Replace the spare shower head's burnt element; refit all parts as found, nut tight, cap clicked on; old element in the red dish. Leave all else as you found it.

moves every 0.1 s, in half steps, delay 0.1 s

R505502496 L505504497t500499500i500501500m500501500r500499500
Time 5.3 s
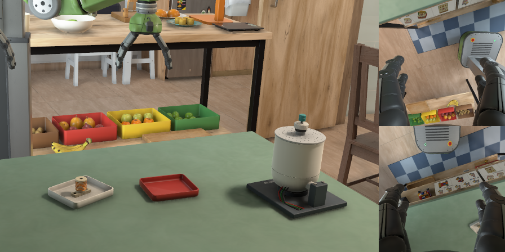C519 R375599633500600500598500519126t518426647i518574647m482574647r482426647e319565670 L475606688500600500402500481126t518574647i518426647m482426647r482574647e406569697

R503504479 L516504497t500494500i500506500m500506500r500494500
R503504450 L535504494t500488500i500512500m500512500r500488500
R504506429 L549506492t500489500i500511500m500511500r500489500
R502506421 L555506489t500491500i500511500m500511500r500489500
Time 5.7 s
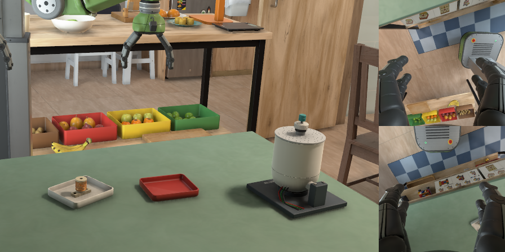C519 R375599625500600500598500519126t518426647i518574647m482574647r482426647e322565667 L480606688500600500402500481110t518563647i518437647m482437647r482563647e412569697

R502504421 L555506489t500494500i500511500m500511500r500489500
R500504422 L551504491t500495500i500511500m500511500r500489500
R498504441 L537504493t500495500i500511500m500511500r500489500
R500504471 L518504496t500493500i500511500m500511500r500489500
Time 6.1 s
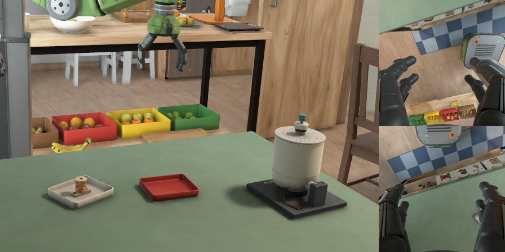C519 R374599610500600501598500519126t518426647i518574647m482574647r482426647e326564659 L490606686500600500402500481089t518555647i518450647m482450647r482550647e421568695

Lt500492500i500511500m500511500r500489500
Lt500492500i500511500m500511500r500489500
Lt500492500i500512500m500512500r500488500
Lt500491500i500512500m500512500r500488500
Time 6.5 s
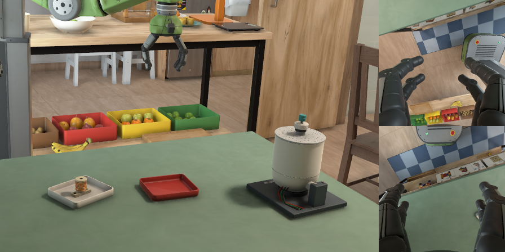C519 R374599609500600500598500519126t518426647i518574647m482574647r482426647e326564658 L490606686500600500402500481069t518547647i518462647m482462647r482538647e421568695

L507506497t500491500i500512500m500512500r500488500
R508506494 L509508496t500489500i500511500m500511500r500489500
R510508493 L509510496t500488500i500506500m500506500r500494500
R508508494 L507510497t500487500i500504500m500504500r500496500
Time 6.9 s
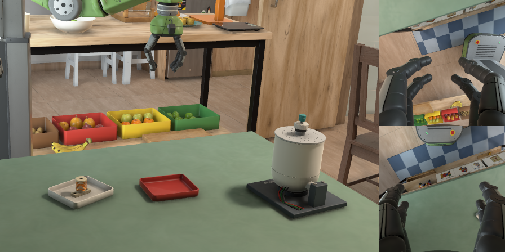C519 R374600609500600500598500519126t518426647i518574647m482574647r482426647e327564658 L491606686500600500402500481043t518534647i518475647m482475647r482525647e421569695

Lt500496499i500506498m500506498r500494498
Lt500486495i500523491m500523491r500477491
Lt500496500i500501500m500501500r500499500
Lt500490498i500509497m500509497r500491497
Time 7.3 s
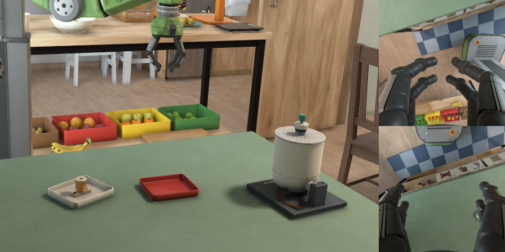C519 R375600609500600500598500519126t518426647i518574647m482574647r482426647e327564658 L491607686500600500402500481015t518520644i518489643m482489643r482511643e422569695

Lt500503502i500489504m500489504r500511504 B499504497
B497511490
Li500491503m500491503r500509503 B494520481
B491528473
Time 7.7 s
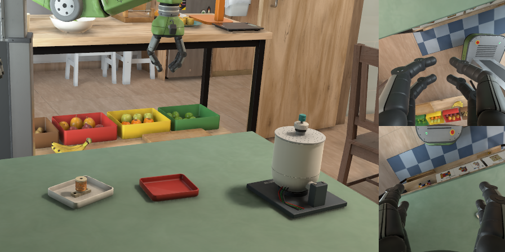C519 R375600610501600500599499517126t518426647i518574647m482574647r482426647e330564660 L493606683501600500401501483025t518521646i518480646m482480646r482520646e426569695

B488536465
B486543458
B484549452
B483554447
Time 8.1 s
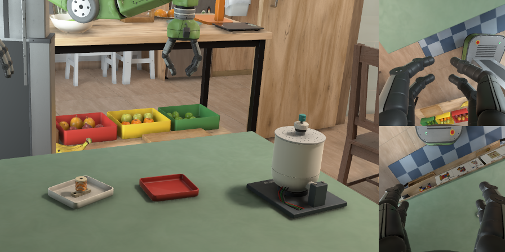C519 R381600616500600500600500505126t518426647i518574647m482574647r482426647e341564672 L507607676500600500400500495027t518522646i518479647m482479647r482521647e440569695

B483558443
B483561441
B483563440
B482564439
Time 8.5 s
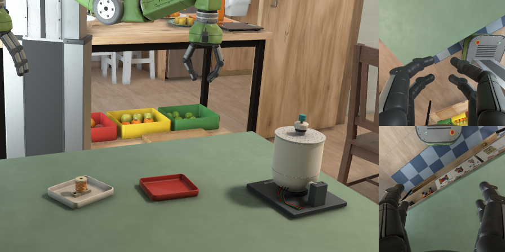C519 R387600623500600500600500491126t518426647i518574647m482574647r482426647e353564682 L520607663500600500400500509027t518522646i518479647m482479647r482521647e455569692

B482563439
B483561442
B484558445
B485553449
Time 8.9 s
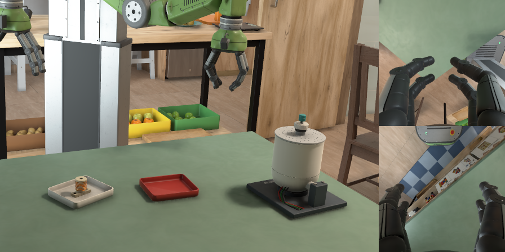C519 R398600630500600500596500472126t518426647i518574647m482574647r482426647e378564696 L537607644500600500404500528027t518522646i518479647m482479647r482521647e480569684

B486547454
B488541461
B490534468
B494527473
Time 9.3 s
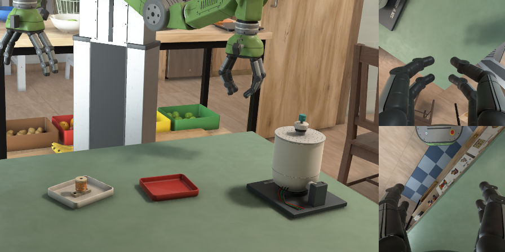C519 R404600633500600500592500462126t518426647i518574647m482574647r482426647e390564700 L543607632500600500408500538027t518522646i518479647m482479647r482521647e490569680

B496518481
B498509492
hold
hold
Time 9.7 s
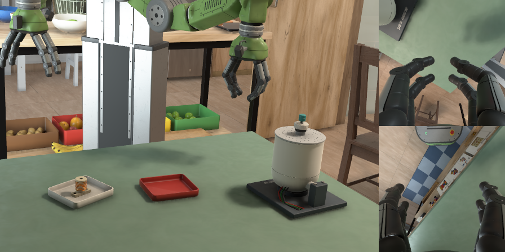C519 R406600633500600500590500457126t518426647i518574647m482574647r482426647e398564703 L546607626500600500410500543027t518522646i518479647m482479647r482521647e497569674

hold
L496504498
hold
hold
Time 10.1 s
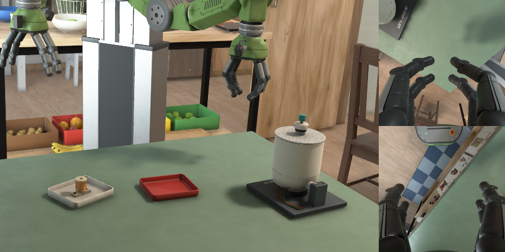C519 R405600634500600500591499458126t518426647i518574647m482574647r482426647e398564703 L545606627500600500409500542027t518522646i518479647m482479647r482521647e497569675

hold
hold
hold
hold
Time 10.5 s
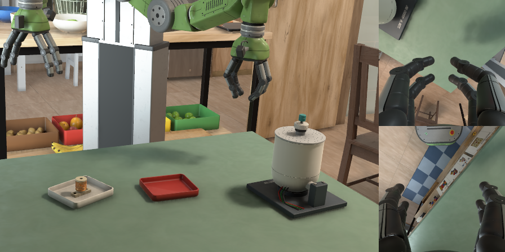C519 R406600634500600500591500458126t518426647i518574647m482574647r482426647e399564702 L546607627500600500409500542027t518522646i518479647m482479647r482521647e497569675

R503504499 L503506499
R505512498e487512520 L505516498e473506522
R505528498e487528520 L508534498e473522522
R505546498e484544521 L507550499e472536523
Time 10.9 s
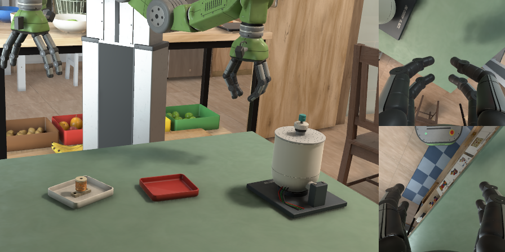C519 R406602634500600500591500458126t518426647i518574647m482574647r482426647e399565702 L545608627500600500409500542027t518522646i518479647m482479647r482521647e497570675

R504556497e484554521 L505560498e470546522
R501556498e485556519 L503560499e470548522
R501552498e485552519 L503556499e472544523
R503548499e487548520 L503550499e473540522
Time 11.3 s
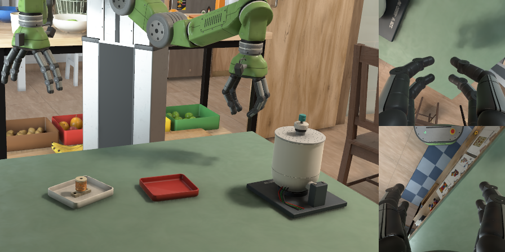C519 R406614634500600500591500458126t518426647i518574647m482574647r482426647e398577703 L546621627500600500409500542027t518522646i518479647m482479647r482521647e497582675

R503546499e487546520 L504548497e473540522
R504540497e486540518 L505542498e474534520
R504526497e487528516 L505530498e476522519
hold
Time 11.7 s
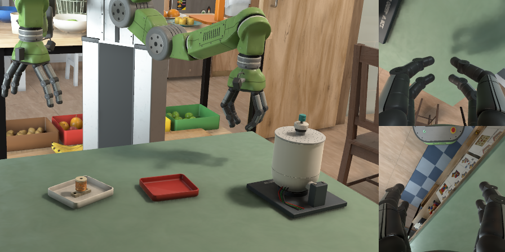C519 R406621634500600500591500458126t518426647i518574647m482574647r482426647e398584703 L546627627500600500409500542027t518522646i518479647m482479647r482521647e497589675

hold
hold
hold
hold
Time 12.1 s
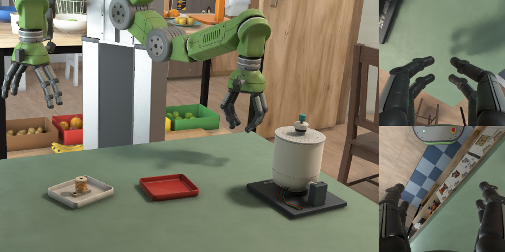C519 R406621634500600500591500458126t518426647i518574647m482574647r482426647e398585703 L546628627500600500409500542027t518522646i518479647m482479647r482521647e497591675

L510490485500514500500
L519474469500530500500
L531454451500550500500
L537442438500564500500
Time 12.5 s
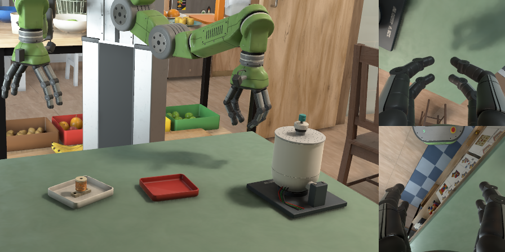C519 R406621634500600500591500458126t518426647i518574647m482574647r482426647e398585703 L549622621500600500420500560027t518522646i518479647m482479647r482521647e501585670

L539434430500570500500
L539432430500570500500
R503502499 L541432431500570500500e523438458
L542432430498570499500
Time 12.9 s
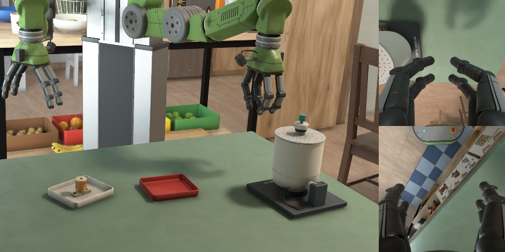C519 R407621634500600500591500458126t518426647i518574647m482574647r482426647e398585703 L555608609500600501454499589027t518522646i518479647m482479647r482521647e509574661

L543436428498570499500
L545440424498572499500
L549456417498572499500
L553472408498572499500
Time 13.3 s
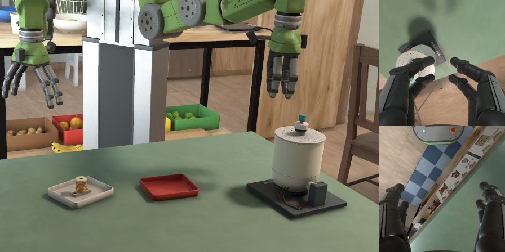C519 R406621634500600500591500458126t518426647i518574647m482574647r482426647e398585703 L563594594500600501503499600027t518522646i518479647m482479647r482521647e519560648

L556488403498570499500
L556502403498568499500
L544520426500554500500e512482456
L530532452501534503500e500504475
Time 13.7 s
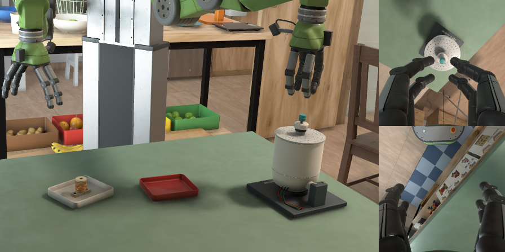C519 R407621634500600500591500458126t518426647i518574647m482574647r482426647e398585703 L572588575500600500550500587027t518522646i518479647m482479647r482521647e529547633

L518538475501516503500e488516493
Le481514506
hold
hold
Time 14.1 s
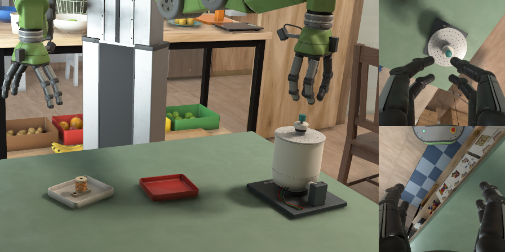C519 R406621634500600500591500458126t518426647i518574647m482574647r482426647e398586703 L574591572500600500559500581027t518522646i518479647m482479647r482521647e532546628

L511510492
hold
L511508492502500501500
hold
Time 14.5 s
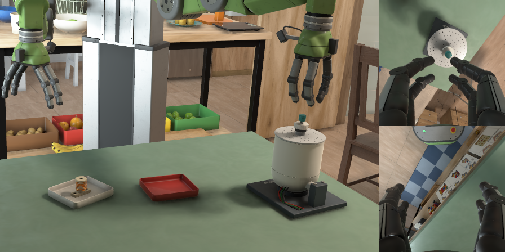C519 R406621634500600500591500458126t518426647i518574647m482574647r482426647e398586703 L574592572500600500559500581027t518522646i518479647m482479647r482521647e532547628

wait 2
L509506491
L516512495
L526524502
L530536507500502500500
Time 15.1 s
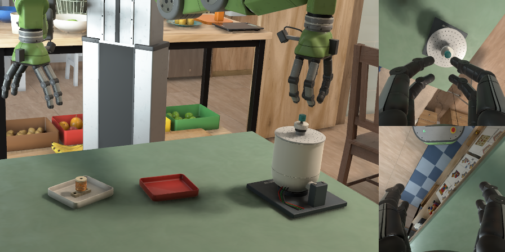C519 R406621634500600500591500458126t518426647i518574647m482574647r482426647e398586703 L575592572500600500559500581027t518522646i518479647m482479647r482521647e532547628

L524546502
L516550495
L512550490
L510546490500500500500
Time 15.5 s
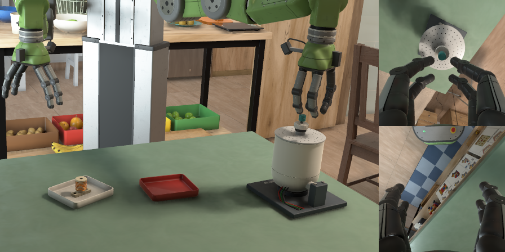C519 R407621634500600500591500458126t518426647i518574647m482574647r482426647e398586703 L577600574500600500560500580027t518522646i518479647m482479647r482521647e533552629

L510528490
hold
L511504492
Lt500495500i500505500m500505500r500495500
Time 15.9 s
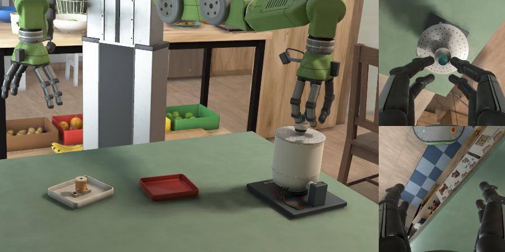C519 R406621634500600500591500458126t518426647i518574647m482574647r482426647e398586703 L577604574500600499560500580027t518522646i518479647m482479647r482521647e533555630

hold
Lt500495500i500505500m500505500r500495500
Lt500495500i500505500m500505500r500495500
Lt500496500i500505500m500505500r500495500
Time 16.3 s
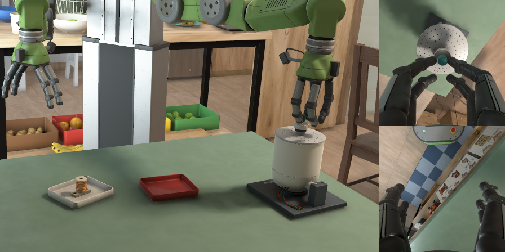C519 R406621634500600500591500458126t518426647i518574647m482574647r482426647e398586703 L577604574500600499560500580017t518516646i518484647m482484647r482516647e533556630

L511504492t500501500i500505500m500505500r500495500
Lt500501500i500501500m500506500r500494500
Lm500506500r500494500
Lm500506500r500494500
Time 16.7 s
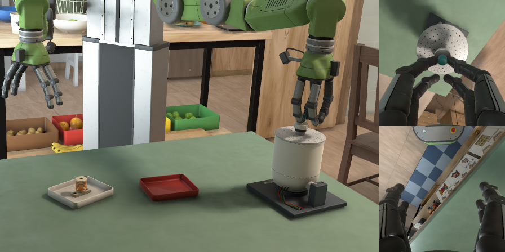C519 R406621634500600500591500458126t518426647i518574647m482574647r482426647e398586703 L577604574500600499560500580014t518516647i518486647m482490647r482510647e533556630

Lt500494498i500510496m500508496r500492496
Lt500478489i500532482m500528482r500472482
Lt500466479i500547465m500542464r500458464
Lt500463474i500551456m500546457r500454457
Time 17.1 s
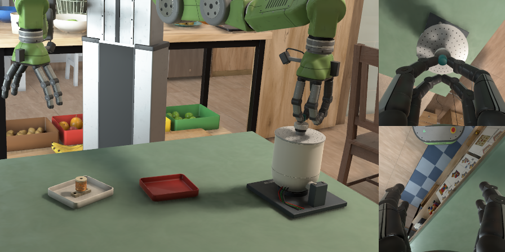C519 R407621634500600500591500458126t518426647i518574647m482574647r482426647e398586703 L577604574500600499560500580009t518513646i518488646m482495645r482505645e533556630

Lt500464475
Li500550457
Lt500465476m500545459r500455459
hold
L509498491
L511492492
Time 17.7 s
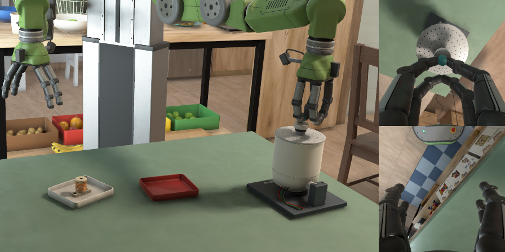C519 R407621634500600500591500458126t518426647i518574647m482574647r482426647e398586703 L577605574500600499560500580008t518512645i518489646m482496645r482504645e533556630

L511486492
L510486494
L508492493
L511494492
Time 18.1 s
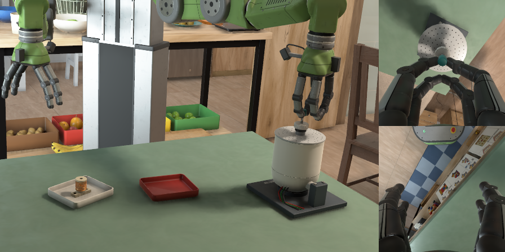C519 R406621634500600500591500458126t518426647i518574647m482574647r482426647e398586703 L577601574500600499560500580007t518512645i518489646m482496645r482504645e533554630

L512494490
L512492490
L509492491
hold
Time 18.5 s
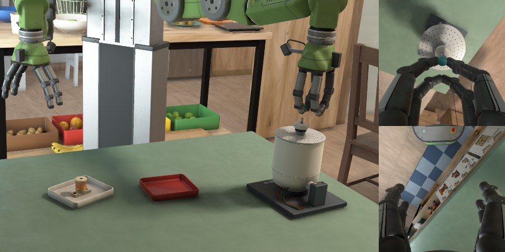C519 R407621634500600500591500458126t518426647i518574647m482574647r482426647e398586703 L577599574500600499560500580007t518512645i518489646m482496645r482504645e533552630

hold
hold
hold
hold
hold
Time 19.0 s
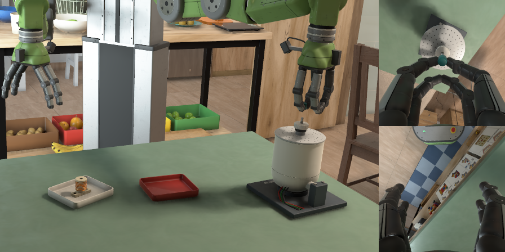C519 R407621634500600500591500458126t518426647i518574647m482574647r482426647e398586703 L577598574500600499560500580007t518512645i518489646m482496645r482504645e533552630

L512502495
L513500498
hold
hold
hold
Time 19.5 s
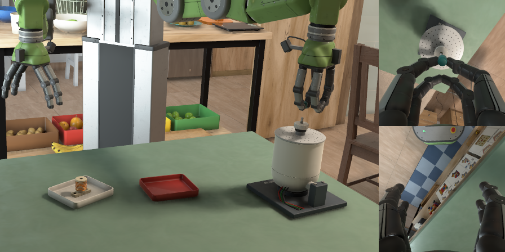C519 R406621634500600500591500458126t518426647i518574647m482574647r482426647e398586703 L577597575500600499560500580007t518512645i518489646m482496645r482504645e533552630

L491502500500514500500t501467479i499548460m500543462r500457462
L466504509500528500500t501472484i499543469m500538471r500463471
L437508521502542501500t500478489i499536477m500531479r500469479
L417510528502554501500t500484493i499528484m500523486r500477486
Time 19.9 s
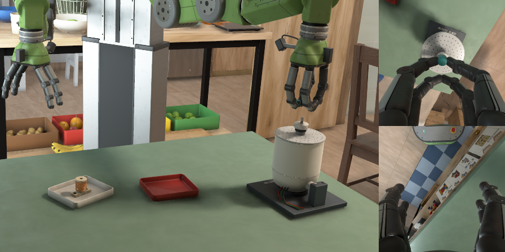C519 R407621634500600500591500458126t518426647i518574647m482574647r482426647e398586703 L572597577501600499569500572008t519513645i518489646m482495645r482505645e530554632

L408516533502562501500t500490496i499520490m500515492r500485492
L409524535504562502500t500491497i499517492m500512494r500488494
L411536534504562502500t500492497i499514494m500510495r500490495
L415546532504562502500t500493497i499511495m500509496r500491496
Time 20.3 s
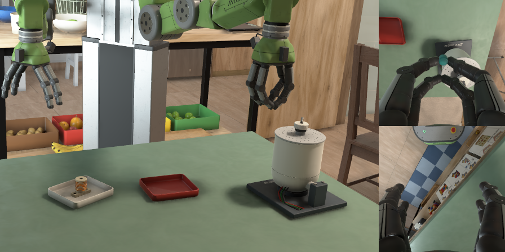C519 R406621634500600500591500458126t518426647i518574647m482574647r482426647e398585703 L552600584501600499593499537010t519515646i518489646m482495645r482505645e516561642

L419556529504564502500t500493498i499509496m500507497r500493497
L421562528504564502500t500494498i499508497
L424568528504562502500i499508497m500506498r500494498
L427572527504562502500t500494498i499507498
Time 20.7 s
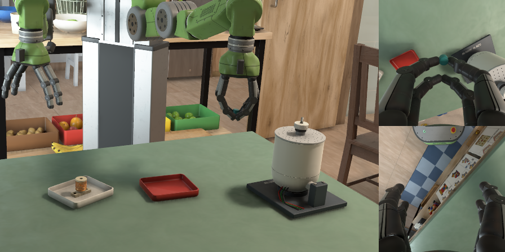C519 R406621634500600500591500458126t518426647i518574647m482574647r482426647e398585703 L535611591501600499600499492011t519516647i518489646m482494645r482506645e504569653

L430574526501562503500i499507498m500505498r500495498
L430574526501562503500t500495498i499507498
L429572528502562501500i499507497
L429572528502562501500i499507497
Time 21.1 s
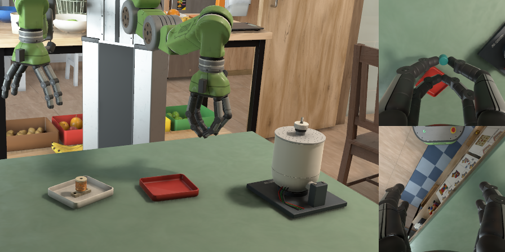C519 R406621634500600500591500458126t518426647i518574647m482574647r482426647e398585703 L519625597500600499586499450011t519516647i518488647m482494646r482506646e494580663

L430572526502562501500i499507497
L432574525500560500500i499506497
L444574520499560502500i499506498
L460572515501556503500i499506498
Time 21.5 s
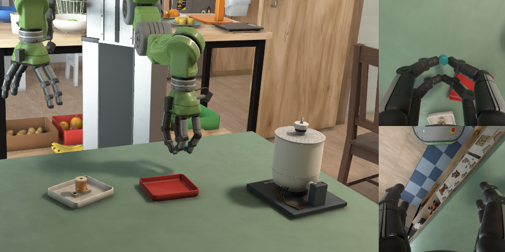C519 R406621634500600500591500458126t518426647i518574647m482574647r482426647e398585703 L503642604501600500551499414011t519516647i518489646m482494646r482506646e486588675

L481554506500536500500
L495536502500514500500
L501520498
hold
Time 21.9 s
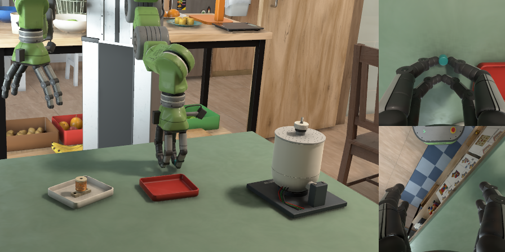C519 R407621634500600500591500458126t518426647i518574647m482574647r482426647e398585703 L500649605500600500536500407011t519515647i518488646m482494646r482506646e485591677

L503504499
hold
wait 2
L504506497
L502506496
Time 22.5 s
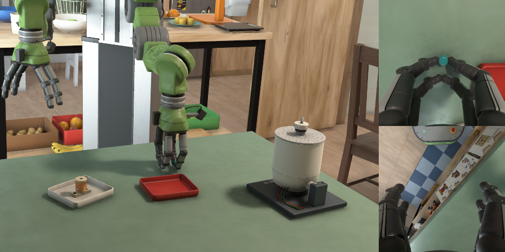C519 R406621634500600500591500458126t518426647i518574647m482574647r482426647e398585703 L500650605500600500537500407011t519515647i518488646m482494646r482506646e485591677

Le492544519
hold
L503504499
hold
Lt500497499i500503499m500502499r500498499
Lt500501500i500501500m500501500r500499500
Li500499500m500499500r500501500
Lt500502500i500498500m500498500r500502500
Lt500502500i500497500m500498500r500502500
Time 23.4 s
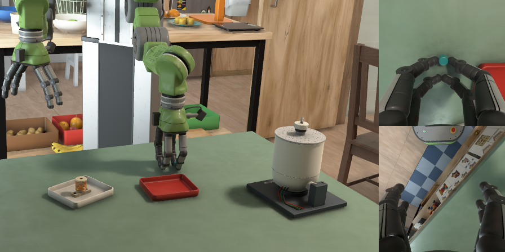C519 R406621634500600500591500458126t518426647i518574647m482574647r482426647e398585703 L500650605500600500537500407014t519517647i518487647m482493646r482507646e485591677

Lt500503500i500497500m500497500r500503500
Lt500508500i500492500m500487500r500513500
Lt500510500i500489500m500484500r500516500
Lt500506500m500486501r500514501
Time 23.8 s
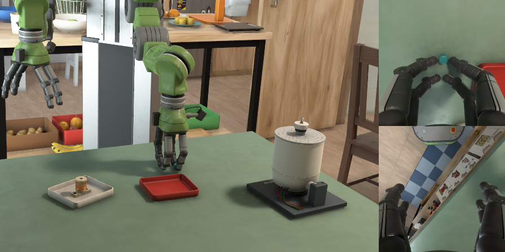C519 R406621634500600500591500458126t518426647i518574647m482574647r482426647e398585703 L500650605500600500537500407022t519521647i518483647m482488646r482512646e485591677

Lt500501500
hold
hold
hold
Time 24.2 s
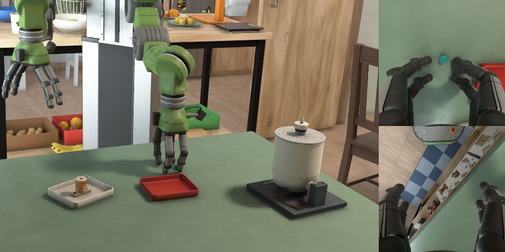C519 R406621634500600500591500458126t518426647i518574647m482574647r482426647e398585703 L500650605500600500537500407036t519526647i518474647m482475647r482525647e485591677

hold
L503482499
L506456497500504500500t500497500i500503500m500504500r500496500e492488516
L523432492500522500500t500497499i500504499m500505499r500495499e496486503
L542420484500542500500t500494499i500508498m500508498r500492498e505480487
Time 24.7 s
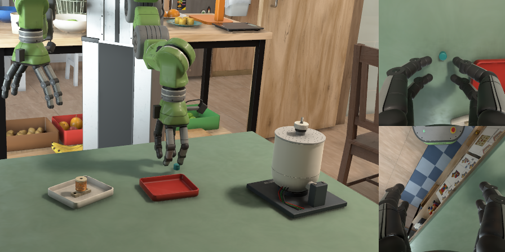C519 R406621634500600500591500458126t518426647i518574647m482574647r482426647e398585703 L500643605500600499534499406033t519525647i518475647m482476647r482524647e486590677

L565424476502552501500t500499500i500501500m500502500r500499500e512474473
L580434468502554501500t500497499i500505499m500505499r500495499e518472462
L586440466502554501500t500500501i500499501m500498501r500502501e523468460
L588440467501554498500e525464461
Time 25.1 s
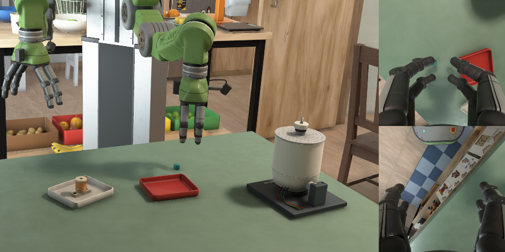C519 R406621634500600500591500458126t518426647i518574647m482574647r482426647e398586703 L514627600500600500498500400025t519521646i518480646m482482646r482519646e490587668

L587440469501556498500t500501501e527458462
L585440468500556500500
L586440466498554499500m500499500
L588440467499554497500
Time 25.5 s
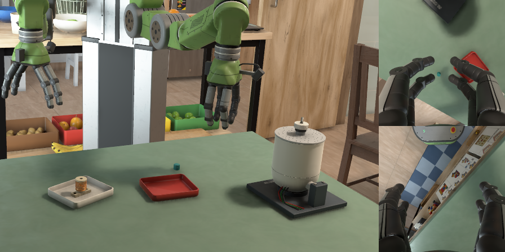C519 R406621634500600500591500458126t518426647i518574647m482574647r482426647e398585703 L531614593499600500460500409027t519522647i518479647m482479647r482521647e500578656

L590442467499556497500
L592448463498556499500
L598462461498554499500e538446466
Re487504516 L603474460498554499500e540450467
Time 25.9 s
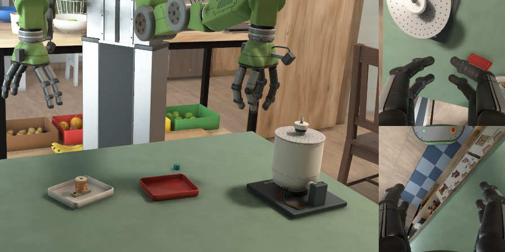C519 R406621634500600500591500458126t518426647i518574647m482574647r482426647e398585703 L549601586499600500427500431027t519522647i518479647m482479647r482521647e511563646

L608488458499554497500e542456468
L607496457497552496500e541466470
L586504466496542498500e526478480
L559506475496528498500
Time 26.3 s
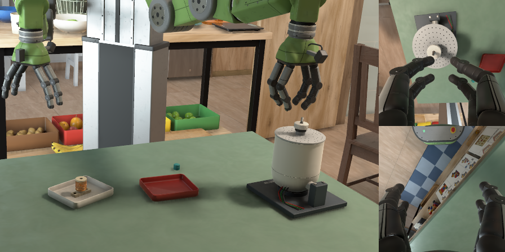C519 R407621634500600500591500458126t518426647i518574647m482574647r482426647e398586703 L569597579500600500407500462027t519522647i518479647m482479647r482521647e526554635

L531514485
hold
hold
hold
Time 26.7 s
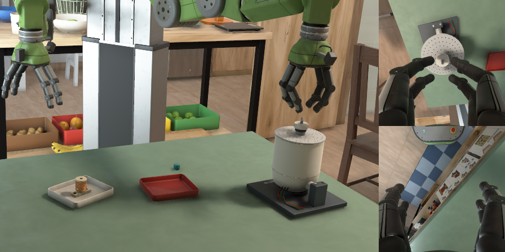C519 R406621634500600500591500458126t518426647i518574647m482574647r482426647e398586703 L574598577500600500405500470027t519522647i518479647m482479647r482521647e530551633

L509516491
L509530491
L506548492
L506554492
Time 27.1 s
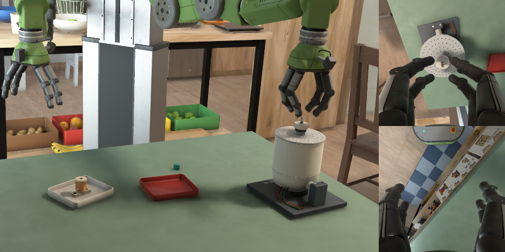C519 R406621634500600500591500458126t518426647i518574647m482574647r482426647e398586703 L574601577500600499405500470027t519522647i518479647m482479647r482521647e530553633

L508544493
L509530491
hold
L508508493
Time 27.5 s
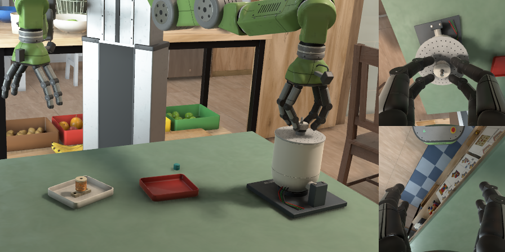C519 R406621634500600500591500458126t518426647i518574647m482574647r482426647e398586703 L574609577500600499405500470027t519522647i518479647m482479647r482521647e529558633

hold
Lt500496500i500503500m500503500r500497500
Lt500494500i500505500m500505500r500495500
Lt500494500i500505500m500505500r500495500
Lt500494500i500505500m500505500r500495500
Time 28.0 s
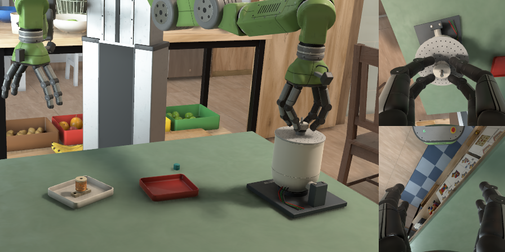C519 R406621634500600500591500458126t518426647i518574647m482574647r482426647e398586703 L573608577500600499405500470021t519518647i518481647m482481647r482519647e529559633

Lt500494500i500505500m500505500r500495500
Lt500494500i500505500m500505500r500494500
Lt500494500i500505500m500506500r500499500
Lt500499499i500505500m500501499
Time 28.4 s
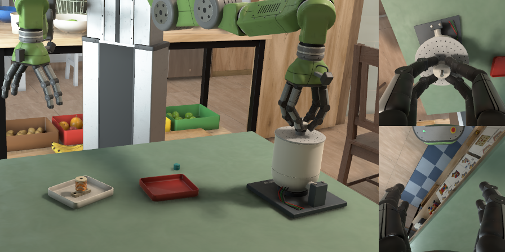C519 R406621634500600500591500458126t518426647i518574647m482574647r482426647e398586703 L573608577500600499405500470008t519511647i518487647m482486647r482514647e529559633

Li500506500m500500499
Li500507499r500500499
Lt500498499i500503499m500503499r500497499
Lt500492497i500509495m500510496r500489496
Lt500487495i500516492m500517493r500482493
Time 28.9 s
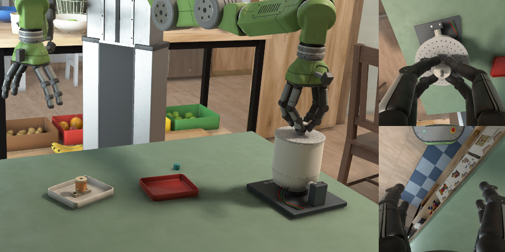C519 R407621634500600500591500458126t518426647i518574647m482574647r482426647e398586703 L574609577500600499405500470005t519511647i518491648m482486647r482515647e529559633

Lt500486493i500520489m500520491r500479490
Lt499488494
Lt499492497i500514494m500513495r500487495
Lt499493497i500513494r500487495
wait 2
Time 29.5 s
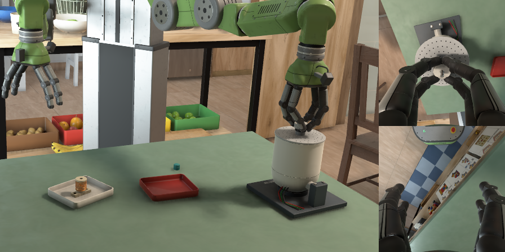C519 R407621634500600500591500458126t518426647i518574647m482574647r482426647e398586703 L574609577500600499405500470000t520507646i518492646m482489646r482512646e529559633

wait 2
L507502495
hold
Lt499492496i500515493m500514494r500486494
Li500514493m500513494
hold
Lt499491496i500515492m500515493r500485493
L507502495502492501500t499489495i500518491m500518492r500482492
L507502495502456501500t499489494i500519490m500518491r500481491
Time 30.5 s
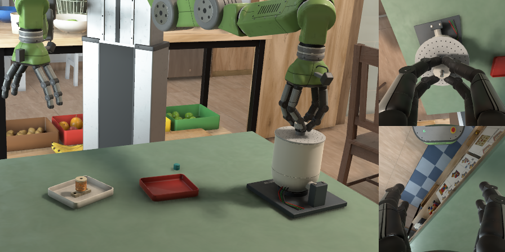C519 R407621634500600500591500458126t518426647i518574647m482574647r482426647e398586703 L574609577500600499405500470000t520507646i518492646m482489646r482511646e529559633

L507502495500416500500t499488494m500519491
L507502495500394500500
L507502495500388500500
L507502495500388500500
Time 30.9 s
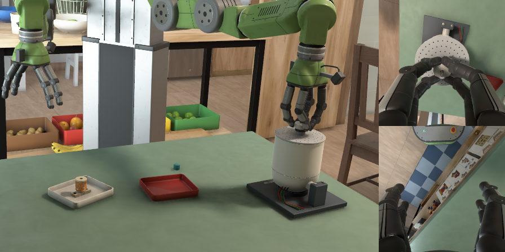C519 R407621634500600500591500458126t518426647i518574647m482574647r482426647e398586703 L574609577500600500431500428000t520505645i518493646m482490646r482511646e530561633

L507502495500390500500
L508502493500390500500
L508502493500390500500
L508502493500390500500
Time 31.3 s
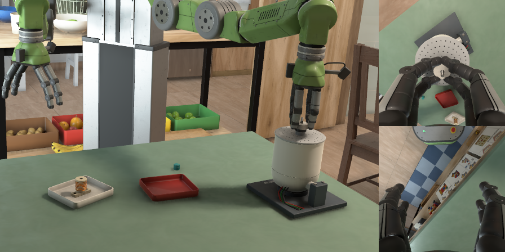C519 R407621634500600500591500458126t518426647i518574647m482574647r482426647e398586703 L574609577500600500514500401000t520505645i518493646m482490646r482511646e530566632

L509502491500390500500
L509502491500390500500e481508506
L509502491500390500500e481502506
L509502491500390500500e480500508
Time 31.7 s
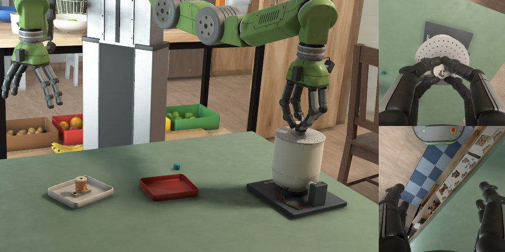C519 R407621634500600500591500458126t518426647i518574647m482574647r482426647e398586703 L573609577500600500581500441000t520505645i518493646m482490646r482511646e530568632

L511502492500390500500e481500506
L511504492500390500500e481502506
L511504492500388500500e481502506
L511502492500390500500e481500506
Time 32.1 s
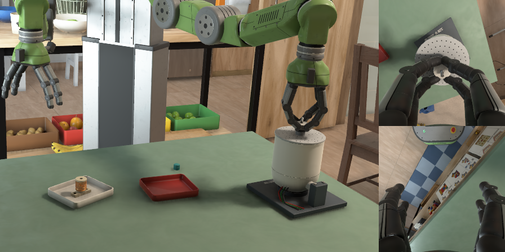C519 R406621634500600500591500458126t518426647i518574647m482574647r482426647e398586703 L573609577500600500599500517000t520505645i518493646m482490646r482511646e530568632

L511504492500390500500e481498506
L510504494500390500500e481502506
L510504494500390500500e481502506
L510504494500390500500e481502506
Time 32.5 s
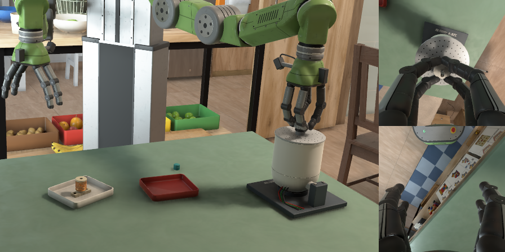C519 R406621634500600500591500458126t518426647i518574647m482574647r482426647e398586703 L573609577501600500565500576000t520505645i518493646m482490646r482511646e530568632

L512504495500390500500e481502506
L512504495500390500500e483502507
L512504495499390502500e483502507
L510504494499390502500e481504506
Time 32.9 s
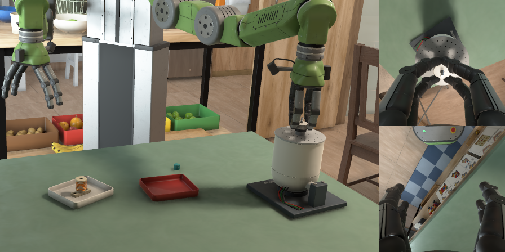C519 R406621634500600500591500458126t518426647i518574647m482574647r482426647e398586703 L573609577501600500481500598000t520505645i518493646m482490646r482511646e530568632

L509504496500388500500t499491496i500518491m500517492e481504506
L509504496500388500500t499497497i500511494m500511494r500488494e480502508
L509504496500396500500t499507501i500498499m500499499r500500499e481504506
L509504496500434500500t499514502i500488501m500491501r500508501e481504506
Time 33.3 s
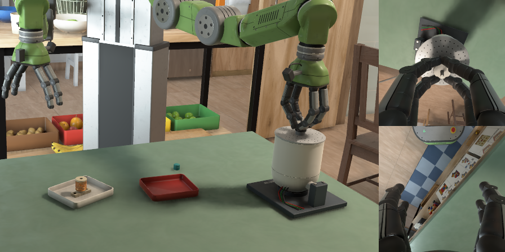C519 R407621633500600500591500458126t518426647i518574647m482574647r482426647e398586703 L573609577501600500422501562000t520505645i518493646m482490646r482511646e530568632

Lt499515502i500487501m500490501r500510501
Lt498513501i500487501m500490501r500509501
Lt499504500i500493500m500496500r500505500
Li500499500m500499500r500501500
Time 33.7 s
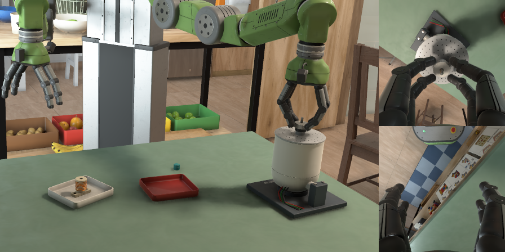C519 R406621634500600500591500458126t518426647i518574647m482574647r482426647e398586703 L573608577501600500407501537025t519521647i518480647m482480647r482520647e530568632

Lt500498500
L509510491r500499500
L509510491
L509510491
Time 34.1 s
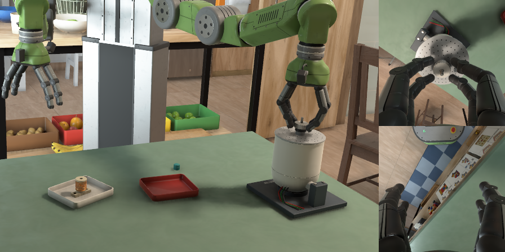C519 R407621634500600500591500458126t518426647i518574647m482574647r482426647e398586703 L573608577501600500407501537026t518521646i518479647m482479646r482521647e530568632

hold
hold
L511506492
L511506492502506501500
L510506494502544501500
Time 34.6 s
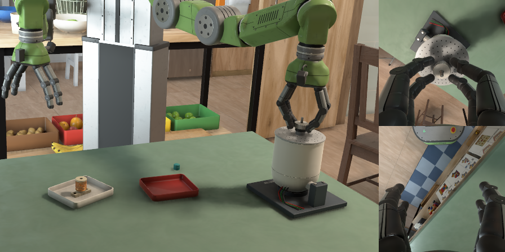C519 R406621634500600500591500458126t518426647i518574647m482574647r482426647e398586703 L573609577501600500407501537026t518521646i518479647m482479646r482521647e530568632

L510506494500586500500
L510506494500606500500
L510506494502610501500
L508506493502610501500
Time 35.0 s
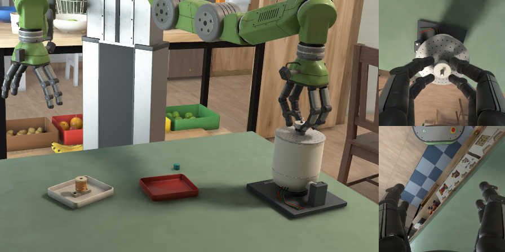C519 R406621634500600500591500458126t518426647i518574647m482574647r482426647e398586703 L574608577501600499444501583026t518521646i518479647m482479646r482521647e530567632

L508506493502610501500
L508506493500610500500
L508506493500612500500
L510504494501612498500
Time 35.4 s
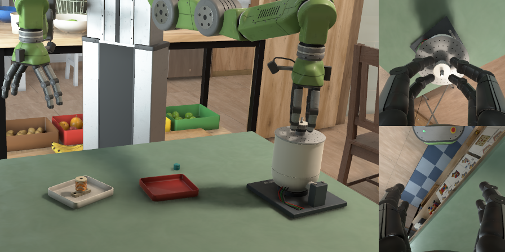C519 R406621634500600500591500458126t518426647i518574647m482574647r482426647e398586703 L573609577500600499531501595026t518521646i518479647m482479646r482521647e530562633

L510504494501610498500
L508506493502610501500
L508506493502610501500
L509504491501610498500e476496512
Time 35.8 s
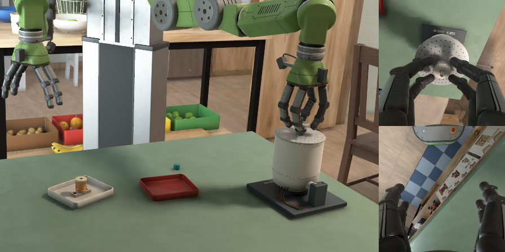C519 R406621634500600500591500458126t518426647i518574647m482574647r482426647e398586703 L573608577500600500590500544026t518521646i518479647m482479646r482521647e530558633

L508506493501610498500e476506512
L508504493500612500500e476504512
L510504494502612501500e477502513
L510504494502610501500e477502513
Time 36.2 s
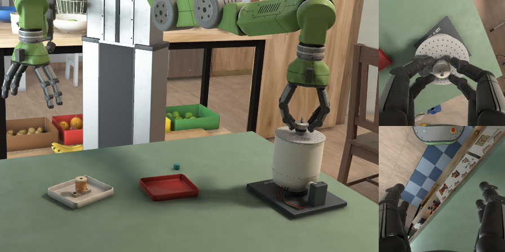C519 R406621634500600500591500458126t518426647i518574647m482574647r482426647e398586703 L573608577500600499597500476026t518521646i518479647m482479646r482521647e529558633

L508506493500610500500e476504512
L508506493500610500500e475504514
L508506493501610498500e475502514
L510504494501610498500e476504512
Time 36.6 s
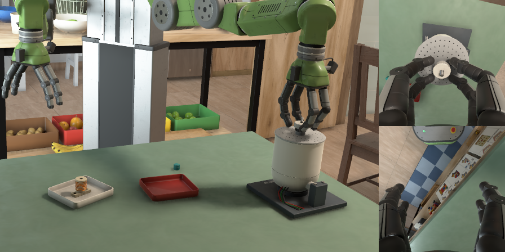C519 R406621634500600500591500458126t518426647i518574647m482574647r482426647e398586703 L573609577500600500551500414026t518521646i518479647m482479646r482521647e529558633

L508504493500612500500e476508512
L508506493502610501500e477504513
L510504494502610501500e476502512
L510504494500610500500e476502512
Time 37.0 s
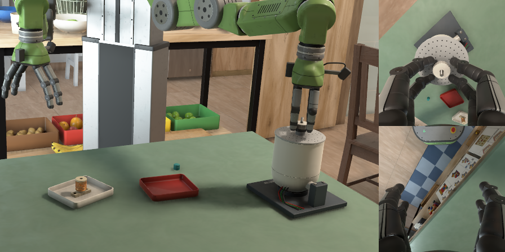C519 R406621634500600500591500458126t518426647i518574647m482574647r482426647e398586703 L573608577500600500464500407026t518521646i518479647m482479646r482521647e530558633

L510506494500612500500t500498500i500503500m500503500r500497500e475504514
L508506493500612500500t500495500i500505500m500505500r500495500e475502514
L508506493500604500500i500505500r500495500e476502512
L508504493500566500500t500495500i500505500m500505500r500494500e476502512
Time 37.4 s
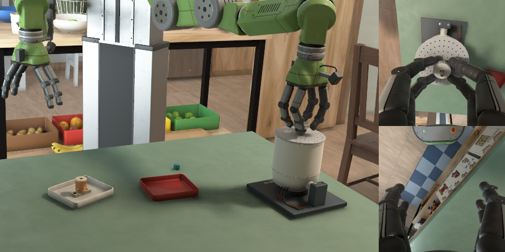C519 R406621634500600500591500458126t518426647i518574647m482574647r482426647e398586703 L574609577500600499412500452019t518517646i518482647m482482647r482517647e529558633

Lt500495500i500505500m500505500r500494500
L508504493500504500500t500495500i500505500m500505500r500494500
L510506494t500495500i500505500m500505500r500499499
L510506494502492501500t500497499i500505498m500505498r500494497
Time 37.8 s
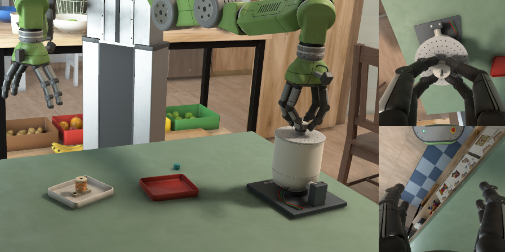C519 R406621634500600500591500458126t518426647i518574647m482574647r482426647e398586703 L573608577501600499405500470009t518512647i518487647m482487647r482513648e529558633

L510506494502456501500t500493497i500512495m500512495r500486494
L510506494500416500500t500491495i500514493m500514493r500484493
L508506493500394500500t500490495m500514493r500484493
L508504493500390500500t500491495i500514493m500515493r500484493
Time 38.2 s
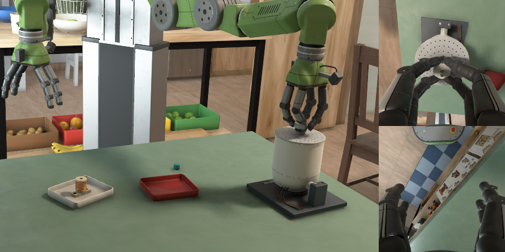C519 R407621634500600500591500458126t518426647i518574647m482574647r482426647e398586703 L574609577500600500424500435003t519510646i518491645m482489646r482510646e530560633

L508504493500390500500t500490496i500515493m500516493r500482492
L508504493500390500500t499490495i500516492m500517492r500482491
L511504492500390500500m500516492
L511504492500390500500
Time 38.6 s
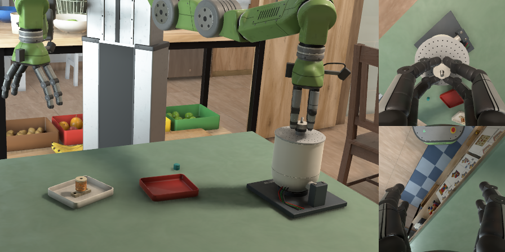C519 R407621634500600500591500458126t518426647i518574647m482574647r482426647e398586703 L573609577500600500504500400001t519508645i518491645m482490645r482510645e530565632

L511504492500390500500
L511504492500390500500
L511504492500388500500
L511504492500390500500e481508506
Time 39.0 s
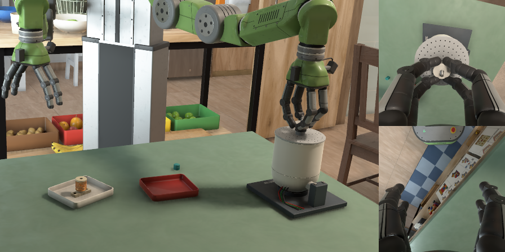C519 R406621634500600500591500458126t518426647i518574647m482574647r482426647e398586703 L573609577500600500575500433001t519508645i518491645m482490645r482510645e531568632

L511504492500390500500e481502506
L511504492500390500500e481500506
L511504492500390500500e481502506
L511504492500390500500e481504506
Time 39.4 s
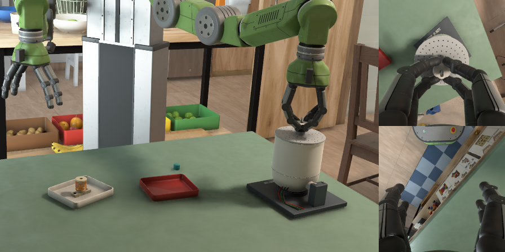C519 R406621634500600500591500458126t518426647i518574647m482574647r482426647e398586703 L573609577500600500600500497001t519508645i518491645m482490645r482509645e531568632

L511504492500390500500e481504506
L511504492500390500500e481500506
L511506492500390500500e481502506
L511506492500390500500e481504506
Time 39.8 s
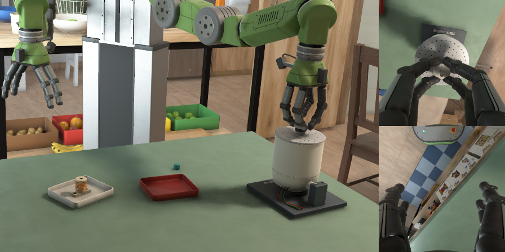C519 R406621634500600500591500458126t518426647i518574647m482574647r482426647e398586703 L573609577501600500572500569001t519508645i518491645m482490645r482509645e530568632

L511504492500390500500e481502506
L511506492499390502500e480502508
L511506492500390500500e481504506
L511506492500390500500e481504506
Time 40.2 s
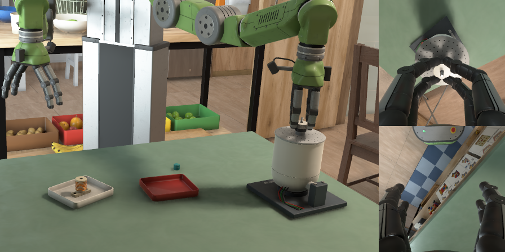C519 R406621634500600500591500458126t518426647i518574647m482574647r482426647e398586703 L573609577500600500500500600001t519508645i518491645m482491645r482510645e531568632

L511506492500388500500e480504508
L510506494500388500500t499491496m500515493r500483492e480504508
L511506492500390500500t499496498i500509496m500509496r500489495e480506508
L511506492500398500500t499505500i500498499m500498499r500501499e480508508
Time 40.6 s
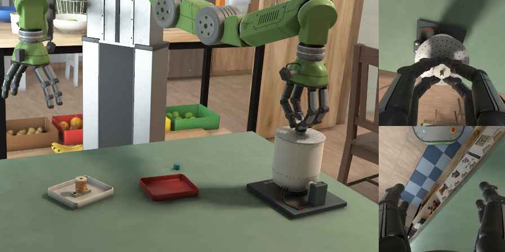C519 R406621634500600500591500458126t518426647i518574647m482574647r482426647e398586703 L573609577500600500428500570001t519508645i518491645m482491645r482510645e531568632

L510506494500434500500t499511502i500489502m500490502r500509501e480508508
L511506492500474500500t499511502i500488502m500489502r500511501
Lt500510502i500489502m500489502r500511502
Lt500504500i500495500m500496500r500505500
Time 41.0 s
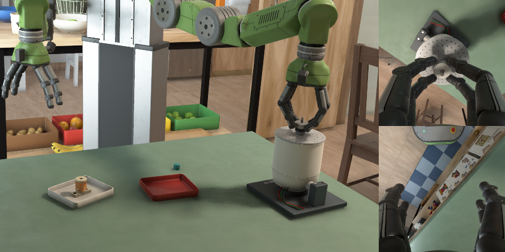C519 R406621634500600500591500458126t518426647i518574647m482574647r482426647e398586703 L574608577500600500407501536022t518519647i518481647m482481647r482518646e531569632

Lt500501500i500499500r500501500
Lt500498500r500499500
Li500501500
L510506494t500499500
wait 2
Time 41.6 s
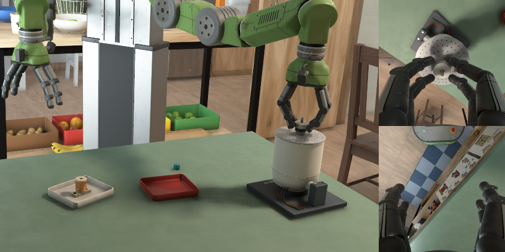C519 R406621634500600500591500458126t518426647i518574647m482574647r482426647e398586703 L574608577501600500407501537025t518520647i518479647m482479646r482521647e531569632

hold
hold
L509506491500508500500
L508506493500544500500
L508506493502584501500
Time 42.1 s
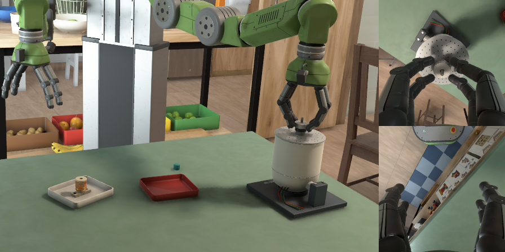C519 R406621634500600500591500458126t518426647i518574647m482574647r482426647e398586703 L574608577501600499409501542025t518520647i518479647m482479646r482521647e531569632

L510506494502606501500
L511504492500612500500
L510506494500610500500
L508506493502610501500
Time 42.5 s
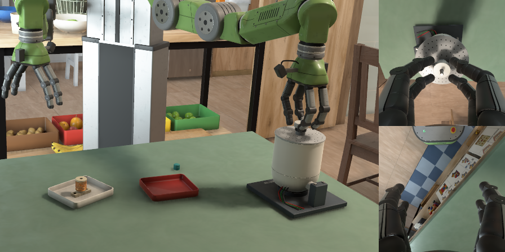C519 R406621634500600500591500458126t518426647i518574647m482574647r482426647e398586703 L574608577500600499462501593025t518520647i518479647m482479646r482521647e530566632

L508506493503610499500
L508506493501610498500
L508506493500612500500
L510504494502612501500
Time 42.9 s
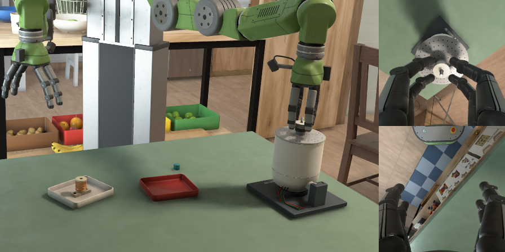C519 R406621634500600500591500458126t518426647i518574647m482574647r482426647e398586703 L573608577501600499540500592025t518520647i518479647m482479646r482521647e530563633

Re487504516 L510504494502610501500e475474514
L508506493500610500500e475486514
L508506493500610500500e475500514
Re487506516 L508506493501610498500e476502512
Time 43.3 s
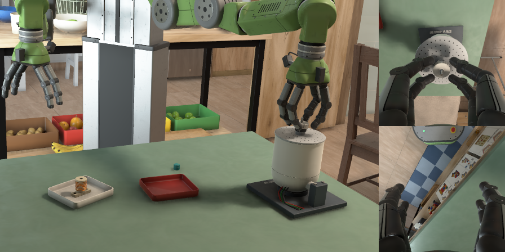C519 R407621634500600500591500458126t518426647i518574647m482574647r482426647e398586703 L574608577500600499594500535025t518520647i518479647m482479646r482521647e530558633

L508504493501610498500e476502512
L508504493503612499500e476502512
L510506494502612501500e478504511
L510504494500610500500e477506513
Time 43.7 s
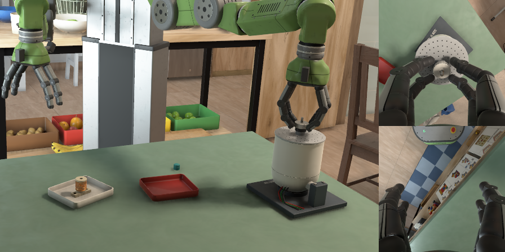C519 R406621634500600500591500458126t518426647i518574647m482574647r482426647e398586702 L574608577500600500586500448025t518520647i518479647m482479646r482521647e529558633

L508506493500610500500e475504514
L508506493500610500500e476502512
L508504493500610500500e476504512
L510504494501610498500e476502512
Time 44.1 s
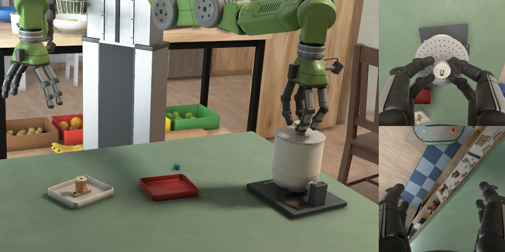C519 R406621634500600500591500458126t518426647i518574647m482574647r482426647e398586702 L574608577500600499533499405025t518520647i518479647m482479646r482521647e529558633

L508506493501610498500e476504512
L508506493502612501500e476506510
L508506493502612501500e478504511
L510504494500610500500t500497500i500503500m500502500r500497500e477504513
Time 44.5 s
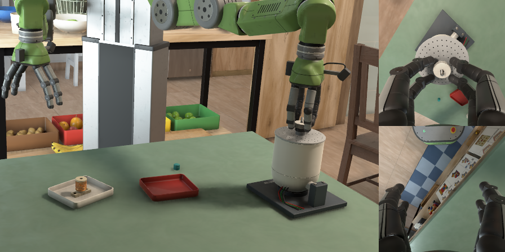C519 R406621634500600500591500458126t518426647i518574647m482574647r482426647e398587702 L573608577500600500455500411025t518520647i518479647m482479646r482521647e529558633

L510506494500610500500t500495500i500505500m500504500r500495500e475500514
Re487504516 L510506494500604500500t500495500i500505500m500504500r500495500e475498514
L508504493500566500500t500495500i500505500m500504500r500495500e476498512
L508504493500526500500t500495500i500505500m500504500r500495500
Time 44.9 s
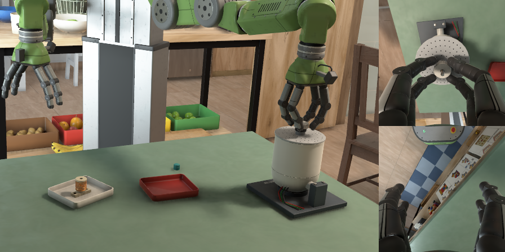C519 R406621634500600500591500458126t518426647i518574647m482574647r482426647e398587702 L574608577500600499405500468014t518515647i518484647m482483646r482516647e529557633

Lt500499500i500505500m500504500r500495500
Li500506500m500504501r500499500
Li500501499m500504500
Li500500499m500505500
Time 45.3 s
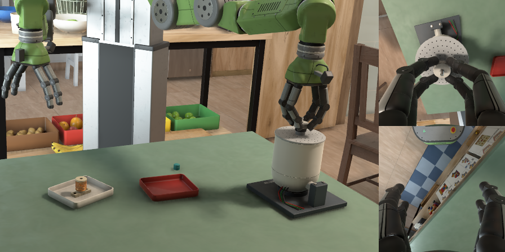C519 R406621634500600500591500458126t518426647i518574647m482574647r482426647e398587702 L574608577501600499405500470010t518514647i518488647m482487647r482514648e529557633

L509506496t500499499i500502499m500502499r500497499
Lt500493498i500510497m500508497r500489496
Lt500489496i500516494m500513494r500484493
Lt500489496i500516494r500485494
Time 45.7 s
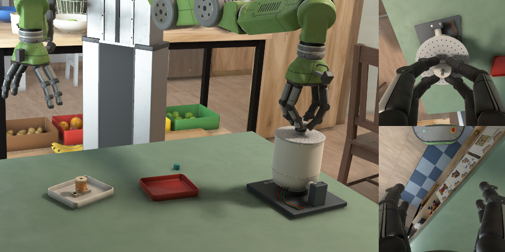C519 R406621634500600500591500458126t518426647i518574647m482574647r482426647e398587702 L574608577500600499405500470008t519513647i518489647m482490646r482512647e529558634

Li500515494m500512495
Lt500490496i500515494m500512495
L510504494502476501500i500516493m500513494
L508504493502434501500t499490495r500486494
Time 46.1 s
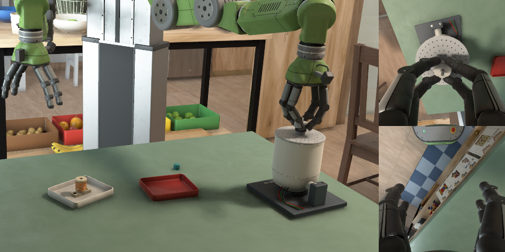C519 R406621634500600500591500458126t518426647i518574647m482574647r482426647e398587702 L574608577500600499405500469005t519511646i518490646m482491646r482511646e529558634

L508504493500402500500t499489495
L508504493500390500500i500517492m500513494r500485493
L510504494500390500500t499488494i500519491m500515492r500483492
L510504494500390500500t499487494i500519490m500516492r500482492
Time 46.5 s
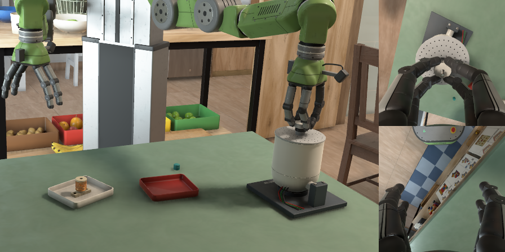C519 R406621634500600500591500458126t518426647i518574647m482574647r482426647e398587702 L574608577500600500447500415004t519511646i518491646m482492646r482510646e530561633

L510504494500390500500
Re487494520 L511504492500390500500i500518491
L511504492500390500500
L513504493500390500500
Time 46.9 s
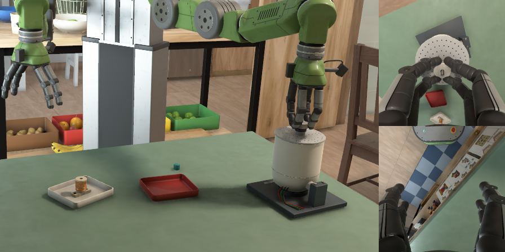C519 R406621634500600500591500458126t518426647i518574647m482574647r482426647e398586703 L573608577500600500524500403002t519510646i518492646m482492645r482510646e530565633

L513506493500390500500
L513506493500390500500
L513504493500388500500
L512506495500388500500
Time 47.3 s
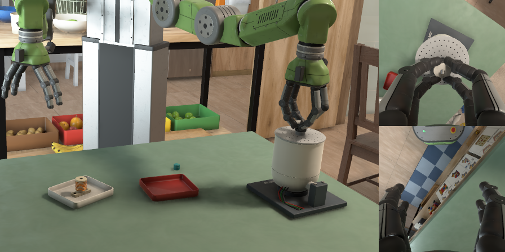C519 R406621634500600500591500458126t518426647i518574647m482574647r482426647e398586703 L573608577500600500586499449002t519510646i518492646m482492645r482510646e530568632

L512506495500390500500
L514506496500390500500
L514506496499390502500
L514506496499390502500
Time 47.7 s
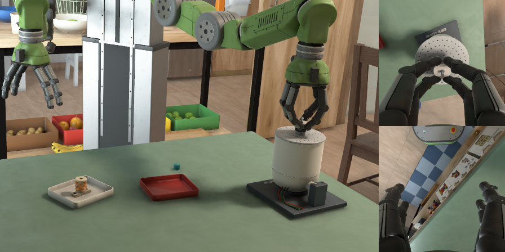C519 R407621633500600500591500458126t518426647i518574647m482574647r482426647e398586703 L573608577501600499596499527002t519510646i518492646m482491646r482510646e531571632

L514506496502390501500
L512506495502390501500
L512506495500390500500
L512506495500388500500
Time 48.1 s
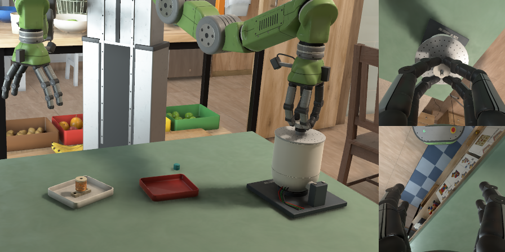C519 R407621633500600500591500458126t518426647i518574647m482574647r482426647e398586703 L573608577501600500548500587002t519509645i518492646m482490646r482509646e531573631

L513508493499388502500t499490495i501519491m501519491r501485492
L513508493501390503500
L514508491502390501500
L514508491502390501500
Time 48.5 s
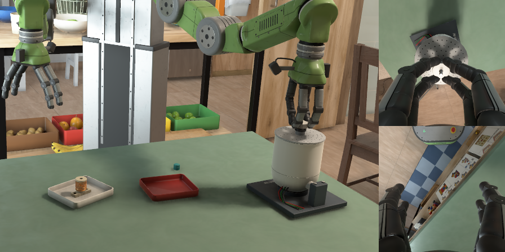C519 R407621633500600500591500458126t518426647i518574647m482574647r482426647e398586703 L573608577500600499471501596002t519508645i518490647m482489646r482508645e531574632

L514508491500390500500t500495498i501511496m501510496r501493497
L513508493500390500500t500499500i500501500m500501500r500500501
L513508493502412501500t500501500i500499500m500499500r500501500
L515510492502456501500t500502499i500500499m500499499r500501499
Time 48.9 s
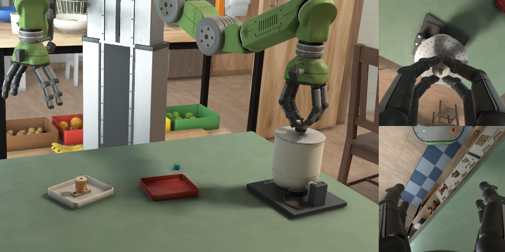C519 R406621634500600500591500458126t518426647i518574647m482574647r482426647e398586703 L573607577500600499409501542007t519509646i518486648m482487647r482509646e531574631

L516512491502488501500t500503499i500501498m500499499r500502499
Lt500503500i500501498m500499499r500503500
Lt499509501i500494498m500493499r500509500
Lm500492500r500509501
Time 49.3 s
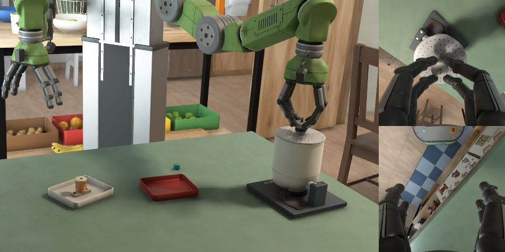C519 R406621634500600500591500458126t518426647i518574647m482574647r482426647e398586703 L573607577500600500407500536012t519512645i518484647m482485646r482511645e531574631

L518514487t499506501i500494499m500493500r500508501
Lm500498500
L516514486t500501501i500499500
L514512487502514501500i500501500m500501500
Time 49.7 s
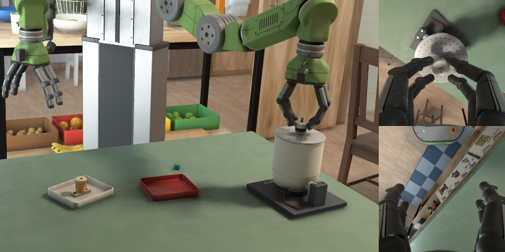C519 R407621634500600500591500458126t518426647i518574647m482574647r482426647e398586703 L573607578500600500407500537026t518520646i518477646m482478646r482520646e531574631

L514510487502554501500t500501500i500502500
L514510487500590500500
L513510489500608500500
L513510489502610501500
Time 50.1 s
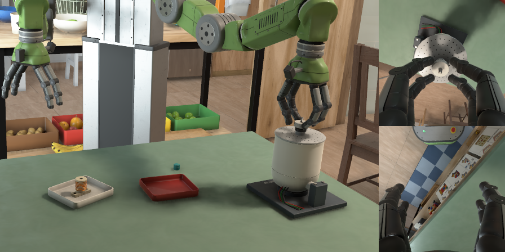C519 R406621634500600500591500458126t518426647i518574647m482574647r482426647e398586703 L573607578501600499432501573026t518521646i518479646m482479646r482520646e531573631

L513510489502610501500
L512510490502610501500
L512510490501610498500
L512508490501612498500
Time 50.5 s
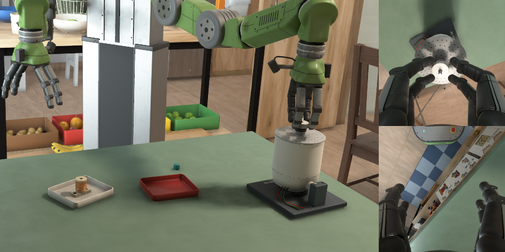C519 R406621634500600500591500458126t518426647i518574647m482574647r482426647e398586703 L573607577500600500505500600025t518521646i518479646m482479646r482520646e531571632

L511508492502612501500
L511506492502610501500
L509508491500610500500
L508508493500610500500
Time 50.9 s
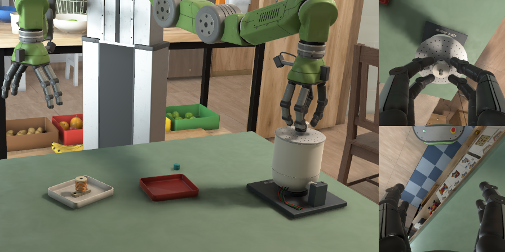C519 R406621634500600500591500458126t518426647i518574647m482574647r482426647e398586703 L574608577500600500575500566025t518521646i518479646m482479646r482520646e531567632

L510506494501610498500
L510506494501610498500
L508506493503610499500
L509506491502612501500
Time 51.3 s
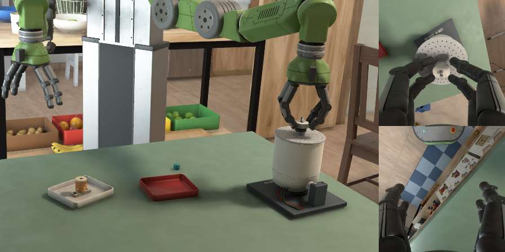C519 R406621634500600500591500458126t518426647i518574647m482574647r482426647e398586703 L574608577501600500598499482025t518521646i518479646m482479646r482520646e530564633

L511506492500612500500
L510504494500610500500
L508506493501610498500
L508506493501610498500
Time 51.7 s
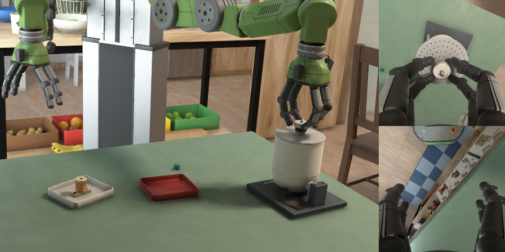C519 R407621634500600500591500458126t518426647i518574647m482574647r482426647e398586703 L574608577500600500556499417025t518521646i518479646m482479646r482520646e530560633

L508506493502610501500
L510504494502610501500e477492513
L510504494500610500500e475504514
L508506493500610500500e475508514
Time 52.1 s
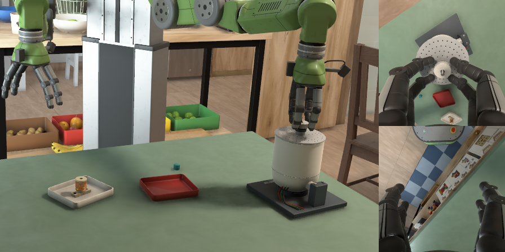C519 R406621634500600500591500458126t518426647i518574647m482574647r482426647e398586703 L574608577500600500489500401025t518521646i518479646m482479646r482520646e530557633

L508504493500612500500e476504512
L508504493500612500500t500497500i500503500m500503500r500497500e476502512
L510504494500610500500t500496500i500504500m500504500r500495500e475502514
L510506494500596500500t500496500m500504500
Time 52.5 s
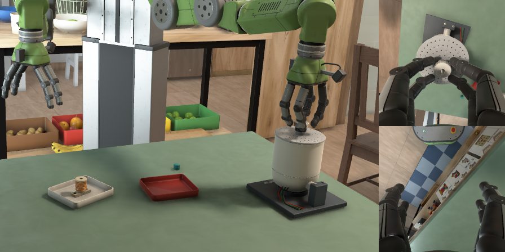C519 R406621634500600500591500458126t518426647i518574647m482574647r482426647e398586703 L574608577500600499421500439023t518519646i518481646m482481646r482519646e529557633

L508506493500558500500t500496500i500504500m500504500r500495500
Lt500496500i500504500m500504500r500495500
Lt500496500m500504500r500495500
Lt500501500i500504500m500504500r500495500
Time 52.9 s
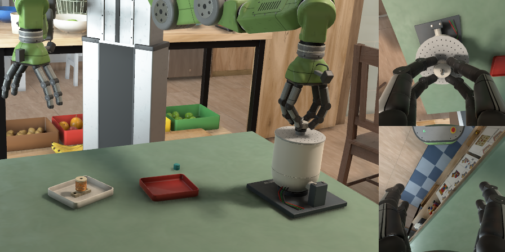C519 R406621634500600500591500458126t518426647i518574647m482574647r482426647e398586703 L573608577500600499405500470013t518514647i518485646m482486646r482513647e529556634

L510506494502486501500i500504500m500504500r500494500
L510506494502448501500i500499500m500504500r500494500
L510506494500410500500m500505500r500493499
L510506494500392500500t500499500i500501500m500501500r500497499
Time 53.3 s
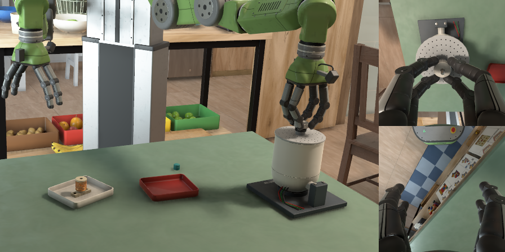C519 R406621634500600500591500458126t518426647i518574647m482574647r482426647e398586703 L573608577500600500415500448014t518516647i518486647m482489647r482510648e530557633

L511506492500388500500t500493498i500511497m500507497r500492496
L512506490500390500500t500487495i500518493m500514493r500486493
L514506491500390500500t500485493i500521490m500517491r500482490
L513506493500388500500r500483491
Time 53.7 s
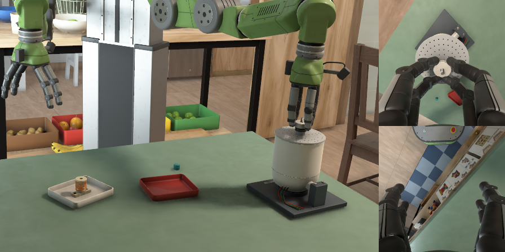C519 R406621634500600500591500458126t518426647i518574647m482574647r482426647e398586703 L573608577500600500477500403011t519514646i518488646m482494645r482507646e530561633

L514504494500388500500t500487495i500520491r500483492
L514504494500388500500m500515492r500481490
L514504494500388500500
L514504494500388500500
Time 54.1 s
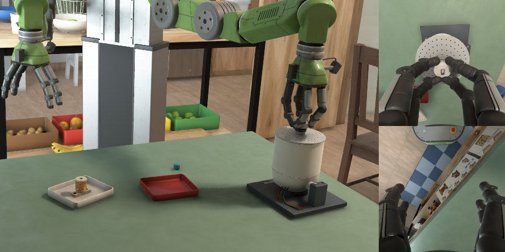C519 R406621634500600500591500458126t518426647i518574647m482574647r482426647e398586703 L573608577500600500555500416007t520512646i518489646m482494645r482506646e530565632

L514504494500390500500e481510506
L515504497500390500500e481504506
L515506497500388500500e480502508
L515506497500388500500e480504508
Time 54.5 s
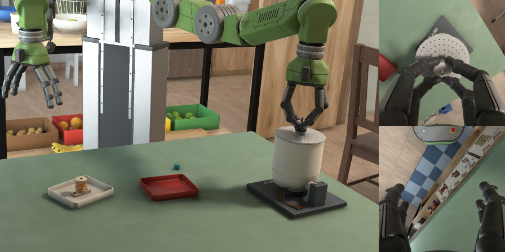C519 R406621633500600500591500458126t518426647i518574647m482574647r482426647e398586703 L573608576500600499600500490006t520511645i518489646m482494645r482506646e530567632

L513504498502388501500e480502508
L513506498502388501500e480504508
L513506498500388500500e480506508
L512506499500390500500e479506509
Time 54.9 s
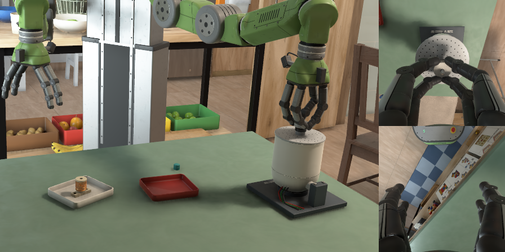C519 R407621633500600500591500458126t518426647i518574647m482574647r482426647e398586703 L574608576500600500582500557006t520511645i518489646m482494645r482505646e531567632

L510506498500390500500e480504508
L510506498500388500500e480506508
L510506498500388500500e480506508
L508506498500388500500e480504508
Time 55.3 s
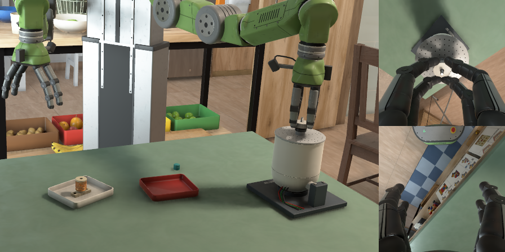C519 R407621633500600500591500458126t518426647i518574647m482574647r482426647e398586703 L574608577500600499516500599006t520511645i518489646m482493645r482505646e531567632

L509506496500388500500
L509506496500390500500e482506504
L509506496500390500500t499491496i500518492m500515493r500484492e481504506
L509506496500388500500t499496497i500510495m500506496r500493495e481502506
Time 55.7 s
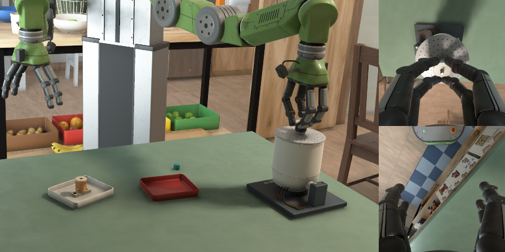C519 R407621634500600500591500458126t518426647i518574647m482574647r482426647e398586703 L574608577501600500441501581006t520511645i518489646m482493645r482505646e531568632

L508506493500402500500t499505500i500498499m500494500r500507499e482508504
L508506493500442500500t499509501i500492500m500487502r500515501e482508504
Lt499509502i500491501m500486503r500516502e481506506
Lt499507501i500491501m500489502r500514502
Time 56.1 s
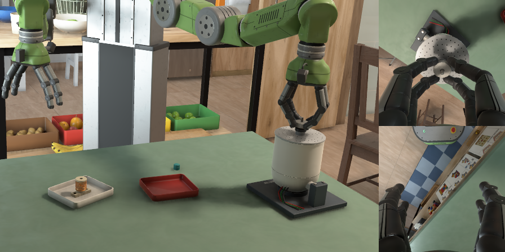C519 R407621634500600500591500458126t518426647i518574647m482574647r482426647e398586703 L574608577501600500407501537018t519518646i518484646m482486646r482514646e531568632

Lt499502501i500496501m500496501r500505501
Lt500499500i500499500m500499500r500501500
Li500501500r500498500
L512508490
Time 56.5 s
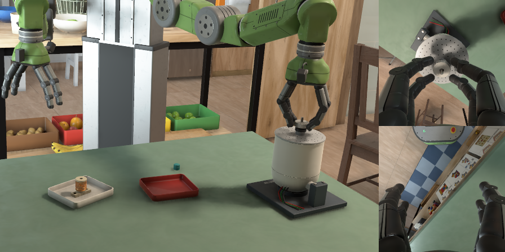C519 R406621634500600500591500458126t518426647i518574647m482574647r482426647e398586703 L574608577501600500407501537026t518521647i518479647m482479647r482522647e530568632

hold
L509508491
hold
hold
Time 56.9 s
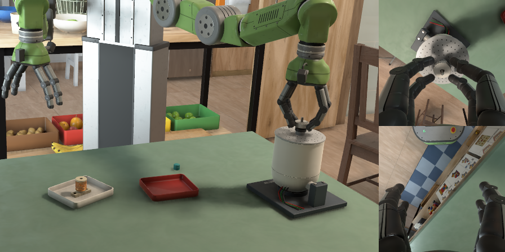C519 R406621634500600500591500458126t518426647i518574647m482574647r482426647e398586703 L574608577501600500407501537025t519520647i518479647m482479647r482521647e531568632

L511504492
L511500492501506503500
L511500492502544501500
L511504492500586500500
L508508493500606500500
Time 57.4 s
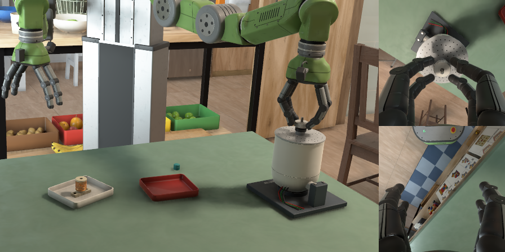C519 R407621634500600500591500458126t518426647i518574647m482574647r482426647e398586703 L574607577501600500417501556025t519520647i518479647m482479647r482521647e531566632

L508508493502610501500
L508506493503610499500
L510506494502610501500
L510506494502610501500
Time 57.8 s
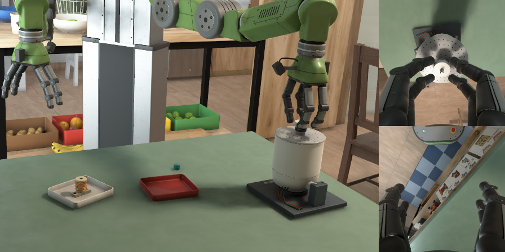C519 R406621634500600500591500458126t518426647i518574647m482574647r482426647e398586703 L574607577501600500471500596025t519520647i518479647m482479647r482521647e530564632

L510506494500612500500
L508506493500612500500
L508504493500610500500
L509504491501610498500
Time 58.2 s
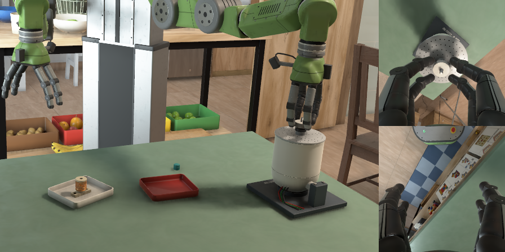C519 R407621634500600500591500458126t518426647i518574647m482574647r482426647e398586703 L574607577500600500549500587025t519520647i518479647m482479647r482521647e530561633

L508506493503610499500
L508506493502610501500e476492512
L510504494500610500500e477498513
L510506494500610500500e475502514
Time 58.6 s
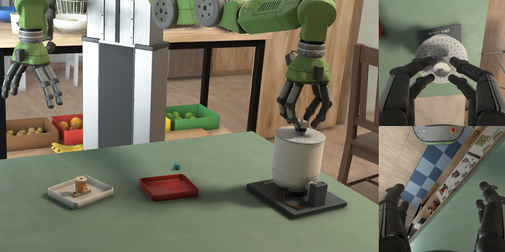C519 R406621634500600500591500458126t518426647i518574647m482574647r482426647e398586703 L574607577500600500599500516025t519520647i518479647m482479647r482521647e530557633

L508504493501612498500e476504512
L508504493501612498500e476504512
L508504493502610501500e476502512
L510506494502610501500e478504511
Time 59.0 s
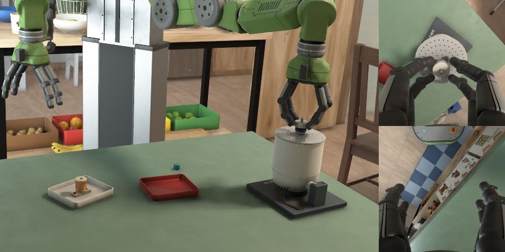C519 R407621634500600500591500458126t518426647i518574647m482574647r482426647e398586703 L574607577501600499586499448025t519520647i518479647m482479647r482521647e529557633

L510506494500610500500e476504512
L508506493500610500500e475506514
L508504493501612498500e476504512
L508504493501612498500e476504512
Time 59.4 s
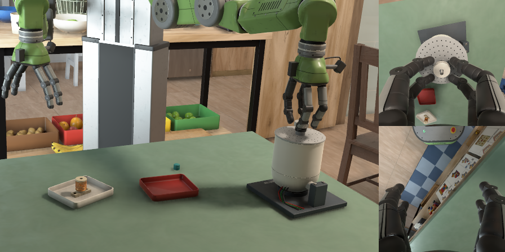C519 R407621634500600500591500458126t518426647i518574647m482574647r482426647e398586703 L574607577500600499523499403025t519520647i518479647m482479647r482521647e530557633

L508504493502610501500e476502512
L508506493502610501500e477502513
L510506494500610500500t500497500i500503500m500503500r500497500e477504513
L510506494500610500500t500495500i500505500m500506500r500495500e475500514
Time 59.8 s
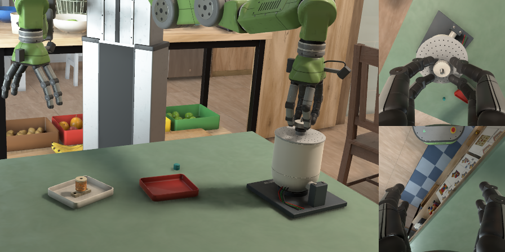C519 R406621634500600500591500458126t518426647i518574647m482574647r482426647e398586703 L574607577500600500438500422025t519520647i518479647m482479647r482520647e529557633

L510504494500604500500t500495500i500505500r500495500e476502512
L508504493500566500500t500495500i500505500m500506500r500494500
L508506493500526500500t500495500i500505500m500506500r500494500
Lt500495500i500505500m500506500r500494500
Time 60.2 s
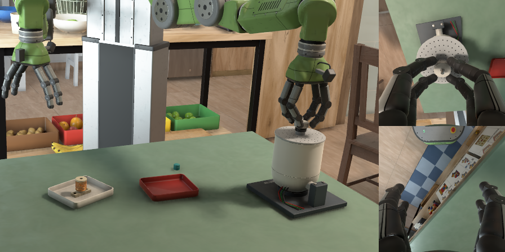C519 R406621634500600500591500458126t518426647i518574647m482574647r482426647e398586703 L574607577500600499405500469013t519514647i518485647m482486647r482515647e529557633

Lt500497500i500505500m500506500r500500499
Lt500500499i500506500m500501499
L510506494i500506499
Li500507500
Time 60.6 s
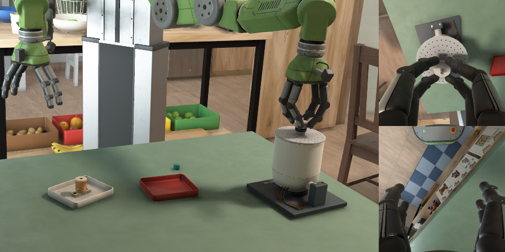C519 R406621634500600500591500458126t518426647i518574647m482574647r482426647e398586703 L574607577501600499405500470008t519512647i518488647m482488648r482515647e529557633

L509504496t500496499i500505498m500506498r500495499
Lt500490497i500511494m500513495r500487495
Lt500486494i500518490m500520491r500480491
Lt500486493i500520489m500519491r500481491
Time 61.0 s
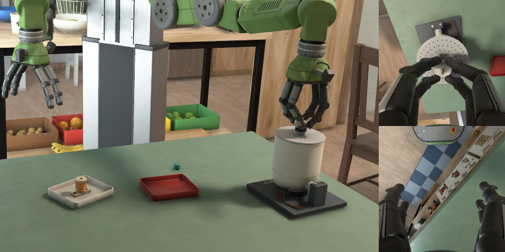C519 R406621634500600500591500458126t518426647i518574647m482574647r482426647e398586703 L574607577501600499405500470003t519511646i518492646m482491646r482512646e529557634

Lt499487494
L507504495502476501500t499491497i500514494m500511496r500489496
L507504495502434501500t499492497
L507504495500402500500t499491496i500514493m500512495r500488495
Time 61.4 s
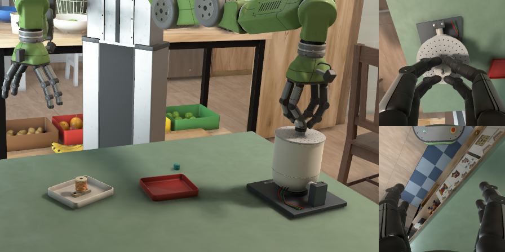C519 R407621634500600500591500458126t518426647i518574647m482574647r482426647e398586703 L574607577500600500409500458002t520510646i518492646m482492646r482511646e529557633

L508504493500390500500t499489495i500517492m500515493r500486494
L508504493500390500500t499488494i500519491m500516492r500484493
L508504493500390500500t499487494i500519490m500517491r500483492
L511504492500390500500
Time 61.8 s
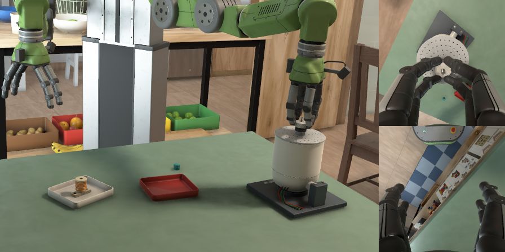C519 R406621634500600500591500458126t518426647i518574647m482574647r482426647e398586703 L574607577500600500465500406001t520510646i518492646m482492646r482511646e530561633

L511504492500390500500
L511506492500390500500
L511506492500390500500
L513506493500390500500e481514506
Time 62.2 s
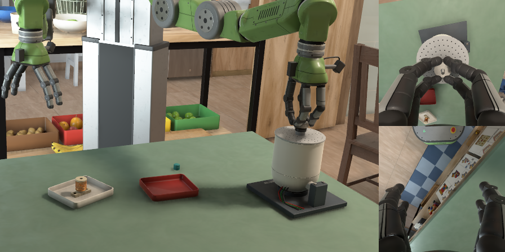C519 R406621634500600500591500458126t518426647i518574647m482574647r482426647e398586703 L573607577500600500542500409001t520509646i518493646m482492646r482511645e530565632

L513506493500390500500e481506506
L513506493500390500500e481504506
L514506494500388500500e480502508
L514506494500388500500e480502508
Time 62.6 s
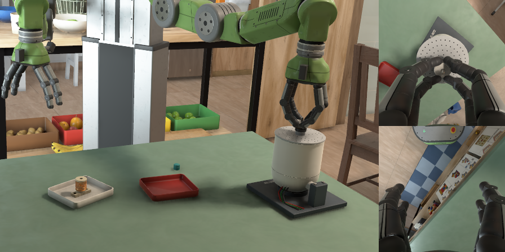C519 R406621634500600500591500458126t518426647i518574647m482574647r482426647e398586703 L573607577500600500594500467001t520509646i518493646m482492646r482511645e530567632

L514506494500390500500e480502508
L514506494500390500500e480504508
L514506496500390500500e481504506
L514506496500390500500e480504508
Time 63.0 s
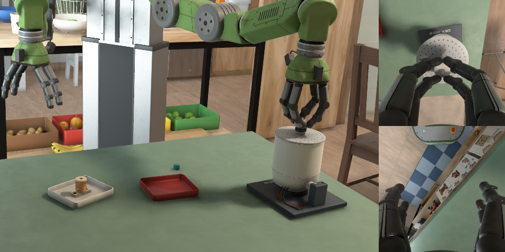C519 R406621634500600500591500458126t518426647i518574647m482574647r482426647e398586703 L573607577500600499589500545001t520509646i518492646m482492646r482511645e531566632

L514506496500390500500e481502506
L514506496502390501500e480502508
L514506496502390501500e480500508
L513506498500390500500e479504509
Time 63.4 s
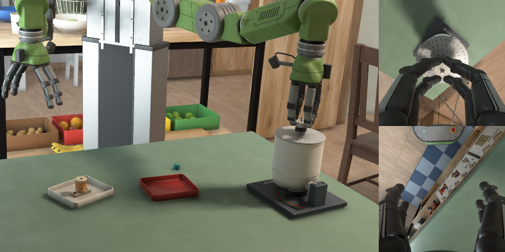C519 R406621634500600500591500458126t518426647i518574647m482574647r482426647e398586703 L573607577500600500530500595001t520509646i518492646m482492646r482511645e531566632

L513508498500390500500e479506509
L511508497500390500500t498489495i501520490m501517492r501484493e480504508
L511508497502390501500e480502508
L511508497502390501500i501520490m501517492r501484493e480506508
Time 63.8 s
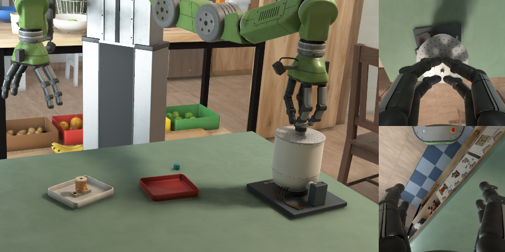C519 R407621634500600500591500458126t518426647i518574647m482574647r482426647e398586703 L574607577500600499452501588001t519509646i518492646m482492646r482511645e531566632

L511508497500390500500i501520490m501517492r501484493e481512506
L512506495500414500500t498489494i501520490m501517492r501484493
L512504495502456501500i501520490m501517492r501484493
L512500495502488501500i501520490m501517492r501484493
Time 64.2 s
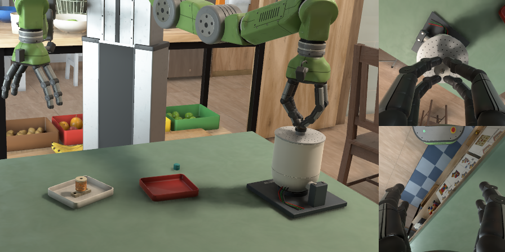C519 R406621634500600500591500458126t518426647i518574647m482574647r482426647e398586703 L574606577500600500407500537001t519509646i518492646m482492646r482511646e531567632

L510500494i501520489m501517492r501484492
L510500494i501520490m501517492r501484493
L510502494i501519490m501517492r501484493
Li501519490m502517492r502484493
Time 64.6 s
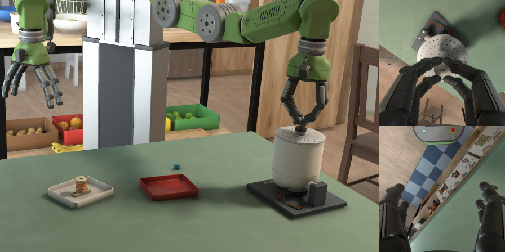C519 R407621634500600500591500458126t518426647i518574647m482574647r482426647e398586703 L574605577500600500407500537001t519509646i518492646m482492646r482511646e531567632

Li502520490m502517492r502484493
Li502520490m502517492r502484493
L510502494i502519490m502516492r502484493
L510496494t498489495i502519490m502516492r502484493
L510488494i502519490m502516493r502485493
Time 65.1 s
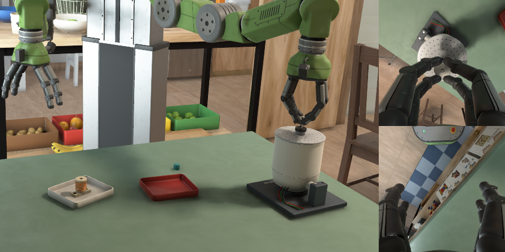C519 R407621634500600500591500458126t518426647i518574647m482574647r482426647e398586703 L574605577500600500407500537001t519509646i518492646m482492646r482511646e531566632

L510480494500500500500i502518490m502516493r502485493
L492476502500512500500i502518490m502516493r502485493
L462476516502532501500t499491496i502516492m502513494r502488495
L433496528502546501500t499492497i502513494m502511496r502489496
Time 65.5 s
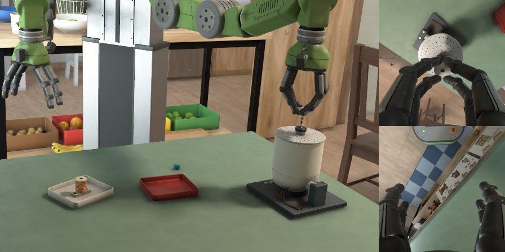C519 R407621634500600500591500458126t518426647i518574647m482574647r482426647e398586703 L571599578501600499409501542001t519509646i518493646m482492646r482511646e530564632

L418522535502552501500t498491496i502515493m502513494r502487495
L411544539502552501500t498489495i502517492m502515493r502485493
L411554539504552502500i502518491m502515492r502484492
L417564537503552504500i502517491m502515492r502484492
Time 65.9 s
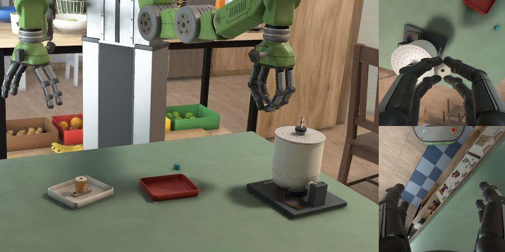C519 R406621634500600500591500458126t518426647i518574647m482574647r482426647e398586703 L551604588502600499433502574001t519510646i518493646m482492646r482511646e514572645

L426576533503552504500i502517491m502515493r502485493
L440592527504552502500i502517491m502515493r502485493
L458606519504554502500i502517491m502515493r502485493
L471614512504552502500i502517491m502515493r502485493
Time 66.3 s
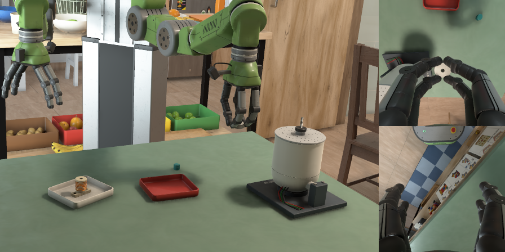C519 R406621634500600500591500458126t518426647i518574647m482574647r482426647e398586703 L538618594501600499461501592001t519510646i518493646m482492646r482511646e505582653

L476618510502552501500i502517491m502515493r502485493
L480612508502552501500i502517491m502515493r502485493
L485604508499550502500i502517491m502515493r502485493
L491582504499540502500i502517491m502514493r502485493
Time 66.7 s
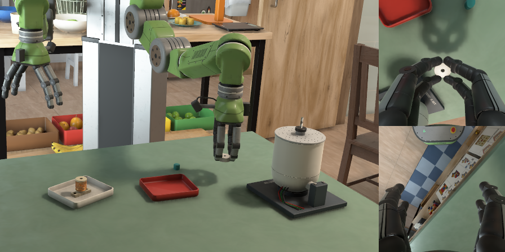C519 R407621634500600500591500458126t518426647i518574647m482574647r482426647e398586702 L533641596500600500497500600001t519510646i518493646m482492646r482511646e500595659

L498556504i502517491m502514493r502485493
L503530499i502517491m502514493r502485493
Lt498492497i502512495m502509497r502490496
Li502512495m502509497r502490496
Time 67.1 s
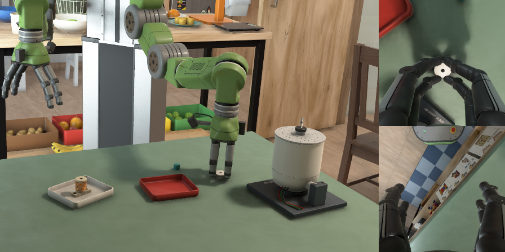C519 R406621634500600500591500458126t518426647i518574647m482574647r482426647e398586703 L532650597500600500510500599001t519510646i518493646m482492646r482511646e499600661

Li502512495m502509497r502490496
Lt499492496i502513494m502510496r502490496
Li502513494m502511495r502490496
Li502513494m502511495r502490496
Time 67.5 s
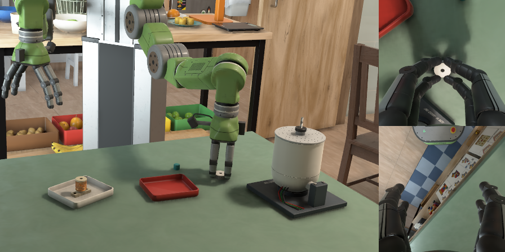C519 R406621634500600500591500458126t518426647i518574647m482574647r482426647e398586703 L532650597500600500510500599002t519510646i518492647m482491647r482511646e499600661

L502506496i502513494m502511495r502490496
Li502513494m502510496r502490496
Li502513494m502510496r502490496
Li502513494m502510496r502490496
Li502513494m502510496r502490496
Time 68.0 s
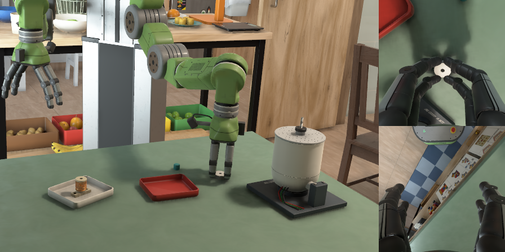C519 R406621634500600500591500458126t518426647i518574647m482574647r482426647e398586703 L531650597500600500510500599002t519510646i518492646m482491646r482511646e499600661

Lt499494498i502510496m502508497r502492497
Lt500498499i501503499m501503499r501497499
Lt500501500i500499500m500499500r500501500
Lt500501500i500499500r500501500
Lt499502500i500499500m500498500r500501500
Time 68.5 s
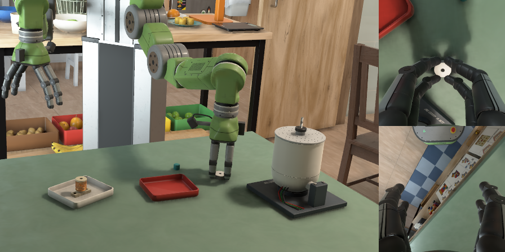C519 R406621634500600500591500458126t518426647i518574647m482574647r482426647e398586703 L531650597500600500510500599005t519511646i518490647m482490647r482513646e499600661

Lt499502500i500498500m500497500r500502500
Lt499506500i500493500m500492500r500506500
Lt500511500i500487499m500488500r500511500
Lt500511500i500486499m500488500r500512500
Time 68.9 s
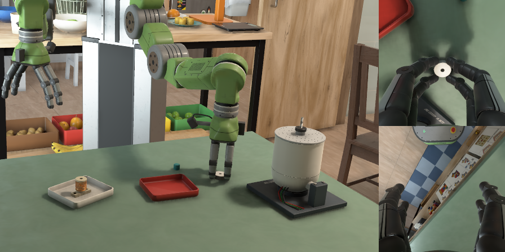C519 R406621634500600500591500458126t518426647i518574647m482574647r482426647e398586703 L531650597500600500510500599014t519516646i518486647m482485647r482517646e499600661

Lt500504500i500493500m500494500r500505500
Li500499500m500499500r500499500
Lt500498500
Li500502500
Lm500501500
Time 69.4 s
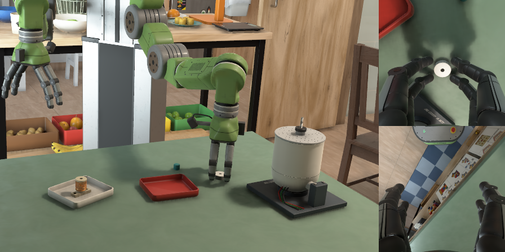C519 R406621634500600500591500458126t518426647i518574647m482574647r482426647e398586703 L531650597500600500510500599029t519522646i518478646m482478647r482523646e499600661

Lr500499500
L504502497t500503500i500497500m500497500r500503500
L504482497t500509500i500491500m500491500r500509500
L504458497500502500500t500514500i500486500m500486500r500514500
L506430497500506500500t500516500i500483500m500483500r500517500
L512412495500510500500t500517500i500482500m500482500r500518500
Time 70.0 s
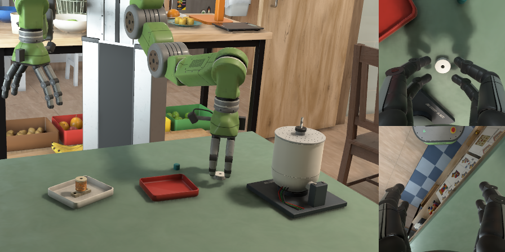C519 R407621634500600500591500458126t518426647i518574647m482574647r482426647e398586703 L532646597500600500511500599044t519530647i518471647m482471647r482530647e499598661

L518404492500512500500t500517500i500481500m500481500r500518500
L522404489502512501500t500518500i500481500m500481500r500518500
L523404487502512501500t500518500i500481500m500482500r500518500
L525406486502514501500t500517500i500482500m500482500r500519500
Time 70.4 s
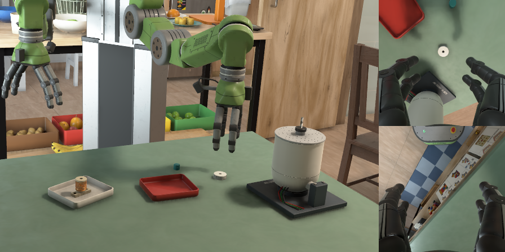C519 R406621634500600500591500458126t518426647i518574647m482574647r482426647e398586703 L534625596500600499518501598088t519552647i518448647m482448647r482551647e501587657

L534410484502514501500t500512500i500484499m500484499r500516499
L548418478500512500500t500509499
L569438469500512500500t500505500r500504500
L585460459500512500500
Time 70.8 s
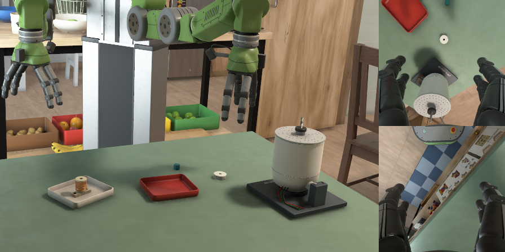C519 R406621634500600500591500458126t518426647i518574647m482574647r482426647e398586703 L540605592500600499528500596126t519571647i518427646m482427647r482572646e507571651

Re486504518 L595480453501512498500e533440468
L599494451501514498500
L601502452498514499500
L599506455496512498500
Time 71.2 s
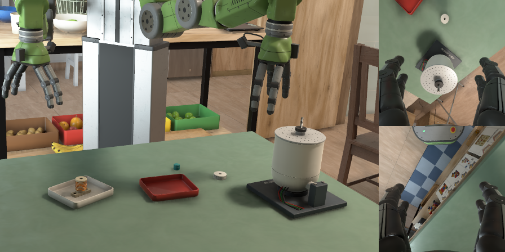C519 R407621633500600500591500458126t518426647i518574647m482574647r482426647e398586703 L558598584499600501536499593126t519574647i518426646m482426646r482573647e519559640

L579506463496508498500
L554508472497506496500
L530512482
hold
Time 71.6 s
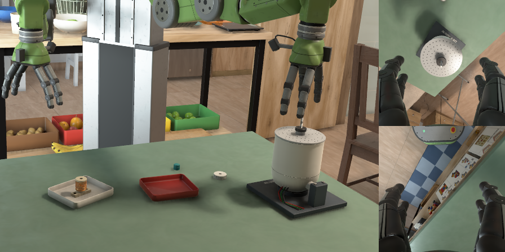C519 R407621634500600500591500458126t518426647i518574647m482574647r482426647e398586703 L573598577500600500543500590126t519574647i518426646m482426646r482573647e530554632

hold
hold
hold
hold
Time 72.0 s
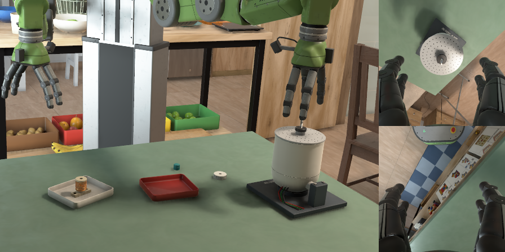C519 R406621634500600500591500458126t518426647i518574647m482574647r482426647e398586703 L574598577501600500543500590126t519574647i518426646m482426646r482573647e530554632

hold
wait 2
L508530493
L508556493
L508568493
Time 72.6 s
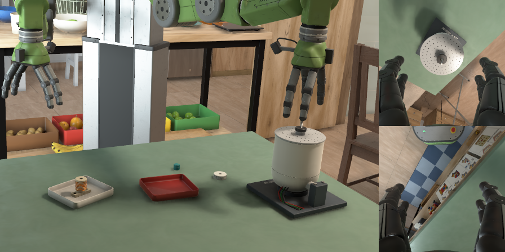C519 R406621634500600500591500458126t518426647i518574647m482574647r482426647e398586703 L574600577501600500543500590126t519574647i518426646m482426646r482573647e530555633

L508566493
L508566493
L508564493
L508556493
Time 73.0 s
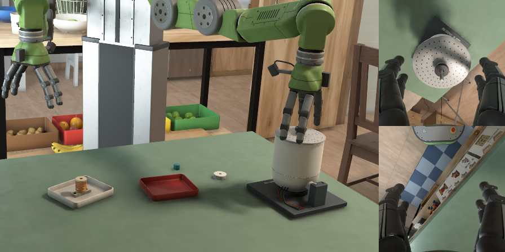C519 R407621634500600500591500458126t518426647i518574647m482574647r482426647e398586703 L573613577501600500543500590126t519574647i518426646m482426646r482573647e529563633

L510542494
L510526494
hold
hold
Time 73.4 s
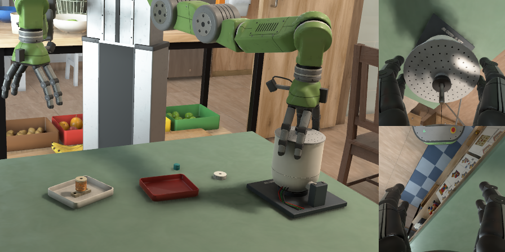C519 R406621634500600500591500458126t518426647i518574647m482574647r482426647e398586703 L573621577501600500543500590126t519574647i518426646m482426646r482573647e529568634

Lt500497500i500504500m500503500r500497500
Lt500495500i500506500m500506500r500495500
Li500506500
Lt500496500i500505500m500505500r500496500
Lt500497500i500506500m500505500r500496500
Lt500497500i500505500m500505500r500496500
Lt500497500i500505500m500505500r500496500
Lt500497500i500505500m500505500r500496500
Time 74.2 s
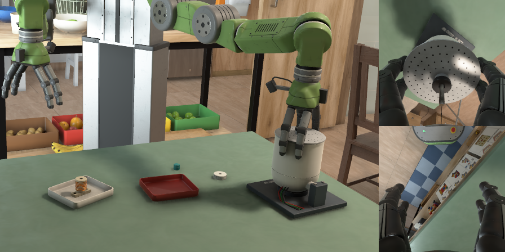C519 R406621634500600500591500458126t518426647i518574647m482574647r482426647e398586703 L573621577501600500543500590110t519565647i518439647m482438647r482564647e529568634

Lt500497500i500505500m500505500r500496500
Lt500497500i500501500m500505500r500496500
Lt500496499i500499500m500505500r500501499
Lt500496500m500500501r500501500
Li500509501m500508501r500492501
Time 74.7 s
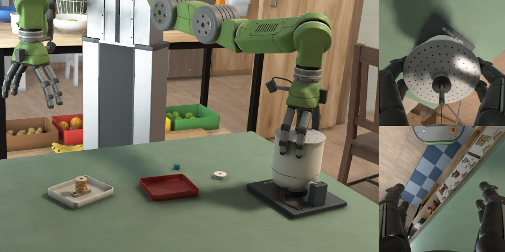C519 R406621634500600500591500458126t518426647i518574647m482574647r482426647e398586703 L573621577501600500543500590105t519561646i518440646m482442646r482562646e529568634

Lt500491502i500519501m500518501r500483502
Lt500485502i500526501m500526500r500476502
Li500523501
Lm500523500
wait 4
L509506496
hold
hold
L507498495
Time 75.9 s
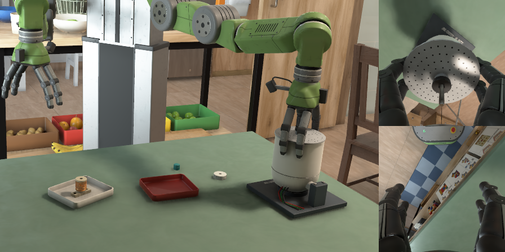C519 R406621634500600500591500458126t518426647i518574647m482574647r482426647e398586703 L573621577501600500543500590101t519560647i518443647m482443647r482559647e529568634

L507488495
L510462494
L510440494
L508428493
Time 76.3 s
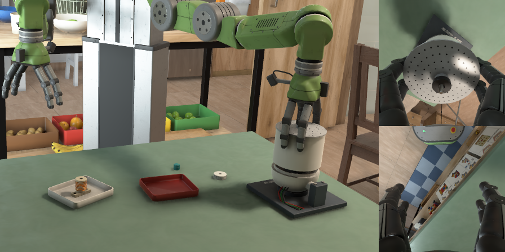C519 R407621634500600500591500458126t518426647i518574647m482574647r482426647e398586703 L574615577501600499543500590101t519560647i518443647m482443647r482560647e529566634

L507428495
L508426493
L508428493
L508428493
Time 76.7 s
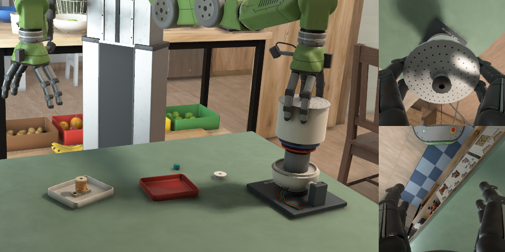C519 R406621634500600500591500458126t518426647i518574647m482574647r482426647e398586703 L573597577501600499543500590101t519560647i518443647m482443647r482560647e530555633

L507432499
L502444526501500503500
L496464559
L492498584
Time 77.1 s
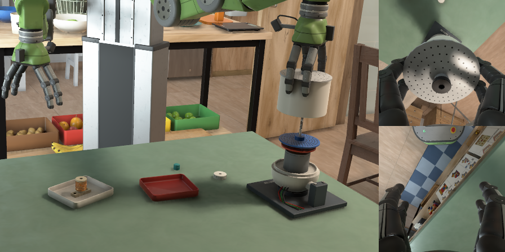C519 R407621633500600500591500458126t518426647i518574647m482574647r482426647e398586703 L572585583500600499543501590101t519560647i518443647m482443647r482560647e529548637

L488526595
L486552594e437546584
L488568586
L491586572
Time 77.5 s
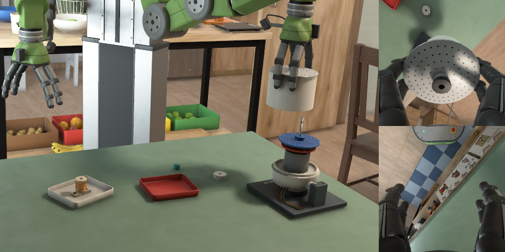C519 R406621634500600500591500458126t518426647i518574647m482574647r482426647e398586702 L568593603501600498543501590101t519560647i518443647m482443647r482560647e521560652

L493592560
L497604548
L497608539
L496612537
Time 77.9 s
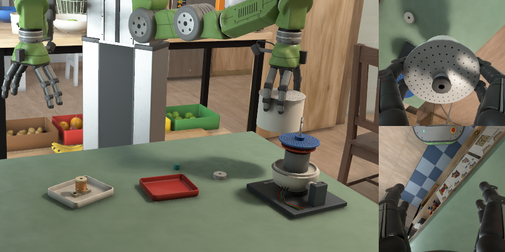C519 R406621634500600500591500458126t518426647i518574647m482574647r482426647e398586702 L566610613500600499543501590101t519560647i518443647m482443647r482560647e517571659

L497610535
L498604529502500501500
L500592521
L502568510
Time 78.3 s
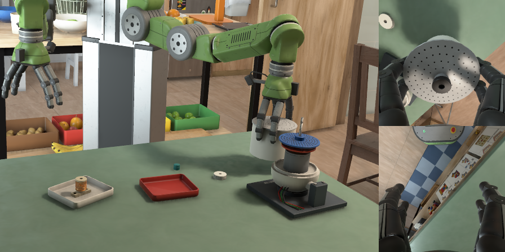C519 R406621634500600500591500458126t518426647i518574647m482574647r482426647e398586702 L565631620499600500543500590101t519560647i518443647m482443647r482560647e512586665

L504540502
L503520499
hold
hold
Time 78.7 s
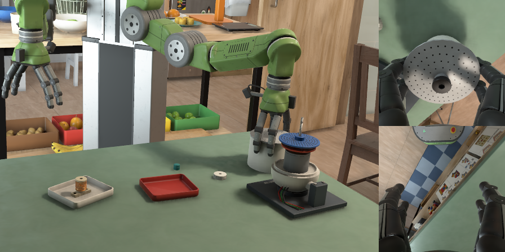C519 R407621634500600500591500458126t518426647i518574647m482574647r482426647e398586702 L565638621500600500543500590101t519560647i518443647m482443647r482560647e511591666

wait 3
L506506497
hold
L505506498
hold
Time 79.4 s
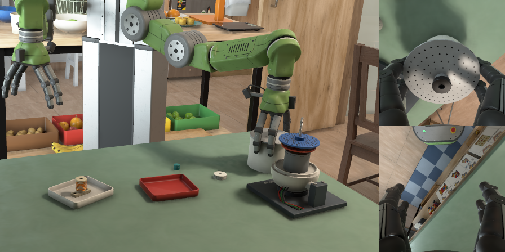C519 R407621634500600500591500458126t518426647i518574647m482574647r482426647e398586702 L565638621500600500543500590101t519560647i518443647m482443647r482560647e511591666

Lt499485501i501523500m501524500r501478501
L505506498
Lt499493501i500511501m500512501r500489501
Lt501500500i500500501m500500501r500500501
L505506498t500501500i500499500m500499500r500501500
Lt500501500i500499500m500499500r500501500
Lt500502500i500499500m500499500r500502500
Lt500503500i500498500m500498500r500502500
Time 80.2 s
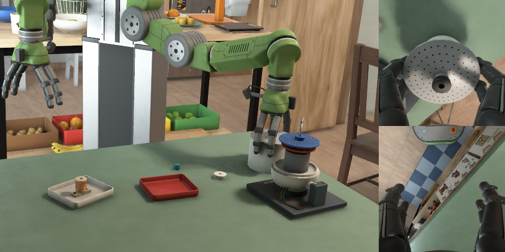C519 R406621634500600500591500458126t518426647i518574647m482574647r482426647e398586702 L565638621500600500543500590105t519562647i518441647m482441647r482562647e511591666

Lt500508500i500490500m500489500r500508500
Lt500511500i500486500m500486500r500511500
Lt499508500i500489500
Lr500503500
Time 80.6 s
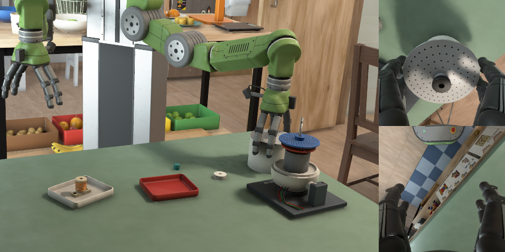C519 R406621634500600500591500458126t518426647i518574647m482574647r482426647e398586702 L565638621500600500543500590126t519572647i518428647m482428647r482572647e511591666

hold
hold
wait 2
L505488498
L505466498
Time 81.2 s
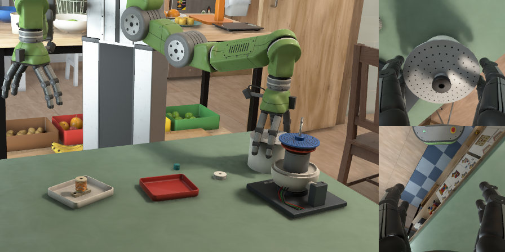C519 R407621634500600500591500458126t518426647i518574647m482574647r482426647e398586702 L565637621500600500543500590126t518574647i518426647m482426647r482573647e511591666

L505442498
L505426498t500497500i500503500m500503500r500498500
L508414486t500492500i500508500m500508500r500493500
L511412472t500488500i500511500m500511500r500489500
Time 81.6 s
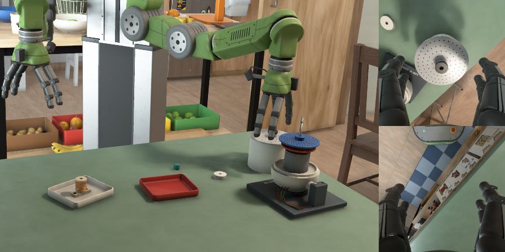C519 R406621634500600500591500458126t518426647i518574647m482574647r482426647e398586702 L565624621500600500543500590126t518572647i518428647m482428647r482571647e512585665

L516418452t500490499i500510499m500511499r500490499
L520428433t500492499i500504499m500504499r500492499
L524440422t500496500i500504500m500504500r500497500
L524450413t500504501i500504501m500504501r500497501e506434458
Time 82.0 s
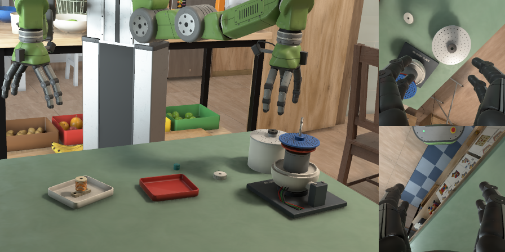C519 R406621634500600500591500458126t518426647i518574647m482574647r482426647e398586702 L567606610500600500543500590104t518559646i518439647m482440646r482559647e517572658

L525468407t500499501i500513501m500513501r500490501e508442452
L527484399t500499500i500502500m500501500r500499500e508456447
L529500395t500496500i500503500m500503500r500497500e507468445
L530504396t500499499i500495499m500495499r500504499
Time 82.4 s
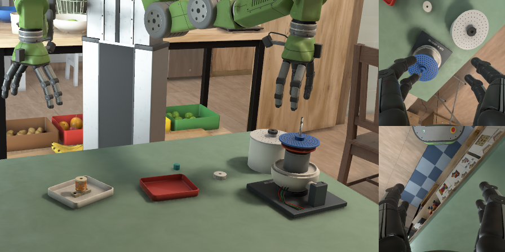C519 R406621634500600500591500458126t518426647i518574647m482574647r482426647e398586702 L571598589499600501543499590096t518558647i518446647m482446647r482554647e527559640

L525506418r500503499
L518512444
L512518473
hold
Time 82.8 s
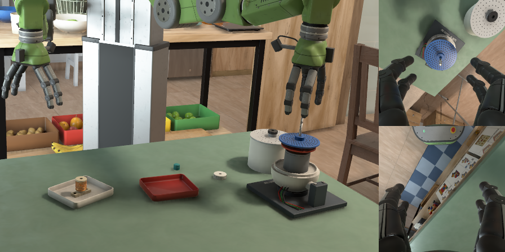C519 R407621634500600500591500458126t518426647i518574647m482574647r482426647e398586703 L573598577499600501543499590099t518558646i518443647m482443646r482557647e531555632

hold
hold
L511524492
L511546492
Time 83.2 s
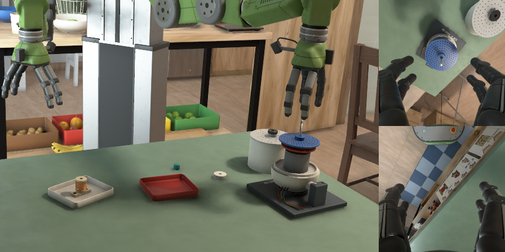C519 R406621634500600500591500458126t518426647i518574647m482574647r482426647e398586703 L574600577500600500543500590099t518558646i518443646m482443646r482557647e531556632

L511572492
L509584491
L509578491498502499500
L509560491
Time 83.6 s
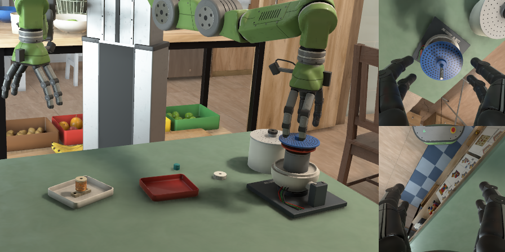C519 R407621634500600500591500458126t518426647i518574647m482574647r482426647e398586703 L574614577500600500543500590099t518558646i518443646m482443646r482557647e530566633

L508534493
hold
hold
L510506494t500495500i500503500m500504500r500497500
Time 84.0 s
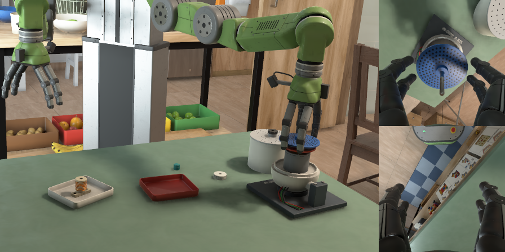C519 R406621634500600500591500458126t518426647i518574647m482574647r482426647e398586703 L574618577500600499543501590099t518558646i518443646m482443646r482557647e529568633

Lt500493500i500505500m500506500r500495500
Li500505500r500495500
Li500506500m500506500r500495500
Li500506500m500506500r500495500
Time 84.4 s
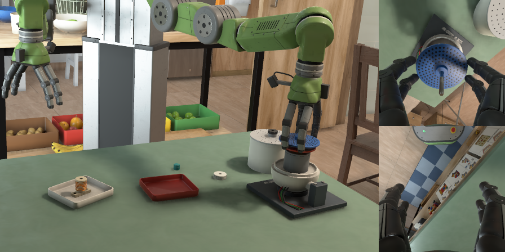C519 R407621634500600500591500458126t518426647i518574647m482574647r482426647e398586703 L574618577500600499543501590086t518551646i518449646m482450646r482551646e530568633

Lt500499500i500506500m500506500r500495500
Lt500503500i500506500m500506500r500495500
Lt500499500i500504500m500504500r500496500
Lt500495500i500509500m500509500r500491500
Lt500490501i500514500m500515500r500485500
Li500516500m500516500r500484500
hold
Lt500492500
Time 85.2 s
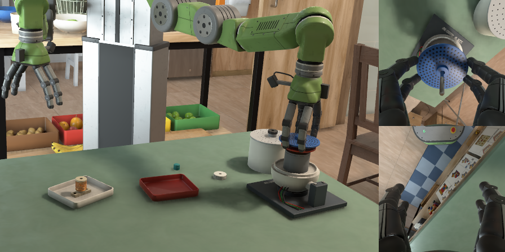C519 R406621634500600500591500458126t518426647i518574647m482574647r482426647e398586703 L574618577500600499543501590082t519550647i518452647m482454647r482549647e530568633

Lm500515499
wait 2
L508500493
L508488493
L510464494
L510442494
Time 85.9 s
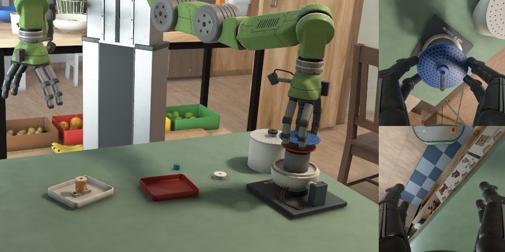C519 R407621634500600500591500458126t518426647i518574647m482574647r482426647e398586703 L574615577500600499543501590082t519550647i518453647m482454647r482549647e530567633

L510430494
L505430496502500501500
L483444507
L457462518
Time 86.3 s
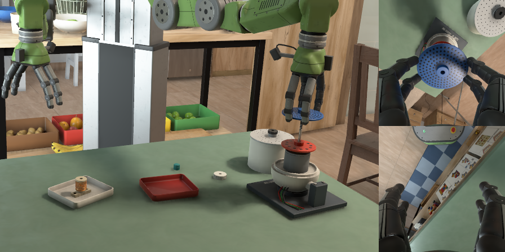C519 R406621634500600500591500458126t518426647i518574647m482574647r482426647e398586703 L573600577500600499543500590082t519550647i518453647m482454647r482549647e530559632

L436492527
L427518531e417516558
L428544534e417524562
L436562531e422534561
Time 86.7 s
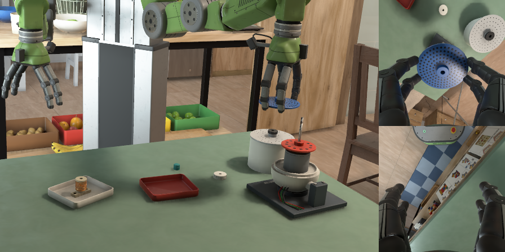C519 R406621634500600500591500458126t518426647i518574647m482574647r482426647e398586702 L557600585501600499543501590082t519550647i518453647m482454647r482549647e518564642

Re487502516 L446578525e430548555
L455584521
L467582514
L479578509
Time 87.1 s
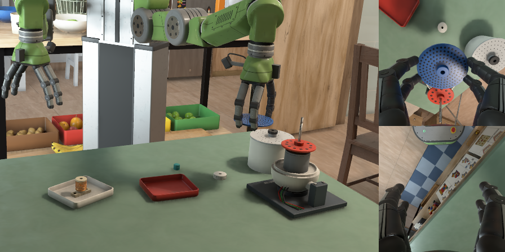C519 R406621634500600500591500458126t518426647i518574647m482574647r482426647e398586702 L547614590501600499543500590082t519550647i518453647m482454647r482549647e511573648

L489568503
L498560499
L504552497
L505544498
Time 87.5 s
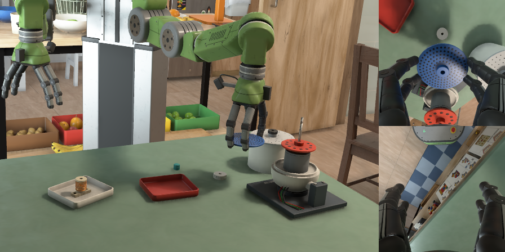C519 R406621634500600500591500458126t518426647i518574647m482574647r482426647e398586702 L544626591500600500543500590082t519550647i518453647m482454647r482549647e508582651

L505528498
L505514498
L504506497
hold
hold
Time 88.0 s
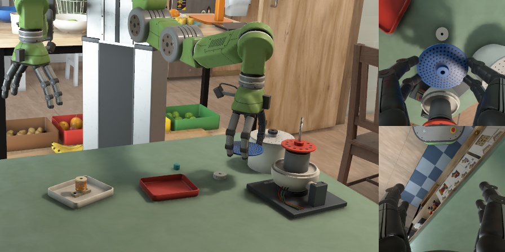C519 R406621634500600500591500458126t518426647i518574647m482574647r482426647e398586703 L544630591500600500543500590082t519550647i518453647m482454647r482549647e507585652

hold
L486512506
L463522514
L448542522
L447560524
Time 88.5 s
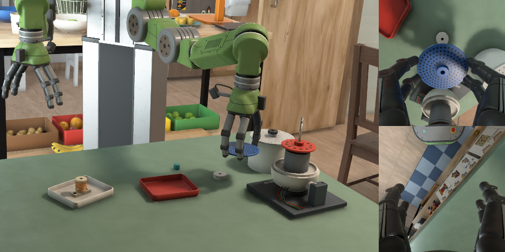C519 R407621634500600500591500458126t518426647i518574647m482574647r482426647e398586703 L539633593500600500543500590082t519550647i518453647m482454647r482549647e503589656

L464576517e453532550
L486580506
L498564499
L503540499
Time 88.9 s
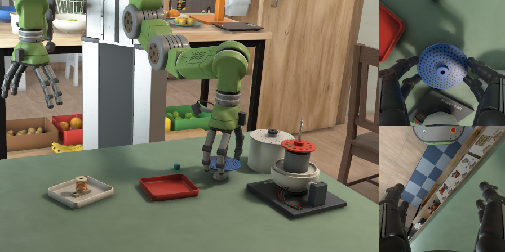C519 R406621634500600500591500458126t518426647i518574647m482574647r482426647e398586702 L532645597500600500543500590082t519550647i518453647m482454647r482549647e499594660

L503518499
L503508499
hold
hold
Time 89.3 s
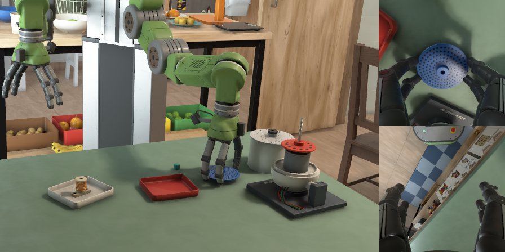C519 R407621634500600500591500458126t518426647i518574647m482574647r482426647e398586702 L532650597500600500543500590082t519550647i518453647m482454647r482549647e498596661

hold
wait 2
L502506496
hold
hold
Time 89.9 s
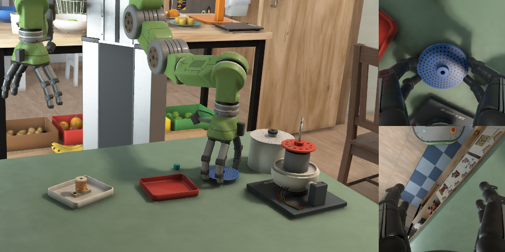C519 R406621634500600500591500458126t518426647i518574647m482574647r482426647e398586702 L532650597500600500543500590082t519550647i518453647m482454647r482549647e499596661

hold
Lt500496500i501507500m501507500r501492500
Lt500501500i500500501m500500501r500499500
Li500499500m500499500r500501500
Lt500501500i500499500m500499500r500501500
Lt500502500i500498500m500498500r500502500
Lt500503500i500497500m500497500r500503500
Lt500507500i500492500m500491500r500508500
Lt500504500r500506500
Lr500503500
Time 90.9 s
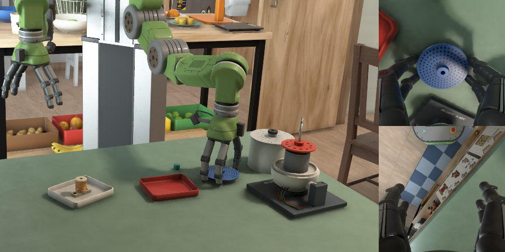C519 R406621634500600500591500458126t518426647i518574647m482574647r482426647e398586702 L532650596500600500543500590092t519556647i518447647m482448647r482554647e498596661

hold
hold
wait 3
L504492497
L504480497
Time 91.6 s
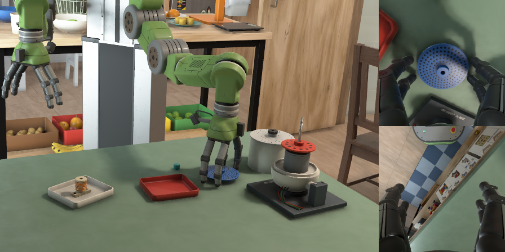C519 R406621634500600500591500458126t518426647i518574647m482574647r482426647e398586702 L532650596500600500543500590099t519557647i518443647m482443647r482558647e498596661

L505474498
L505470498t500497500i500501500m500502500r500497500
L513444493t500494500i500504500m500504500r500495500
L524418490r500495500
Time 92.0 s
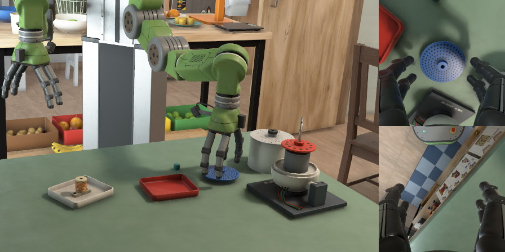C519 R406621634500600500591500458126t518426647i518574647m482574647r482426647e398586702 L532644596500600500543500590098t519557647i518443647m482443647r482557647e499594660

L536406483i500504500m500504500r500495500
L544406478i500504500m500504500
L549408476t500499500
L552412475t500501500m500503500r500496500
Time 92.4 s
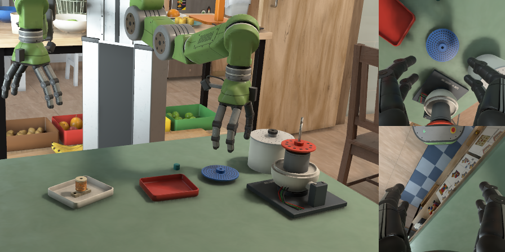C519 R406621634500600500591500458126t518426647i518574647m482574647r482426647e398586702 L538624594500600500543500590088t519552647i518448647m482448647r482551647e504583655

L558416472t500496500i500508500m500509500r500490500
L567422468t499500500i500501500m500501500r500499500
L579438463t500499500i500499500m500498500r500503500
L589458457
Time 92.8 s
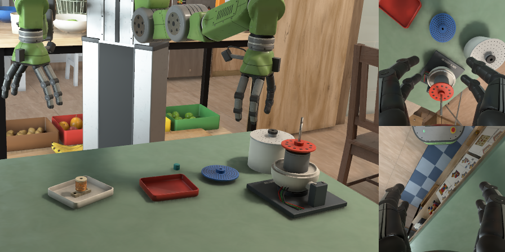C519 R406621634500600500591500458126t518426647i518574647m482574647r482426647e398586703 L549606588500600500543500590081t519550647i518453647m482454647r482545647e513569646

L601480452r500503500e538446466
Re486500518 L602498450e538458466
L581506459
L555508473
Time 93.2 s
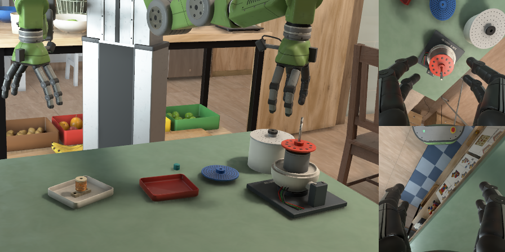C519 R407621634500600500591500458126t518426647i518574647m482574647r482426647e398586703 L569598579499600501543500590084t519550647i518450647m482450647r482550647e529555633

L531512485
L515512490
hold
hold
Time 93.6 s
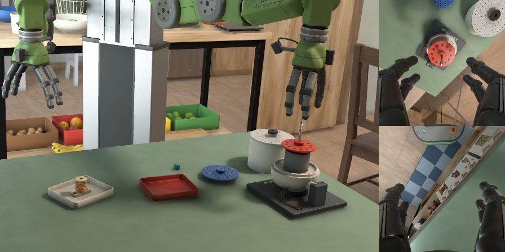C519 R406621634500600500591500458126t518426647i518574647m482574647r482426647e398586703 L573599577500600500543500590084t519550647i518450647m482450647r482550647e530555632

hold
hold
L510504494
hold
hold
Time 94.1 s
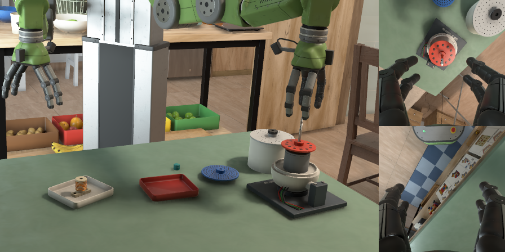C519 R407621634500600500591500458126t518426647i518574647m482574647r482426647e398586703 L574599577500600500543500590084t519550647i518450647m482450647r482550647e530555632

hold
L510520494
L510538494
L510558494
L509570491
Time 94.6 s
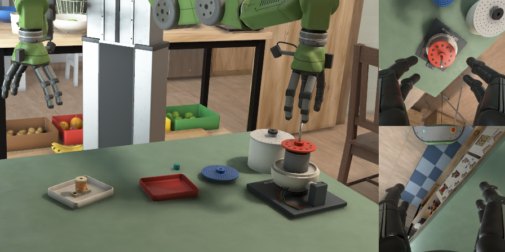C519 R406621634500600500591500458126t518426647i518574647m482574647r482426647e398586703 L574602577500600500543500590084t519550647i518450647m482450647r482550647e530557632

L508580493
L508578493
L508562493
L508542493
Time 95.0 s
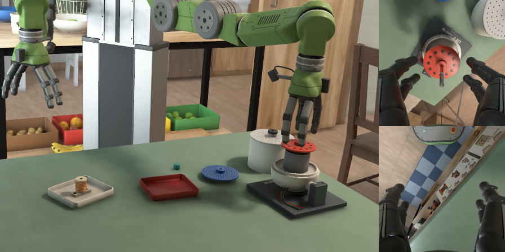C519 R407621634500600500591500458126t518426647i518574647m482574647r482426647e398586703 L574616577500600500543500590084t519550647i518450647m482450647r482550647e530566633

L508524493
hold
hold
Lt500496500i500502500m500502500r500497500
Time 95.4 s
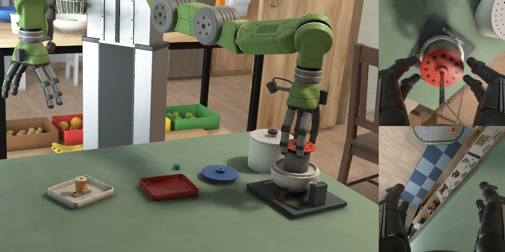C519 R406621634500600500591500458126t518426647i518574647m482574647r482426647e398586703 L573621577500600500543500590084t519550647i518450647m482450647r482550647e529569633

Lt500494500i500504500m500504500r500495500
Lm500504500
Li500504500m500505500r500495500
Li500504500m500505500r500495500
Li500504500m500505500r500495500
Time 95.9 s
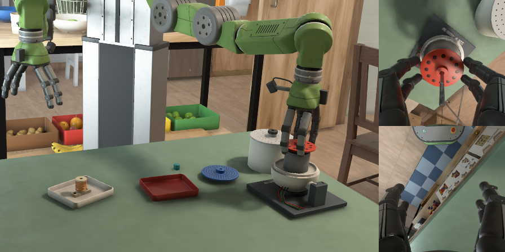C519 R406621634500600500591500458126t518426647i518574647m482574647r482426647e398586703 L573621577500600500543500590074t519545647i518454647m482455647r482544647e529569633

Lt500498500i500505500m500505500r500495500
Lt500496500i500505500m500505500r500495500
Lt500496500i500500499m500499500r500500499
Lt500500499i500501500m500501500r500499500
Lt500497499i500507499m500507499r500493499
Lt500493499i500514499m500514498r500487499
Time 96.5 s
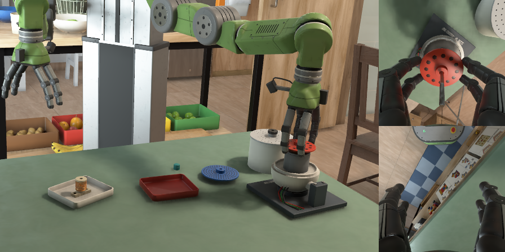C519 R406621634500600500591500458126t518426647i518574647m482574647r482426647e398586703 L573621577500600500543500590070t519543646i518457647m482457647r482542646e529569633

Lt500490499i500516498m500516498r500484498
Li500514498m500514498
hold
hold
L510500494i500513499
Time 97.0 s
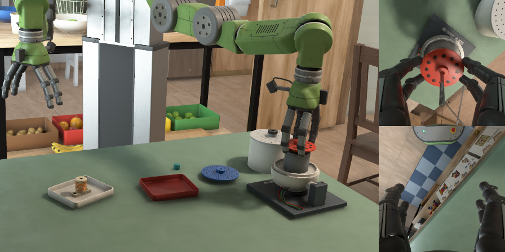C519 R406621634500600500591500458126t518426647i518574647m482574647r482426647e398586703 L573621577500600500543500590066t519542646i518459646m482460646r482541646e529569633

L510488494
L508458493
L508430493
L508414493e482446504
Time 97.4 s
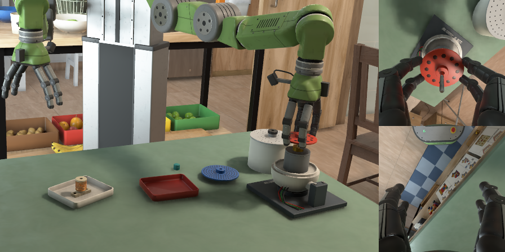C519 R407621634500600500591500458126t518426647i518574647m482574647r482426647e398586703 L574612577500600499543500590066t519542646i518459647m482460646r482541646e530564633

L505418496
L483436507
L454462518
L432494530
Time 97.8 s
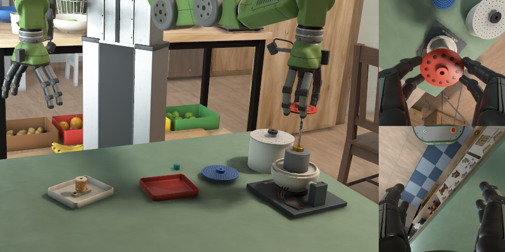C519 R407621634500600500591500458126t518426647i518574647m482574647r482426647e398586703 L570598578500600499543500590066t519542646i518459647m482460646r482541646e529557633

L423520534
L428550534e418538560
L438570531e422538561
L451588524e431540556
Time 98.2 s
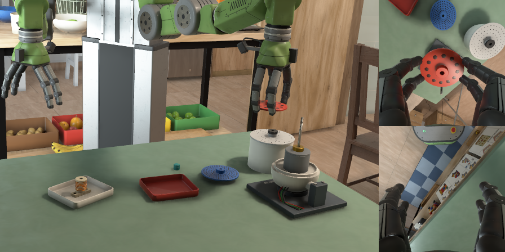C519 R406621634500600500591500458126t518426647i518574647m482574647r482426647e398586703 L553605587501600499543501590066t519542646i518459647m482460646r482541646e514567645

L461594518
L471592512
L480584508
L492574502
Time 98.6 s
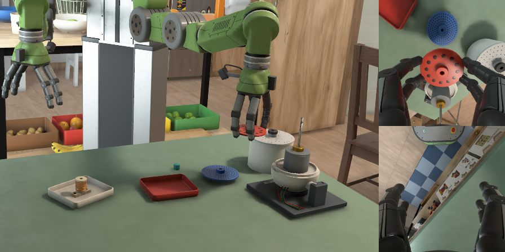C519 R407621634500600500591500458126t518426647i518574647m482574647r482426647e398586703 L546621590500600500543500590066t519542646i518459647m482460646r482541646e509576650

L500564500
L504540497
L505518498
hold
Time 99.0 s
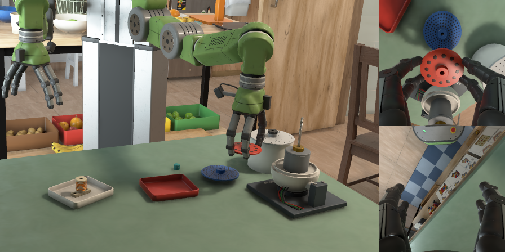C519 R407621634500600500591500458126t518426647i518574647m482574647r482426647e398586703 L545631591500600500543500590066t519542646i518459647m482460646r482541646e508583652

hold
L486508506
L467518514
L449534523
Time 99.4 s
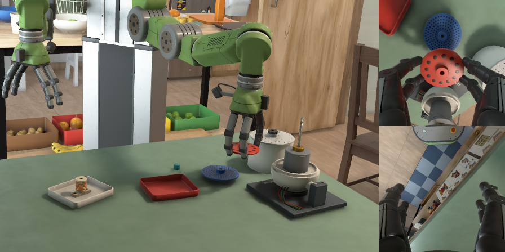C519 R407621634500600500591500458126t518426647i518574647m482574647r482426647e398586703 L542631592500600500543500590066t519542646i518459647m482460646r482541646e507584652

L444548524
L458562519
L479568509
L496556503
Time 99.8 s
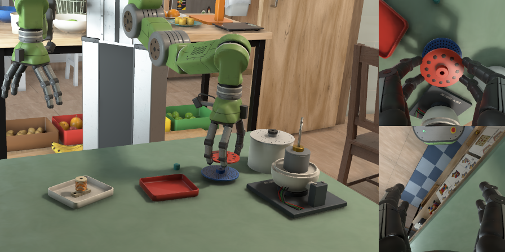C519 R406621634500600500591500458126t518426647i518574647m482574647r482426647e398586703 L532642597500600500543500590066t519542646i518459647m482460646r482541646e499592661

L503538499
L504518497
hold
hold
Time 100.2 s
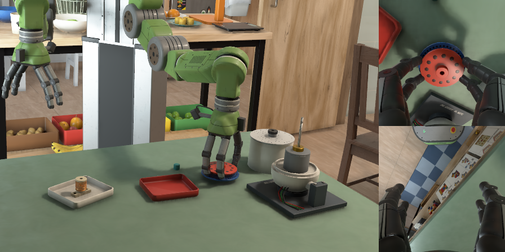C519 R407621634500600500591500458126t518426647i518574647m482574647r482426647e398586703 L532647597500600500543500590066t519542646i518459647m482460646r482541646e498594661

hold
Lt500493500i500510499m500510499r500489499
Lt500498500i500503500m500503500r500496500
L504506497t500501500i500499500m500499500r500501500
Lt500501500i500499500m500499500r500501500
Lt500502500i500498500m500498500r500502500
Lt500502500i500498500m500498500r500502500
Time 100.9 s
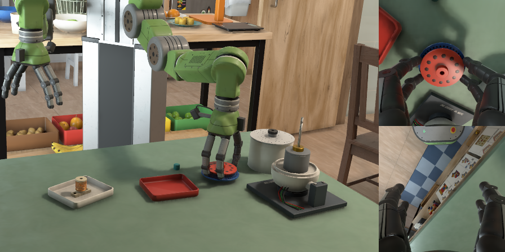C519 R406621634500600500591500458126t518426647i518574647m482574647r482426647e398586703 L532647597500600500543500590071t519544646i518457647m482458646r482543646e498594661

Lt500505500i500494500m500494500r500506500
Lt500506500i500493500m500492500r500507500
hold
hold
hold
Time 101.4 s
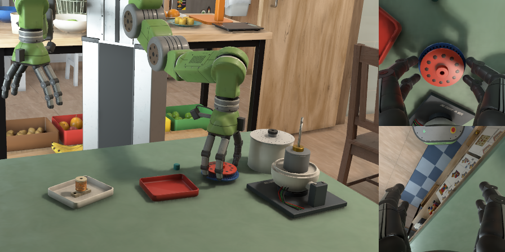C519 R406621634500600500591500458126t518426647i518574647m482574647r482426647e398586703 L532647597500600500543500590084t519550646i518450647m482450646r482550646e498594661

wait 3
L504492497
L504480497
L504472497
L505468498t499495500i500503500m500503500r500497500
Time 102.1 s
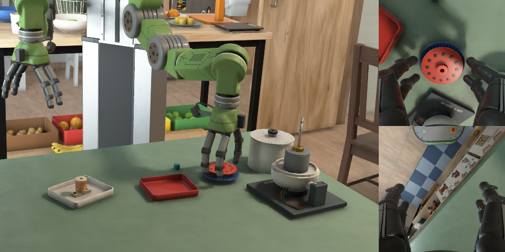C519 R407621634500600500591500458126t518426647i518574647m482574647r482426647e398586703 L532644597500600500543500590084t519550646i518450647m482450646r482550646e498593661

L515446492t499493500i500508500m500509500r500491500
L528426486i500511500m500511500r500489500
L544416478t500493500i500505500m500505500r500495500
Re486504518 L553420474i500505500m500505500r500495500e513432480
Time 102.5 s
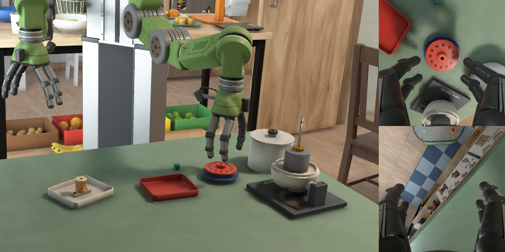C519 R406621634500600500591500458126t518426647i518574647m482574647r482426647e398586703 L534632596500600500543500590072t518544646i518457647m482457646r482543646e501587658

L558422472t500499500i500507500m500507500r500493500
L561424471t500499500i500502500m500502500r500498500
L561426471t500496500i500504500m500504500r500496500
L562424469t500498500i500499500m500499500r500501500
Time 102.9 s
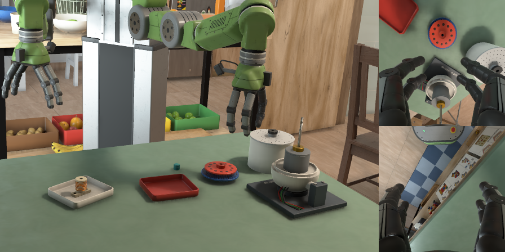C519 R407621634500600500591500458126t518426647i518574647m482574647r482426647e398586703 L545615590500600500543500590062t518540646i518463647m482463646r482537646e509574650

L571436465
L582454462r500502500
L592478456
L595494453m500499500
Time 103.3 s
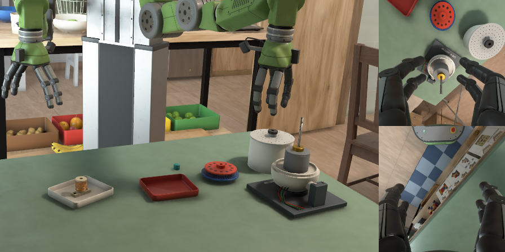C519 R406621634500600500591500458126t518426647i518574647m482574647r482426647e398586703 L558600584499600500543500590060t518538646i518462647m482462646r482538646e519561640

L578504460
L554506472
L526514485
L514510491
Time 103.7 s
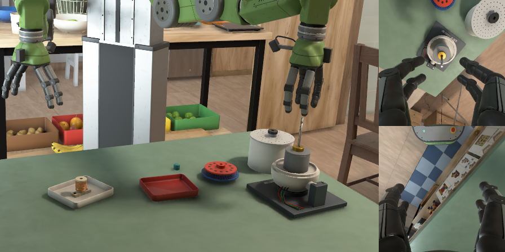C519 R407621634500600500591500458126t518426647i518574647m482574647r482426647e398586703 L573598577499600500543500590060t518538646i518462647m482462646r482538646e530554632

hold
hold
L509526491
L509546491e473526513
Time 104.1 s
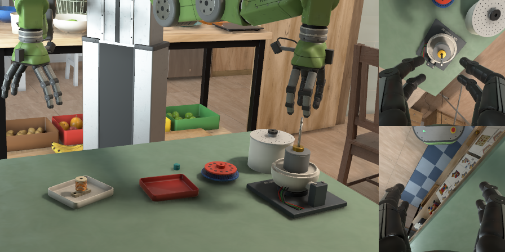C519 R406621634500600500591500458126t518426647i518574647m482574647r482426647e398586703 L573599577500600500543500590060t518538646i518462647m482462646r482538646e530554632

L508570493e472540514
L508584493e470548518
L508594493
L511590492
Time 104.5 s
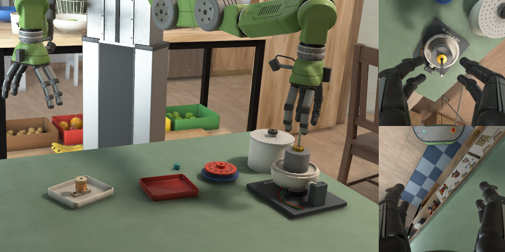C519 R406621634500600500591500458126t518426647i518574647m482574647r482426647e398586703 L573611577500600500543500590060t518538646i518462647m482462646r482538646e530561633

L510576494
L508558493
L509532491
L508516493
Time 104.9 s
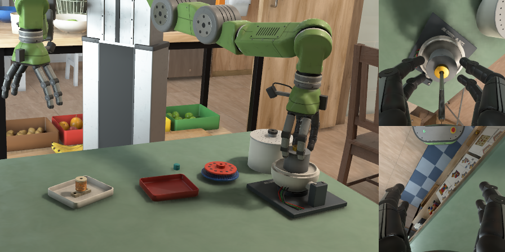C519 R407621634500600500591500458126t518426647i518574647m482574647r482426647e398586703 L573625577500600500543500590060t518538646i518462647m482462646r482538646e529569633

hold
Lt500497500i500503500m500503500r500497500
Lt500495500i500505500m500505500r500495500
Lt500495500i500505500
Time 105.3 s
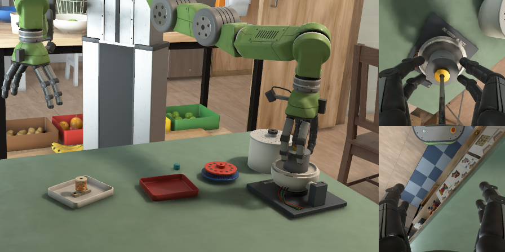C519 R406621634500600500591500458126t518426647i518574647m482574647r482426647e398586703 L573627577500600500543500590059t518538647i518462647m482462646r482538646e529569634

Lt500495500i500505500m500505500r500495500
Lt500495500i500505500m500505500r500495500
Lt500495500i500505500m500505500r500495500
Lt500498500i500505500m500505500r500495500
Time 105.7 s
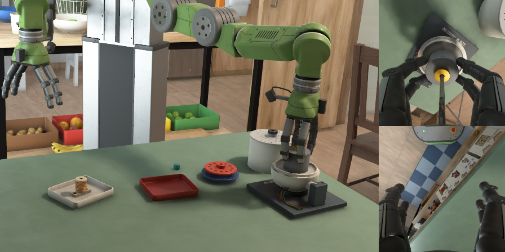C519 R407621634500600500591500458126t518426647i518574647m482574647r482426647e398586703 L573627577500600500543500590047t518531647i518468647m482468646r482532647e529569634

Li500502500m500501500r500499500
Lt500495499i500507498m500506499r500494499
Lt500491498i500512497m500511497r500489497
Lt500490497i500515496m500514496r500486496
Lm500513497
Lr500487497
hold
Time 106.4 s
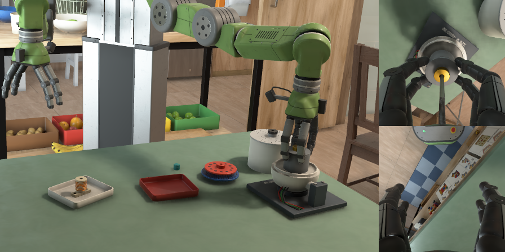C519 R406621634500600500591500458126t518426647i518574647m482574647r482426647e398586703 L573627577500600500543500590043t518529646i518471646m482471646r482529646e529570634

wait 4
L508504493
hold
hold
hold
L510500494
L510488494
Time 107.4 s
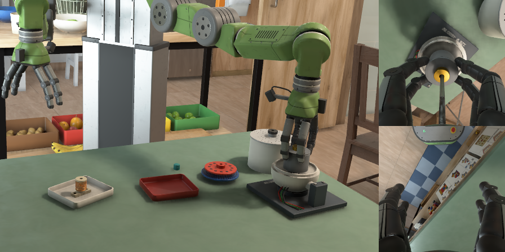C519 R406621634500600500591500458126t518426647i518574647m482574647r482426647e398586703 L573627577500600500543500590043t518529646i518471646m482471646r482529646e529569634

L510464494
L508444493
L508432493
L508430493
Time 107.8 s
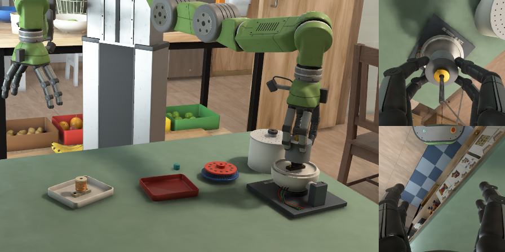C519 R407621634500600500591500458126t518426647i518574647m482574647r482426647e398586703 L573617577500600499543500590043t518529646i518471646m482471646r482529646e529564633

L508430493
L508430493
L508430493
L505432491
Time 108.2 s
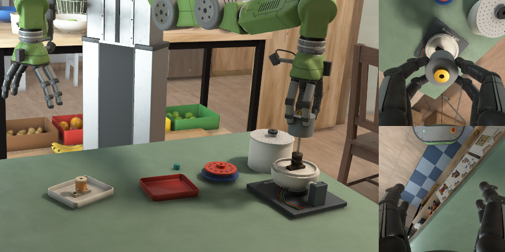C519 R406621634500600500591500458126t518426647i518574647m482574647r482426647e398586703 L573603577500600499543500590043t518529646i518471646m482471646r482529646e530558633

L483448482
L456472468
L439514461
L434546458e436528502
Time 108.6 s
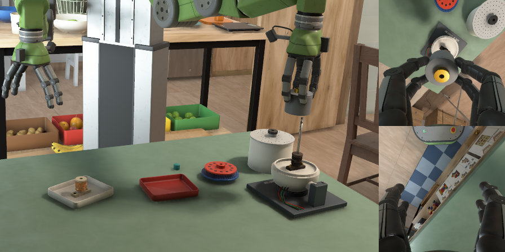C519 R407621634500600500591500458126t518426647i518574647m482574647r482426647e398586703 L568592574500600499543500590043t518529646i518471646m482471646r482529646e528551631

L438570460
L445578464
L452586467
L456592472
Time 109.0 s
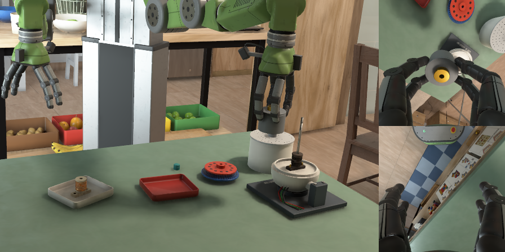C519 R406621634500600500591500458126t518426647i518574647m482574647r482426647e398586703 L552605567500600500543500590043t518529646i518471646m482471646r482529646e518563629

L460594474
L462594473
L462596473
L464596474
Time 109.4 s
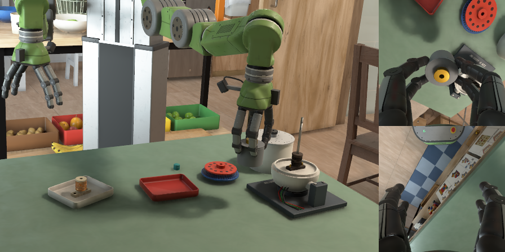C519 R406621634500600500591500458126t518426647i518574647m482574647r482426647e398586703 L544622563500600500543500590043t518529646i518471646m482471646r482529646e514572628

L473592479
L484582483e465534515
L495562488
L502538492
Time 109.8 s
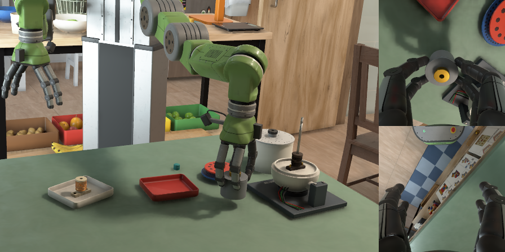C519 R406621634500600500591500458126t518426647i518574647m482574647r482426647e398586703 L536641559500600501543500590043t518529646i518471646m482471646r482529646e510580627

L506520494
hold
hold
hold
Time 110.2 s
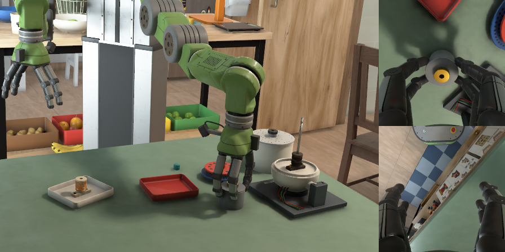C519 R406621634500600500591500458126t518426647i518574647m482574647r482426647e398586703 L536644559500600500543500590043t518529646i518471646m482471646r482529646e510581628

Lt500496499i500507499m500507499r500494499
Lt500501500i500501500m500501500r500499500
Li500499500m500499500r500501500
Lt500501500i500498500m500498500r500501500
Lt500502500i500498500m500498500r500502500
Lt500503500i500497500m500497500r500502500
Lt500507500i500493500m500493500r500507500
Li500494500m500494500
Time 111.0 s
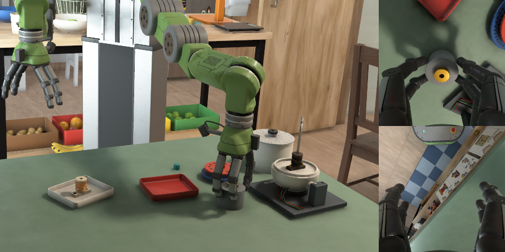C519 R406621634500600500591500458126t518426647i518574647m482574647r482426647e398586703 L536644559500600500543500590050t518533646i518467647m482467646r482532646e510581628

hold
hold
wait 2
L506496494
L506482494
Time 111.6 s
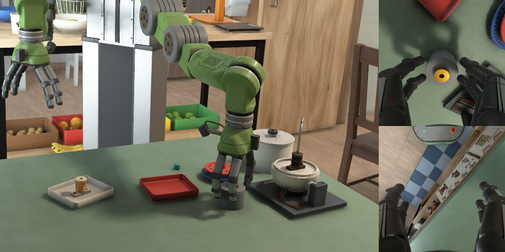C519 R406621634500600500591500458126t518426647i518574647m482574647r482426647e398586703 L536644559500600500543500590060t518538646i518462647m482462646r482538646e510581628

L506466494
L506454497500502500500t500497500i500503500m500503500r500497500
L518432500500512500500t500492500i500508500m500508500r500492500
L534414504502524501500t500495500i500505500m500504500r500496500
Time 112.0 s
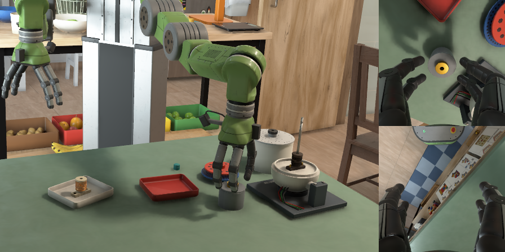C519 R406621634500600500591500458126t518426647i518574647m482574647r482426647e398586703 L536637559500600499544500590060t518538646i518462647m482463646r482538646e510579628

L549408510502530501500t500496500i500507499m500507499r500493499
L560410514502530501500i500502500m500502500r500498500
L567414515502530501500t500496500i500505500m500505500r500496500
L569416514503530499500t500495500i500504500r500496500
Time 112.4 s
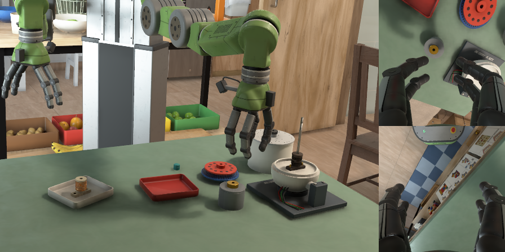C519 R406621634500600500591500458126t518426647i518574647m482574647r482426647e398586703 L546615563500600499562501579046t518531646i518470646m482470646r482531646e516566628

L576424518503530499500i500504500m500504500r500496500
L585438523500530500500i500505499m500504499r500496499
L599466528500530500500t500499500i500501500m500501500r500499500
L604490526501530498500t500498500i500503500m500503500r500497500
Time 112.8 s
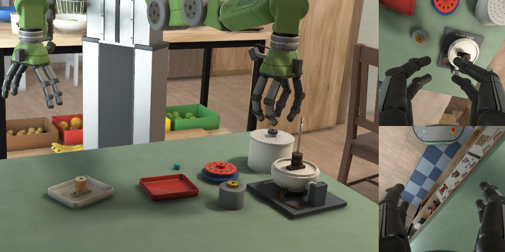C519 R406621634500600500591500458126t518426647i518574647m482574647r482426647e398586703 L559601567500600499576500565037t518527646i518474646m482474646r482527646e523556628

L585502518503522499500t500494499i500508499m500508499r500492499
L559504509500514500500t500500501i500499500m500500501r500500501e505496512
L532508499500508500500t500502501e490510510
Lr500504501
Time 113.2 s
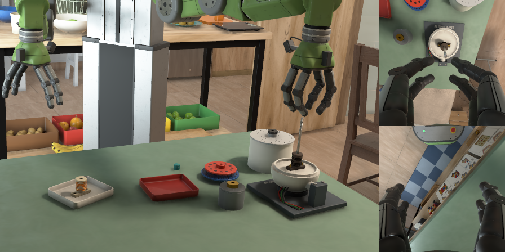C519 R407621634500600500591500458126t518426647i518574647m482574647r482426647e398586703 L575598572500600499585500552028t518523646i518479646m482478646r482522646e532550629

Lt500501500
Lm500499500
L511508492
L511522492
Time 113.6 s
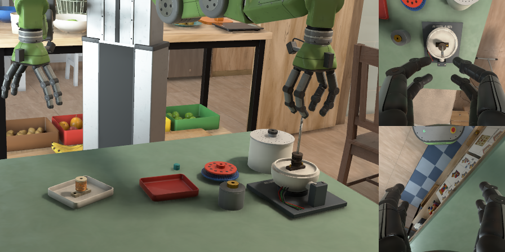C519 R406621634500600500591500458126t518426647i518574647m482574647r482426647e398586703 L575599573500600500586500551036t518526647i518474646m482475647r482526647e532551629

L511542492
L509568491
L510588490
L510598490
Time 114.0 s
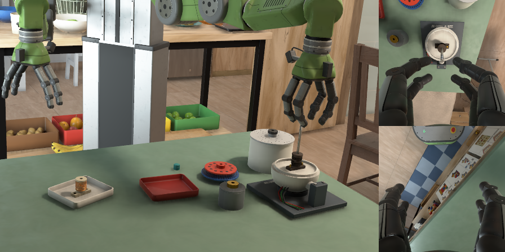C519 R406621634500600500591500458126t518426647i518574647m482574647r482426647e398586703 L576609573500600500586500551036t518526647i518474646m482474647r482526647e532558630

L512596490
L512580490
L512560490
L511536492
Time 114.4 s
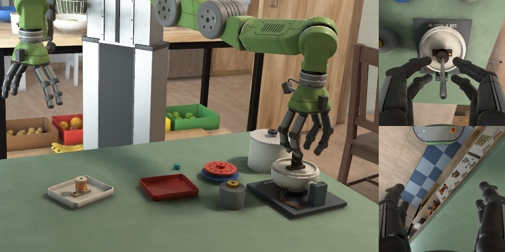C519 R407621634500600500591500458126t518426647i518574647m482574647r482426647e398586703 L576625573500600500586500551036t518526647i518474646m482474647r482526647e531566630

hold
hold
Lt500496500i500502501m500504500r500497500
Lt500494500i500504501m500506500r500495500
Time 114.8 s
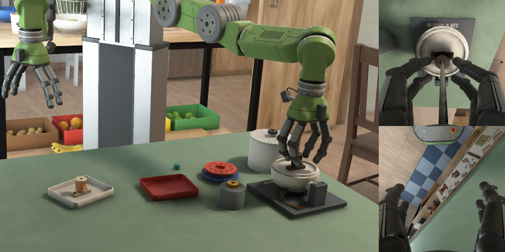C519 R406621634500600500591500458126t518426647i518574647m482574647r482426647e398586703 L576628573500600499586500551036t518526647i518474646m482474647r482526647e531567630

Lt500494500i500505500r500495500
Lt500494500i500506500m500506500r500495500
Lt500494500i500506500m500506500r500495500
Lt500497500i500506500m500506500r500495500
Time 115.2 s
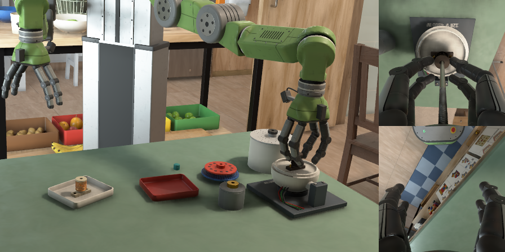C519 R406621634500600500591500458126t518426647i518574647m482574647r482426647e398586703 L576628573500600499586500551024t518519647i518479647m482480647r482521647e531567630

Lt500500499i500501500m500506500r500495500
Lm500506500r500495500
Lm500506500r500495500
Lm500506500r500495500
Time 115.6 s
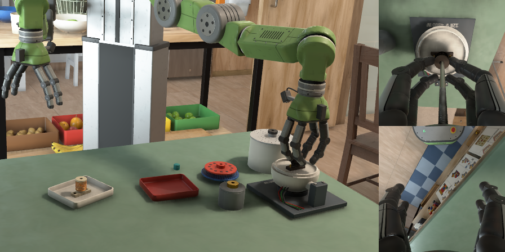C519 R406621634500600500591500458126t518426647i518574647m482574647r482426647e398586703 L576628573500600499586500551022t518519647i518481647m482488647r482514647e531567630

Lm500506499r500495500
Lm500505499r500494500
Lr500494500
Lt500499500i500504499r500498499
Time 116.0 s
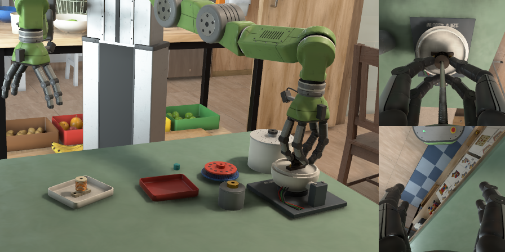C519 R406621634500600500591500458126t518426647i518574647m482574647r482426647e398586703 L576628573500600499586500551022t518519647i518481647m482494647r482509647e531567630

Lt500495499i500509497m500507497r500494497
Lt500492497i500514495m500512494r500489494
Lt500490496i500514494m500513493r500487493
Lm500513494r500487494
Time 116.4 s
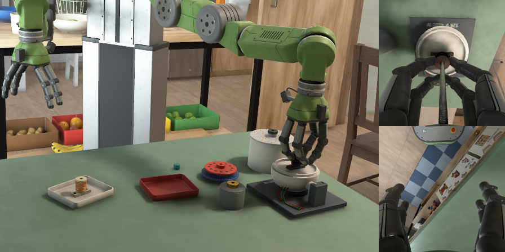C519 R406621634500600500591500458126t518426647i518574647m482574647r482426647e398586703 L576628573500600499586500551018t518518646i518483646m482495646r482507646e531567630

Lt500491497i500513496
hold
hold
L512500490
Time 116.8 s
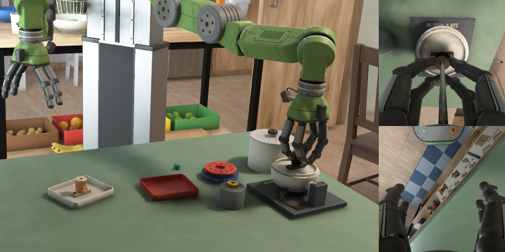C519 R406621634500600500591500458126t518426647i518574647m482574647r482426647e398586703 L576628573500600499586500551017t518517646i518483646m482496646r482507646e531567630

L512490490
L512466490
L509444491
L509432491
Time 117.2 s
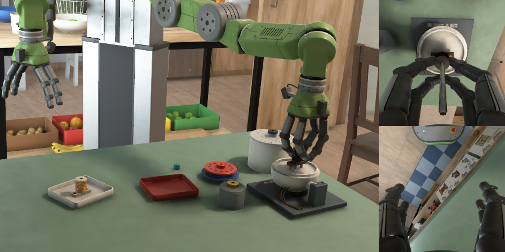C519 R407621634500600500591500458126t518426647i518574647m482574647r482426647e398586703 L576624573500600499586500551017t518517646i518484647m482496646r482507646e531565630

L509430491
L511430492502500501500
L511430492
L511430492e481448506
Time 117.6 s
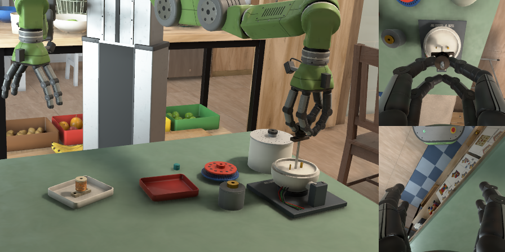C519 R406621634500600500591500458126t518426647i518574647m482574647r482426647e398586703 L576608573501600499586500551017t519517646i518484647m482496646r482507646e532558630

L504434493e478450504
L475446491
L440470489
L415502489
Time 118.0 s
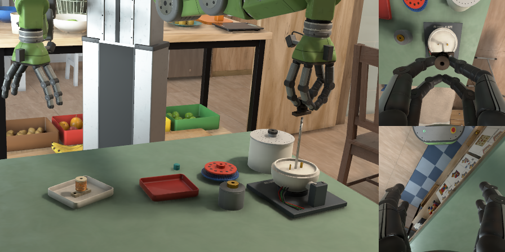C519 R407621634500600500591500458126t518426647i518574647m482574647r482426647e398586703 L573594573501600499586500551017t519517646i518484647m482496646r482507646e531550630

L403530487
L402552489
L405562490
L409568492
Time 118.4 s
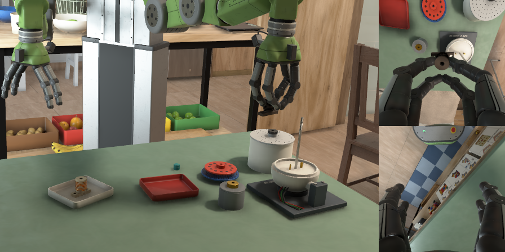C519 R406621634500600500591500458126t518426647i518574647m482574647r482426647e398586703 L553597572501600499586499551017t519517646i518484647m482496646r482507646e518558633

L409568492
L407566491e428544529
L407566491e429540530
L409566492
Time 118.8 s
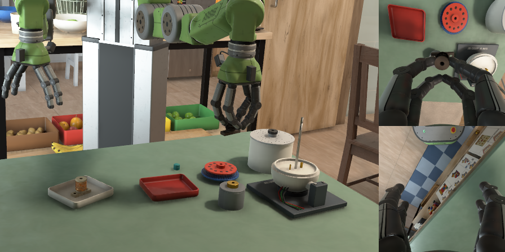C519 R407621634500600500591500458126t518426647i518574647m482574647r482426647e398586703 L533610571501600499586500551017t519517646i518484647m482496646r482507646e507570636

L409566492
L409564492
L412564491
L433550494
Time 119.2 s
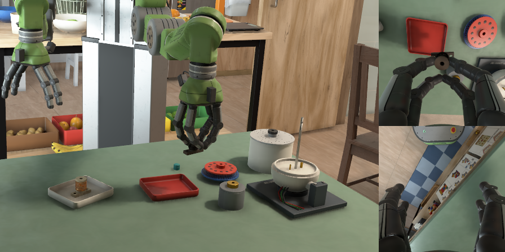C519 R406621634500600500591500458126t518426647i518574647m482574647r482426647e398586703 L513623570501600500586499551017t519517646i518484647m482496646r482507646e497580640

L457534495
L481518497
hold
hold
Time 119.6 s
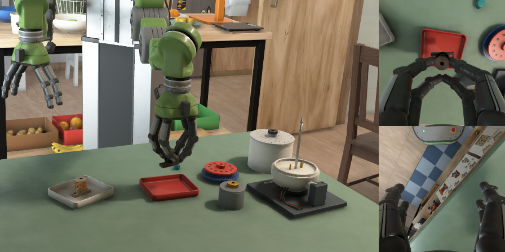C519 R406621634500600500591500458126t518426647i518574647m482574647r482426647e399586703 L502630570501600500586499551017t519517646i518484647m482496646r482507646e492585641

hold
hold
L502504496
hold
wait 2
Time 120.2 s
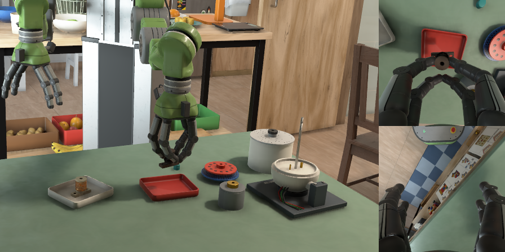C519 R406621634500600500591500458126t518426647i518574647m482574647r482426647e398586703 L502630569500600500586500551017t519517646i518484647m482496646r482507646e492585641

L508522493
L512538490
L510546494
L506546497
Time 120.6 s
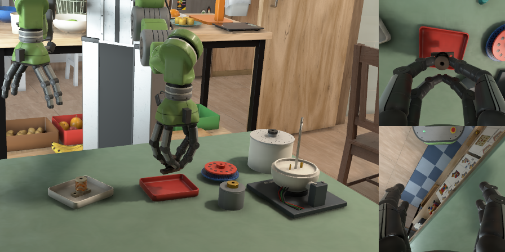C519 R406621634500600500591500458126t518426647i518574647m482574647r482426647e398586703 L503634568500600500586500551017t519517646i518484647m482496646r482507646e493587641

L504546497
L502542496
L501534498
L501524498
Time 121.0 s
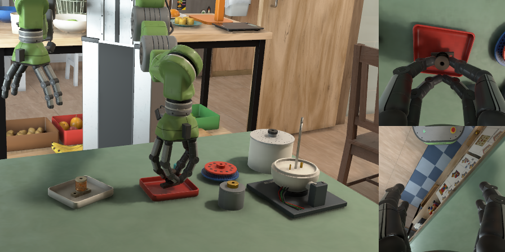C519 R406621634500600500591500458126t518426647i518574647m482574647r482426647e398586703 L503643568500600500586500551017t519517646i518484647m482496646r482507646e493591641

L504514497
hold
hold
hold
Lt500495498i500506498m500507497r500494497
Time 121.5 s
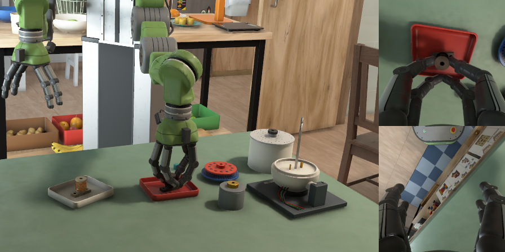C519 R406621634500600500591500458126t518426647i518574647m482574647r482426647e398586703 L503645568500600500586500551017t519517646i518484647m482496646r482507646e493592641

Lt500499500i500501500m500501500r500499500
Lt500501500i500499500m500499500r500501500
Lt500502500i500499500m500498500r500501500
Lt500502500i500498500m500498500r500502500
Lt500503500i500497500m500497500r500502500
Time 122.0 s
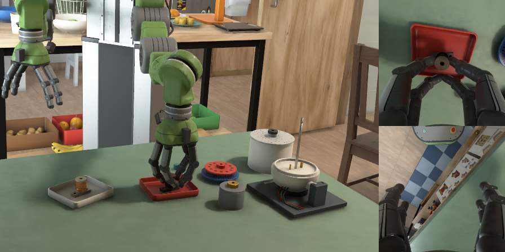C519 R406621634500600500591500458126t518426647i518574647m482574647r482426647e398586703 L503645568500600500586500551021t519519646i518482647m482494646r482509647e493592641

Lt500508500i500492500m500487500r500513500
Lt500509500i500492500m500482500r500516500
Lt500505500i500495500m500484500
Lt500501500
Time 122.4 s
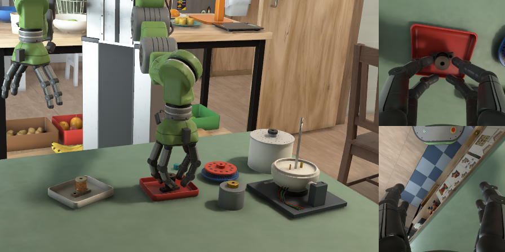C519 R406621634500600500591500458126t518426647i518574647m482574647r482426647e398586703 L503645568500600500586500551035t519526647i518476647m482484646r482519647e493592641

Lt500498500
hold
hold
hold
L501482498
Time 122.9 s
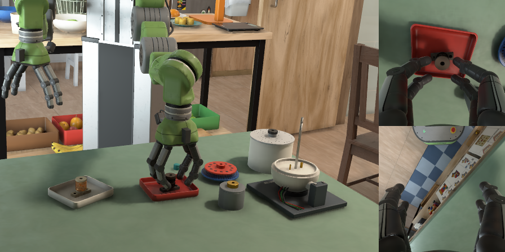C519 R406621634500600500591500458126t518426647i518574647m482574647r482426647e398586703 L503645568500600500586500551036t519526647i518474647m482474647r482526647e493592641

L499460497500498500500
L478450490500492500500
L453456486502486501500
L430476478502484501500
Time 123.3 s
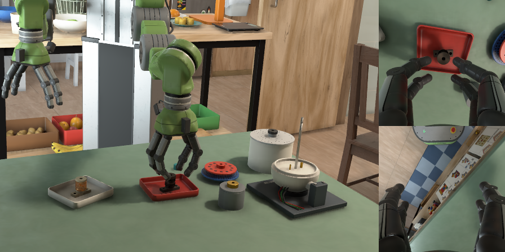C519 R407621634500600500591500458126t518426647i518574647m482574647r482426647e398586703 L502637568500600499585500553036t519526647i518474647m482474647r482526647e492589641

L418498475502484501500
L414508474500484500500
L411508475499482502500
L411508475499482502500
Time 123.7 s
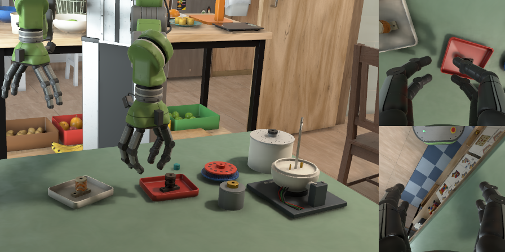C519 R406621634500600500591500458126t518426647i518574647m482574647r482426647e398586703 L485634564501600500578499563036t519526647i518474647m482474647r482526647e486588637

L413508476499482502500
L413508476499484502500
L415508477499484502500e448486483
L435506481499488502500e453484491
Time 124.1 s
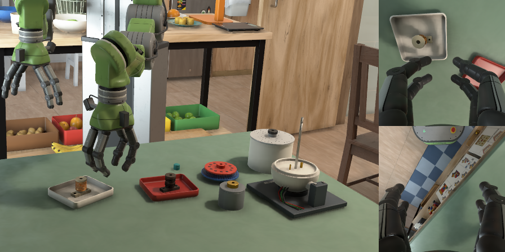C519 R406621634500600500591500458126t518426647i518574647m482574647r482426647e399586703 L466635559500600500569500573036t519526647i518474647m482474647r482526647e478587632

L459504487499492502500
L483504493
hold
hold
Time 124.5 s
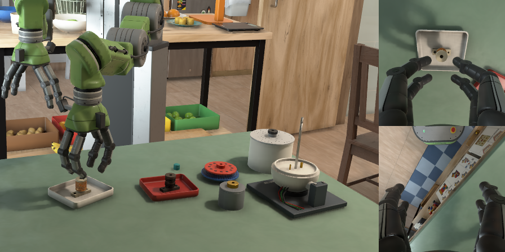C519 R406621634500600500591500458126t518426647i518574647m482574647r482426647e399586703 L455636556500600500564500577036t519526647i518474647m482474647r482526647e473585630

L503502499500500500500
hold
hold
L504520497
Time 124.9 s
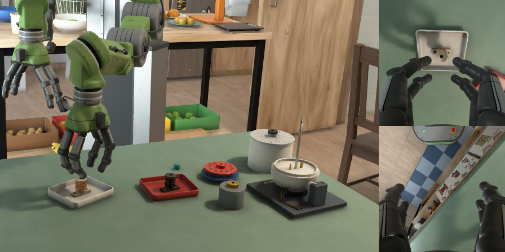C519 R407621634500600500591500458126t518426647i518574647m482574647r482426647e399586703 L455636556500600500564500577036t519526647i518474647m482474647r482526647e473585630

L505538496
L505544496
L502538496
L501526498
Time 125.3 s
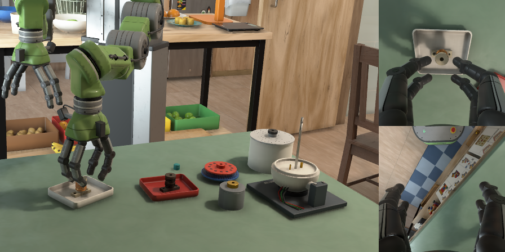C519 R406621634500600500591500458126t518426647i518574647m482574647r482426647e399586703 L456641556500600500564500577036t519526647i518474647m482474647r482526647e473587629

hold
hold
Lt500497500i500504500m500503500r500497500
Lt500495500i500506500m500505500r500495500
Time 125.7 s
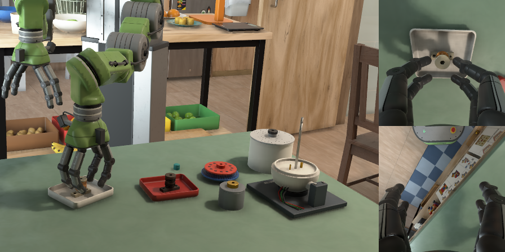C519 R406621634500600500591500458126t518426647i518574647m482574647r482426647e399586703 L456644556500600500564500577036t519526647i518474647m482474647r482526647e473588630

Lt500495500i500506500r500495500
Lt500495500i500506500m500505500r500495500
Lt500495500i500506500m500505500r500495500
Lt500495500i500506500m500505500r500495500
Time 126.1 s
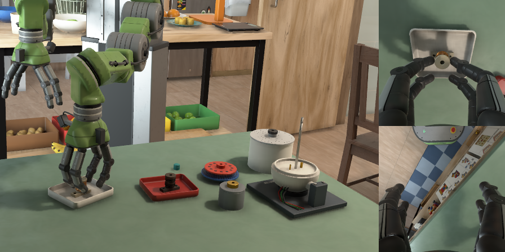C519 R406621634500600500591500458126t518426647i518574647m482574647r482426647e399586703 L456644556500600500564500577024t519520647i518480647m482479647r482521647e473588630

Lt500501500i500502499m500505500r500495500
Lt500501500i500501499m500505500r500495500
Lm500505500r500495500
Lm500505500r500495500
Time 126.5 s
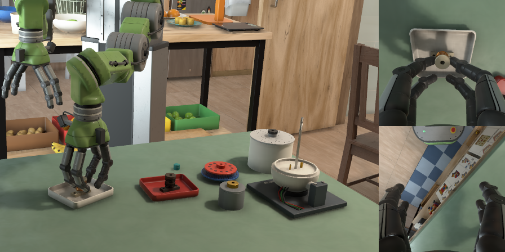C519 R406621634500600500591500458126t518426647i518574647m482574647r482426647e399586703 L456644556500600500564500577022t519520647i518482647m482486647r482514647e473588630

Lm500505500r500494500
Lm500505500r500494500
Lm500505500r500494500
Lm500505500
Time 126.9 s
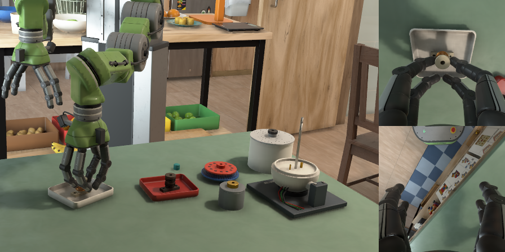C519 R406621634500600500591500458126t518426647i518574647m482574647r482426647e399586703 L456644556500600500564500577022t519520647i518482647m482491647r482508647e473588630

Lt500495499i500506498m500504498r500496498
Lt500492497i500511496m500508495r500491495
Lt500490496i500515494m500512493r500487492
hold
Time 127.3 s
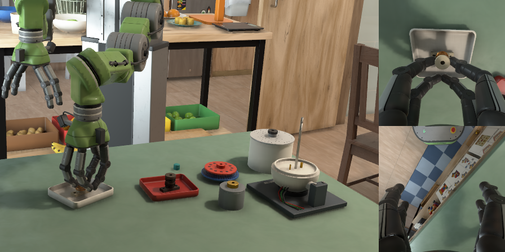C519 R406621634500600500591500458126t518426647i518574647m482574647r482426647e399586703 L456644556500600500564500577018t519518646i518483646m482493646r482505646e473588630

Lt500491497r500488494
Li500514495
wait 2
L503496499
L503488499
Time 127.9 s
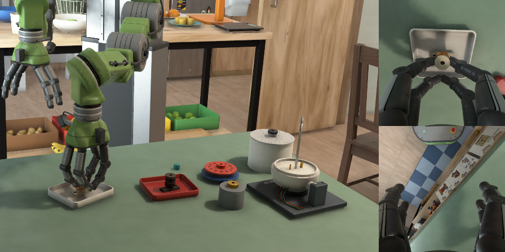C519 R406621634500600500591500458126t518426647i518574647m482574647r482426647e399586703 L456644556500600500564500577017t519517646i518484646m482494645r482505646e473588630

L501482498
L505474498500506500500
L524456502500532500500
L547442509500558500500
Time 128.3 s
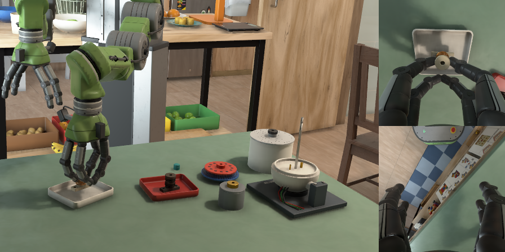C519 R406621634500600500591500458126t518426647i518574647m482574647r482426647e399586703 L456639556500600500567500574017t519517646i518484646m482494645r482505646e474586630

L571446515500574500500
L587458519503578499500
L594468519503578499500
L594468519503578499500
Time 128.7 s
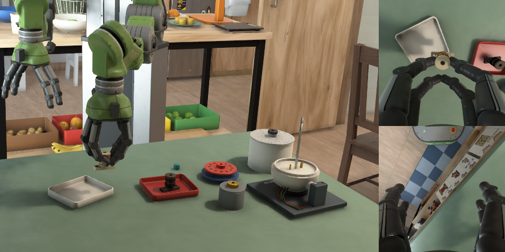C519 R407621634500600500591500458126t518426647i518574647m482574647r482426647e399586703 L469629559500600499593501538017t519517646i518484646m482494645r482505646e479583633

L594468519503578499500
L594468519501578498500
L594468519501578498500
L594468519501578498500
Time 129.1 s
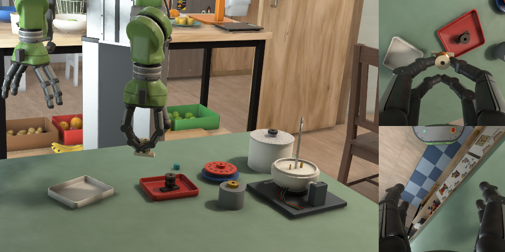C519 R406621634500600500591500458126t518426647i518574647m482574647r482426647e399586703 L488621563500600499598500483017t519517646i518484646m482494645r482505646e487577636

L594468519503578499500
L595468517503578499500
L594468516501578498500
L594468516501578498500e516466520
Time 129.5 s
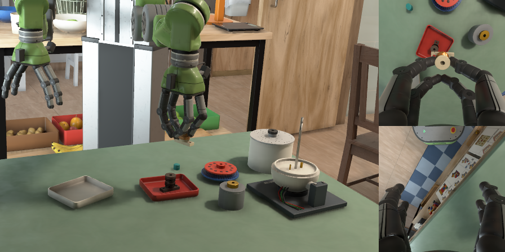C519 R406621634500600500591500458126t518426647i518574647m482574647r482426647e398586703 L507614567499600500574500433017t519517646i518484646m482494645r482505646e495569638

L594468516501578498500e517474516
L595468517501578498500e519474515
L595470517500576500500e520472513
L595468517500576500500e521474511
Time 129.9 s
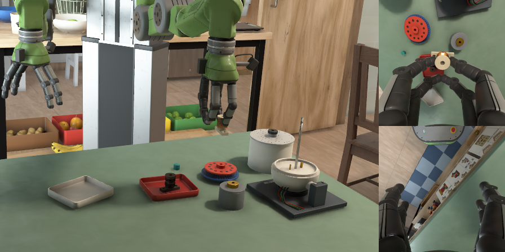C519 R406621634500600500591500458126t518426647i518574647m482574647r482426647e398586703 L529605571500600500520500402017t519517646i518484646m482494645r482505646e506562638

Re487504516 L594470516501578498500e522472510
L594468514501578498500e523474508
L597470513501578498500e526474507
L599474514500578500500e528472508
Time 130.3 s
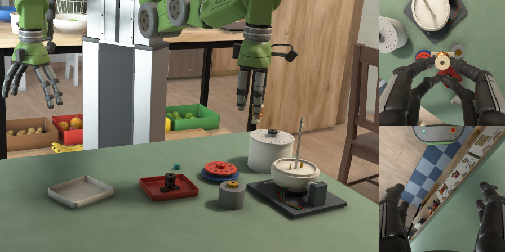C519 R407621634500600500591500458126t518426647i518574647m482574647r482426647e398586703 L548598575500600500465500406017t519517646i518484646m482494645r482505646e516557636

L601484515500578500500e528476511
L598496516498574499500
L578504510498558499500
L554506504501538498500
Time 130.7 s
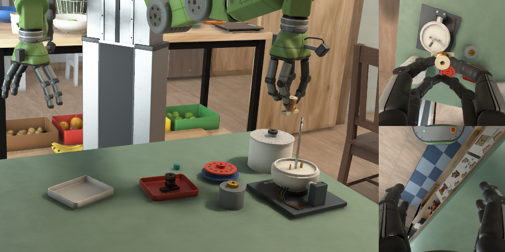C519 R407621634500600500591500458126t518426647i518574647m482574647r482426647e398586703 L567595580499600500422500437017t519517646i518484646m482494645r482505646e527553635

L530506500501518498500
hold
hold
L508504493498500499500
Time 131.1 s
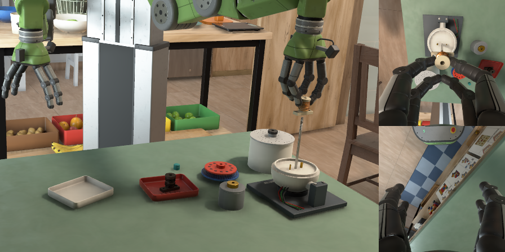C519 R406621634500600500591500458126t518426647i518574647m482574647r482426647e398586703 L571595580500600500415500447017t519517646i518484646m482494645r482505646e528551635

L508504493
hold
hold
hold
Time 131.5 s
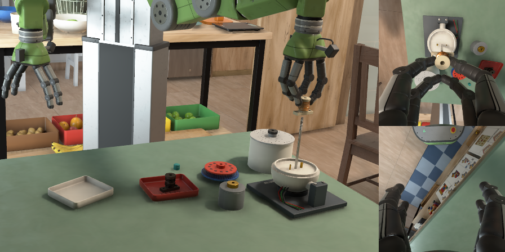C519 R407621634500600500591500458126t518426647i518574647m482574647r482426647e398586703 L571595580500600500415500447017t519517646i518484646m482494645r482505646e528552636

L507504495
hold
L508504498
hold
L507504495
hold
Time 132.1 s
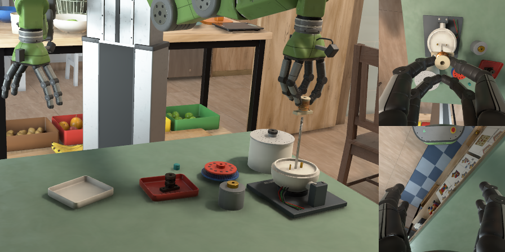C519 R407621634500600500591500458126t518426647i518574647m482574647r482426647e398586703 L571595581500600500415500447017t519517646i518484646m482494645r482505646e528552636

L508506493
L509512496502498501500
L509516496
L507520495500498500500
L507536495
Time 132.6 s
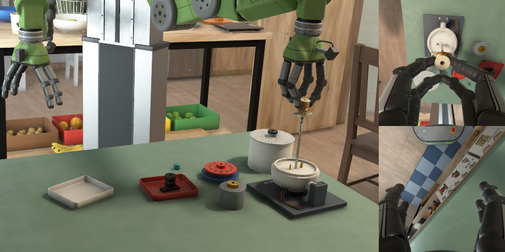C519 R406621634500600500591500458126t518426647i518574647m482574647r482426647e398586703 L571596581500600500416500446017t519517646i518484646m482494645r482505646e528553636

L507562495
L508580493
L508586493
L507588495
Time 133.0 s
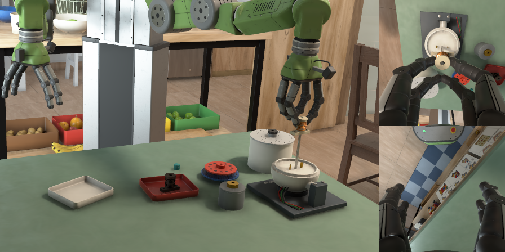C519 R406621634500600500591500458126t518426647i518574647m482574647r482426647e398586703 L571611581500600500416500446017t519517646i518484646m482494645r482505646e527562636

L507586495
L507572495
L507544495
L507526495
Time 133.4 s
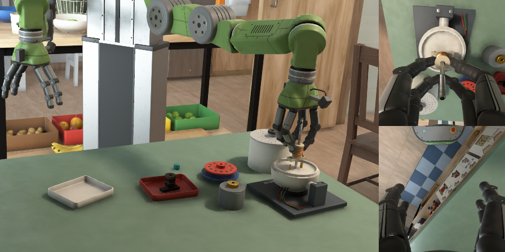C519 R407621634500600500591500458126t518426647i518574647m482574647r482426647e398586703 L571624581500600500416500446017t519517646i518484646m482494645r482505646e526570637

L507520495
L507520495
L508518493
L508516493
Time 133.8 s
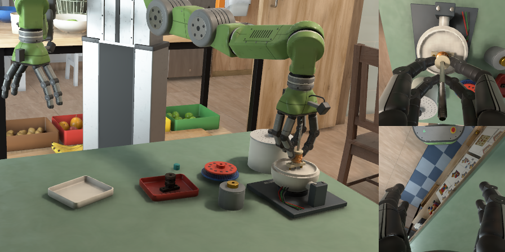C519 R406621634500600500591500458126t518426647i518574647m482574647r482426647e398586703 L571627581500600500416500446017t519517646i518484646m482494645r482505646e526571637

hold
hold
hold
Lt500495499i500507498m500506498r500494498
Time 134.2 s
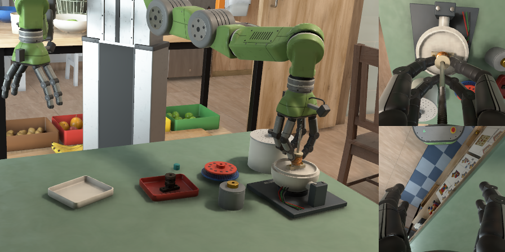C519 R407621634500600500591500458126t518426647i518574647m482574647r482426647e398586703 L571628581500600500416500446017t519517646i518484646m482494645r482505646e526571637

Lt500501500i500501500m500501500r500499500
Li500499500m500499500r500501500
Lt500501500i500499500m500498500r500501500
Lt500502499i500498499m500498499r500502499
Lt500503499i500498499m500497499r500503499
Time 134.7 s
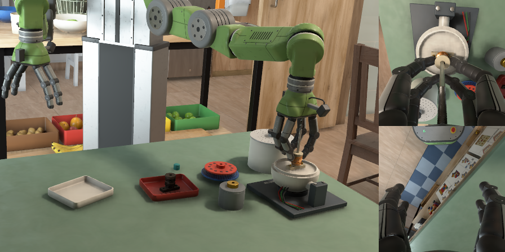C519 R406621634500600500591500458126t518426647i518574647m482574647r482426647e398586703 L571628581500600500416500446021t519519647i518482647m482492646r482507646e526571637

Lt500508500i500491500m500487500r500513500
Lt500508500i500490500m500484501r500518501
Lt500505500i500493500
Lt500500501i500498500
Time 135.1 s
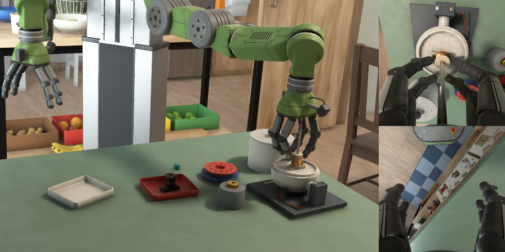C519 R406621634500600500591500458126t518426647i518574647m482574647r482426647e398586703 L571628581500600500416500446038t519527646i518474646m482479646r482520646e526571637

Lt500498500i500501500m500497500
hold
hold
L507492495t500506500i500495500m500493500r500506500
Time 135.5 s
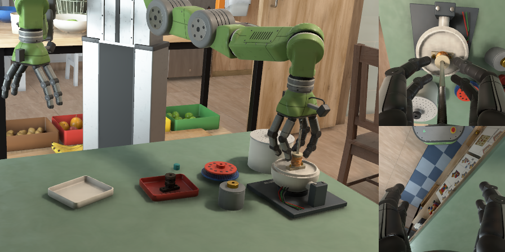C519 R406621634500600500591500458126t518426647i518574647m482574647r482426647e398586703 L571628581500600500416500446036t519526646i518474646m482475646r482526647e526571637

L507474495t500512500i500489500m500488500r500512500
L507452495t500511500i500489500m500488500r500512500
L507438495
L507432495
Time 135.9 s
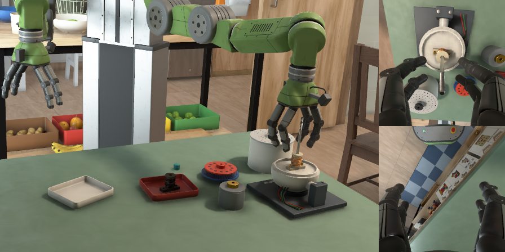C519 R406621634500600500591500458126t518426647i518574647m482574647r482426647e398586703 L571618581501600499416500446058t519537646i518463646m482463646r482537647e526567637

L507432495
L509432496
L505432491502496501500
L481448476502478501500
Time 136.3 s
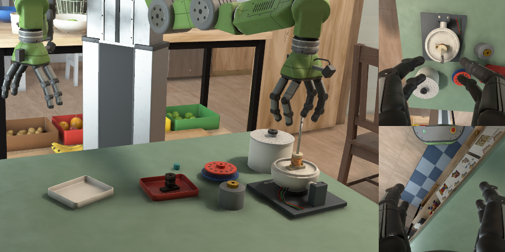C519 R406621634500600500591500458126t518426647i518574647m482574647r482426647e398586703 L571604581501600499416500446060t519538646i518462646m482462646r482538647e527560637

L454466459502458501500
L432500448501448503500
L425530442499446502500
L431562447500446500500
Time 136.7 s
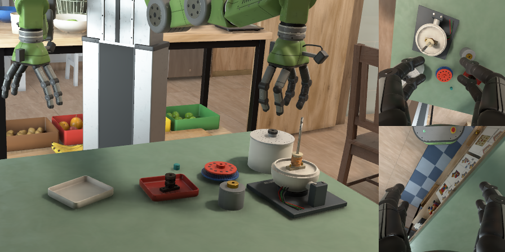C519 R406621634500600500591500458126t518426647i518574647m482574647r482426647e398586702 L559599573500600500436500423060t519538646i518462646m482462646r482538647e523557633

L443580454500448500500
L451594460499448502500
L454598462499446502500
L456600463500446500500
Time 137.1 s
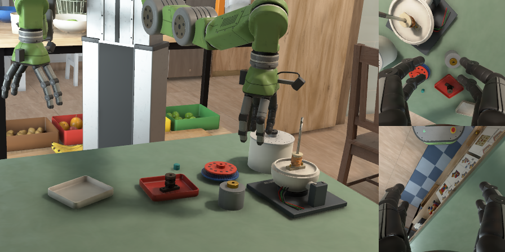C519 R407621634500600500591500458126t518426647i518574647m482574647r482426647e398586703 L544617564500600500475500403060t519538646i518462646m482462646r482538647e514573629

L458594464500448500500
L468574471500460500500
L482548479498474499500
L495526488
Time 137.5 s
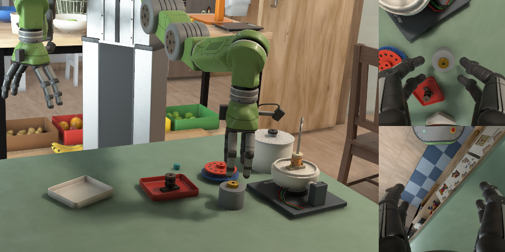C519 R406621634500600500591500458126t518426647i518574647m482574647r482426647e398586703 L537631560500600501502501400060t519538646i518462646m482462646r482538647e511579627

hold
L506506494
L506506494500500500500
hold
L506508494
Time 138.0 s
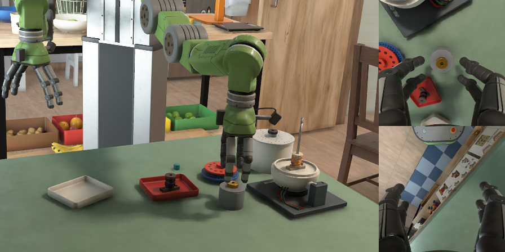C519 R407621634500600500591500458126t518426647i518574647m482574647r482426647e398586703 L536633559500600500506500400060t519538646i518462646m482462646r482538647e510581627

L506518494
L506532494
L505548496
L505556496
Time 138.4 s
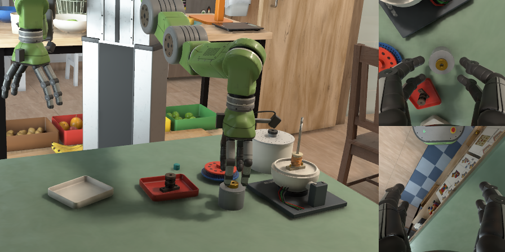C519 R406621634500600500591500458126t518426647i518574647m482574647r482426647e398586703 L536636559500600500506500400060t519538646i518462646m482462646r482538647e510582627

L506548494
L506532494
L506518494
hold
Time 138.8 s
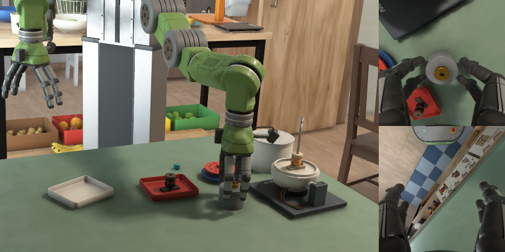C519 R407621634500600500591500458126t518426647i518574647m482574647r482426647e398586703 L536644559500600500506500400060t519538646i518462646m482462646r482538647e510584628

hold
Lt500497500i500503500m500503500r500497500
Lt500495500i500505500m500505500r500495500
Lr500495500
Lt500495500i500505500m500505500r500495500
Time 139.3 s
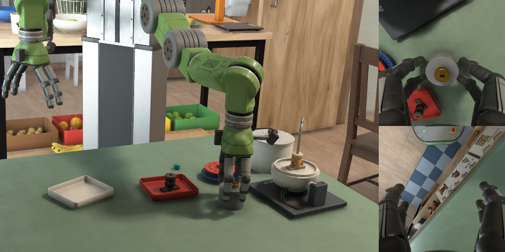C519 R406621634500600500591500458126t518426647i518574647m482574647r482426647e398586703 L536644559500600500506500400055t519535646i518464646m482464646r482536647e510584628

Lt500495500i500505500m500505500r500495500
Lm500505500r500495500
Lt500496500i500505500m500505500r500495500
Lt500501500i500499500m500499500r500499500
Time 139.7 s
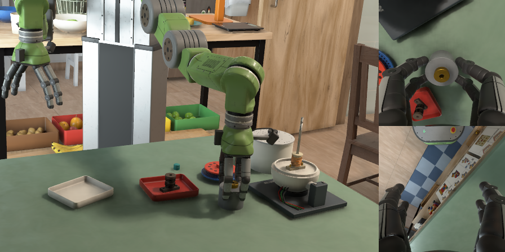C519 R406621634500600500591500458126t518426647i518574647m482574647r482426647e398586703 L536644559500600500506500400045t519530646i518469646m482469646r482530647e510584628

Lt500497499i500505499m500505499r500495499
Lt500493499i500510498m500510498r500490498
Lt500490498i500514497m500515497r500486497
Lr500486496
Lm500513497
hold
Lr500487497
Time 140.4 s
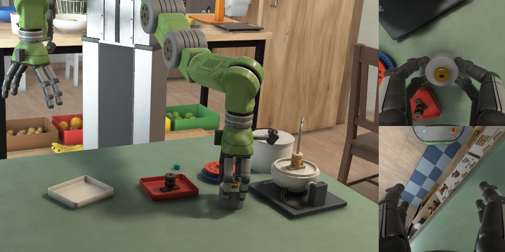C519 R406621634500600500591500458126t518426647i518574647m482574647r482426647e398586703 L536644559500600500506500400041t519528646i518471646m482471646r482529646e510584628

L506504494
L506492494
L507474495500498500500
L514446499500492500500
L523424503500486500500
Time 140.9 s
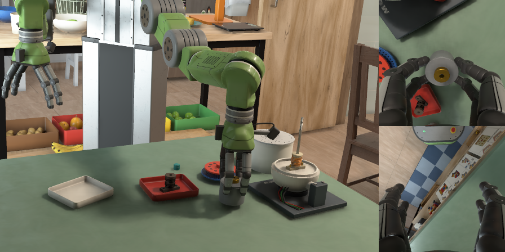C519 R406621634500600500591500458126t518426647i518574647m482574647r482426647e398586703 L537638560501600500508500400041t519528646i518471646m482471646r482529646e510583628

L536416510501482503500
L546416516501480503500
L551418516502480501500
L553420515502480501500
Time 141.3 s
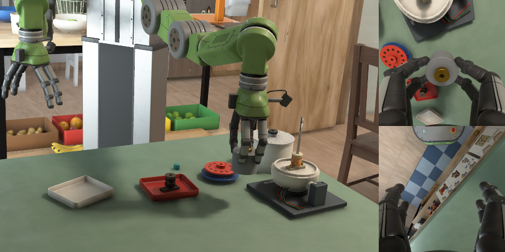C519 R407621634500600500591500458126t518426647i518574647m482574647r482426647e398586703 L544619563500600499522499402041t519528646i518471646m482471646r482529646e515576628

L553420515502480501500
L557422517502480501500
L559424520502480501500
L567430522502482501500
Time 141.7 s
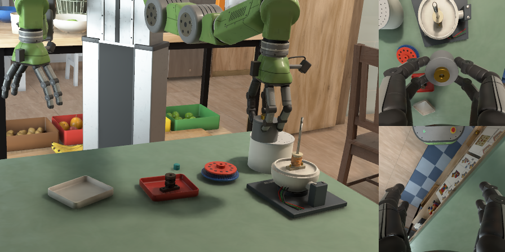C519 R406621634500600500591500458126t518426647i518574647m482574647r482426647e398586703 L553604567500600499534499406041t519528646i518471646m482471646r482529646e519568628

L576442527503482499500
L581458527503480499500
L575488524500480500500
L565516519500482500500
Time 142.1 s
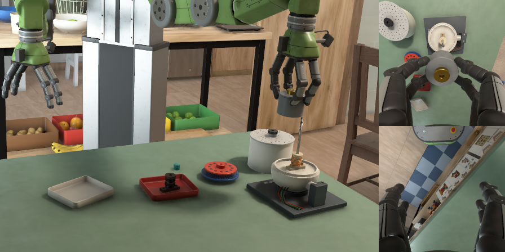C519 R407621634500600500591500458126t518426647i518574647m482574647r482426647e398586703 L567592574500600500547500412041t519528646i518471646m482471646r482529646e527557630

L543542509
L522558498502496501500
L509562491
L509552491
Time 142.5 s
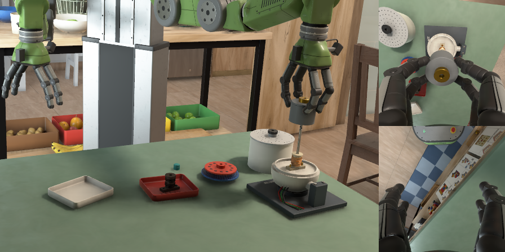C519 R406621634500600500591500458126t518426647i518574647m482574647r482426647e398586703 L573601577499600500553501415041t519528646i518471646m482471646r482529646e531562631

L509530491
L510514494
L510506494e470476518
hold
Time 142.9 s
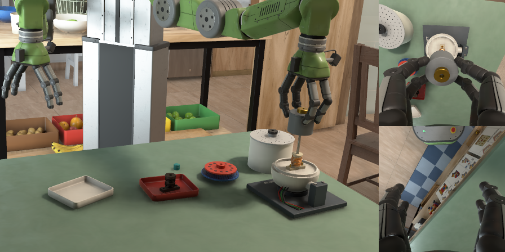C519 R406621634500600500591500458126t518426647i518574647m482574647r482426647e398586703 L573604577500600500553500415041t519528646i518471646m482471646r482529646e531564632

hold
Le471474516
L509508491
hold
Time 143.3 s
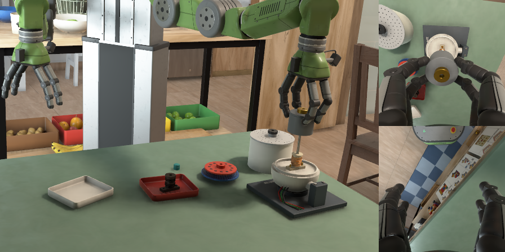C519 R406621634500600500591500458126t518426647i518574647m482574647r482426647e398586703 L573604577500600500553500415041t519528646i518471646m482471646r482529646e531564632

hold
L511510492
L511514492
L511518492
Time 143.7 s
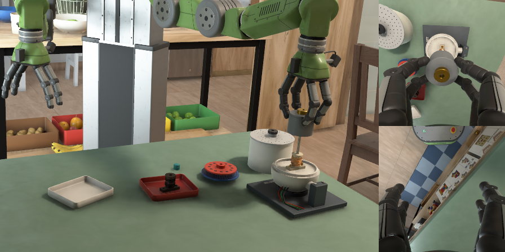C519 R406621634500600500591500458126t518426647i518574647m482574647r482426647e398586703 L573605577500600500553500415041t519528646i518471646m482471646r482529646e531563632

L509518491
L509518491
L508534493
L510562494
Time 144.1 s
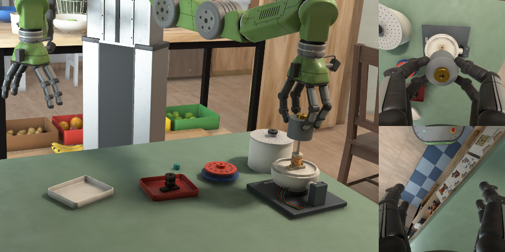C519 R406621634500600500591500458126t518426647i518574647m482574647r482426647e398586703 L573607577500600500553500415041t519528646i518471646m482471646r482529646e531565632

L510582494
L511588492
L509576491
L508552493
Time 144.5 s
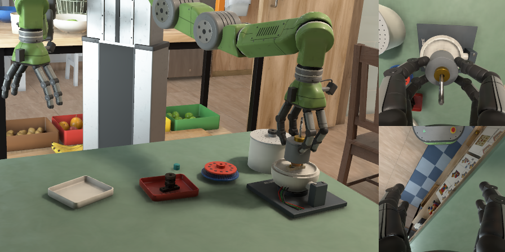C519 R407621634500600500591500458126t518426647i518574647m482574647r482426647e398586703 L573624577499600500553501415041t519528646i518471646m482471646r482529646e530573633

L508526493
hold
hold
L510510494
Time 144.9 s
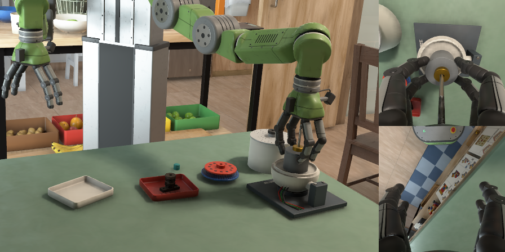C519 R406621634500600500591500458126t518426647i518574647m482574647r482426647e398586703 L573627577500600500553500415041t519528646i518471646m482471646r482529646e529574633

hold
Lt500496499i500506499m500506499r500494499
Lt500501500i500500501m500501500r500499500
Li500499500m500499500r500501500
Lt500501500i500498500m500498500r500501500
Lt500502500i500498500m500498500r500502500
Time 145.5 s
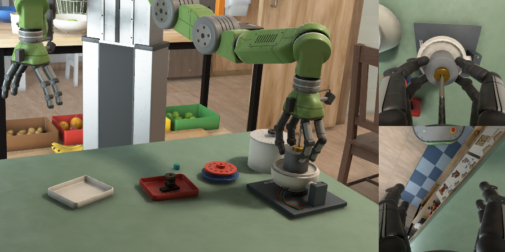C519 R406621634500600500591500458126t518426647i518574647m482574647r482426647e398586703 L573627577500600500553500415044t519530646i518470647m482469647r482530647e529575633

Lt500503500i500497500m500497500r500503500
Lt500508500i500493500m500492500r500509500
Lm500494500r500507500
hold
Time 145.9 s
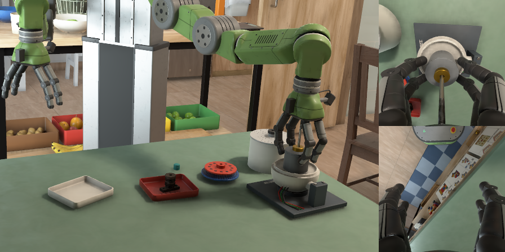C519 R407621634500600500591500458126t518426647i518574647m482574647r482426647e398586703 L573627577500600500553500415055t519536646i518465647m482464647r482536647e529575633

hold
hold
hold
L509492491t500505500i500494500m500494500r500505500
L509474491t500511500i500488500m500489500r500511500
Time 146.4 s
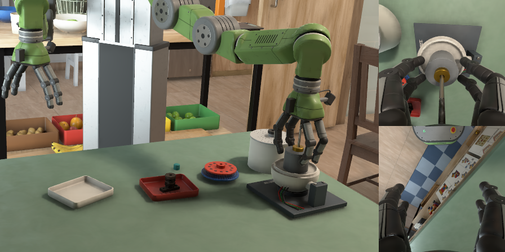C519 R406621634500600500591500458126t518426647i518574647m482574647r482426647e398586703 L573627577500600500553500415061t519539646i518462647m482462646r482538647e529575633

L508454493t500511500i500488500m500489500r500511500
L510444494
L510436494i500497500m500496500
L508434493
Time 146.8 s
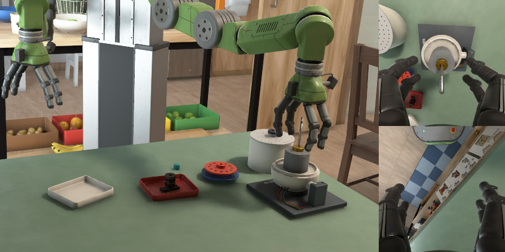C519 R406621634500600500591500458126t518426647i518574647m482574647r482426647e398586703 L573615577500600500553500415084t519550646i518450647m482451647r482549647e530571633

L508434493
L506436494502498501500
L482448504500480500500
L454464518500460500500
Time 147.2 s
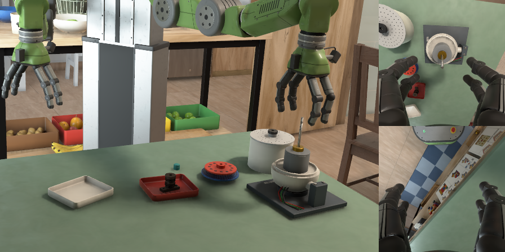C519 R407621634500600500591500458126t518426647i518574647m482574647r482426647e398586703 L573601577500600500555500416085t519550646i518450647m482450647r482550647e531563632

L431494531502448501500
L421522537503446504500
L422550536503448504500
L431568531503448504500
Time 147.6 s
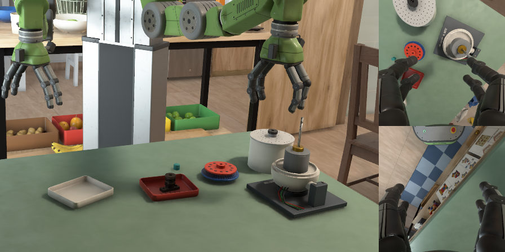C519 R406621634500600500591500458126t518426647i518574647m482574647r482426647e398586703 L557599585501600499581499441085t519550646i518450647m482449647r482550647e521567639

L442584528503448504500
L448590525503448504500
L451594524504448502500
L452596522502448501500
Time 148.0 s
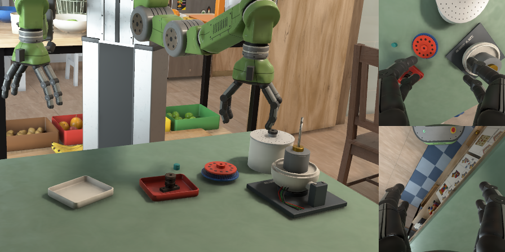C519 R407621634500600500591500458126t518426647i518574647m482574647r482426647e398586702 L544615591500600499597499475085t519550646i518450647m482449647r482550647e510581648

L452598522501448503500
L456594519501450503500
L469574515502462501500
L480550508500476500500
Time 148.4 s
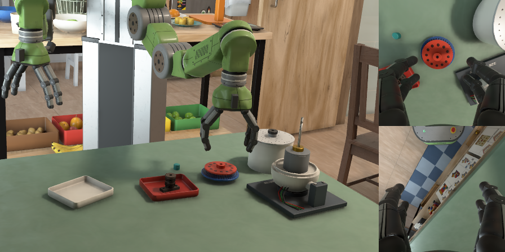C519 R406621634500600500591500458126t518426647i518574647m482574647r482426647e398586702 L533634597500600500599500514085t519550646i518450647m482449647r482550647e501600657

L492528502499488502500
L500516500
hold
hold
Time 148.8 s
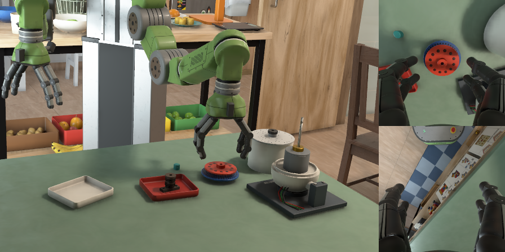C519 R406621634500600500591500458126t518426647i518574647m482574647r482426647e398586702 L531637597500600500598500519085t519550646i518450647m482449647r482550647e500603658

hold
hold
L504510497
L505512496
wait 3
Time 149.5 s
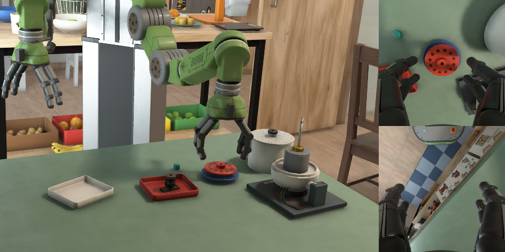C519 R406621634500600500591500458126t518426647i518574647m482574647r482426647e398586702 L531637597500600500598500519085t519550646i518450647m482449647r482550647e500603658

L505528496
L505546496e478514520
L504554497e475514525
L503550499e475516525
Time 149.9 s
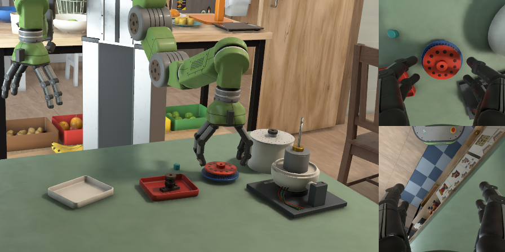C519 R406621634500600500591500458126t518426647i518574647m482574647r482426647e398586702 L532643597499600500598501519085t519550646i518450647m482449647r482550647e500605659

L503534499
hold
hold
Lt500495500i500503500m500503500r500498500
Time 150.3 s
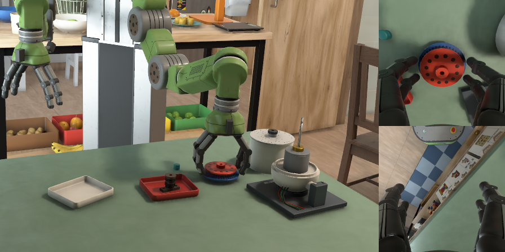C519 R406621634500600500591500458126t518426647i518574647m482574647r482426647e398586702 L531647597500600500598500519085t519550646i518450647m482449647r482550647e500607659

Lt500493500i500505500m500505500r500495500
hold
Lt500498500i500505500m500505500r500495500
Li500505500m500505500r500495500
Li500505500m500505500r500495500
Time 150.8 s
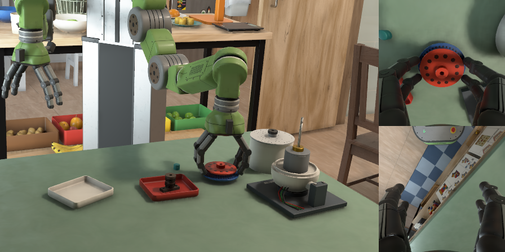C519 R406621634500600500591500458126t518426647i518574647m482574647r482426647e398586702 L532647597500600500598500519073t519544646i518455647m482455647r482545647e500607659

Lt500496500i500505500m500505500r500495500
Lt500495500i500500499m500505500r500500499
Lt499500500i500499500m500500499
Lt500497500i500506500m500506500r500494500
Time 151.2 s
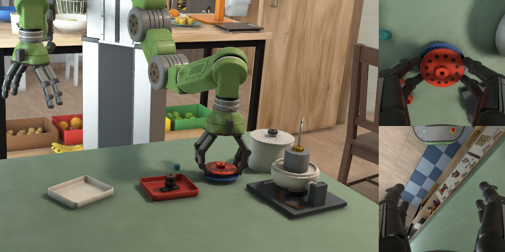C519 R406621634500600500591500458126t518426647i518574647m482574647r482426647e398586702 L532647597500600500598500519070t519543646i518457647m482458647r482543647e500607659

Lt500493499i500513499m500511499r500488499
Lt500490499i500516498m500516498r500484499
Li500514498
hold
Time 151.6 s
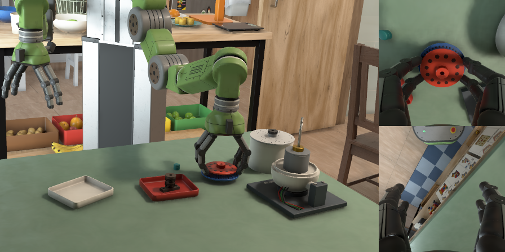C519 R406621634500600500591500458126t518426647i518574647m482574647r482426647e398586702 L532647597500600500598500519067t519542646i518459646m482460646r482542646e500607659

Lm500513499
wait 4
L503504499
hold
hold
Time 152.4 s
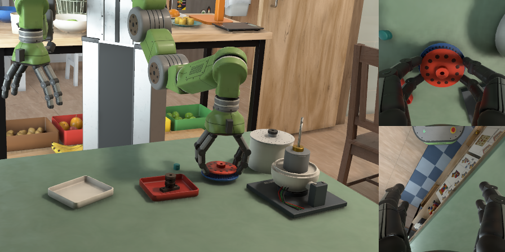C519 R406621634500600500591500458126t518426647i518574647m482574647r482426647e398586702 L531647597500600500598500519067t519542646i518459646m482460647r482542646e500607659

L503506499
hold
L504504497
L504492497
L506476497
L514448494501498498500
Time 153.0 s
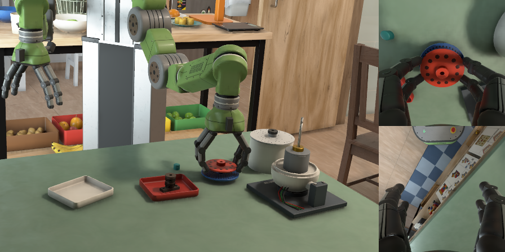C519 R407621634500600500591500458126t518426647i518574647m482574647r482426647e398586702 L531645597500600500598500519067t519542646i518459646m482460647r482542646e500606659

L524426488502494501500
L538416480502492501500
L550418474500494500500
L557422474500494500500
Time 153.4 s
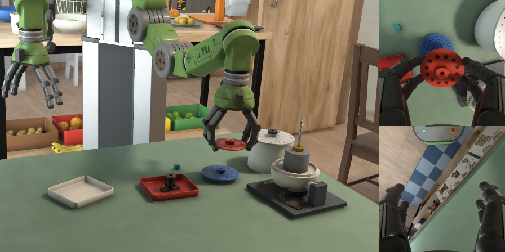C519 R406621634500600500591500458126t518426647i518574647m482574647r482426647e398586702 L537628594500600500597500523067t519542646i518459646m482460647r482542646e503597655

L560424473500494500500
L559424470500492500500
L562426469500492500500
L565430467500494500500
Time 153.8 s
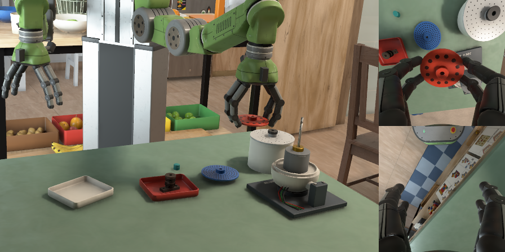C519 R407621634500600500591500458126t518426647i518574647m482574647r482426647e398586702 L548610589499600500596500528067t519542646i518459646m482460647r482542646e511580647

L572438463499494497500
L583458458499494497500
L592482454498494499500
L587508456498492499500
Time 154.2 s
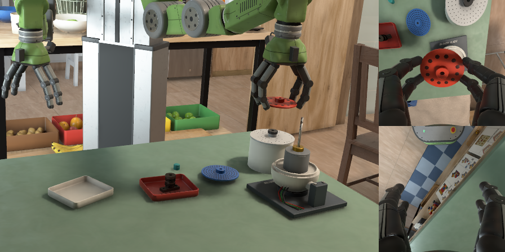C519 R406621634500600500591500458126t518426647i518574647m482574647r482426647e398586702 L563598582500600501595500532067t519542646i518459646m482460647r482542646e522565638

L572530463
L544542478500496500500
L520538488
hold
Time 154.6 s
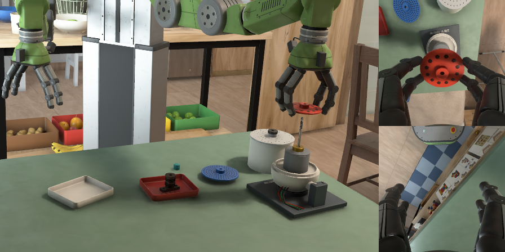C519 R407621634500600500591500458126t518426647i518574647m482574647r482426647e398586703 L574600577500600500593500536067t519542646i518459646m482460647r482542646e531562631

L508512493
L509506491
hold
hold
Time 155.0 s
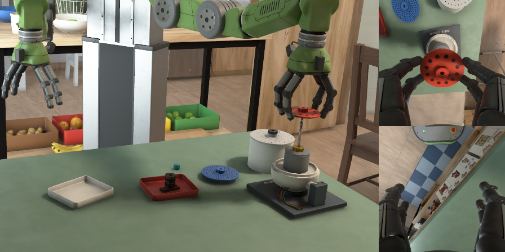C519 R406621634500600500591500458126t518426647i518574647m482574647r482426647e398586703 L573602577500600500593500536067t519542646i518459646m482460647r482542646e531564631

hold
hold
L512506490
hold
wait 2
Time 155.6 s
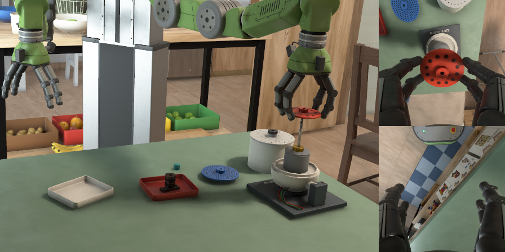C519 R406621634500600500591500458126t518426647i518574647m482574647r482426647e398586702 L574602577500600500593500536067t519542646i518459646m482460647r482542646e531564631

L510514490
L510518490
L509522491e477500508
L508526493e476504510
L508546493e476524510
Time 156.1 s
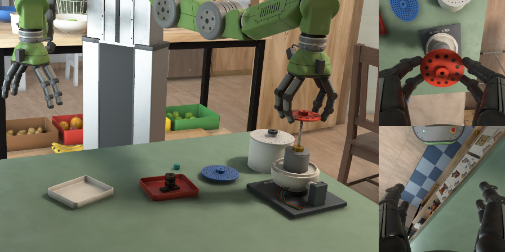C519 R406621634500600500591500458126t518426647i518574647m482574647r482426647e398586703 L574604576500600500593500536067t519542646i518459646m482460647r482542646e531565631

L508568493e475540514
Re487500516 L511578492e475546514
L511572492
L510556494
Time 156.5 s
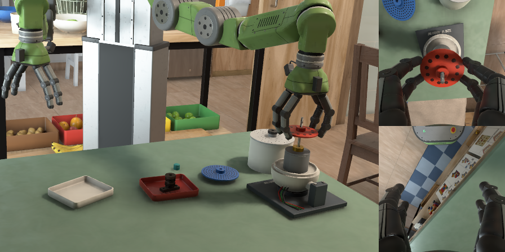C519 R406621634500600500591500458126t518426647i518574647m482574647r482426647e398586703 L573615576500600500593500536067t519542646i518459646m482460647r482542646e530570632

L510534494
L510520494
hold
hold
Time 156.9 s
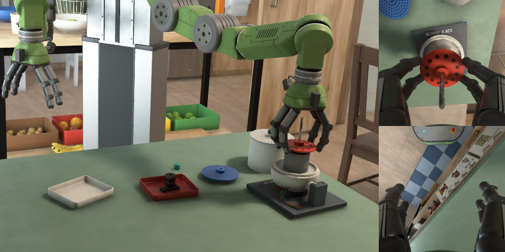C519 R406621634500600500591500458126t518426647i518574647m482574647r482426647e398586703 L574622577500600500593500536067t519542646i518459646m482460647r482541646e530574633

hold
Lt500495500i500507500m500507500r500493500
Lt499500500i500501500m500500501r500500501
Lt500501500i500499500m500499500r500501500
Lt500502500i500499500m500499500r500501500
Lt500502500i500498500m500498500r500502500
Lt500503500i500497500m500498500r500503500
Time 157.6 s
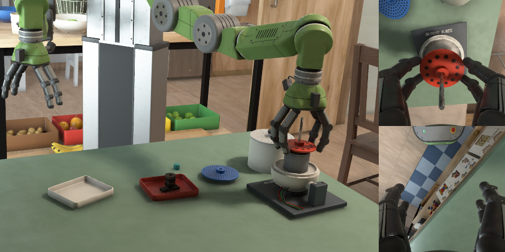C519 R406621634500600500591500458126t518426647i518574647m482574647r482426647e398586703 L574622577500600499593500536071t519544646i518457646m482458647r482543647e530574633

L508506493t500506500i500492500m500492500r500507500
Li500493500
Li500496500
hold
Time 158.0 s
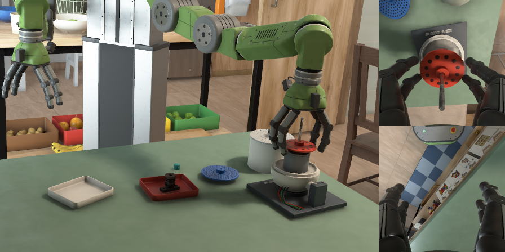C519 R406621634500600500591500458126t518426647i518574647m482574647r482426647e398586703 L574622577500600499593500536082t519549646i518451647m482452647r482549647e530574633

hold
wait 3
L507504495
hold
hold
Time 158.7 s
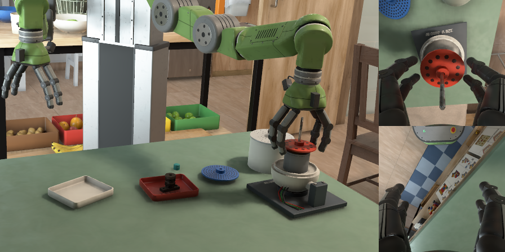C519 R406621634500600500591500458126t518426647i518574647m482574647r482426647e398586703 L573622577500600499593500536084t519550646i518450646m482450647r482550647e529574633

hold
L510490494t500502500i500498500m500498500r500502500
L510472494t500507500i500493500m500493500r500507500
L510448494t500507500i500493500
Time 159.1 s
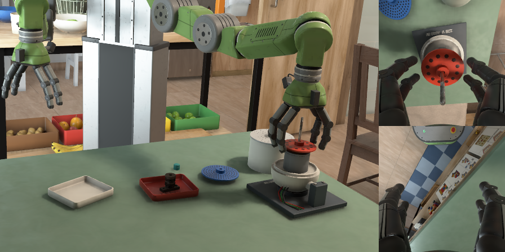C519 R407621634500600500591500458126t518426647i518574647m482574647r482426647e398586703 L573619577500600499593500536086t519551646i518449647m482449647r482551647e529573633

L508434493
L509424491
Re487504516 L503428495e479440505
L478442507502504501500
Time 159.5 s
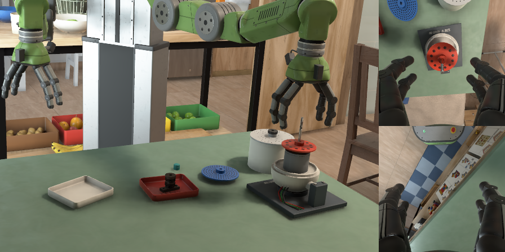C519 R406621634500600500591500458126t518426647i518574647m482574647r482426647e398586703 L573604577501600499593500536098t519557646i518443647m482443647r482557647e530566632

L450462521502506501500
L425496535504508502500
L415520541504508502500
L415548541503508504500
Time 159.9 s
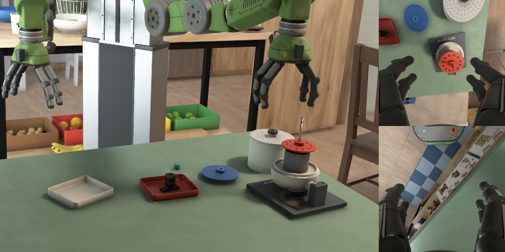C519 R406621634500600500591500458126t518426647i518574647m482574647r482426647e398586702 L560598583501600499595499532098t519557646i518443647m482443647r482557647e523563637

L424566536503508504500
L433582532503508504500
L440592527504508502500
L450602521502508501500
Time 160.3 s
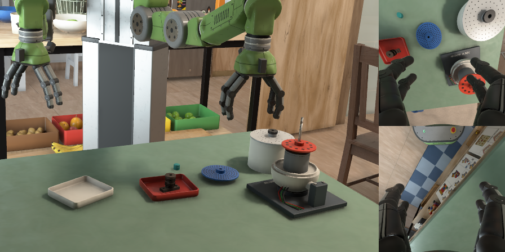C519 R406621634500600500591500458126t518426647i518574647m482574647r482426647e398586702 L544610591501600499596500526098t519557646i518443647m482443647r482557647e510575648

L460606520501508503500
L466610518501508503500
L468606517502506501500
L476582512502504501500
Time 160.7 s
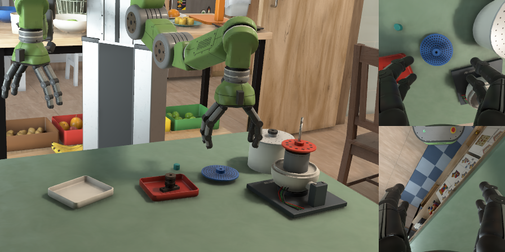C519 R406621634500600500591500458126t518426647i518574647m482574647r482426647e399586702 L534634596500600500598500521098t519557646i518443647m482443647r482557647e501594658

L486554506500504500500
L495528502
hold
hold
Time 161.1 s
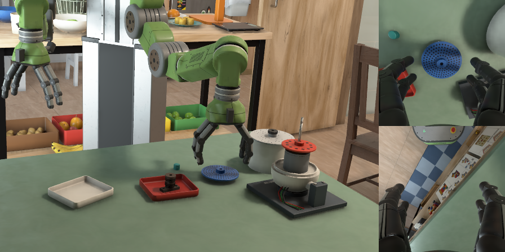C519 R406621634500600500591500458126t518426647i518574647m482574647r482426647e399586702 L532640597500600500598500519098t519557646i518443647m482443647r482557647e499598660

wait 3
L504508497
hold
hold
L504506497
hold
L504510497
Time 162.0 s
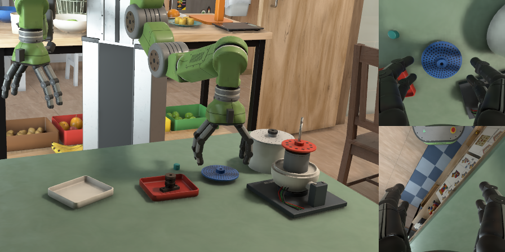C519 R406621634500600500591500458126t518426647i518574647m482574647r482426647e399586702 L532640597500600500598500519098t519557646i518443647m482443647r482557647e499598660

L504524497
L504540497
L502548496
L502548496
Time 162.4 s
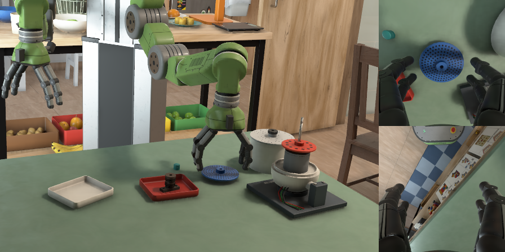C519 R406621634500600500591500458126t518426647i518574647m482574647r482426647e399586702 L532646597500600500598500519098t519557646i518443647m482443647r482557647e499601660

L503532499
hold
hold
Lt500493500i500503500m500501500r500498500
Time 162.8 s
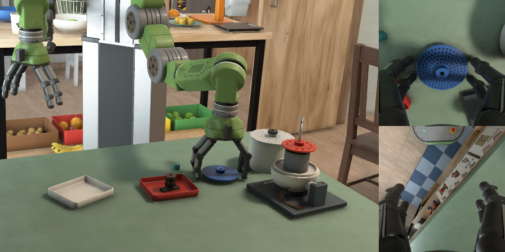C519 R406621634500600500591500458126t518426647i518574647m482574647r482426647e398586702 L531650597500600500598500519098t519557646i518443647m482443647r482557647e499602661

Lt500491500i500505500m500504500r500496500
Lt500493500i500505500
Lt500499500i500505500m500504500r500496500
Li500505500m500504500r500496500
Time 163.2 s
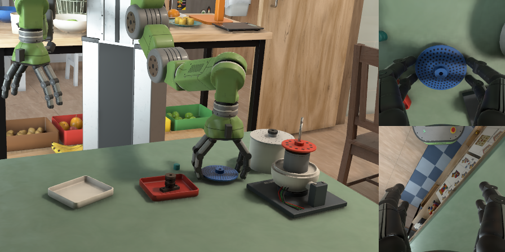C519 R406621634500600500591500458126t518426647i518574647m482574647r482426647e399586702 L531650597500600500598500519086t519549647i518447646m482447647r482553647e499602661

Li500505500m500504500r500496500
Lt500498500i500505500m500504500r500496500
L504506497t500497500i500500501m500504500r500501500
Lt500499500i500504500m500503500r500496500
Lt500495500i500511500m500509500r500490500
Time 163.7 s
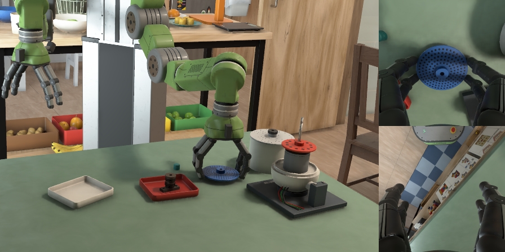C519 R406621634500600500591500458126t518426647i518574647m482574647r482426647e399586702 L531650597500600500598500519084t519550646i518450647m482450647r482551647e499602661

Lt500491500i500516499m500514500r500484500
Lm500514500
hold
hold
L504492497
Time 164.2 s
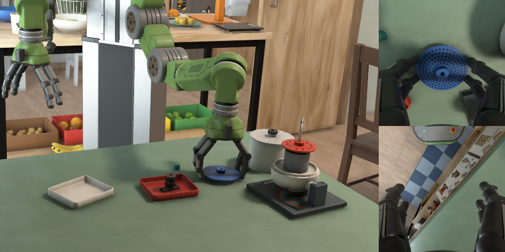C519 R406621634500600500591500458126t518426647i518574647m482574647r482426647e399586702 L531650597500600500598500519081t519550646i518452646m482451647r482550647e499602661

L505474498
L512442495500498500500
L521418491502494501500
L531404485502492501500
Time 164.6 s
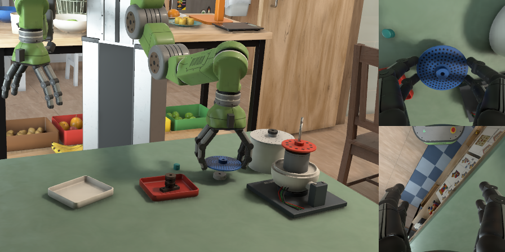C519 R406621634500600500591500458126t518426647i518574647m482574647r482426647e399586702 L533641596500600500598500520081t519550646i518453646m482451647r482550647e499600660

L538406480500492500500
L544408476500494500500
L550410474502494501500
L558414472502494501500
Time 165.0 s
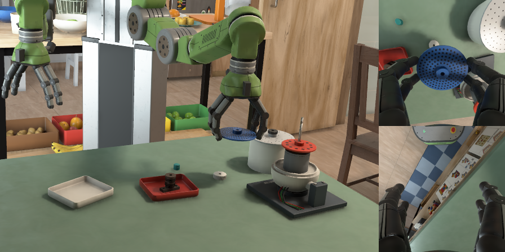C519 R406621634500600500591500458126t518426647i518574647m482574647r482426647e399586702 L540620593500600500597500525081t519550646i518453646m482451647r482550647e505587653

L564422469500494500500
L573432464500492500500
L582442460500492500500
L592460456498494499500
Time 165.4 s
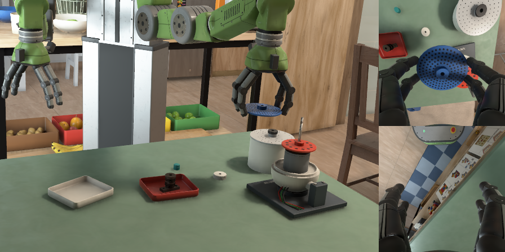C519 R406621634500600500591500458126t518426647i518574647m482574647r482426647e398586702 L555601585499600501595500531081t519550646i518453646m482451647r482550647e518567641

L596482451498494499500
L592506456498494499500
L575526461499494497500
L546540477
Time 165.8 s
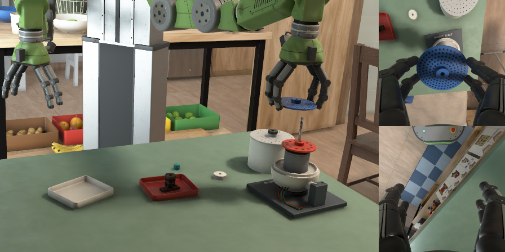C519 R407621634500600500591500458126t518426647i518574647m482574647r482426647e398586702 L571597578500600500594500534081t519550646i518453646m482451647r482550647e528561633

L521536486498498499500
L508526493
hold
Le473458517
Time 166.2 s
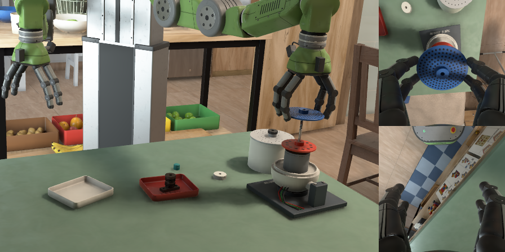C519 R406621634500600500591500458126t518426647i518574647m482574647r482426647e398586703 L573602577500600500593500536081t519550646i518453646m482451647r482550647e531563631

Le474456515
L512508490
hold
hold
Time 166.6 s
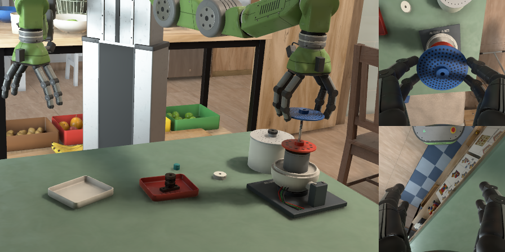C519 R407621634500600500591500458126t518426647i518574647m482574647r482426647e398586702 L574602577500600500593500536081t519550646i518453646m482451647r482550647e531563631

L508510493
L507512495
L508518493502500501500e477500508
L508526493e477502508
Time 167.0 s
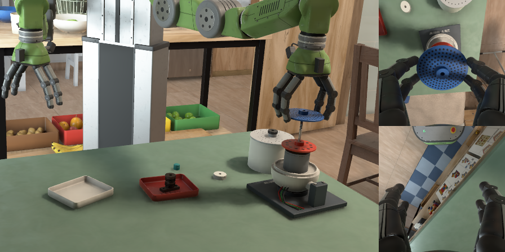C519 R406621634500600500591500458126t518426647i518574647m482574647r482426647e398586702 L573603577500600500593500536081t519550646i518453646m482451647r482550647e531564632

L509540491e476516512
L510554494
L510560494
L510560494
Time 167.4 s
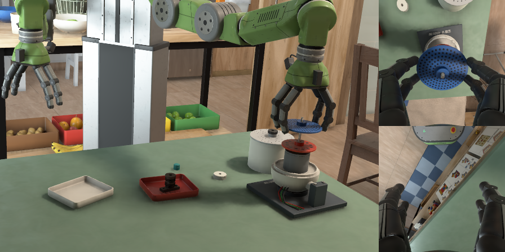C519 R406621634500600500591500458126t518426647i518574647m482574647r482426647e398586702 L573611577500600500593500536081t519550646i518453646m482451647r482550647e530566632

L508548493
L509530491
L510518494
L510510494
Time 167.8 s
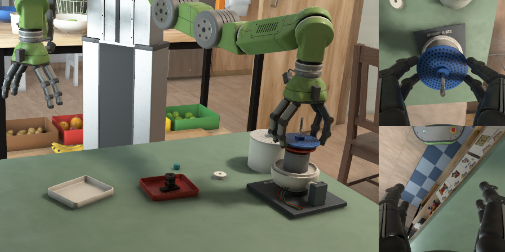C519 R407621634500600500591500458126t518426647i518574647m482574647r482426647e398586703 L573618577500600500593500536081t519550646i518452646m482451647r482550647e530571633

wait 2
Lt500494500i500511500m500510500r500489500
Lt500498500i500504500m500503500r500496500
Lt500501500i500499500m500499500r500501500
Lt500501500i500499500m500499500r500501500
Lt500502500i500498500m500498500r500502500
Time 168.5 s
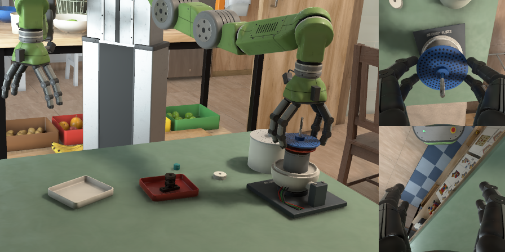C519 R406621634500600500591500458126t518426647i518574647m482574647r482426647e398586702 L573618577500600500593500536084t519551646i518451646m482450647r482551647e530571633

Lt500502500i500498500m500498500r500502500
Lt500506500i500493500m500495500r500506500
Lt500506500i500492500m500494500
Li500494500
Lr500501500
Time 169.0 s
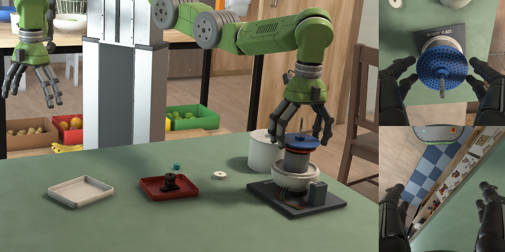C519 R407621634500600500591500458126t518426647i518574647m482574647r482426647e398586702 L573619577500600500593500536095t519556646i518445647m482445647r482556647e530571633

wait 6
L508506493
hold
hold
L510506494
hold
L510504494t499502500i500498500m500497500r500502500
L508494493t499507500i500492500m500492500r500508500
L508478493t500512500i500487500m500487500r500513500
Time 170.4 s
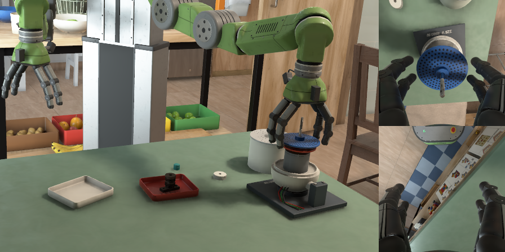C519 R406621634500600500591500458126t518426647i518574647m482574647r482426647e398586702 L573618577500600500593500536100t519558646i518442647m482442647r482558647e530571633

L510458494t500511501i500487500m500487500r500514500
L510446494t500508500
L511438492r500503500
L508440498i500499500
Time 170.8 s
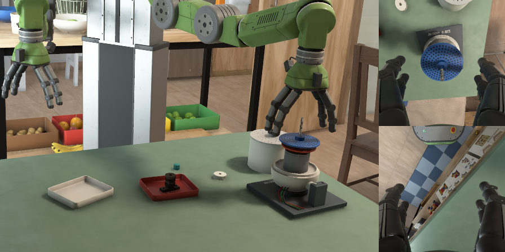C519 R406621634500600500591500458126t518426647i518574647m482574647r482426647e398586702 L573609577500600500593500536126t518572647i518427647m482427647r482573647e530567632

L502448522502492501500
L497464553502484501500
L493488578502480501500
L490512592501480503500
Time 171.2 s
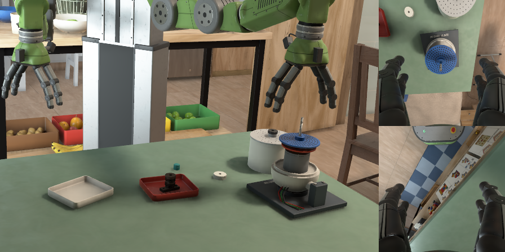C519 R407621634500600500591500458126t518426647i518574647m482574647r482426647e398586702 L572597583501600500591499541126t518573647i518426646m482427647r482573647e529562636

L488530595501480503500
L487542593504478502500
L489556585504478502500
L491570577503480504500
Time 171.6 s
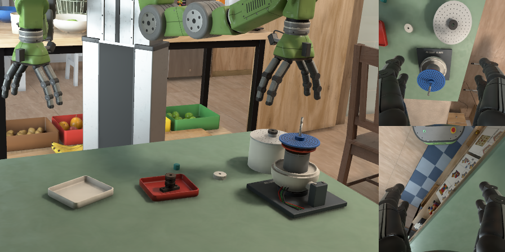C519 R406621634500600500591500458126t518426647i518574647m482574647r482426647e398586702 L568600603501600499584500554126t518573647i518426646m482427647r482573647e522569651

L493584569503480504500
L496588559504480502500
L497574539504484502500
L500550521502490501500
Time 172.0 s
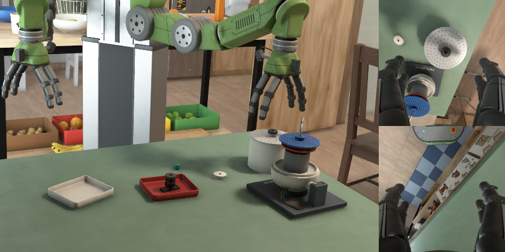C519 R406621634500600500591500458126t518426647i518574647m482574647r482426647e398586702 L565617619500600500574500567126t518573647i518426646m482427647r482573647e514584663

L502530508
hold
hold
hold
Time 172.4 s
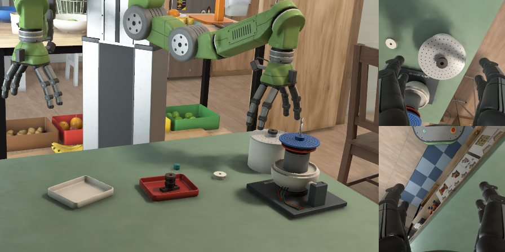C519 R406621634500600500591500458126t518426647i518574647m482574647r482426647e398586702 L565621621500600500573500569126t518573647i518426646m482427647r482573647e513587664

hold
hold
hold
L506510497
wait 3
L507536499
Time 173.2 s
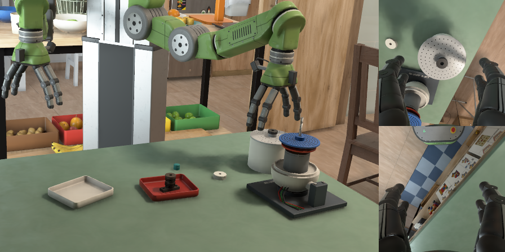C519 R406621634500600500591500458126t518426647i518574647m482574647r482426647e398586702 L565621621500600500573500569126t518573647i518426646m482427647r482573647e513587664

L506562501e465522522
L504574500e461520527
L504568497
L504560497
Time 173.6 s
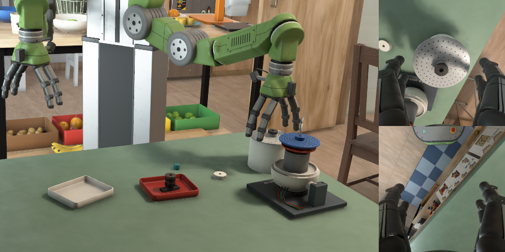C519 R407621634500600500591500458126t518426647i518574647m482574647r482426647e398586702 L565630621500600500573500569126t518573647i518426646m482427647r482573647e512590665

L505546498
L505528498
L505514498
hold
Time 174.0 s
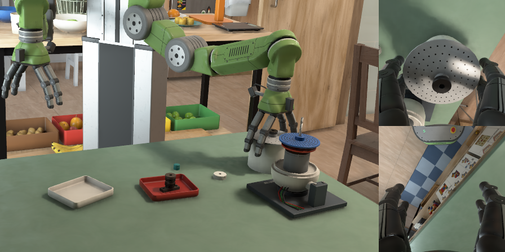C519 R406621634500600500591500458126t518426647i518574647m482574647r482426647e398586702 L565639621500600500572500569126t518573647i518426646m482427647r482573647e511595666

Lt500497500i500503500m500502500r500498500
Lt500495500i500505500m500504500r500496500
Lt500495500i500505500m500504500r500496500
Lt500496500i500505500m500504500r500496500
Lt500497500i500505500m500504500r500496500
Lt500498500i500505500r500496500
Lt500498500i500504500m500503500r500496500
Lt500497500i500504500m500503500r500497500
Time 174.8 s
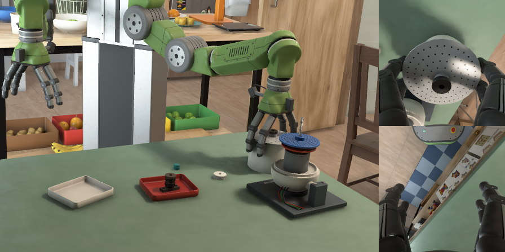C519 R406621634500600500591500458126t518426647i518574647m482574647r482426647e398586702 L565639621500600500573500569113t518565647i518437647m482435647r482565647e511595666

Lt500497500i500504500m500503500r500497500
Lt500497500i500504500m500503500r500497500
Lt500497500i500504500m500503499r500497499
Lt500497500i500499500m500503499r500497499
Lt500502500i500499500m500503500r500501500
Lm500505500
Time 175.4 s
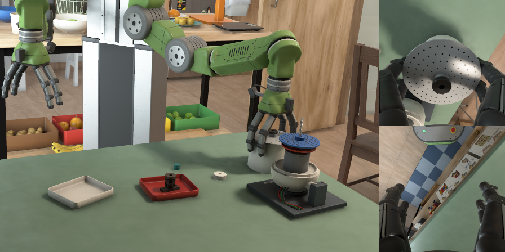C519 R407621634500600500591500458126t518426647i518574647m482574647r482426647e398586702 L565639621500600500573500569105t518561647i518440647m482441647r482560646e511595666

Lt500498501i500504501m500504501r500495501
Lt500490501i500513501m500512501r500485501
Lt500484501i500521501m500520501r500477501
Lt500484501i500523501m500524501r500475501
Li500523501
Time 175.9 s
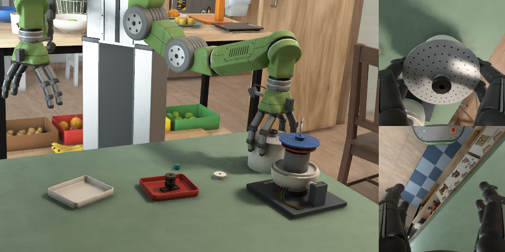C519 R406621634500600500591500458126t518426647i518574647m482574647r482426647e398586702 L565639621500600500573500569101t519559647i518442647m482443647r482558647e511595666

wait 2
L503494499
L504474497
L508442489500502500500
L510416481500506500500
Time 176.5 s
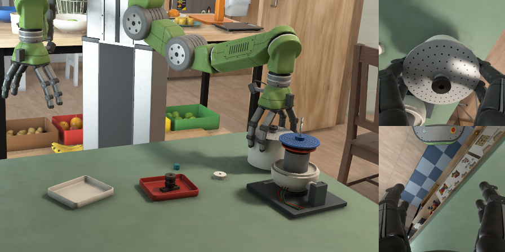C519 R407621634500600500591500458126t518426647i518574647m482574647r482426647e398586702 L565634621500600500573500569101t519559647i518442647m482443647r482558647e511594666

L512402470500508500500
L512402461502508501500
L514404457502508501500
L515408456499508502500
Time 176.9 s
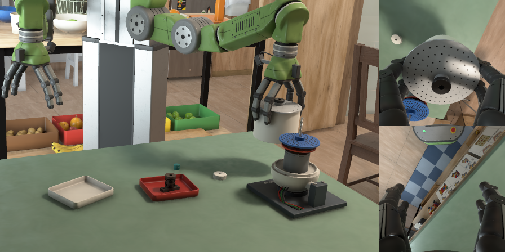C519 R406621634500600500591500458126t518426647i518574647m482574647r482426647e398586702 L566613615500600501576499565101t519559647i518442647m482443647r482558647e515581661

L517412448499508502500
L520418438500508500500
L523430424500508500500
Re486504518 L525442411498508499500e505416457
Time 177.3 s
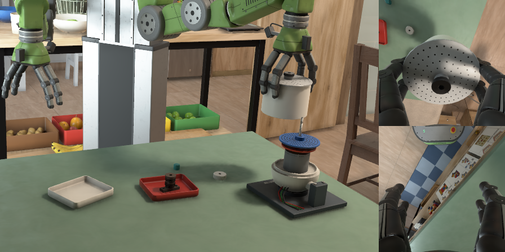C519 R407621634500600500591500458126t518426647i518574647m482574647r482426647e398586702 L568594604500600501580500560101t519559647i518442647m482443647r482558647e521563652

L528458401498508499500
L528480397498508499500
L526512405500508500500
L523540424502506501500
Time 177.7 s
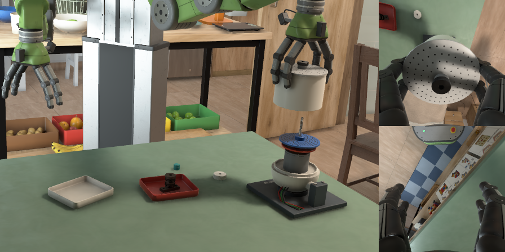C519 R407621634500600500591500458126t518426647i518574647m482574647r482426647e398587702 L573585582500600500584500555101t519559647i518442647m482443647r482558647e530549635

L516562454501504503500
L510570481499502502500
L510568494e472542514
L510556494e472532514
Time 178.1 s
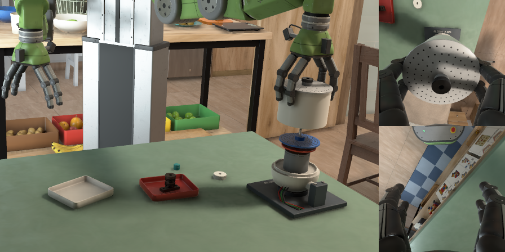C519 R407621634500600500591500458126t518426647i518574647m482574647r482426647e398587703 L573595577499600501585500553101t519559647i518442647m482443647r482558647e531554631

L510532494e473518513
Le476508512
L509504491
hold
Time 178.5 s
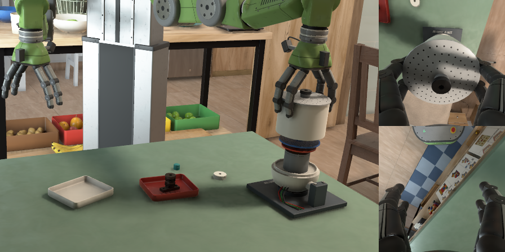C519 R406621634500600500591500458126t518426647i518574647m482574647r482426647e398586702 L573599577500600500585500553101t519559647i518442647m482443647r482558647e531557632

hold
L510522494
L510542494
L510554494
L510552494
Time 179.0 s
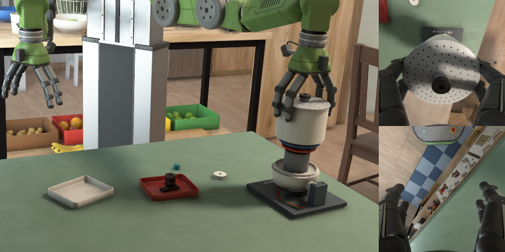C519 R406621634500600500591500458126t518426647i518574647m482574647r482426647e398587702 L574604577500600500585500553101t519559647i518442647m482443647r482558647e530561632

L510540494
L508528493
L510520494
L508520493
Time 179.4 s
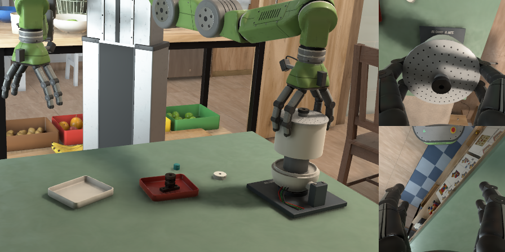C519 R407621634500600500591500458126t518426647i518574647m482574647r482426647e398587702 L574610577500600500585500553101t519559647i518442647m482443647r482558647e530564633

L510520494
L508522493
L508530493
L508536493
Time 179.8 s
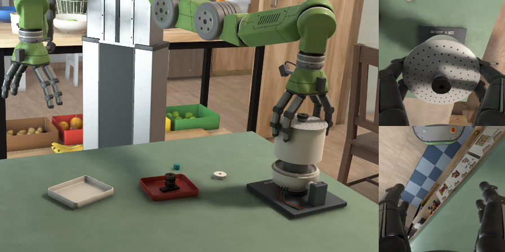C519 R406621634500600500591500458126t518426647i518574647m482574647r482426647e398587702 L574614577500600500585500553101t519559647i518442647m482443647r482558647e530566633

L510534494
L510526494
L510522494
L508520493
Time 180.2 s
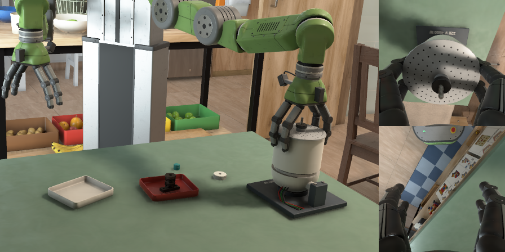C519 R407621634500600500591500458126t518426647i518574647m482574647r482426647e398587702 L574620577500600500584500554101t519559647i518442647m482443647r482558647e530569633

L510518494i501524501m501522501
L510510494501500498500
hold
hold
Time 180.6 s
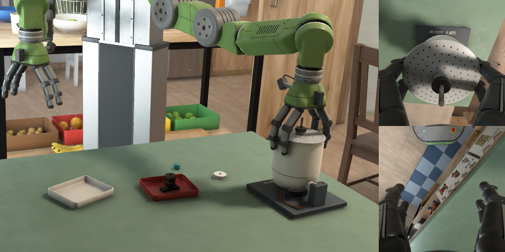C519 R406621634500600500591500458126t518426647i518574647m482574647r482426647e398587702 L574621577500600500584500554101t519559647i518442647m482443647r482557647e529570633

Lt500490501i501518501m501517501r501483501
Lt500497501i500506501m500506501r500494501
Lt500501500i500499500m500499500r500501500
Lt500501500i500499500m500499500r500501500
Lt500502500i500499500m500499500r500502500
Lt500502500i500499500m500499500r500502500
L508508493t500506500i500495501m500495501r500506500
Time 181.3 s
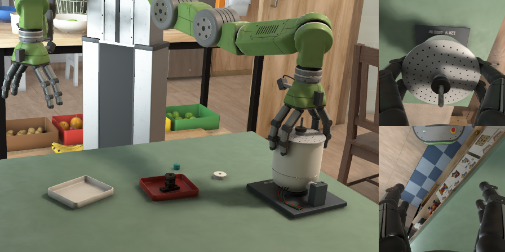C519 R406621634500600500591500458126t518426647i518574647m482574647r482426647e398587702 L574621577500600500584500554107t519561647i518439646m482440647r482560647e529570633

Lt500510500i500488500m500488500r500511500
Lt500510500m500488500r500512500
hold
Lm500498500
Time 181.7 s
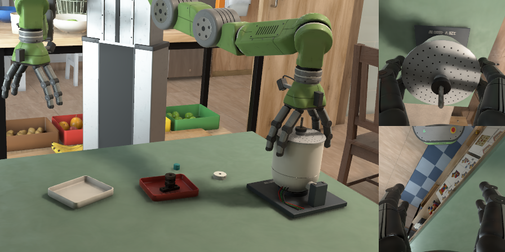C519 R407621634500600500591500458126t518426647i518574647m482574647r482426647e398587702 L574621577501600500584500554126t519573647i518427646m482426647r482573647e529570633

hold
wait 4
L508504493
hold
hold
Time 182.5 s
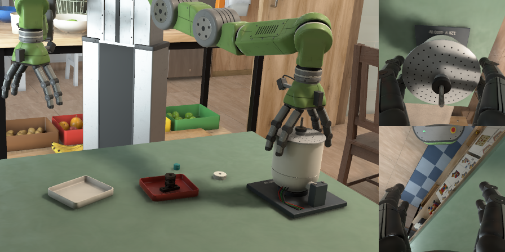C519 R406621634500600500591500458126t518426647i518574647m482574647r482426647e398587702 L574621577501600500584500554126t519574647i518427646m482426647r482574647e529570633

hold
L510490494
L510472494
L510450494
L507436495
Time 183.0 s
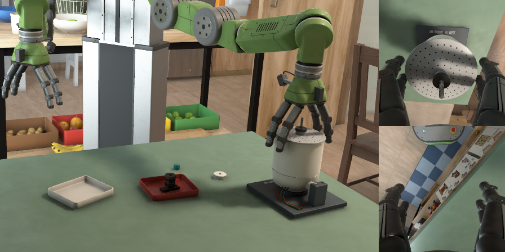C519 R407621634500600500591500458126t518426647i518574647m482574647r482426647e398587702 L574618577501600500584500554126t519573647i518427646m482426647r482574647e529568633

L508426493
L505430496502498501500t500498500i500503500m500503500r500498500
L481442506501486503500t500492500i500509500m500508500r500492500
L453460520501470503500t500489500i500512500m500511500r500489500
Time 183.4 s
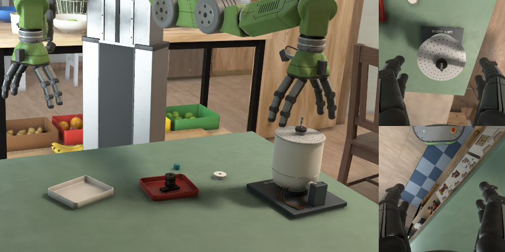C519 R406621634500600500591500458126t518426647i518574647m482574647r482426647e398587702 L573602577501600500584499554126t519573647i518427647m482427647r482573647e530560632

L428488532502462501500t500490499i500512500m500511499r500490499
L414510538502462501500t500492499i500512500m500511499r500490499
L409526540503462504500t500494500i500512500m500511500r500490500
L412534542503460504500t500495500i500512500m500512500r500488500
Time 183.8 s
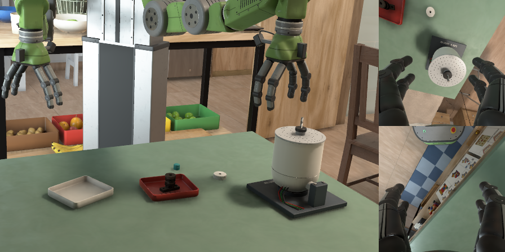C519 R406621634500600500591500458126t518426647i518574647m482574647r482426647e398586702 L559597584501600499569500572101t519560647i518442647m482442646r482559647e520565640

L418550538503460504500t500494500i500512500m500513500r500488500
L429564535504462502500t500493500i500512500m500512500r500489500e419526570
L448584525503462504500t500492500i500512500m500512500r500488500e434538560
L467600514503462504500t500491500i500512500m500512500r500488500
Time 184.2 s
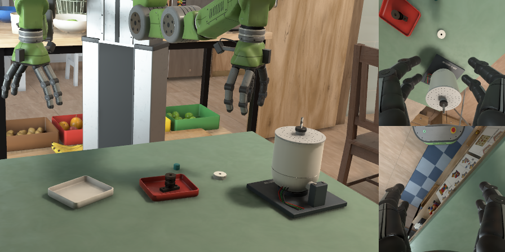C519 R406621634500600500591500458126t518426647i518574647m482574647r482426647e399586702 L541606593501600499546500589079t519552647i518457647m482456646r482545647e507573652

L480610508501462503500t500491500i500512500m500512500r500488500
Re486498518 L486610506502462501500t500491500i500512500m500512500r500488500e460560542
L485614508502462501500t500489500i500511500m500511500r500488500
L486606506500464500500t500488500i500505500m500505500r500494500
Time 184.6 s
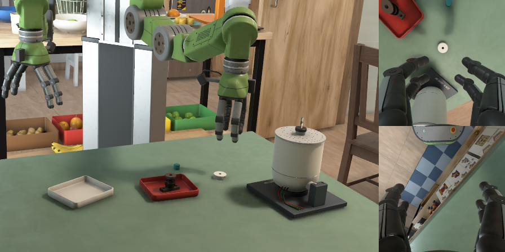C519 R407621634500600500591500458126t518426647i518574647m482574647r482426647e399586702 L534629596500600501517499599050t519539647i518473647m482472647r482530647e501590658

L490582506498472499500t500488500i500504500m500505500r500494500
L495554504498482499500t500488500
L500528500t500497499i500507498m500507498r500492498
L501514498499498502500t500498500i500501500m500501500r500499500
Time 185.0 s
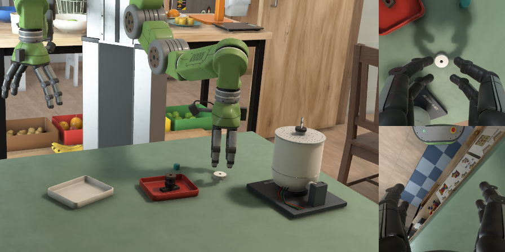C519 R406621634500600500591500458126t518426647i518574647m482574647r482426647e399586702 L532642597500600500499500600032t519526647i518478647m482478647r482523647e499597660

L504506497t500498500i500502500m500502500r500498500
Lt500492498i500507498m500507498r500492498
Lt500499500i500499500m500499500r500501500
Lt500500501i500496501m500497501
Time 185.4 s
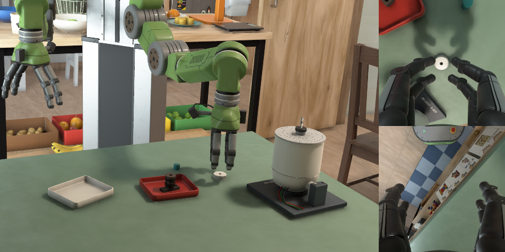C519 R406621634500600500591500458126t518426647i518574647m482574647r482426647e398586702 L532643597500600500498500600020t519520646i518484645m482484645r482516645e499597661

L504514497t500502501
L504528497m500497501
L504538497i500499500
L504538497
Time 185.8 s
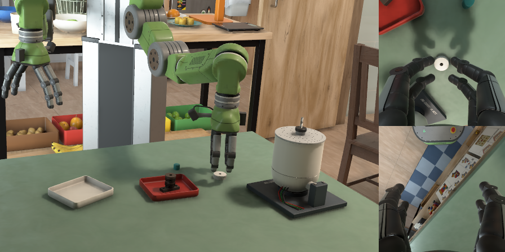C519 R406621634500600500591500458126t518426647i518574647m482574647r482426647e398586702 L532646597500600500498500600027t519522647i518479647m482479647r482521646e499598661

L504530497
hold
L503508499
L503506499
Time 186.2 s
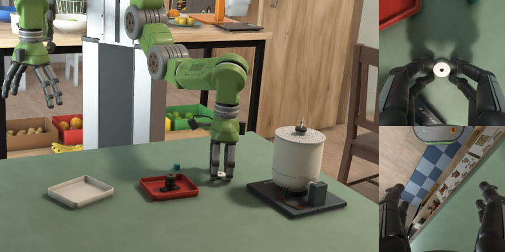C519 R407621634500600500591500458126t518426647i518574647m482574647r482426647e398586702 L532651597500600500498500600027t519522647i518479647m482479647r482521646e499600661

Lt500495500i500505500m500505500r500496500
hold
Lt500495500i500505500m500505500r500496500
Lt500495500i500505500m500505500r500496500
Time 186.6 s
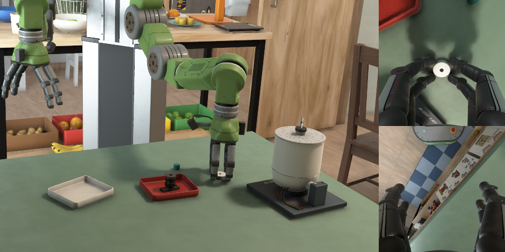C519 R406621634500600500591500458126t518426647i518574647m482574647r482426647e399586702 L532651597500600500498500600019t519517646i518482647m482482647r482518646e499600661

Lt500495500i500505500m500505500r500496500
Lt500495500i500505500m500505500r500496500
Lt500495500i500505500m500505500r500495500
Lt500498499i500503499m500504499r500497499
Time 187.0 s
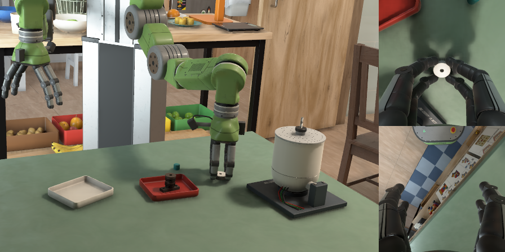C519 R406621634500600500591500458126t518426647i518574647m482574647r482426647e398586702 L532651597500600500498500600010t519513647i518487647m482486647r482515647e499600661

Lt500495497i500510495m500510495r500491496
Lt500490495i500516492m500516492r500485493
Lt500489495i500516492m500517492r500484493
hold
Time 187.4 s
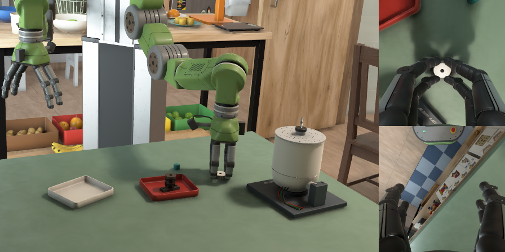C519 R406621634500600500591500458126t518426647i518574647m482574647r482426647e399586702 L532651597500600500498500600003t519510646i518491645m482491645r482511645e499600661

hold
L503492499
L504474497500496500500
L507444495500482500500
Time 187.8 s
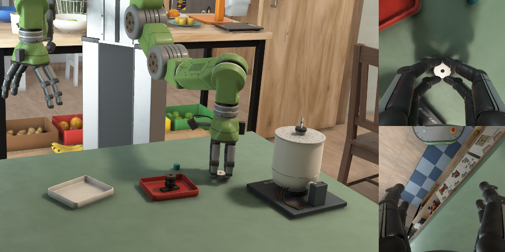C519 R406621634500600500591500458126t518426647i518574647m482574647r482426647e398586702 L532649597500600500498500600001t520509645i518492645m482492645r482511645e499599661

L514420491500466500500
L522408489500458500500
L527410487502456501500
L531410485502456501500
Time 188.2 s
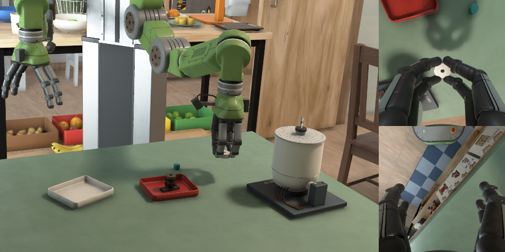C519 R406621634500600500591500458126t518426647i518574647m482574647r482426647e398586702 L534634596500600499478501598001t520509645i518492645m482492645r482511645e501594658

L532412483502456501500
L541418479500456500500
L555428473500456500500
L570442467500456500500
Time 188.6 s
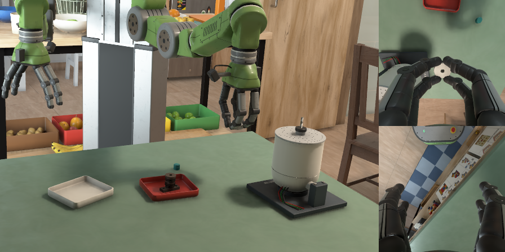C519 R406621634500600500591500458126t518426647i518574647m482574647r482426647e398586702 L540615593500600500448500586001t520509645i518492645m482492645r482511645e506581652

L580454461500456500500
L586462458500456500500
L590468455500458500500
L592484454499458497500e533434472
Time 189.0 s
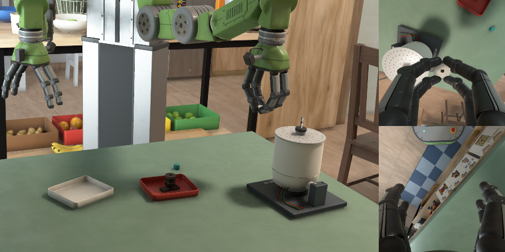C519 R407621634500600500591500458126t518426647i518574647m482574647r482426647e398586702 L555602586499600501424499565001t520509645i518492645m482492645r482511645e518569641

L592500454499458497500e528436477
L575508461496468498500e516460486
L553516474496480498500
L529518484
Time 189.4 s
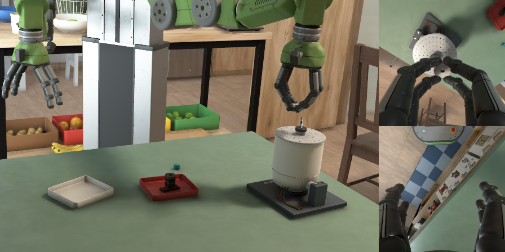C519 R407621634500600500591500458126t518426647i518574647m482574647r482426647e398586703 L571599578499600501409499541001t520509645i518492645m482492645r482511645e529557633

L515514490499498497500
hold
hold
L509508491500494500500
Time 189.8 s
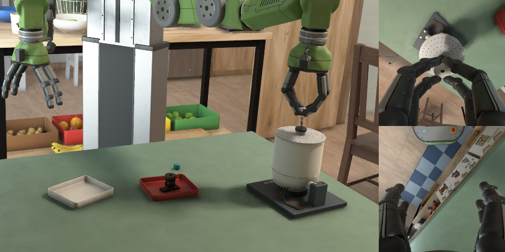C519 R406621634500600500591500458126t518426647i518574647m482574647r482426647e398586703 L573600577500600500407500537001t520509645i518492645m482492645r482511645e530557632

L510512490500488500500
L510518490
L509524491
L508526493
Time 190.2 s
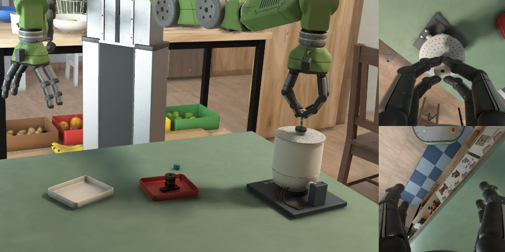C519 R407621634500600500591500458126t518426647i518574647m482574647r482426647e398586702 L574601577501600500405500532001t520509645i518492645m482492645r482511645e530559632

L508526493
L509532491
L509528491
L508520493
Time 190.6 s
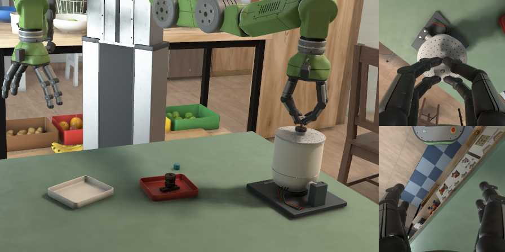C519 R407621634500600500591500458126t518426647i518574647m482574647r482426647e398586702 L574606577501600500405500532001t520509645i518492645m482492645r482511645e530561632

hold
hold
hold
L509508491500544500500t499491496i500515493m500515493r500485493
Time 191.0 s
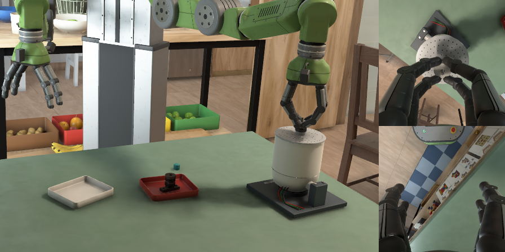C519 R407621634500600500591500458126t518426647i518574647m482574647r482426647e398586702 L574607577501600500405501532001t520508645i518492645m482492645r482511645e530563632

L509508491500588500500
L506506492502610501500
Re487504516 L508506493502612501500e475476514
L508506493502612501500
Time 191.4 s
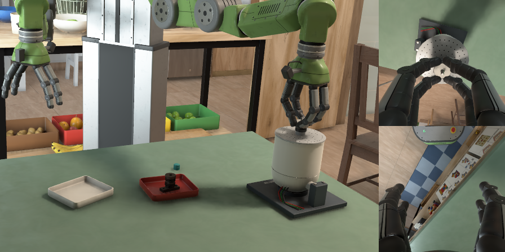C519 R407621634500600500591500458126t518426647i518574647m482574647r482426647e398586702 L574607577500600500448500585001t520508645i518492645m482492645r482511645e530559633

L508506493500612500500e475494514
L508506493500610500500e476508512
L508506493500610500500e476504512
L508506493502610501500e476504510
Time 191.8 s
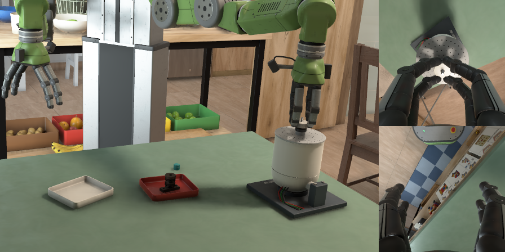C519 R406621634500600500591500457126t518426647i518574647m482574647r482426647e398587702 L573608577500600499515500599001t520508645i518492645m482492645r482511645e530558633

L511506492503612499500e476502510
L511506492501612498500e476504512
L511506492500610500500e477504513
L511506492500610500500e477506513
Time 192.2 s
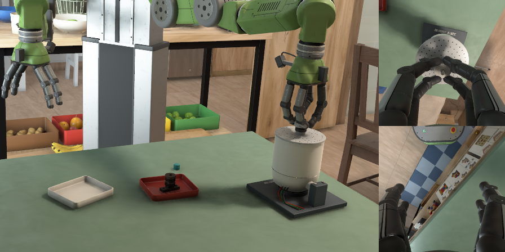C519 R406621634500600500591500458126t518426647i518574647m482574647r482426647e398587702 L573608577500600500582500558001t520508645i518492645m482492645r482511645e529557633

L511506492500612500500e476506512
L511506492501612498500e476506512
L512506490501610498500e476502512
L512506490500610500500e476504510
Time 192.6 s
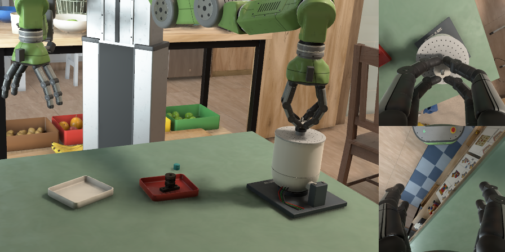C519 R406621634500600500591500458126t518426647i518574647m482574647r482426647e398587702 L573608577500600500598500482001t520508645i518491645m482492645r482511645e529558633

L512506490500610500500e478502511
L512506490500612500500e476504512
L512506490501612498500e476506512
L510506490501612498500e476506512
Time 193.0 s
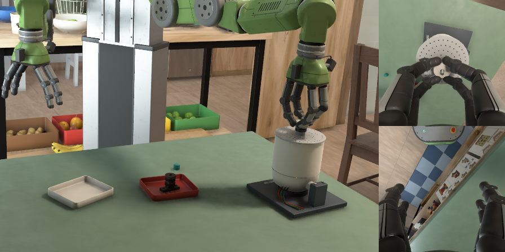C519 R406621634500600500591500458126t518426647i518574647m482574647r482426647e399587702 L573608577500600500555500417001t520508645i518491645m482492645r482510645e530557633

L510506490500610500500e476506512
L510506490500610500500e477506513
L510506490500612500500e476504512
L510506490500612500500e476504512
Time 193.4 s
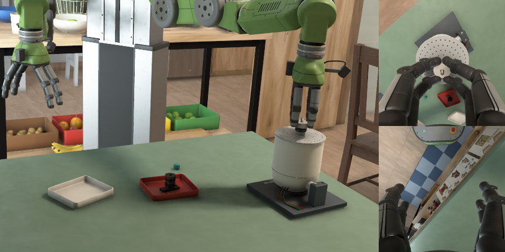C519 R407621634500600500591500458126t518426647i518574647m482574647r482426647e399587702 L573608577500600500479500402001t520508645i518491645m482492645r482510645e530558633

L510506490500610500500r500485493e476504512
L510506490500610500500t499496498i500510496m500509496r500491496e476504512
L508506489500604500500t499505501i500498500m500497500r500501500
L508506489500566500500t499512501i500489501m500489501r500509501
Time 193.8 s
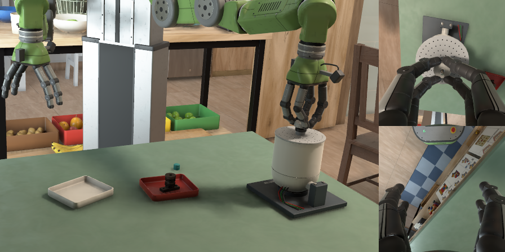C519 R406621634500600500591500458126t518426647i518574647m482574647r482426647e398587702 L574608577500600500416500446001t520508645i518491645m482491645r482511645e530557633

L507506490500526500500t499512501i500488501m500488501r500510501
L509506491t499509501i500489502m500488502r500510502
Lt499503501i500495501m500493501r500504501
Li500499500m500499500
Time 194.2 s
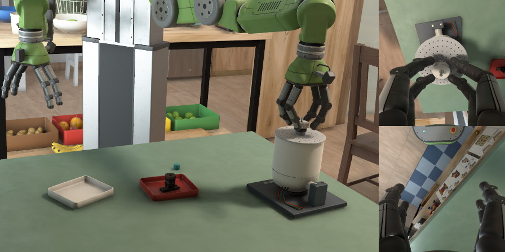C519 R406621634500600500591500458126t518426647i518574647m482574647r482426647e398587702 L573608576500600500407500465026t519521646i518479647m482479647r482521647e529556633

Lt500499500i500501500r500499500
L509502496m500502500
hold
hold
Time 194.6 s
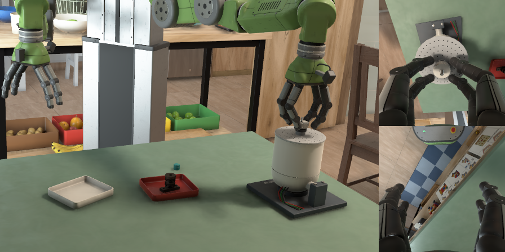C519 R406621634500600500591500458126t518426647i518574647m482574647r482426647e398587702 L574607577500600500407500464026t518521647i518479647m482479647r482521647e529556633

hold
L509506496
L509508496500494500500
L509508496500456500500
L507508495500416500500
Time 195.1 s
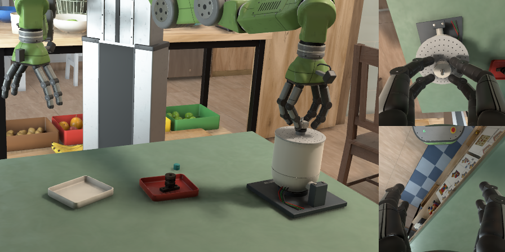C519 R406621634500600500591500458126t518426647i518574647m482574647r482426647e398587702 L574608577501600500409500460025t518520647i518479647m482479647r482520647e529557633

L508506493500394500500
L508506493499390502500
L508506493499390502500
L510508494502390501500
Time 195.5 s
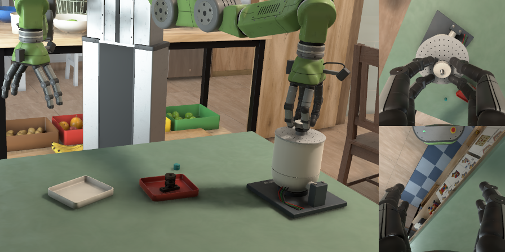C519 R406621634500600500591500458126t518426647i518574647m482574647r482426647e398587702 L573608577500600499461500408025t518520647i518479647m482479647r482520647e530561633

L510506494502390501500
L509506491500390500500
L509506491500390500500
L508506493500390500500
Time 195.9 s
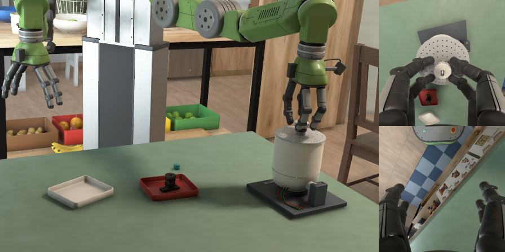C519 R406621634500600500591500458126t518426647i518574647m482574647r482426647e398587702 L573608577500600500548500412025t518520647i518479647m482479647r482520647e530565632

L510506494500390500500
Re487504516 L511508492500390500500e481510506
L511508492502390501500e482504504
L511506492502390501500e482504504
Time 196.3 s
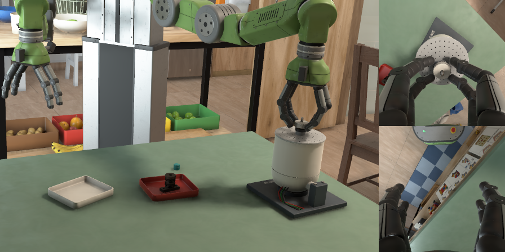C519 R406621634500600500591500458126t518426647i518574647m482574647r482426647e398587702 L574608577500600500593499464025t518520647i518479647m482479647r482520647e530567632

L509506491500390500500e481506506
L509506491500390500500e480504508
L508508493500390500500e480502508
L510508494500392500500e480504508
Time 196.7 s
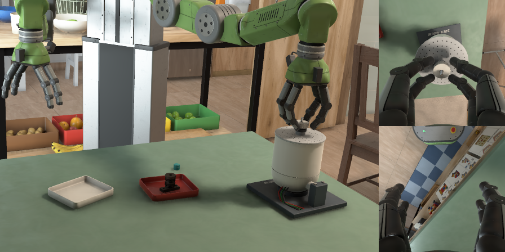C519 R406621634500600500591500458126t518426647i518574647m482574647r482426647e398587702 L573608577500600500591500542025t518520647i518479647m482479647r482520647e530567632

L511508492500392500500e481506506
L511508492500390500500e481506506
L511506492500390500500e480502508
L508508493500390500500e480506508
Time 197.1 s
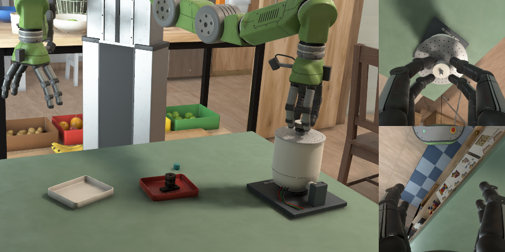C519 R406621634500600500591500458126t518426647i518574647m482574647r482426647e398587702 L574608577501600500534500594025t518520647i518479647m482479647r482520647e531567632

L510508494500390500500e480506508
L511506492500390500500e480504508
L511506492500390500500e481504506
L509508491500390500500t500497500i500503500m500503500r500497500e480506508
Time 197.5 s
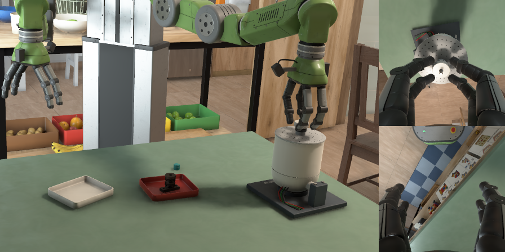C519 R406621634500600500591500458126t518426647i518574647m482574647r482426647e398587702 L574608577501600500456500590025t518520647i518479647m482479647r482520647e531567632

L509508491500390500500t500495500i500506500m500505500r500495500e480510508
L511508492500398500500t500495500m500505500r500495500e482510508
L511508492500434500500t500495500i500506500m500505500r500495500e482510508
L511506492500474500500t500495500i500506500m500505500r500495500e479508509
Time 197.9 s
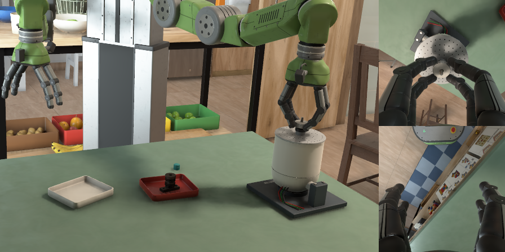C519 R406621634500600500591500458126t518426647i518574647m482574647r482426647e398587702 L573608577500600501407500536015t518515647i518484647m482484647r482516647e531568632

Lt500499500i500501500m500505500r500495500e479506509
Lm500506500r500495500
L511508492500508500500m500501500r500494500
L511508492500546500500t500494498i500508497m500505498r500495498
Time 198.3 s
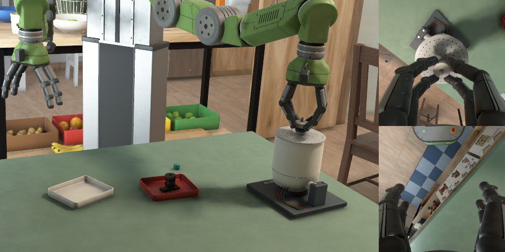C519 R406621634500600500591500458126t518426647i518574647m482574647r482426647e398587702 L573608577500600500405500532013t518515647i518485647m482488647r482511647e531568632

L509508491502586501500t500489496i500516494m500511494r500489494
L508506493502606501500t500488495i500519492m500514493r500486492
L508506493502610501500t500488495i500520491m500515493r500487493
L508504493500610500500t499488495i500522490m500516493r500486493
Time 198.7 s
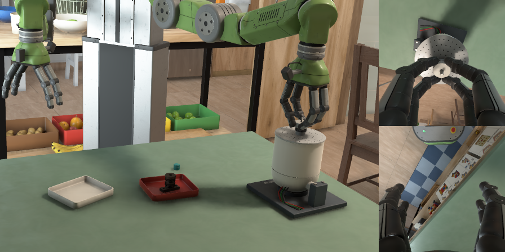C519 R407621634500600500591500458126t518426647i518574647m482574647r482426647e398587702 L574608577500600500448500585008t519511646i518487647m482492645r482507645e530566632

L507504495500612500500r500486493
L507504495502612501500t499489495i500520491m500516492r500484492
L507504495502610501500
L507502495500610500500
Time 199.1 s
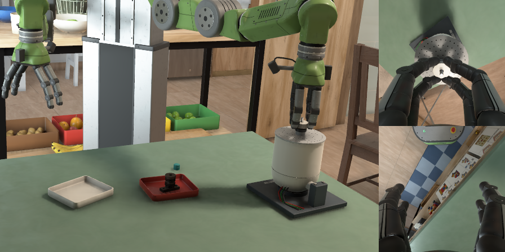C519 R407621634500600500591500458126t518426647i518574647m482574647r482426647e398587702 L574608577500600500515500599005t519509646i518489646m482492645r482507645e530564633

L507502495500612500500
L507502495503610499500
L506502497503610499500
L508502498500612500500
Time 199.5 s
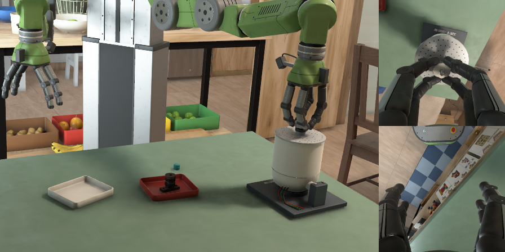C519 R407621633500600500591500458126t518426647i518574647m482574647r482426647e398587702 L574608577500600500587500550004t520509646i518489646m482492645r482507645e529559633

L508502498500612500500e476494515
L508502498500610500500e476498512
L508502498500610500500e476502510
L508502498500610500500e478500511
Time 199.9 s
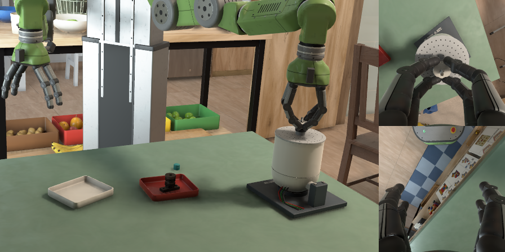C519 R406621634500600500591500458126t518426647i518574647m482574647r482426647e398587702 L573608577500600500598500482004t520509646i518489646m482493645r482508645e529558633

L511502497501610498500e476502510
L511502497501610498500e476506510
L511502497500612500500e478504511
L511502497500612500500e478502511
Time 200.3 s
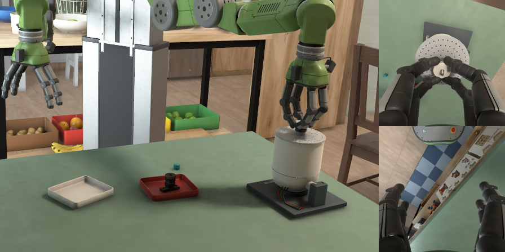C519 R406621634500600500591500458126t518426647i518574647m482574647r482426647e398587702 L573608577500600500556500417004t520510646i518489646m482493645r482508645e529558633

L511502497500610500500e476502510
L512502495501610498500e476500512
L512502495501610498500e476500510
L512502495500612500500e478504511
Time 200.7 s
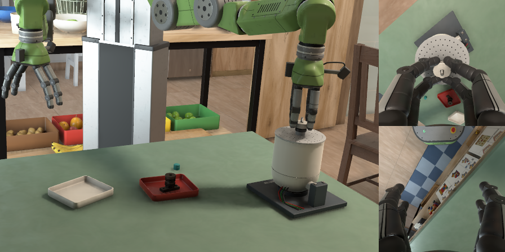C519 R406621634500600500591500458126t518426647i518574647m482574647r482426647e398587702 L573608577500600500479500402004t520510646i518489646m482493645r482508645e529558633

L512502495500610500500t499491496i500514494m500511495r500487494e478502511
L510502494500610500500t500497498i500505498m500504498r500496498e477500513
L510502494500604500500t500501500i500499500m500499500r500501500e476498512
L510502494500568500500t500501500i500499500m500499500r500501500e476498510
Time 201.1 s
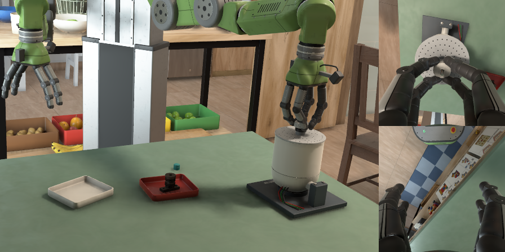C519 R407621634500600500591500458126t518426647i518574647m482574647r482426647e398587702 L573608577500600500416500446006t520510646i518488647m482493645r482509645e529558634

Lt499502500i500499500m500498500r500501500e476500510
Lt499502500i500499500m500497500r500501500
Lt499506500i500495499m500492500r500505500
Lt499509500i500492499m500488500r500510500
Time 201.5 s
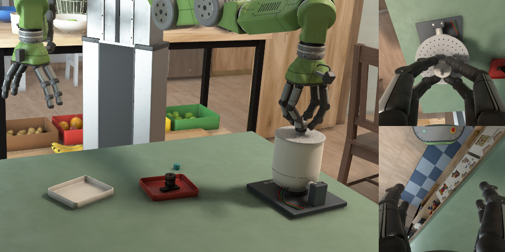C519 R407621634500600500591500458126t518426647i518574647m482574647r482426647e398587702 L574608577500600500407500464012t520513646i518486647m482490645r482512646e529557634

Lt499509500i500492500m500488501r500511500
L508506493t499504500i500496500m500494501r500506500
L507506490t500500501
Li500501500
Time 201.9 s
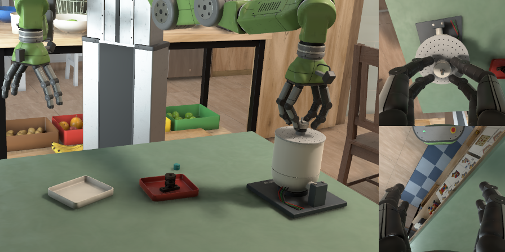C519 R406621634500600500591500458126t518426647i518574647m482574647r482426647e398587702 L573608577500600500407500464027t519522646i518479646m482479646r482521646e529557634

Lt500499500m500501500r500499500
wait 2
L508506493
L508508493502494501500
L508508493502456501500
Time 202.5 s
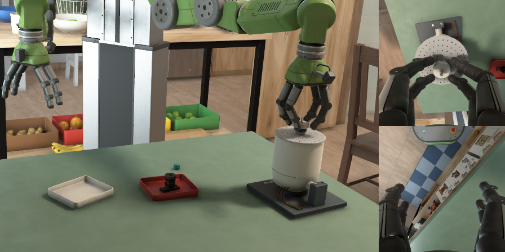C519 R406621634500600500591500458126t518426647i518574647m482574647r482426647e398587702 L573608577500600500407500463025t519521646i518479646m482480646r482520646e529557633

L510506494500416500500
L510506494500394500500
L510506494500390500500
L508504493500390500500
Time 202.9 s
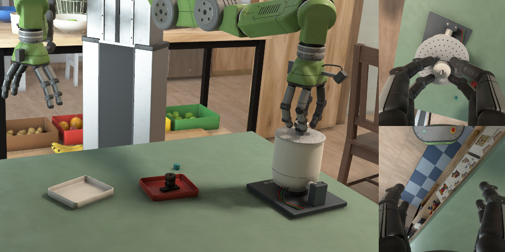C519 R406621634500600500591500458126t518426647i518574647m482574647r482426647e398587702 L573608577500600500444500417025t519521646i518479646m482480646r482520646e530560633

L508506493500390500500
L508506493500390500500
L509506491500390500500
L511506492500390500500
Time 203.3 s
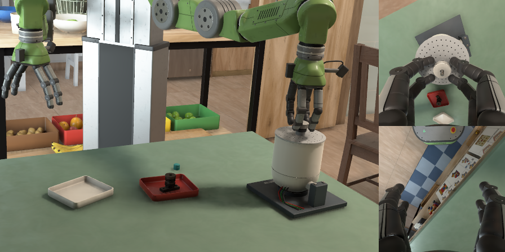C519 R406621634500600500591500458126t518426647i518574647m482574647r482426647e398587702 L573608577500600500520500402025t519521646i518479646m482480646r482520646e530564633

L510506494502390501500
L510508494502390501500
L509506491500390500500e481510506
L509508491500392500500e480504508
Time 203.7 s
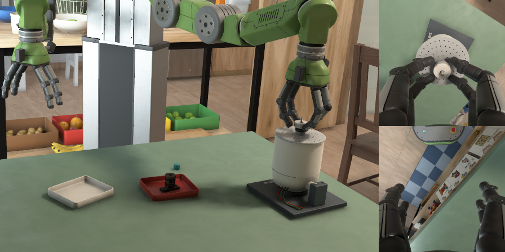C519 R406621634500600500591500458126t518426647i518574647m482574647r482426647e398587702 L573608577500600500584500446025t519521646i518480646m482480646r482520646e531567632

L509508491500390500500e480502508
L510508494500390500500e481506506
L510506494500390500500e481506506
L511506492500390500500e481504506
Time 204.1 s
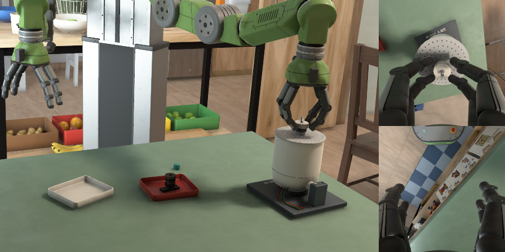C519 R406621634500600500591500458126t518426647i518574647m482574647r482426647e398587702 L573608577501600500597499523025t519521646i518480646m482480646r482520646e530568632

L511506492500390500500e481502506
L509508491499390502500e480504508
L508508493499390502500e480504508
L510508494500390500500e481504506
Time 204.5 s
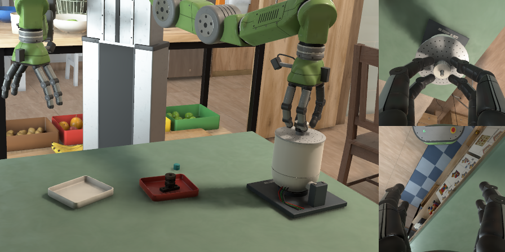C519 R406621634500600500591500458126t518426647i518574647m482574647r482426647e398587702 L573608577500600500552500586025t519521646i518480646m482480646r482520646e530568632

L511506492500390500500e481504506
L509508491500390500500e481504506
L511506492500390500500e480504508
L510508494500390500500e480504508
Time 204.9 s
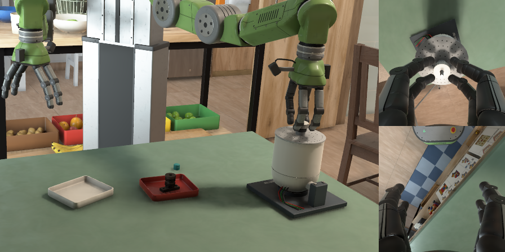C519 R406621634500600500591500458126t518426647i518574647m482574647r482426647e398587702 L573608577500600500474500597025t519521646i518480646m482480646r482520646e530568632

L511506492500390500500t500498500i500502500m500502500r500499500e480506508
L509508491500390500500t500495500i500504500m500504500r500497500e480508508
L509508491500398500500i500504500m500504500
L511508492500436500500t500495500i500504500m500504500r500497500
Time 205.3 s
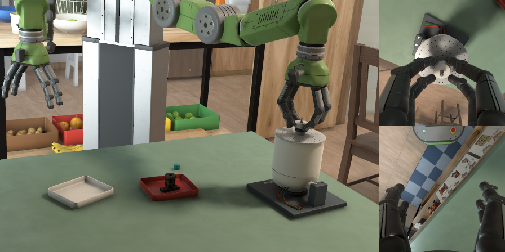C519 R406621634500600500591500458126t518426647i518574647m482574647r482426647e398587702 L573608577500600500413500549020t519517646i518482646m482482646r482519646e530568632

L511508492500476500500t500495500i500504500m500504500r500497500
Lt500496500i500504500m500504500r500497500
Lt500495500i500504500m500504500r500497500
L511506492502508501500t500501500i500504500m500499500r500497501
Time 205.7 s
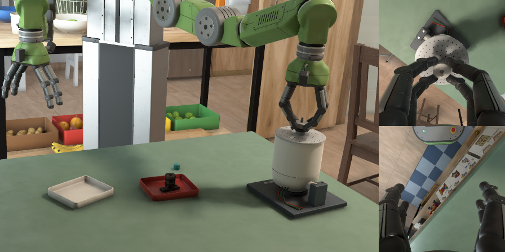C519 R406621634500600500591500458126t518426647i518574647m482574647r482426647e398587702 L573608577501600500405501532010t519513647i518486647m482486647r482515646e531569632

L511508492502544501500i500499500m500499500r500497501
L510508494500584500500r500496501
L508506493500606500500t500497499i500504499m500503499r500497499
L508506493502610501500t500491497i500512496m500511496r500490495
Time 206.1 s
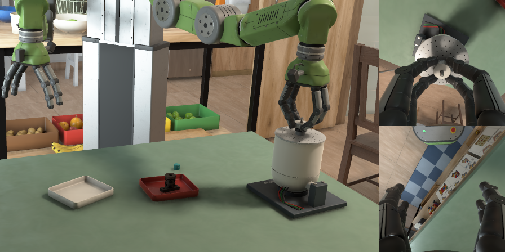C519 R406621634500600500591500458126t518426647i518574647m482574647r482426647e398587702 L573608577501600500432501573011t519513647i518486647m482485647r482513647e530567632

L508506493502612501500t500487495i500519492m500518493r500483492
L508506493502612501500t500487494i500520490m500519491r500480490
L508504493502610501500t499489495i500519491m500517492
L508504493500610500500
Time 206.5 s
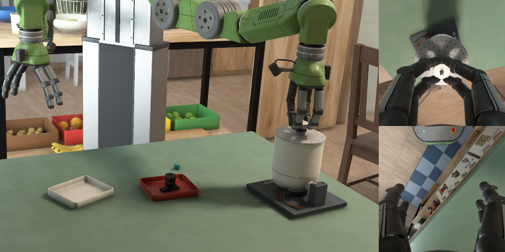C519 R407621634500600500591500458126t518426647i518574647m482574647r482426647e398587702 L573609577500600500495500600002t520508645i518490645m482491645r482509645e530565632

L508502493500612500500r500484492
L508502493500612500500
L508502493502610501500
L508502493502610501500
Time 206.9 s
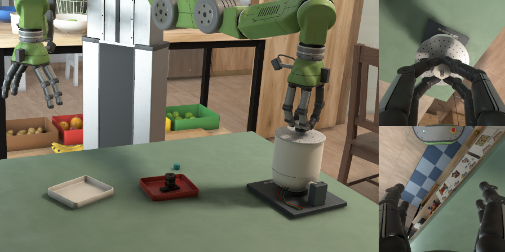C519 R406621634500600500591500458126t518426647i518574647m482574647r482426647e398587702 L573609577500600500569500573001t520508645i518491645m482491645r482510645e530561633

L508502493500610500500
L508502493500612500500
L510502494500612500500e475498514
L510502494500610500500e476506512
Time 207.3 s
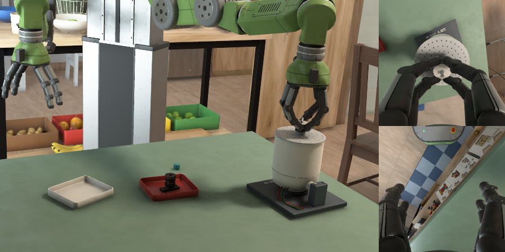C519 R407621634500600500591500458126t518426647i518574647m482574647r482426647e398587702 L573609577500600500600500501001t520508645i518491645m482491645r482509645e529557633

L508502493500610500500e476504512
L508502493500610500500e476502512
L508502493500612500500e476500512
L508502493500612500500e476502512
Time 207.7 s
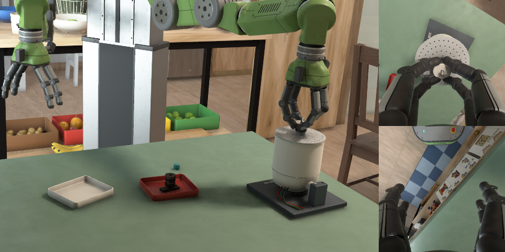C519 R407621634500600500591500458126t518426647i518574647m482574647r482426647e398587702 L573609577500600500564500423001t520508645i518491645m482491645r482509645e529558633

L508502493500610500500e476506512
L508502493500610500500e476504512
L508502493500610500500e476500512
L508502493500612500500e476502512
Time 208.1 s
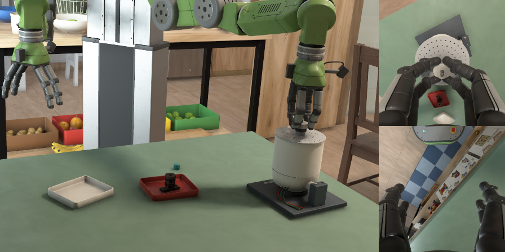C519 R407621634500600500591500458126t518426647i518574647m482574647r482426647e398587702 L573609577500600500489500401001t520508645i518491645m482491645r482509645e529558633

L508502493500612500500e476500512
L508502493500610500500t499492497i500513494m500512495r500488495e476502510
L508502493500610500500t500497499i500505498m500504498r500496498e476496512
L508502493500604500500t500501500i500499500m500499500r500501500e476500510
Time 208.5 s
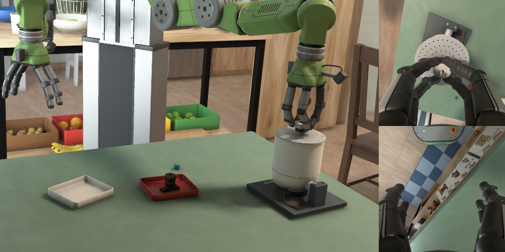C519 R407621634500600500591500458126t518426647i518574647m482574647r482426647e398587702 L573609577500600500428500431002t520508645i518490646m482491645r482510645e529558633

L508502493500568500500t500501500r500501500e476504510
Lt499502500i500499500m500499500r500501500e476506510
Lt499503499i500499499m500498499r500502499
L508504493502500501500t499507500i500495500m500494500r500505500
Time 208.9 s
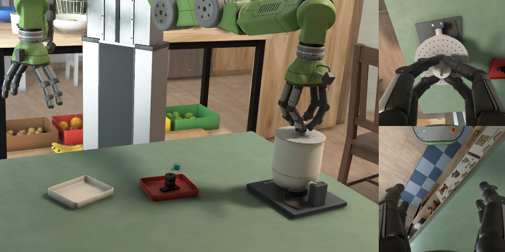C519 R406621634500600500591500458126t518426647i518574647m482574647r482426647e398587702 L573608577500600499407500464007t520510646i518487646m482489646r482512646e529558633

Lt499510500i500492499m500490500r500509500
Lt499509501i500491500m500489501r500509501
L510506494500500500500t499504501i500495500m500494501r500504501
L510506494i500499501m500499501
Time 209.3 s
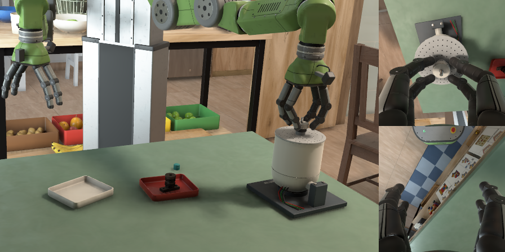C519 R406621634500600500591500458126t518426647i518574647m482574647r482426647e398587702 L573608577500600500406500465026t518521646i518479646m482478646r482521646e529558633

hold
L508508493500492500500m500502500
L508508493500456500500m500501500
L508506493500416500500
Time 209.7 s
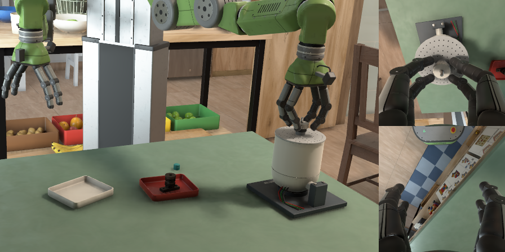C519 R406621634500600500591500458126t518426647i518574647m482574647r482426647e398587702 L573609577500600500412500453025t518521647i518479647m482479646r482521647e529559633

L508506493500394500500
L508506493500390500500
L510506494500390500500
L510506494499390502500
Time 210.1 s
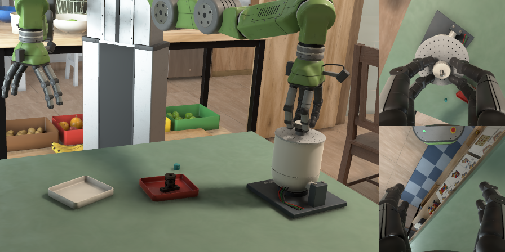C519 R406621634500600500591500458126t518426647i518574647m482574647r482426647e398587702 L573608577501600500461500408025t518520647i518479647m482479646r482521647e529562633

L510506494499390502500
L508506493502390501500
L508506493502390501500
L509508491500390500500
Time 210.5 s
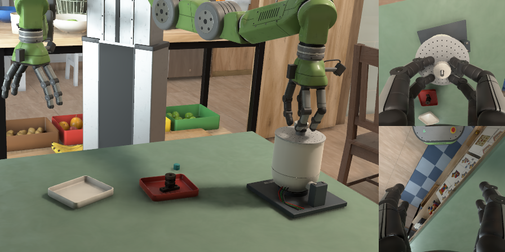C519 R407621634500600500591500458126t518426647i518574647m482574647r482426647e398587702 L573608577500600500539500408025t518520647i518479647m482479646r482521647e530565632

L511508492500390500500
L511506492500390500500e481506506
L511506492500390500500e480500508
L508508493502390501500e480502508
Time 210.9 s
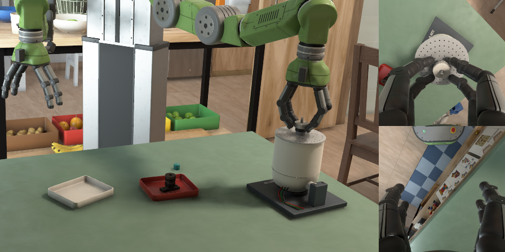C519 R406621634500600500591500458126t518426647i518574647m482574647r482426647e398587702 L573608577500600500593499464025t518520647i518479647m482479646r482521647e531568632

L508508493502390501500e480504508
L509506491500392500500e480504508
L511508492500390500500e479504509
L511508492500390500500e480504508
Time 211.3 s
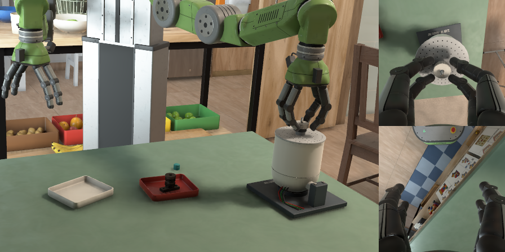C519 R406621634500600500591500458126t518426647i518574647m482574647r482426647e398587702 L573609577500600500591500541025t518520647i518479647m482479646r482521647e530568632

L511506492500390500500e480504508
L508506493500390500500e480506508
L508508493500390500500e480506508
L511508492500390500500e480506508
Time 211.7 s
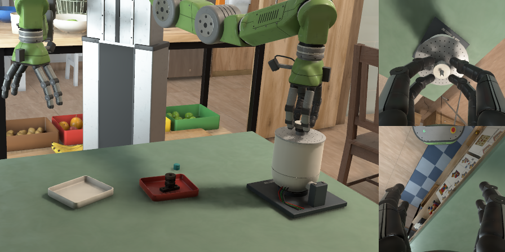C519 R406621634500600500591500458126t518426647i518574647m482574647r482426647e398587702 L573608577500600500534500594025t518520647i518479647m482479646r482521647e530568632

L511506492500390500500e481504510
L511506492500390500500e480504508
L509508491500390500500e480506508
L509508491500390500500t500497500i500503500m500502500r500497500e479506509
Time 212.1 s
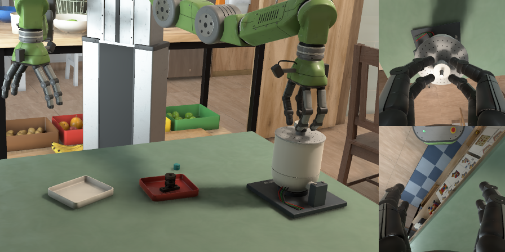C519 R406621634500600500591500458126t518426647i518574647m482574647r482426647e398587702 L573609577500600500456500590025t518520647i518479647m482479646r482521647e530568632

L511508492500390500500t500495500i500505500m500505500r500495500
L511508492500398500500i500505500r500495500
L511508492500434500500t500495500i500505500m500505500r500495500
Lt500495500i500505500m500505500r500495500
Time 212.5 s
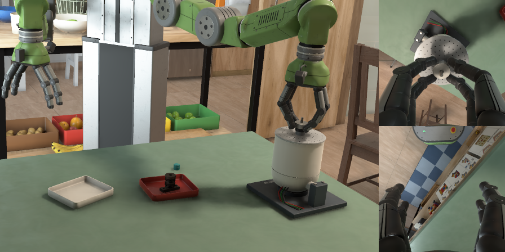C519 R406621634500600500591500458126t518426647i518574647m482574647r482426647e398587702 L573609577500600500406500533015t518515647i518485647m482484646r482515647e531569631

L511508492500496500500t500495500i500505500m500505500r500495500
Lt500501500i500506500m500502500r500495500
Lt500497499i500504499m500504499r500496499
Lt500492496i500511495m500511495r500490495
Lt500486494i500517491m500518492r500483492
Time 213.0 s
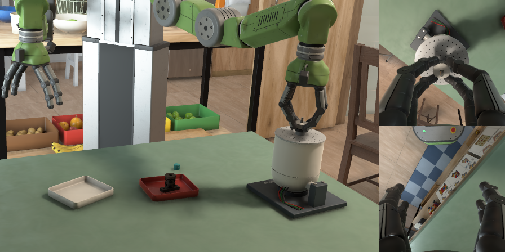C519 R406621634500600500591500458126t518426647i518574647m482574647r482426647e398587702 L573608577501600500405501531010t518514647i518488648m482486647r482512647e531570631

Lt500486494i500519490m500519491r500481491
Lr500482491
Lt500493498i500512495m500510496r500488495
hold
Lt499494497
hold
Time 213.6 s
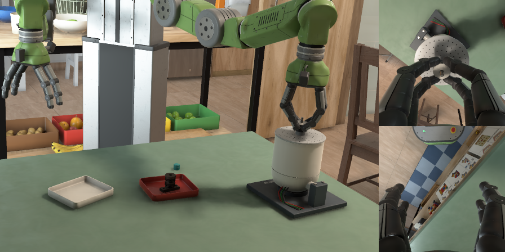C519 R407621634500600500591500458126t518426647i518574647m482574647r482426647e398587702 L573609577500600500405500531003t520509646i518490646m482490645r482510646e531570632

L511506492500524500500
L511506492502568501500
L511506492502600501500
L511506492502610501500t499493497i500513494m500511495r500487494
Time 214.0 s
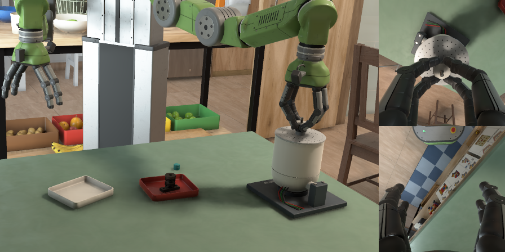C519 R406621634500600500591500458126t518426647i518574647m482574647r482426647e398587702 L573609577500600500419500559003t519509645i518490646m482490645r482510646e531569632

L508506493500610500500t499492496i500515493m500513494r500485493
L508506493500610500500t499490496i500517492m500515493r500483492
L508504493502610501500t499490495i500518491m500516492r500482491
L510504494502610501500
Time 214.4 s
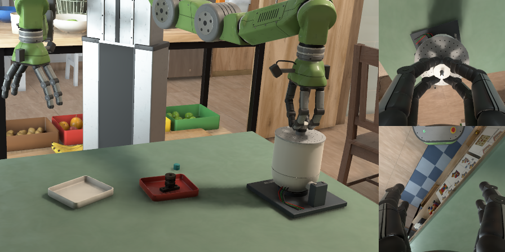C519 R407621634500600500591500458126t518426647i518574647m482574647r482426647e398587702 L573609577500600500485500599002t519508645i518490646m482491645r482510646e530566632

L510504494502612501500
L510504494500612500500
L508504493500610500500
L508504493500610500500
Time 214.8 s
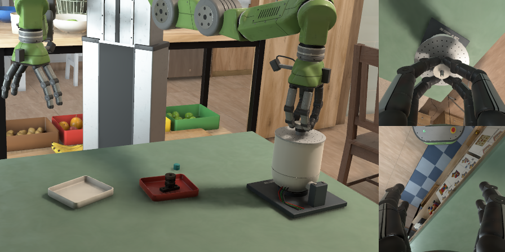C519 R406621634500600500591500458126t518426647i518574647m482574647r482426647e398587702 L573609577500600500561500579002t519508645i518490646m482491645r482510646e530563633

L508504493502612501500
L510504494500612500500
L508502493500610500500
L508502493501610498500e476494512
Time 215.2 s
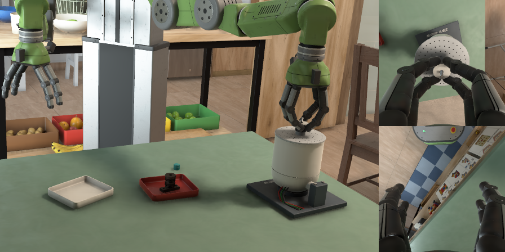C519 R407621634500600500591500458126t518426647i518574647m482574647r482426647e398587702 L573609577500600499599500512002t519508645i518490646m482491645r482510646e530559633

L510504494501610498500e476500512
L510502494500612500500e477502513
L510502494502612501500e478504511
L510502494500610500500e476504510
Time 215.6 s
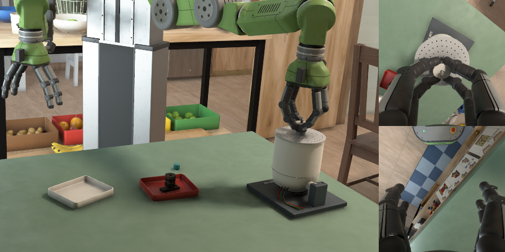C519 R406621634500600500591500458126t518426647i518574647m482574647r482426647e398587702 L573609577500600500571500429002t519508645i518490646m482491645r482510646e529558633

L508502493500610500500e476502512
L508502493500612500500e476502512
L508502493500612500500e476502510
L510502494500610500500e476502512
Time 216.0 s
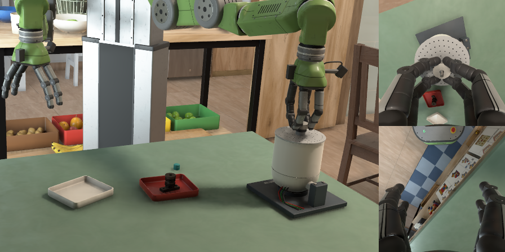C519 R407621634500600500591500458126t518426647i518574647m482574647r482426647e398587702 L573609577500600500499500400002t519508645i518490646m482491645r482510646e529558633

L510502494500610500500e476502512
L508502493500610500500e476502512
L508502493500612500500t499492496i500515493m500513494r500485493e476502510
L508502493500612500500t499500499i500505497m500504498r500495497e476498512
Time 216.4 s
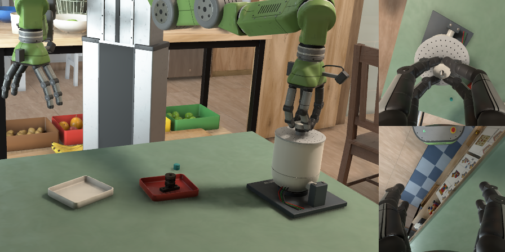C519 R407621634500600500591500458126t518426647i518574647m482574647r482426647e398587702 L573609577500600500428500431002t519508645i518490646m482491645r482510646e529558633

L508502493500588500500t499509501i500494500m500493501r500507500
L508502493500544500500t499511502i500490501m500489502r500510501
Lt499511501i500489501m500488501r500510501
Lm500490501r500507501
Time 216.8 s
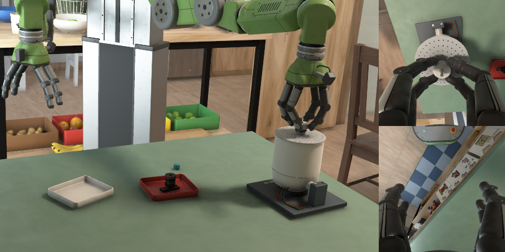C519 R406621634500600500591500458126t518426647i518574647m482574647r482426647e398587702 L573608577500600499407500464018t518518646i518484646m482483646r482517646e529557633

Lt500502500i500497500m500497500r500503500
Lt500499500m500501500
Li500501500r500499500
L510506494
L508508493500494500500
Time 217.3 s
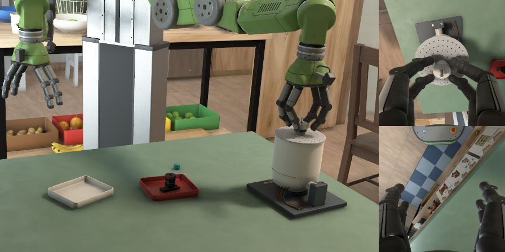C519 R407621634500600500591500458126t518426647i518574647m482574647r482426647e398587702 L573609577500600500407500464026t518521646i518479646m482479646r482521646e529557633

L508508493500456500500
L508506493500416500500
L510506494502394501500
L508506493502390501500
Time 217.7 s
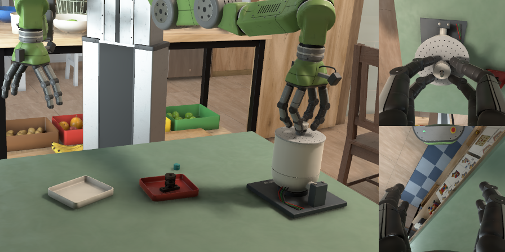C519 R406621634500600500591500458126t518426647i518574647m482574647r482426647e398587702 L573609577500600500422500438025t518520646i518479647m482479646r482520647e529559633

L508506493500390500500
L508506493500390500500
L510506494500390500500
L511504492500390500500
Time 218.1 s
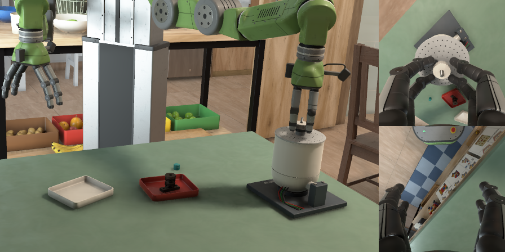C519 R406621634500600500591500458126t518426647i518574647m482574647r482426647e398587702 L573609577500600500490500400025t518520646i518479647m482480646r482520647e530563633

L509506491500390500500
L508508493500390500500
L508508493500390500500
L511506492500390500500
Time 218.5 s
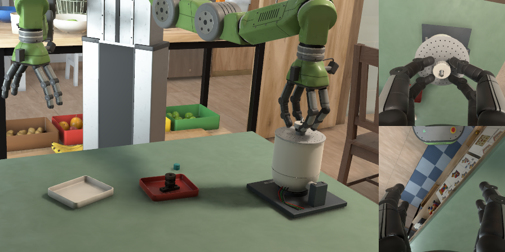C519 R406621634500600500591500458126t518426647i518574647m482574647r482426647e398587702 L573609577500600500564500424025t518520646i518480647m482480646r482520647e530567632

L511506492500390500500e483512502
L511508492502390501500e482504504
L509508491501390503500e481502506
L509508491500390500500e481504506
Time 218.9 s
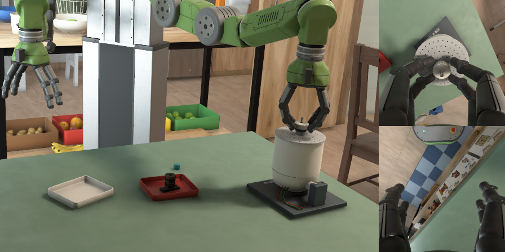C519 R406621634500600500591500458126t518426647i518574647m482574647r482426647e398587702 L573609577500600500600500493025t518520646i518480647m482480646r482520647e531568632

L510508494500390500500e480506508
L510506494500390500500e480504508
L511506492500390500500e480504508
L511508492500392500500e481506506
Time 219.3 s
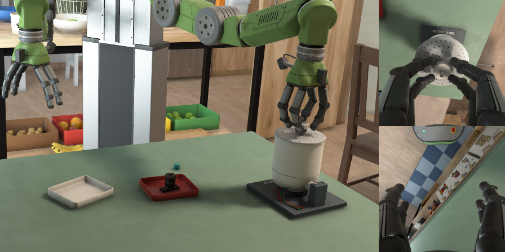C519 R406621634500600500591500458126t518426647i518574647m482574647r482426647e398587702 L573609577500600500574500567025t518520646i518480647m482480646r482520647e531568632

L509508491500392500500e481506506
L511508492500390500500e480506508
L511508492500390500500e480504508
L511508492500390500500e480504508
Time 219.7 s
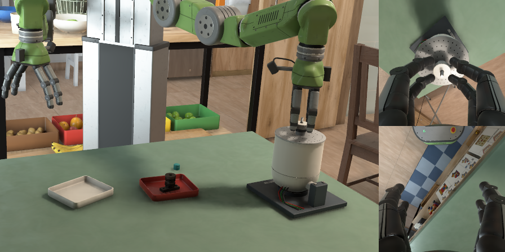C519 R406621634500600500591500458126t518426647i518574647m482574647r482426647e398587702 L574609577501600500495500600025t518520646i518480647m482480646r482520647e531568632

L509506491500390500500e480504508
L508506493499390502500t500498500i500503500m500502500r500497500e480508508
L511508492500390500500t500496500i500505500m500505500r500495500e482510508
L511508492500396500500t500496500i500505500r500495500
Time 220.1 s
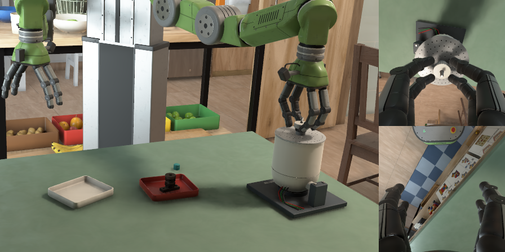C519 R406621634500600500591500458126t518426647i518574647m482574647r482426647e398587702 L573609577500600500425500566023t518519646i518481647m482480646r482519647e531569632

L511508492500434500500t500496500i500505500m500505500r500495500
L511506492500474500500t500496500i500505500m500505500r500495500
Lt500496500i500505500m500505500r500495500
Lt500495500i500501500m500505500r500495500
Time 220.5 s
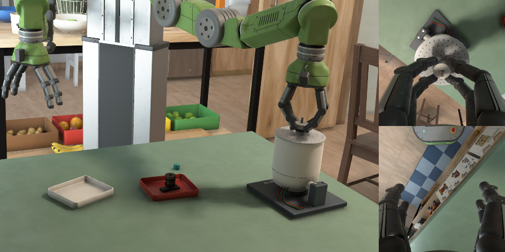C519 R406621634500600500591500458126t518426647i518574647m482574647r482426647e398587702 L573609577500600500405500531013t518514647i518486647m482486647r482513647e531570632

L509508491502510501500t500499500i500502500m500501500r500498500
L511508492502546501500t500495497i500509496m500508496r500491496
L511508492500586500500t500490495i500518492m500515493r500484492
L511508492500606500500t500489495i500520491m500517492r500482491
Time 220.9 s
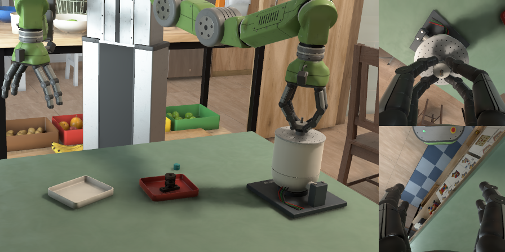C519 R406621634500600500591500458126t518426647i518574647m482574647r482426647e398587702 L573609577500600500410500543010t518512646i518486647m482488647r482512647e531569631

L509506491500610500500t500489495i500519491m500516492r500482491
L508504493502610501500m500515493r500483492
L508504493502612501500
L508504493500612500500
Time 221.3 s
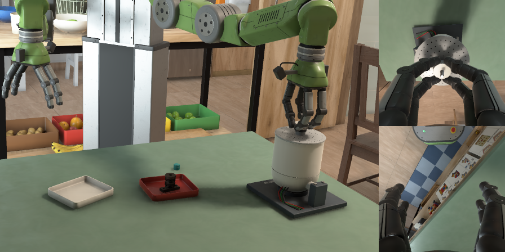C519 R407621634500600500591500458126t518426647i518574647m482574647r482426647e398587702 L574609577500600500475500597004t519510645i518490646m482492645r482509645e530566632

L508504493500610500500
L507504495500610500500
Re487504516 L508504493503610499500e475478514
L508504493503610499500
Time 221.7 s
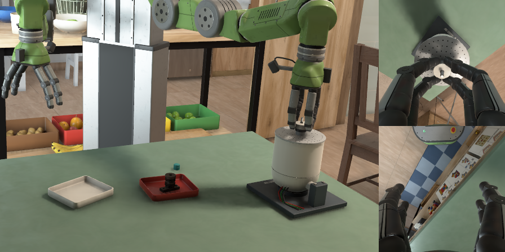C519 R407621634500600500591500458126t518426647i518574647m482574647r482426647e398587702 L574609577500600499544500590004t519510645i518490646m482492645r482509645e530563633

L509502496500612500500
L509502496500612500500
L510502494500610500500
L510502494500610500500e476502512
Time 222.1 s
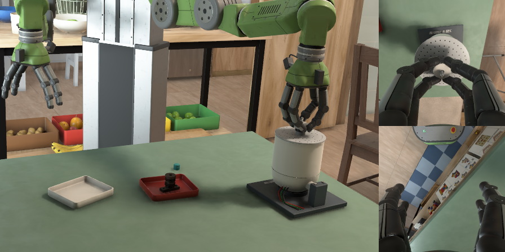C519 R406621634500600500591500458126t518426647i518574647m482574647r482426647e398587702 L573609577500600500595500531004t519510645i518490646m482492645r482509645e529559633

L510502494500612500500e476508512
L510502494501612498500e476508510
L510502494501610498500e476502512
L510502494500610500500e476502512
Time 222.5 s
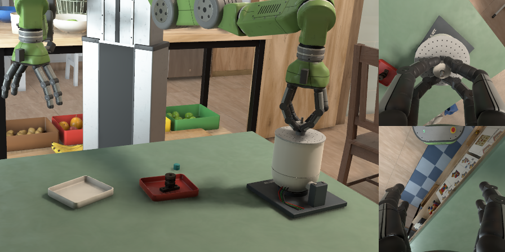C519 R406621634500600500591500458126t518426647i518574647m482574647r482426647e398587702 L573609577500600500588500453004t519510645i518490646m482492645r482508645e529559633

L510502494500612500500e478502511
L510502494500612500500e476502512
L511502492500610500500e476504510
L511502492500610500500t498491496i501518491m501514493r501484492e476502510
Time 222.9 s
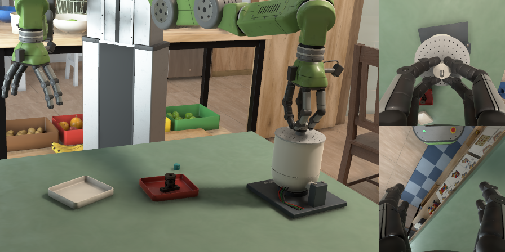C519 R406621634500600500591500458126t518426647i518574647m482574647r482426647e398587702 L573609577500600500528500404004t519510645i518490646m482492645r482509645e529558633

L511502492500612500500i501518491m501514493r501484492e476502512
L511502492500612500500i501519491m501514493r501484492e476502512
L511502492500610500500i501519491m501514493r501484492e476500512
L511502492500610500500t499491496i500518492m500515493e476502512
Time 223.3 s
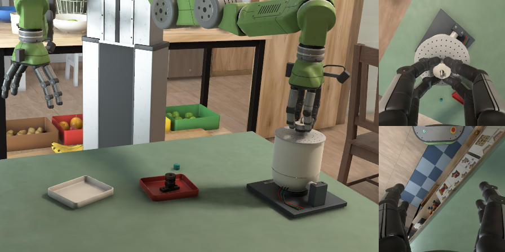C519 R406621634500600500591500458126t518426647i518574647m482574647r482426647e398587702 L573609577500600500443500418004t519510645i518490646m482492645r482509645e530558633

L509502491500604500500
L509502491500568500500
L509502491500528500500
hold
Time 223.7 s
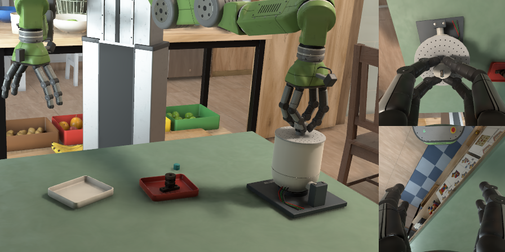C519 R407621634500600500591500458126t518426647i518574647m482574647r482426647e398587702 L573609577500600500408500462003t520508645i518490646m482494644r482510646e529557633

hold
Lt499492496i500518491m500511494
Lt499497498i500511494m500505496r500489495
Lt499506500i500499498m500494500r500501499
Lt499512502i500491501m500486503r500510501
Lt499512502i500490501m500484503r500511501
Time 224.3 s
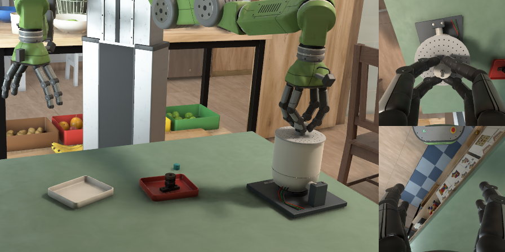C519 R407621634500600500591500458126t518426647i518574647m482574647r482426647e398587702 L574609577500600500407500464005t520509644i518488645m482494644r482510646e529557633

Lt498510502i500491501m500485502r500511501
Lt499503501i500496501m500493501r500505501
Lt499500500m500499500r500501500
Li500501500m500502500r500499500
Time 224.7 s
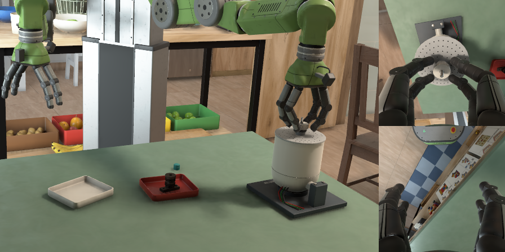C519 R406621634500600500591500458126t518426647i518574647m482574647r482426647e398587702 L573609577500600500407500465028t519522647i518479647m482477647r482522647e529557633

Lt500499500
Lr500499500
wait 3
L508506493500494500500
L508506493500462500500
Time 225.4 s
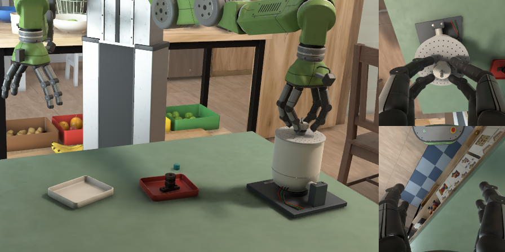C519 R406621634500600500591500458126t518426647i518574647m482574647r482426647e398587702 L573609577500600500407500464025t518521647i518479647m482479647r482521647e529557633

L508506493500426500500
L508506493500408500500
L510506494500404500500
L510506494500404500500
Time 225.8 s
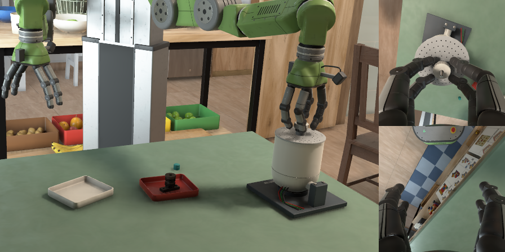C519 R406621634500600500591500458126t518426647i518574647m482574647r482426647e398587702 L573609577501600500437500422025t518521647i518479647m482479647r482521647e529560633

L508506493499404502500t500497500i500503500m500503500r500497500
L508506493500404500500t500495500i500505500m500505500r500495500
L508506493502410501500t500495500i500505500m500505500r500495500
L508506493502442501500t500495500i500505500m500505500r500495500
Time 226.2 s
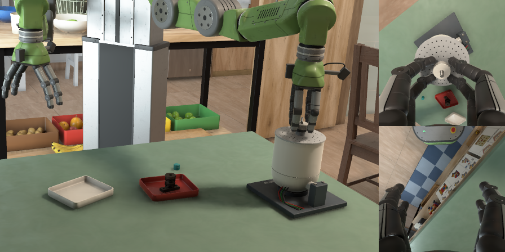C519 R406621634500600500591500458126t518426647i518574647m482574647r482426647e398587702 L573609577501600500502500400019t518517647i518482647m482482647r482518647e530563633

L511506492500478500500t500495500i500505500m500505500r500495500
Lt500495500i500505500m500505500r500495500
Lt500495500i500501500m500502500r500495500
L508506493500508500500t500498499i500504498m500504498r500496498
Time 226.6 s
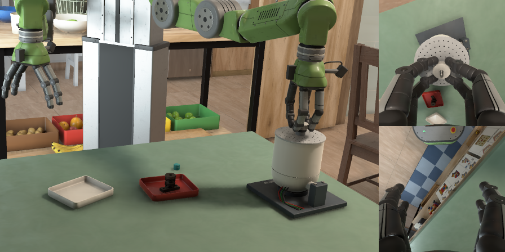C519 R406621634500600500591500458126t518426647i518574647m482574647r482426647e398587702 L574609577500600500519500402009t518512647i518487647m482486647r482513647e530564632

L508506493502540501500t500493496i500512495m500512495r500489495
L508506493502574501500t500489494i500519491m500518491r500482491
L510504494500592500500t500491496i500514494m500514494r500486494
L510504494500598500500
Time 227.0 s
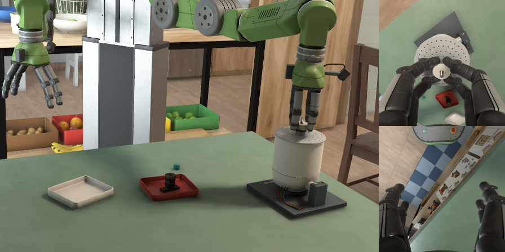C519 R407621634500600500591500458126t518426647i518574647m482574647r482426647e398587702 L573609577500600500476500403002t520507645i518489646m482493644r482510645e530562633

L511502492500598500500t498493497i500515493m500511495r500485493
L510502490500598500500t498493497i500518492m500511495r500484493
L510500490500600500500t497492496i500520491m500511494r500483492
L510500490500594500500t497494497i500520491m500510494r500483492
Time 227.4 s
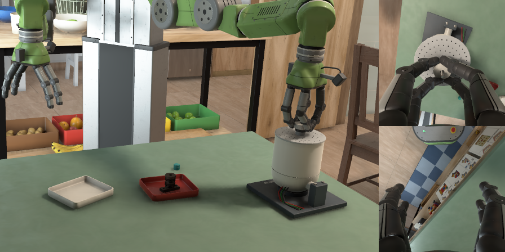C519 R407621634500600500591500458126t518426647i518574647m482574647r482426647e398587702 L573610577500600500425500434000t522502643i518489646m482499643r482508645e529560633

L510500490500560500500
hold
Lt496497499i500521491m500508496r500481492
hold
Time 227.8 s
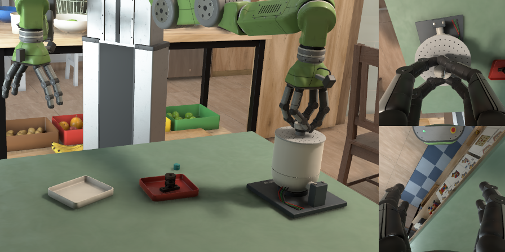C519 R407621634500600500591500458126t518426647i518574647m482574647r482426647e399587702 L574610577500600500407500463000t523499642i518488646m482501642r482509646e529557633

Lt497497499r500481491
Lt497502500i500515494m500501499r500488494
Lt497513503i500502498m500489503r500501498
Lt497520504i500492500m500480504r500510500
Lt497523505i500491500m500477505r500512501
Lt496525505m500477505r500511501
L506504492500502500500t497513502
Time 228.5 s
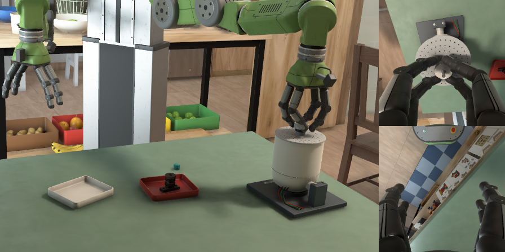C519 R407621634500600500591500458126t518426647i518574647m482574647r482426647e398587702 L574609577500600500407500464014t521513645i518483646m482487645r482516646e529557633

Lt499501500m500498500r500502500
Lt500496500m500503500r500499500
Lr500498500
Lm500502500
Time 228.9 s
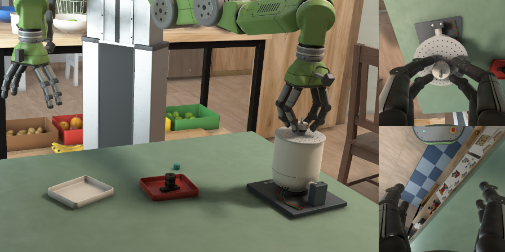C519 R406621634500600500591500458126t518426647i518574647m482574647r482426647e398587702 L573609577500600500407500464028t518523647i518479647m482477647r482522647e529557633

Lt500499500
hold
hold
hold
L510494494t500501500i500499500m500499500r500501500
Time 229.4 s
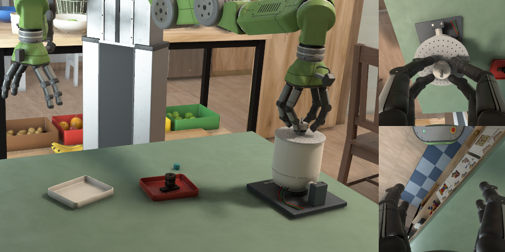C519 R406621634500600500591500458126t518426647i518574647m482574647r482426647e398587702 L573609577500600500407500464025t519521647i518479647m482479647r482521647e529557633

L510482494
L508466493
L503458495e476482512
L477460506500490500500
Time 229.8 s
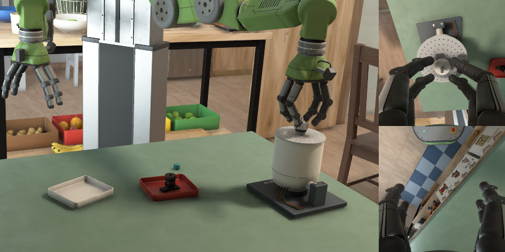C519 R407621634500600500591500458126t518426647i518574647m482574647r482426647e398587702 L573603577500600500407500464027t519522647i518478647m482478647r482521647e529554633

L447474519502480501500
L422498531502474501500
L410520536501474503500
L407538539501474503500
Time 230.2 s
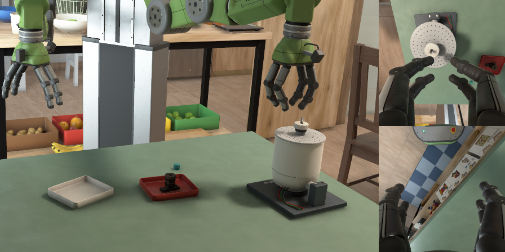C519 R407621634500600500591500458126t518426647i518574647m482574647r482426647e398587702 L563598581501600499411501454027t519522647i518478647m482478647r482521647e522557638

L410544538503472504500
Re487500516 L412554537503472504500e417550567
L419564534504474502500
L421572533504474502500
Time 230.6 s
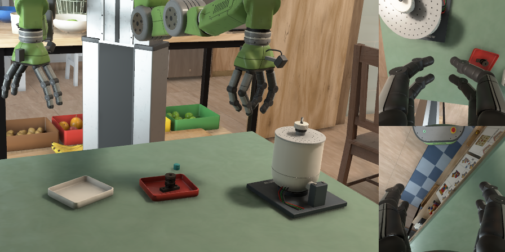C519 R406621634500600500591500457126t518426647i518574647m482574647r482426647e399587702 L543606590501600499422500437027t519522647i518478647m482478647r482521647e508569650

L422574531503474504500
L422576531503474504500
L424576532501472503500
L423576534502472501500
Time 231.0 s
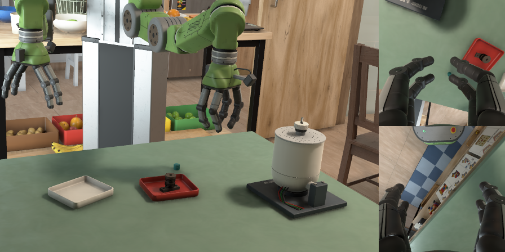C519 R406621634500600500591500458126t518426647i518574647m482574647r482426647e399587702 L526620597501600500435500424027t519522647i518478647m482478647r482521647e497582661

L423576534502474501500
L424576532501474503500
L428574529501476503500
L445556523501482503500
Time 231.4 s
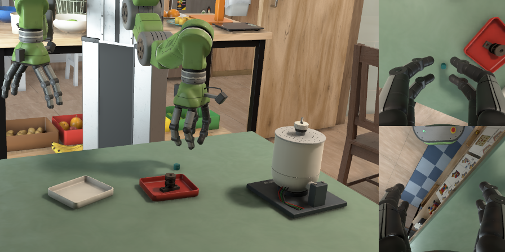C519 R406621634500600500591500458126t518426647i518574647m482574647r482426647e399587702 L509635604501600500451500413027t519522647i518478647m482478647r482521647e489595672

L465538515501488503500
L486520506
L497510501500498500500
hold
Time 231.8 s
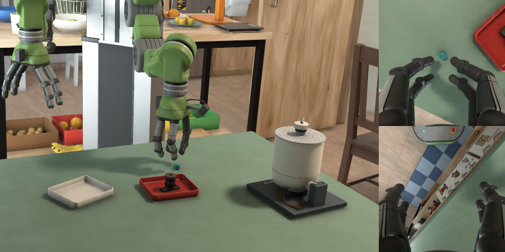C519 R406621634500600500591500458126t518426647i518574647m482574647r482426647e399587702 L500643608500600500460500408027t519522647i518478647m482478647r482521647e486600678

hold
L504518497
L502534496
L501542498
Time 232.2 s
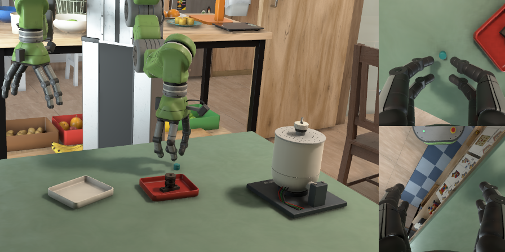C519 R406621634500600500591500458126t518426647i518574647m482574647r482426647e399587702 L500645608500600500460500408027t519522647i518478647m482478647r482521647e485602678

L503538499
L503524499
hold
L503506499
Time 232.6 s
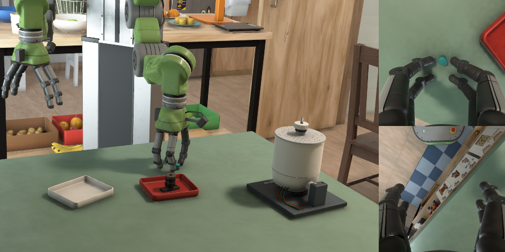C519 R407621634500600500591500458126t518426647i518574647m482574647r482426647e399587702 L500651608500600500460500408027t519522647i518478647m482478647r482521647e485604679

Lt500497500i500503500m500504500r500497500
Lt500494500i500505500m500506500r500495500
Li500505500r500495500
Lt500494500i500505500m500506500r500495500
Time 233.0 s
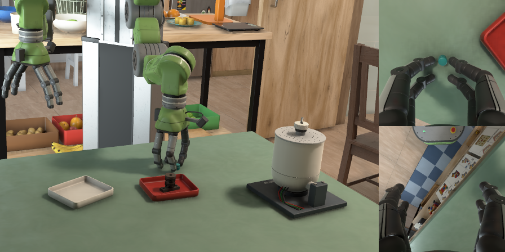C519 R406621634500600500591500458126t518426647i518574647m482574647r482426647e399587702 L500651608500600500460500408020t519517647i518482647m482481647r482518647e485604679

Lt500495500i500505500m500506500r500495500
Lt500495500i500505500m500506500r500495500
Lt500499500i500501500m500506500r500495500
Lm500506500r500495500
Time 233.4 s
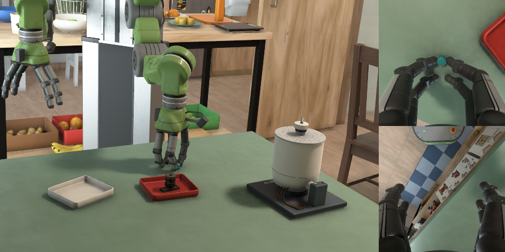C519 R406621634500600500591500458126t518426647i518574647m482574647r482426647e399587702 L500650608500600500460500408013t519513647i518484647m482488647r482512647e485604679

Lt500500499i500500499m500506500r500495500
Lm500506500r500495500
Lt500498499i500502499m500502499r500499499
Lt500494498i500508497m500504497r500495497
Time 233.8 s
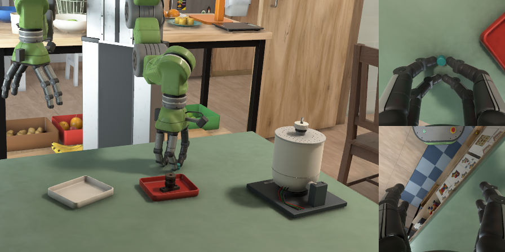C519 R407621634500600500591500458126t518426647i518574647m482574647r482426647e399587702 L500650608500600500460500408014t519514647i518484647m482493647r482508647e485604679

Lt500491497i500513496m500509495r500490495
Lt500490496i500515494m500512494r500488494
L503504499i500514495
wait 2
L503490499
L506472497500496500500
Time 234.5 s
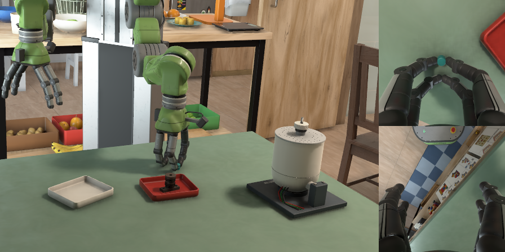C519 R406621634500600500591500458126t518426647i518574647m482574647r482426647e399587702 L500651608500600500460500408011t519512646i518486646m482495646r482506645e485604679

L522446489500474500500
L543426480500450500500
Re486504518 L564422469500438500500e512442468
L577428462502434501500
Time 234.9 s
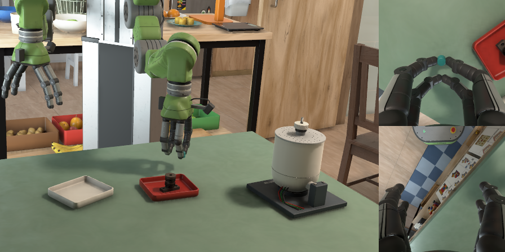C519 R406621634500600500591500458126t518426647i518574647m482574647r482426647e399587702 L506637605500600499483499401011t519512646i518486646m482495646r482506645e488596672

L585434459502434501500
L585438459500434500500
L585436459500434500500
L585436459500434500500
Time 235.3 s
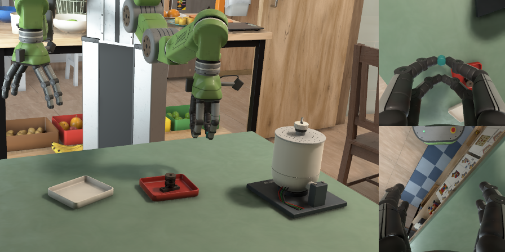C519 R407621634500600500591500458126t518426647i518574647m482574647r482426647e399587702 L523622597499600500531501405011t519512646i518486646m482495646r482506645e498586658

L585436459499436497500
L586438458499436497500
L590446455498436499500
L595452453498436499500
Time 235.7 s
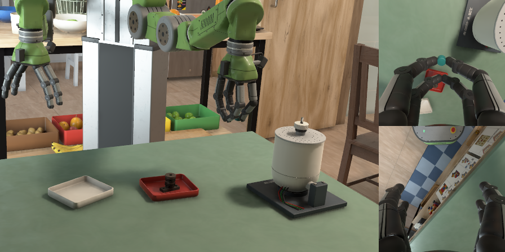C519 R406621634500600500591500458126t518426647i518574647m482574647r482426647e399587702 L538610590500600501567501426011t519512646i518486646m482495646r482506645e506577649

L602464450501434498500
L605474447499434497500
L606492445499436497500
L606504445497438496500
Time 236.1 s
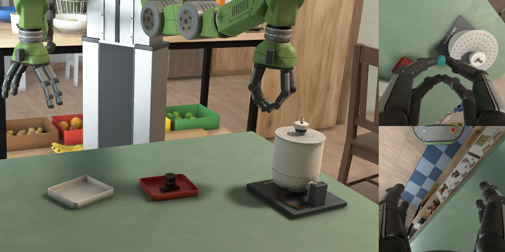C519 R407621634500600500591500458126t518426647i518574647m482574647r482426647e398587702 L560599579499600501596501470011t519512646i518486646m482495646r482506645e525565633

L584518457498452499500
L557530469500470500500
L531530480500486500500
hold
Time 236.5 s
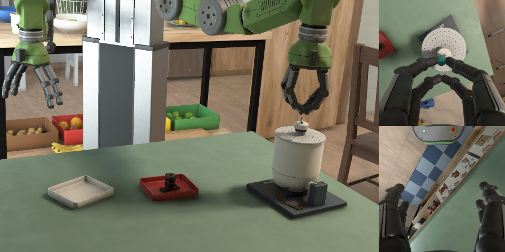C519 R407621634500600500591500458126t518426647i518574647m482574647r482426647e398587702 L573599573500600500600500500011t519512646i518486646m482495646r482506645e532561628

L513510489
hold
L516512488
L516514486
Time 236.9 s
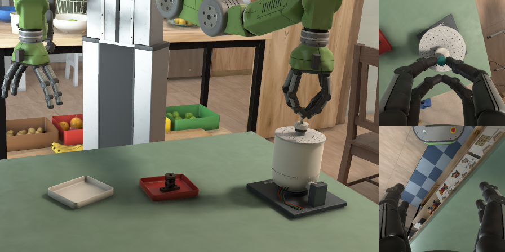C519 R406621634500600500591500458126t518426647i518574647m482574647r482426647e398587702 L573600573500600500600500502011t519512646i518486646m482495646r482506645e532562628

L516516486e483502502
L513520489
L512524490
L512522490
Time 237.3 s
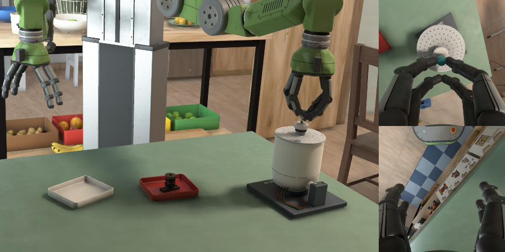C519 R407621634500600500591500458126t518426647i518574647m482574647r482426647e398587702 L574601572500600500600500502011t519512646i518486646m482495646r482506645e532562628

L513516489
hold
hold
Lt500487494i500519491m500517491r500484492
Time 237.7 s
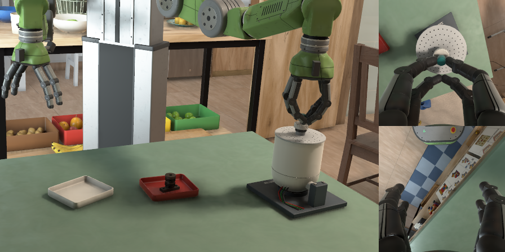C519 R406621634500600500591500458126t518426647i518574647m482574647r482426647e398587702 L574603572500600500600500502010t519512646i518486646m482495645r482506645e532563628

L513510489t500475486i500535479m500532478r500469479
L513514489t500464475i500549461m500545460r500456461
L512520490t500463473i500550459m500546457r500454458
L512524490t500464474
L512530490m500545458r500455459
L512534490t499465476
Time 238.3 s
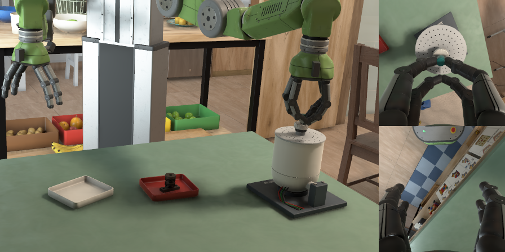C519 R406621634500600500591500458126t518426647i518574647m482574647r482426647e398587702 L574604572501600499600499502008t519510645i518486645m482496645r482505644e532563628

L512538490
hold
Lt500465475i500550461
L513530489
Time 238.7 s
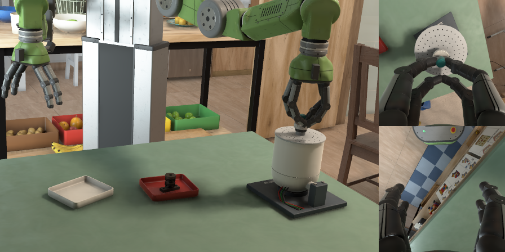C519 R406621634500600500591500458126t518426647i518574647m482574647r482426647e399587702 L574605572501600499600499502007t518510645i518486645m482496645r482505644e532564628

hold
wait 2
L513522489
L513514489
L513508489
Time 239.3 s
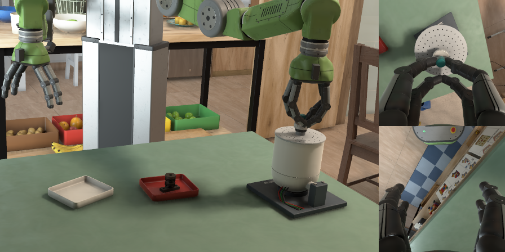C519 R406621634500600500591500458126t518426647i518574647m482574647r482426647e399587702 L574605572500600500600500502007t518509645i518486645m482496645r482505644e532563628

L512502490
L512500490
hold
hold
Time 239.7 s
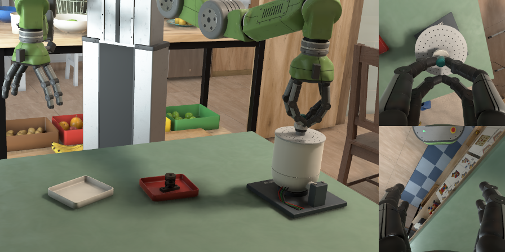C519 R407621633500600500591500458126t518426647i518574647m482574647r482426647e398587702 L574605572500600500600500502007t518509645i518486645m482496645r482505644e532564628

L513506489t500480490i500530484m500527483r500473483
L513510489t500499500i500501500m500501500r500499500
Lt500501500i500499500m500499500r500501500
Lt500501500r500501500
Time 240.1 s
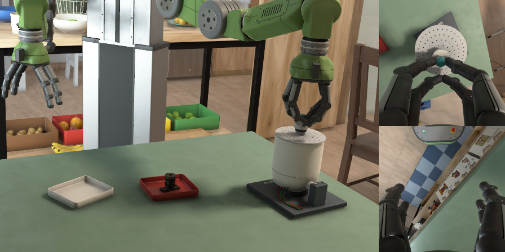C519 R406621634500600500591500458126t518426647i518574647m482574647r482426647e398587702 L574605572500600499600500502011t518511646i518484646m482495646r482507645e532564628

Lt500501499i500500499m500499499r500501499
Lt500502499i500499499m500499499r500501499
Lt500510500i500492500m500487500r500512500
Lt500516501i500484500m500480501r500518501
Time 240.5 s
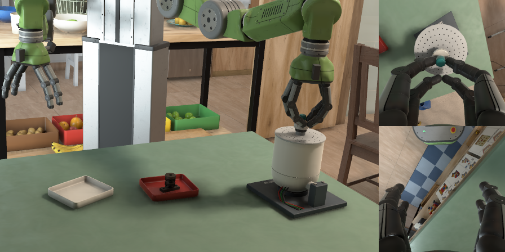C519 R407621634500600500591500458126t518426647i518574647m482574647r482426647e398587702 L574605572500600500600500502015t518513645i518482645m482493645r482509645e532564628

Lt500512502i500487501r500517502
L512508490t500506501i500494501m500489501
Li500501501r500505501
L512492490t500506500i500496500m500492500r500508500
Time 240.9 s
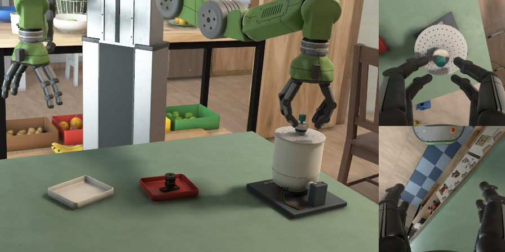C519 R406621634500600500591500458126t518426647i518574647m482574647r482426647e398587702 L574605572500600499600500502042t518527646i518470647m482473646r482527647e532564628

L512470490t500512500i500490500m500487500r500513500
L511448506502500501500t500516500i500485500m500483500r500517500
L507440524504500502500t500517500i500483500m500482500r500518500
L507436547t500514500i500486500m500485500r500515500
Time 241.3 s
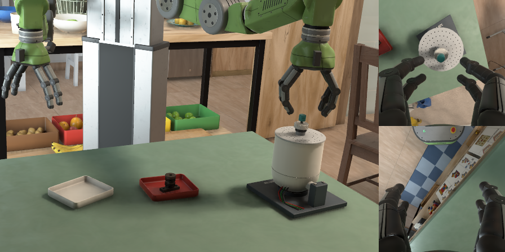C519 R407621634500600500591500458126t518426647i518574647m482574647r482426647e398587702 L574596574500600500600500502067t518541647i518459647m482459647r482541647e532561628

L506438560t500509500
L505454555
L505472537
L508488515502500501500i500499500
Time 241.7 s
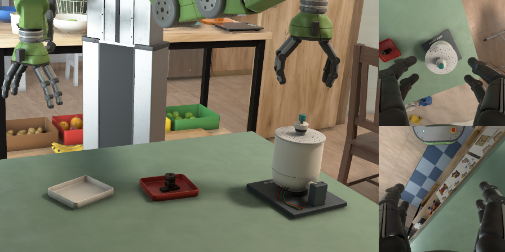C519 R406621634500600500591500458126t518426647i518574647m482574647r482426647e398587702 L573584586500600500600500502089t518553647i518448647m482448647r482552647e530553636

hold
hold
hold
hold
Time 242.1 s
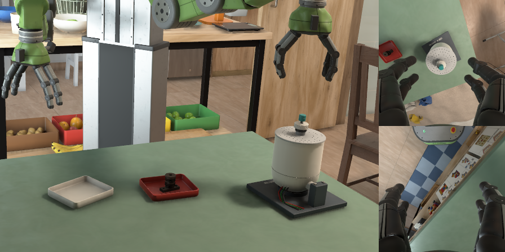C519 R407621634500600500591500458126t518426647i518574647m482574647r482426647e398587702 L573582588501600500600499502089t518553647i518448647m482447647r482553647e530550638

hold
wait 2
L510510494
hold
L509510496
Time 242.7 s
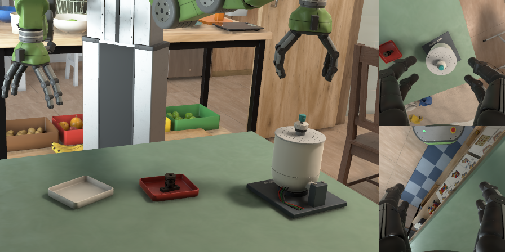C519 R406621634500600500591500458126t518426647i518574647m482574647r482426647e398587702 L573582588501600500600499502089t518553647i518448647m482447647r482553647e530550638

hold
L507512495501500503500
hold
hold
L510510494
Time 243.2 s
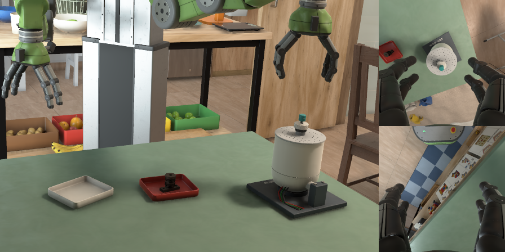C519 R406621634500600500591500458126t518426647i518574647m482574647r482426647e398587702 L573582588500600500600500502089t518553647i518448647m482447647r482553647e530550638

hold
hold
hold
hold
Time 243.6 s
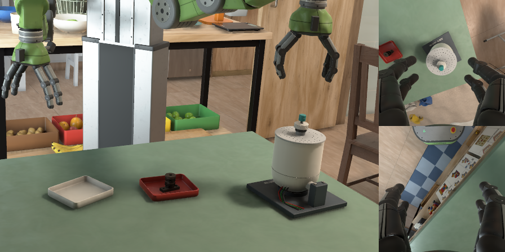C519 R406621634500600500591500458126t518426647i518574647m482574647r482426647e398587702 L573582588500600500600500502089t518553647i518448647m482447647r482553647e530550638

hold
hold
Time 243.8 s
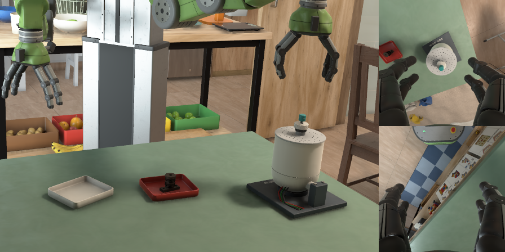C519 R406621634500600500591500458126t518426647i518574647m482574647r482426647e398587702 L573582588500600500600500502089t518553647i518448647m482447647r482553647e530550638

hold
hold
hold
hold
hold
hold
hold
hold
hold
hold
hold
hold
hold
hold
hold
hold
hold
hold
hold
hold
hold
hold
hold
hold
hold
hold
hold
hold
hold
hold
hold
hold
hold
hold
hold
hold
hold
hold
hold
hold
hold
hold
hold
L508508493
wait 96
done
